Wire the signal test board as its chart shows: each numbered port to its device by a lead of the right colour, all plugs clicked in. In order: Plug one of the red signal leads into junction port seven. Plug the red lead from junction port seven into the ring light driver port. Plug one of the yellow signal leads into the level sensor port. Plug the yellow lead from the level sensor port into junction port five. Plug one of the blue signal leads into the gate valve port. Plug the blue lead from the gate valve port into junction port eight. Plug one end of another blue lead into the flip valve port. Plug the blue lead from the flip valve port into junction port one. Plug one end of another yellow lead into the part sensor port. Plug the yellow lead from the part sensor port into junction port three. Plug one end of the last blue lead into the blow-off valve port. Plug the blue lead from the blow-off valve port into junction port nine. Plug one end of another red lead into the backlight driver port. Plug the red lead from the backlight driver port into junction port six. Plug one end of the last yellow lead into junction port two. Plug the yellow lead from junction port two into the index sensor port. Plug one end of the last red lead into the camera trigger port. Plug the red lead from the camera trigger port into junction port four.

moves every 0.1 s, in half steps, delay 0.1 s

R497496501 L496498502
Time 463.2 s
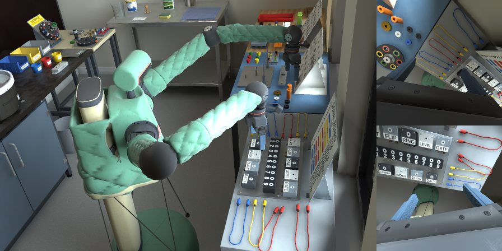C533 R546736577500600500515500401110e455679488 L609736711500600500515500401110e511701790

R497492501 L496494502
R496482502e513482506 L497484501e510494490
R496470502e513466506 L497468501e510478490
R496456502e513452506 L496456502e510464490
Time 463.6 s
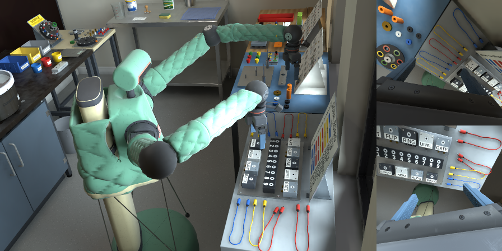C533 R546734577500600500515500401110e455678488 L609734711500600500515500401110e511700790

R496448502e512448508 L496448502e510462490
R499440502e510446510 L498440503e510458485
R499446502e512450508 L499446502e510462485
R497452501e512452508 L499454502e511464488
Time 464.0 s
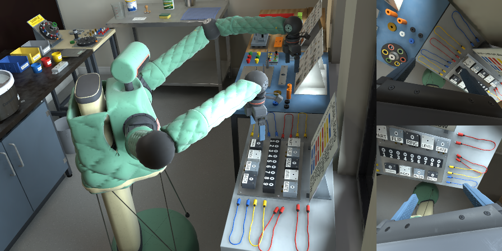C533 R546723577500600500515500401110e455669489 L609723712500600500515500401110e511690789

R496456502e513454506 L497458501e510466490
R496456502e513454506 L496456502e510464490
R496456502e513454506 L496456502e510466490
R496458502e513454506 L496458502e510466490
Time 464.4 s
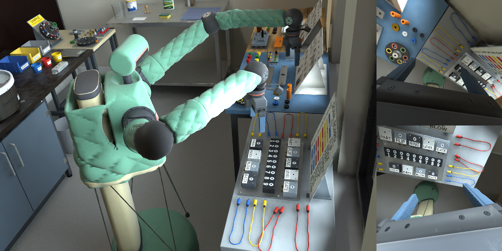C533 R546714577500600500515500401110e455660489 L609715711500600500515500401110e511681789

R497456501e513452506 L496456502e510466490
R497454501e512452508 L498452503e511464488
R496456502e513454506 L498456503e511466488
R498460503e514454507 L497460501e511466491
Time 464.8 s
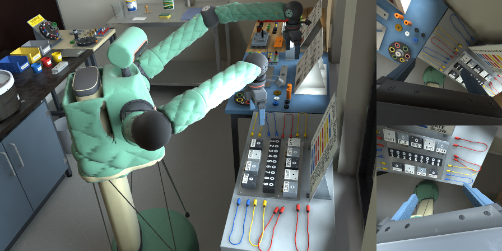C533 R546705577500600500515500401110e455651489 L609706711500600500515500401110e511672789

R496470502e515460506 L497472501e511474491
R497484501e515474506 L496486502e511488491
Re513488506
R499496502
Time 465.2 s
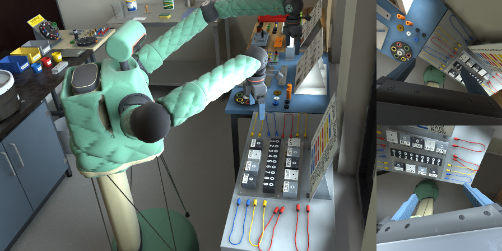C533 R546701577500600500515500401110e455644488 L609702711500600500515500401110e511666790

hold
hold
hold
B499501494
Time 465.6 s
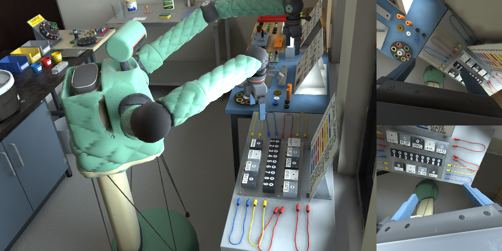C533 R546701577500600500515500401110e455644488 L609702711500600500515500401110e511666790

R496496502 B496502480
B492504464
B488506451
B486507440
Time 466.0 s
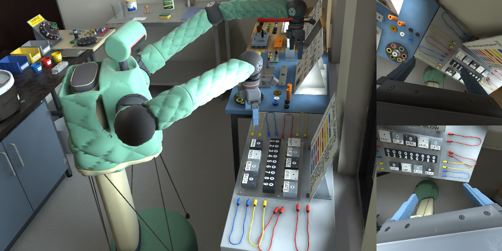C533 R537701568500600500508500400110e443644486 L610702697500600500508500400110e516666784

B485508431
B484509427
B484508430
L501500506 B485507434
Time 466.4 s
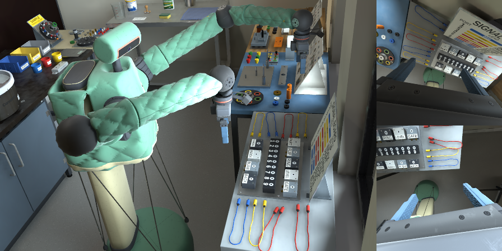C533 R509701544500600500488500401110e404644482 L606701656500600500488500401110e531666762

B488506446
B491505458
B494503474
hold
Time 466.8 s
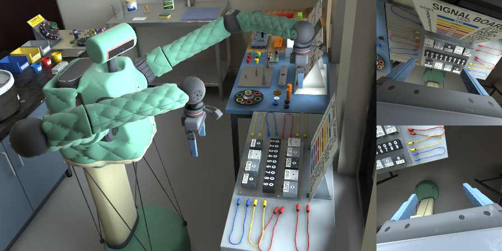C533 R487701531500600500474500404110e370644486 L599701627500600501474501403110e541666740

hold
hold
hold
hold
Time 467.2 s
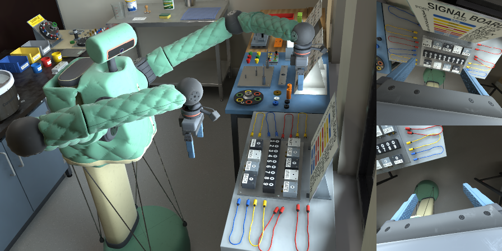C533 R486701530500600500473500404110e367644486 L599702626500600500473500404110e541666738

hold
hold
hold
hold
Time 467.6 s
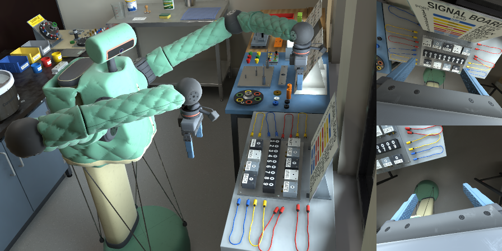C533 R486701530500600500473500404110e366644486 L598701626500600500473500404110e541666738

hold
hold
L496496502
L494496501497498501500
L493498496494498501500
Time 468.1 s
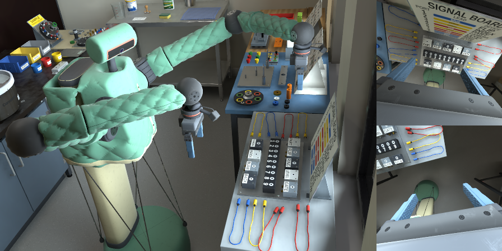C533 R486701530500600500473500404110e367644486 L599701626500600500473500404110e541666738

L493498493491496503500e503508492
L489498488488494504500e503504492
L486496485484492506500e503508499
L482496480478490507500e503508502
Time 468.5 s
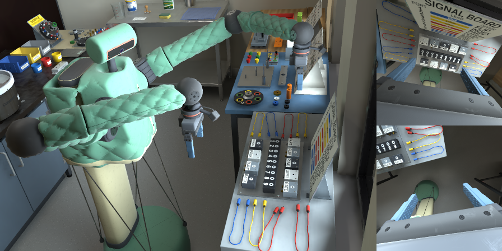C533 R486701530500600500473500404110e367644486 L597702624498600494476494403110e541666739

L480494477477488509500e502508504
L477490473473486511500e502506504
L475486469471484514500e502510508
L474482468468480515500e502512511
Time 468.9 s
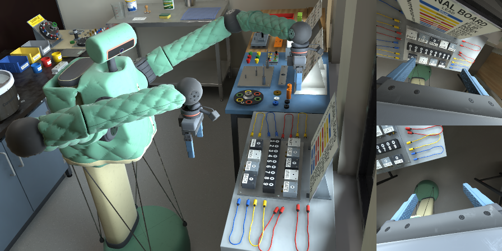C533 R486701530500600500473500404110e367644486 L594701619494598481484480403110e540666743

L470476465465478520500e502514516
L470470465463476523500e500510517
L470462465463472526500e499510519
L470454465460470531500e498510521
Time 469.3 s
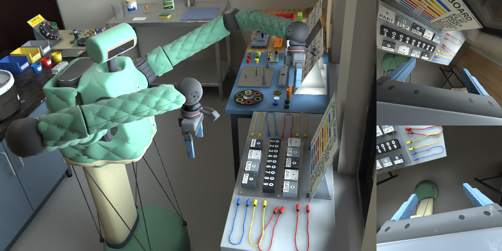C533 R486701530500600500473500404110e367644486 L588697611485588454505454411110e540667749

L474446468459468535500e499514523
L477438470457466538500e496514527
L482432476457464541500e496514527
L488428485459462547500e496516531
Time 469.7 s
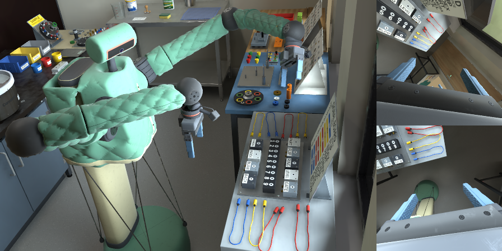C533 R486701530500600500473500404110e367644486 L583687603480566428537437432110e538667756

L496422492457460553500e496516531
L506420499456460557500e494518534
L516422508457458560500e493518532
L526422518458458566500e492516533
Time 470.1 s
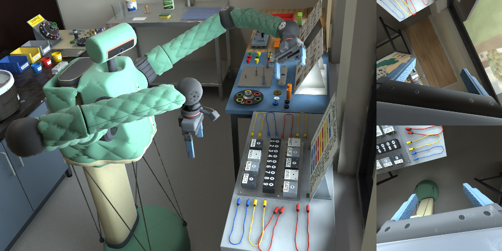C533 R486701530500600500473500404110e367644486 L582672600485535408575443466110e535668765

L535430531458458568500e492520536
L542438541460458570500e492522536
L552450552461458572500e490522537
L555462561459456574500
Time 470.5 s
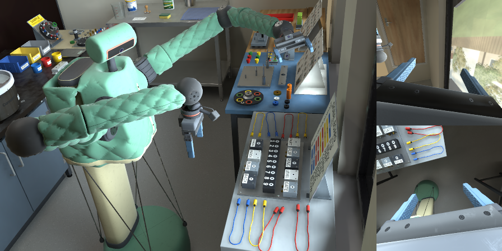C533 R486701530500600500473500404110e367644486 L588659604502508400597477501110e532670774

L559478569461456575500
L560494579463456576500
L558512585463456576500e486518534
L552528591464456575500e488526535
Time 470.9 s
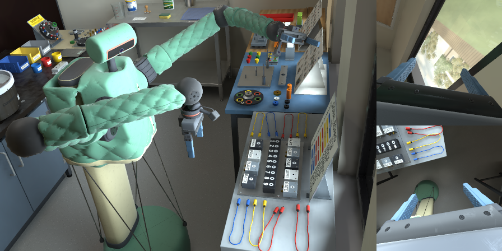C533 R486701530500600500473500404110e367644486 L602653619540490409584543532110e527671784

L547546595466456576500e488524533
L546564604467454577500
L546584614469452578500
L544602624469448581500e481512531
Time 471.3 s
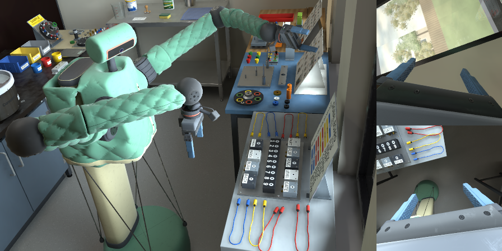C533 R486701530500600500473500404110e367644486 L613663638570501428535587535110e523676793

L532614631469444581500e481514531
L516618629473444576500e483516529
L500624628475442575500e484518528
L486626628478440575500e483514525
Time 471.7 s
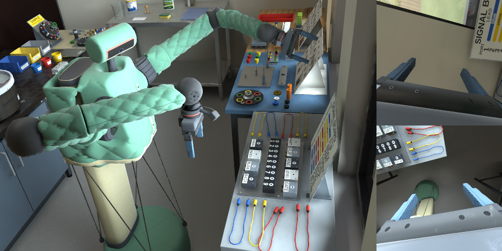C533 R486701530500600500473500404110e367644486 L620686664583533455471594516110e518679802

L473620622482442570500e484516523
L462612617484442566500e485516522
L450606609486444563500e487516520
L440594599490446561500e485510519
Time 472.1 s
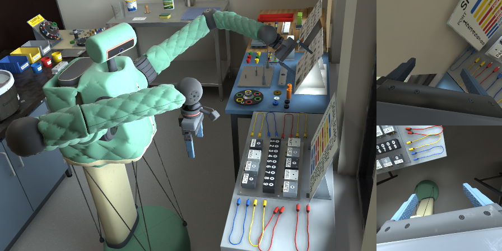C533 R486701530500600500473500404110e367644486 L616712690570569481428567481110e512683809

L434582590493450556500e486510517
L431568581497454551500
L429558573499458548500
L428546563501462544500
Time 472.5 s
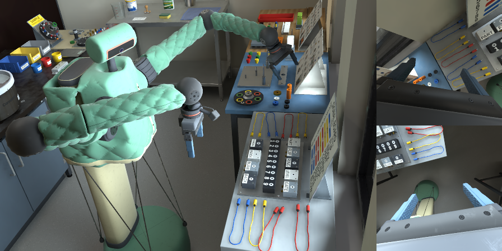C533 R486701530500600500473500404110e367644486 L603730709541591497421533449110e508686815

L431538555502466540500e492506509
L437530547502470536500
L443522541505474532500
L450514534505478528500
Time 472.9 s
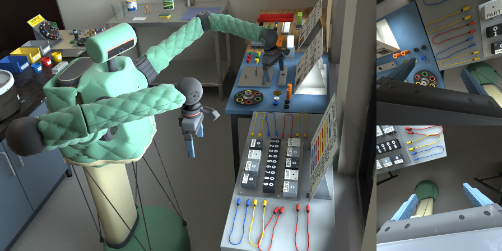C533 R486701530500600500473500404110e367644486 L588740721512599504430512430110e504688819

L456510528503482524500
L465506522502486518500
L472504517503490514500
L480502511502492511500
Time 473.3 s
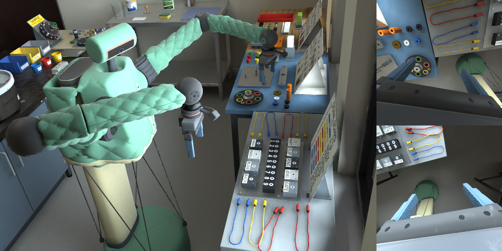C533 R486701530500600500473500404110e367644486 L580742727494600507439502421110e502690821

L488500507
hold
L497496501502500501500
hold
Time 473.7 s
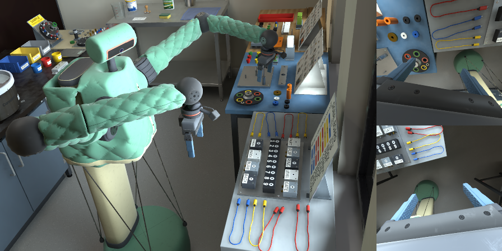C533 R486701530500600500473500404110e367644486 L577743729489599508442500419110e501691822

hold
L497498501
hold
L497496501
L494494501
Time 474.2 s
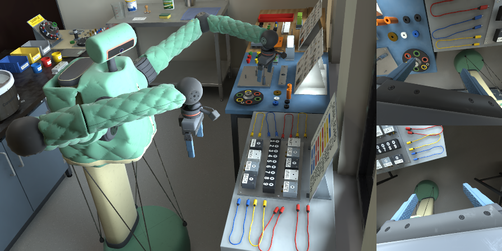C533 R486701530500600500473500404110e367644486 L577743729488599508442500419110e502691821

hold
hold
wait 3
R497498501501502498500
R497500501504504498500
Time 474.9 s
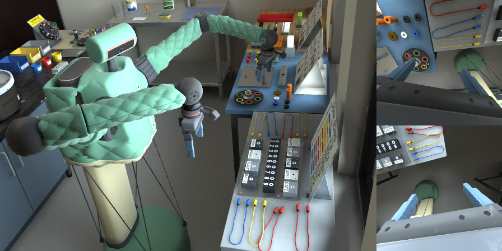C533 R486701530500600500473500404110e367644486 L577743729488599508442500419110e501691821

R497500501507506497500e504496501
R497498501508506496500
R498498503508508496500e500498500
R498502503511510495500e498502499
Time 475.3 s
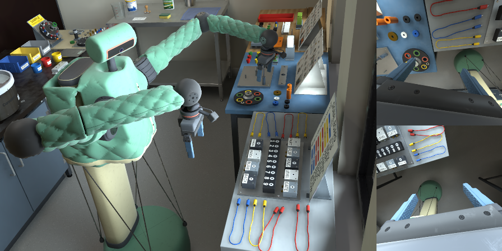C533 R486701531503600505469505405110e365645485 L577743729488599508442500419110e501691822

R499500504512512493500e496502499
R499498504514512493500e494506498
R499498504516514494500
R499496504517516492500e491510496
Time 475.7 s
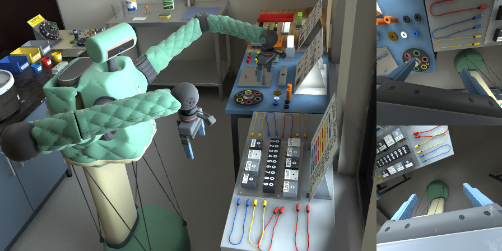C533 R486702532508599514461515409110e362648485 L577743729488599508442500419110e501691822

R501498506520518492500e488510497
R503496507521518490500e488510497
R504496508523520491500e487516494
R505492506526522491500e487520494
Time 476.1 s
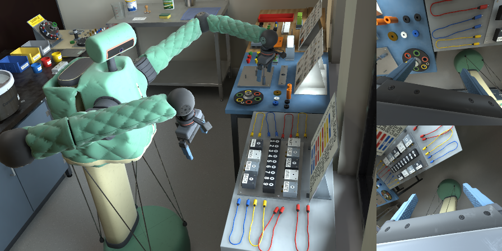C533 R488701533516595526452531418110e357652484 L577743729488599508442500419110e501691822

R507492507527524492500e487522494
R508490506527524492500e487520494
R510488507530524491500e486524493
R513484506533526491500e487528491
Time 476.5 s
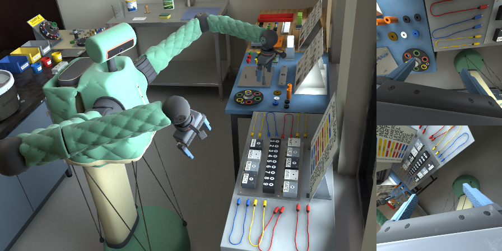C533 R490700534527587541441549435110e352657482 L577743729488599508442500419110e501691821

R514482505534526492500e487530491
R515480503536526493500e488532489
R518480502539528493500e488536489
R519478501541530494500e489540488
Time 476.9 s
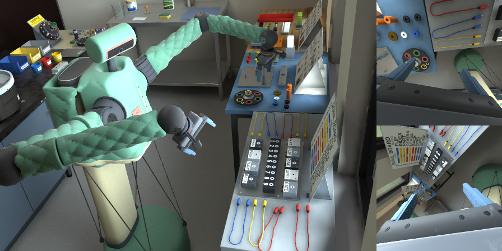C533 R493697535541573555434565462110e347665480 L577743729488599508442500419110e501691821

R520476499542530495500e492542487
R522472496546530497500e495544487
R524472492547528495500e499546487
R526470491548528497500e500550486
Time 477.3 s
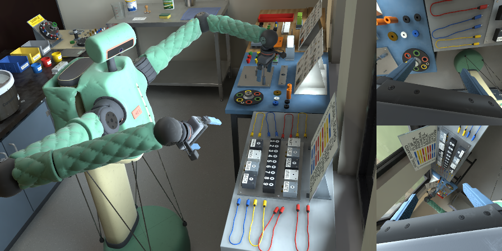C533 R499692534556552564432574500110e343674478 L577743729488599508442500419110e501691821

R525470488549528499500e506552485
R527472485552528502500e508554484
R530472481554526503500e510560482
R531474480554526503500e516558484
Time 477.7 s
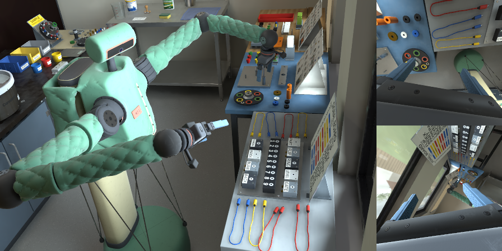C533 R505686531570528566436566539110e342683476 L577743729488599508442500419110e501690821

R532476478555526504500e518562484
R533478476556524507500e521562483
R534482475558522508500e530558484
R535488473558520508500e530558484
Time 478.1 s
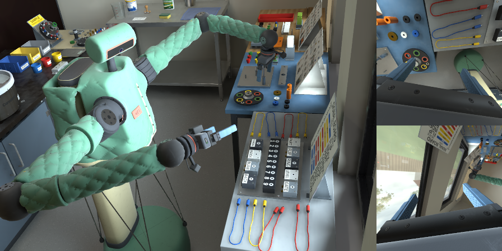C533 R513682525581505559444540573110e344694474 L577743729488599508442500419110e501691821

R537492474556520509500e535556485
R538498475557520512500e539556485
R540504476559518513500
R542508478559518513500
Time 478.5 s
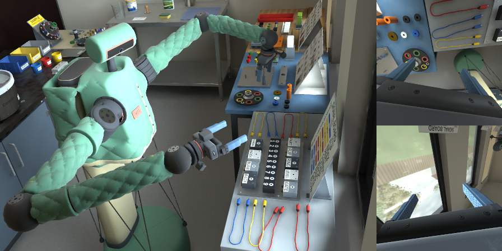C533 R522681519588490545454501589110e349704471 L577743729488599508442500419110e501691821

R542514480556516514500
R542520485556516517500
R542524488555514518500
R543528493553514519500e554526491 Le507498493
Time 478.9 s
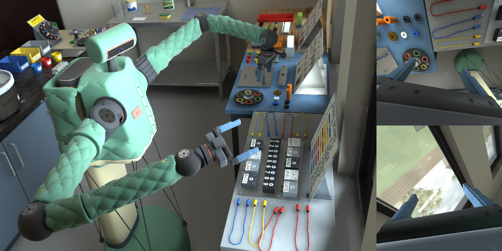C533 R532684515594484529467459585110e357712469 L577743729488599508442500419110e501691821

R542534499551514520500e558520493
R547540503556514524500e563518492
R548544511554514524500e568518493
R544544513546514524500e567512494
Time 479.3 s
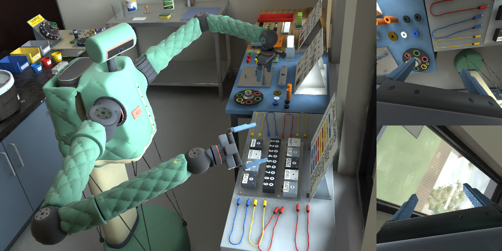C533 R542692514598490515482426565110e367716468 L577743729488599508442500419110e501690822

R539546517544514525500e567512497
R534546521541512525500e566508499
R531550526540512527500e568498500
R527546528537514528500e563496499
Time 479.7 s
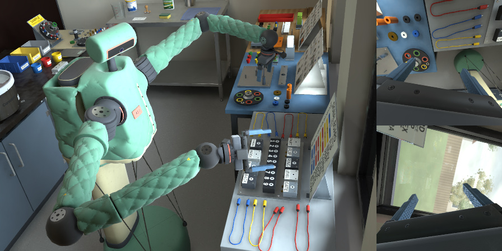C533 R550703518600505505503408539110e379718467 L577743729488599508442500419110e501690822

R525546531534514528500e565492501
R522550532532516527500e568488503
R515550527530516527500e564486502 Le510502492
R510550524530518530500e560482504
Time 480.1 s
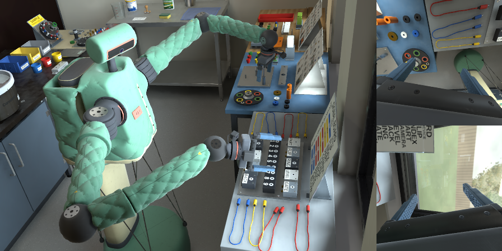C533 R556714524597524498524404513110e390716467 L577743729488599508442500419110e501691822

R504550512532522531500e553478504
R496556499535528534500e547478505 Le510500492
R488558485537534537500e540474505 Le510500492
R480560477541538540500e535474505 Le512502489
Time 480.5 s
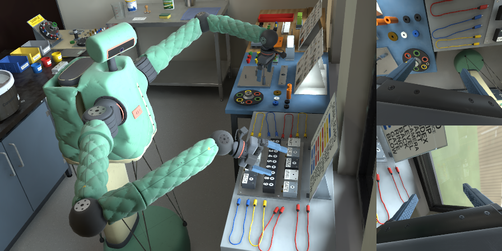C533 R557725525588547490545412483110e398711468 L577743729488599508442500419110e501690822

R471556471541542540500e528474505
R463550472538542540500e525474505
R458546476535542541500e524474507 Le510496492
R455538481532542539500e524476504
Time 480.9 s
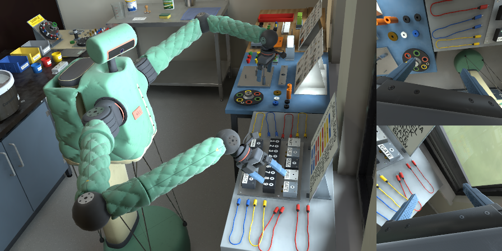C533 R551738520566573485556438445110e402706468 L577743729488599508442500419110e501691822

R452530485527540535500e527476506
R450528488524540536500e521476505
R449518490522538535500e524476507
R451512493519534532500e520476506
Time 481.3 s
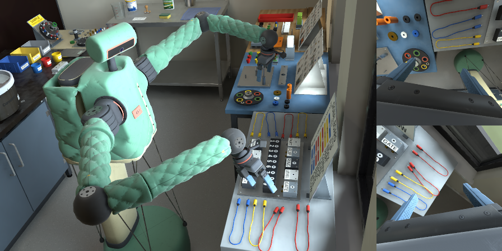C533 R541745517541590485548465420110e404700469 L577743729488599508442500419110e501690822

R452506496515532532500e524476507
R453502497513530531500e524480507
R457498500513526528500e520480506
R458496498510524524500e515482506
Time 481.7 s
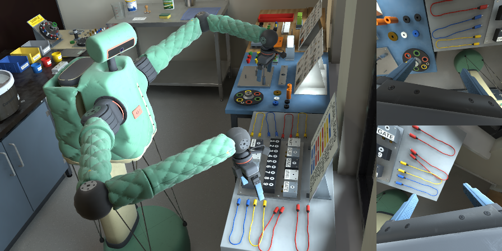C533 R531746516517598490534484407110e406696470 L577743729488599508442500419110e501690822

R461492497509524523500e515482506
R464490500507522522500e520484506
R467492502505518521500e518486505
R473488501505514518500e520486506
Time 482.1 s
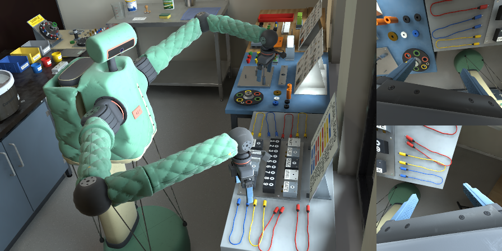C533 R524746516500600495519495402110e406692470 L577743729488599508442500419110e501690822

R476490500504514515500e514488505
R477490501502512511500e515490506
R482490502502508508500e514490505
R486492503502506508500
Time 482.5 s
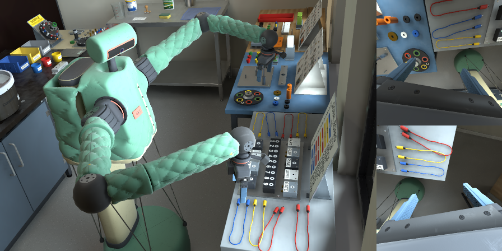C533 R519744516490599498511499401110e406690471 L577743729488599508442500419110e501690822

R490494500501504506500
R494496501501502503500
R496496499
hold
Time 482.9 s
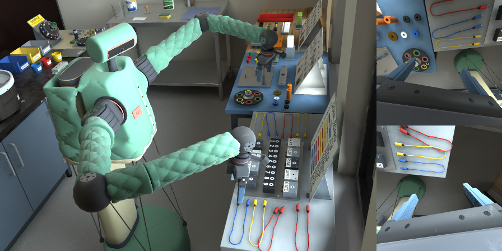C533 R518743516486599499508500400110e407689471 L577743729488599508442500419110e501690822

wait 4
R497496501
hold
hold
R497496501
hold
R499498502500502500493
R515504506499512504500
R535512509500524510485
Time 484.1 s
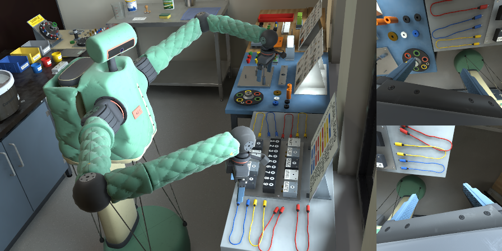C533 R517743516486599499508500400107e406689471 L577743729488599508442500419110e501690822

R556520517502536516500
R569526520502546518488
R576526523502550518500e608492537
R575528522505552518487e604496539
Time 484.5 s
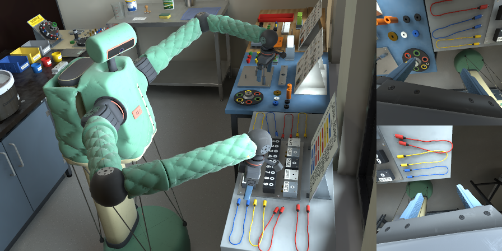C533 R529747519477597504483500401080e421687475 L577743729488599508442500419110e501690822

R575526522508552517500e598504540
R576528520509550516488
R577528521510550517500
R579528522512552515488
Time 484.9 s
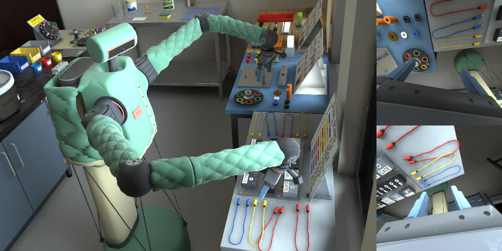C533 R545753523468593520448500415055e440687482 L577743729488599508442500419110e501690822

R579530522513552513500
R579532520515554513488e572536539
R574536519517552511500
R571540517516552508494
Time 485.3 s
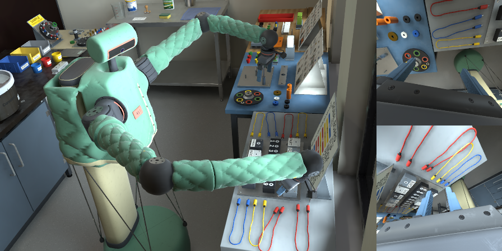C533 R563760528469586541420499441031e454694489 L577743729488599508442500419110e501690822

R565550518518552505500
R560558514519552503500e535562519
R553566512519552503500e524562514
R544570510521552502500
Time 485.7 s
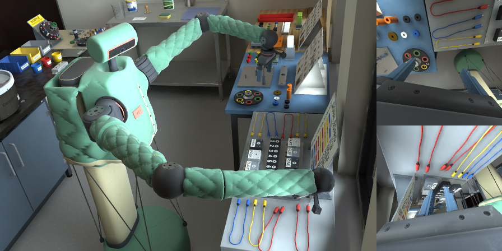C533 R578771532483578561403499474025e461703492 L577743729488599508442500419110e501690822

R533574508520552499500e495588494
R528570505518548498500e486588493
R521560502515540496500e485578494
R516544501512532496500e491570499
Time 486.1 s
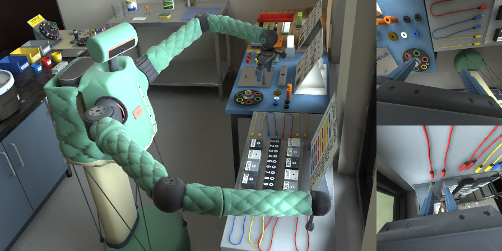C533 R587786534507568573401499510025e459717490 L577743729488599508442500419110e501690822

R506522502507518497500e498548503
R502508501
hold
hold
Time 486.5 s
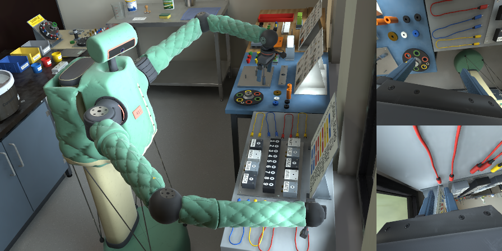C533 R589793534518564575403499525025e455726488 L577743729488599508442500419110e501690822

hold
hold
R500512522
R504528544499502497500
R505538549
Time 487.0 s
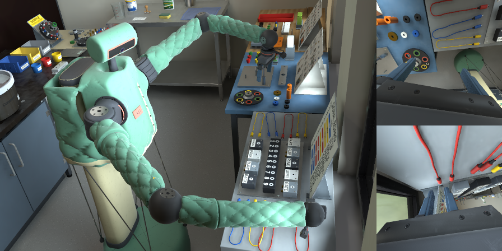C533 R589793536519564574403500525025e455726489 L577743729488599508442500419110e501690822

R506538541498502499500
R504534527
R501526513
R499512502
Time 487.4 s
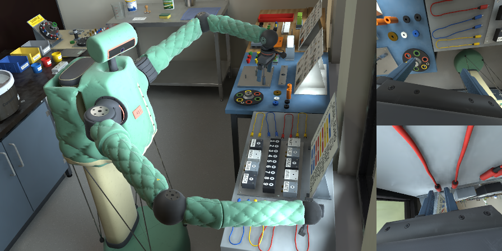C533 R591802545520565574403500526025e458731491 L577743729488599508442500419110e501690822

Re515506513 L497496498
hold
R497498501500500500475
hold
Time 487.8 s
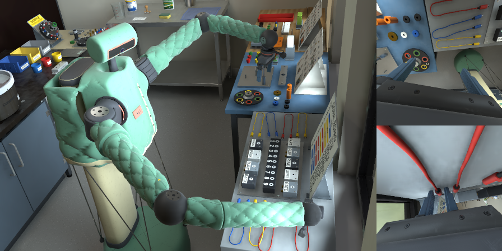C533 R591804545520564574403501526025e458731491 L577743729488599508442500419110e501690822

hold
hold
hold
hold
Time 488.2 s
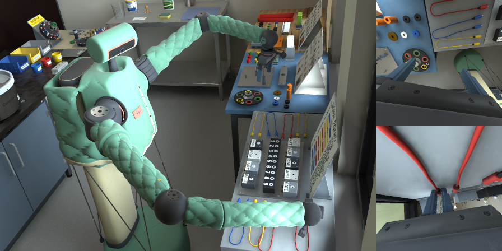C533 R591804545520564574403500526012e458731491 L577743729488599508442500419110e501690822

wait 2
R498482499
R497462501498498499500
R494442505486490503500
R489434512474480506500e539436521
R488424521462470506500e554420532
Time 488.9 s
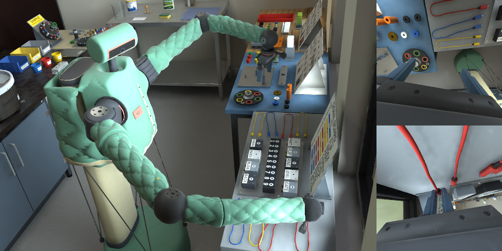C533 R591798545518567572403501523012e458727491 L577743729488599508442500419110e501690822

R486422524456466504500e555414537 Le515502488
R480428530454466503500e549414538
R476430535454466500500
R471442546453464497500
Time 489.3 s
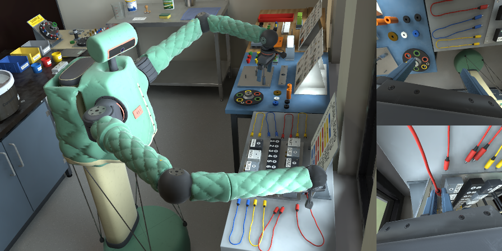C533 R588783550502586552400501501012e465708495 L577743729488599508442500419110e501691822

R467454555455464496500
R463470565455464491500
R461482568456464490500e535438545
R459490567459466486500 Le512496489
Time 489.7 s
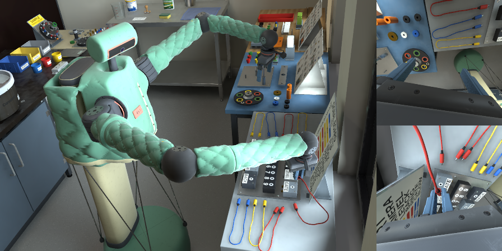C533 R582774562496598520403501475012e470691501 L577743729488599508442500419110e501691822

R461494568458466484500
R461496568460466480500
R460500570460466477500
R462502566464466475500
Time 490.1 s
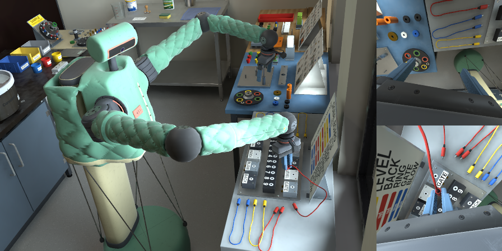C533 R576773575504600493411500454012e475678509 L577743729488599508442500419110e501690822

R461506568465466474500
R463520565467466470500e538474557
R468534554468466469500e541486557
R478546536473468472500e539520539
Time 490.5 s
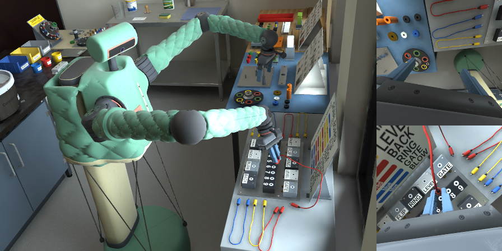C533 R567775591530590469427500431012e480669518 L577743729488599508442500419110e501690822

R485552522477472473500e534564514
R493548507488484482500e524568500
R494540501496494492500
R497518501
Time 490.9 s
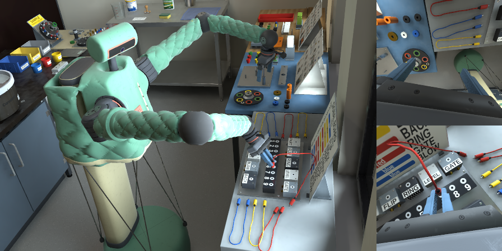C533 R564785596551578463441500419012e485676521 L577743729488599508442500419110e501690821

hold
R497496501
hold
hold
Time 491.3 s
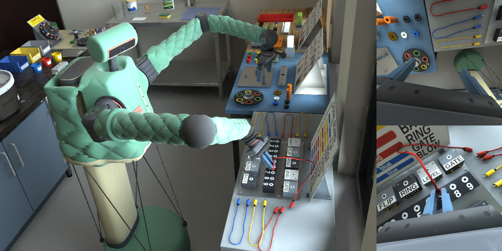C533 R564788597552577463442500418012e487678522 L577743729488599508442500419110e501690822

hold
R498498496
R496498495
hold
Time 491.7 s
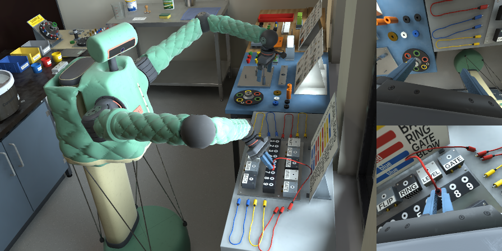C533 R564789596552577463442500418012e486678522 L577743729488599508442500419110e501690822

hold
R498498499
hold
hold
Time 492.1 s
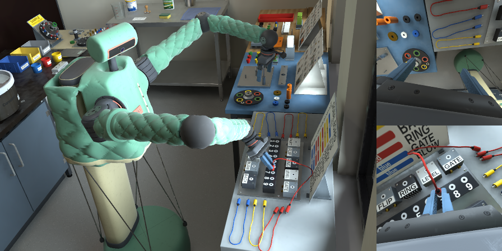C533 R564789596552577463442500418012e486678521 L577743729488599508442500419110e501690822

R500504500
R499510502
R499512502
R498510499
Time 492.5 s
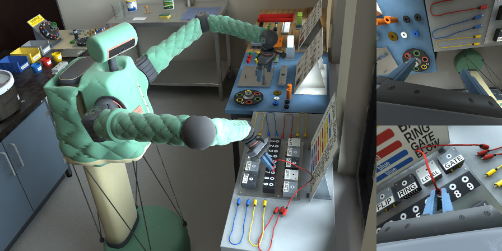C533 R564790596552577463442500418012e487680522 L577743729488599508442500419110e501690822

R498506499
hold
hold
R498502499
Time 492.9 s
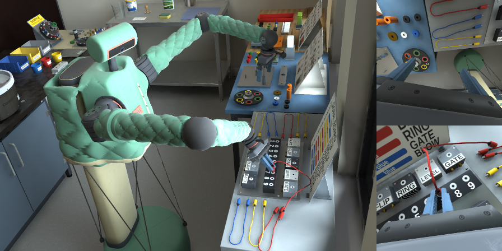C533 R565791596552576462442500419012e487681522 L577743729488599508442500419110e501690822

R498508499
R498512499
R498516499e510514510
R498518499
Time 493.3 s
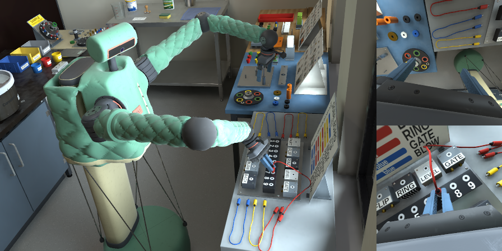C533 R565792596553576462442500419012e488681522 L577743729488599508442500419110e501690822

hold
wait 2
R498504499
R498502499502500501510
R498500499
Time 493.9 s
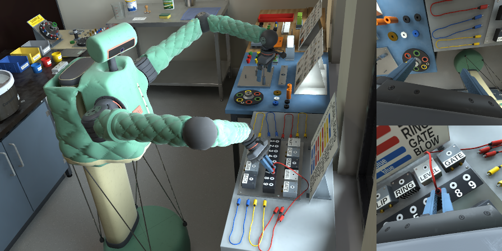C533 R565793596553576462442499419012e488681523 L577743729488599508442500419110e501690821

hold
hold
R494492501
R486480507
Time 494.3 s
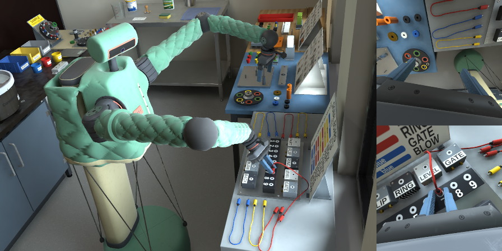C533 R565794596552576462442500419022e488681523 L577743729488599508442500419110e501690822

R477464513500498500500
R470448516502494501500e489472498
R468440512504488505503e479464488
R475446505506474509500e464466468
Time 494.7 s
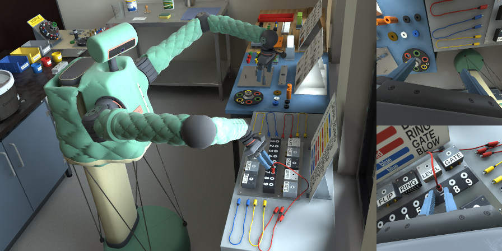C533 R561787599553577464443500417022e486677522 L577743729488599508442500419110e501690822

R489458495509458516504e450476452
R496466488508452520500e447480450
R500466486508450520500e448478455
R500466486505448521500e454478464
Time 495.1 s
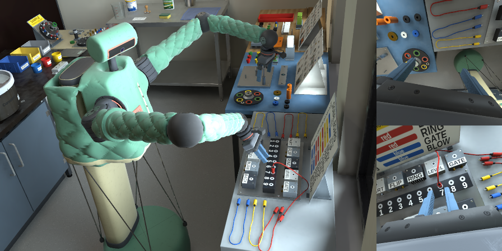C533 R558778599552583481467499406026e475670513 L577743729488599508442500419110e501690822

R500466486503448521504e464480475
R501464484501450523500e472484481
R500468483500450522500e480496484
R500470478498450521500e486502488
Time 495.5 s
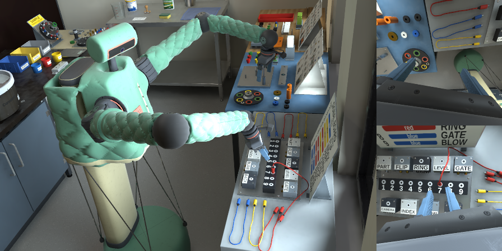C533 R558772596541591501503500400030e465664506 L577743729488599508442500419110e501690822

R500474476495450521503
R501474474494448520500
R500476471492448519500
R500482468488450518500e517518504
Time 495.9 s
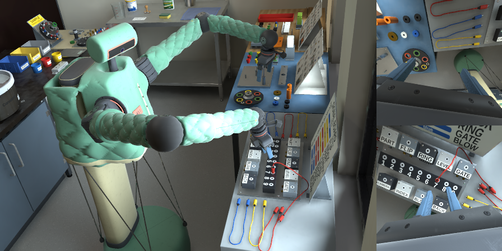C533 R559767592527596510535500406033e461665502 L577743729488599508442500419110e501690822

R501484467486448517500e523512513
R504488466486450517500e526512515
R503492463485450514500e528514516
R502494465484450513500e528510519
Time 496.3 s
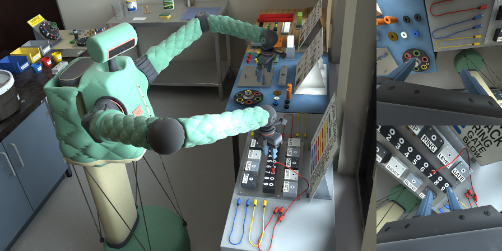C533 R560763584508599508570500428033e463667503 L577743729488599508442500419110e501690822

R503496463480448511500e530508523
R503498463479448510500e529504525
R502500465480450508500e528502524
R503502463479450505500e524500521
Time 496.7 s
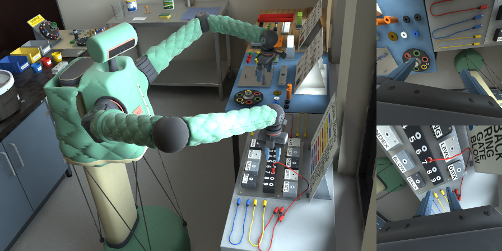C533 R561763577498600497591500459033e466667505 L577743729488599508442500419110e501690822

R503502463478450504500e523500520
R502504465479450503500e519500518
R504506466478450500500e516498516
R504506466478450497500e511498512
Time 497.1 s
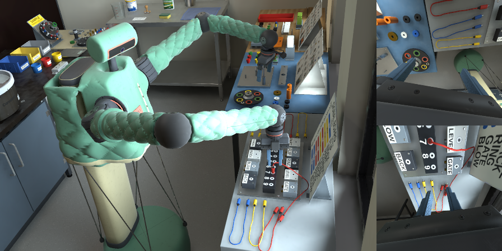C533 R562764570499598481600500494033e468665508 L577743729488599508442500419110e501690822

R504508466478450497500e507504504
R502510468479450495500e500530486
R502512468481450492500e494536477
R501516470481450489500e490526479
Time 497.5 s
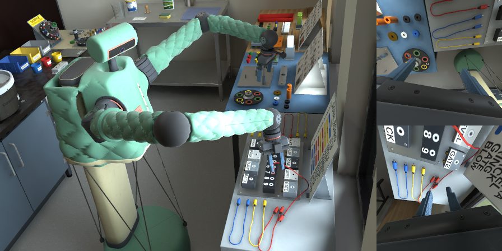C533 R563766563510594467595501531033e466665506 L577743729488599508442500419110e501690822

R503516471482450488500e486534474
R502518475482450488500e481552463
R502522475483450486500
R501522477485448483500e470542463
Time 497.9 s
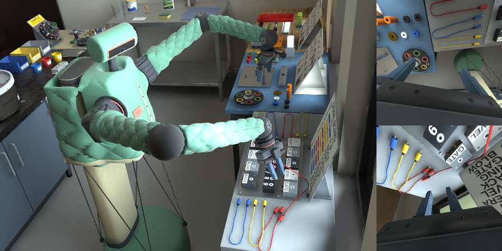C533 R564770557530588462578500563033e461672499 L577743729488599508442500419110e501690822

R500524478488448482500e461560454
R500526478489448480500e457566454
R501528481491450482500
R501528484492450480500
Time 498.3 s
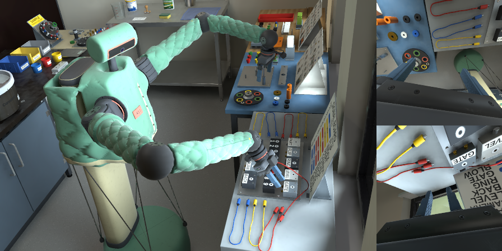C533 R565775553553579470549500587033e451682489 L577743729488599508442500419110e501691822

R501528488495450479500e449564458
R500528490497450479500e441580455
R498528489499454480500e445566463
R498516492500472486500e474536485
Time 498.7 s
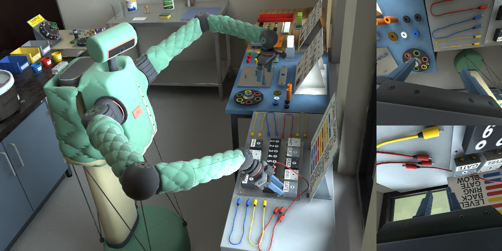C533 R566782551571569489515501599033e438693480 L577743729488599508442500419110e501690822

R498504496
R499498502501498498500
hold
R498496499502504501500
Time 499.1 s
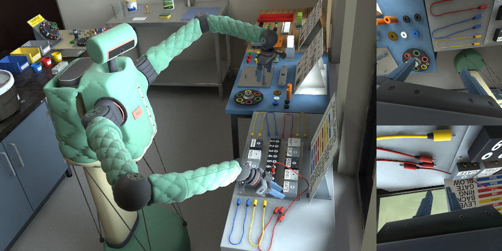C533 R566784550576565498502501600033e433698477 L577743729488599508442500419110e501691822

R497490498503522507500
R497482498502542511500
R498478499503552514500
R498480499504554515497
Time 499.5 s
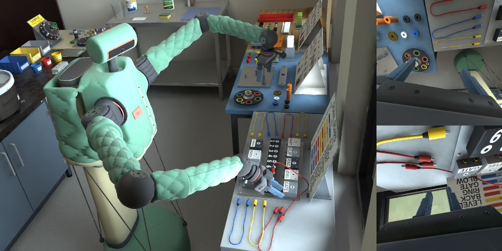C533 R566783549572568488517499599033e438696479 L577743729488599508442500419110e501691822

R497478501507556514500
R494480498507556514495
R493480496508556513500e567484543
R493480496508558513500
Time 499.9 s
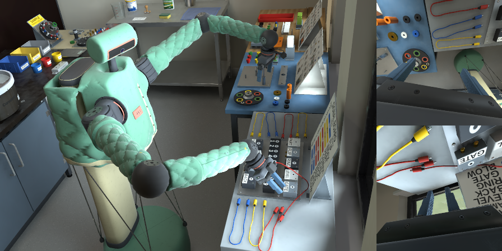C533 R566779549559575468549499587028e449693485 L577743729488599508442500419110e501691822

R493478496511556512500
R492482497512554511497
R491480496513556509500
R489480495512554508500e539500529
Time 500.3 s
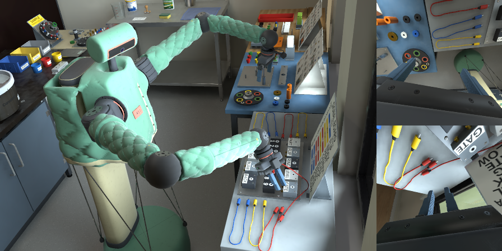C533 R565775549533583454583499556025e458690491 L577743729488599508442500419110e501690822

R489480495513556506500
R489482495514554505500
R487484494517554504500
R486482493516556501500
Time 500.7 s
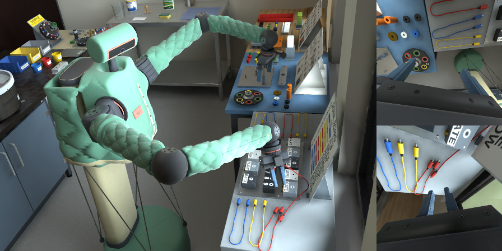C533 R563772548510588454598499520025e462690495 L577743729488599508442500419110e501691822

R486482493516556498500e509512504
R485484494516554498500e506512502
R483484493516554498500e501512498
R483488493515554496500e496516495
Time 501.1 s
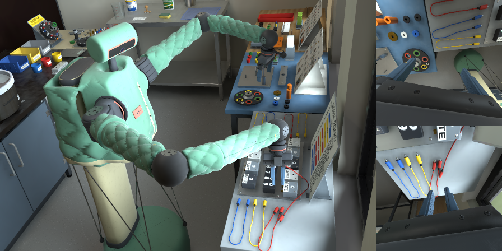C533 R560768547494593464598499480025e462692494 L577743729488599508442500419110e501690822

R483486493514554493500e493514493
R484488492514554493500
R482488490513556492500
R481488492511554491500
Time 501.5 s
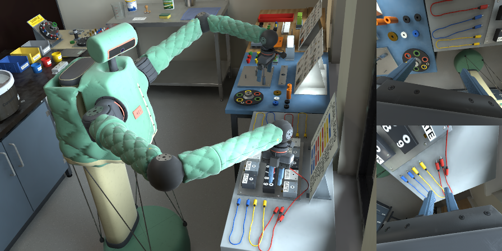C533 R557766546486597478582499443025e458694491 L577743729488599508442500419110e501691822

R481490492511554488500e480514484
R482490495511554488500e475508483
R481490492509554487500e475510483
R481490492507554486500e471510483
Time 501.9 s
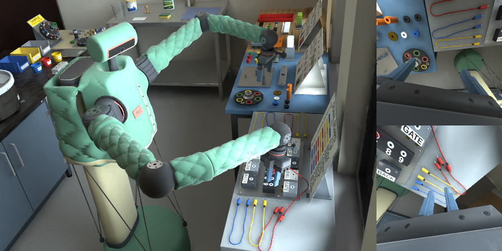C533 R554764544488599491554499416025e451695486 L577743729488599508442500419110e501690822

R483490493506554485500e472510484
R483490493506554485500e474510485
R483490493503554485500e471502485
R482490490501556484500
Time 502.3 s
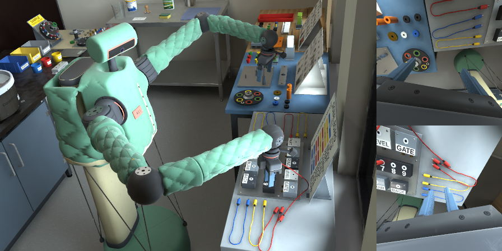C533 R551763543496600498518499402025e442697481 L577743729488599508442500419110e501690822

R481490492500556486500
R483488493500550486500
R488494497500532490500
hold
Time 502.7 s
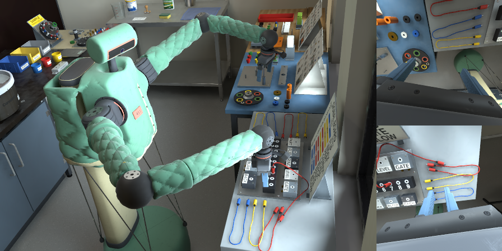C533 R547761542507600498478499402025e435697478 L577743729488599508442500419110e501691822

hold
hold
hold
hold
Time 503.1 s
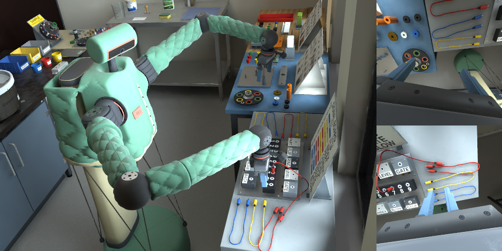C533 R547761542508600497473500404025e434697478 L577743729488599508442500419110e501691822

R497496501
R497496501
R497496501
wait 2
R513502502503488509500
R529508503504474519500
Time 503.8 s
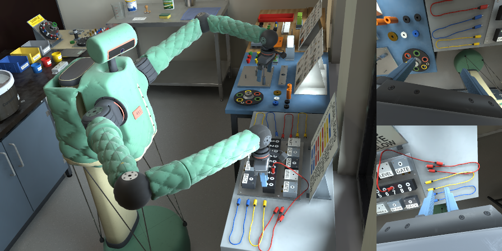C533 R547761542508600497473500404025e434697478 L577743729488599508442500419110e501691822

R543514505504464527500e586502541
R543520505501460530500e594502550
R543526505500458532500e597504556
R537530503498458532500
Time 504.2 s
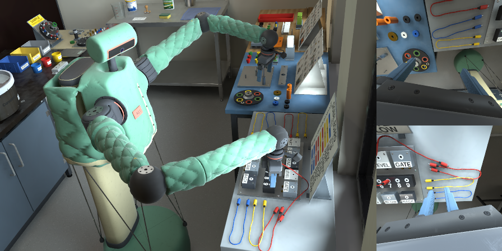C533 R555764543491600500496500400025e448697484 L577743729488599508442500419110e501690822

R532532502496460531500
R528538502493458532500
R522544500490458529500
R517548500487458530500
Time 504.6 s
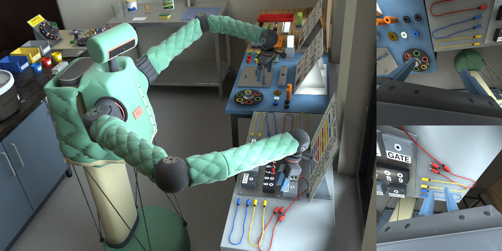C533 R563772543469595492526501404025e465699495 L577743729488599508442500419110e501691822

R513548499484458528500e580506574
R508550498483458525500e576492576
R506546499481458524500e569492576
R504548498480460523500
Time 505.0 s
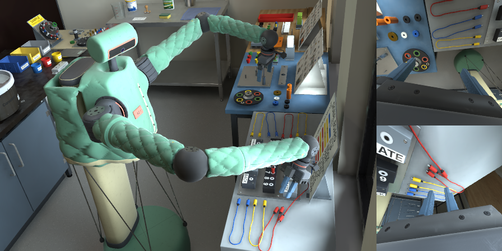C533 R566782544455585471554500416025e479699508 L577743729488599508442500419110e501690822

R504542498479464520500
R503536499482468516500
R501520498489480509500
R498504499
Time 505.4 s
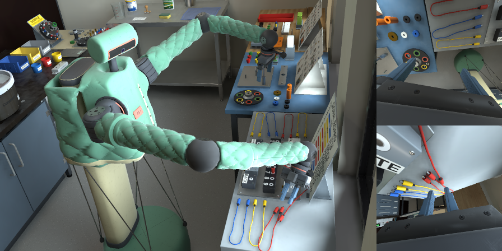C533 R568792544454572448575500434025e489700519 L577743729488599508442500419110e501691822

hold
hold
R486508478498502503497
R474520460493502507500
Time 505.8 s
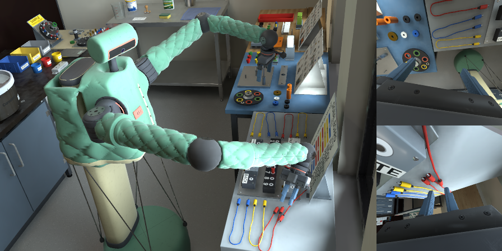C533 R568793544455570445577500436025e490700520 L577743729488599508442500419110e501691822

R469528453492502509500e502520501
R474526460494500505500
R482524473496500502500
R490522486
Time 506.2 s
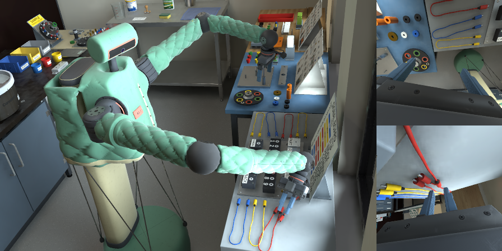C533 R563798535451565443576501435022e488702517 L577743729488599508442500419110e501691822

R498512492
R503504492
R504502493
R504502493
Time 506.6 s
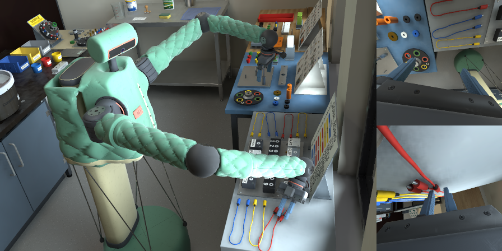C533 R562802533450565442576500435022e488705517 L577743729488599508442500419110e501691822

R501504496
R499508497
R498508499
R498504499
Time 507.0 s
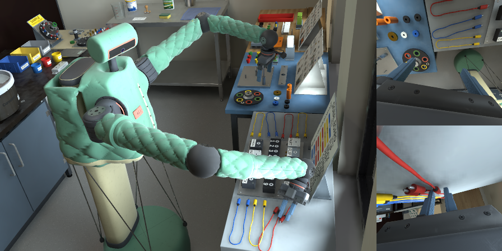C533 R563803532450565442576500435022e488706517 L577743729488599508442500419110e501691822

hold
R497500498500500500478
hold
hold
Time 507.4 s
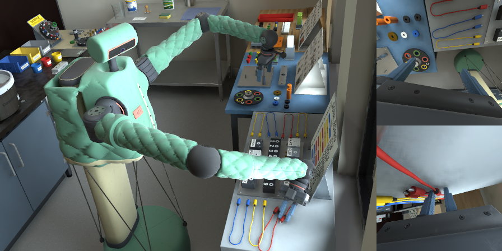C533 R563804532450565442576500435022e488706517 L577743729488599508442500419110e501691822

hold
hold
hold
R496484499
R497466501
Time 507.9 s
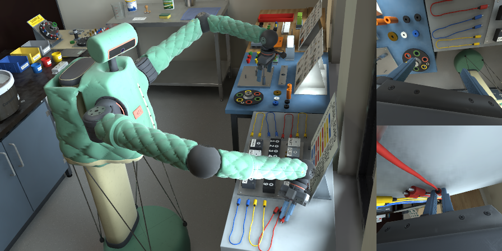C533 R563804532450564442576500435012e488706517 L577743729488599508442500419110e501691822

R502446508507506493500e497482498
R504434519517512485500e487476487
R507418529526518476500e476472474
R510410538530522470500e466470468
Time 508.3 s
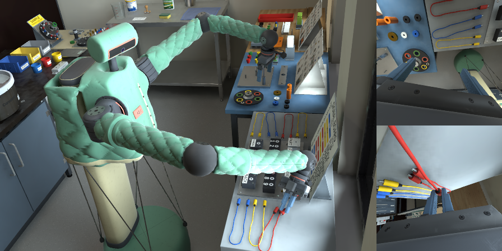C533 R564793535452572450573500431012e485701514 L577743729488599508442500419110e501690822

R516412555534524465500
R522426568532524464500
R527444581530524463500
R531464593529524461500e495504494
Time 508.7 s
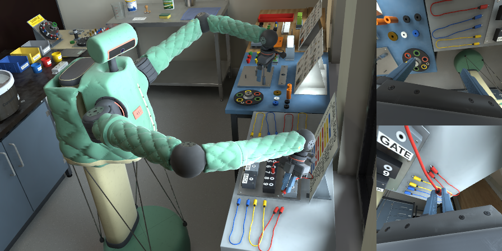C533 R568776547467591475560499420012e476694506 L577743729488599508442500419110e501691822

R534482600528524459500e499512497
R535492601526524458500e502524497
R534500603525524456500e502532497
R534498603523524455500e506526502
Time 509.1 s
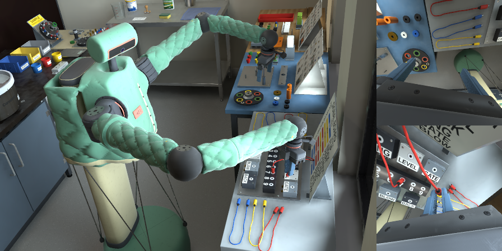C533 R576773568493600496545499411013e474695503 L577743729488599508442500419110e501691822

R533502605521524454500e512522508
R535500606520524453500
R535502606517524451500
R535510601514524451500
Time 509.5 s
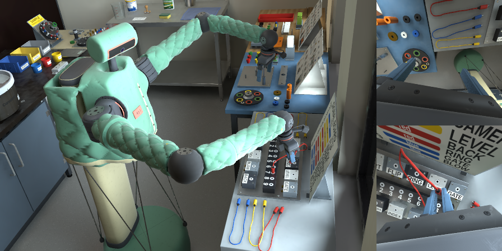C533 R584773590526596508528500404013e474698503 L577743729488599508442500419110e501690822

R529526585511522455500e535536531
R524540572509520458500
R516550552506516463500
R507552529506514470500
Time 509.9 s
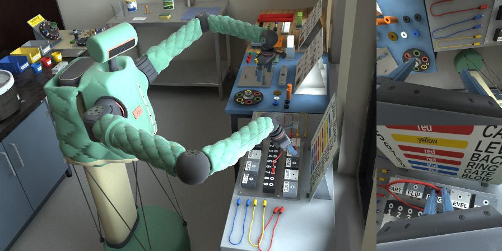C533 R590779607555583507513500401013e479704507 L577743729488599508442500419110e501690822

R500548514503508481500
R498536506e511536512
R499518502e511516512
Re511508512
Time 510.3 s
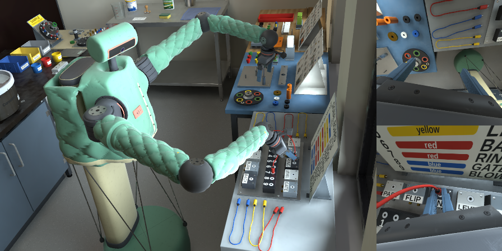C533 R591788609565576506508500400013e481714509 L577743729488599508442500419110e501690822

hold
hold
hold
hold
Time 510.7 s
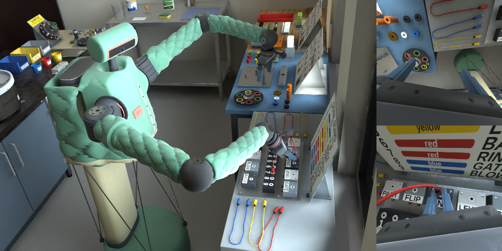C533 R591789610564576506509500400013e481714509 L577743729488599508442500419110e501690822

R497498498
R497498498
R497498498
hold
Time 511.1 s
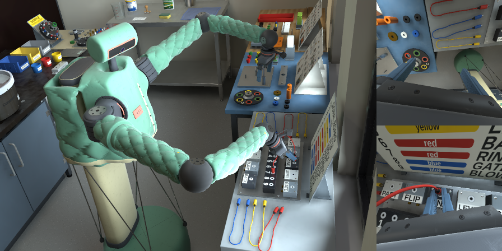C533 R591789609564576506509500400013e481714509 L577743729488599508442500419110e501690822

hold
R500504500
R500510500
R499512502
R498510499
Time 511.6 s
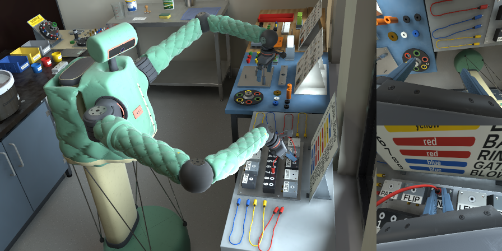C533 R591790610564576506509500400013e481715509 L577743729488599508442500419110e501690822

hold
hold
hold
R498502499
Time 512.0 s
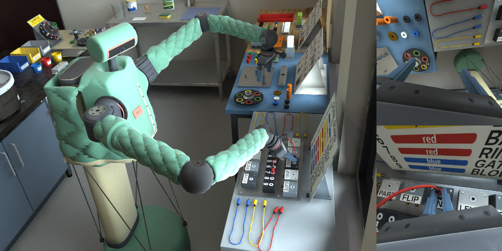C533 R592791610565576506509500400013e481716509 L577743729488599508442500419110e501690822

R498508499
R497512498
R497516498
R498518499
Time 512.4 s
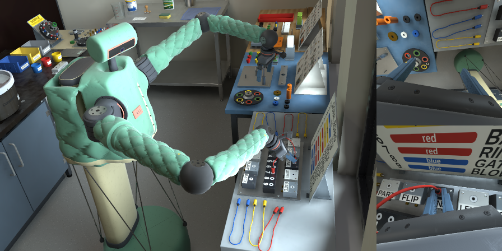C533 R592792610565576506508500400013e481717509 L577743729488599508442500419110e501690822

hold
R498512499
R498508499499500502500
hold
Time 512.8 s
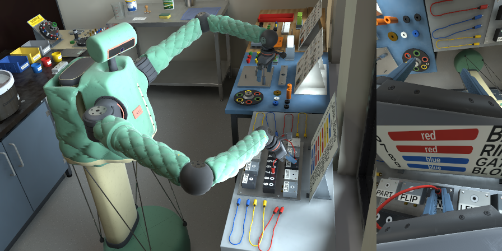C533 R592793610565576506508500400013e481718509 L577743729488599508442500419110e501690822

hold
hold
R497504498
R498502499501500503510
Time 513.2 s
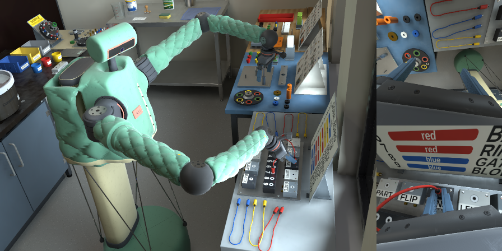C533 R591793610565575505508500400013e481718509 L577743729488599508442500419110e501690822

hold
hold
R497496498
R494492498
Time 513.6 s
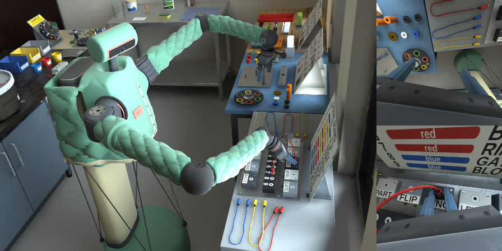C533 R592794610564576505508500400023e482718510 L577743729488599508442500419110e501690822

R482480498e502490501
R469464496e495482494
R453444495e484474482
R445430492500502500500e480466479 Le512500489
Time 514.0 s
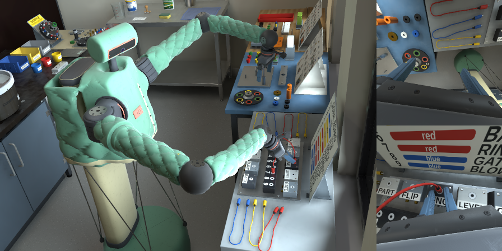C533 R589790609564576505508500400023e480715508 L577743729488599508442500419110e501690822

R445424485499512509500e486454485
R457422478499522519500e497446498
R467428470500534529500e508448510
R473434465502540536503e514452519
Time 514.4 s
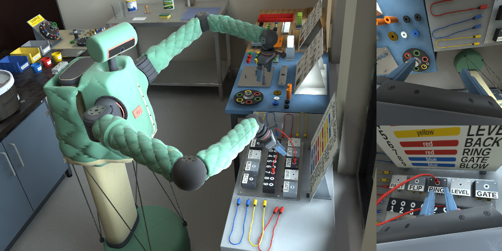C533 R579778607562579502503500400023e476705504 L577743729488599508442500419110e501690822

R475442459506542538500
R472452449509544537500
R467468439510546536500
R465478435514544533500
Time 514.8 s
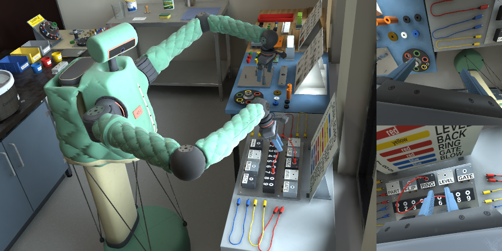C533 R573765598536593489471500404026e475697504 L577743729488599508442500419110e501690822

R466490433516542533500e484506484
R466498433517542531500
R466502436520544531500
R463506436523542527500
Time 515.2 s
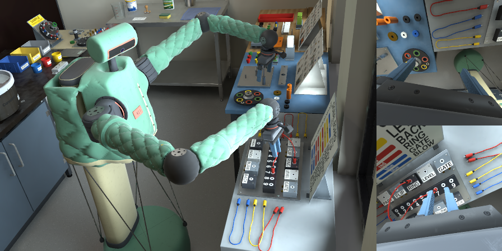C533 R566762585511599493443500418026e470697499 L577743729488599508442500419110e501690822

R466506433524542526500
R466508433526544525500e457534464
R465508435529544522500e453534463
R466514436531542519500e447536464
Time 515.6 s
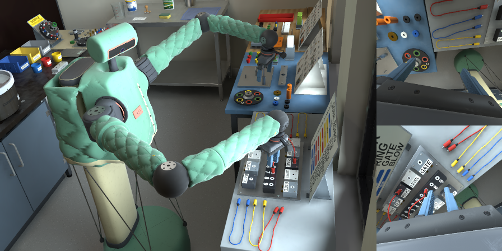C533 R559764571492599510420500440026e460703491 L577743729488599508442500419110e501690822

R467524439532542517500 Le511508491
R472530442533542515500
R474536449534542511500
R475552454535542509500
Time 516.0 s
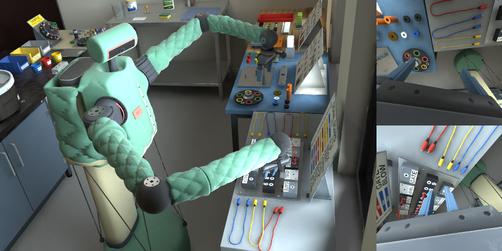C533 R553768560487594533407500463026e446709482 L577743729488599508442500419110e501690822

R480556462535542505500
R483560469537544503500
R485564475533542501500
R490558479531538497500
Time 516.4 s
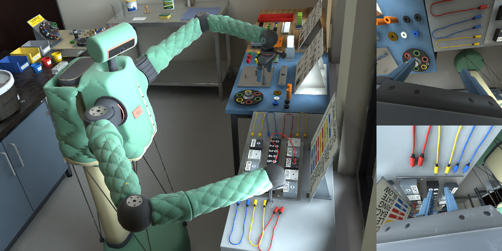C533 R548781551498579561400500498026e430721475 L577743729488599508442500419110e501690822

R491550484527532496500
R492538487522526496500
R495522494514516497500
hold
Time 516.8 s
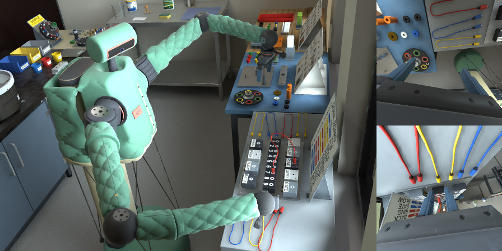C533 R547792547516566573402499522026e418730473 L577743729488599508442500419110e501690822

hold
R499498502
hold
hold
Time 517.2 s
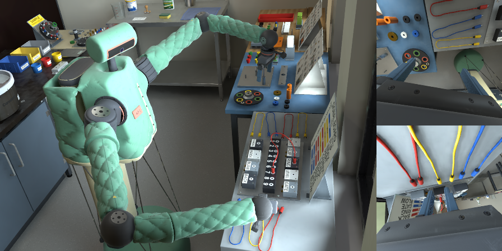C533 R547793547518564574403499524026e417731472 L577743729488599508442500419110e501690822

R499496502
R499496504
hold
hold
hold
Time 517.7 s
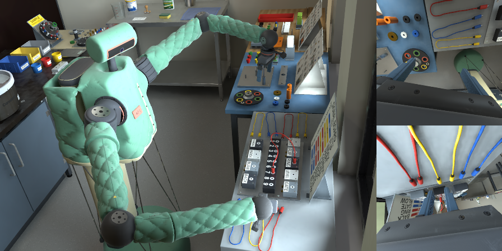C533 R547793547518564574403499524026e417731472 L577743729488599508442500419110e501690822

R501512523
R504528544e535514512
R507538551
R506536538
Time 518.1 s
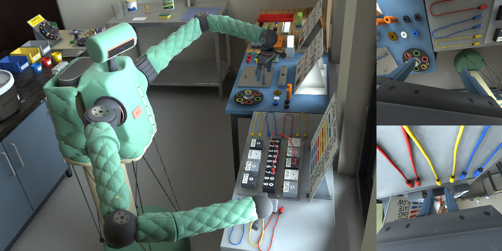C533 R548796552518564575403499524026e420732473 L577743729488599508442500419110e501690822

R503532524499500497500
R499526512
R499512504
hold
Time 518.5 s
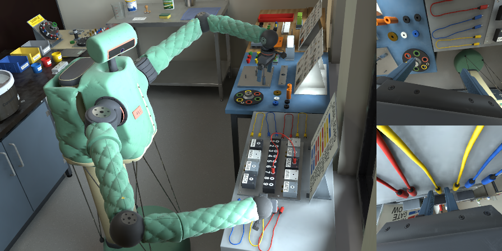C533 R549803557518564574403500524026e423735475 L577743729488599508442500419110e501690822

hold
R497498501500500500474
hold
hold
hold
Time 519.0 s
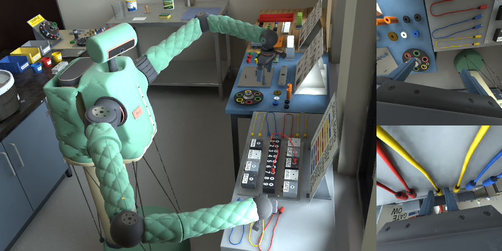C533 R549804558518564574403500524018e423735475 L577743729488599508442500419110e501690822

hold
hold
R498482499
R499466497499498502500
R498446489492490502500
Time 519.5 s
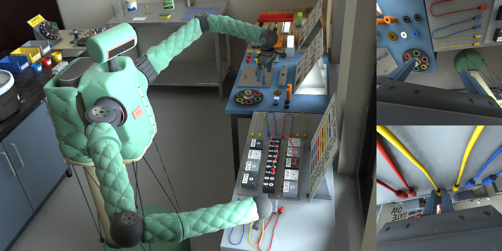C533 R549802558518564574403500524012e423735475 L577743729488599508442500419110e501690822

R494434481482478502500e533460505
R492428473473468504500e545448509
R494426467469462503500
R493430464468460500500
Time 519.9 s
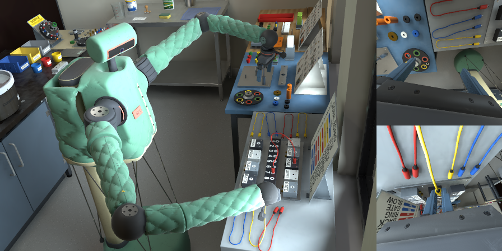C533 R548789553505574567400501507012e426727475 L577743729488599508442500419110e501690822

R491426463467458499500
R488426461466458496500
R488430461468460493500
R488432458470460491500e525454510 Le512498489
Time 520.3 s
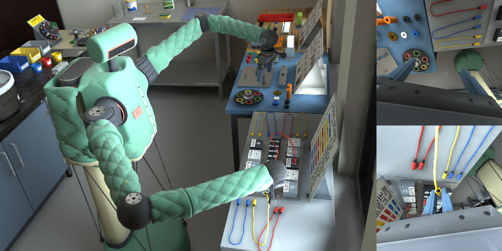C533 R546775545490588547403501478012e432717476 L577743729488599508442500419110e501690822

R487432455469460489500e519452508
R487434452470460487500
R486436449471460485500
R485440447472460484500
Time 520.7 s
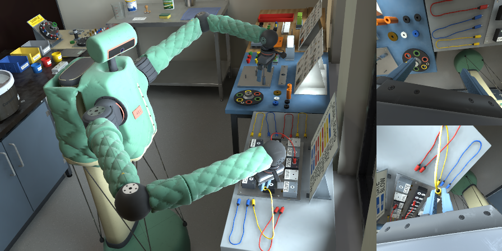C533 R544761536488596523413501451012e433707476 L577743729488599508442500419110e501690822

R485438447474460482500
R484438448476460479500
R487438452477460477500e470474491
R488434453478460475500
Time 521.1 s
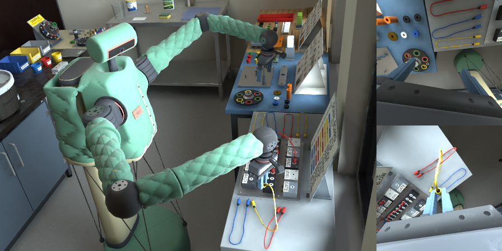C533 R542751526496600505428500430012e427702474 L577743729488599508442500419110e501690822

R489428459481460475500
R491428467484460474500
R493424471486460471500
R497424483489462471500
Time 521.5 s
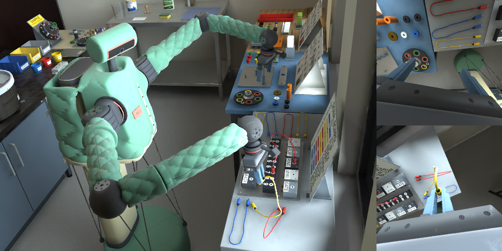C533 R540735517517598491455500410012e416698472 L577743729488599508442500419110e501690822

R500420490489462471500e464492492
R502420497491462470500e466492494
R503420499494462469500e467496495
R503430499497470476500
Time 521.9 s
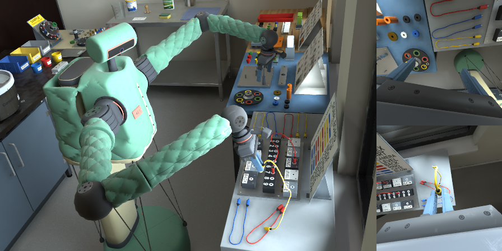C533 R540718515540591492482500402012e406696470 L577743729488599508442500419110e501690822

R504434501499476480500
R505444503499484487500
R503448502500490490500
R504448505500492493500
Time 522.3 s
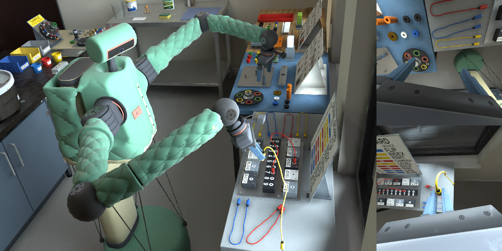C533 R541706515552585498498499400012e401696469 L577743729488599508442500419110e501690822

R504448505502492494500
R504446505500492493500
R502448504500492493500e514484505
R504446505500492493500
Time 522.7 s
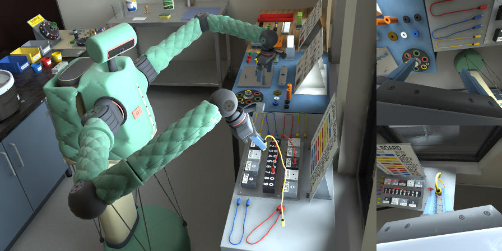C533 R543696516556583502504500400012e402694469 L577743729488599508442500419110e501690822

R504450505502492494500
R502470504
hold
R497496501498500499500
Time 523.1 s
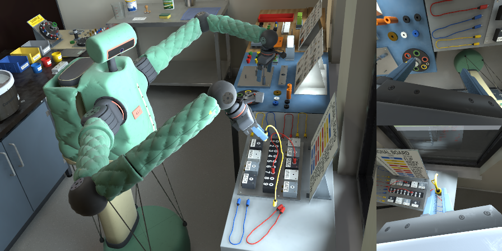C533 R544688517558581505508500400012e403692470 L577743729488599508442500419110e501690822

hold
hold
hold
hold
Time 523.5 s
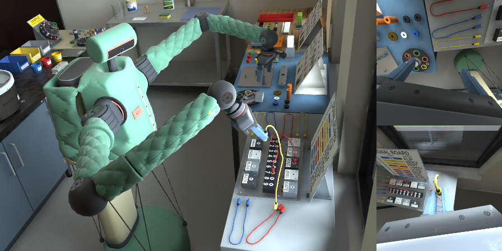C533 R544688517559581504508500400012e403692470 L577743729488599508442500419110e501690822

hold
hold
hold
hold
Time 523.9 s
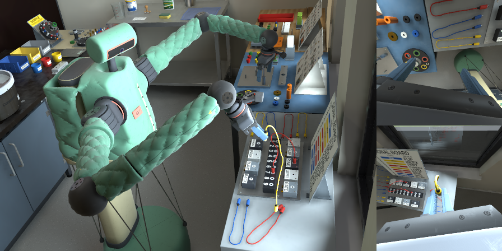C533 R544688517559581504508500400012e403692470 L577743729488599508442500419110e501690822

hold
hold
hold
hold
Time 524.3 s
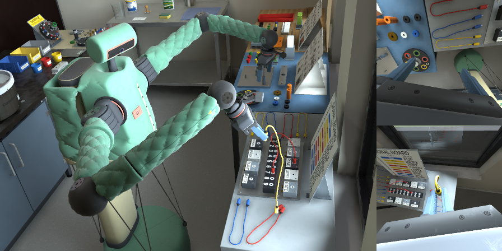C533 R544688517559581504508500400012e403692470 L577743729488599508442500419110e501690822

hold
hold
hold
hold
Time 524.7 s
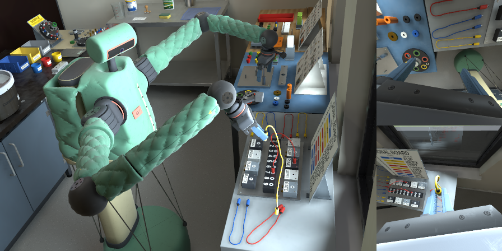C533 R544688517559581504508500400012e403692470 L577743729488599508442500419110e501690822

hold
hold
hold
hold
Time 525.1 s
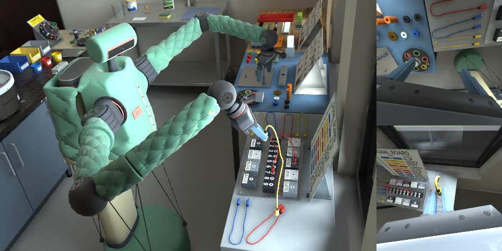C533 R544688517559581504508500400012e403692470 L577743729488599508442500419110e501690822

hold
hold
hold
hold
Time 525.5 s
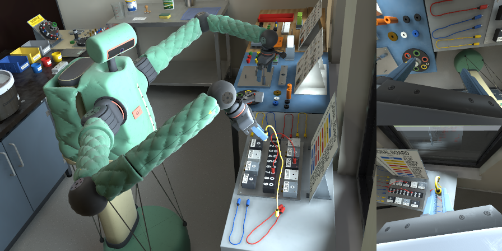C533 R544688517559581504508500400012e403692470 L577743729488599508442500419110e501690822

hold
hold
hold
hold
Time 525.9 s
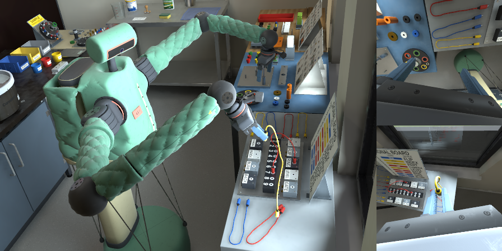C533 R544688517559581504508500400012e403692470 L577743729488599508442500419110e501690822

hold
hold
hold
hold
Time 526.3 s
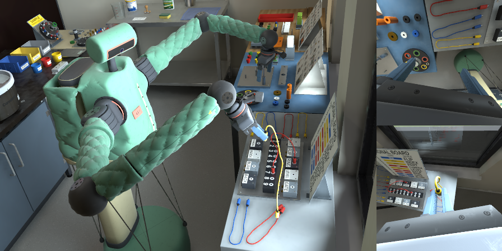C533 R544688517559581504508500400012e403692470 L577743729488599508442500419110e501690822

hold
hold
hold
hold
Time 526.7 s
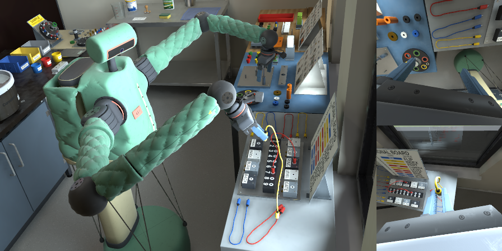C533 R544688517559581504508500400012e403692470 L577743729488599508442500419110e501690822

hold
hold
hold
hold
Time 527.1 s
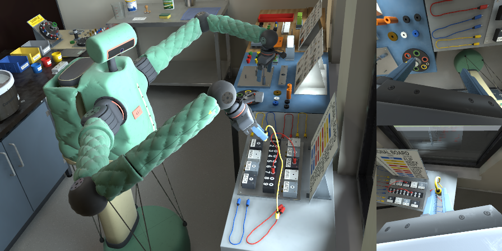C533 R544688517559581504508500400012e403692470 L577743729488599508442500419110e501690822

hold
hold
hold
hold
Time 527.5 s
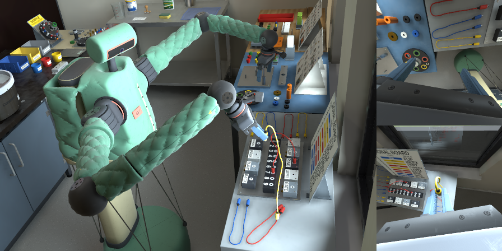C533 R544688517559581504508500400012e403692470 L577743729488599508442500419110e501690822

R512508503500502500500
R530520506500506500500
R548534508500508500500
R555542511501510498500
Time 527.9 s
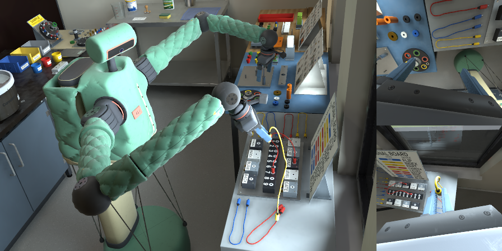C533 R548691517559581503505500400012e406692470 L577743729488599508442500419110e501690822

R559548516499512497500e557504512
R557550519499512497500e556498514
R547550527499512497500e558504515
R536552536499512497500e551510513
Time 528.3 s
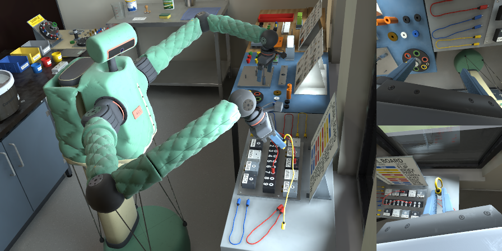C533 R561702520559580498497500400012e415692472 L577743729488599508442500419110e501690822

R526554554499512497500
R520556570501514498500
R520562591501516498500
R521562601499518497500e582502532
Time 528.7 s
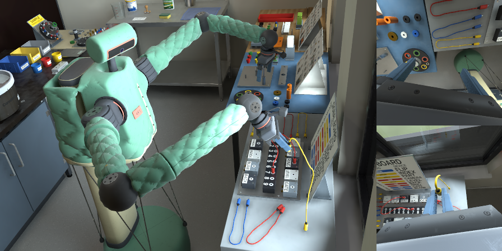C533 R567714533560580492487500401012e424694474 L577743729488599508442500419110e501690822

R521568604498518499500
R520574598498518499500
R518584594499518497500
R517590589499518497500e589530543
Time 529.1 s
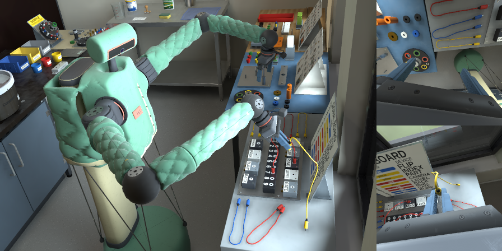C533 R572730554559579483474499403012e440695481 L577743729488599508442500419110e501690822

R516592586501518498500e590530549
R518594584501520498500e593532556
R520594581499520497500
R520598581498518499500
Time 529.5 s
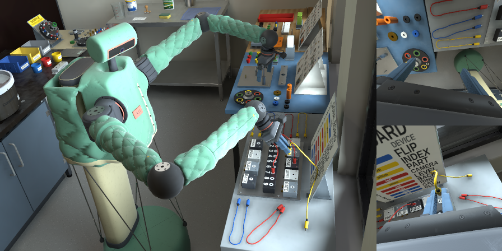C533 R577750572557578476461500408012e458700490 L577743729488599508442500419110e501690822

R518592573498518499500e585552567
R519592568499518497500e579552568
R518586551499516497500e563552560
R515580532499512497500e547554549
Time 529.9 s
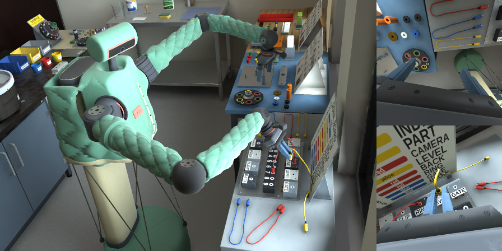C533 R582770588554577467449500414012e475710503 L577743729488599508442500419110e501690822

R512572515499510497500e535544538
R509560501499508497500
R509548497500506500500
R508532496
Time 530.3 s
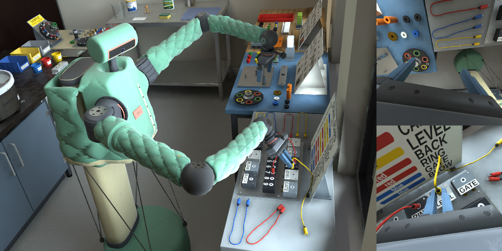C533 R585785591553576463443500418012e482719510 L577743729488599508442500419110e501690822

R504516498
hold
hold
hold
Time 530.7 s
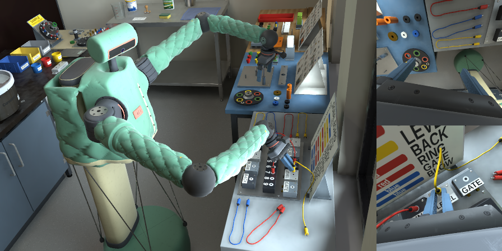C533 R586789590552577463442500418012e483722511 L577743729488599508442500419110e501690822

hold
R497498498
R498498496
hold
R497496498
R497496498
hold
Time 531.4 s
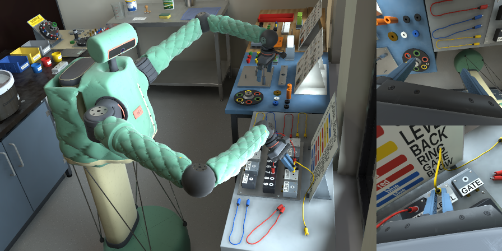C533 R586789590552577463442500418012e482722511 L577743729488599508442500419110e501690822

R498498499
R498504499
R498510499
R498514499
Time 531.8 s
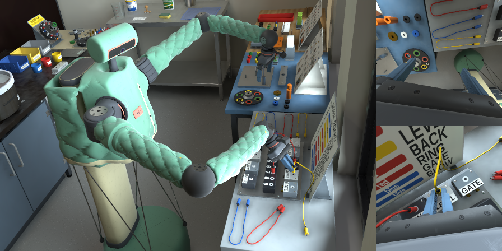C533 R586790590552577463442500418012e482722511 L577743729488599508442500419110e501690822

R498510499
R498504499
hold
hold
R497506498e508506510
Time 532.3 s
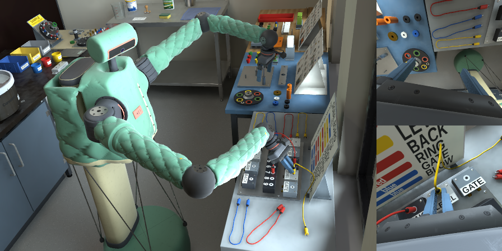C533 R586791590553576463442500418012e483723511 L577743729488599508442500419110e501690822

R497512498e508506510
R497516498
R497516498502500501500
R497516498
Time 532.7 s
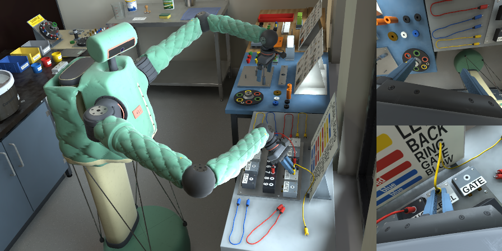C533 R586792590553576462442500418012e483723511 L577743729488599508442500419110e501690822

hold
hold
hold
R497504498
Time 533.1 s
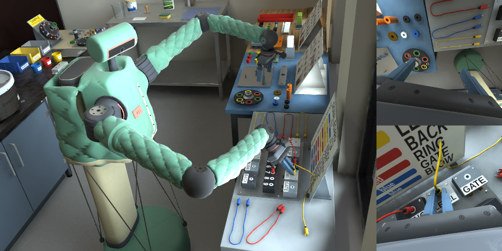C533 R586793590553576463442500418012e483724511 L577743729488599508442500419110e501690821

R497502498501500503510
hold
hold
R498496499
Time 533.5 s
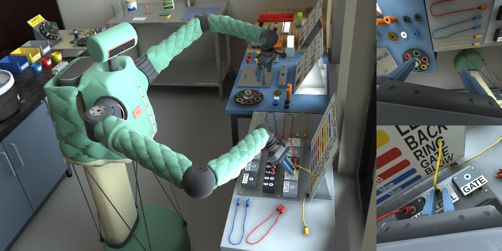C533 R586794590553576462442500418022e483724511 L577743729488599508442500419110e501690822

R496490502
R484478509
R475464515
R468444515503496502500e499478497
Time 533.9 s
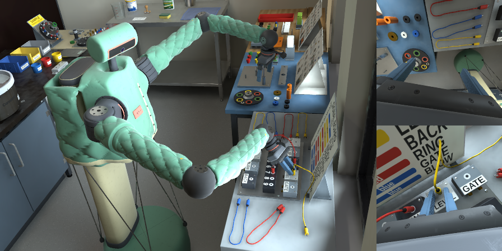C533 R585793591552577463442500418022e483723511 L577743729488599508442500419110e501690822

R466432511505490506500e490468486
R476426493509478516500e476462471
R487430479512464525500e465462462 Le510498492
R497432469513458531500e464464464
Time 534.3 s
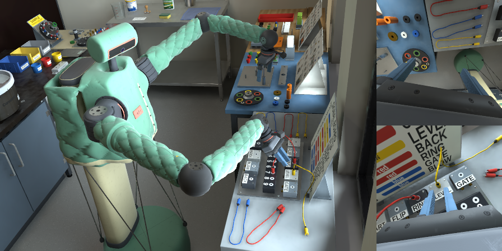C533 R579780592551581470449500414022e479716507 L577743729488599508442500419110e501690822

R499432463515456532503e468468469 Le511498491
R500440454512456532500
R498454446506456533500
R499464437504456534500
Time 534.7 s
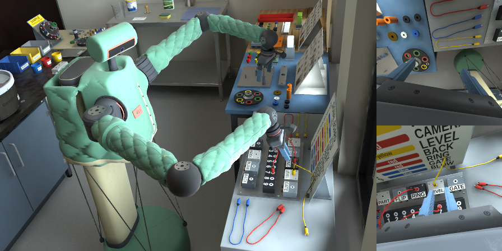C533 R579767585537592491478500402025e470709499 L577743729488599508442500419110e501690822

R500476430504458534500
R500488425499456533500
R500496425496456534500e518494517
R501502428492458533500e528492524 Le511504491
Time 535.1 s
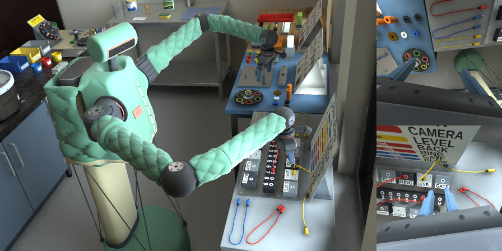C533 R579762571515599502510500401025e467706496 L577743729488599508442500419110e501690822

R499502427489456534500e533494530
R500500425486456531500 Le511488491
R497508426484458530500
R499504427483456529500
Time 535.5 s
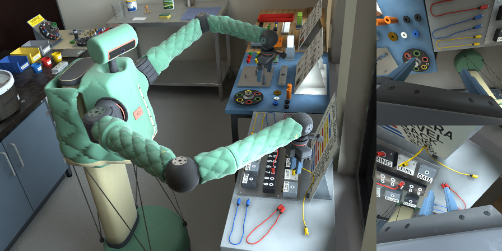C533 R580764556491599496541500409025e471703500 L577743729488599508442500419110e501691822

R500514425479456527500
R502518426476456525500
R500524432474456524500
R501532435473456523500
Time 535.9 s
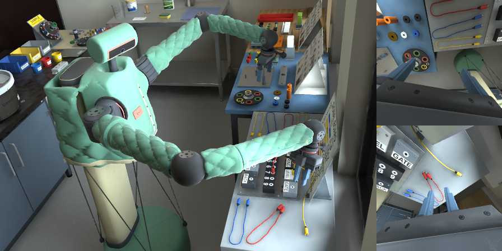C533 R580766541475594478567500426025e476701504 L577743729488599508442500419110e501690822

R501540442472456520500
R500548450469456517500e532508531
R500556457468456515500e529508529 Le514504490
R501558467468456512500
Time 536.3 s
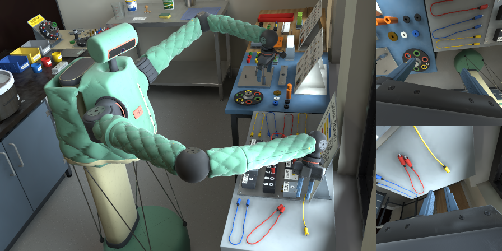C533 R581775528472583452587501450025e480701508 L577743729488599508442500419110e501689822

R499562470469458510500
R501548477472464505500
R498542482479470503500
R497524491487482501500
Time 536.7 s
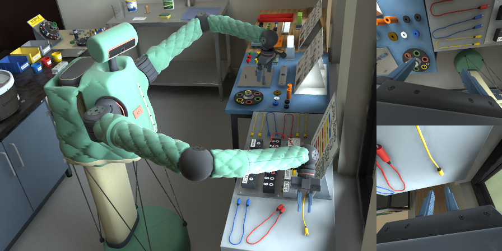C533 R581787522483568429597500477025e482703510 L577743729488599508442500419110e501690822

hold
hold
hold
hold
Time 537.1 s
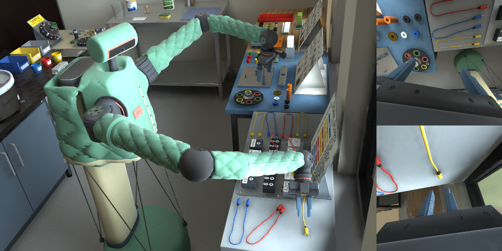C533 R581790521489564424599500485025e482703510 L577743729488599508442500419110e501690822

hold
R500520486500498500500
R504542473500496500500e514528515
R502554468500494500500 Le511498491
R502546475
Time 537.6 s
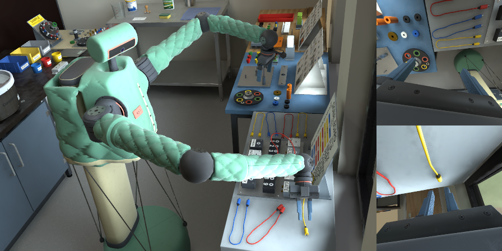C533 R582795518489564424599500486025e482706511 L577743729488599508442500419110e501691822

R500536483
R497528491
R496512495
R497504498
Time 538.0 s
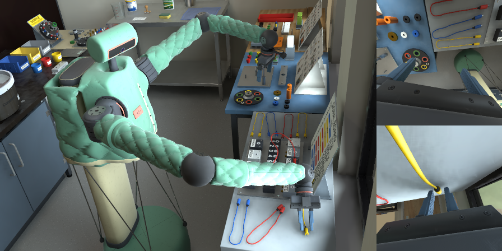C533 R582803515491564424599500488025e483709511 L577743729488599508442500419110e501690822

hold
R497500498500500500475
hold
hold
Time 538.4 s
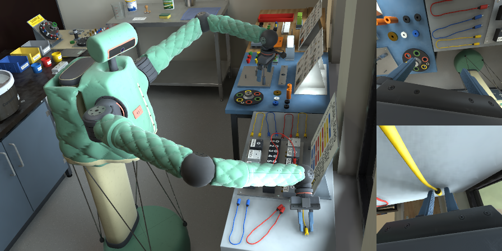C533 R582804515491564424599500488022e483710511 L577743729488599508442500419110e501690822

hold
hold
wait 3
R497484498
R497468501503500499500
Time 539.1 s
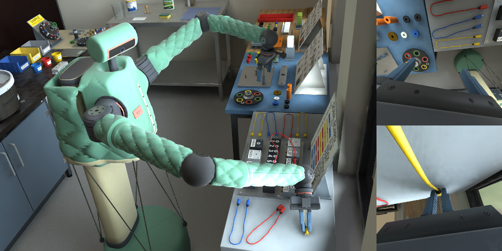C533 R582804515491564424599500488012e483710511 L577743729488599508442500419110e501690822

R498446511508506498500
R494434523517514497500
R491420538525524495500
R489412548533530494500e498484499
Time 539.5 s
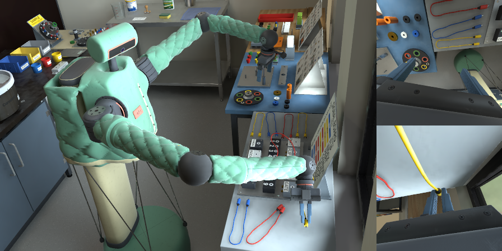C533 R582795517488569428599500484012e481706509 L577743729488599508442500419110e501690822

R485412565537534491500e498486499
R481420581539536488500e492490494
R475442594537536484500e495504494
R471462603537536481500e494518491
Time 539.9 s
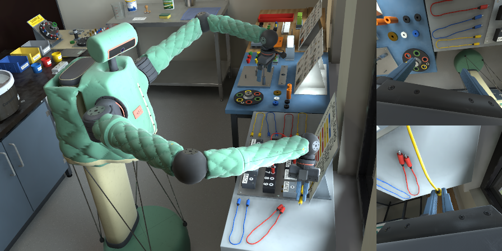C533 R579776533480587455591500459012e477701505 L577743729488599508442500419110e501690822

R466482610535536480500e492524490
R466494615536536479500
R465500616536536476500
R466500615532536474500
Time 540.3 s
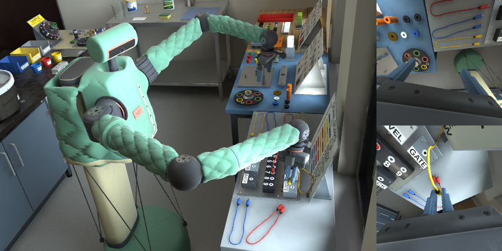C533 R573773556486597482578500437012e473704501 L577743729488599508442500419110e501690822

R465500616530536470500e481532482
R466500615529536469500e485528487 Le512498489
R465498616527536468500e488530489 Le512496489
R465500616525536466500e493534496 Le512496489
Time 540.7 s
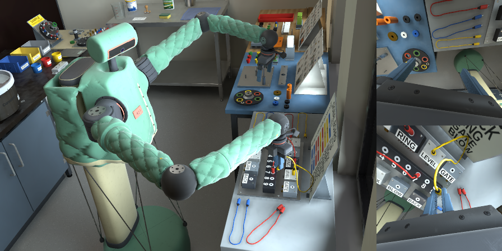C533 R567773577503600501561499421012e467709496 L577743729488599508442500419110e501690822

R467502616522536464500e502532501 Le512496489
R468502614520534463500e512532511
R469506617519534462500e524538521
R477512605516532462500e533542530 Le514506490
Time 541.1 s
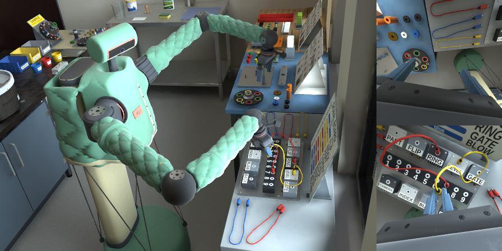C533 R560773604533594512536499407012e466714496 L577743729488599508442500419110e501689822

R500536575512530465500
R523556537508528467500
R537558506505524472500
R539548493503518478500
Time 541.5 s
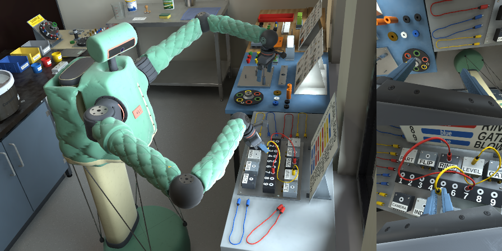C533 R562782618557582509515500401012e472724501 L577743729488599508442500419110e501690822

R535534488502510487500
R527520489e509514511
R516506494
hold
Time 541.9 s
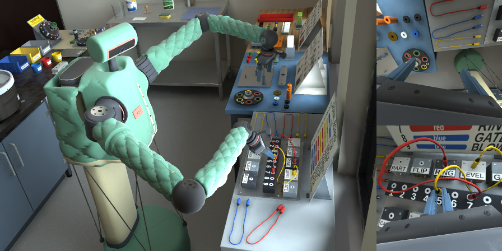C533 R569789616564577506508500400012e473732503 L577743729488599508442500419110e501690822

hold
R497498498
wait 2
R498504499
R498510499
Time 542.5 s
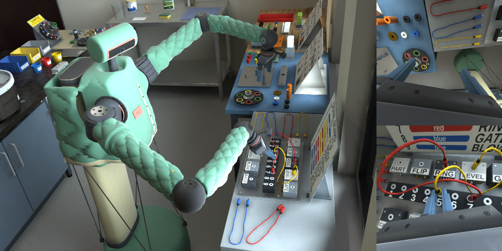C533 R570789616564577506509500400012e473731503 L577743729488599508442500419110e501690822

R498514499
R497510498
R497506498
hold
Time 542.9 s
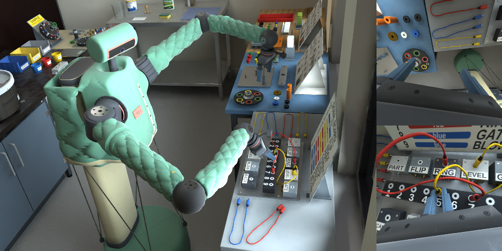C533 R570791616564577506509500400012e473733503 L577743729488599508442500419110e501690822

hold
hold
R498506499
R497512498
R497516498
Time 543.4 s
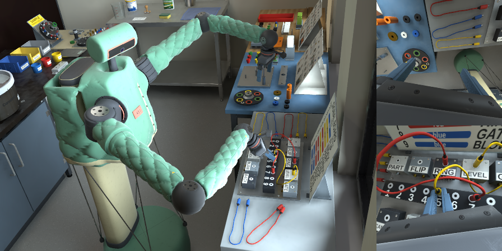C533 R570792616564577506509500400012e473734503 L577743729488599508442500419110e501690822

R497518498
hold
hold
hold
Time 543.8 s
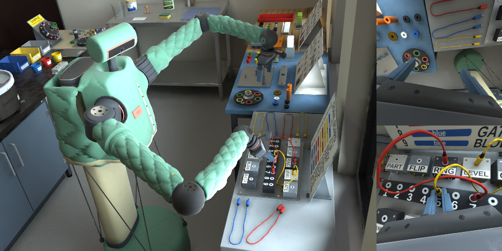C533 R570793616565576506509500400012e472735503 L577743729488599508442500419110e501690821

hold
hold
R497504498
R497502498499502502510
R497500498
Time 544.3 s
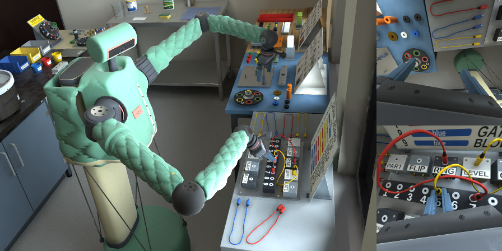C533 R570793616564576506509500400012e473735503 L577743729488599508442500419110e501690822

R498500499499500502500
R498496499
R494492498
R482480498
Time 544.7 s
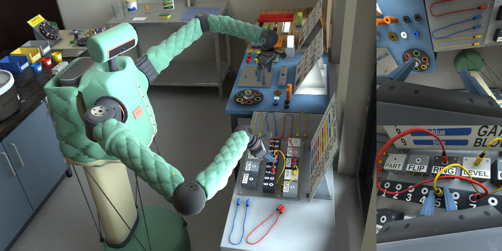C533 R570794615564577505508500400022e473735504 L577743729488599508442500419110e501690822

R471464497e496482492
R461448493501504503500e495470489
R457436488500508507500
R462428481500520517500
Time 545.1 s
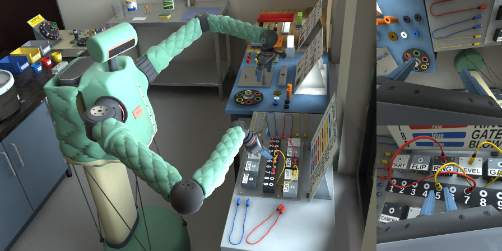C533 R564786615563577504507500400022e471731501 L577743729488599508442500419110e501690822

R471428475500534529500
R476428471501542534500e528454519
R476432467505542535503e520454513
R470440458508542534500
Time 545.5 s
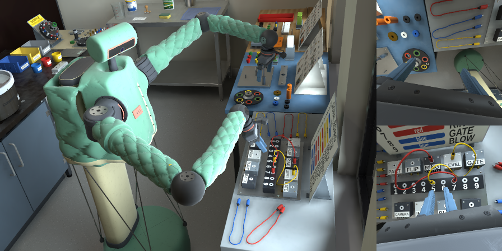C533 R558771610546588492483500402022e473722502 L577743729488599508442500419110e501690822

R462450450509542533500
R457464439511544534500
R456478436514542533500
R457490435517542531500
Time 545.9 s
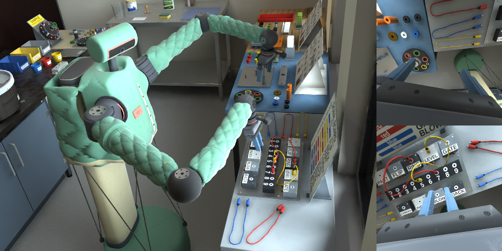C533 R550763599521597489454500411025e471716499 L577743729488599508442500419110e501690822

R457500435519542530500e458514466
R455504435523542527500
R456506434524544526500
R456506434525542524500
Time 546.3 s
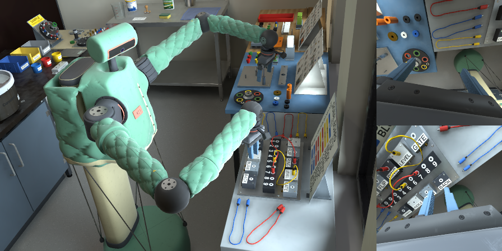C533 R541763586499600501429500429025e461718491 L577743729488599508442500419110e501690822

R456506436527542521500
R456508436528542519500
R456514434531542519500
R459520439531540514500e406526460
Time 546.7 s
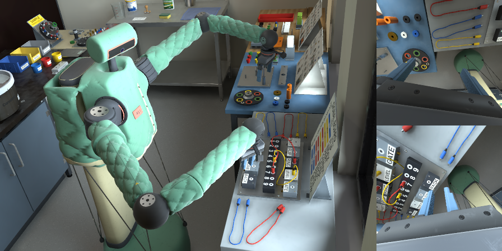C533 R532765572488597523411500454025e443724482 L577743729488599508442500419110e501690822

R461530440533542512500e404524464
R464540449532540510500e405528469
R470552455534540506500e406532475
R475560462535542505500e410528480
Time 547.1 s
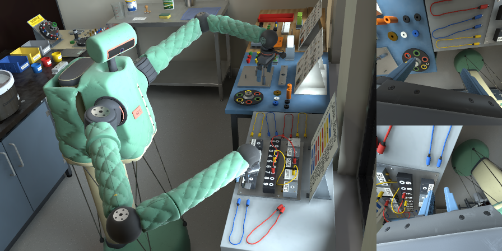C533 R525772561491587548402500482025e422729473 L577743729488599508442500419110e501690822

R478564468535542502500
R482564473532540500500
R486558478528536497500
R488550485525530495500
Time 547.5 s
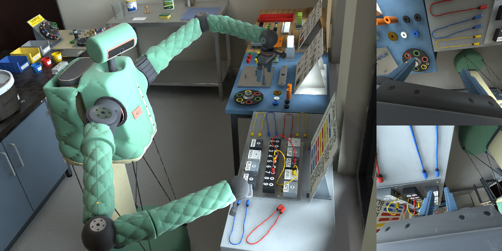C533 R521786555508573568401499512025e402733470 L577743729488599508442500419110e501690822

R491538489518524495500
R495520494509514497500
hold
hold
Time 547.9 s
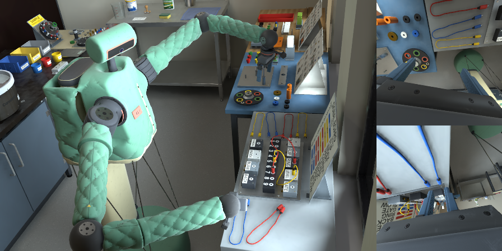C533 R520793552519564574403500526025e392735469 L577743729488599508442500419110e501690822

hold
hold
hold
R499496504
hold
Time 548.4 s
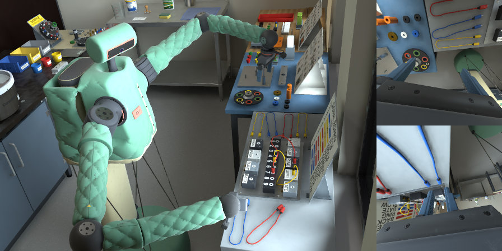C533 R520793552519565574403500526025e391735469 L577743729488599508442500419110e501690822

hold
hold
R503514524
R506528545
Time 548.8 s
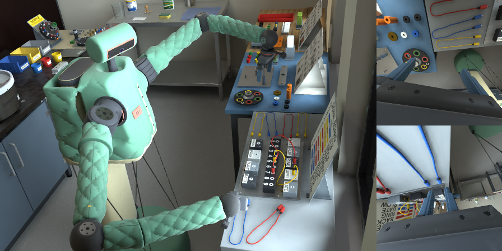C533 R520793553520565574403500526025e392735469 L577743729488599508442500419110e501690822

R507538551501500498500
R506536538
R504534527500502500500
R500526514e523512506
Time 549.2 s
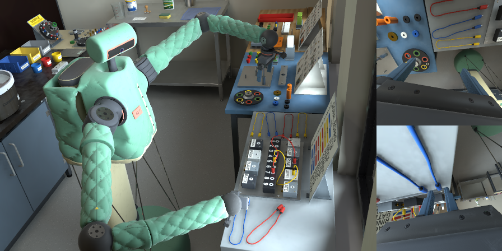C533 R522801563520564574403500526025e397740470 L577743729488599508442500419110e501690822

R499514504
R499502502
R499500502500500500475
hold
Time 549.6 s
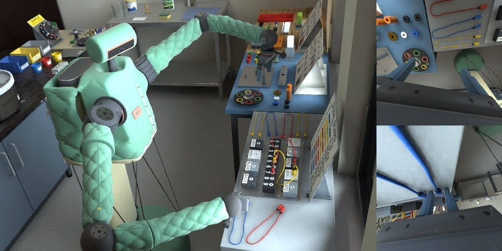C533 R522804564520564574404500527025e398741471 L577743729488599508442500419110e501690822

hold
R497500501
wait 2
R497482501
R499464502499498502500
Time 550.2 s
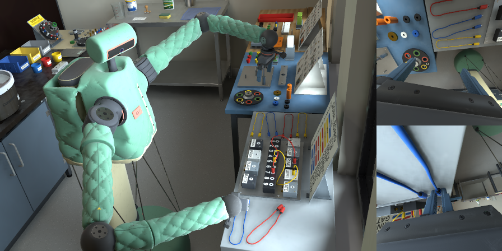C533 R522804564520564574404500526012e399741471 L577743729488599508442500419110e501690822

R506444502486490503500
R512436503475478505500
R518426505465470505500
R524424504458466505500
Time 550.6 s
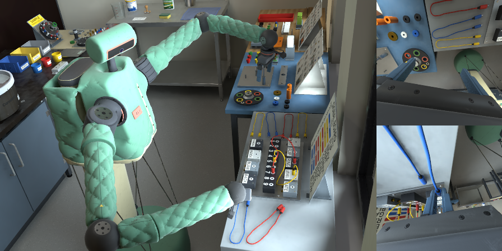C533 R524793564511573568401500517012e403738471 L577743729488599508442500419110e501690822

R531424504453466502500e612464523
R540430505454466500500e616462528
R552438509453464497500e625460537
R562454508453464495500
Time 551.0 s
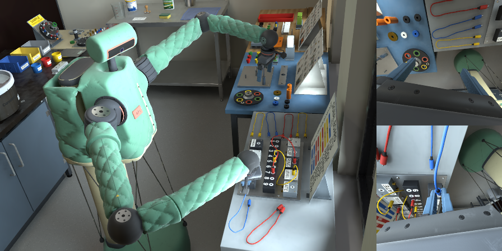C533 R531778565497591542400500492012e422731474 L577743729488599508442500419110e501690822

R571468509453464490500
R574482509455466489500
R575490510455464484500
R575496510457464481500
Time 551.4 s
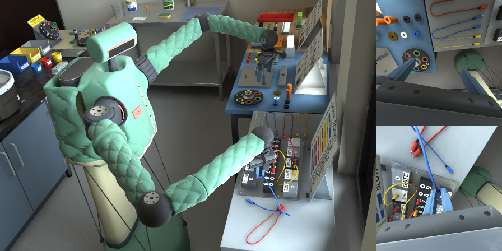C533 R547773567496599510405499467012e446724483 L577743729488599508442500419110e501690822

R576498508459464479500e582472551
R576498508460466477500
R576502508462466474500
R578508510464464471500
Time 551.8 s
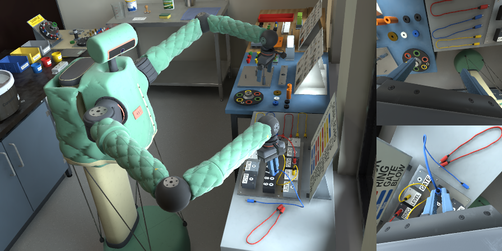C533 R563773569512598481417499445012e461718492 L577743729488599508442500419110e501691822

R572520508465464469500
R563534507468466469500e531506526
R545550504472466466500
R526556501477470470500
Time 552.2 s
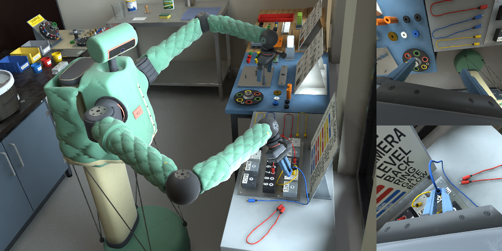C533 R577777570534588466431499428012e470717498 L577743729488599508442500419110e501690822

R508552498486482481500
R501540498494492491500
R498522499
hold
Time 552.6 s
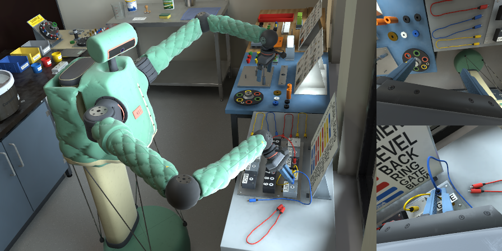C533 R580789570552577463442500419012e469722498 L577743729488599508442500419110e501690822

R497498501
hold
hold
hold
R498498496
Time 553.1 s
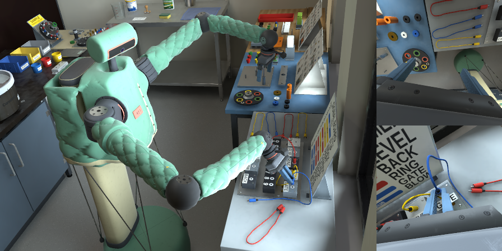C533 R580789571552577463442500419012e469722498 L577743729488599508442500419110e501690822

R496498495
R498498496
hold
hold
hold
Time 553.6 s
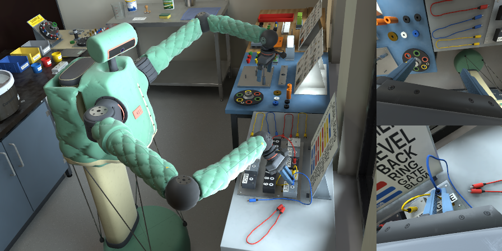C533 R580789570552577463442500419012e469723498 L577743729488599508442500419110e501690822

R498502499e510502510
R498508499e510504510
R498512499
R497512498
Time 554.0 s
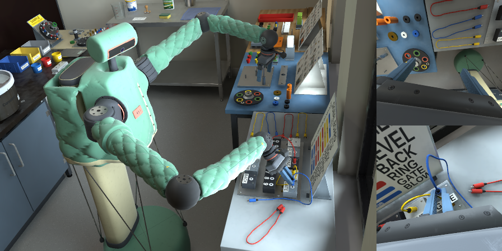C533 R581790570552577463442500419012e469722498 L577743729488599508442500419110e501690822

R497506498
hold
hold
R497508498
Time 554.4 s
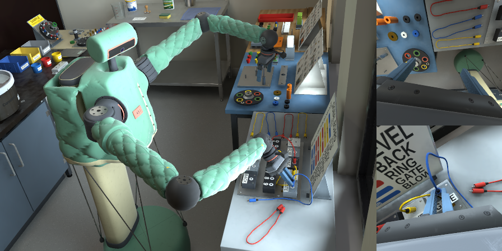C533 R581792570552577463442500419012e469723498 L577743729488599508442500419110e501690822

R497512498
R497516498
R497518498
hold
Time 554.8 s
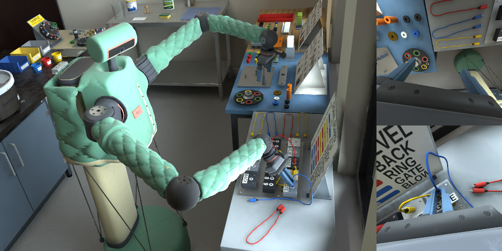C533 R581792570553576462442500419012e469724498 L577743729488599508442500419110e501690822

R497516498
hold
hold
R497504498
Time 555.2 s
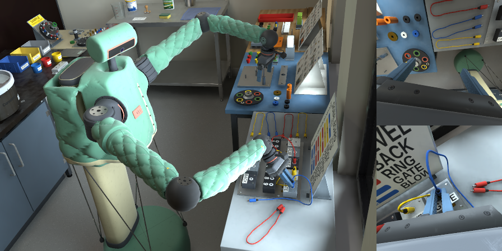C533 R581793570552576462442500419012e469724498 L577743729488599508442500419110e501690822

R497502498502500501510
R497500498
hold
hold
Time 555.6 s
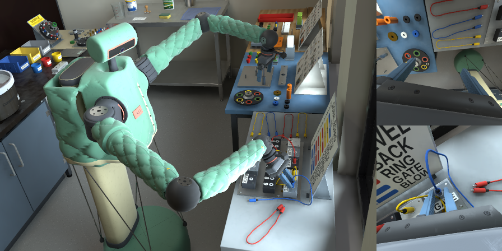C533 R581794570552577463442500419022e469725498 L577743729488599508442500419110e501690822

R494496501
R486482507
R477464513e507486504
R468444519502498504500e501476498
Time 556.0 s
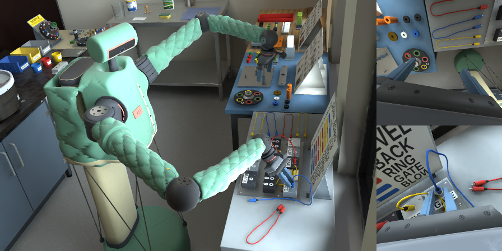C533 R579792571552577463442500419022e469724498 L577743729488599508442500419110e501690822

R463432519506496509500e498470496
R467424509514490522500e487460487
R473420501521482536503
R477420491524478543500
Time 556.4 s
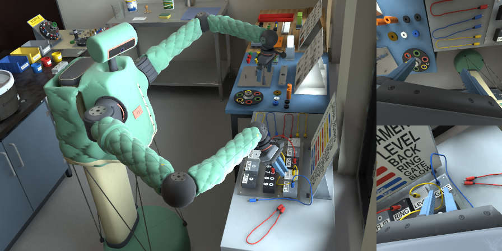C533 R572778574545585471446500416022e466717495 L577743729488599508442500419110e501690822

R472426488524478543500
R457440481525478546500
R444458476522478546500
R434490472520478550500e490502493 Le511498491
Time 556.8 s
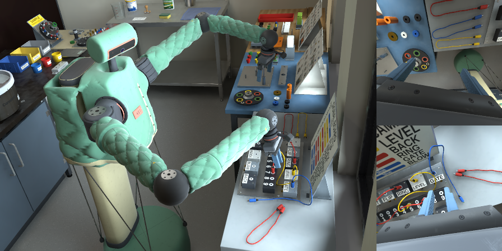C533 R565764571519598492461500408025e461710492 L577743729488599508442500419110e501690822

R434520472517478550500e498514499 Le510498492
R443546473515478549500e512530508
R456562480512478549500e528538519 Le512496489
R467572485511478551500e545542533
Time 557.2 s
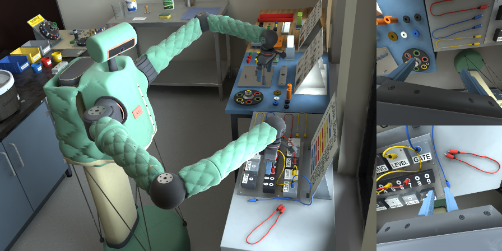C533 R553770566485599504476500403025e458711490 L577743729488599508442500419110e501690822

R476574489508480552500
R483572493508480549500e562540552
R488566497504480544500e566512557 Le511496491
R491554496501484537500e566492557
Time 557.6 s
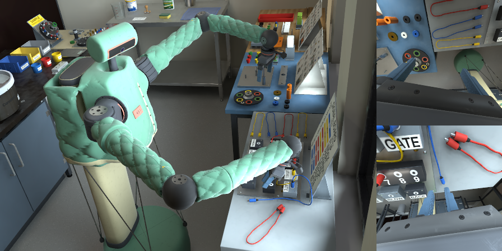C533 R549785565450586505491501400025e466719496 L577743729488599508442500419110e501690822

R492542494500488529500e557494551
R496516495500494514500e535492534
Re521502519
hold
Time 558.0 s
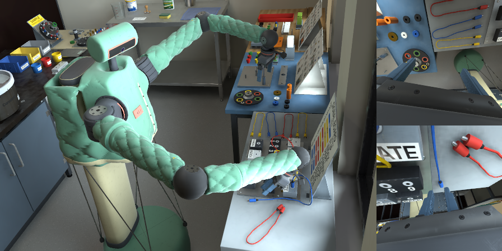C533 R548793564435576502498500400025e476716504 L577743729488599508442500419110e501689822

hold
hold
hold
R497502501
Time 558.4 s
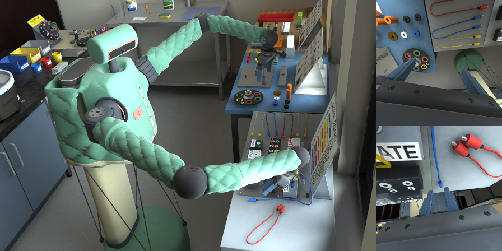C533 R548793564436577501498500400025e476716504 L577743729488599508442500419110e501691822

hold
hold
hold
R473512496501498513500e516494516 Le512498489
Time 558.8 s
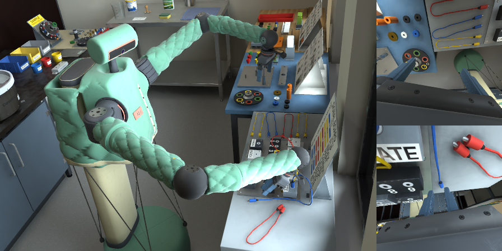C533 R548793564436577501498500400025e476717504 L577743729488599508442500419110e501691822

R448526494500498524500e523480520
R444534493500500524500e524484521
R456532494499500519500e519504518
R469532496500500510500
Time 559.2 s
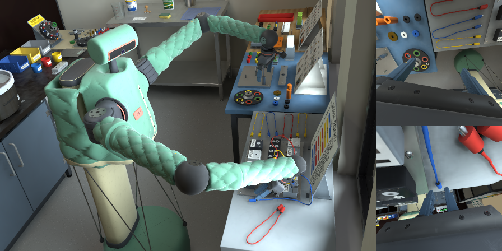C533 R540798564427568501498500400025e477713505 L577743729488599508442500419110e501691822

R482528498
R492514497
R496504499
hold
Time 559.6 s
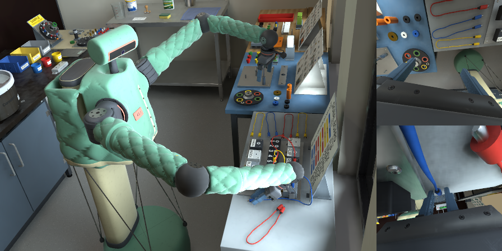C533 R536804563423564501498500400025e477715505 L577743729488599508442500419110e501691822

R497498501500500500475
hold
hold
hold
hold
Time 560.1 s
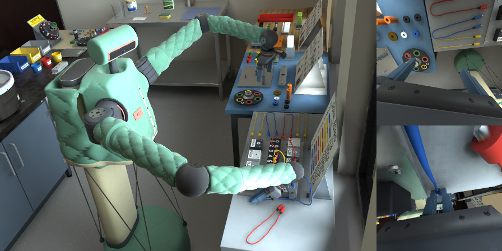C533 R536804563423564501498500400013e477715505 L577743729488599508442500419110e501691822

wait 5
R497498498
hold
hold
hold
R498480499
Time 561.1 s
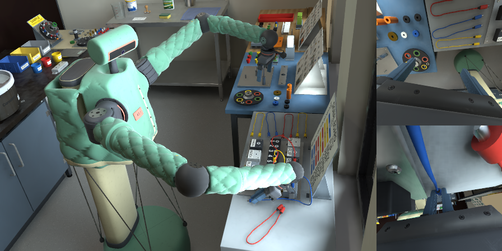C533 R536804563423564501498500400013e477715505 L577743729488599508442500419110e501691822

R498462499499500497500
R501444503501502481500
R503434507499506466500e467454470
R507424507499508451500e455442462 Le514500490
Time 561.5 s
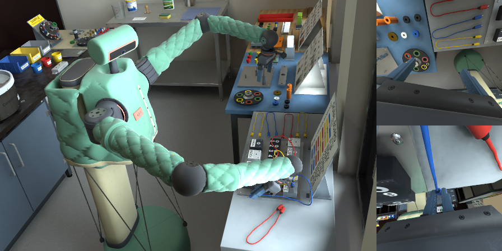C533 R537796564429571502497500400013e475711503 L577743729488599508442500419110e501691822

R508426510498508446500e450442464
R509430516497510444500
R515428525497510444500
R517440538497508444500
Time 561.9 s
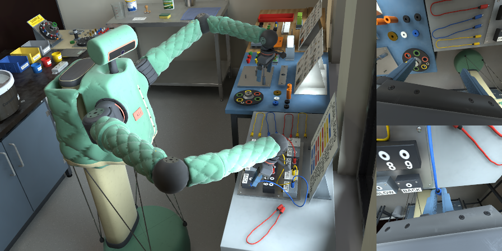C533 R539781567462592503491499400013e462698493 L577743729488599508442500419110e501692822

R520454550495508443500
R522472561492510444500e496476499
R521488565492510444500e510482510
R526502568492508444500e522492515
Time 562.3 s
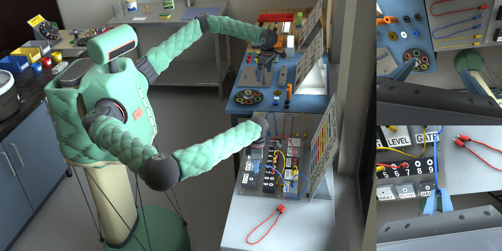C533 R544773578501600499484499401013e456692490 L577743729488599508442500419110e501692822

R529518561492508444500e531510521
R536536539489508444500e534526518
R541550518488508443500e533542515
R544554499488508446500e530552513
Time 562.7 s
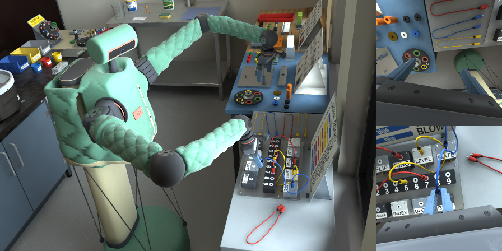C533 R551778589540591490478499402013e460691493 L577743729488599508442500419110e501691822

R540552491490508454500
R537538489493504471500
R529524489496502488500
R518510491
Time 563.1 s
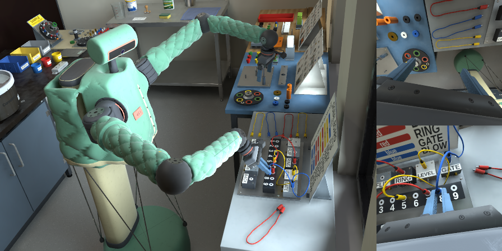C533 R560787587562577483474500403013e464701495 L577743729488599508442500419110e501691822

hold
hold
hold
hold
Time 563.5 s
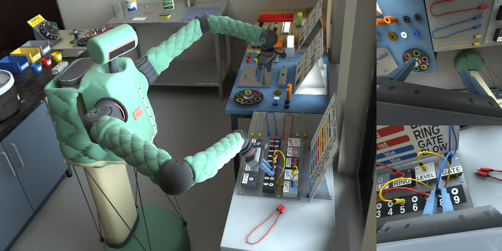C533 R562788587562577483474500404013e465702495 L577743729488599508442500419110e501691822

hold
R498506499
R498514499
R498516499501500498500e510512507
R497512498
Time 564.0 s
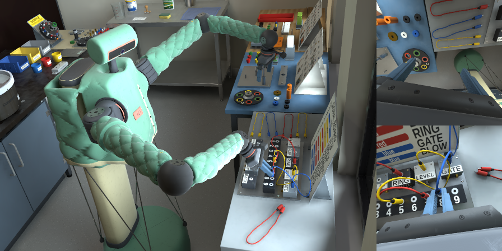C533 R562790587562577483474499404013e465703495 L577743729488599508442500419110e501691822

R497506498
hold
hold
R498508499
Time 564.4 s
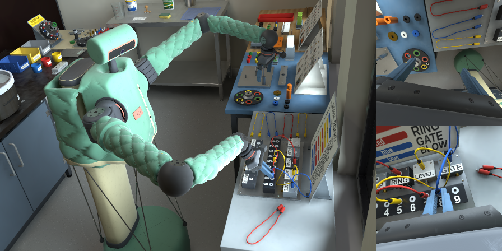C533 R562791587563576483474500404013e465704495 L577743729488599508442500419110e501691822

R498514499
R499516497
R498518496
hold
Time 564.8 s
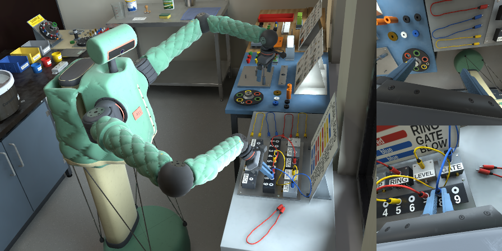C533 R562792587563576483474500404013e466705495 L577743729488599508442500419110e501691821

hold
hold
R497506498 L508502484502488504493
R498502499501500503510 L522510467504478508482
R498502496 L536520450507468512500e565482436
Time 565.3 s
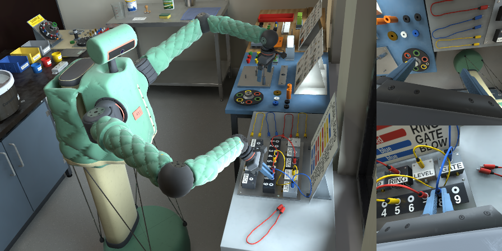C533 R562793587563576483474500403013e466706495 L577743728487599508444500417110e503691820

R495500497 L543526440507458514486e574482422
R486486500 L551528433506452516500
R471464507 L552528431505450518487
R459442506e489468495 L553530429504448519500
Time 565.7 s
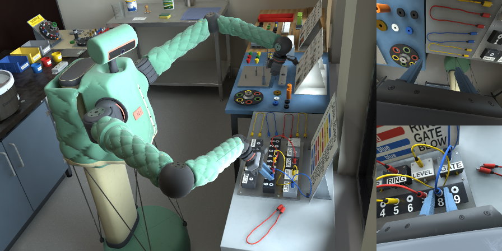C533 R561793587562577483474500403023e465705495 L587749717474596507470499405078e515688807

R456428501501498503500 L551528428502450518486
R461412486502490508500 L553530429499450519500
R468402466504484512500e434444465 L555532426499448519487e563526407
R471402444503480514500e417444458 L555532426497448519500e555530412
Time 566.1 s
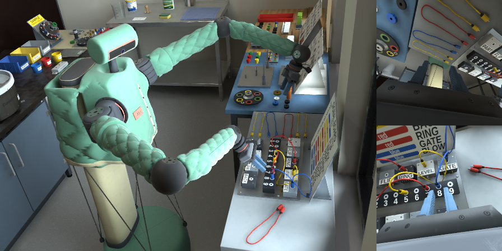C533 R553779587561578485477500403023e458697491 L599756702459591497507500400051e528691790

R465410430502478516500e405456455 L556532429495450518487e551538418
R459430414503478517500e396476451 L555540436493448517500e543550425
R455448402503480517500e392494453 L554546438489448517500e538556434
R451464394500480517500e392508456 L554556445487448515500
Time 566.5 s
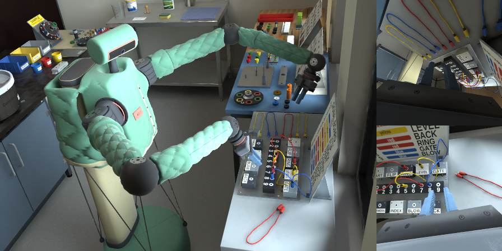C533 R546761573553584495492500400023e437686481 L611764687451584477543501410025e537696776

R449472390499480516500e396518461 L555560451485448514500
R448480392499480516500e405520469 L554564459485448512500
R449480390499478516500e410522475 L551570464485448512500e513588470
R449478390498478518500e419522481 L546568471483452510500e506598477
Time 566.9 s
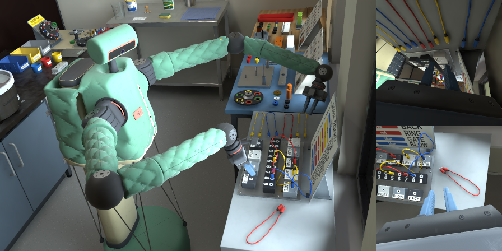C533 R536755550543590503506500400023e412689472 L623777676455575452573500432025e541708769

R449476390496478517500e428522485 L543562476483456508500e503596485
R449476390496480517500e439520490 L536550483487464505500e501584484
R449476393496480517500e451518493 L525538488491472503500
R452478397494480515500e457512495 L514522493493482500500
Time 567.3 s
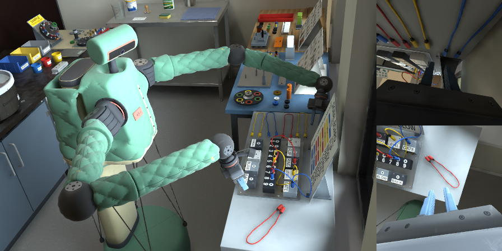C533 R525751527532594508522500402023e392694468 L632790669468567433591501458025e541725768

R456480405494482513500
R461482415494484513500
R466484429495486511500
R472486442496488509500
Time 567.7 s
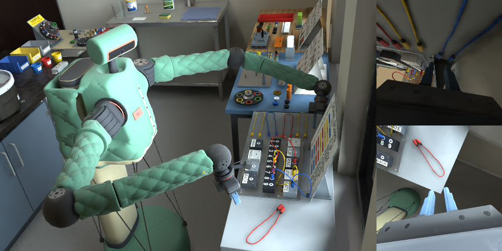C533 R515747506522597509535501406023e381698468 L634793668473564428594500465025e540728769

R479488457496492507500
R487490477497496505500
hold
hold
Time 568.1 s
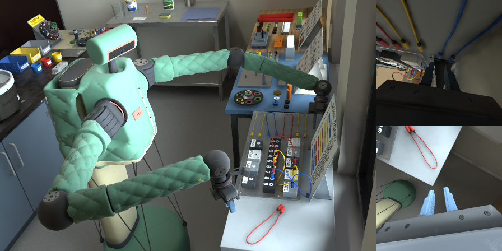C533 R511745496516598508541501409023e377700467 L634793668473564428594500465025e540728769

hold
hold
hold
R499496504
L498496503
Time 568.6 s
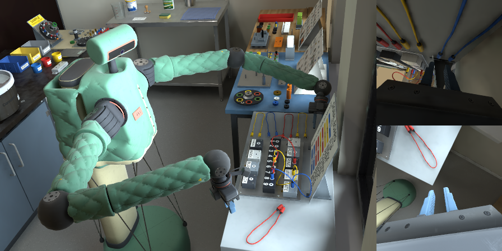C533 R511745496516598508541501409023e377700467 L634793668473564428594500465025e540728769

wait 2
R498496503 L499496502
hold
L496504492500502500500
L486520474500508500500
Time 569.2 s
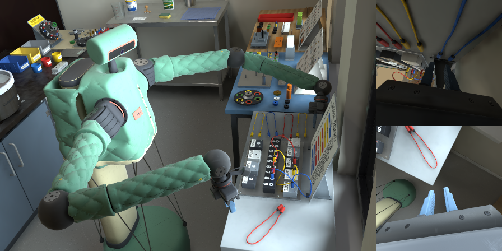C533 R511745497516598508541501409023e377700467 L634793668473564428594500465025e540728769

L482532459500510500500
L484536460500508500500
L484534470500506500500e513542453
L488532485e505548465
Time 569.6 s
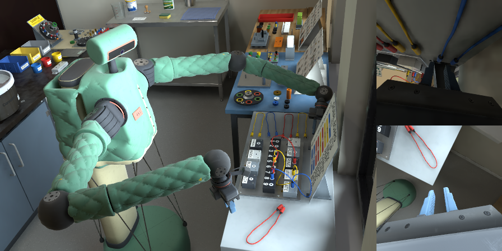C533 R511746496515598508541501409023e378700467 L631799661469565430591500460025e542731763

L495522494
hold
R498496503
L497498501500500500475
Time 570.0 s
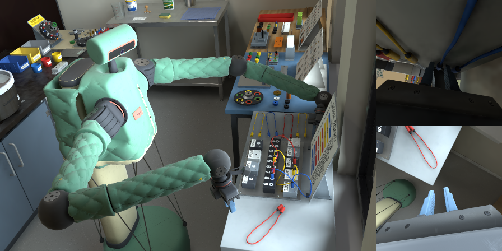C533 R511745497516598508541501409023e378700467 L630804659468565431591500458025e542737761

hold
hold
hold
hold
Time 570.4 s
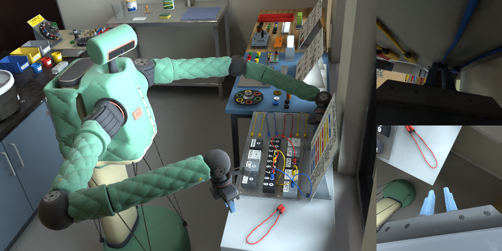C533 R511745497516598508541501409023e377700467 L630804659468565431591500458013e542737761

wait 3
L498482503
L497464505500502500500
L492440509504504498500
L484426513511508495500
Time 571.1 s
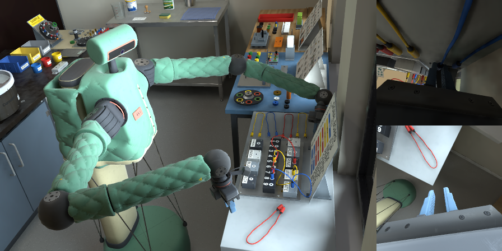C533 R511745497515598508541501409023e377700467 L630799659467565431591500458013e542735762

L475408522518514491500e504436508
L461396532521518490500e500422517
L443402548523520487500e489426538
L428424567525520485500e478432557
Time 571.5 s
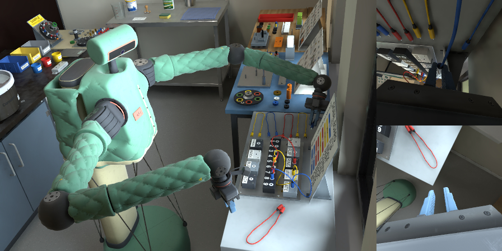C533 R511745497516598508541501409023e377700467 L624781664467575443586500450013e541722769

L413456581525522485500e463446572
Re517490500 L403482589525522485500e458460573
L399500591524520482500e454476578
L399500591524520482500e450476577
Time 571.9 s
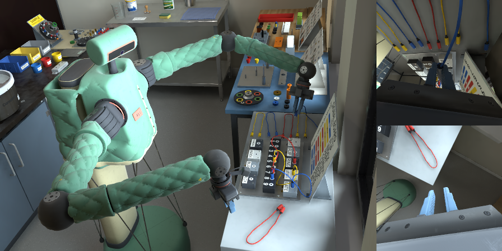C533 R510746497515598508541501409023e378700467 L608774678469586460579500439013e533709786

L399506591524520482500e445482574
Re516496501 L402502588522520481500e443484573
L400508590521522480500e438496574
L403502586519522479500e434494572
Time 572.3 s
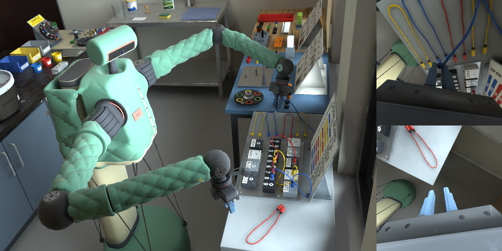C533 R510746497515598508541501409023e377700468 L588775697478595479570500428013e519705805

L399508581519520479500e432500568
L405504559519520479500e441500554
L453498487517520478500
L505498418517520478500
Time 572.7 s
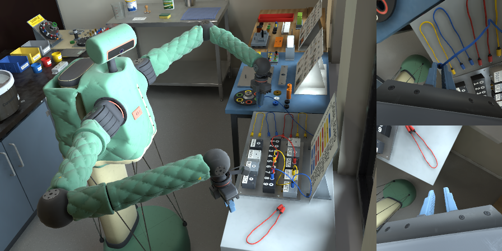C533 R510745497516598508541500409023e378699467 L566776712494600495556500417013e504704821

L538494381517518475500
L545496376515518474500e599472386
L546492379512520472500e590472385
L545490383512520472500e584480380
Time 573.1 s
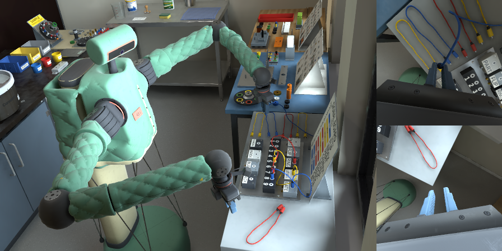C533 R511746497515599508541501409023e378699467 L574775688512599507545501411013e520699804

L544492385510520471500e576484378
L547492382509520472500e569486377
L549492381507520471500e561486375
L548494383507520471500
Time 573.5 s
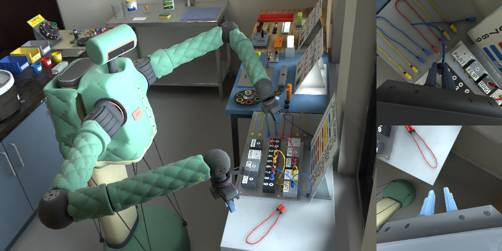C533 R511745497516598508541501409023e378699468 L583774663532594512532501405013e535694780

L548494380506522470500
L545498388506520470500e540504384
L540510402505518472500e533506392
L531526422502516475500e525520413
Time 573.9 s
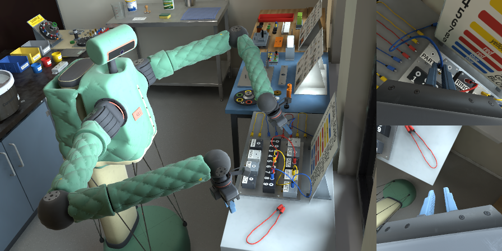C533 R511745497515599508541501409023e378699468 L593774638552585510518501402013e544693756

L520546453502514479500e519536440
L508556484501512484500e511536469
L501552503500508490500e508536481
L499538504e506532487
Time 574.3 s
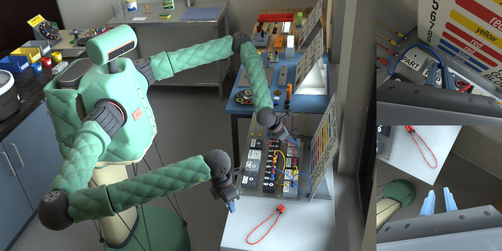C533 R511746497515598508541501409023e378699468 L597784629564577506508501400013e547696745

L498520503e505518486
Le503512488
hold
hold
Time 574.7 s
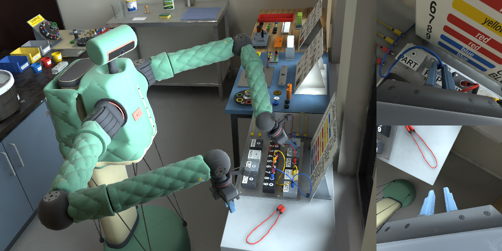C533 R511745497516598508541501409023e378699468 L597788629564576505508500400013e548700744

hold
hold
L501498503
L499498504
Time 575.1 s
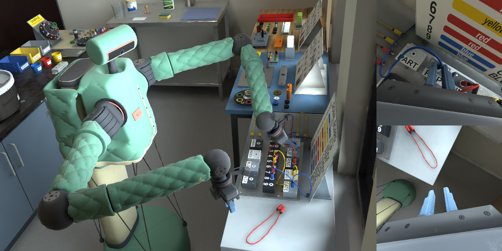C533 R511745497516598508541501409023e378699468 L597788630564576505508500400013e548700744

L499498504
hold
hold
L493502500498500513500
L489508498496500527500
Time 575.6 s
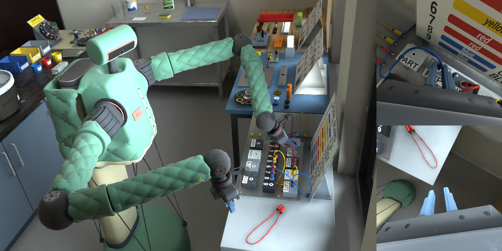C533 R511745497516598508541501409023e378699468 L597789630564576505508500400013e548700744

L494506498496500534500
L501502503498500532500e503512492
L501504503498500521500
L499508502
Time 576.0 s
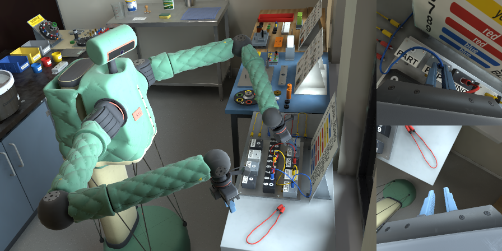C533 R511745497516598508541501409023e378699468 L596790629547588504508501400013e548701746

L499506502499500502500
hold
hold
hold
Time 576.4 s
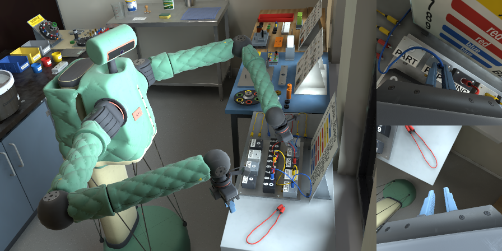C533 R511745497516598508541501409023e378699468 L596791629543590503508500400013e548702746

L498506503
L498510503
L498514503
L498516503
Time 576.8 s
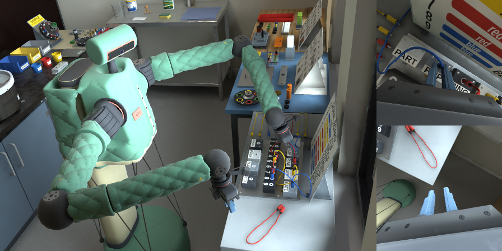C533 R511745497516598508541501409023e378699467 L596792629544590503508500400013e548703746

hold
hold
hold
hold
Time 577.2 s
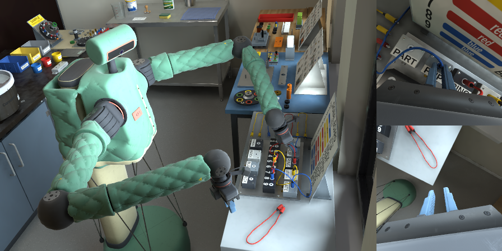C533 R511745497515598508541501409023e378699468 L596793629544590503508500400013e548704746

L498502503
L498500503500500500510
hold
hold
hold
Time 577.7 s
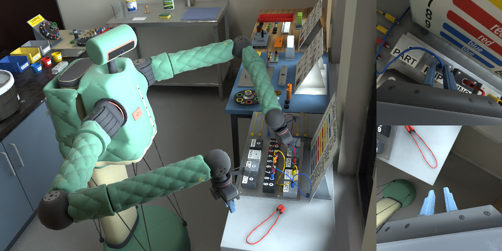C533 R511745497515598508541501409023e378699468 L596794629544590503508500400023e548704746

L496492502
L489476502e502488487
L482458502
L477438501501504503500
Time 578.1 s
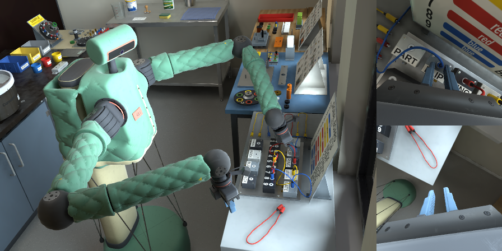C533 R511745497516598508541501409023e378699468 L595792629544590503508500400023e548702746

L478432504500514507500
L490440508499530512500e491478523
L501454513500544517503e491486528
L507462514503550521500e493496524
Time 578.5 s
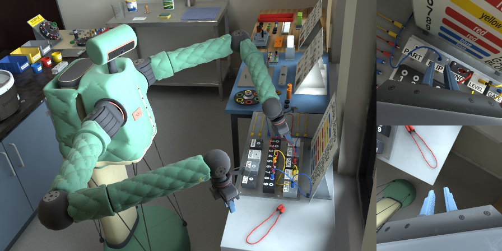C533 R511745497516598508541501409023e378699468 L592780630540592499497500400023e546696751

L512462515504552519500e495498518
L513466513506552519500
L512464515508552520500
L513464516509552518500
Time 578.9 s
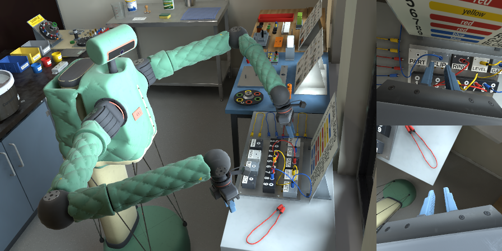C533 R511745497515599508541501409023e378699467 L594772632524597490460500408026e544694757

L514468519510552517500
L517472521512552515503e508500474
L520476523514552515500
L524476526517554511500
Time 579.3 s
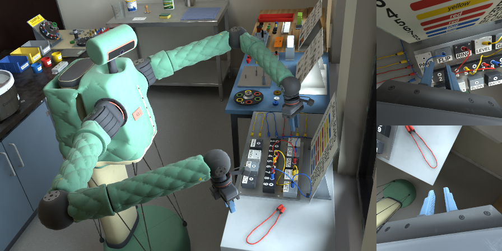C533 R511745497516598508541501409023e378699467 L598766636508599492429500429026e544694757

L523484527518552510500
L524488529519552508500
L527490528519552508500e511500455
L529494529520552506500e510494453
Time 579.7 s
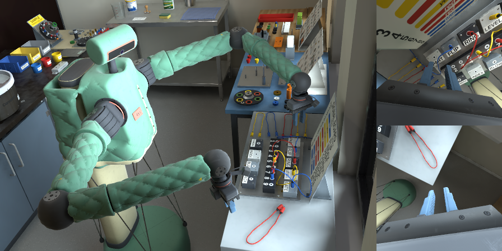C533 R511745497515598508541501409023e378699467 L603763641499600503408500461029e545693752

L529496529519554503500e509492455
L526500530521552502500
L527498531523554499500
L527502528521552497500
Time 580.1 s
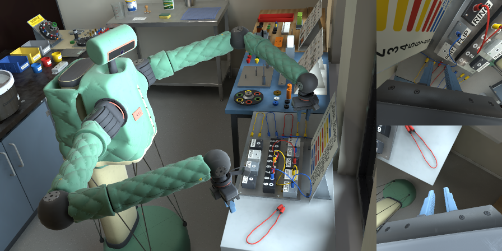C533 R511745497516598508541501409023e378699468 L609763646499598518400499499029e546690746

L527502528519552496500
L527504528519552494500e502496482
L527506528518552491500e501492488
L525508527518552488500e500492493
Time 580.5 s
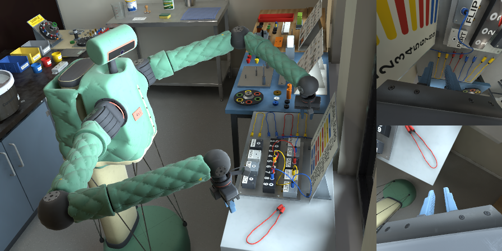C533 R511745497516598508541501409023e378699468 L616764652511595530407499537029e546688744

L525510527516552487500e500498500
L524514526516552487500e498504511
L522518525515552486500e497504515
L521520522513552485500e497506519
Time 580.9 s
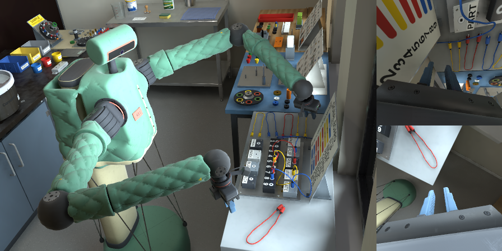C533 R511745497516598508541501409023e378699468 L621766657532589533428500569029e545686748

L521520522510552482500e496506524
L518524520508552481500e494514534
L515526517508552481500e494518534
L514530515506552480500
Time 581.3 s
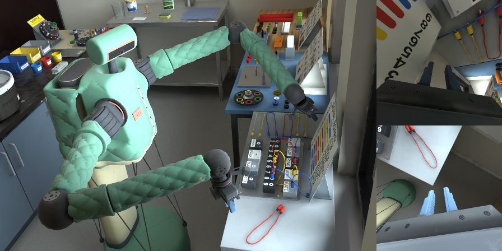C533 R511745497516598508541501409023e378699467 L626772661554581524459500591029e543686756

L513530513503552481500
L511532512502554479500
L509532511499554480500
L508534510496552481500
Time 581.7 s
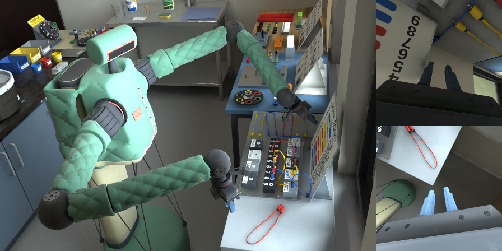C533 R511745497516598508541501409023e378699468 L629778663570572503496499600029e540690768

L506536509495552479500e485540548
L504536508493554478500e482550551
L504534505492554480500e483556546
L504534508490552483500
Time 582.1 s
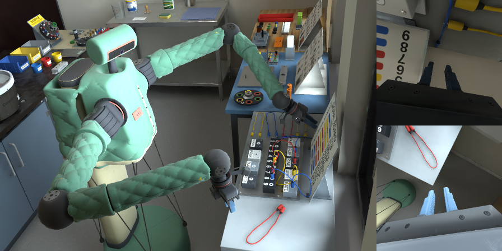C533 R511745497516598508541501409023e378699468 L631786664575560473534500594029e535697780

L504530508488546485500
L502520508492530490500
hold
hold
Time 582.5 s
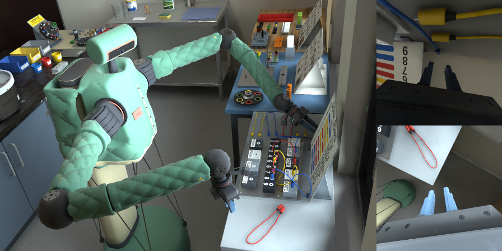C533 R511745497516598508541501409023e378699467 L631793665568551448561500579029e531708789

hold
L514512483497512501500
L529528469497520501500
L532540464497520501500
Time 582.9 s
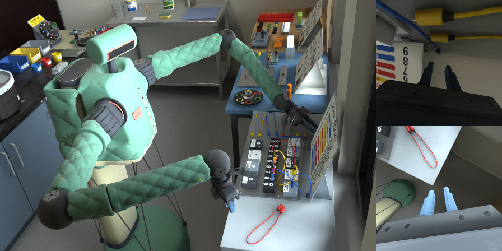C533 R510745497516598508541501409023e378699467 L632793664567550445564500577029e532709789

L525538471500516500500
L514534483
L508522491
L503512499498500499500
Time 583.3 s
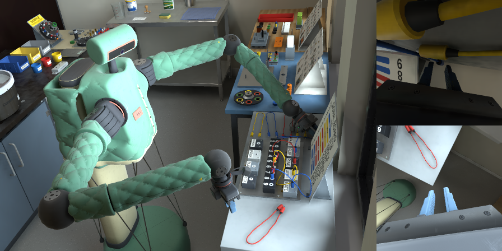C533 R511746497515599508541501409023e378699468 L638801658559550437572501569029e536714780

hold
hold
hold
L499500502500500500471
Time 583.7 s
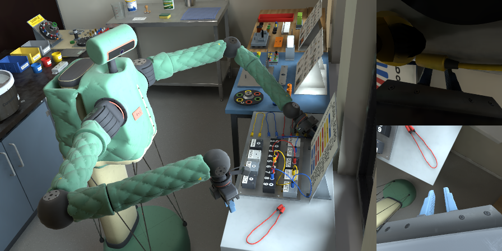C533 R511745497516598508541501409023e378699468 L638803657560550437573501569029e536716780

hold
hold
hold
hold
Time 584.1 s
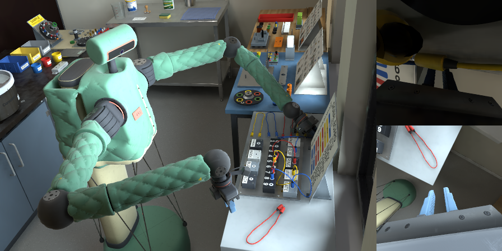C533 R511745497516598508541501409023e378699468 L639803657560549437573500569013e536717780

hold
hold
hold
L494484508
L492470516501498503500
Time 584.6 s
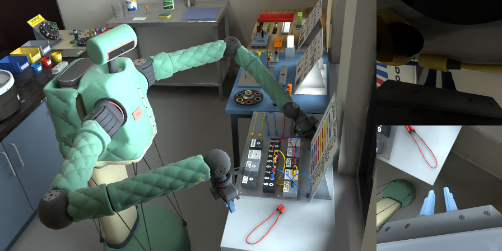C533 R511745497516598508541501409023e378699467 L638803657560550437573500569013e536716780

L490454522505484506500
L488448521509470511500
L488448521513458516500e515400452
L493454522514452519500e515420450
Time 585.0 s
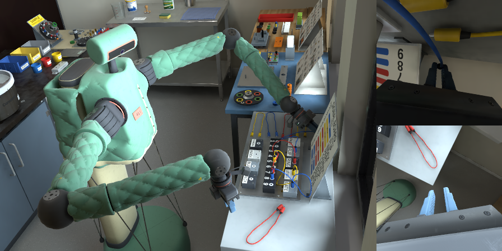C533 R511745497516598508541501409023e377699467 L637796660564554445565501576013e536704780

L493456522513448523500e513448456
L491458523512448525500e513476463
L487456520509448526500e514488466
L482458519506448526500e516480455
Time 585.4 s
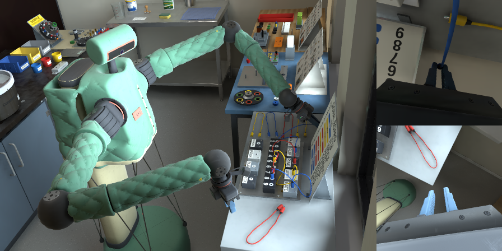C533 R511745497515598508541501409023e378699467 L635786665568570478529501596013e537691775

L479456517504448527500e515474452
L472456513502448526500e515472450
L464462510501446527500
L462468506496448527500
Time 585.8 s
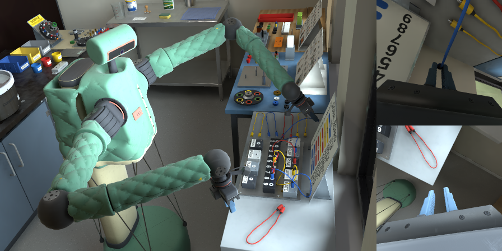C533 R511745497516598508541501409023e378699468 L631778668558582503492501600013e538686769

L458474501494448527500
L453482497492448526500e515496457
L451488493490448525500
L451488491487446523500
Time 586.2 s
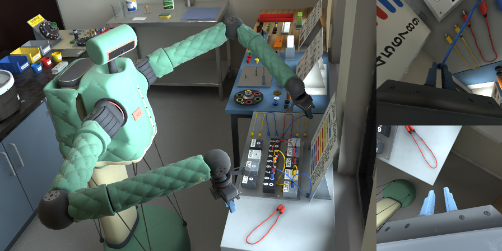C533 R511745497515598508541501409023e378699468 L622773668537591517456501590013e540682763

L451494491485448522500
L451496491484448520500e510520485
L452498492480448518500e507518493
L453498487480450515500e503518502
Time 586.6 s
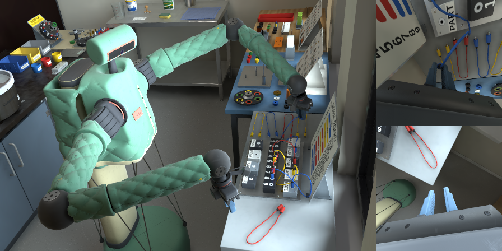C533 R511745497516598508541501409023e378699467 L612773665516597517425501567013e540684762

L452498489478450514500e502520508
L452498489477450513500e498520518
L453498487476450510500
L453498487476448508500
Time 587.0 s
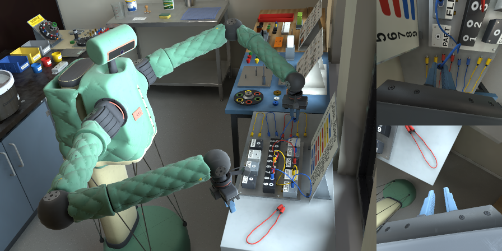C533 R511745497516598508541501409023e378699468 L602773663503600505406501535013e539686766

L450498488475448505500
L452498489473450504500e486518539
L451500486473450501500e485518540
L453502487472450498500e483516539
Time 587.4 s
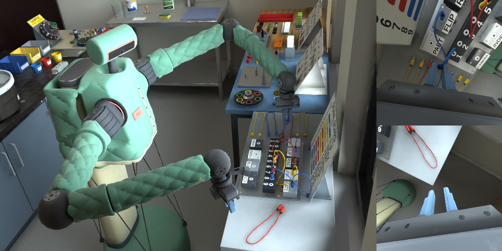C533 R511745497516598508541501409023e378699468 L592773660501599487400501498013e536689776

L455508489475450495500e484512535
L457514488474448492500
L463522487475448490500
L472534491476448489500
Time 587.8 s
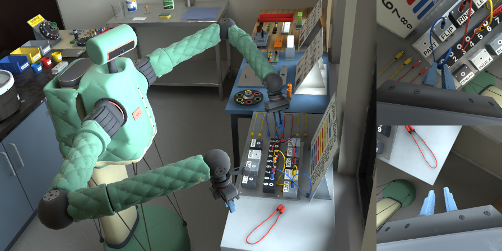C533 R511745497516598508541501409023e378699468 L583776656513595471408501461013e531691785

L485538494477450487500
L492544497478452485500e503532502
L496542499485466490500e508528491
L497534501493486496500
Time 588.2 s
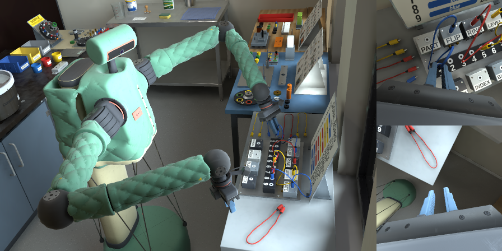C533 R511745497515598508541501409023e378699468 L581785655533588465427500432013e529696790

L499520502498496499500
hold
hold
hold
hold
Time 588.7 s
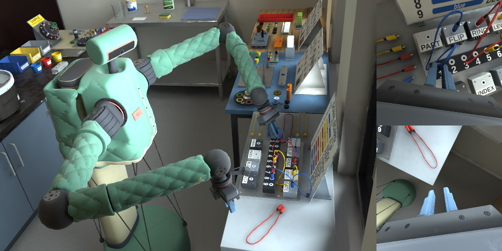C533 R511745497516598508541501409023e378699468 L580788655535587465429500429013e530699790

hold
L497498501
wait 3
L499502502
L500508500
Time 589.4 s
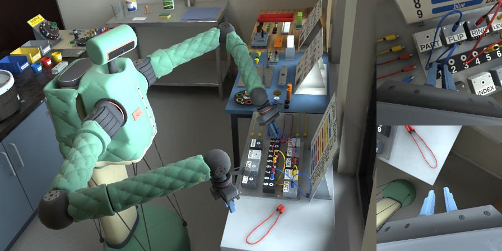C533 R511745497516598508541501409023e378699468 L580788655535587465429500429013e530699790

L500512500
L499512502
L498508503
hold
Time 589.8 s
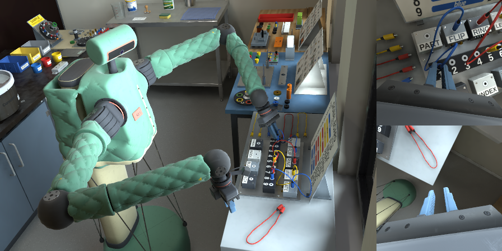C533 R511745497516598508541501409023e378699467 L580791654534587465429500429013e531700789

hold
hold
L498506503
L498510503
L498514503
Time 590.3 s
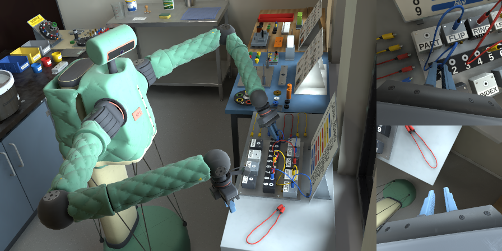C533 R511745497516598508541501409023e378699468 L580791654535587465429500429013e531701789

L498516503
hold
hold
hold
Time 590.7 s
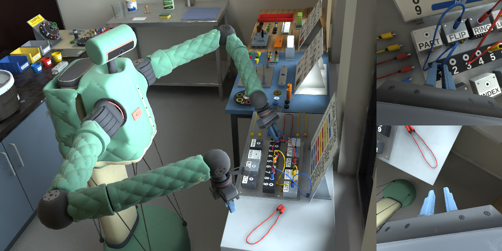C533 R511745497516598508541501409023e378699468 L580793654535587464429500429013e531702789

hold
L498502503
L498500503502500501510
hold
hold
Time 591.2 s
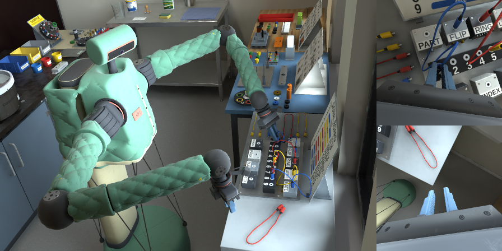C533 R511745497515598508541501409023e378699468 L580793654535587465429500429013e531702789

hold
L498494503
L492476509
L483458518e492480509
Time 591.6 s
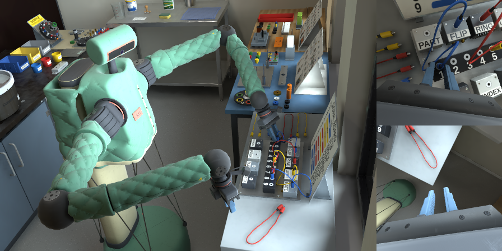C533 R511745497515598508541501409023e378699467 L580793655534587465429500429023e531702789

L481438524502494501500e487470515
L486426527505486506500e490462508
L500428524512472515500e504458483
L513438516517462521500e519454457
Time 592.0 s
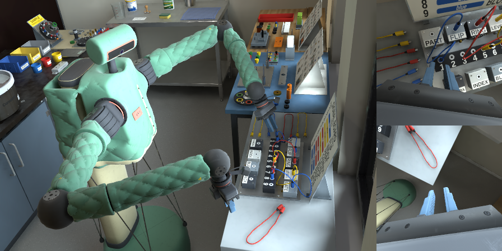C533 R510745497516598508541501409023e378699467 L577780659534589470434500425023e527696793

L521440512518454527500e527454443
L524444514515452527503e525460442
L533446520513452531500e522468450
L538454523510452531500e522478450
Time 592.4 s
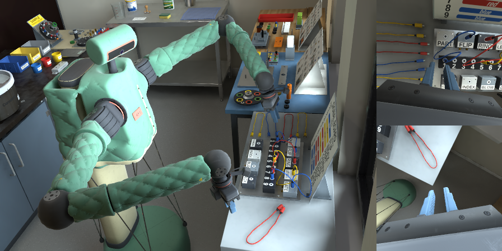C533 R511746497515599508541501409023e378699468 L582769662523597490462500408025e530686786

L545466526507452532500
L551478528506452531500
L553490529503452531500
L553498529500454532500
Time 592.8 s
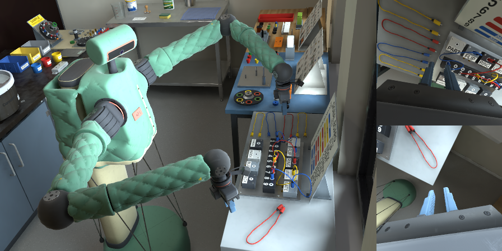C533 R511745497516598508541501409023e378699468 L592762667502600500496500400026e533683779

L555504530496452531500e524526465
L553508529494452530500e521528469
L551512528491454528500e521536473
L551520528488454528500e521550476
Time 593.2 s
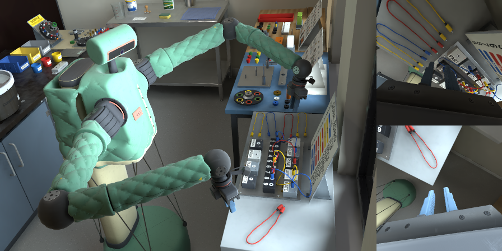C533 R511745497515598508541501409023e378699468 L604764672480598494530500405026e536687774

L550528527485452529500e518554481
L544536525484452528500e515556486
L539542521480452525500
L532546517478454521500
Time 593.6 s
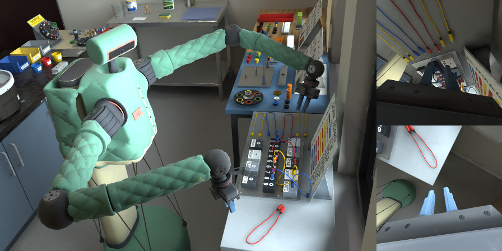C533 R511745497515598508541501409023e378699467 L614771677465590474561501421026e538696773

L524550514477454520500
L521554512475452519500
L517558511473452515500e489564527
L512556508472454513500
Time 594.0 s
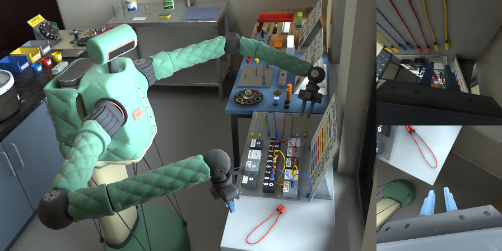C533 R511745497516598508541501409023e377699468 L620782679466578448584501446026e537709778

L510550507473458511500
L508542506478466507500e485574522
L504524505488480504500e492560509
L499508502494492501500
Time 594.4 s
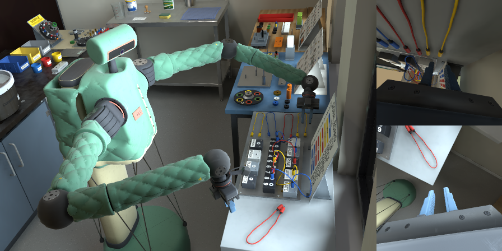C533 R511745497516598508541501409023e377699468 L622792680477565428596501471026e532721787

hold
hold
hold
hold
L491512484500502500500
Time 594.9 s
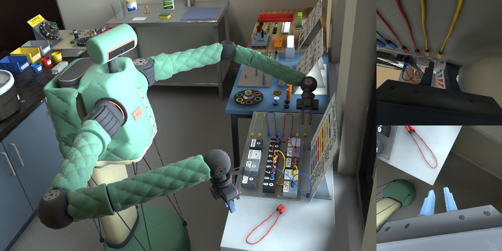C533 R511745497516598508541501409023e377699467 L622793680479564427596500472026e531724788

L485528465
L484540460498502499500
L489538471498502499500
L491534482
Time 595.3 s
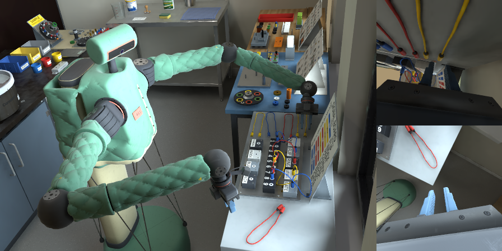C533 R511745497516598508541501409023e378699467 L620798675478564427596500471026e532727786

L494524491e512514475
L496514499
hold
L499498502
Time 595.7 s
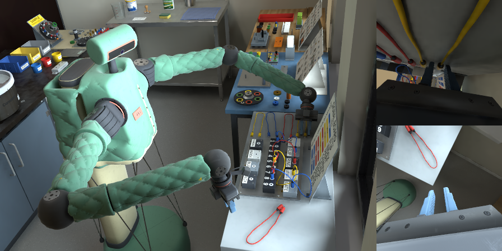C533 R511745497516598508541501409023e377699468 L619804672477564427596500471026e533729784

L499498502500500500474
hold
hold
hold
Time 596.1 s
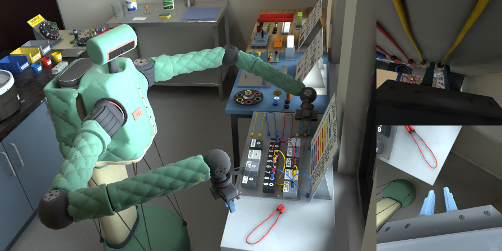C533 R511745497516598508541501409023e377699468 L619804672477564427596500471014e533729783

hold
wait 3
L499482502
L499466502503502499500
L497450501513510495500
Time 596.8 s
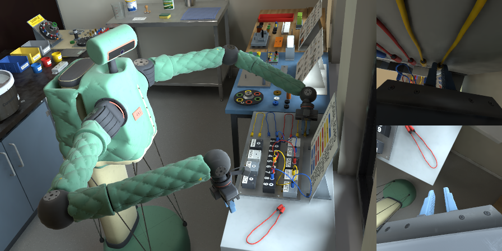C533 R511745497515598508541501409023e377699468 L619803672477564427596500471013e533729784

L495444497526520491500
L492442494533528486500
L492444494538532483500e533426440
L493446496541534479500
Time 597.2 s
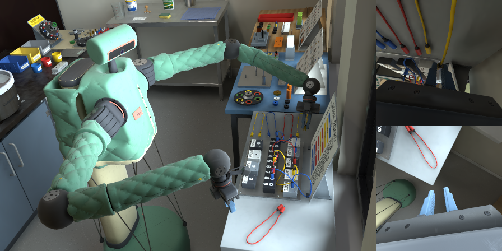C533 R511745497516598508541501409023e377699467 L618791671473578444590499456013e536719780

L493446496539534478500
L488448492538534475500
L486446488536534471500
L481452482533534469500e513432449
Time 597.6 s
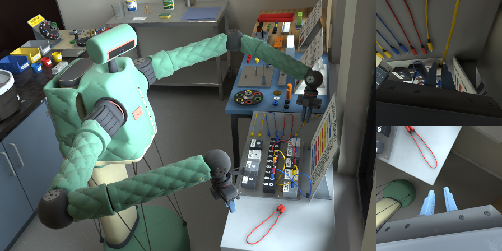C533 R511745497515599508541501409023e377699467 L617782669476592470579500438013e540703772

L478460475531534468500
L473468469530534467500
L469478464528534466500
L467490463525534464500
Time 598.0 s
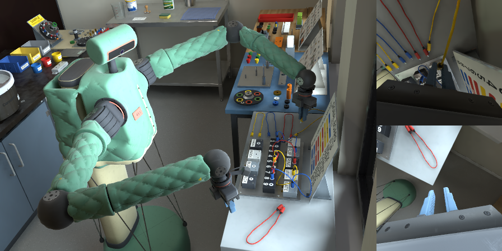C533 R511745497516598508541501409023e377699468 L612773663498600498558500419013e540688765

L468496461523532462500
L468506461520532460500e507464451
L470512463517534461500
L474524470514534459500
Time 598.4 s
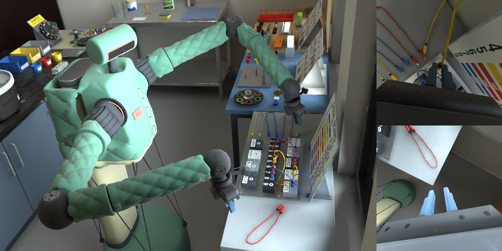C533 R511745497515598508541501409023e378699468 L606774654527596511537500407013e540679758

L481536478512532457500
L489546488509532458500e514542490
L493546496507530461500e515562503
L494544501504520473500e513554502
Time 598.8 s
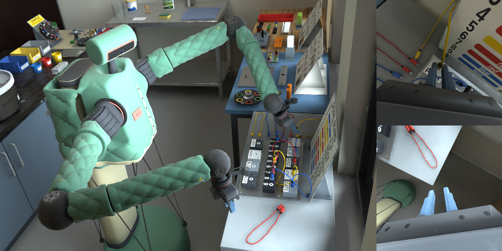C533 R511745497516598508541501409023e378699468 L602782650557582509514501401013e541679755

L497532501501508488500e512532486
L498518499
hold
L499498502
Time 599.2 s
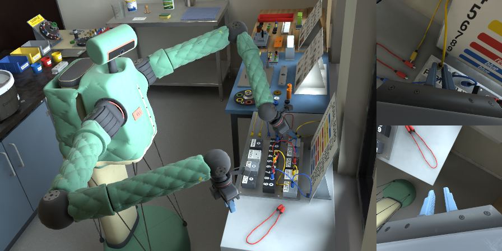C533 R511745497515598508541501409023e378699468 L602789649564577506508501400013e543686755

L499498504
hold
hold
hold
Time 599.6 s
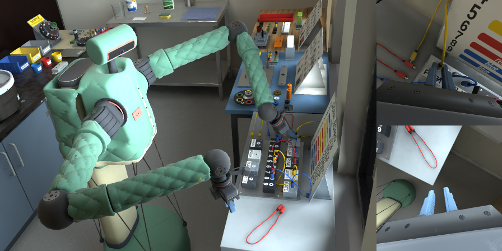C533 R511745497516598508541501409023e378699467 L602789649564577506508501400013e543686756

L498498503
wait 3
L501504503
L500510500498500499500
L500514500
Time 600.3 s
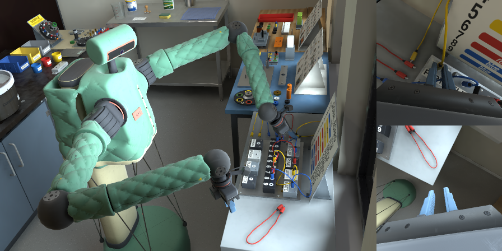C533 R511745497516598508541501409023e378699467 L602790650564577506508501400013e543686756

L500510500
L499504502
hold
L499502504
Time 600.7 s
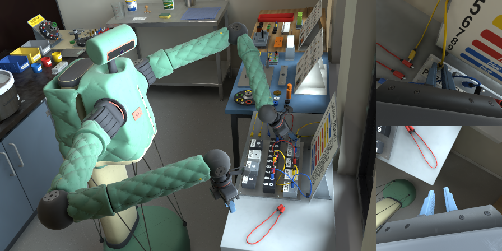C533 R511745497516598508541501409023e378699468 L602791649564577505508500400013e543688755

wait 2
L499506504
L499512504
L499516504
L499518504e507530493
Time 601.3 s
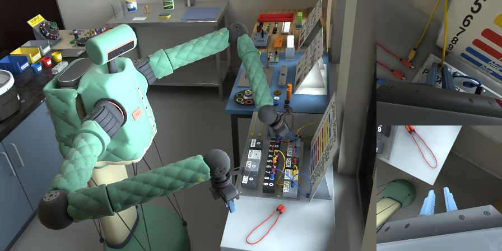C533 R510745497516598508541501409023e378699468 L602792649564576505508500400013e544689755

Le507532493
hold
hold
hold
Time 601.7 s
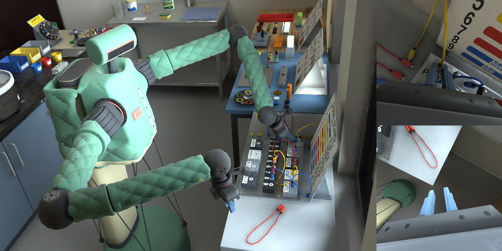C533 R511745497515598508541501409023e378699468 L602793649565576505508500400013e544691756

L499504504
L499502504501500503510
hold
hold
L499500504
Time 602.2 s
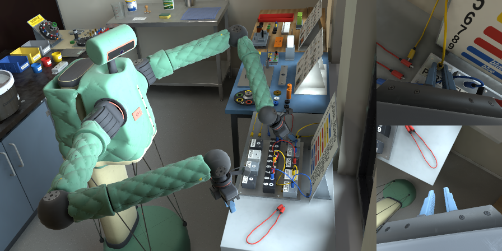C533 R511745497515598508541501409023e378699468 L602794649564577505508500400023e544691756

L496494502
L483480500
L471462500
L464442500498500503500e493470503
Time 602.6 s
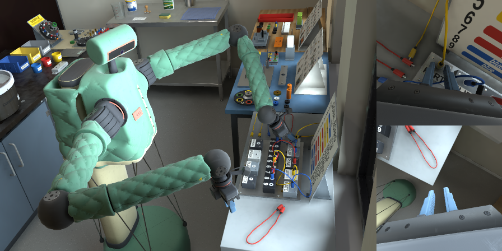C533 R511745497515598508541501409023e378699467 L601792649564577505508500400023e544691757

L463428501498500511503e489460509
L477420509498500528500e485460519
L494420515497498547507e485470522
L509420518495498554500e488478518
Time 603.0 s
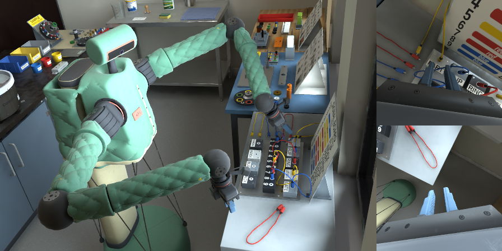C533 R510745497516598508541501409023e378699468 L595777650553585504508500400030e540683761

L516424526493498556500
L526442540493498556500
L536468551493498556500
L539506556493500556500
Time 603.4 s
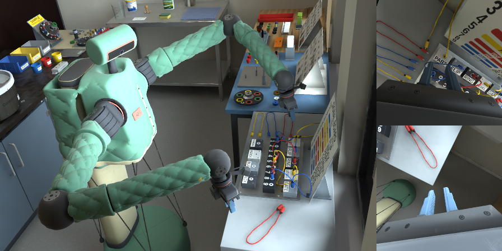C533 R511745497516598508541501409023e378699468 L599764656516599501510500400030e537680767

L538532555493500556500e524562475
L528556544493498553500e530570460
L520566531493498553500e533576445
L511570522494498552500
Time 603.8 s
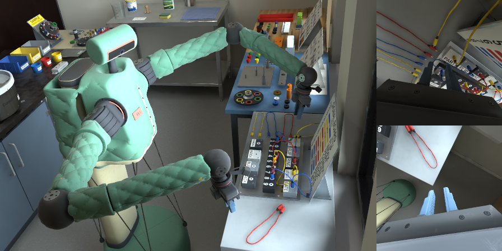C533 R511745497515599508541501409023e378699467 L607772666476597497511499401030e541690765

L506562516496500545500
L504554512496500538500
L502540508495500528500
L500522507499498516500
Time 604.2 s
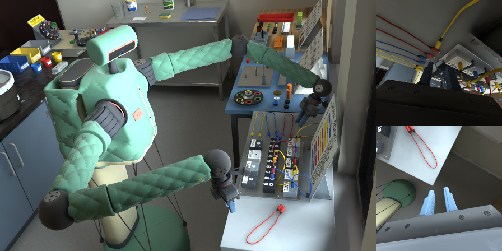C533 R511745497515598508541501409023e377700468 L609785668447584493511499401030e545706756

L498506503
hold
hold
hold
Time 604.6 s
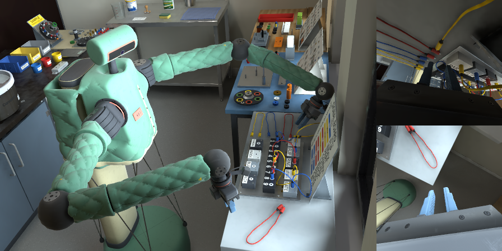C533 R511745497516598508541501409023e377700468 L609787669443582493512500401030e546709753

hold
hold
L499500502
hold
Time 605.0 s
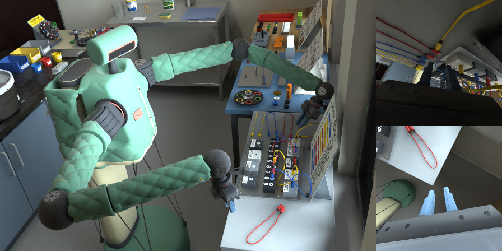C533 R511745497515598508541501409023e377700468 L609787668443582493512500401030e546709753

hold
hold
L499524509498502506500e509526470
L498552513498502511500e510542461
L495568514498502513500
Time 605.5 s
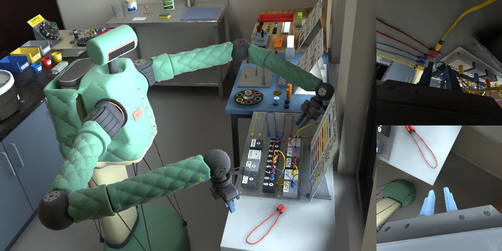C533 R511745497516598508541501409023e377699468 L609789669442581493511500401030e547711752

L495560511499502509500
L491548506
L492532504500500500500
L493516503
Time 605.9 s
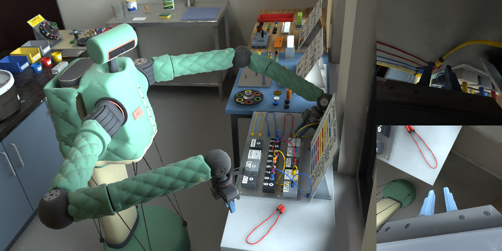C533 R511746497515599508541501409023e377699467 L608802671436577493510500401030e547719749

L496502502
hold
L499498502500500500470
hold
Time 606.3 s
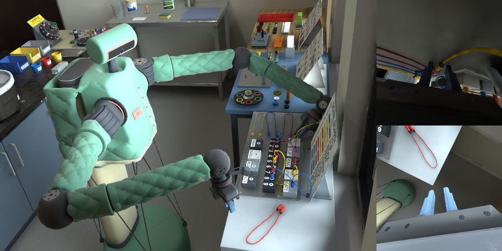C533 R511745497516598508541501409023e377699467 L608804671436577493510500401030e547720749

hold
hold
hold
hold
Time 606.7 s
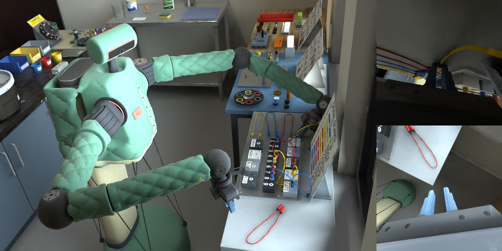C533 R511745497516598508541501409023e377699468 L608804670436577493510500401013e547720749

hold
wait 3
L498496503
hold
L496496502
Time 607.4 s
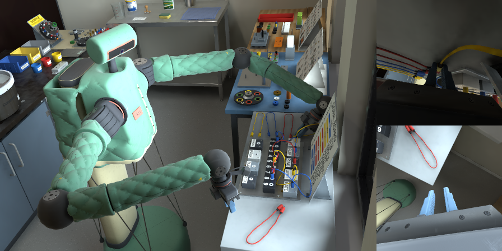C533 R511745497516598508541501409023e377699468 L608804671436577493510500401013e547720749

hold
hold
hold
L499482502
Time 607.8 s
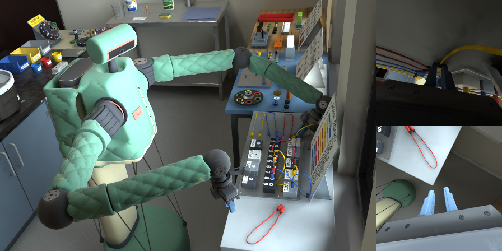C533 R511745497516598508541501409023e377699467 L607804671436577493510500401013e547720749

L499464502e504488483
L494446498501502488500
L490434493502504475500
L486418488503504461500
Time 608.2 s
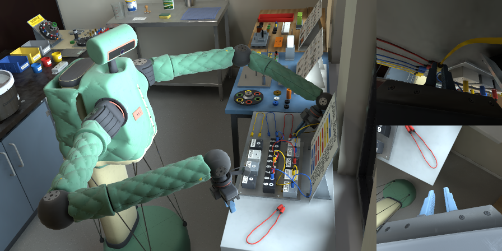C533 R511746497515598508541501409023e377699468 L607798670438578494510500400013e547716751

L480412484504506452500e485422540
L468410476504506447500e479414541
L455422467503506449500e479420531
L439444458502506448500
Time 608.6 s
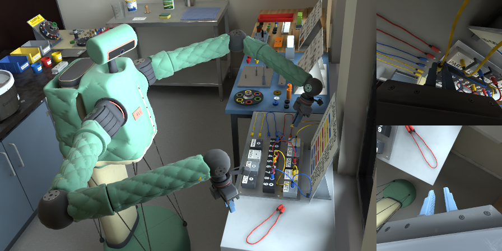C533 R510745497516598508541501409023e377699468 L603781666467594498506500400013e543698763

L428462453501508445500
L420482450501508445500
L418490449502506448500
L417496448499506448500
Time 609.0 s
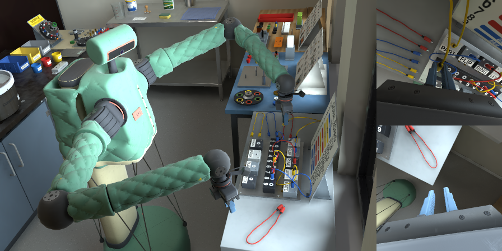C533 R511745497516598508541501409023e378699467 L591773658501600500501500400013e538684770

L417498448499508448500e507470461
L419502448499508448500e515476442
L425510447498508446500e523490426
L463532455497506447500e531518422
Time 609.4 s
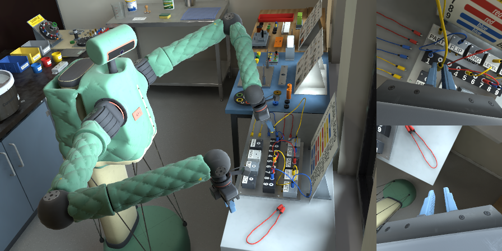C533 R511745497515598508541501409023e378699468 L571773645543590498495500400013e538677764

L499554466497506452500e534544424
L526558479496506459500e530554438
L537548489495504468500e522550457
L536532493498502482500
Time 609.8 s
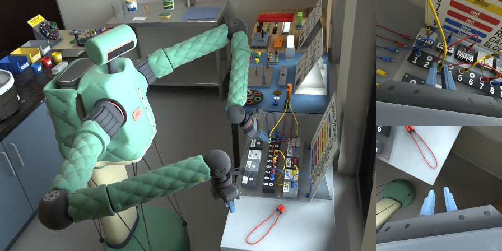C533 R511745497515598508541501409023e378699468 L569782637571570494491500400013e543683751

L529518496
L518504498
hold
hold
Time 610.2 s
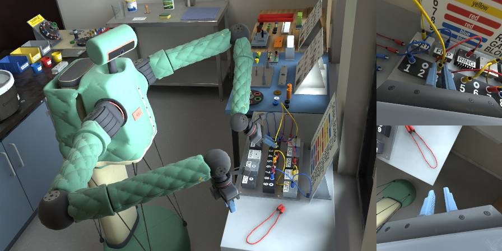C533 R511745497516598508541501409023e378699468 L575788635576564493490500400013e545687748

hold
hold
L502506501498500499500
L503514499
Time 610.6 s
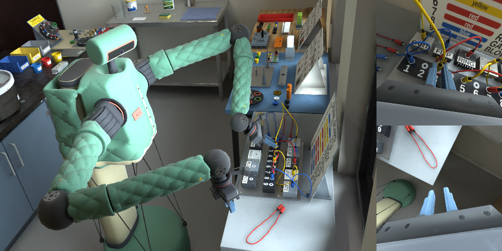C533 R511745497516598508541501409023e378699468 L575788635576564493490500400013e545687748

L503518499
L500512500
L499506502
Le503502488
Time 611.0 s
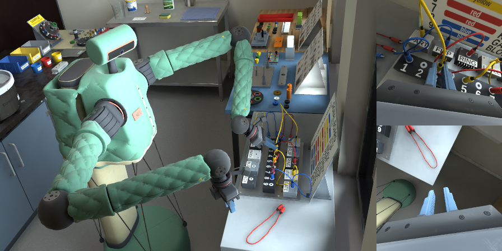C533 R511745497516598508541501409023e378699468 L575791635577564492490500400013e546690747

hold
hold
hold
L499506504
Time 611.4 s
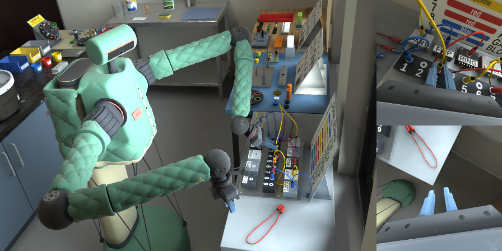C533 R511745497516598508541501409023e378699468 L575791635577564492490500400013e546690746

L499512504
L499516504
L501516503
L501516503
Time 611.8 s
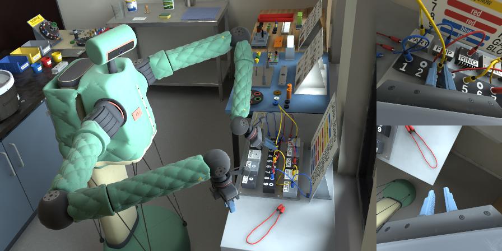C533 R510745497516598508541501409023e378699468 L575792635577563492490500400013e546691746

hold
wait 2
L499504504
L499500504501500503510
hold
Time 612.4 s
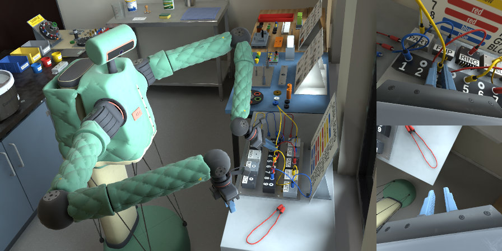C533 R511745497516598508541501409023e378699468 L575793635577563492490500400013e546692746

hold
L498498503500500500497
hold
hold
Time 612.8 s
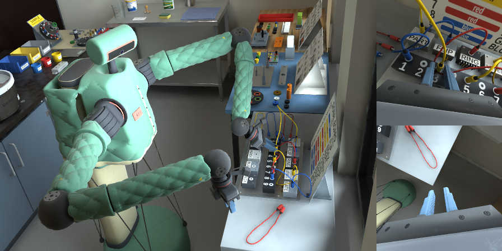C533 R511745497515598508541501409023e378699468 L576793635577564493490500400022e546692746

L496494502
L483484503e501492496
L468470505e498484499
L457452510501498503500e494474501
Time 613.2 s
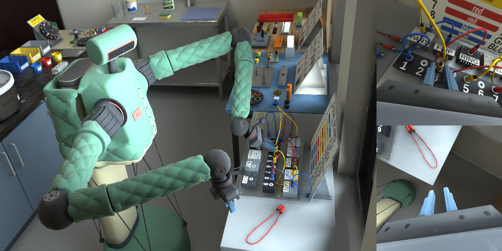C533 R511745497515598508541501409023e378699468 L574792635577564492490500400020e546691746

L454438515500492510504e491464506
L470432523500480522500e488460514
L491434528499470533500e487464520
L500434532497464539500e486470524
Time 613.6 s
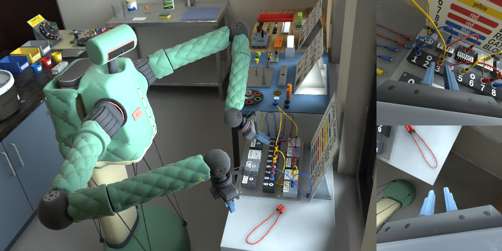C533 R510745497516598508541501409023e378699467 L566781638572569498497500400024e544683750

L504434534495462543500e485478529
L505440542492462543500e485488540
L508448552489462541500e483500554
L509462562486464539500e482514563
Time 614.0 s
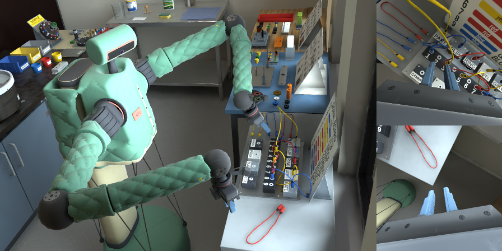C533 R511745497515598508541501409023e378699468 L567768645548587511523500403024e540677758

L510474567484464538500e481526567
L510488570481464538500e480536569
L512498568480464537500e478540567
L512504571479464534500e476542568
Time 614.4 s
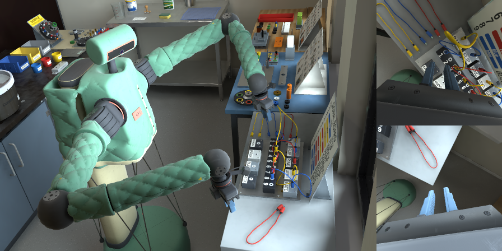C533 R511745497516598508541501409023e378699468 L569763658519598509548499412024e535681774

L512506571476464532500
L510510570473464530500
L510518570470462530500
L509524564469464527500
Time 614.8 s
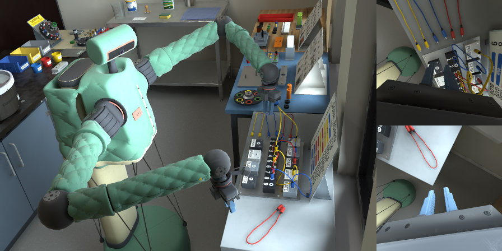C533 R511745497516598508541501409023e378699467 L572764672494600493569500428024e527690792

L512534561467464524500
L509544554465464522500e455552563
L509550547464462521500
L507556539463464519500
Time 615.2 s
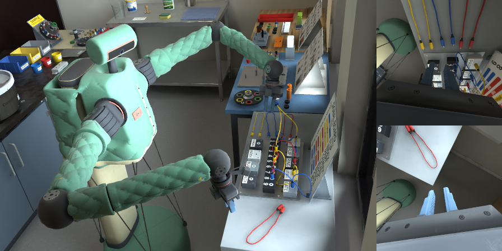C533 R511745497516598508541501409023e378699468 L575772685481593467586500449024e517701808

L505562532461464515500
L503562524462464510500
L502560518463466509500
L501550513469472506500
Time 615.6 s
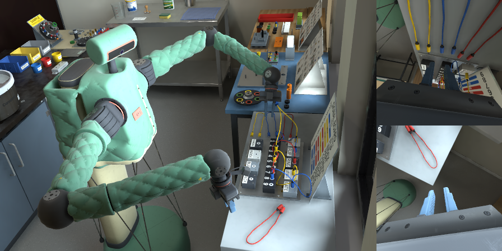C533 R511745497516598508541501409023e378699467 L577784691483578439596500473024e506713820

L499540512476478503500
L498520506484488502500
hold
hold
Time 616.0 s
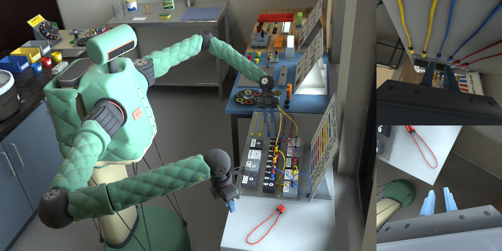C533 R511745497516598508541501409023e378699468 L577793694491565425599500489024e500720825

hold
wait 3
L498498499
hold
hold
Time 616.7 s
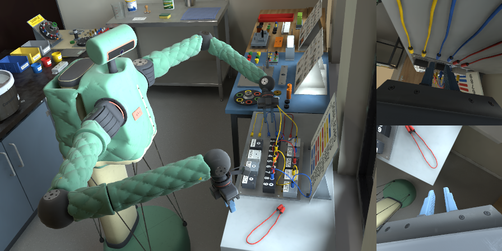C533 R511745497515598508541501409023e378699468 L577793693491565424599500489024e500720825

hold
L492510476e526498479
L488524451e539504468
L488532443
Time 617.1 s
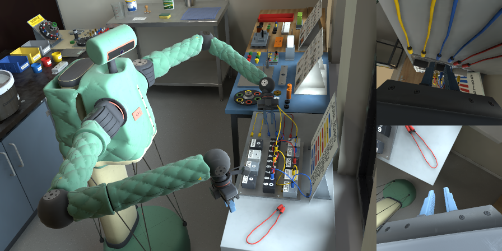C533 R510745497516598508541500409023e378700467 L576795690491565424599500489024e501720824

L490536454500498500500
L493536471
L496526485
L496514495
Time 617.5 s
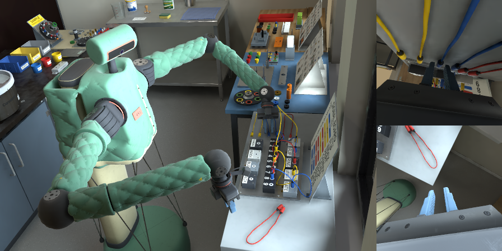C533 R511745497515599508541501409023e378699468 L575803681492565424599500490024e507723818

hold
hold
L499498502500500500476
hold
hold
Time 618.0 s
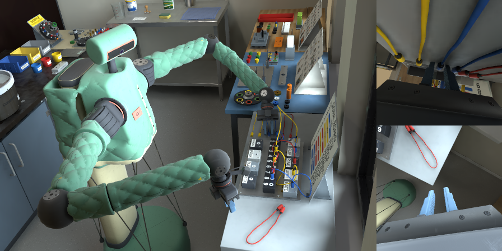C533 R511745497516598508541501409023e378699467 L574804681492565424599500490024e508724818

hold
hold
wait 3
L499482502
L499464502500502500500
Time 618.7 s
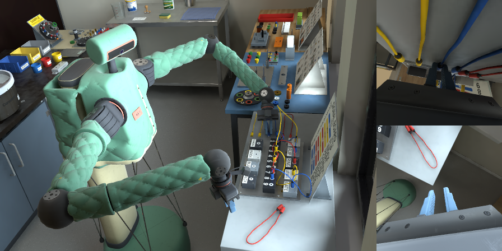C533 R511745497515598508541501409023e378699467 L575804681492565424599500490013e508724818

L497442501508508498500
L495426497516518498500e522462481
Re514494500 L497404493523528494500e539444468
Re514500500 L496390492529536493500e544434457
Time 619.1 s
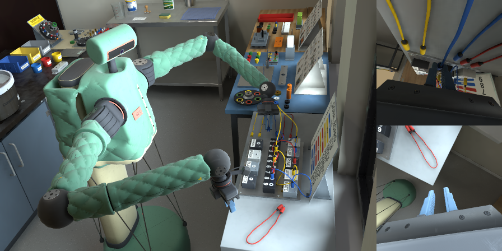C533 R511745497515599508541501409023e378699467 L574793680488568428599500484013e508719817

L496374492537542489500e549430449
L495360489539546485500e552416438
L495358489537548481500e551414433
L494356491536550479500e544414431
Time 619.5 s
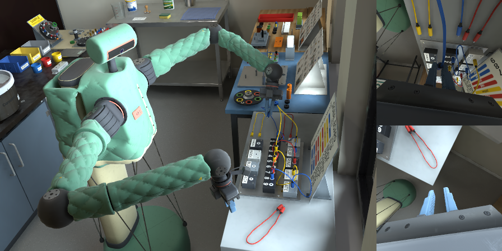C533 R511745497515598508541501409023e378699467 L574768678477584451590499456013e516703809

L494352491534548475500e538412434
L493354493534548472500e531410434
L495356494530548470500e520414441
L493352493527550468500e512412443
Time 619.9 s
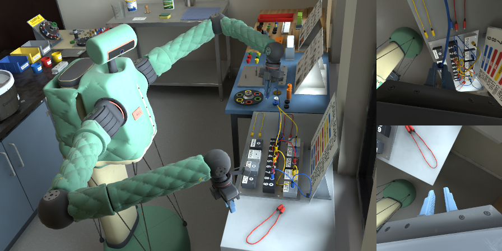C533 R511745497515598508541501409023e378699467 L573739676482596481570499428013e521685798

L490350493522548467500e503418453
L487350494520544467500e497426462
L486354495515540467500e490430469
L483350493514542466500e485430473
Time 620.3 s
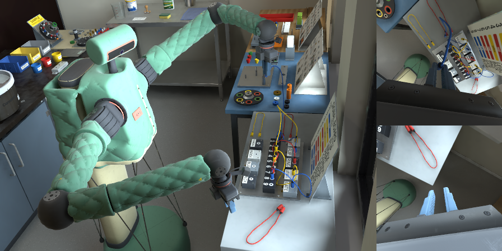C533 R511745497516598508541501409023e378699467 L571709674502600500542499409013e521668791

L480356487510542463500e484438477
L479354474507544461500e484442477
L478360458505546460500e486446474
L473368443501546460500e490450469
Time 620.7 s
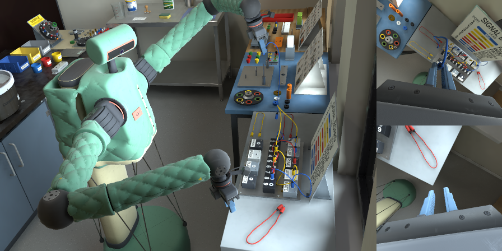C533 R511745497516598508541501409023e378699467 L568678671529596503511499401013e516654788

L468378425497544462500e495454461
L466396412495540465500e503462453
L463418390495536472500e513462434
L461442377495530479500e522462418
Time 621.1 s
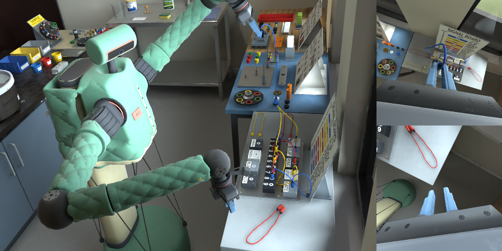C533 R511745497515598508541501409023e378699467 L561653655553584489480500402013e513643781

L457466367495526487500e528466405
L455480363494526491500e528474398
L455488363495526494500e529480394
L456492366496524495500e528484391
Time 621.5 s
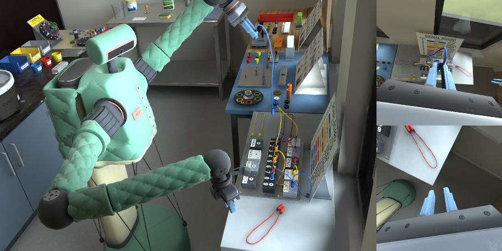C533 R511746497515599508541501409023e378699467 L553645627558578475460500408013e517635763

L456498366496524495500e528488388
L454502365496522495500e524492383
L455508368e515486375
L455518368498500499500e504480362
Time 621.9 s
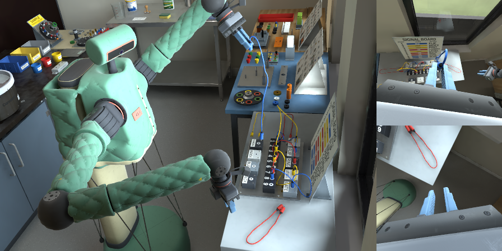C533 R511745497515599508541501409023e378699467 L543645598556575464445500416013e520631741

L457536374498490499500e498484361
L459554385498486499500e496496367
L466570404498486499500e499506381
L470580419498486499500e500512389
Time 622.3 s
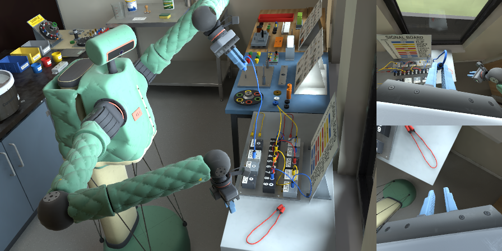C533 R511746496516598508541501409023e378699468 L534653571557575466449500414013e519626714

L474586432498486499500e502520397
L477588441500488500500e502526405
L480592450500488500500e505530411
L484592460498486499500e505532418
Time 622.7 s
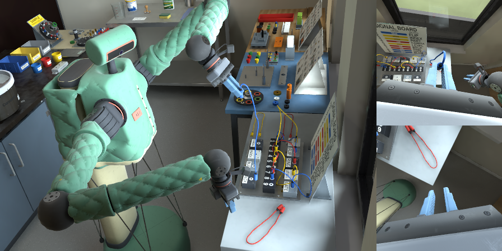C533 R511745497515599508541501409023e378699468 L529671555561574472458500409013e518629695

L485594468498486499500e505534426
L488592475500488500500e506538431
L491584484500488500500e507538440
L492584494500488500500e510538446
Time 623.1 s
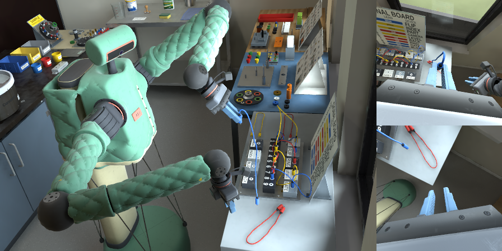C533 R511745497516598508541501409023e378699468 L526691546563574478467500406013e518633682

L495582514500488500500e515536467
L503574538500490500500e520532492
L510570570500488500500e525528520
L515564595500486500500e529524539
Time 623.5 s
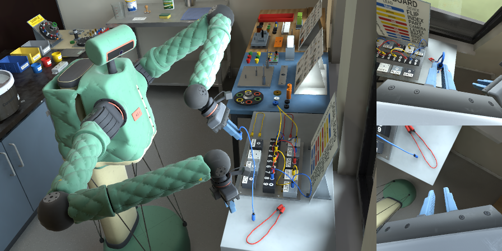C533 R511745497516598508541501409023e378699468 L526709548565574483475500403013e521639678

L517572613499482502500e532526549
L519580614500480500500e533530547
L517594611500480500500e533538540
L512600600502482501500e533544530
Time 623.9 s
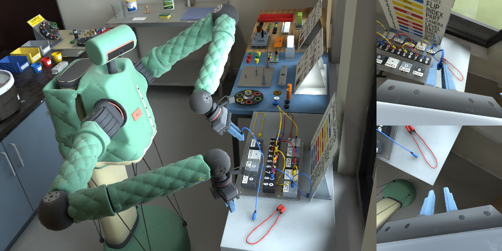C533 R511745497516598508541501409023e378699468 L530725570567574491487499401013e527642690

L507606597502484501500e535550526
L502606596502488501500e534552528
L496610599501490503500e534556528
L494608598501490503500e534560528
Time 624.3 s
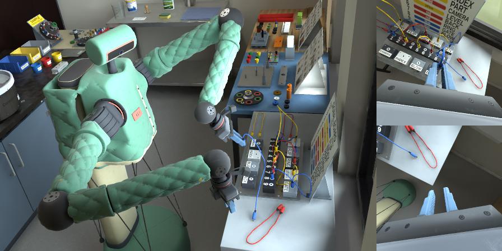C533 R511745496516598508541501409023e378699468 L533747590567574498498500400013e533650698

L495606593499492502500e532562527
L499604584501492503500e532568524
L514594558501494503500e527566511
L531586533501494503500e525566502
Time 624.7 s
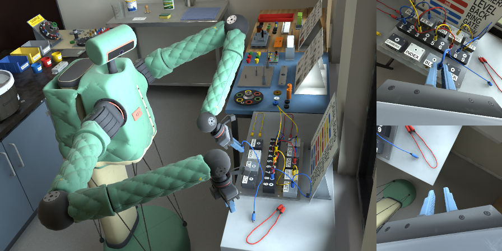C533 R511745497516598508541501409023e378699468 L532770609565576502504500400013e540662706

L542568509500494500500e520556492
L544552496500496500500e515548488
L540532491e510534490
L532518493e507524493
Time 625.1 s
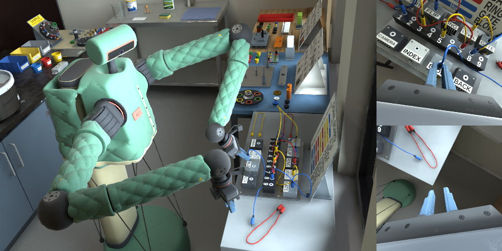C533 R511745497515598508541501409023e378699467 L540786612565576505508500400013e544672706

L517506497e505514496
Le503512495
hold
hold
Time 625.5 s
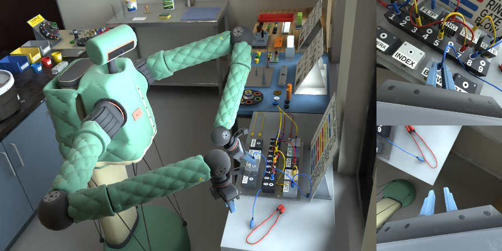C533 R511745497516598508541501409023e378699467 L545789611564576505508500400013e545675706

hold
hold
L501504503
L501512503
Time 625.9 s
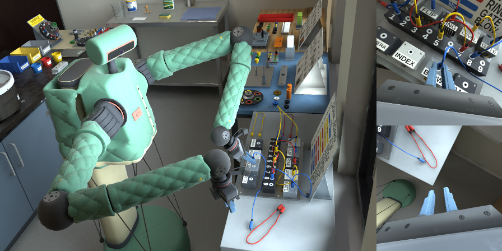C533 R511745497516598508541501409023e378699468 L545789611565576505508500400013e545675706

L501514503
L499512502
hold
L498504503
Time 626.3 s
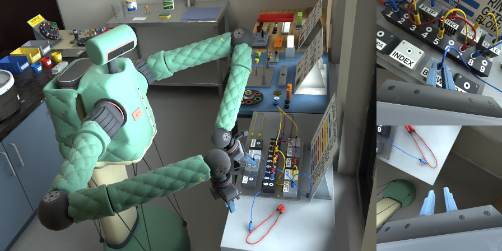C533 R511745497516598508541501409023e378699468 L545791611565576505508500400013e545677705

Le501504491
hold
hold
hold
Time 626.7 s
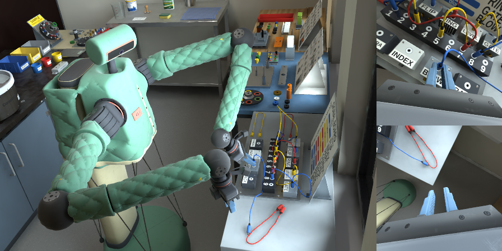C533 R511745497516598508541501409023e378699467 L545792611565576505508500400013e545677705

L498506503
L498512503
L498516503499500502500
L498516503
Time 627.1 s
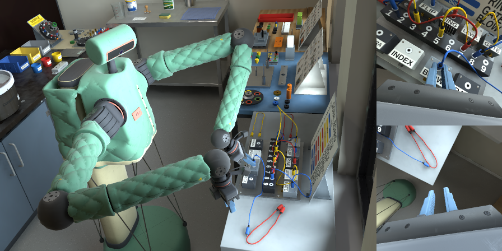C533 R511745497516598508541501409023e378699468 L545792611565576505508500400013e545677704

L499514504
hold
hold
R505506518496490507500 L498504503
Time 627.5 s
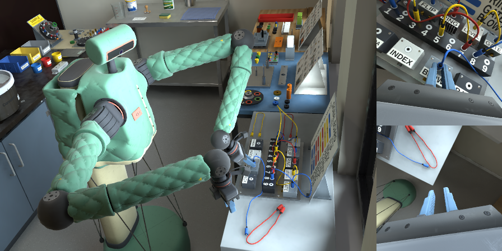C533 R511745497516598508541501409023e378699468 L545794611565576505508499400013e545678704

R511518534490480515500 L498500503501500503510
R516528547484472523500
R519532557482468526503 L497496505
R521534562479464527500e616462518 L486482503
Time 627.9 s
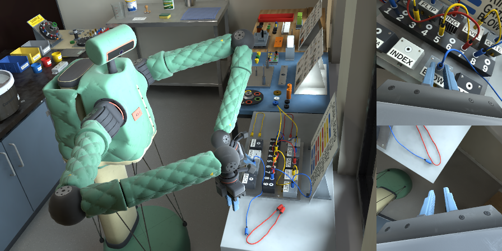C533 R514751504503600501555500416023e388695468 L545794611565576505508500400023e545678705

R519534561476462528500e617460524 L471462500e492480490
R516538562475462526500e622462530 L460442499e488466492
R517542560473462525500 L458426498499504502500e488458504
R518548556471464521500 L473406501499510504500e486446531
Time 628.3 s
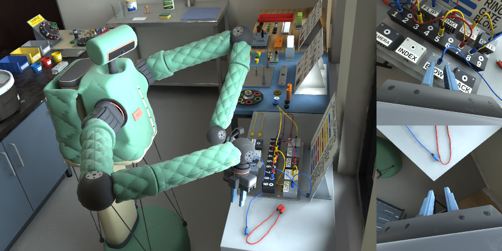C533 R518759516485597483575500434026e410687472 L539786611564576504507500400023e544673704

R517554553469462520500 L488388507500516510500e481436560
R516558547469462517500 L497378508499520512500e477434576
R514562541467462516500 L500372510499522512500e472438580
R510564531465464512500 L503380517502522511500e473450586
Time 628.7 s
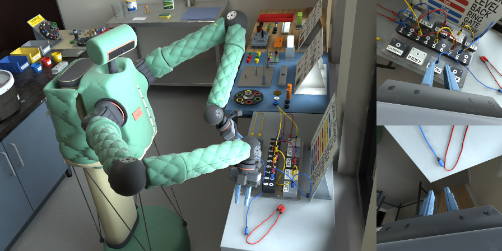C533 R522771526479588457590500457026e433682480 L537763611559580497495499400023e539659716

R508570524464462510500 L509382530502522511500e471458599
R506564519468464507500 L517408560502522511500e475480623
R503558517471468507500 L526438590502522511500e475504643
R504548515473474504500 L533470612502522511500e476528653
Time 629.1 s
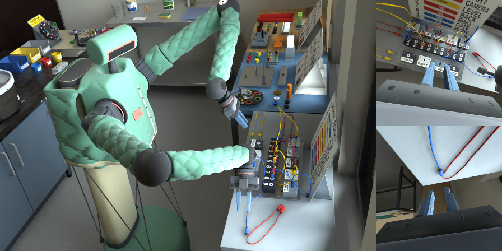C533 R524786530488573433598500482026e450683489 L540741620552585489479500402023e533649738

R504536512480480501500 L536492618502520511500e474542649
R500520507490488500500 L534502620502520511500e467550642
L534504617503520509500e460554637
L531506615505522511500e457558628
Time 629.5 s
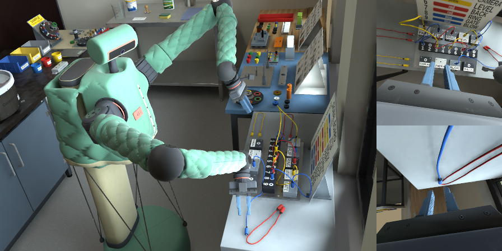C533 R525793532495564424600500494026e460685494 L548740645542589483464499407023e526655772

L532504616505522511500e451560619
L535504616506520509500e447558609
L537506620506520509500e444560600
L536504618508522510500e445556588
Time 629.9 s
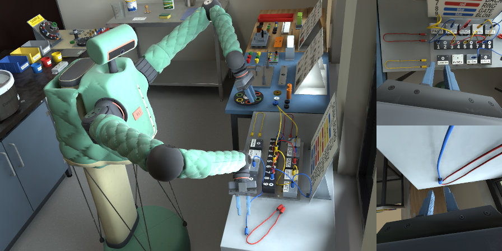C533 R525793532496565424600500494026e460685494 L555741669533592480450500414023e514666799

R498498499 L534504617508522510500e447554578
L536504618508522510500e447554571
L534506617509522508500e450548560
L534504617509522508500e454544551
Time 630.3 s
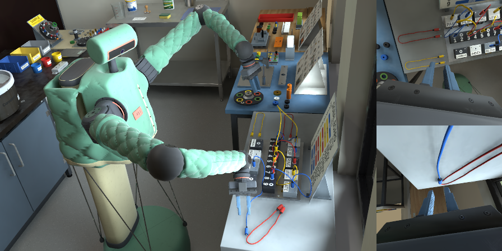C533 R525793532495565424600500494026e460685494 L563743694523595480436499423023e500678819

L536504618509522508500e458542544
R498498499 L533502612508520506500e466536532
L531504603508518506500e473530525
L526502590508516506500e483518515
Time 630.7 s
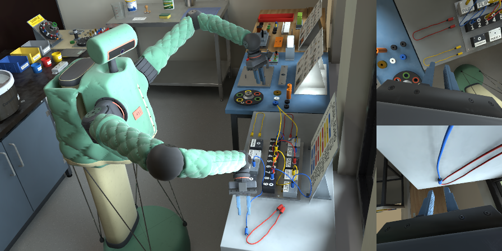C533 R525793532495565424600500494026e460685494 L571744719515597482425499434023e489688830

L522500578508516506500e489512509
L518500563508512503500e494508505
L515498549504510501500
L507498529
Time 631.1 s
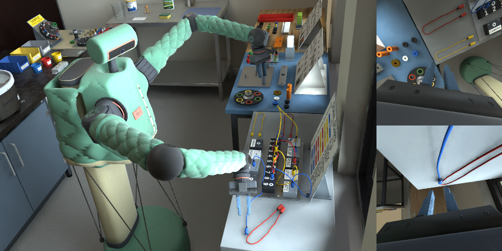C533 R525793532495565424600500494026e460686494 L576745734510598485419499442023e484693834

hold
hold
hold
L497496498502500501500
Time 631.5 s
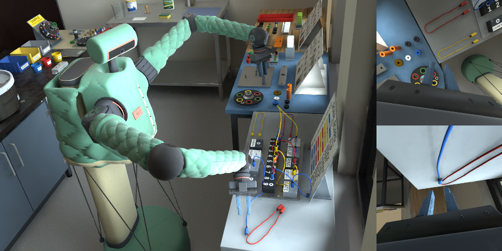C533 R525793532495565424600500494026e460685494 L577745737510598485418500443023e482694835

hold
R498500496
R496500495
hold
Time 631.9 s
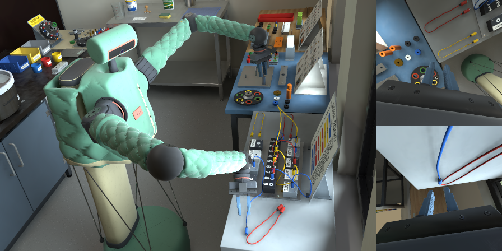C533 R525793532495565424600500494026e460686494 L577745737509599486418499443023e483694835

hold
hold
R500512476498512499500
R500526454498522499500
R498538446500522500500
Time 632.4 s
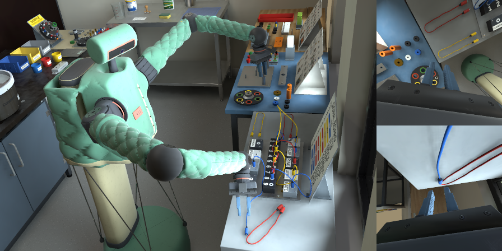C533 R525794530493564424600500491026e459686494 L577745737509599486418499443023e483694835

R498538457500516500500
R496534471500510500500
R497524486
R497512493
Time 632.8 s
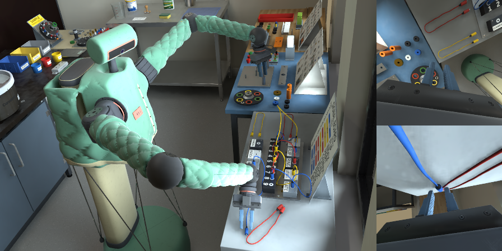C533 R525802521483564425598500479026e459693492 L577745737509599486418499443023e483694835

hold
R497504498500500500474
hold
hold
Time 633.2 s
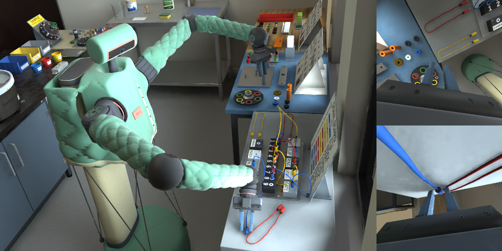C533 R525803521484564425598500479026e459694492 L577745737509599486418499443023e483694835

hold
hold
hold
R494488498
R496472499504502501500
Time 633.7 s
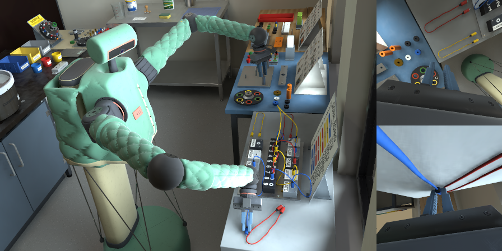C533 R525803521484563424598499479013e459694492 L577746737509599486418499443023e483694835

R501450506511510498500
R504434512521518495500e476478489
R509426518531526490500e467476485
R511424522536530486500
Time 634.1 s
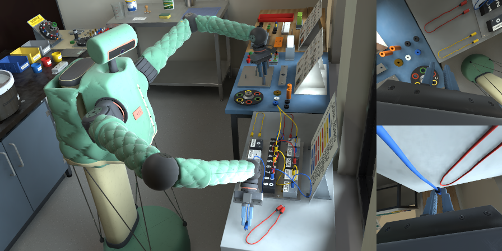C533 R525795522480570431596500472013e454690489 L577745737509599486418499443023e483694835

R515424532538534483500
R515428539538534483500
R518442551538534480500
R521456562535534478500e488506492 L498496499
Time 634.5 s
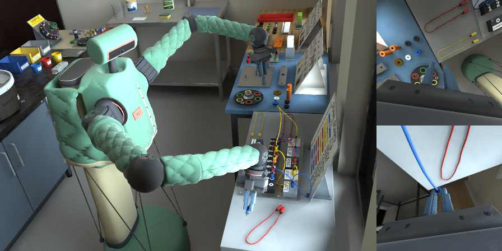C533 R529779529476587457587499451013e444687484 L577745737509599486418499443023e483694835

R521472572534534475500e495512494
R522482575532534474500e496514495
R521494580532534471500e496520495
R521498580529532469500
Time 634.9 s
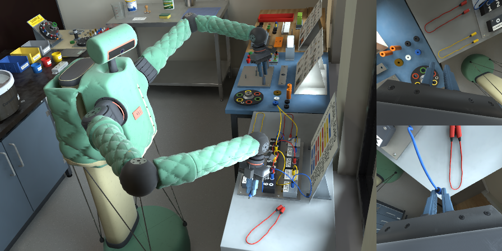C533 R534773543486598484572499430013e440688482 L577745737509599486418499443023e483694835

R521500582528534466500
R520502581526534465500
R521502582525534464500e504520498
R523504581521534461500
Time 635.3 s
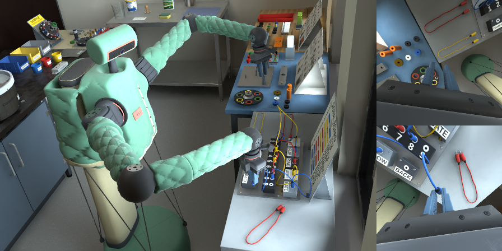C533 R539773560508600504553500415013e437693480 L577745737509599486418499443023e483694835

R528508577517534461500
R532520570515534460500
R541538547514532459500
R544554520511532459500e524556504
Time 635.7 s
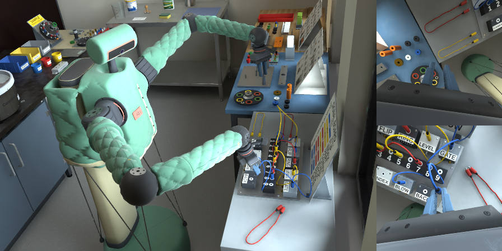C533 R544774574533594511533499406013e440697480 L577745737509599486418499443023e483694835

R542556502509528462500e521560505
R537548496506522470500
R533536494503514481500
R529524493
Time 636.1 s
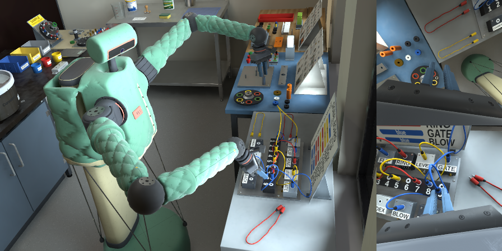C533 R554785578560580506510501401013e443708481 L577745737509599486418499443023e483693835

R516510494
R502502497498500499500
hold
hold
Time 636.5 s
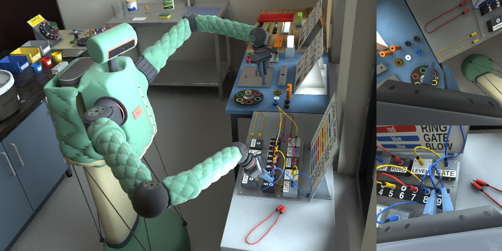C533 R559788577563578505508501400013e444711481 L577745737509599486418499443023e483693835

R498504499
R500512500
R499514502
R497512501
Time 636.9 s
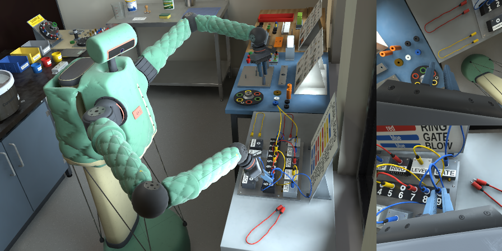C533 R559790577563578505508500400013e445712482 L577745737509599486418499443023e483693835

R497506498
hold
hold
R498508499
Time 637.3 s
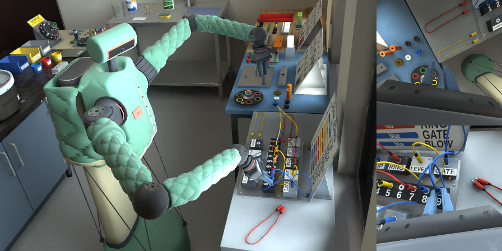C533 R559791577563577505508500400013e445713482 L577745737509599486418499443023e483693835

R498512499e516502508
R498516499
R498516499
R498516499
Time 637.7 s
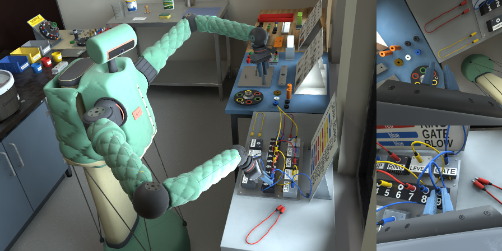C533 R559792577564577505508500400013e445713482 L577745737509599486418499443023e483694835

hold
hold
R498504499
R498502499499500502510
hold
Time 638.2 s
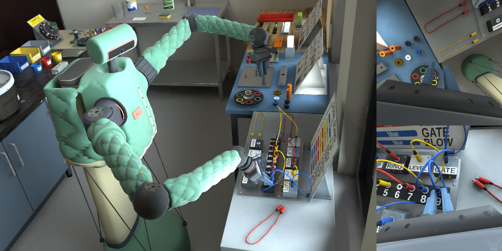C533 R559793577564577505507500400013e445714482 L577745737509599486418499443023e483694835

R498500499
hold
R494492498
R484480499
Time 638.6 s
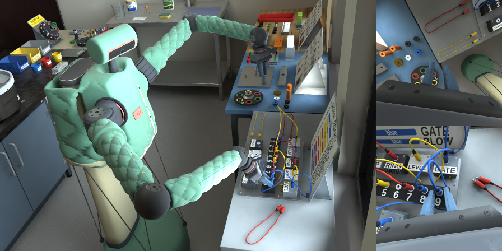C533 R559794577563577505507500400023e446714482 L577745737509599486418499443023e483694835

R473464496
R464448492501502503500
R462438489500508507500e486466495
R473440489500522517500e513458509
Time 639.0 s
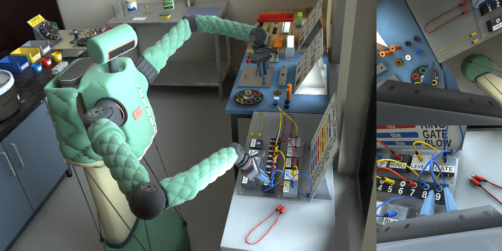C533 R554787576563578504507500400023e441711480 L577745737509599486418499443023e483694835

R488446485502536526500e538454523
R498450484503544531500
R500452483503546531500
R501450481506544531500
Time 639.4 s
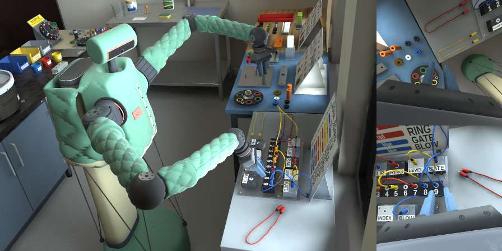C533 R551776574549587493485501401023e445702482 L577745737509599486418499443023e483694835

R501452477510544528503
R503456471513546528500e526478518
R505464465514546529500e522482515
R506472458516544526500e515494510
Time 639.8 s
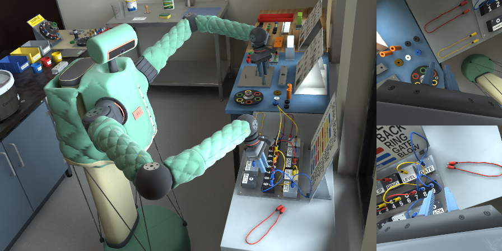C533 R552767569527595487454501411026e450696486 L577745737509599486418499443023e483694835

R509482455518544524500e509508504
R509490451520544523500e506512502
R508496450521544522500
R508502450524544519500
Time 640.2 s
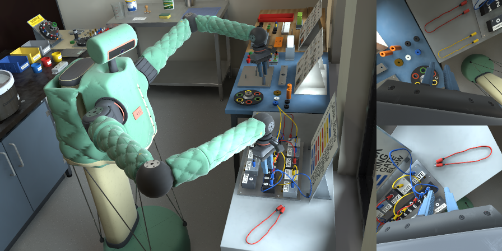C533 R554763560506600495428500430026e450695486 L577745737509599486418499443023e483694835

R508506452525544517500
R507514454527544514500
R508518457528542512500e490532490
R506524458529544510500e483532489
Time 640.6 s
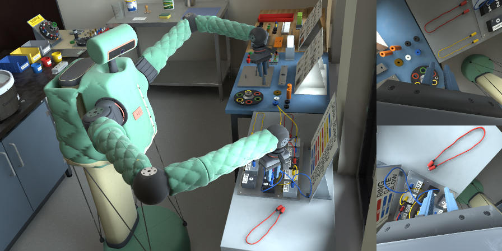C533 R556765550494599513409500458026e447700483 L577745737509599486418499443023e483694835

R508526464529544507500 Le510490492
R506534466530544506500
R506534470529544503500
R501542474529544500500
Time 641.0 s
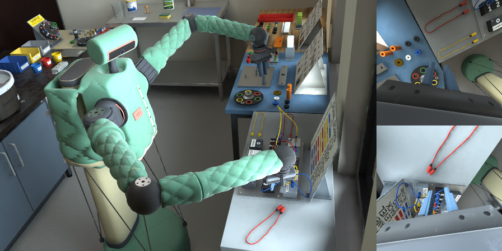C533 R558770542496593536401500489026e441707480 L577745737509599486418500443023e482693835

R503542478531544497500
R502544482531544494500
R502546487530544491500
R501546488529544489500
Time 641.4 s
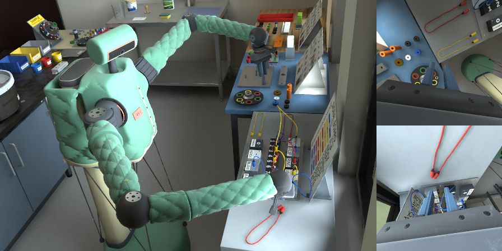C533 R559780538511583555402500521026e431716475 L577745737509599486418499443023e482693835

R500544490528542487500e457538488
R501542491526540486500
R500534493521534487500
R499524494513522492500
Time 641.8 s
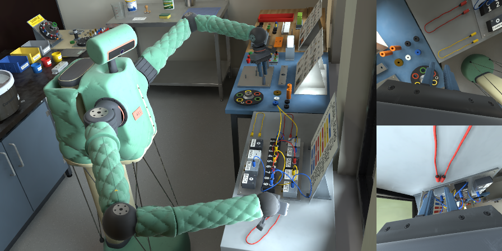C533 R560790536536569563413500549026e419724472 L577745737509599486418499443023e482693835

hold
hold
hold
hold
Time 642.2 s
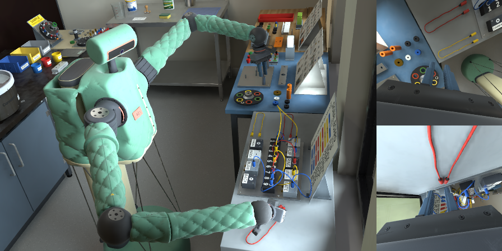C533 R560793535544564563418500558026e415727471 L577745737509599486418499443023e483693835

hold
R497496501
R496496502
hold
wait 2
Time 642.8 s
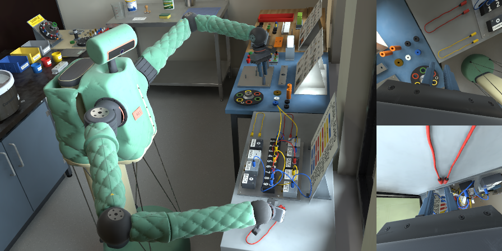C533 R560793535544564563418500558026e415727471 L577745737509599486418499443023e483693835

R509508518500498500496
R520518538502496501500
R525526546502494501500
R521526533500496500500
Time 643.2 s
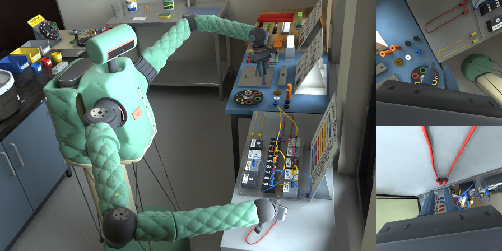C533 R563796540543564564417499556022e419728472 L577745737509599486418500443023e482693835

R511526522
R504522512
R503512502
R507504497
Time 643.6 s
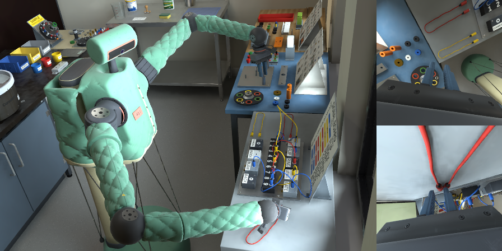C533 R565801544542564564416500555022e424731474 L577745737509599486418499443023e483693835

R509500494
R508502496
R506504499
R503506499e517504507
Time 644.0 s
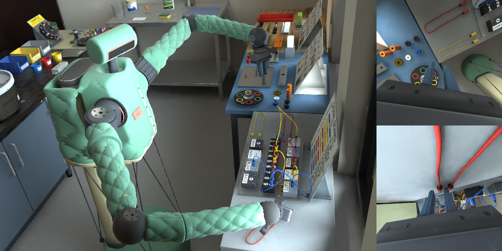C533 R567802544542564564416500555022e426732475 L577745737509599486418499443023e483693835

R501506503
R499504504
hold
hold
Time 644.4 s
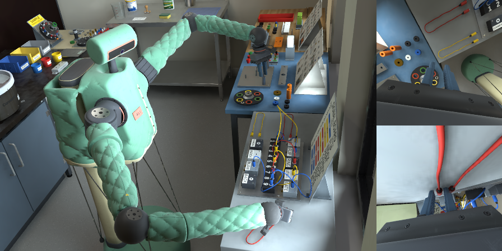C533 R568804544542564564416500555022e427733476 L577745737509599486418499443023e482693835

R498498499
R498498499500498500478
hold
R498498499500500500500
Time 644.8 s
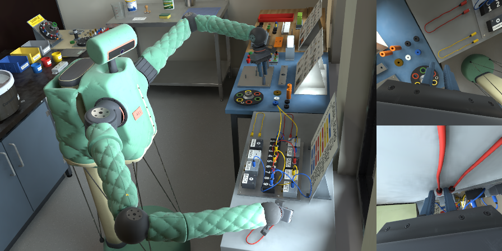C533 R568804544541564565416500554022e427733476 L577745737509599486418499443023e483693835

hold
hold
hold
hold
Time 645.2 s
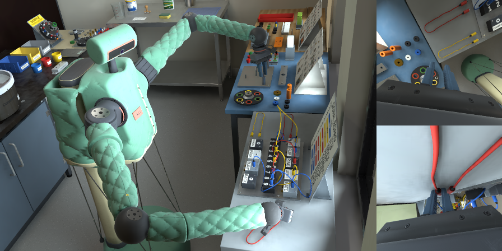C533 R568804544541564564416500554012e427733476 L577745737509599486418499443023e483693835

hold
R497482501
R496464502497498501500
R494442505489488505500
R489430512479476513500
R487422520470466516500e558436518
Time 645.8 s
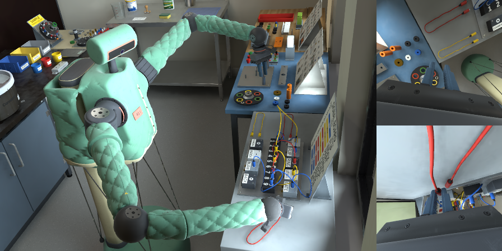C533 R567798545539567564414500552012e428729475 L577745737509599486418499443023e482693835

R484422523463462516500e568428524 Le512498493
R478424529459460514500e567430526
R471432536461460512500e563438528
R461440543458460508500e557438529 Le513494492
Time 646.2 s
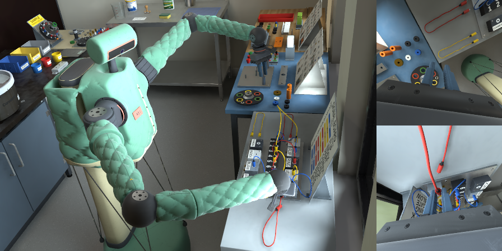C533 R564783549516584552404500528012e437715478 L577746737509599486418499443023e483694835

R452456550458460505500e550440529
R445474557457458502500
R444480561458460501500
R442492560459460496500
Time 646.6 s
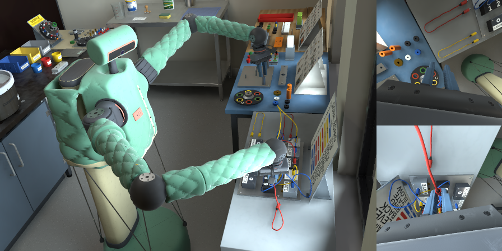C533 R556774560501596527400501499012e446702483 L577745737509599486418499443023e483695835

R440496560458460494500
R441498559461460490500e545460533
R441498559462460489500e547460537
R442498560462460484500e546466536
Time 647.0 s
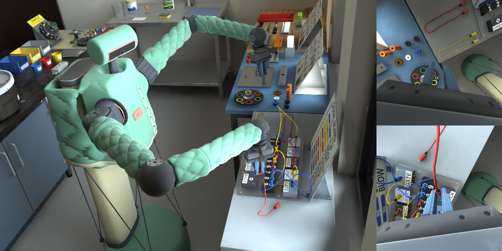C533 R544773572501600498404501471012e453693488 L577745737509599486418499443023e483694835

R442500560464462482500e548470540
R444502561466460479500e548468543
R452508557467460478500
R476532539468462476500
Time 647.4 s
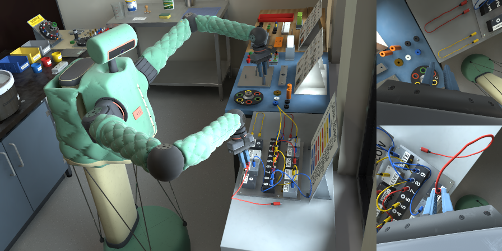C533 R533773585518595474417501445012e461685495 L577745737509599486418499443023e483694835

R504552522470462473500
R527560504476464474500
R534552492481468475500e528526519
R535538488488480482500e520518513
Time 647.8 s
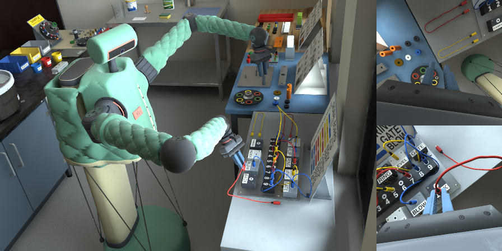C533 R531781591540584463433500426012e470687502 L577745737509599486418499443023e483694835

R531520490
R519508494
hold
hold
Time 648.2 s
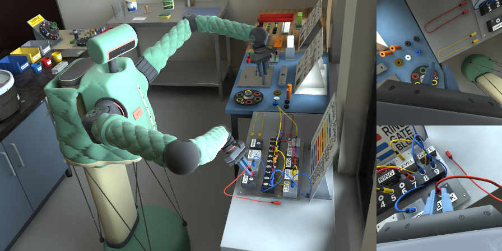C533 R539789589552577463442500418012e473689504 L577745737509599486418499443023e483694835

hold
hold
hold
R498498496
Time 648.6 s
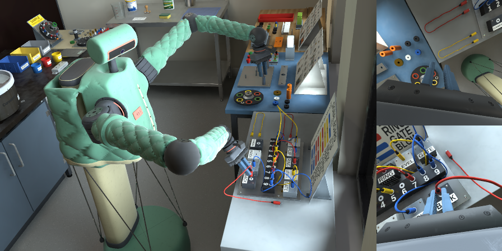C533 R539789589552577463442500419012e472690503 L577745737509599486418499443023e483694835

hold
hold
hold
R497504498
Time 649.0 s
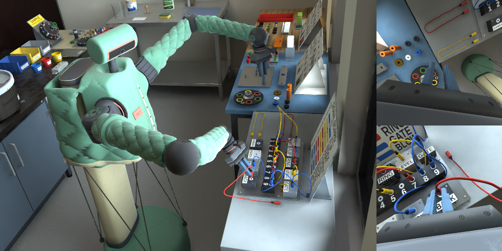C533 R539789589552577463442500419012e472690503 L577745737509599486418499443023e483694835

R497510498
R498514499
R497510501
R496506499
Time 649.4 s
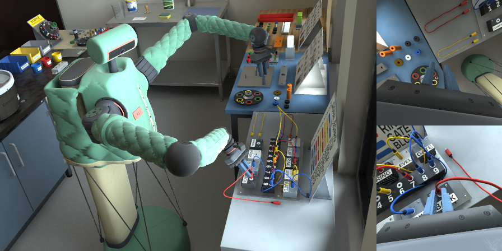C533 R539791589552577463442500419012e473691503 L577745737509599486418499443023e483694835

hold
R497502498
hold
hold
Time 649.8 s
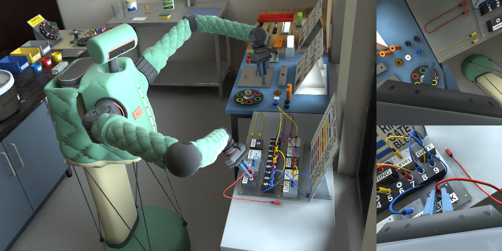C533 R539792589553576463442500418012e473692503 L577745737509599486418499443023e483694835

R497506498
R497512498
R497516498
R497518498e512508511
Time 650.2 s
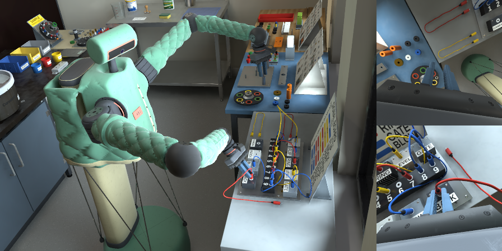C533 R539792589553576463442500419012e473692503 L577745737509599486418499443023e483694835

Re510506510
hold
hold
hold
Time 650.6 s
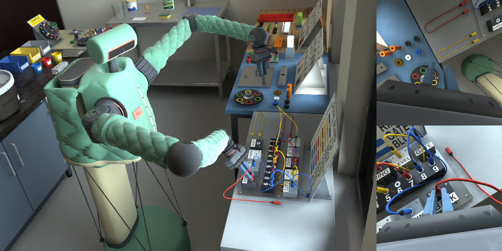C533 R539793589553576462442500419012e474692504 L577745737509599486418499443023e483694835

R497504498
R497502498501500503510
R497500498
R497500498501500503500
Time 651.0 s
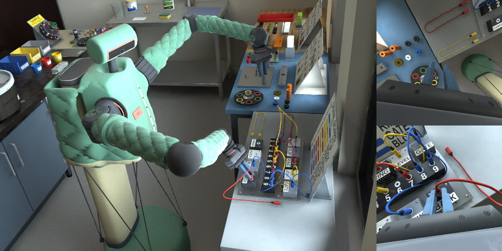C533 R539794589553576462442500419022e474692504 L577745737509599486418499443023e483694835

hold
R494492501
R484480509
R475464515
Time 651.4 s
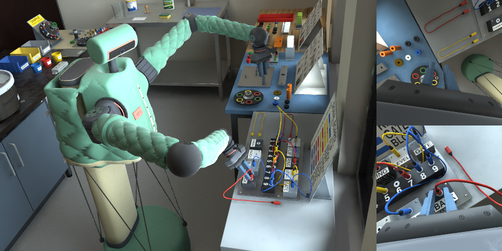C533 R539793589552577463442500419022e474692504 L577745737509599486418499443023e483694835

R470446519502494501500e491470496
R471438514504486505500e476460489
R479442505507470512500e453460470
R491456496509456518500e434468455
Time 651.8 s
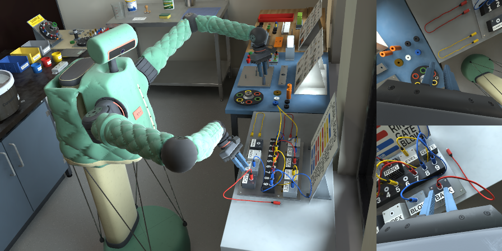C533 R533782593553579468448500414022e470686503 L577745737509599486418499443023e483694835

R501460488510450521500e428472453
R503462488509448523500e433472459
R503464488506448523500
R503462488503446524503
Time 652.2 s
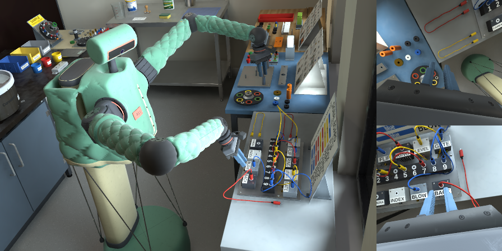C533 R533775591547588491482500402022e455679493 L577745737509599486418499443023e483694835

R505464486500446524500
R507464483499448523500
R506468480496448524500e492482502
R507470476494446523500e501488506
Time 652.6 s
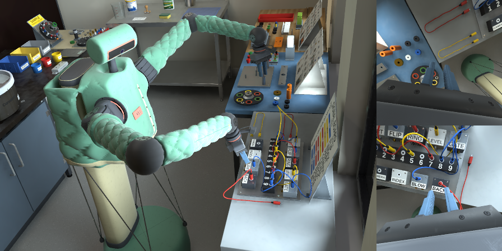C533 R535768588531595506520500402025e446674489 L577745737509599486418499443023e483694835

R509476472491448520500e514494512
R512480467488448521500
R512488467487448520500
R515492464485446519500
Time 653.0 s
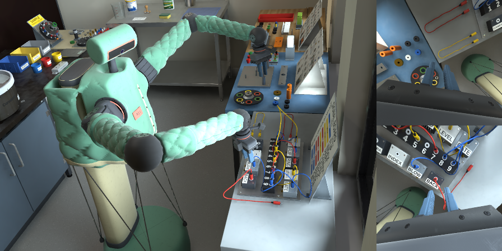C533 R537763582513599508555500417025e446671490 L577745737509599486418499443023e483694835

R514498466483448518500e539498524
R514500466482448516500e541494528
R514502466479448513500e540496527
R514506466479448510500e540500527
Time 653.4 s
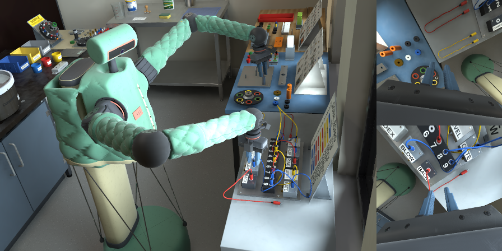C533 R541763575499600498583500444025e451671493 L577745737509599486418499443023e483694835

R514508466479448510500e539496529
R514512466477448509500e539496529
R513516470476450503500e535498526
R512518472476448503500e532498524
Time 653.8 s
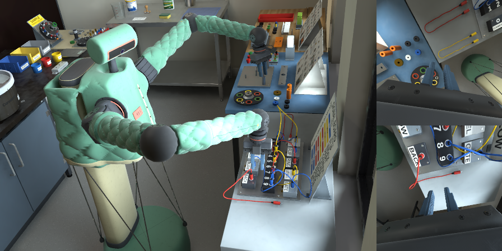C533 R544766568496598482598500479025e457669498 L577745737509599486418499443023e483694835

R511522473476448500500e529502522
R510524475475448498500
R507526478476450496500e518528502
R507528483477450494500e511540491
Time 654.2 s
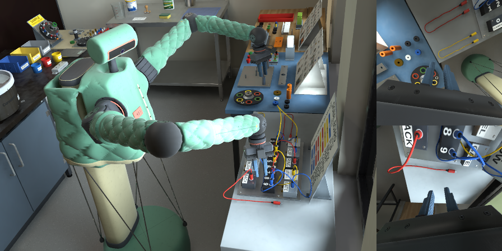C533 R547771563506593465599500516025e460668501 L577745737509599486418499443023e483694835

R507532483478448490500e509532494
R505532486479448488500e502534489
R504530491479448488500e496546481
R503532492482448488500e490550476
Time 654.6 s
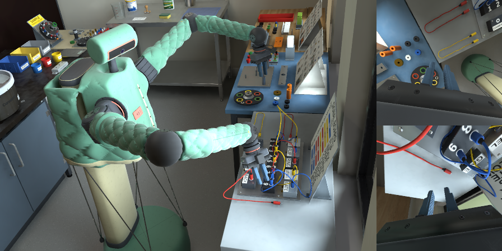C533 R549778560527586456586500552025e460675498 L577745737509599486418499443023e483694835

R503534492482448483500e481562468
R501536491484448482500e471568461
R501536491487448479500e458580455
R502532494490448479500e452574457
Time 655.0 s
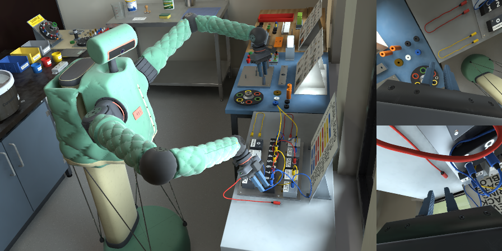C533 R550785559552576461560500580025e454686490 L577745737509599486418499443023e483694835

R501532496490448479500e448570460
R501530496492452480500e442578461
R498518496496470485500e459554472
Re487524491
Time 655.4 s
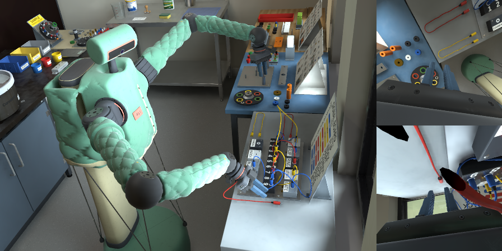C533 R550793558572565478529501596025e442701481 L577745737509599486418499443023e483694835

hold
hold
R522512496502502501500
R544528492
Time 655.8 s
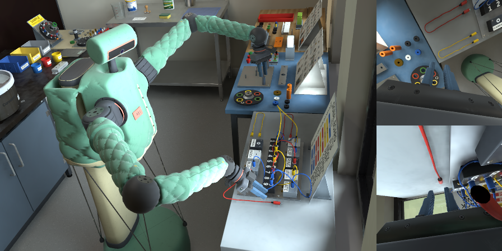C533 R551793558574564479527500596025e439703479 L577745737509599486418499443023e483694835

R551538493500502500500
R541540494500502500500
R525534495
R511526495
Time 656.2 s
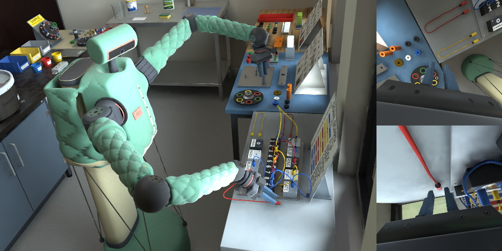C533 R561801556573565478529500596025e446707483 L577745737509599486418499443023e483694835

R502512497
hold
hold
R498500499500500500475
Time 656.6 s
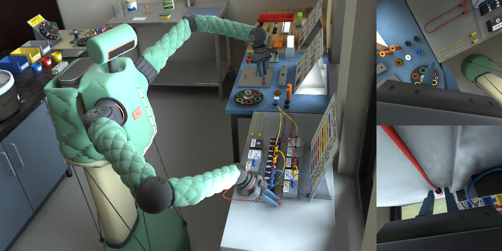C533 R562804556573564478529500596025e448709483 L577745737509599486418499443023e483694835

hold
hold
hold
hold
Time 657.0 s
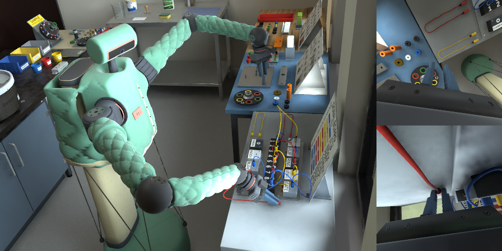C533 R562804556573564478529500596012e448709484 L577745737509599486418499443023e483694835

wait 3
R498484499
R498468499502504501500
R498454503504516508500
R498450506505530513500
R500446510508542520500e558456539
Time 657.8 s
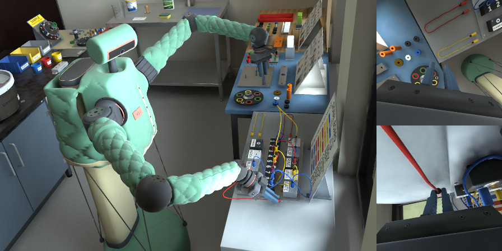C533 R562800556572565477531499595012e448706484 L577745737509599486418499443023e483694835

R500452510511546522500
R499452512513548523500
R498452511516550523500
R497452512518550520500
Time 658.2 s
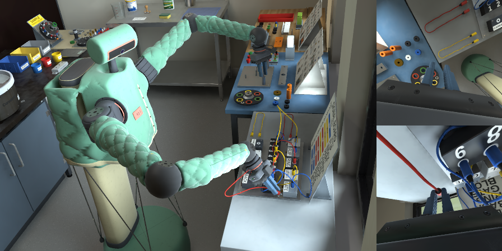C533 R562789559551578462560499580012e458698490 L577746737509599486418499443023e483694835

R496454517519548518500
R495456521520550516500
R494460527522548515500e536496529
R493466532524548511500e534500528
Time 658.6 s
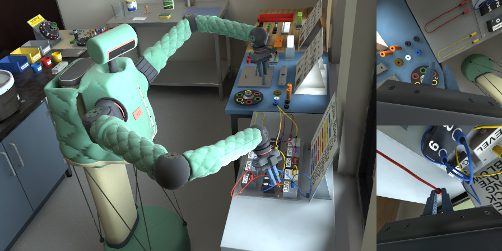C533 R562780562525588461585500553012e464696495 L577745737509599486418499443023e483694835

R492470536525548510500
R491478538524548507500
R489484538525548505500
R488488543527548504500
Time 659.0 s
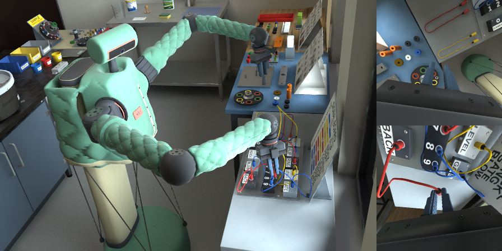C533 R561775570506596471598500521012e468696498 L577745737509599486418499443023e483694835

R489490545526548501500e513518509
R489494545526548498500
R489494545527550496500
R487498544526550494500
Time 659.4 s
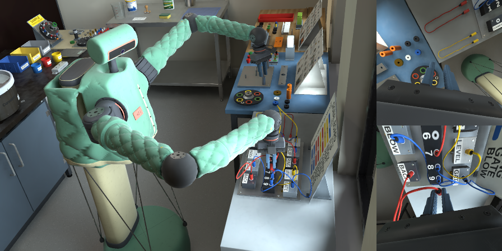C533 R559773579499599488599500486012e469699499 L577745737509599486418499443023e483694835

R488498543526548491500
R487498544524546490500e491524489
R489498545523546487500e493520493
R487498547523548484500e490518490
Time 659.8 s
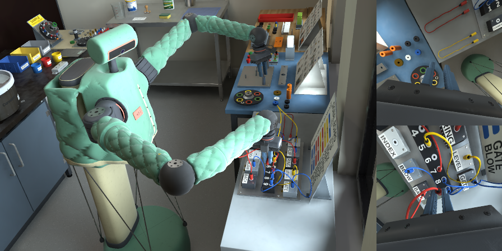C533 R557773589504600506587500452012e466704496 L577745737509599486418499443023e483693835

R489500545521548483500
R490496547520548482500
R491502545518546481500
R495508543516548480500
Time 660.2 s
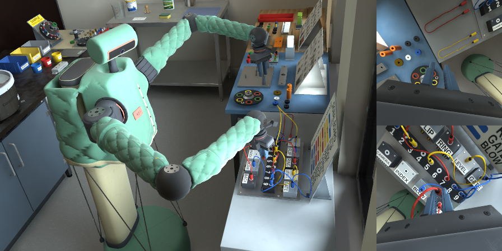C533 R555773599520596517565500424012e463707493 L577745737509599486418499443023e483694835

R499514540515550478500
R509522530511548476500
R518532517508548474500e520538516 Le513494492
R522536503506548473500e520544516
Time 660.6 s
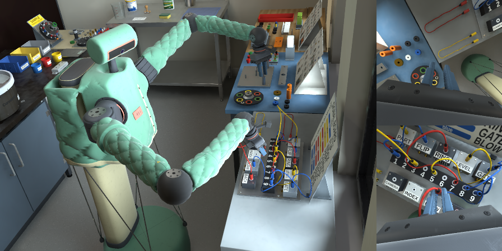C533 R556776607541590515535500406012e464713494 L577745737509599486418499443023e483694835

R522534496505546475500e523548520
R526536491502546475500e528552526
R528530490501542477500
R528524490500526486500
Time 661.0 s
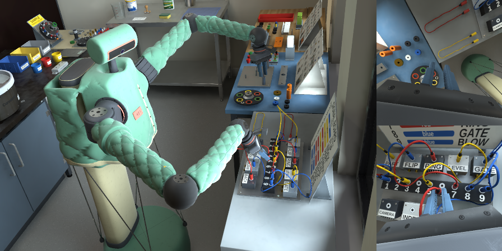C533 R562784607559580501502500400012e468722497 L577745737509599486418499443023e483694835

R526518491
R516508494
hold
hold
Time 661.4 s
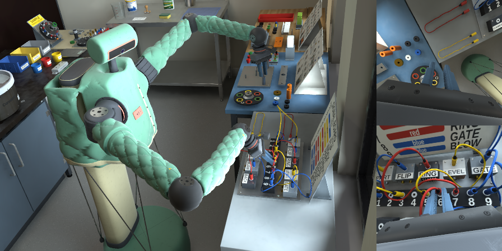C533 R567789606564577494490500400012e471726500 L577745737509599486418499443023e483694835

hold
hold
hold
R498504499
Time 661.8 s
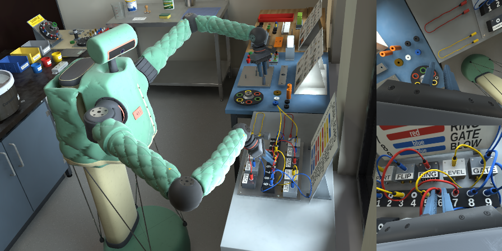C533 R567789606564577494490500400012e471726500 L577745737509599486418499443023e483694835

R497508501498500499500
R497512501
R497510501
R498506499
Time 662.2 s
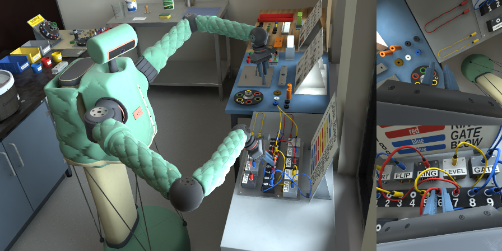C533 R567791606564576493490500400012e471728501 L577745737509599486418499443023e483694835

hold
hold
R498506499
R498512499
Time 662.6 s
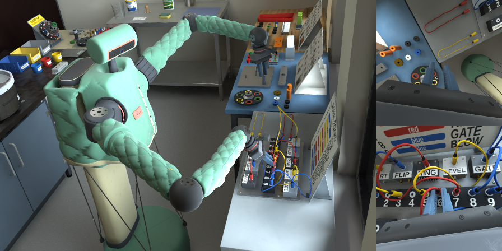C533 R567791606564576493490500400012e471728501 L577745737509599486418499443023e483694835

R498516499
R498518499e507508507
hold
hold
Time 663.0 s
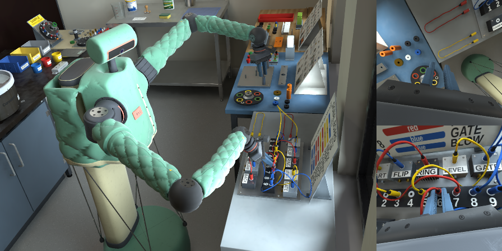C533 R567793606565576493490499400012e471729501 L577745737509599486418499443023e483694835

hold
hold
R498504499502500501512 L490504483507482504500
R498502499 L483514469513466509500e539466471
L479520459515456513500
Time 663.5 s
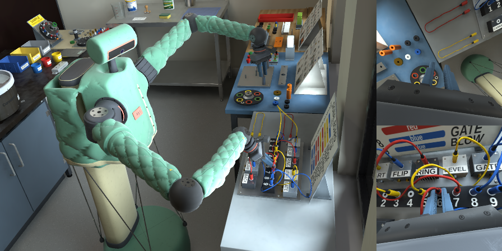C533 R567793606565576493490499400012e471729501 L577746736509599488421499439023e484693834

R497498498 L478520458516452516503
R483480500 L476520457514452519500
R467462502 L475520459511452520500
R452442503 L473522458511450520500
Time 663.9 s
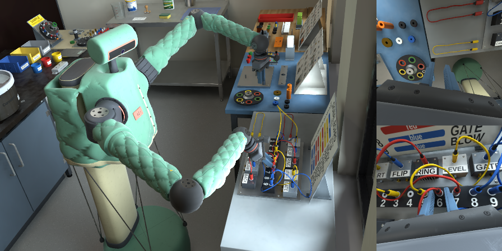C533 R567794606564576494490500400024e471729500 L573750728501600499441500419024e493686826

R446430502e489466488 L476520457508452520500
R445412489499494502500e473450472 L477520455507452522500
R447402471501486503500e450442456 L477522455504452522500
R451402447501480503500e426444442 L477522455501452523500e544514464
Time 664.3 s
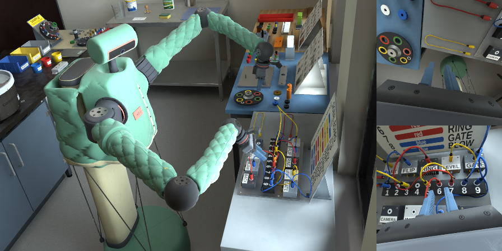C533 R556779606564576494492500400024e466721496 L568756719483599504478500402026e503682818

R453410427499476504500e403450436 L478524458500452522500e540538474
R450428410499474504500e383462430 L478526461499450523500e525524485
R447450401499474504500e367478432 L479530464497452522500e523522484
R440466392501474503500e354492434 L481532463494452523500
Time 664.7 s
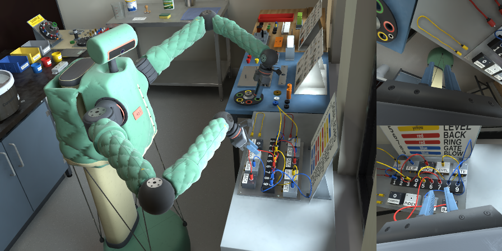C533 R546761592562578505508499400024e446710482 L564762710467594496513500401026e508686814

R439474391501476503500e356496448 L485534465493452522500
R439482391499476504500e356500455 L487538469489452519500
R440482392499474504528e362504469 L486542474488452518500
R444478397499476504500e374502475 L489540478486452517500e493534514
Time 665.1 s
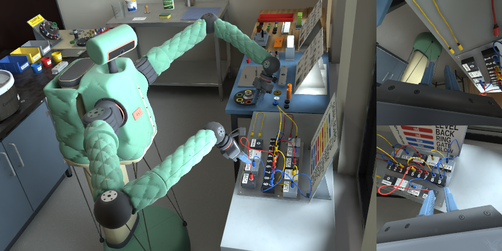C533 R533756570559580516526500404024e413708470 L560770703457588478547501412026e510691814

R444482401499478504540e385512485 L489548480485450519500
R452480414498480503536e406500492 L492542483483450515500
R458490426499482502540 L490552486483450515500
R467486441499486502529 L493548488479450513500e473558530
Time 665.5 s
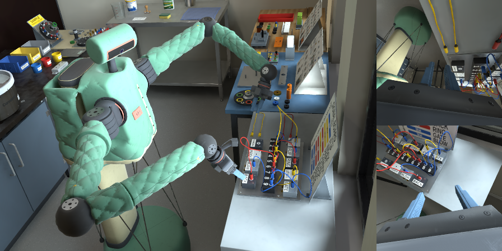C533 R522752549553581524542500409081e386709467 L558779698459579454575501434026e506698819

R473490455499488502500e462502499 L495544489479452510500e466554532
R484494474e486508500 L494546491480454508500
Re504508501 L496540492484462506500
L496520495489476502500
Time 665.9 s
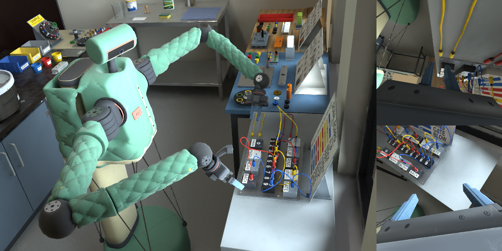C533 R516750539551581529549500413110e375710467 L557790696472568432593501463026e498709826

L498506499
hold
hold
hold
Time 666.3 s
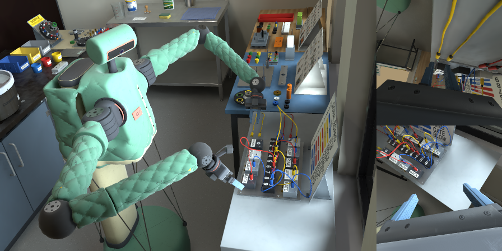C533 R516750539550582528549500413110e375710467 L557793695479564426596500473026e496711828

hold
hold
R499496502
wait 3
L489512478
L479526457
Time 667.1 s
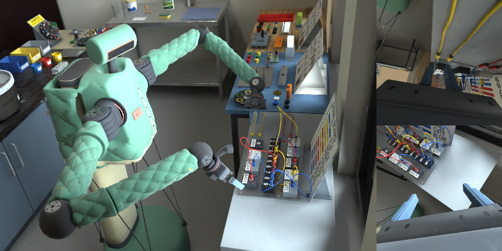C533 R516750539550582528549500413110e376710467 L557793695479564426596500473026e496711828

L476538450
L481538460500498500500
L486534474
L492526487
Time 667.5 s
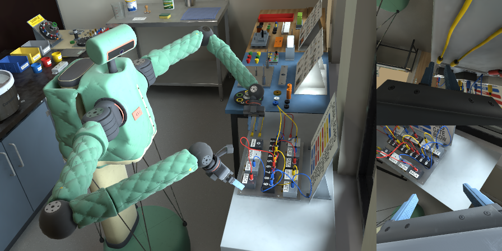C533 R517750539550582528549500413110e376710467 L553800686479564426596501473026e502713824

L496514495
hold
hold
R499498502 L498500499500500500475
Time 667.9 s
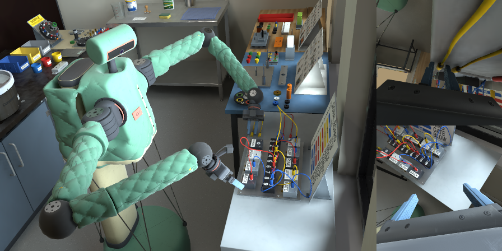C533 R516750540550582528549500413110e376710467 L553804684480564426597500474025e503715822

hold
hold
hold
hold
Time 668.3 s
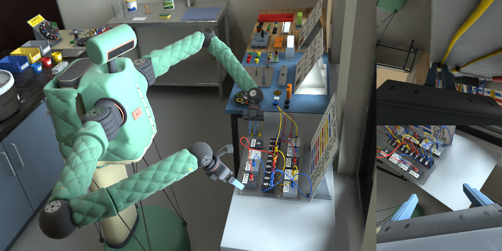C533 R516750540550582528549500413110e376710467 L553804684480564426597500474013e503715822

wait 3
L496484499
Re510498500 L497466498503502499500e507482493
L501448496513514495500e525460478
Re510500500 L503438492526526491500
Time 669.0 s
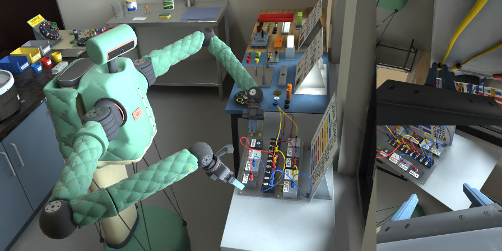C533 R516750540550582528549500413110e376710467 L553801684480564426596500474013e503713822

L505438489532536488500e554436445
L506440487537540484500e559434438
L507436486538542480500e559426431
L507440486535540478500e554428431
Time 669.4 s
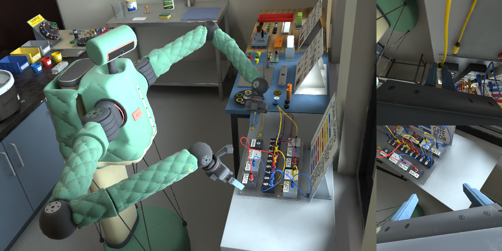C533 R516750539550582528549500413110e376710467 L554789682471580447588500452013e511701814

L507446478533540476500e554428421
L511446469531540473500e553428415
L513458460530542470500e554432406
L514466454527542468500e551436399
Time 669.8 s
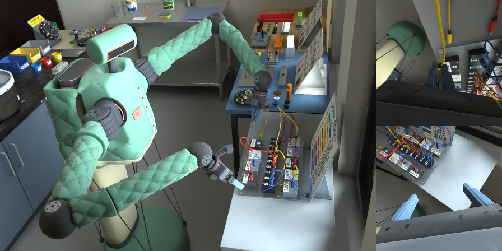C533 R516750540550582528549500413110e376710467 L556778677476594475571500429013e520686800

L513478449524540468500e546444403
L514486447520538467500e541452404
L514492444518540464500
L514496447516540462500
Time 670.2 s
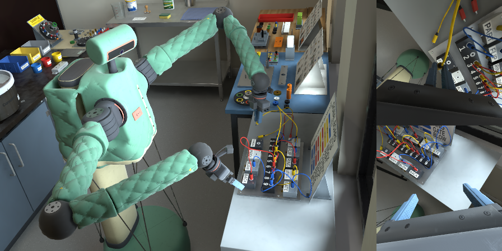C533 R516750539550582528549500413110e376710467 L559773666495600497546500411013e529673781

L515500445513540460500
L518506449509538462500e528500434
L523514452507538461500e530528453
L528526459504540459500e528532459
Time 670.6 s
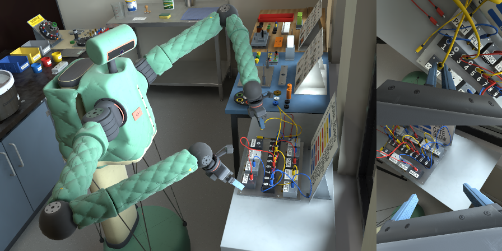C533 R516750539550582528549500413110e376710467 L563773654523597505519500402013e534667766

L532536474499540458500e522540479
L533542484496540459500e520570509
L536546490495540461500e517582521
L536542493493536464500e512568518
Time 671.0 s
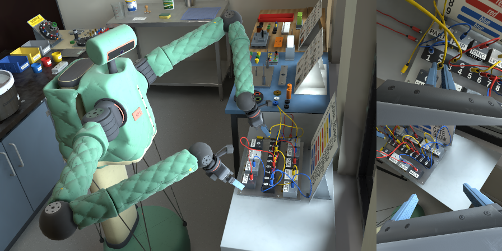C533 R516750539550582528549500413110e376710467 L569781647550587495490500400013e538675763

L535532495494522477500e510548507
R497498501 L529520496e510544500
L518510498e508534498
hold
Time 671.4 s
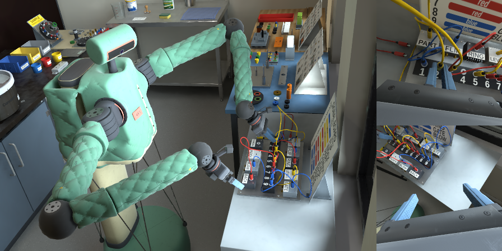C533 R516750539550582528549500413110e375710467 L577788645562577483473500404013e540686766

hold
hold
hold
hold
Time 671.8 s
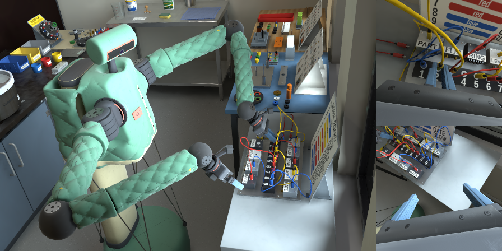C533 R516750539550582528549500413110e376710467 L578789645562577483473500404013e540688766

L499498504
L499498504
hold
hold
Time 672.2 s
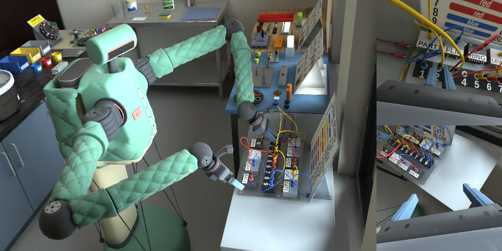C533 R516750539550582528549500413110e376710467 L578789645562577483474500404013e540688767

L500504500
L500512500
L500514500
L499510502
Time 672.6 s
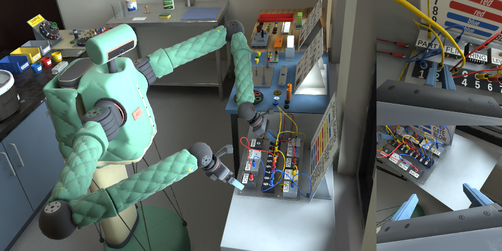C533 R516750539550582528549500413110e376710467 L578790645562577483474500404013e540689766

L498506503
hold
hold
hold
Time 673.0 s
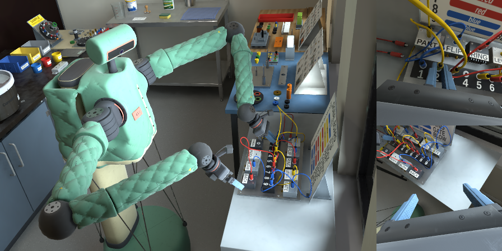C533 R516750539550582528549500413110e376710467 L578791644562576483473500404013e540690766

L498508503
L498512503
L498516503
L498518503
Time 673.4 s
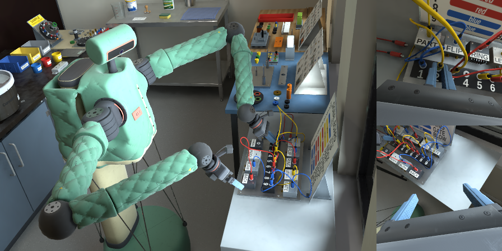C533 R516750539550582528549500413110e376710467 L578792644563576483474500404013e541691766

Le506506487
hold
hold
L499504504
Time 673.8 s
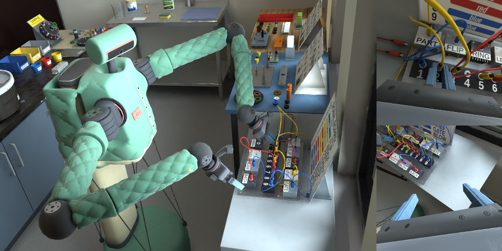C533 R516750539550582528549500413110e376710467 L578793644563576483474500404013e541691765

L499502504502500504510
hold
hold
hold
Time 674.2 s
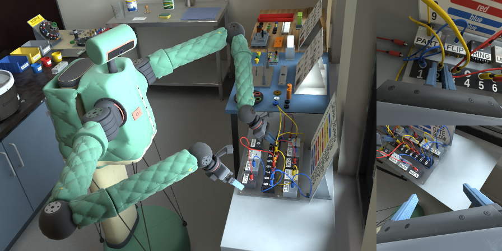C533 R516750539550582528549500413110e376710467 L578793644562576483473500404013e541691765

hold
hold
L496494502
L485480504
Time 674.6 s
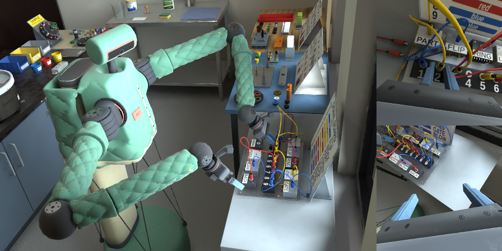C533 R516750539550582528549500413110e376710467 L578794645562577483474500404023e541691765

L473464508
L462446513499500502500e488470514
L460432516500502507500e482452516
L473416523506504523500
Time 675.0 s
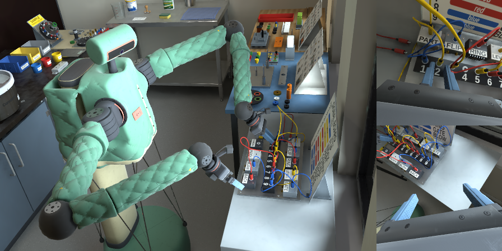C533 R516750539550582528549500413110e375710467 L573788646561577483473500404023e539687768

L485404529512506539503
L491402545515508549500
L490416561516508552500
L489458580516508552500
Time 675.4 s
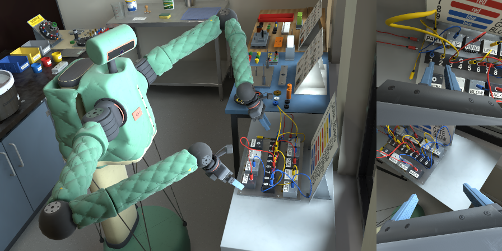C533 R516750539551581528549500413110e376710467 L569772651545588486470500405026e531673776

L489508591517508550500e486516534
L490550585517508550500e504534515
L493572563516508547500e522542489
L494578542517508543500
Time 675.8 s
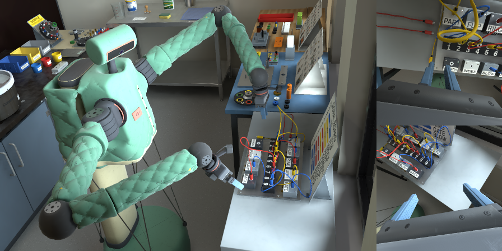C533 R516750540551582528549500413110e376710467 L567768669507600497464500407026e527674785

L495570525515506535500
L496556517512504525500
L497544512508504520500
L497522508505502511500
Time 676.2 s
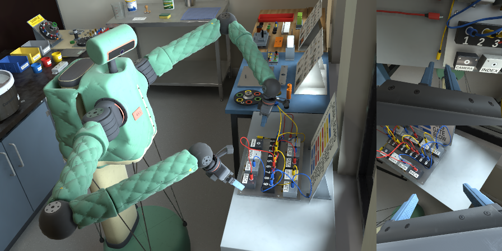C533 R516751539550582528549500413110e375710467 L567784675481598508460500408026e532682780

L498508506502500504500
hold
hold
L492508504492500483500
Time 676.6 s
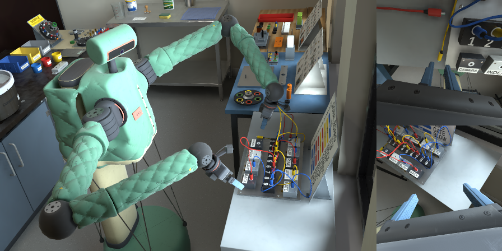C533 R516750539550582528549500413110e375710467 L567787676476596510459500409026e534684778

L487520505486502464496e481530550
L484526509480502455500e474538560
L484528509480500455494
L488528507480500455500
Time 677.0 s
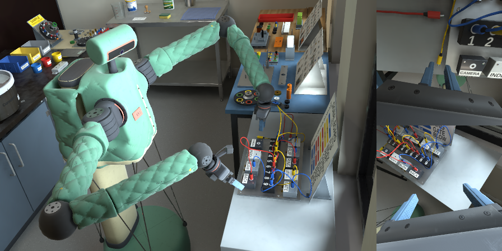C533 R516750539550582528549500413110e375710467 L565791676496600502458500409022e530688787

L489532502480500458500
L492538502486500474500
L493544503
L496540502
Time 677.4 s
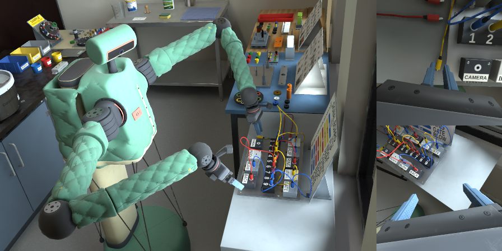C533 R516750539551581528549500413110e375710467 L563798677523597490458500409020e525694796

L499528502e510524492
L499514502e508520491
L501502503501500498480e506512495
Le506508495
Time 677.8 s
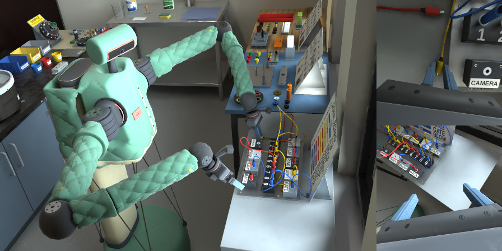C533 R516750539550582528549500413110e376710467 L562804677523597489458500409020e526698796

L499500502500500500500
hold
hold
hold
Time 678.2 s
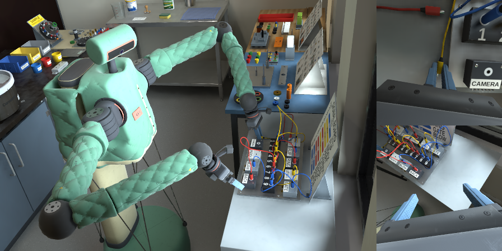C533 R516750539550582528549500413110e376710467 L563805677524597490458500409013e526699795

L501480513
L508468524501500503500
L511478537503500507500
L514500541503500509500e494496505
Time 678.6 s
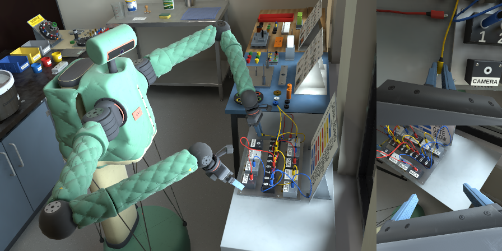C533 R516750539550582528549500413110e376710467 L564801680522597490458500409013e524698798

L510518531503500507500
L506522516
L500516507502500501500
hold
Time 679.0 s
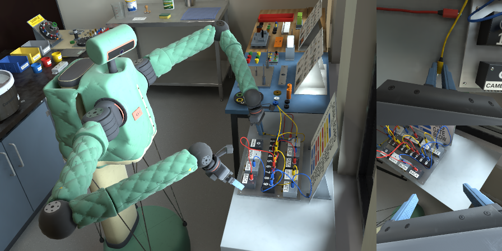C533 R516750539550582528549500413110e375710467 L566805685518598492458500409013e523698800

hold
L499500502500500500512
hold
hold
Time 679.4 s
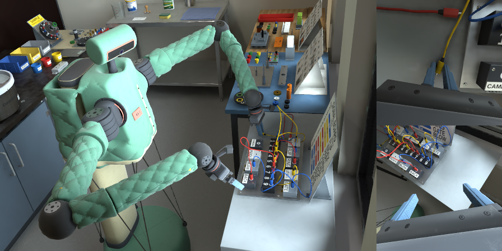C533 R516750539550582528549500413110e376710467 L566805685518598492458500409025e523698800

hold
L499494502
L502478501
L506460499
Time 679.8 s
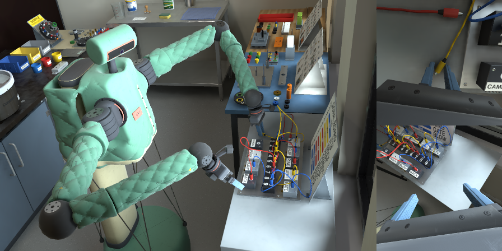C533 R516750539550582528549500413110e376710467 L566804685518598492458500409025e523698800

L519452494
L532456488e514478476
L535464485
L528472487
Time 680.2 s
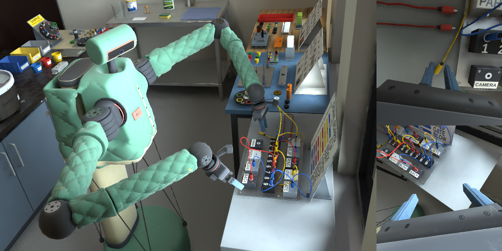C533 R516750539550582528549500413110e375710467 L571795683518598492458500409025e523695799

L516482494
hold
hold
hold
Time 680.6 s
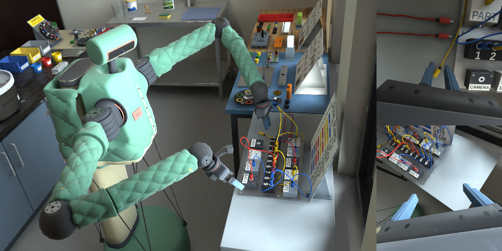C533 R516750539550582528549500413110e376710467 L574793681518598492458500409025e524693797

L492504504508506517500
L488508507517512536500
L488510504521516543500
L488508504523516545500e544502431
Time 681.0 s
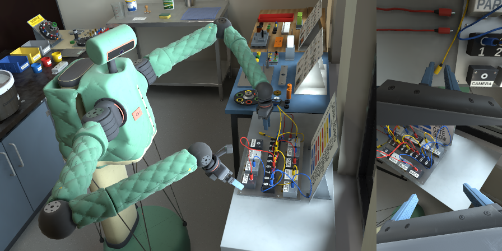C533 R516750539550582528549500413110e375710467 L572794682502600499453500412025e527692793

L485508504524516543500e548502419
L484506506525516541500e546504418
L486508507528516541500e546514415
L488508507528516541500e546518408
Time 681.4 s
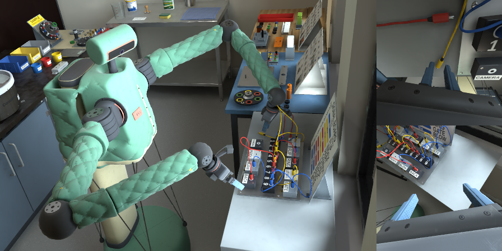C533 R516750539550582528549500413110e375710467 L570796683476596516444500417025e534692780

L488510507529516539500
L489510505531516536500
L486516507526514530500
L486520507520510521500
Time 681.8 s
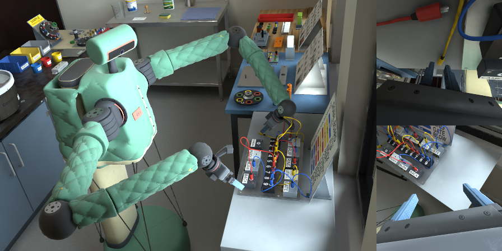C533 R516750539550582528549500413110e375710467 L568799683452577542434500425025e542695763

L488524511511504512500
L492522509
L496514507
L496504502500500500475
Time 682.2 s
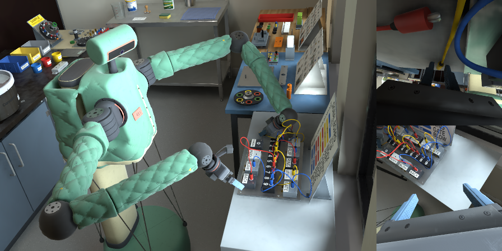C533 R516750539550582528549500413110e375710467 L566804685448571548432500427025e545700757

hold
hold
hold
L499500502498500499500
Le505504486
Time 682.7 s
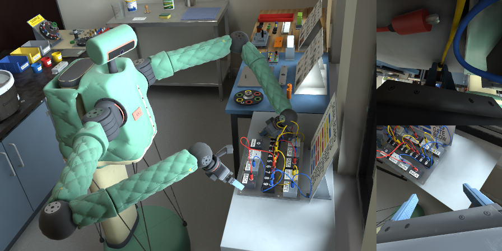C533 R516750539550582528549500413110e375710467 L566804685448570548432500427013e545700756

hold
hold
hold
L499484502
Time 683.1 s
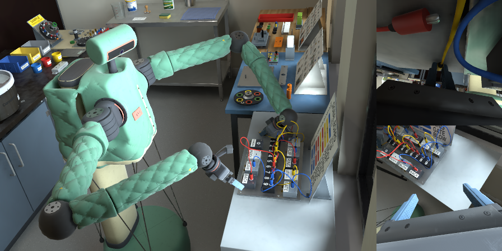C533 R516750539550582528549500413110e375710467 L566804685448570548432500427013e545700756

L497468501497500498500
L496448495491498489500
L494432491484496482500e482460536
L492416483474492470500e472448556
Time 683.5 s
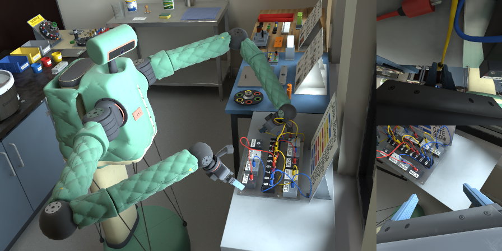C533 R517750539550582528549500413110e375710467 L565797684451575545432500426013e544697759

L489410473469490464500e465450566
L483416462467490460500e465458563
L473426450467490460500e469464549
L463444436468488459500e476472535
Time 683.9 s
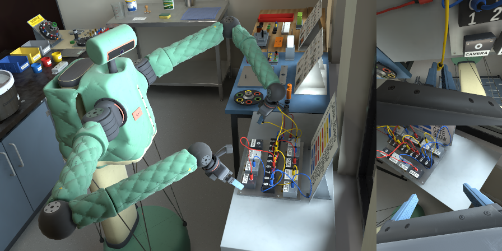C533 R516750539551581528549500413110e375710467 L562780677471593523437500422013e536685774

L457462425468488459500e485480519
L449482419467490456500e493488503
L445492417468490454500
L446498420470490455500
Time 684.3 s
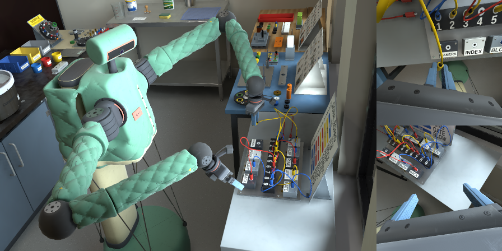C533 R516750539550582528549500413110e375710467 L553773661501600500444501417013e531679780

L446500420472490456500
L451506419473490455500
L459516419474490453500e540520430
L486538432474490453500e543546425
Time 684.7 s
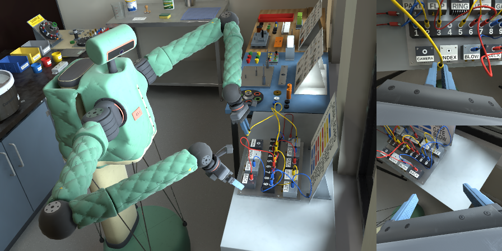C533 R516750539550582528549500413110e376710467 L543774644533592482450501413013e534678774

L515554452474490456500e539574442
L532560474478492461500e531584461
L538550487484494470500
L536534493491496482500
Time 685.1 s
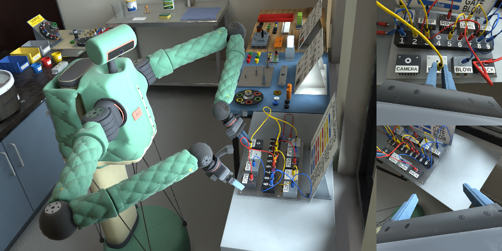C533 R516750539550582528549500413110e376710467 L545784634559575471456499410013e542690762

L531522497
L517510500
L506504502501500498500
hold
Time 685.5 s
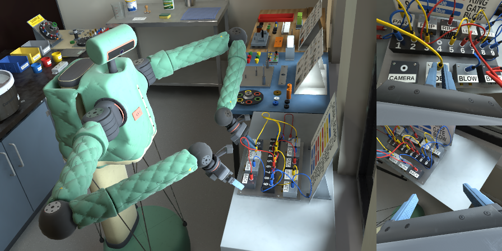C533 R516750539550582528549500413110e376710467 L551788633563571469457499410013e543697761

hold
hold
L502504501
L502510501
L500514500e506506485
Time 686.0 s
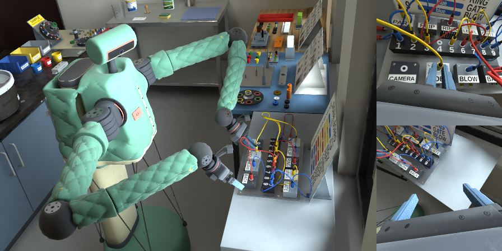C533 R516750539550582528549500413110e376710467 L551789633564571470457500410013e543697761

L499512502e505506486
Le503508492
hold
hold
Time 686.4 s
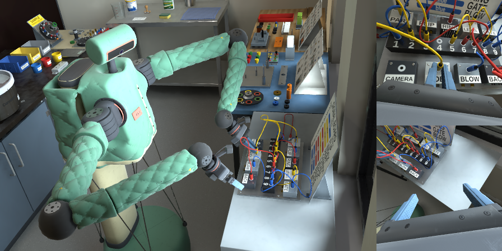C533 R516750539550581528549500413110e376710467 L551791632564570469457499410013e544698760

hold
L499506504
L499512504
L499516504
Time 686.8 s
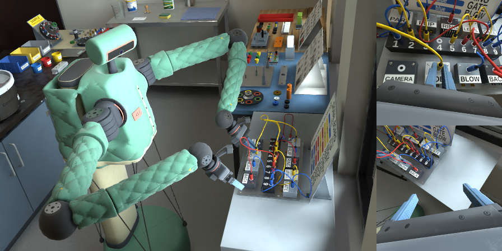C533 R516750539550582528549500413110e376710467 L551791632564570469457499410013e544699760

L499518504
hold
hold
hold
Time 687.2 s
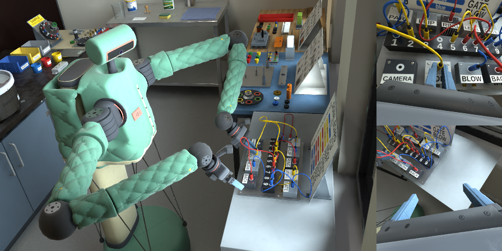C533 R516750539550582528549500413110e376710467 L551793632564570469457499410013e544701760

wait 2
L499504504
L499502504503500502510
L499500504
hold
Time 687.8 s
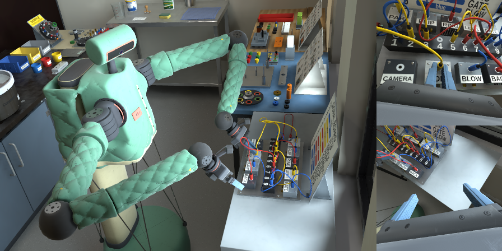C533 R516750539550582528549500413110e376710467 L551793632564570469457499410013e544701760

L499496502
L496494502
L483482508e500488500
L470466516e496480507
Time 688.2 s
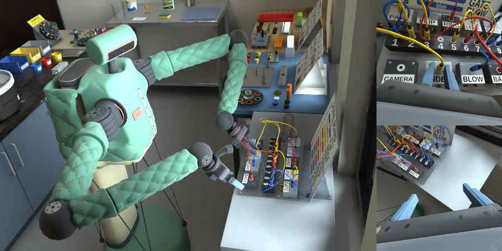C533 R516750539550582528549500413110e376710467 L551793633564571470457500410023e544700760

L465446522502496504500e492464512
L470430526503488509500e490452515
L491422528507476522500e487438508
L514422526510466531503e487432498
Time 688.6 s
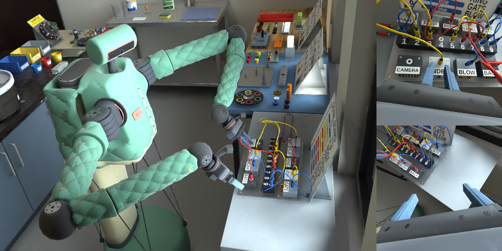C533 R516750539550582528549500413110e376710467 L545783637563573473460500408023e542693763

L530424527511460537500e487438498
L534428528507458539500e487454505
L545440538505458539500
L553454546502460540500
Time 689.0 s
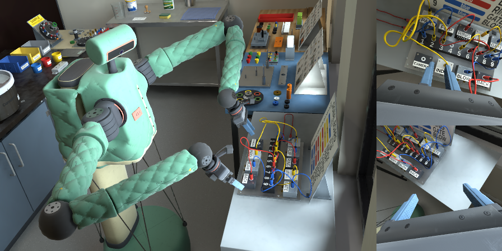C533 R516750539550582528549500413110e376710467 L550768642547588493486500401026e538680765

L563472553499458540500
L564488551495460540500
L566500552493460539500e496530527
L564504551491460538500e498532521
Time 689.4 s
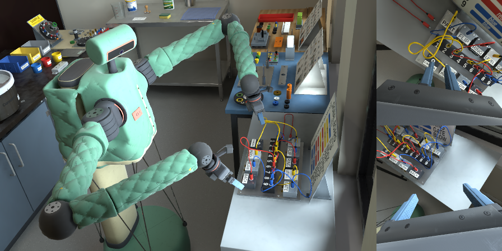C533 R516750539550582528549500413110e376710467 L563762652520598503516500401026e535681773

L564504551488458535500e498540525
L565506554484458535500e496544527
L565508554482460534500
L564510551480460533500
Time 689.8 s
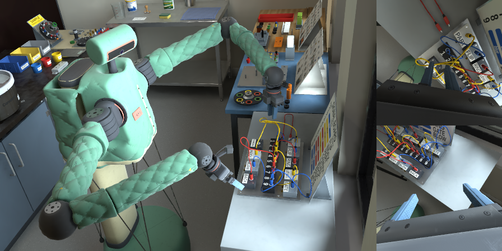C533 R516750539550582528549500413110e375710467 L577763662493600496545500410026e534688780

L563516550477460530500
L561526549474460528500
L558540547472460527500
L552550540470460526500e494564520
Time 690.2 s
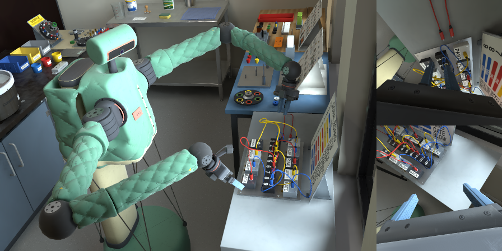C533 R516750539550582528549500413110e375710467 L589766671476595479566500425026e531699788

L541560533468460522500e488566525
L532566527468460519500e486568527
L525568524467460516500
L521564519469464513500
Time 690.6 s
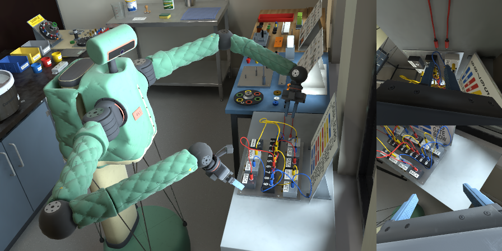C533 R516750539550582528549500413110e375710467 L601780679470580448587500450026e528711795

L516556516474470509500
L512542511478476507500
L507522504
L499506502494496501500
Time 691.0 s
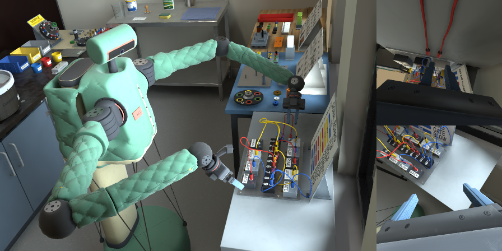C533 R516750540550582528549500413110e375710467 L605792682477566428596500470026e523723801

L498496499
hold
hold
hold
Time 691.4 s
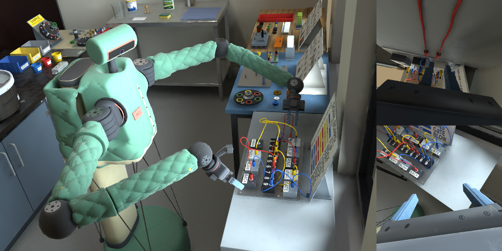C533 R516750540550582528549500413110e375710467 L605793682478564426596500472026e522725801

L497496501
L497496498
hold
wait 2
L487512479501502498500
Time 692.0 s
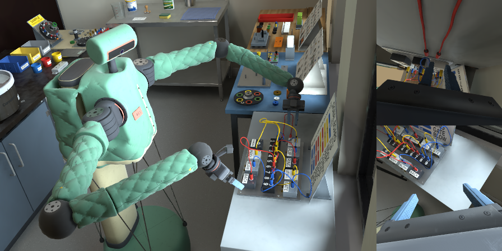C533 R516750539550582528549500413110e375710467 L605793682478564426596500472026e522725801

L478526458e524512468
L476538450500502500500e524518465
L484536460500502500500e524518465
L488534475
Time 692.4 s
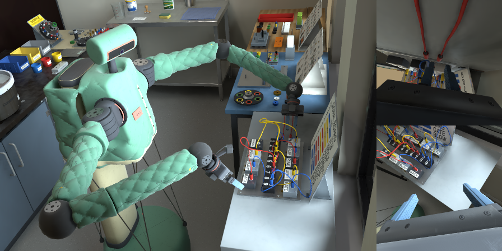C533 R516750539550582528549500413110e375710467 L602798675478564427596500471026e525726798

L492526487
L495514497
hold
hold
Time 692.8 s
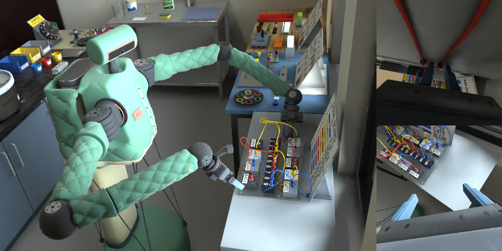C533 R516750539550582528549500413110e375710467 L600804671477564427595500470026e526728796

L499498502500500500475
hold
hold
hold
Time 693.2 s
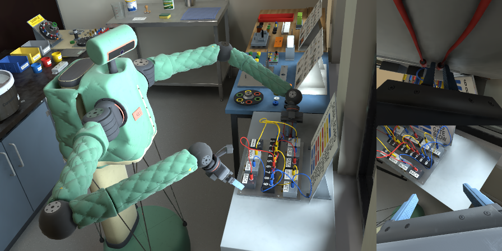C533 R516750539550582528549500413110e375710467 L600804671477564427595500470013e526729796

hold
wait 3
L497482501
L497464501503502499500
L493442500513510495500
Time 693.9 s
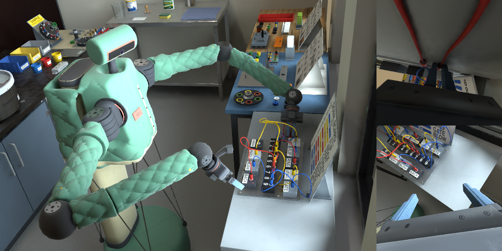C533 R516750539550582528549500413110e375710467 L600803671477564427595500470013e526728796

L485430497524520490500
L478420493533528486500e533422459
L477420491540532484500
L468420490542534478500
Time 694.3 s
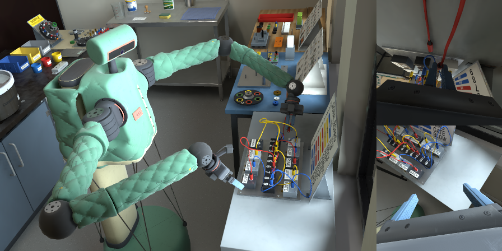C533 R516750540550582528549500413110e375710467 L598790670474576440591499459013e529717793

L455428489541536475500
L439442487540536474500
L426456484536536471500e514428461
L420476487533534469500
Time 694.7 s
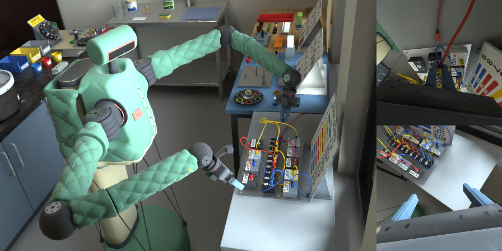C533 R516750539550582528549500413110e375710467 L589776667478593471578499437013e532700787

L415486483531534468500
L415496486530534467500
L415496483529534464500e513452456
L415498483526534462500e513450453
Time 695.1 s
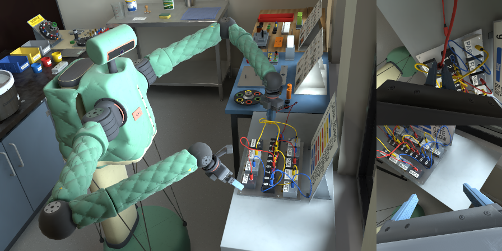C533 R516750539550582528549500413110e375710467 L572773664497600497560499420013e532688782

L415498483523534460500
L416502484520534460500
L422508483518534459500
L456532482514534459500e526492433
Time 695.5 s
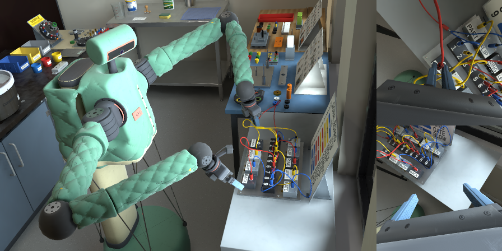C533 R516750539550582528549500413110e376710467 L554773660527596511538500407013e534678773

L489556480512534457500e532508428
L518562484509530462500
L534552489505526467500e525556471
L538536494502516479500e517568500
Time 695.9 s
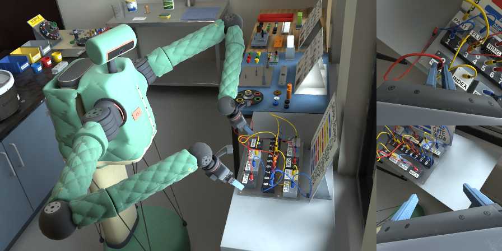C533 R516750539550582528549500413110e376710467 L550783656556582509515500401013e539678761

L531522497e511554502
L520508499
L506500499
hold
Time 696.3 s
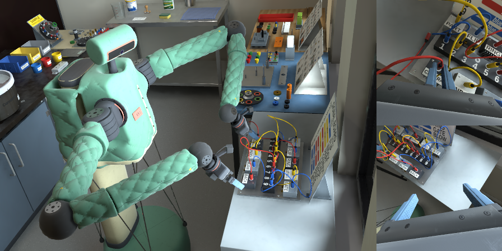C533 R516750540550582528549500413110e376710467 L557789655564577505508500400013e541687761

hold
hold
hold
L499498504
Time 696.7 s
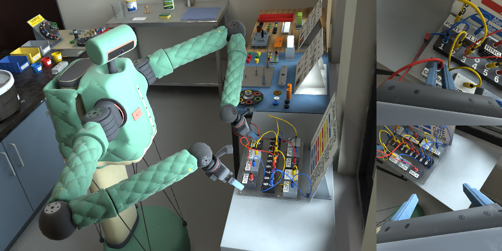C533 R516750539550582528549500413110e376710467 L557789654564577505508500400013e541687761

L501498506
L499498504
hold
hold
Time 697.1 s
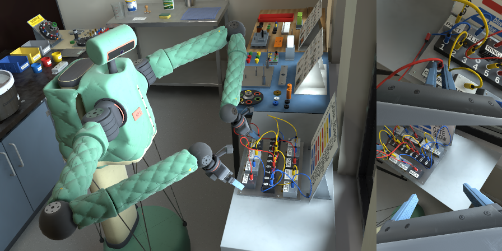C533 R516750539550582528549500413110e376710467 L557789655564577505508500400013e541688762

hold
L500504500
L498510499498500499500
L498514499
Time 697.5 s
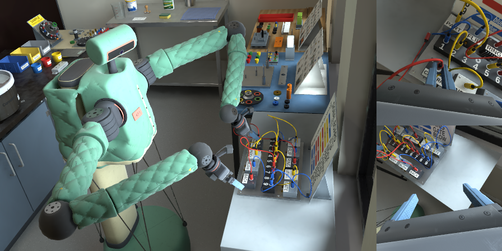C533 R516750539550582528549500413110e376710467 L557790654564577505508500400013e541688762

L499512502
hold
L499504504
hold
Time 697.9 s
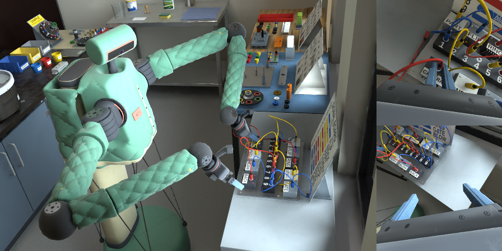C533 R516750539550582528549500413110e376710467 L557792654564576504508499400013e542690761

hold
L499508504
L499512504
L499516504
L499518504502500501500e507508483
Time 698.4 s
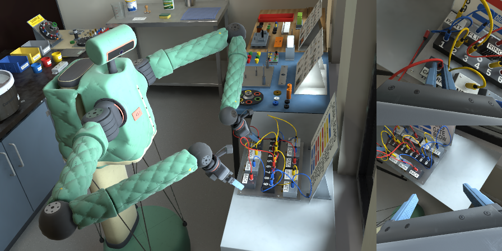C533 R516750539550582528549500413110e376710467 L557792654565576504508499400013e542691761

hold
hold
hold
hold
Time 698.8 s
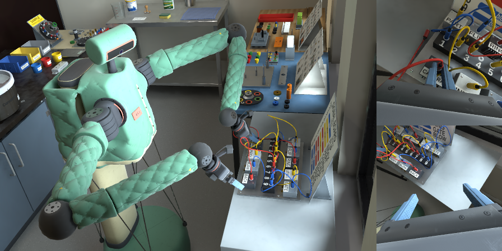C533 R516750539550582528549500413110e376710467 L557793654565576505507500400013e542691760

L499504504
L499502504501500503510
L499500504
hold
hold
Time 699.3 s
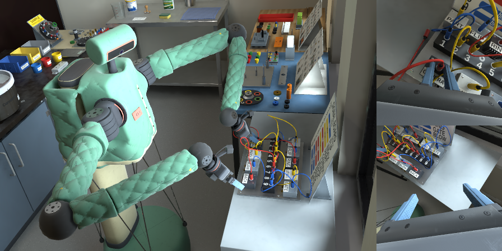C533 R516750539550582528549500413110e376710467 L557794654564576505507500400023e542691760

L494494501
L483480500
L471464500
L466448501499504502500e492472504
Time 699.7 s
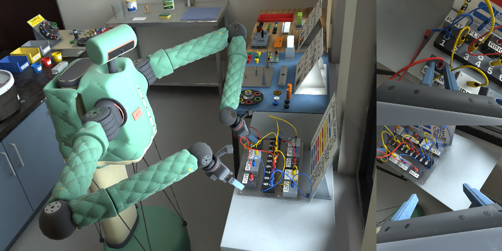C533 R516750539550582528549500413110e376710467 L555791654564576505507500400023e542690760

L467440502500512507500e484462523
L478444504501528513500e473462550
L491456506501544520500e463466572
L502464508501550523500e459470578
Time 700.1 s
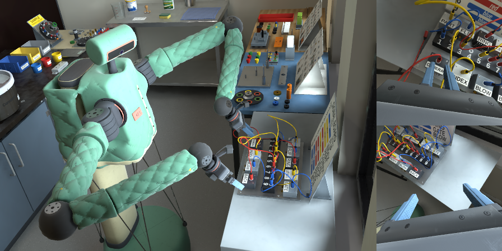C533 R516750539551581529549500413110e376710467 L550781654559580496493501400023e538683766

L506464509503550524500e459470567
L506464509506552523500e462470552
L506464509509552523500
L506466509513550521500
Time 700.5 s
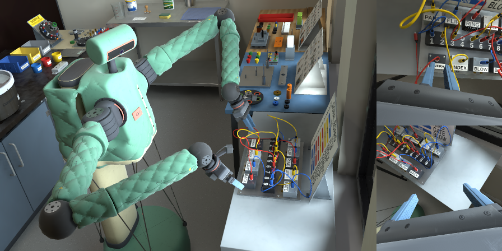C533 R516750539550582528549500413110e376710467 L551773656540589481457500410023e529675782

L508464510513552521503
L510466514514552519500
L515468517516552516500e497486498
L517474521519552515500e503488488
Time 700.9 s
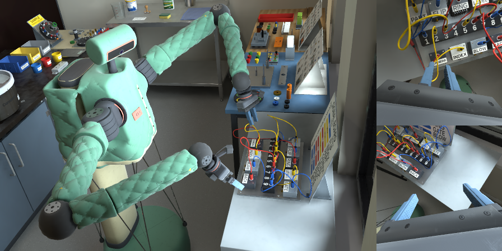C533 R516750539550582528549500413110e376710467 L553767658519596479427500432026e524671787

L519480522520550513500e510496482
L520484523521552512500e514502476
L524490526522552510500e517500471
L524496526523550509500e521500466
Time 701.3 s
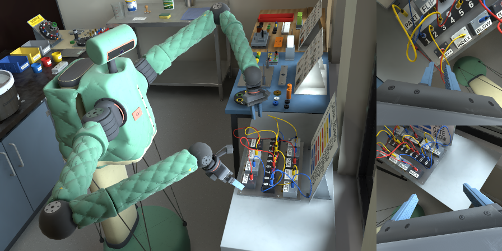C533 R516750539550582528549500413110e376710467 L558763662504599489407500463026e525669786

L525500527524552504500e522500464
L525504527523552501500e523498460
L524508526524552500500e522496457
L522512525524550500500e521496459
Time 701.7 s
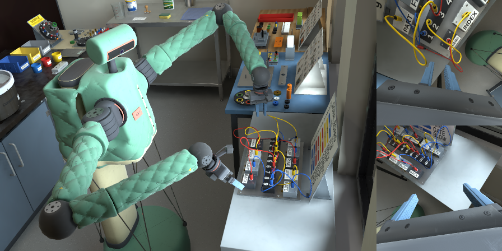C533 R516750539550582528549500413110e376710467 L563764667500600505400500499026e527668780

L523516523524552497500e520498460
L520518521523550494500e521508466
L518520520523550491500e523530477
L515524517522552489500e521530480
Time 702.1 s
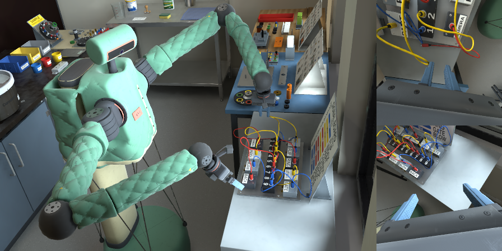C533 R516750539550582528549500413110e376710467 L568768671507597521407499536026e530667774

L513528516521552487500e517516475
L513528513520552485500e514514483
L511528512518552484500e514536497
L509528511514550483500e511538502
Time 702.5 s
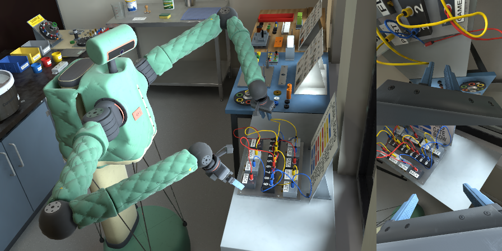C533 R516750539550582528549500413110e376710467 L571774674526592529427500568026e533671772

L508530510512550482500e508528503
L507530507512550479500e507542514
L504532505512550479500e505554521
L503534507509552477500e497568539
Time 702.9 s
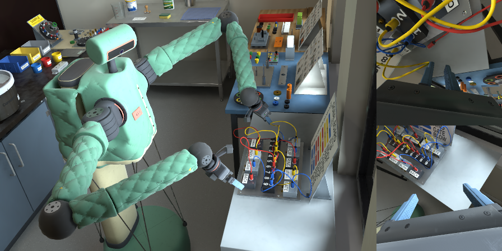C533 R516750539550582528549500413110e376709467 L573780675548584524456500590026e534678775

L504532505506552477500e492568543
L503534507504550476500e486578556
L504532505502552475500e478574560
L502532504500550476500e473564561
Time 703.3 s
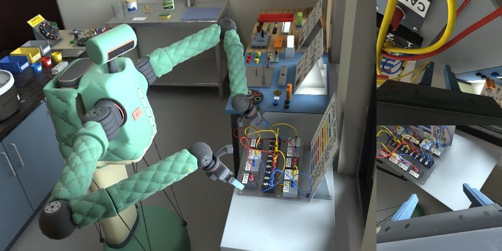C533 R516750539550582528549500413110e376710467 L574788676567574506492499600026e531692785

L502530504497548479500e465566566
L501518503497530486500e476552542
L499506504497512493500
hold
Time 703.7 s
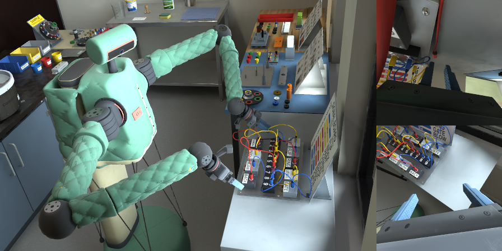C533 R516750539551582528549500413110e375710467 L575793676575565486519499598026e525704798

hold
hold
hold
hold
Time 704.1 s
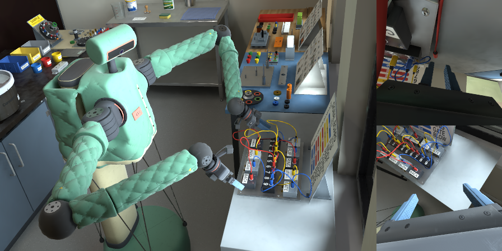C533 R516750539550582528549500413110e376710467 L575793676575565485520500598026e525705799

hold
hold
hold
hold
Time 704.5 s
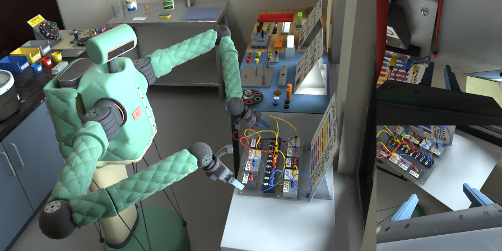C533 R516750539550582528549500413110e376710467 L575793676575565485520500598026e524705799

hold
hold
hold
hold
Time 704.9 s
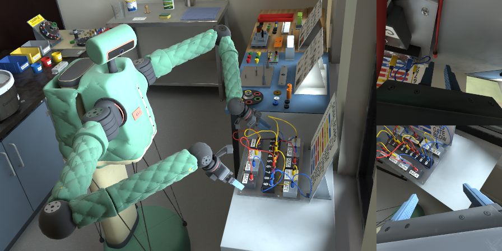C533 R516750539550582528549500413110e376710467 L575793676575565485520500598026e525705799

hold
hold
hold
hold
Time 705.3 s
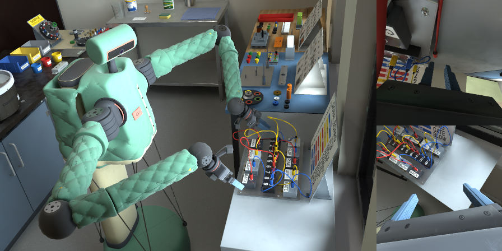C533 R516750539550582528549500413110e376710467 L575793676575565485520500598026e525705799

hold
hold
hold
hold
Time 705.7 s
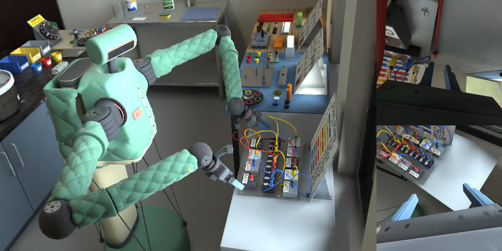C533 R516750539550582528549500413110e376710467 L575793676575565485520500598026e525705799

L518508491500490500496
L538518480500482500500
L541526475500482500500
L534528482498486499500
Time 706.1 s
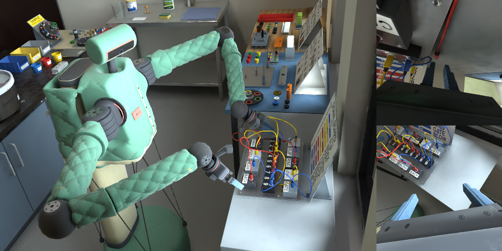C533 R516750539551582528549500413110e375710467 L579795674576565490513500599022e528706793

L523526491498492499500
L513520499
L503514507
L500508510
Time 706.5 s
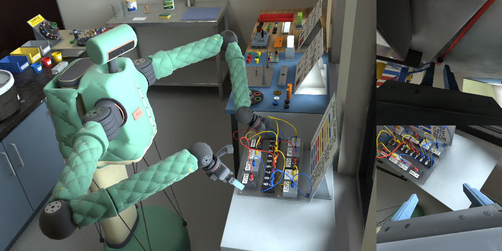C533 R516750539550582528549500413110e376710467 L584801671576565495507500600022e532709787

L500504510
L500504510
L500506507
L499506504
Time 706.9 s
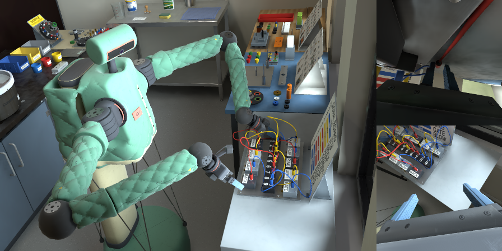C533 R516750539550582528549500413110e375710467 L585803673576564495507500600022e532711788

L498504503
hold
hold
L499500502500500500479
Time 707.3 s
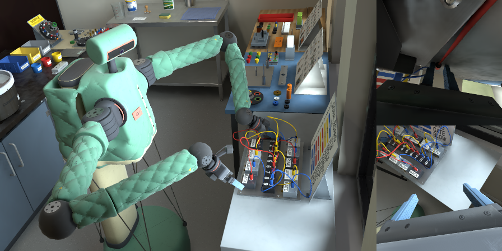C533 R516750539550582528549500413110e376710467 L585804673576564494507500600022e532711788

hold
hold
hold
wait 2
Re512500501 L499484502e504488493
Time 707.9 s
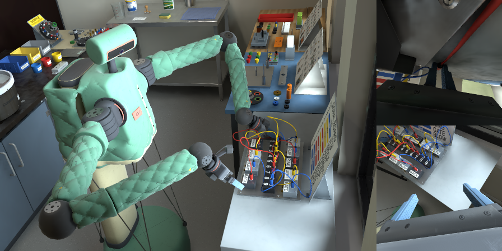C533 R516750539550582528549500413110e376710467 L585804673577564495507500600013e532711788

L497466501499498502500
L497452498499484509500
L496450495500468517500
L498448492499458523500
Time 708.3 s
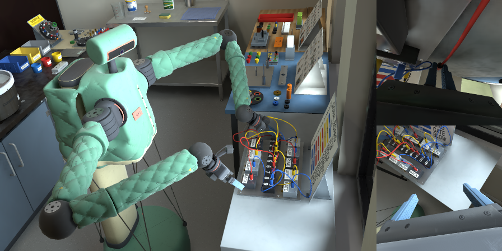C533 R516750539550582528549500413110e375710467 L585800673576565496505501600013e532708788

L497452491496454527500
L495452489494452527500e525476449
L495452489492452526500
L493450488489450527500
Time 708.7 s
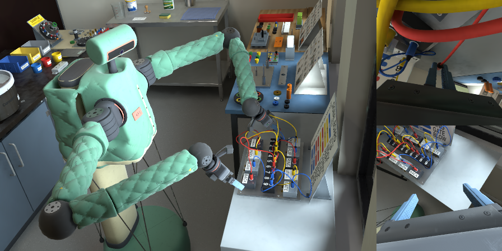C533 R516750539550582528549500413110e376710467 L584789671559578517471501596013e536702779

L490456486488452525500
L488458482484452523500
L484462477483452522500
L483466472482452519500e513502470
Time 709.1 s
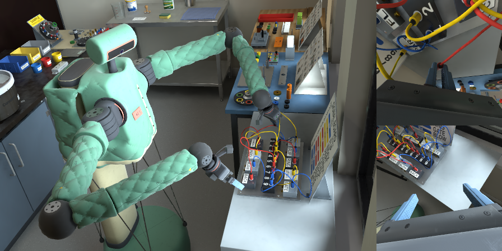C533 R516750539550582528549500413110e376709467 L582780667536589527439500580013e539700773

L480472469480452518500
L476478464477452516500
L474484463475452515500
L474490463475452512500
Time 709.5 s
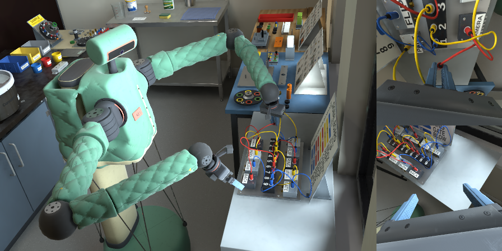C533 R516750539550582528549500413110e375710467 L578774660514597522415500553013e540701770

L474492463473452511500e504524493
L473496462473452508500e501520503
L471496461472452505500
L471498461472452503500
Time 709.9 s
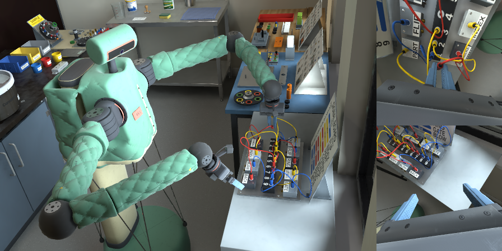C533 R516750539550582528549500413110e375709467 L573773652501600507402500521013e540705770

L474496463471454500500
L473500462472452498500
L473498462472450495500
L472500459473452494500
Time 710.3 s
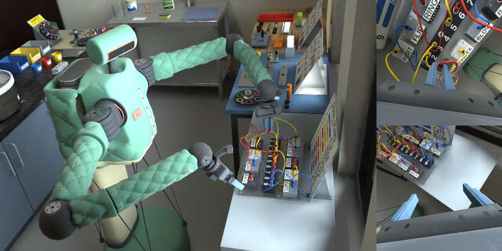C533 R516750539550582528549500413110e375710467 L568773643502599487401500486013e539710774

L474500460472452491500e502518501
L479506459475454488500
L485512461476454486500
L496522466477452484500
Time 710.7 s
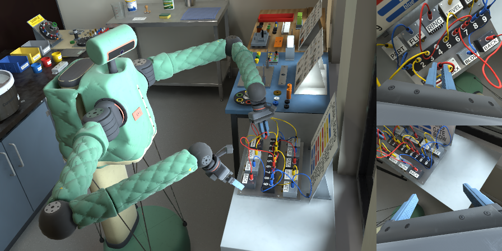C533 R516750539550582528549500413110e375710467 L563774634516595471412500453013e539714775

L508528474476450481500
L518534484479452481500
L523536491481452478500e508546474
L528536495484454477500
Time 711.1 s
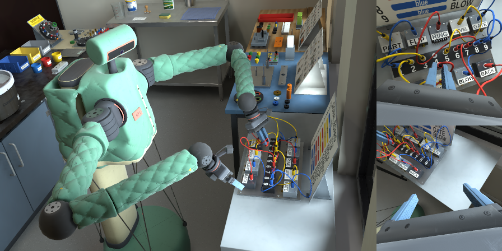C533 R516750539550582528549500413110e376710467 L564780628538586466434500425013e539722773

L528532495487460479500
L529526493493474486500
L528516495
L518508498
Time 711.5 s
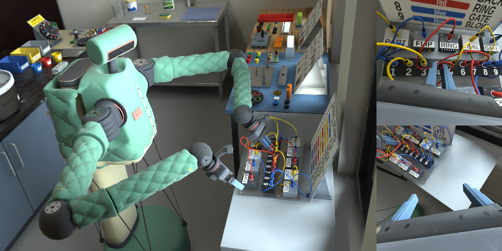C533 R516750539550582528549500413110e376710467 L570787626557577472457499410013e541731767

hold
hold
hold
hold
L501498503
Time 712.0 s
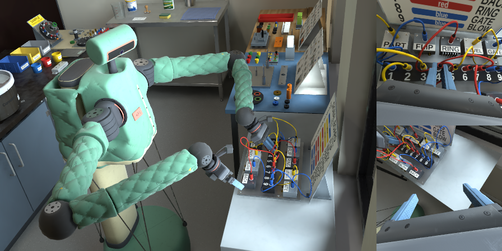C533 R516750539550582528549500413110e376710467 L572788626558576472457500410013e541732766

hold
hold
L499496502
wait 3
L498504499
L498512499
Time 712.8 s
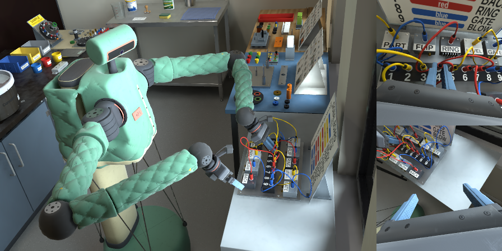C533 R516750539550582528549500413110e376710467 L573788626558577472457500410013e541731766

L497514501
L499512502
hold
hold
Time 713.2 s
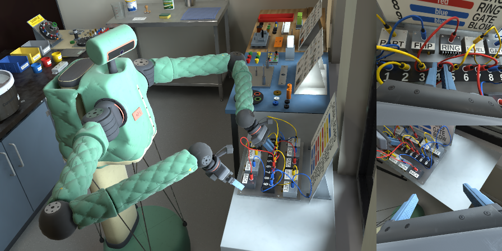C533 R516750539550582528549500413110e376710467 L572791625558576472457500410013e541733766

hold
L499508504e503500492
L499512504
L499516504
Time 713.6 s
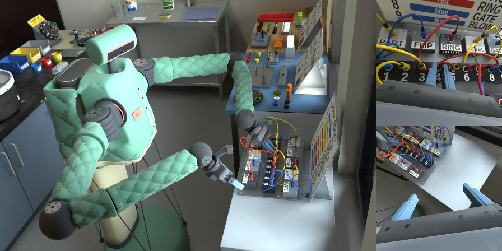C533 R516750539550582528549500413110e376710467 L572792625559576472457500410013e541733766

L501518503
hold
hold
hold
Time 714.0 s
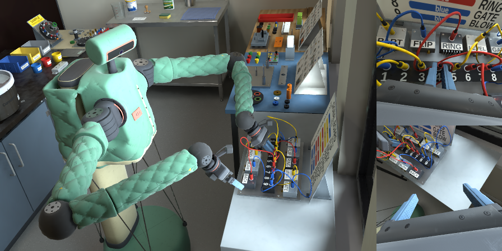C533 R516750539550582528549500413110e376710467 L572793625559576472457500410013e541734766

hold
L499504504
L499502504501500503510
hold
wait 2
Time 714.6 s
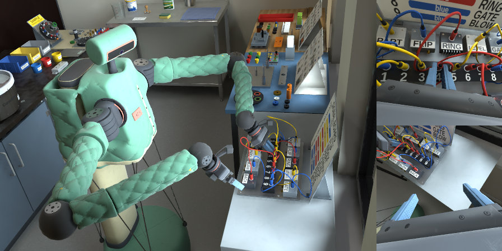C533 R516750539550582528549500413110e376710467 L572793625558576471457499410013e541734766

hold
hold
L496494502
L487482505
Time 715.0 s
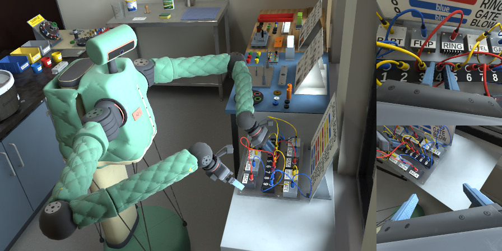C533 R516750539550582528549500413110e376710467 L573794625558577472457499410023e541734766

L475466512
L463450519
L455436523e498468513
L455418527502502501500e497456522
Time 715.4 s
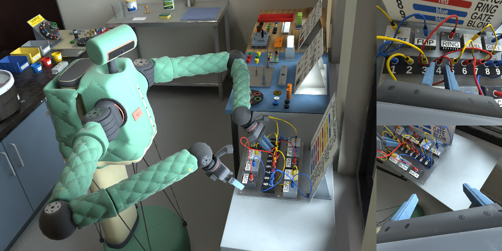C533 R516750539550582528549500413110e376710467 L567786628558577472457499410023e540732768

L461404532502504504500e494448527
L474402542503508507500e485448543
L489412555503512507527e475446558
L494442569504512508500
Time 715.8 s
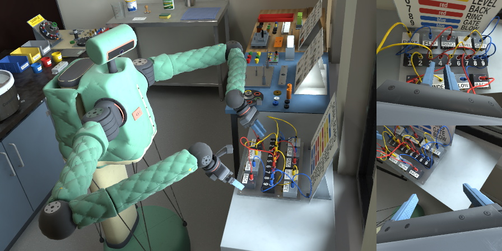C533 R516750539550581528549500413110e376709467 L560767635554579471453500412023e538721776

L494468576503510507540
L492490572503508507540
L496500560502506504519
L496502534
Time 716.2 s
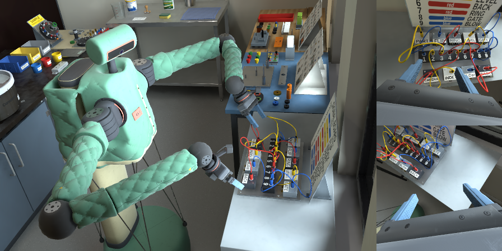C533 R516750540551582528549500413110e376710467 L559762650549582469447499415080e530715792

L498500513502502501500
hold
hold
L498498503
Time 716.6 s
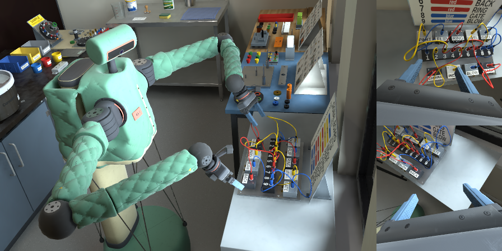C533 R516750539550582528549500413110e375710467 L559762652548582469446500416080e527715795

hold
L497498505
L495498504
hold
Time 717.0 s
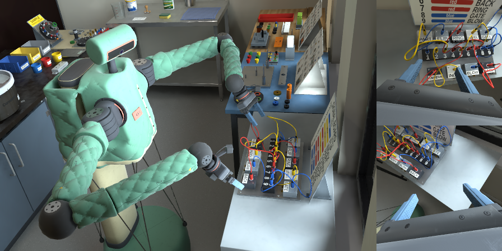C533 R516750539550582528549500413110e376710467 L559762653548582469446500416080e527716796

hold
hold
L501494520500504500496
L502490540500508500488
L502484562498514499500e453492558
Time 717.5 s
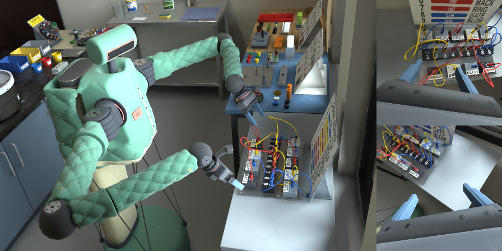C533 R516750539550582528549500413110e376710467 L559762654547582469445500416080e526715797

L501482573498518499489e442488572
L504478587500522500500
L505478600500524500489
L505476607500526500500
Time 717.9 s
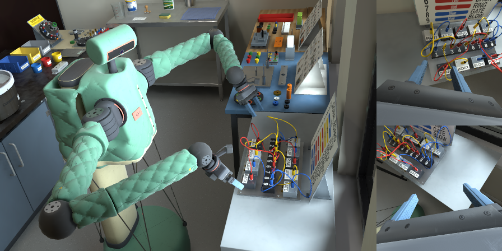C533 R516750540550582528549500413110e376710467 L560759668543582463435500424057e513713813

L505476610499526502507
L505476603499524502500
L504480594500524500536e419496551
L504480583500522500500e433496542
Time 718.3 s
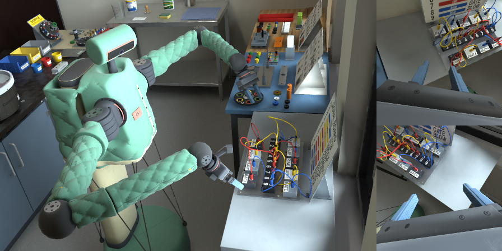C533 R516750539551582528549500413110e375710467 L561754690536582455422499437053e492713831

L503482570500518500536e445496531
L503486560500514500500
L502488547500510500500
L499492523500506500500
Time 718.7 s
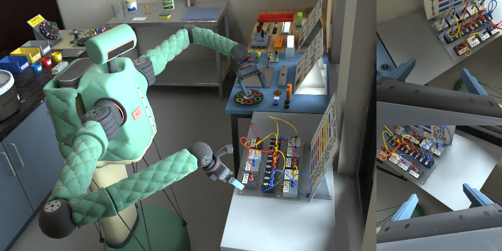C533 R516750540550582528549500413110e376710467 L563751706529582451415499448110e478712839

L499496509
hold
hold
hold
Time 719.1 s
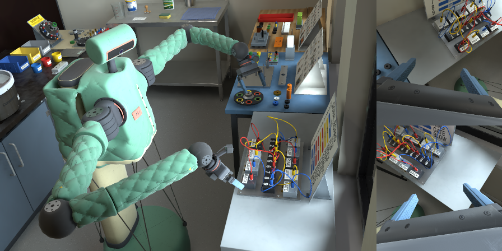C533 R516750540550582528549500413110e376710467 L563750709528582450413499451110e475712840

hold
L498496499
L498496496
hold
hold
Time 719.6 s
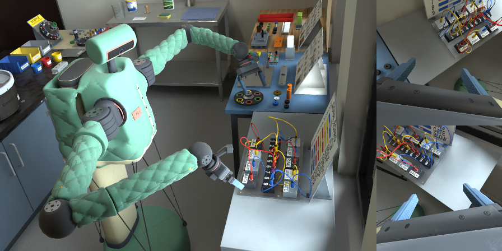C533 R516750540550582528549500413110e376710467 L563750709528582450413499450110e476712840

hold
hold
hold
hold
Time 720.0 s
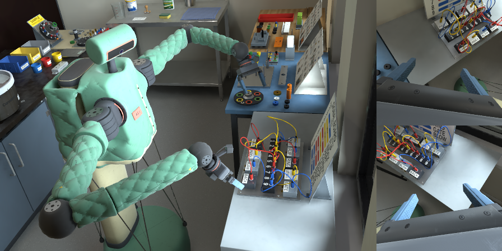C533 R516750540550582528549500413110e376710467 L563750709528582450413499450110e476712840

hold
hold
hold
hold
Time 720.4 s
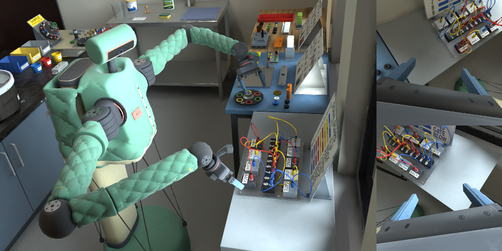C533 R516750540550582528549500413110e376710467 L563750709528582450413499450110e476712840

done
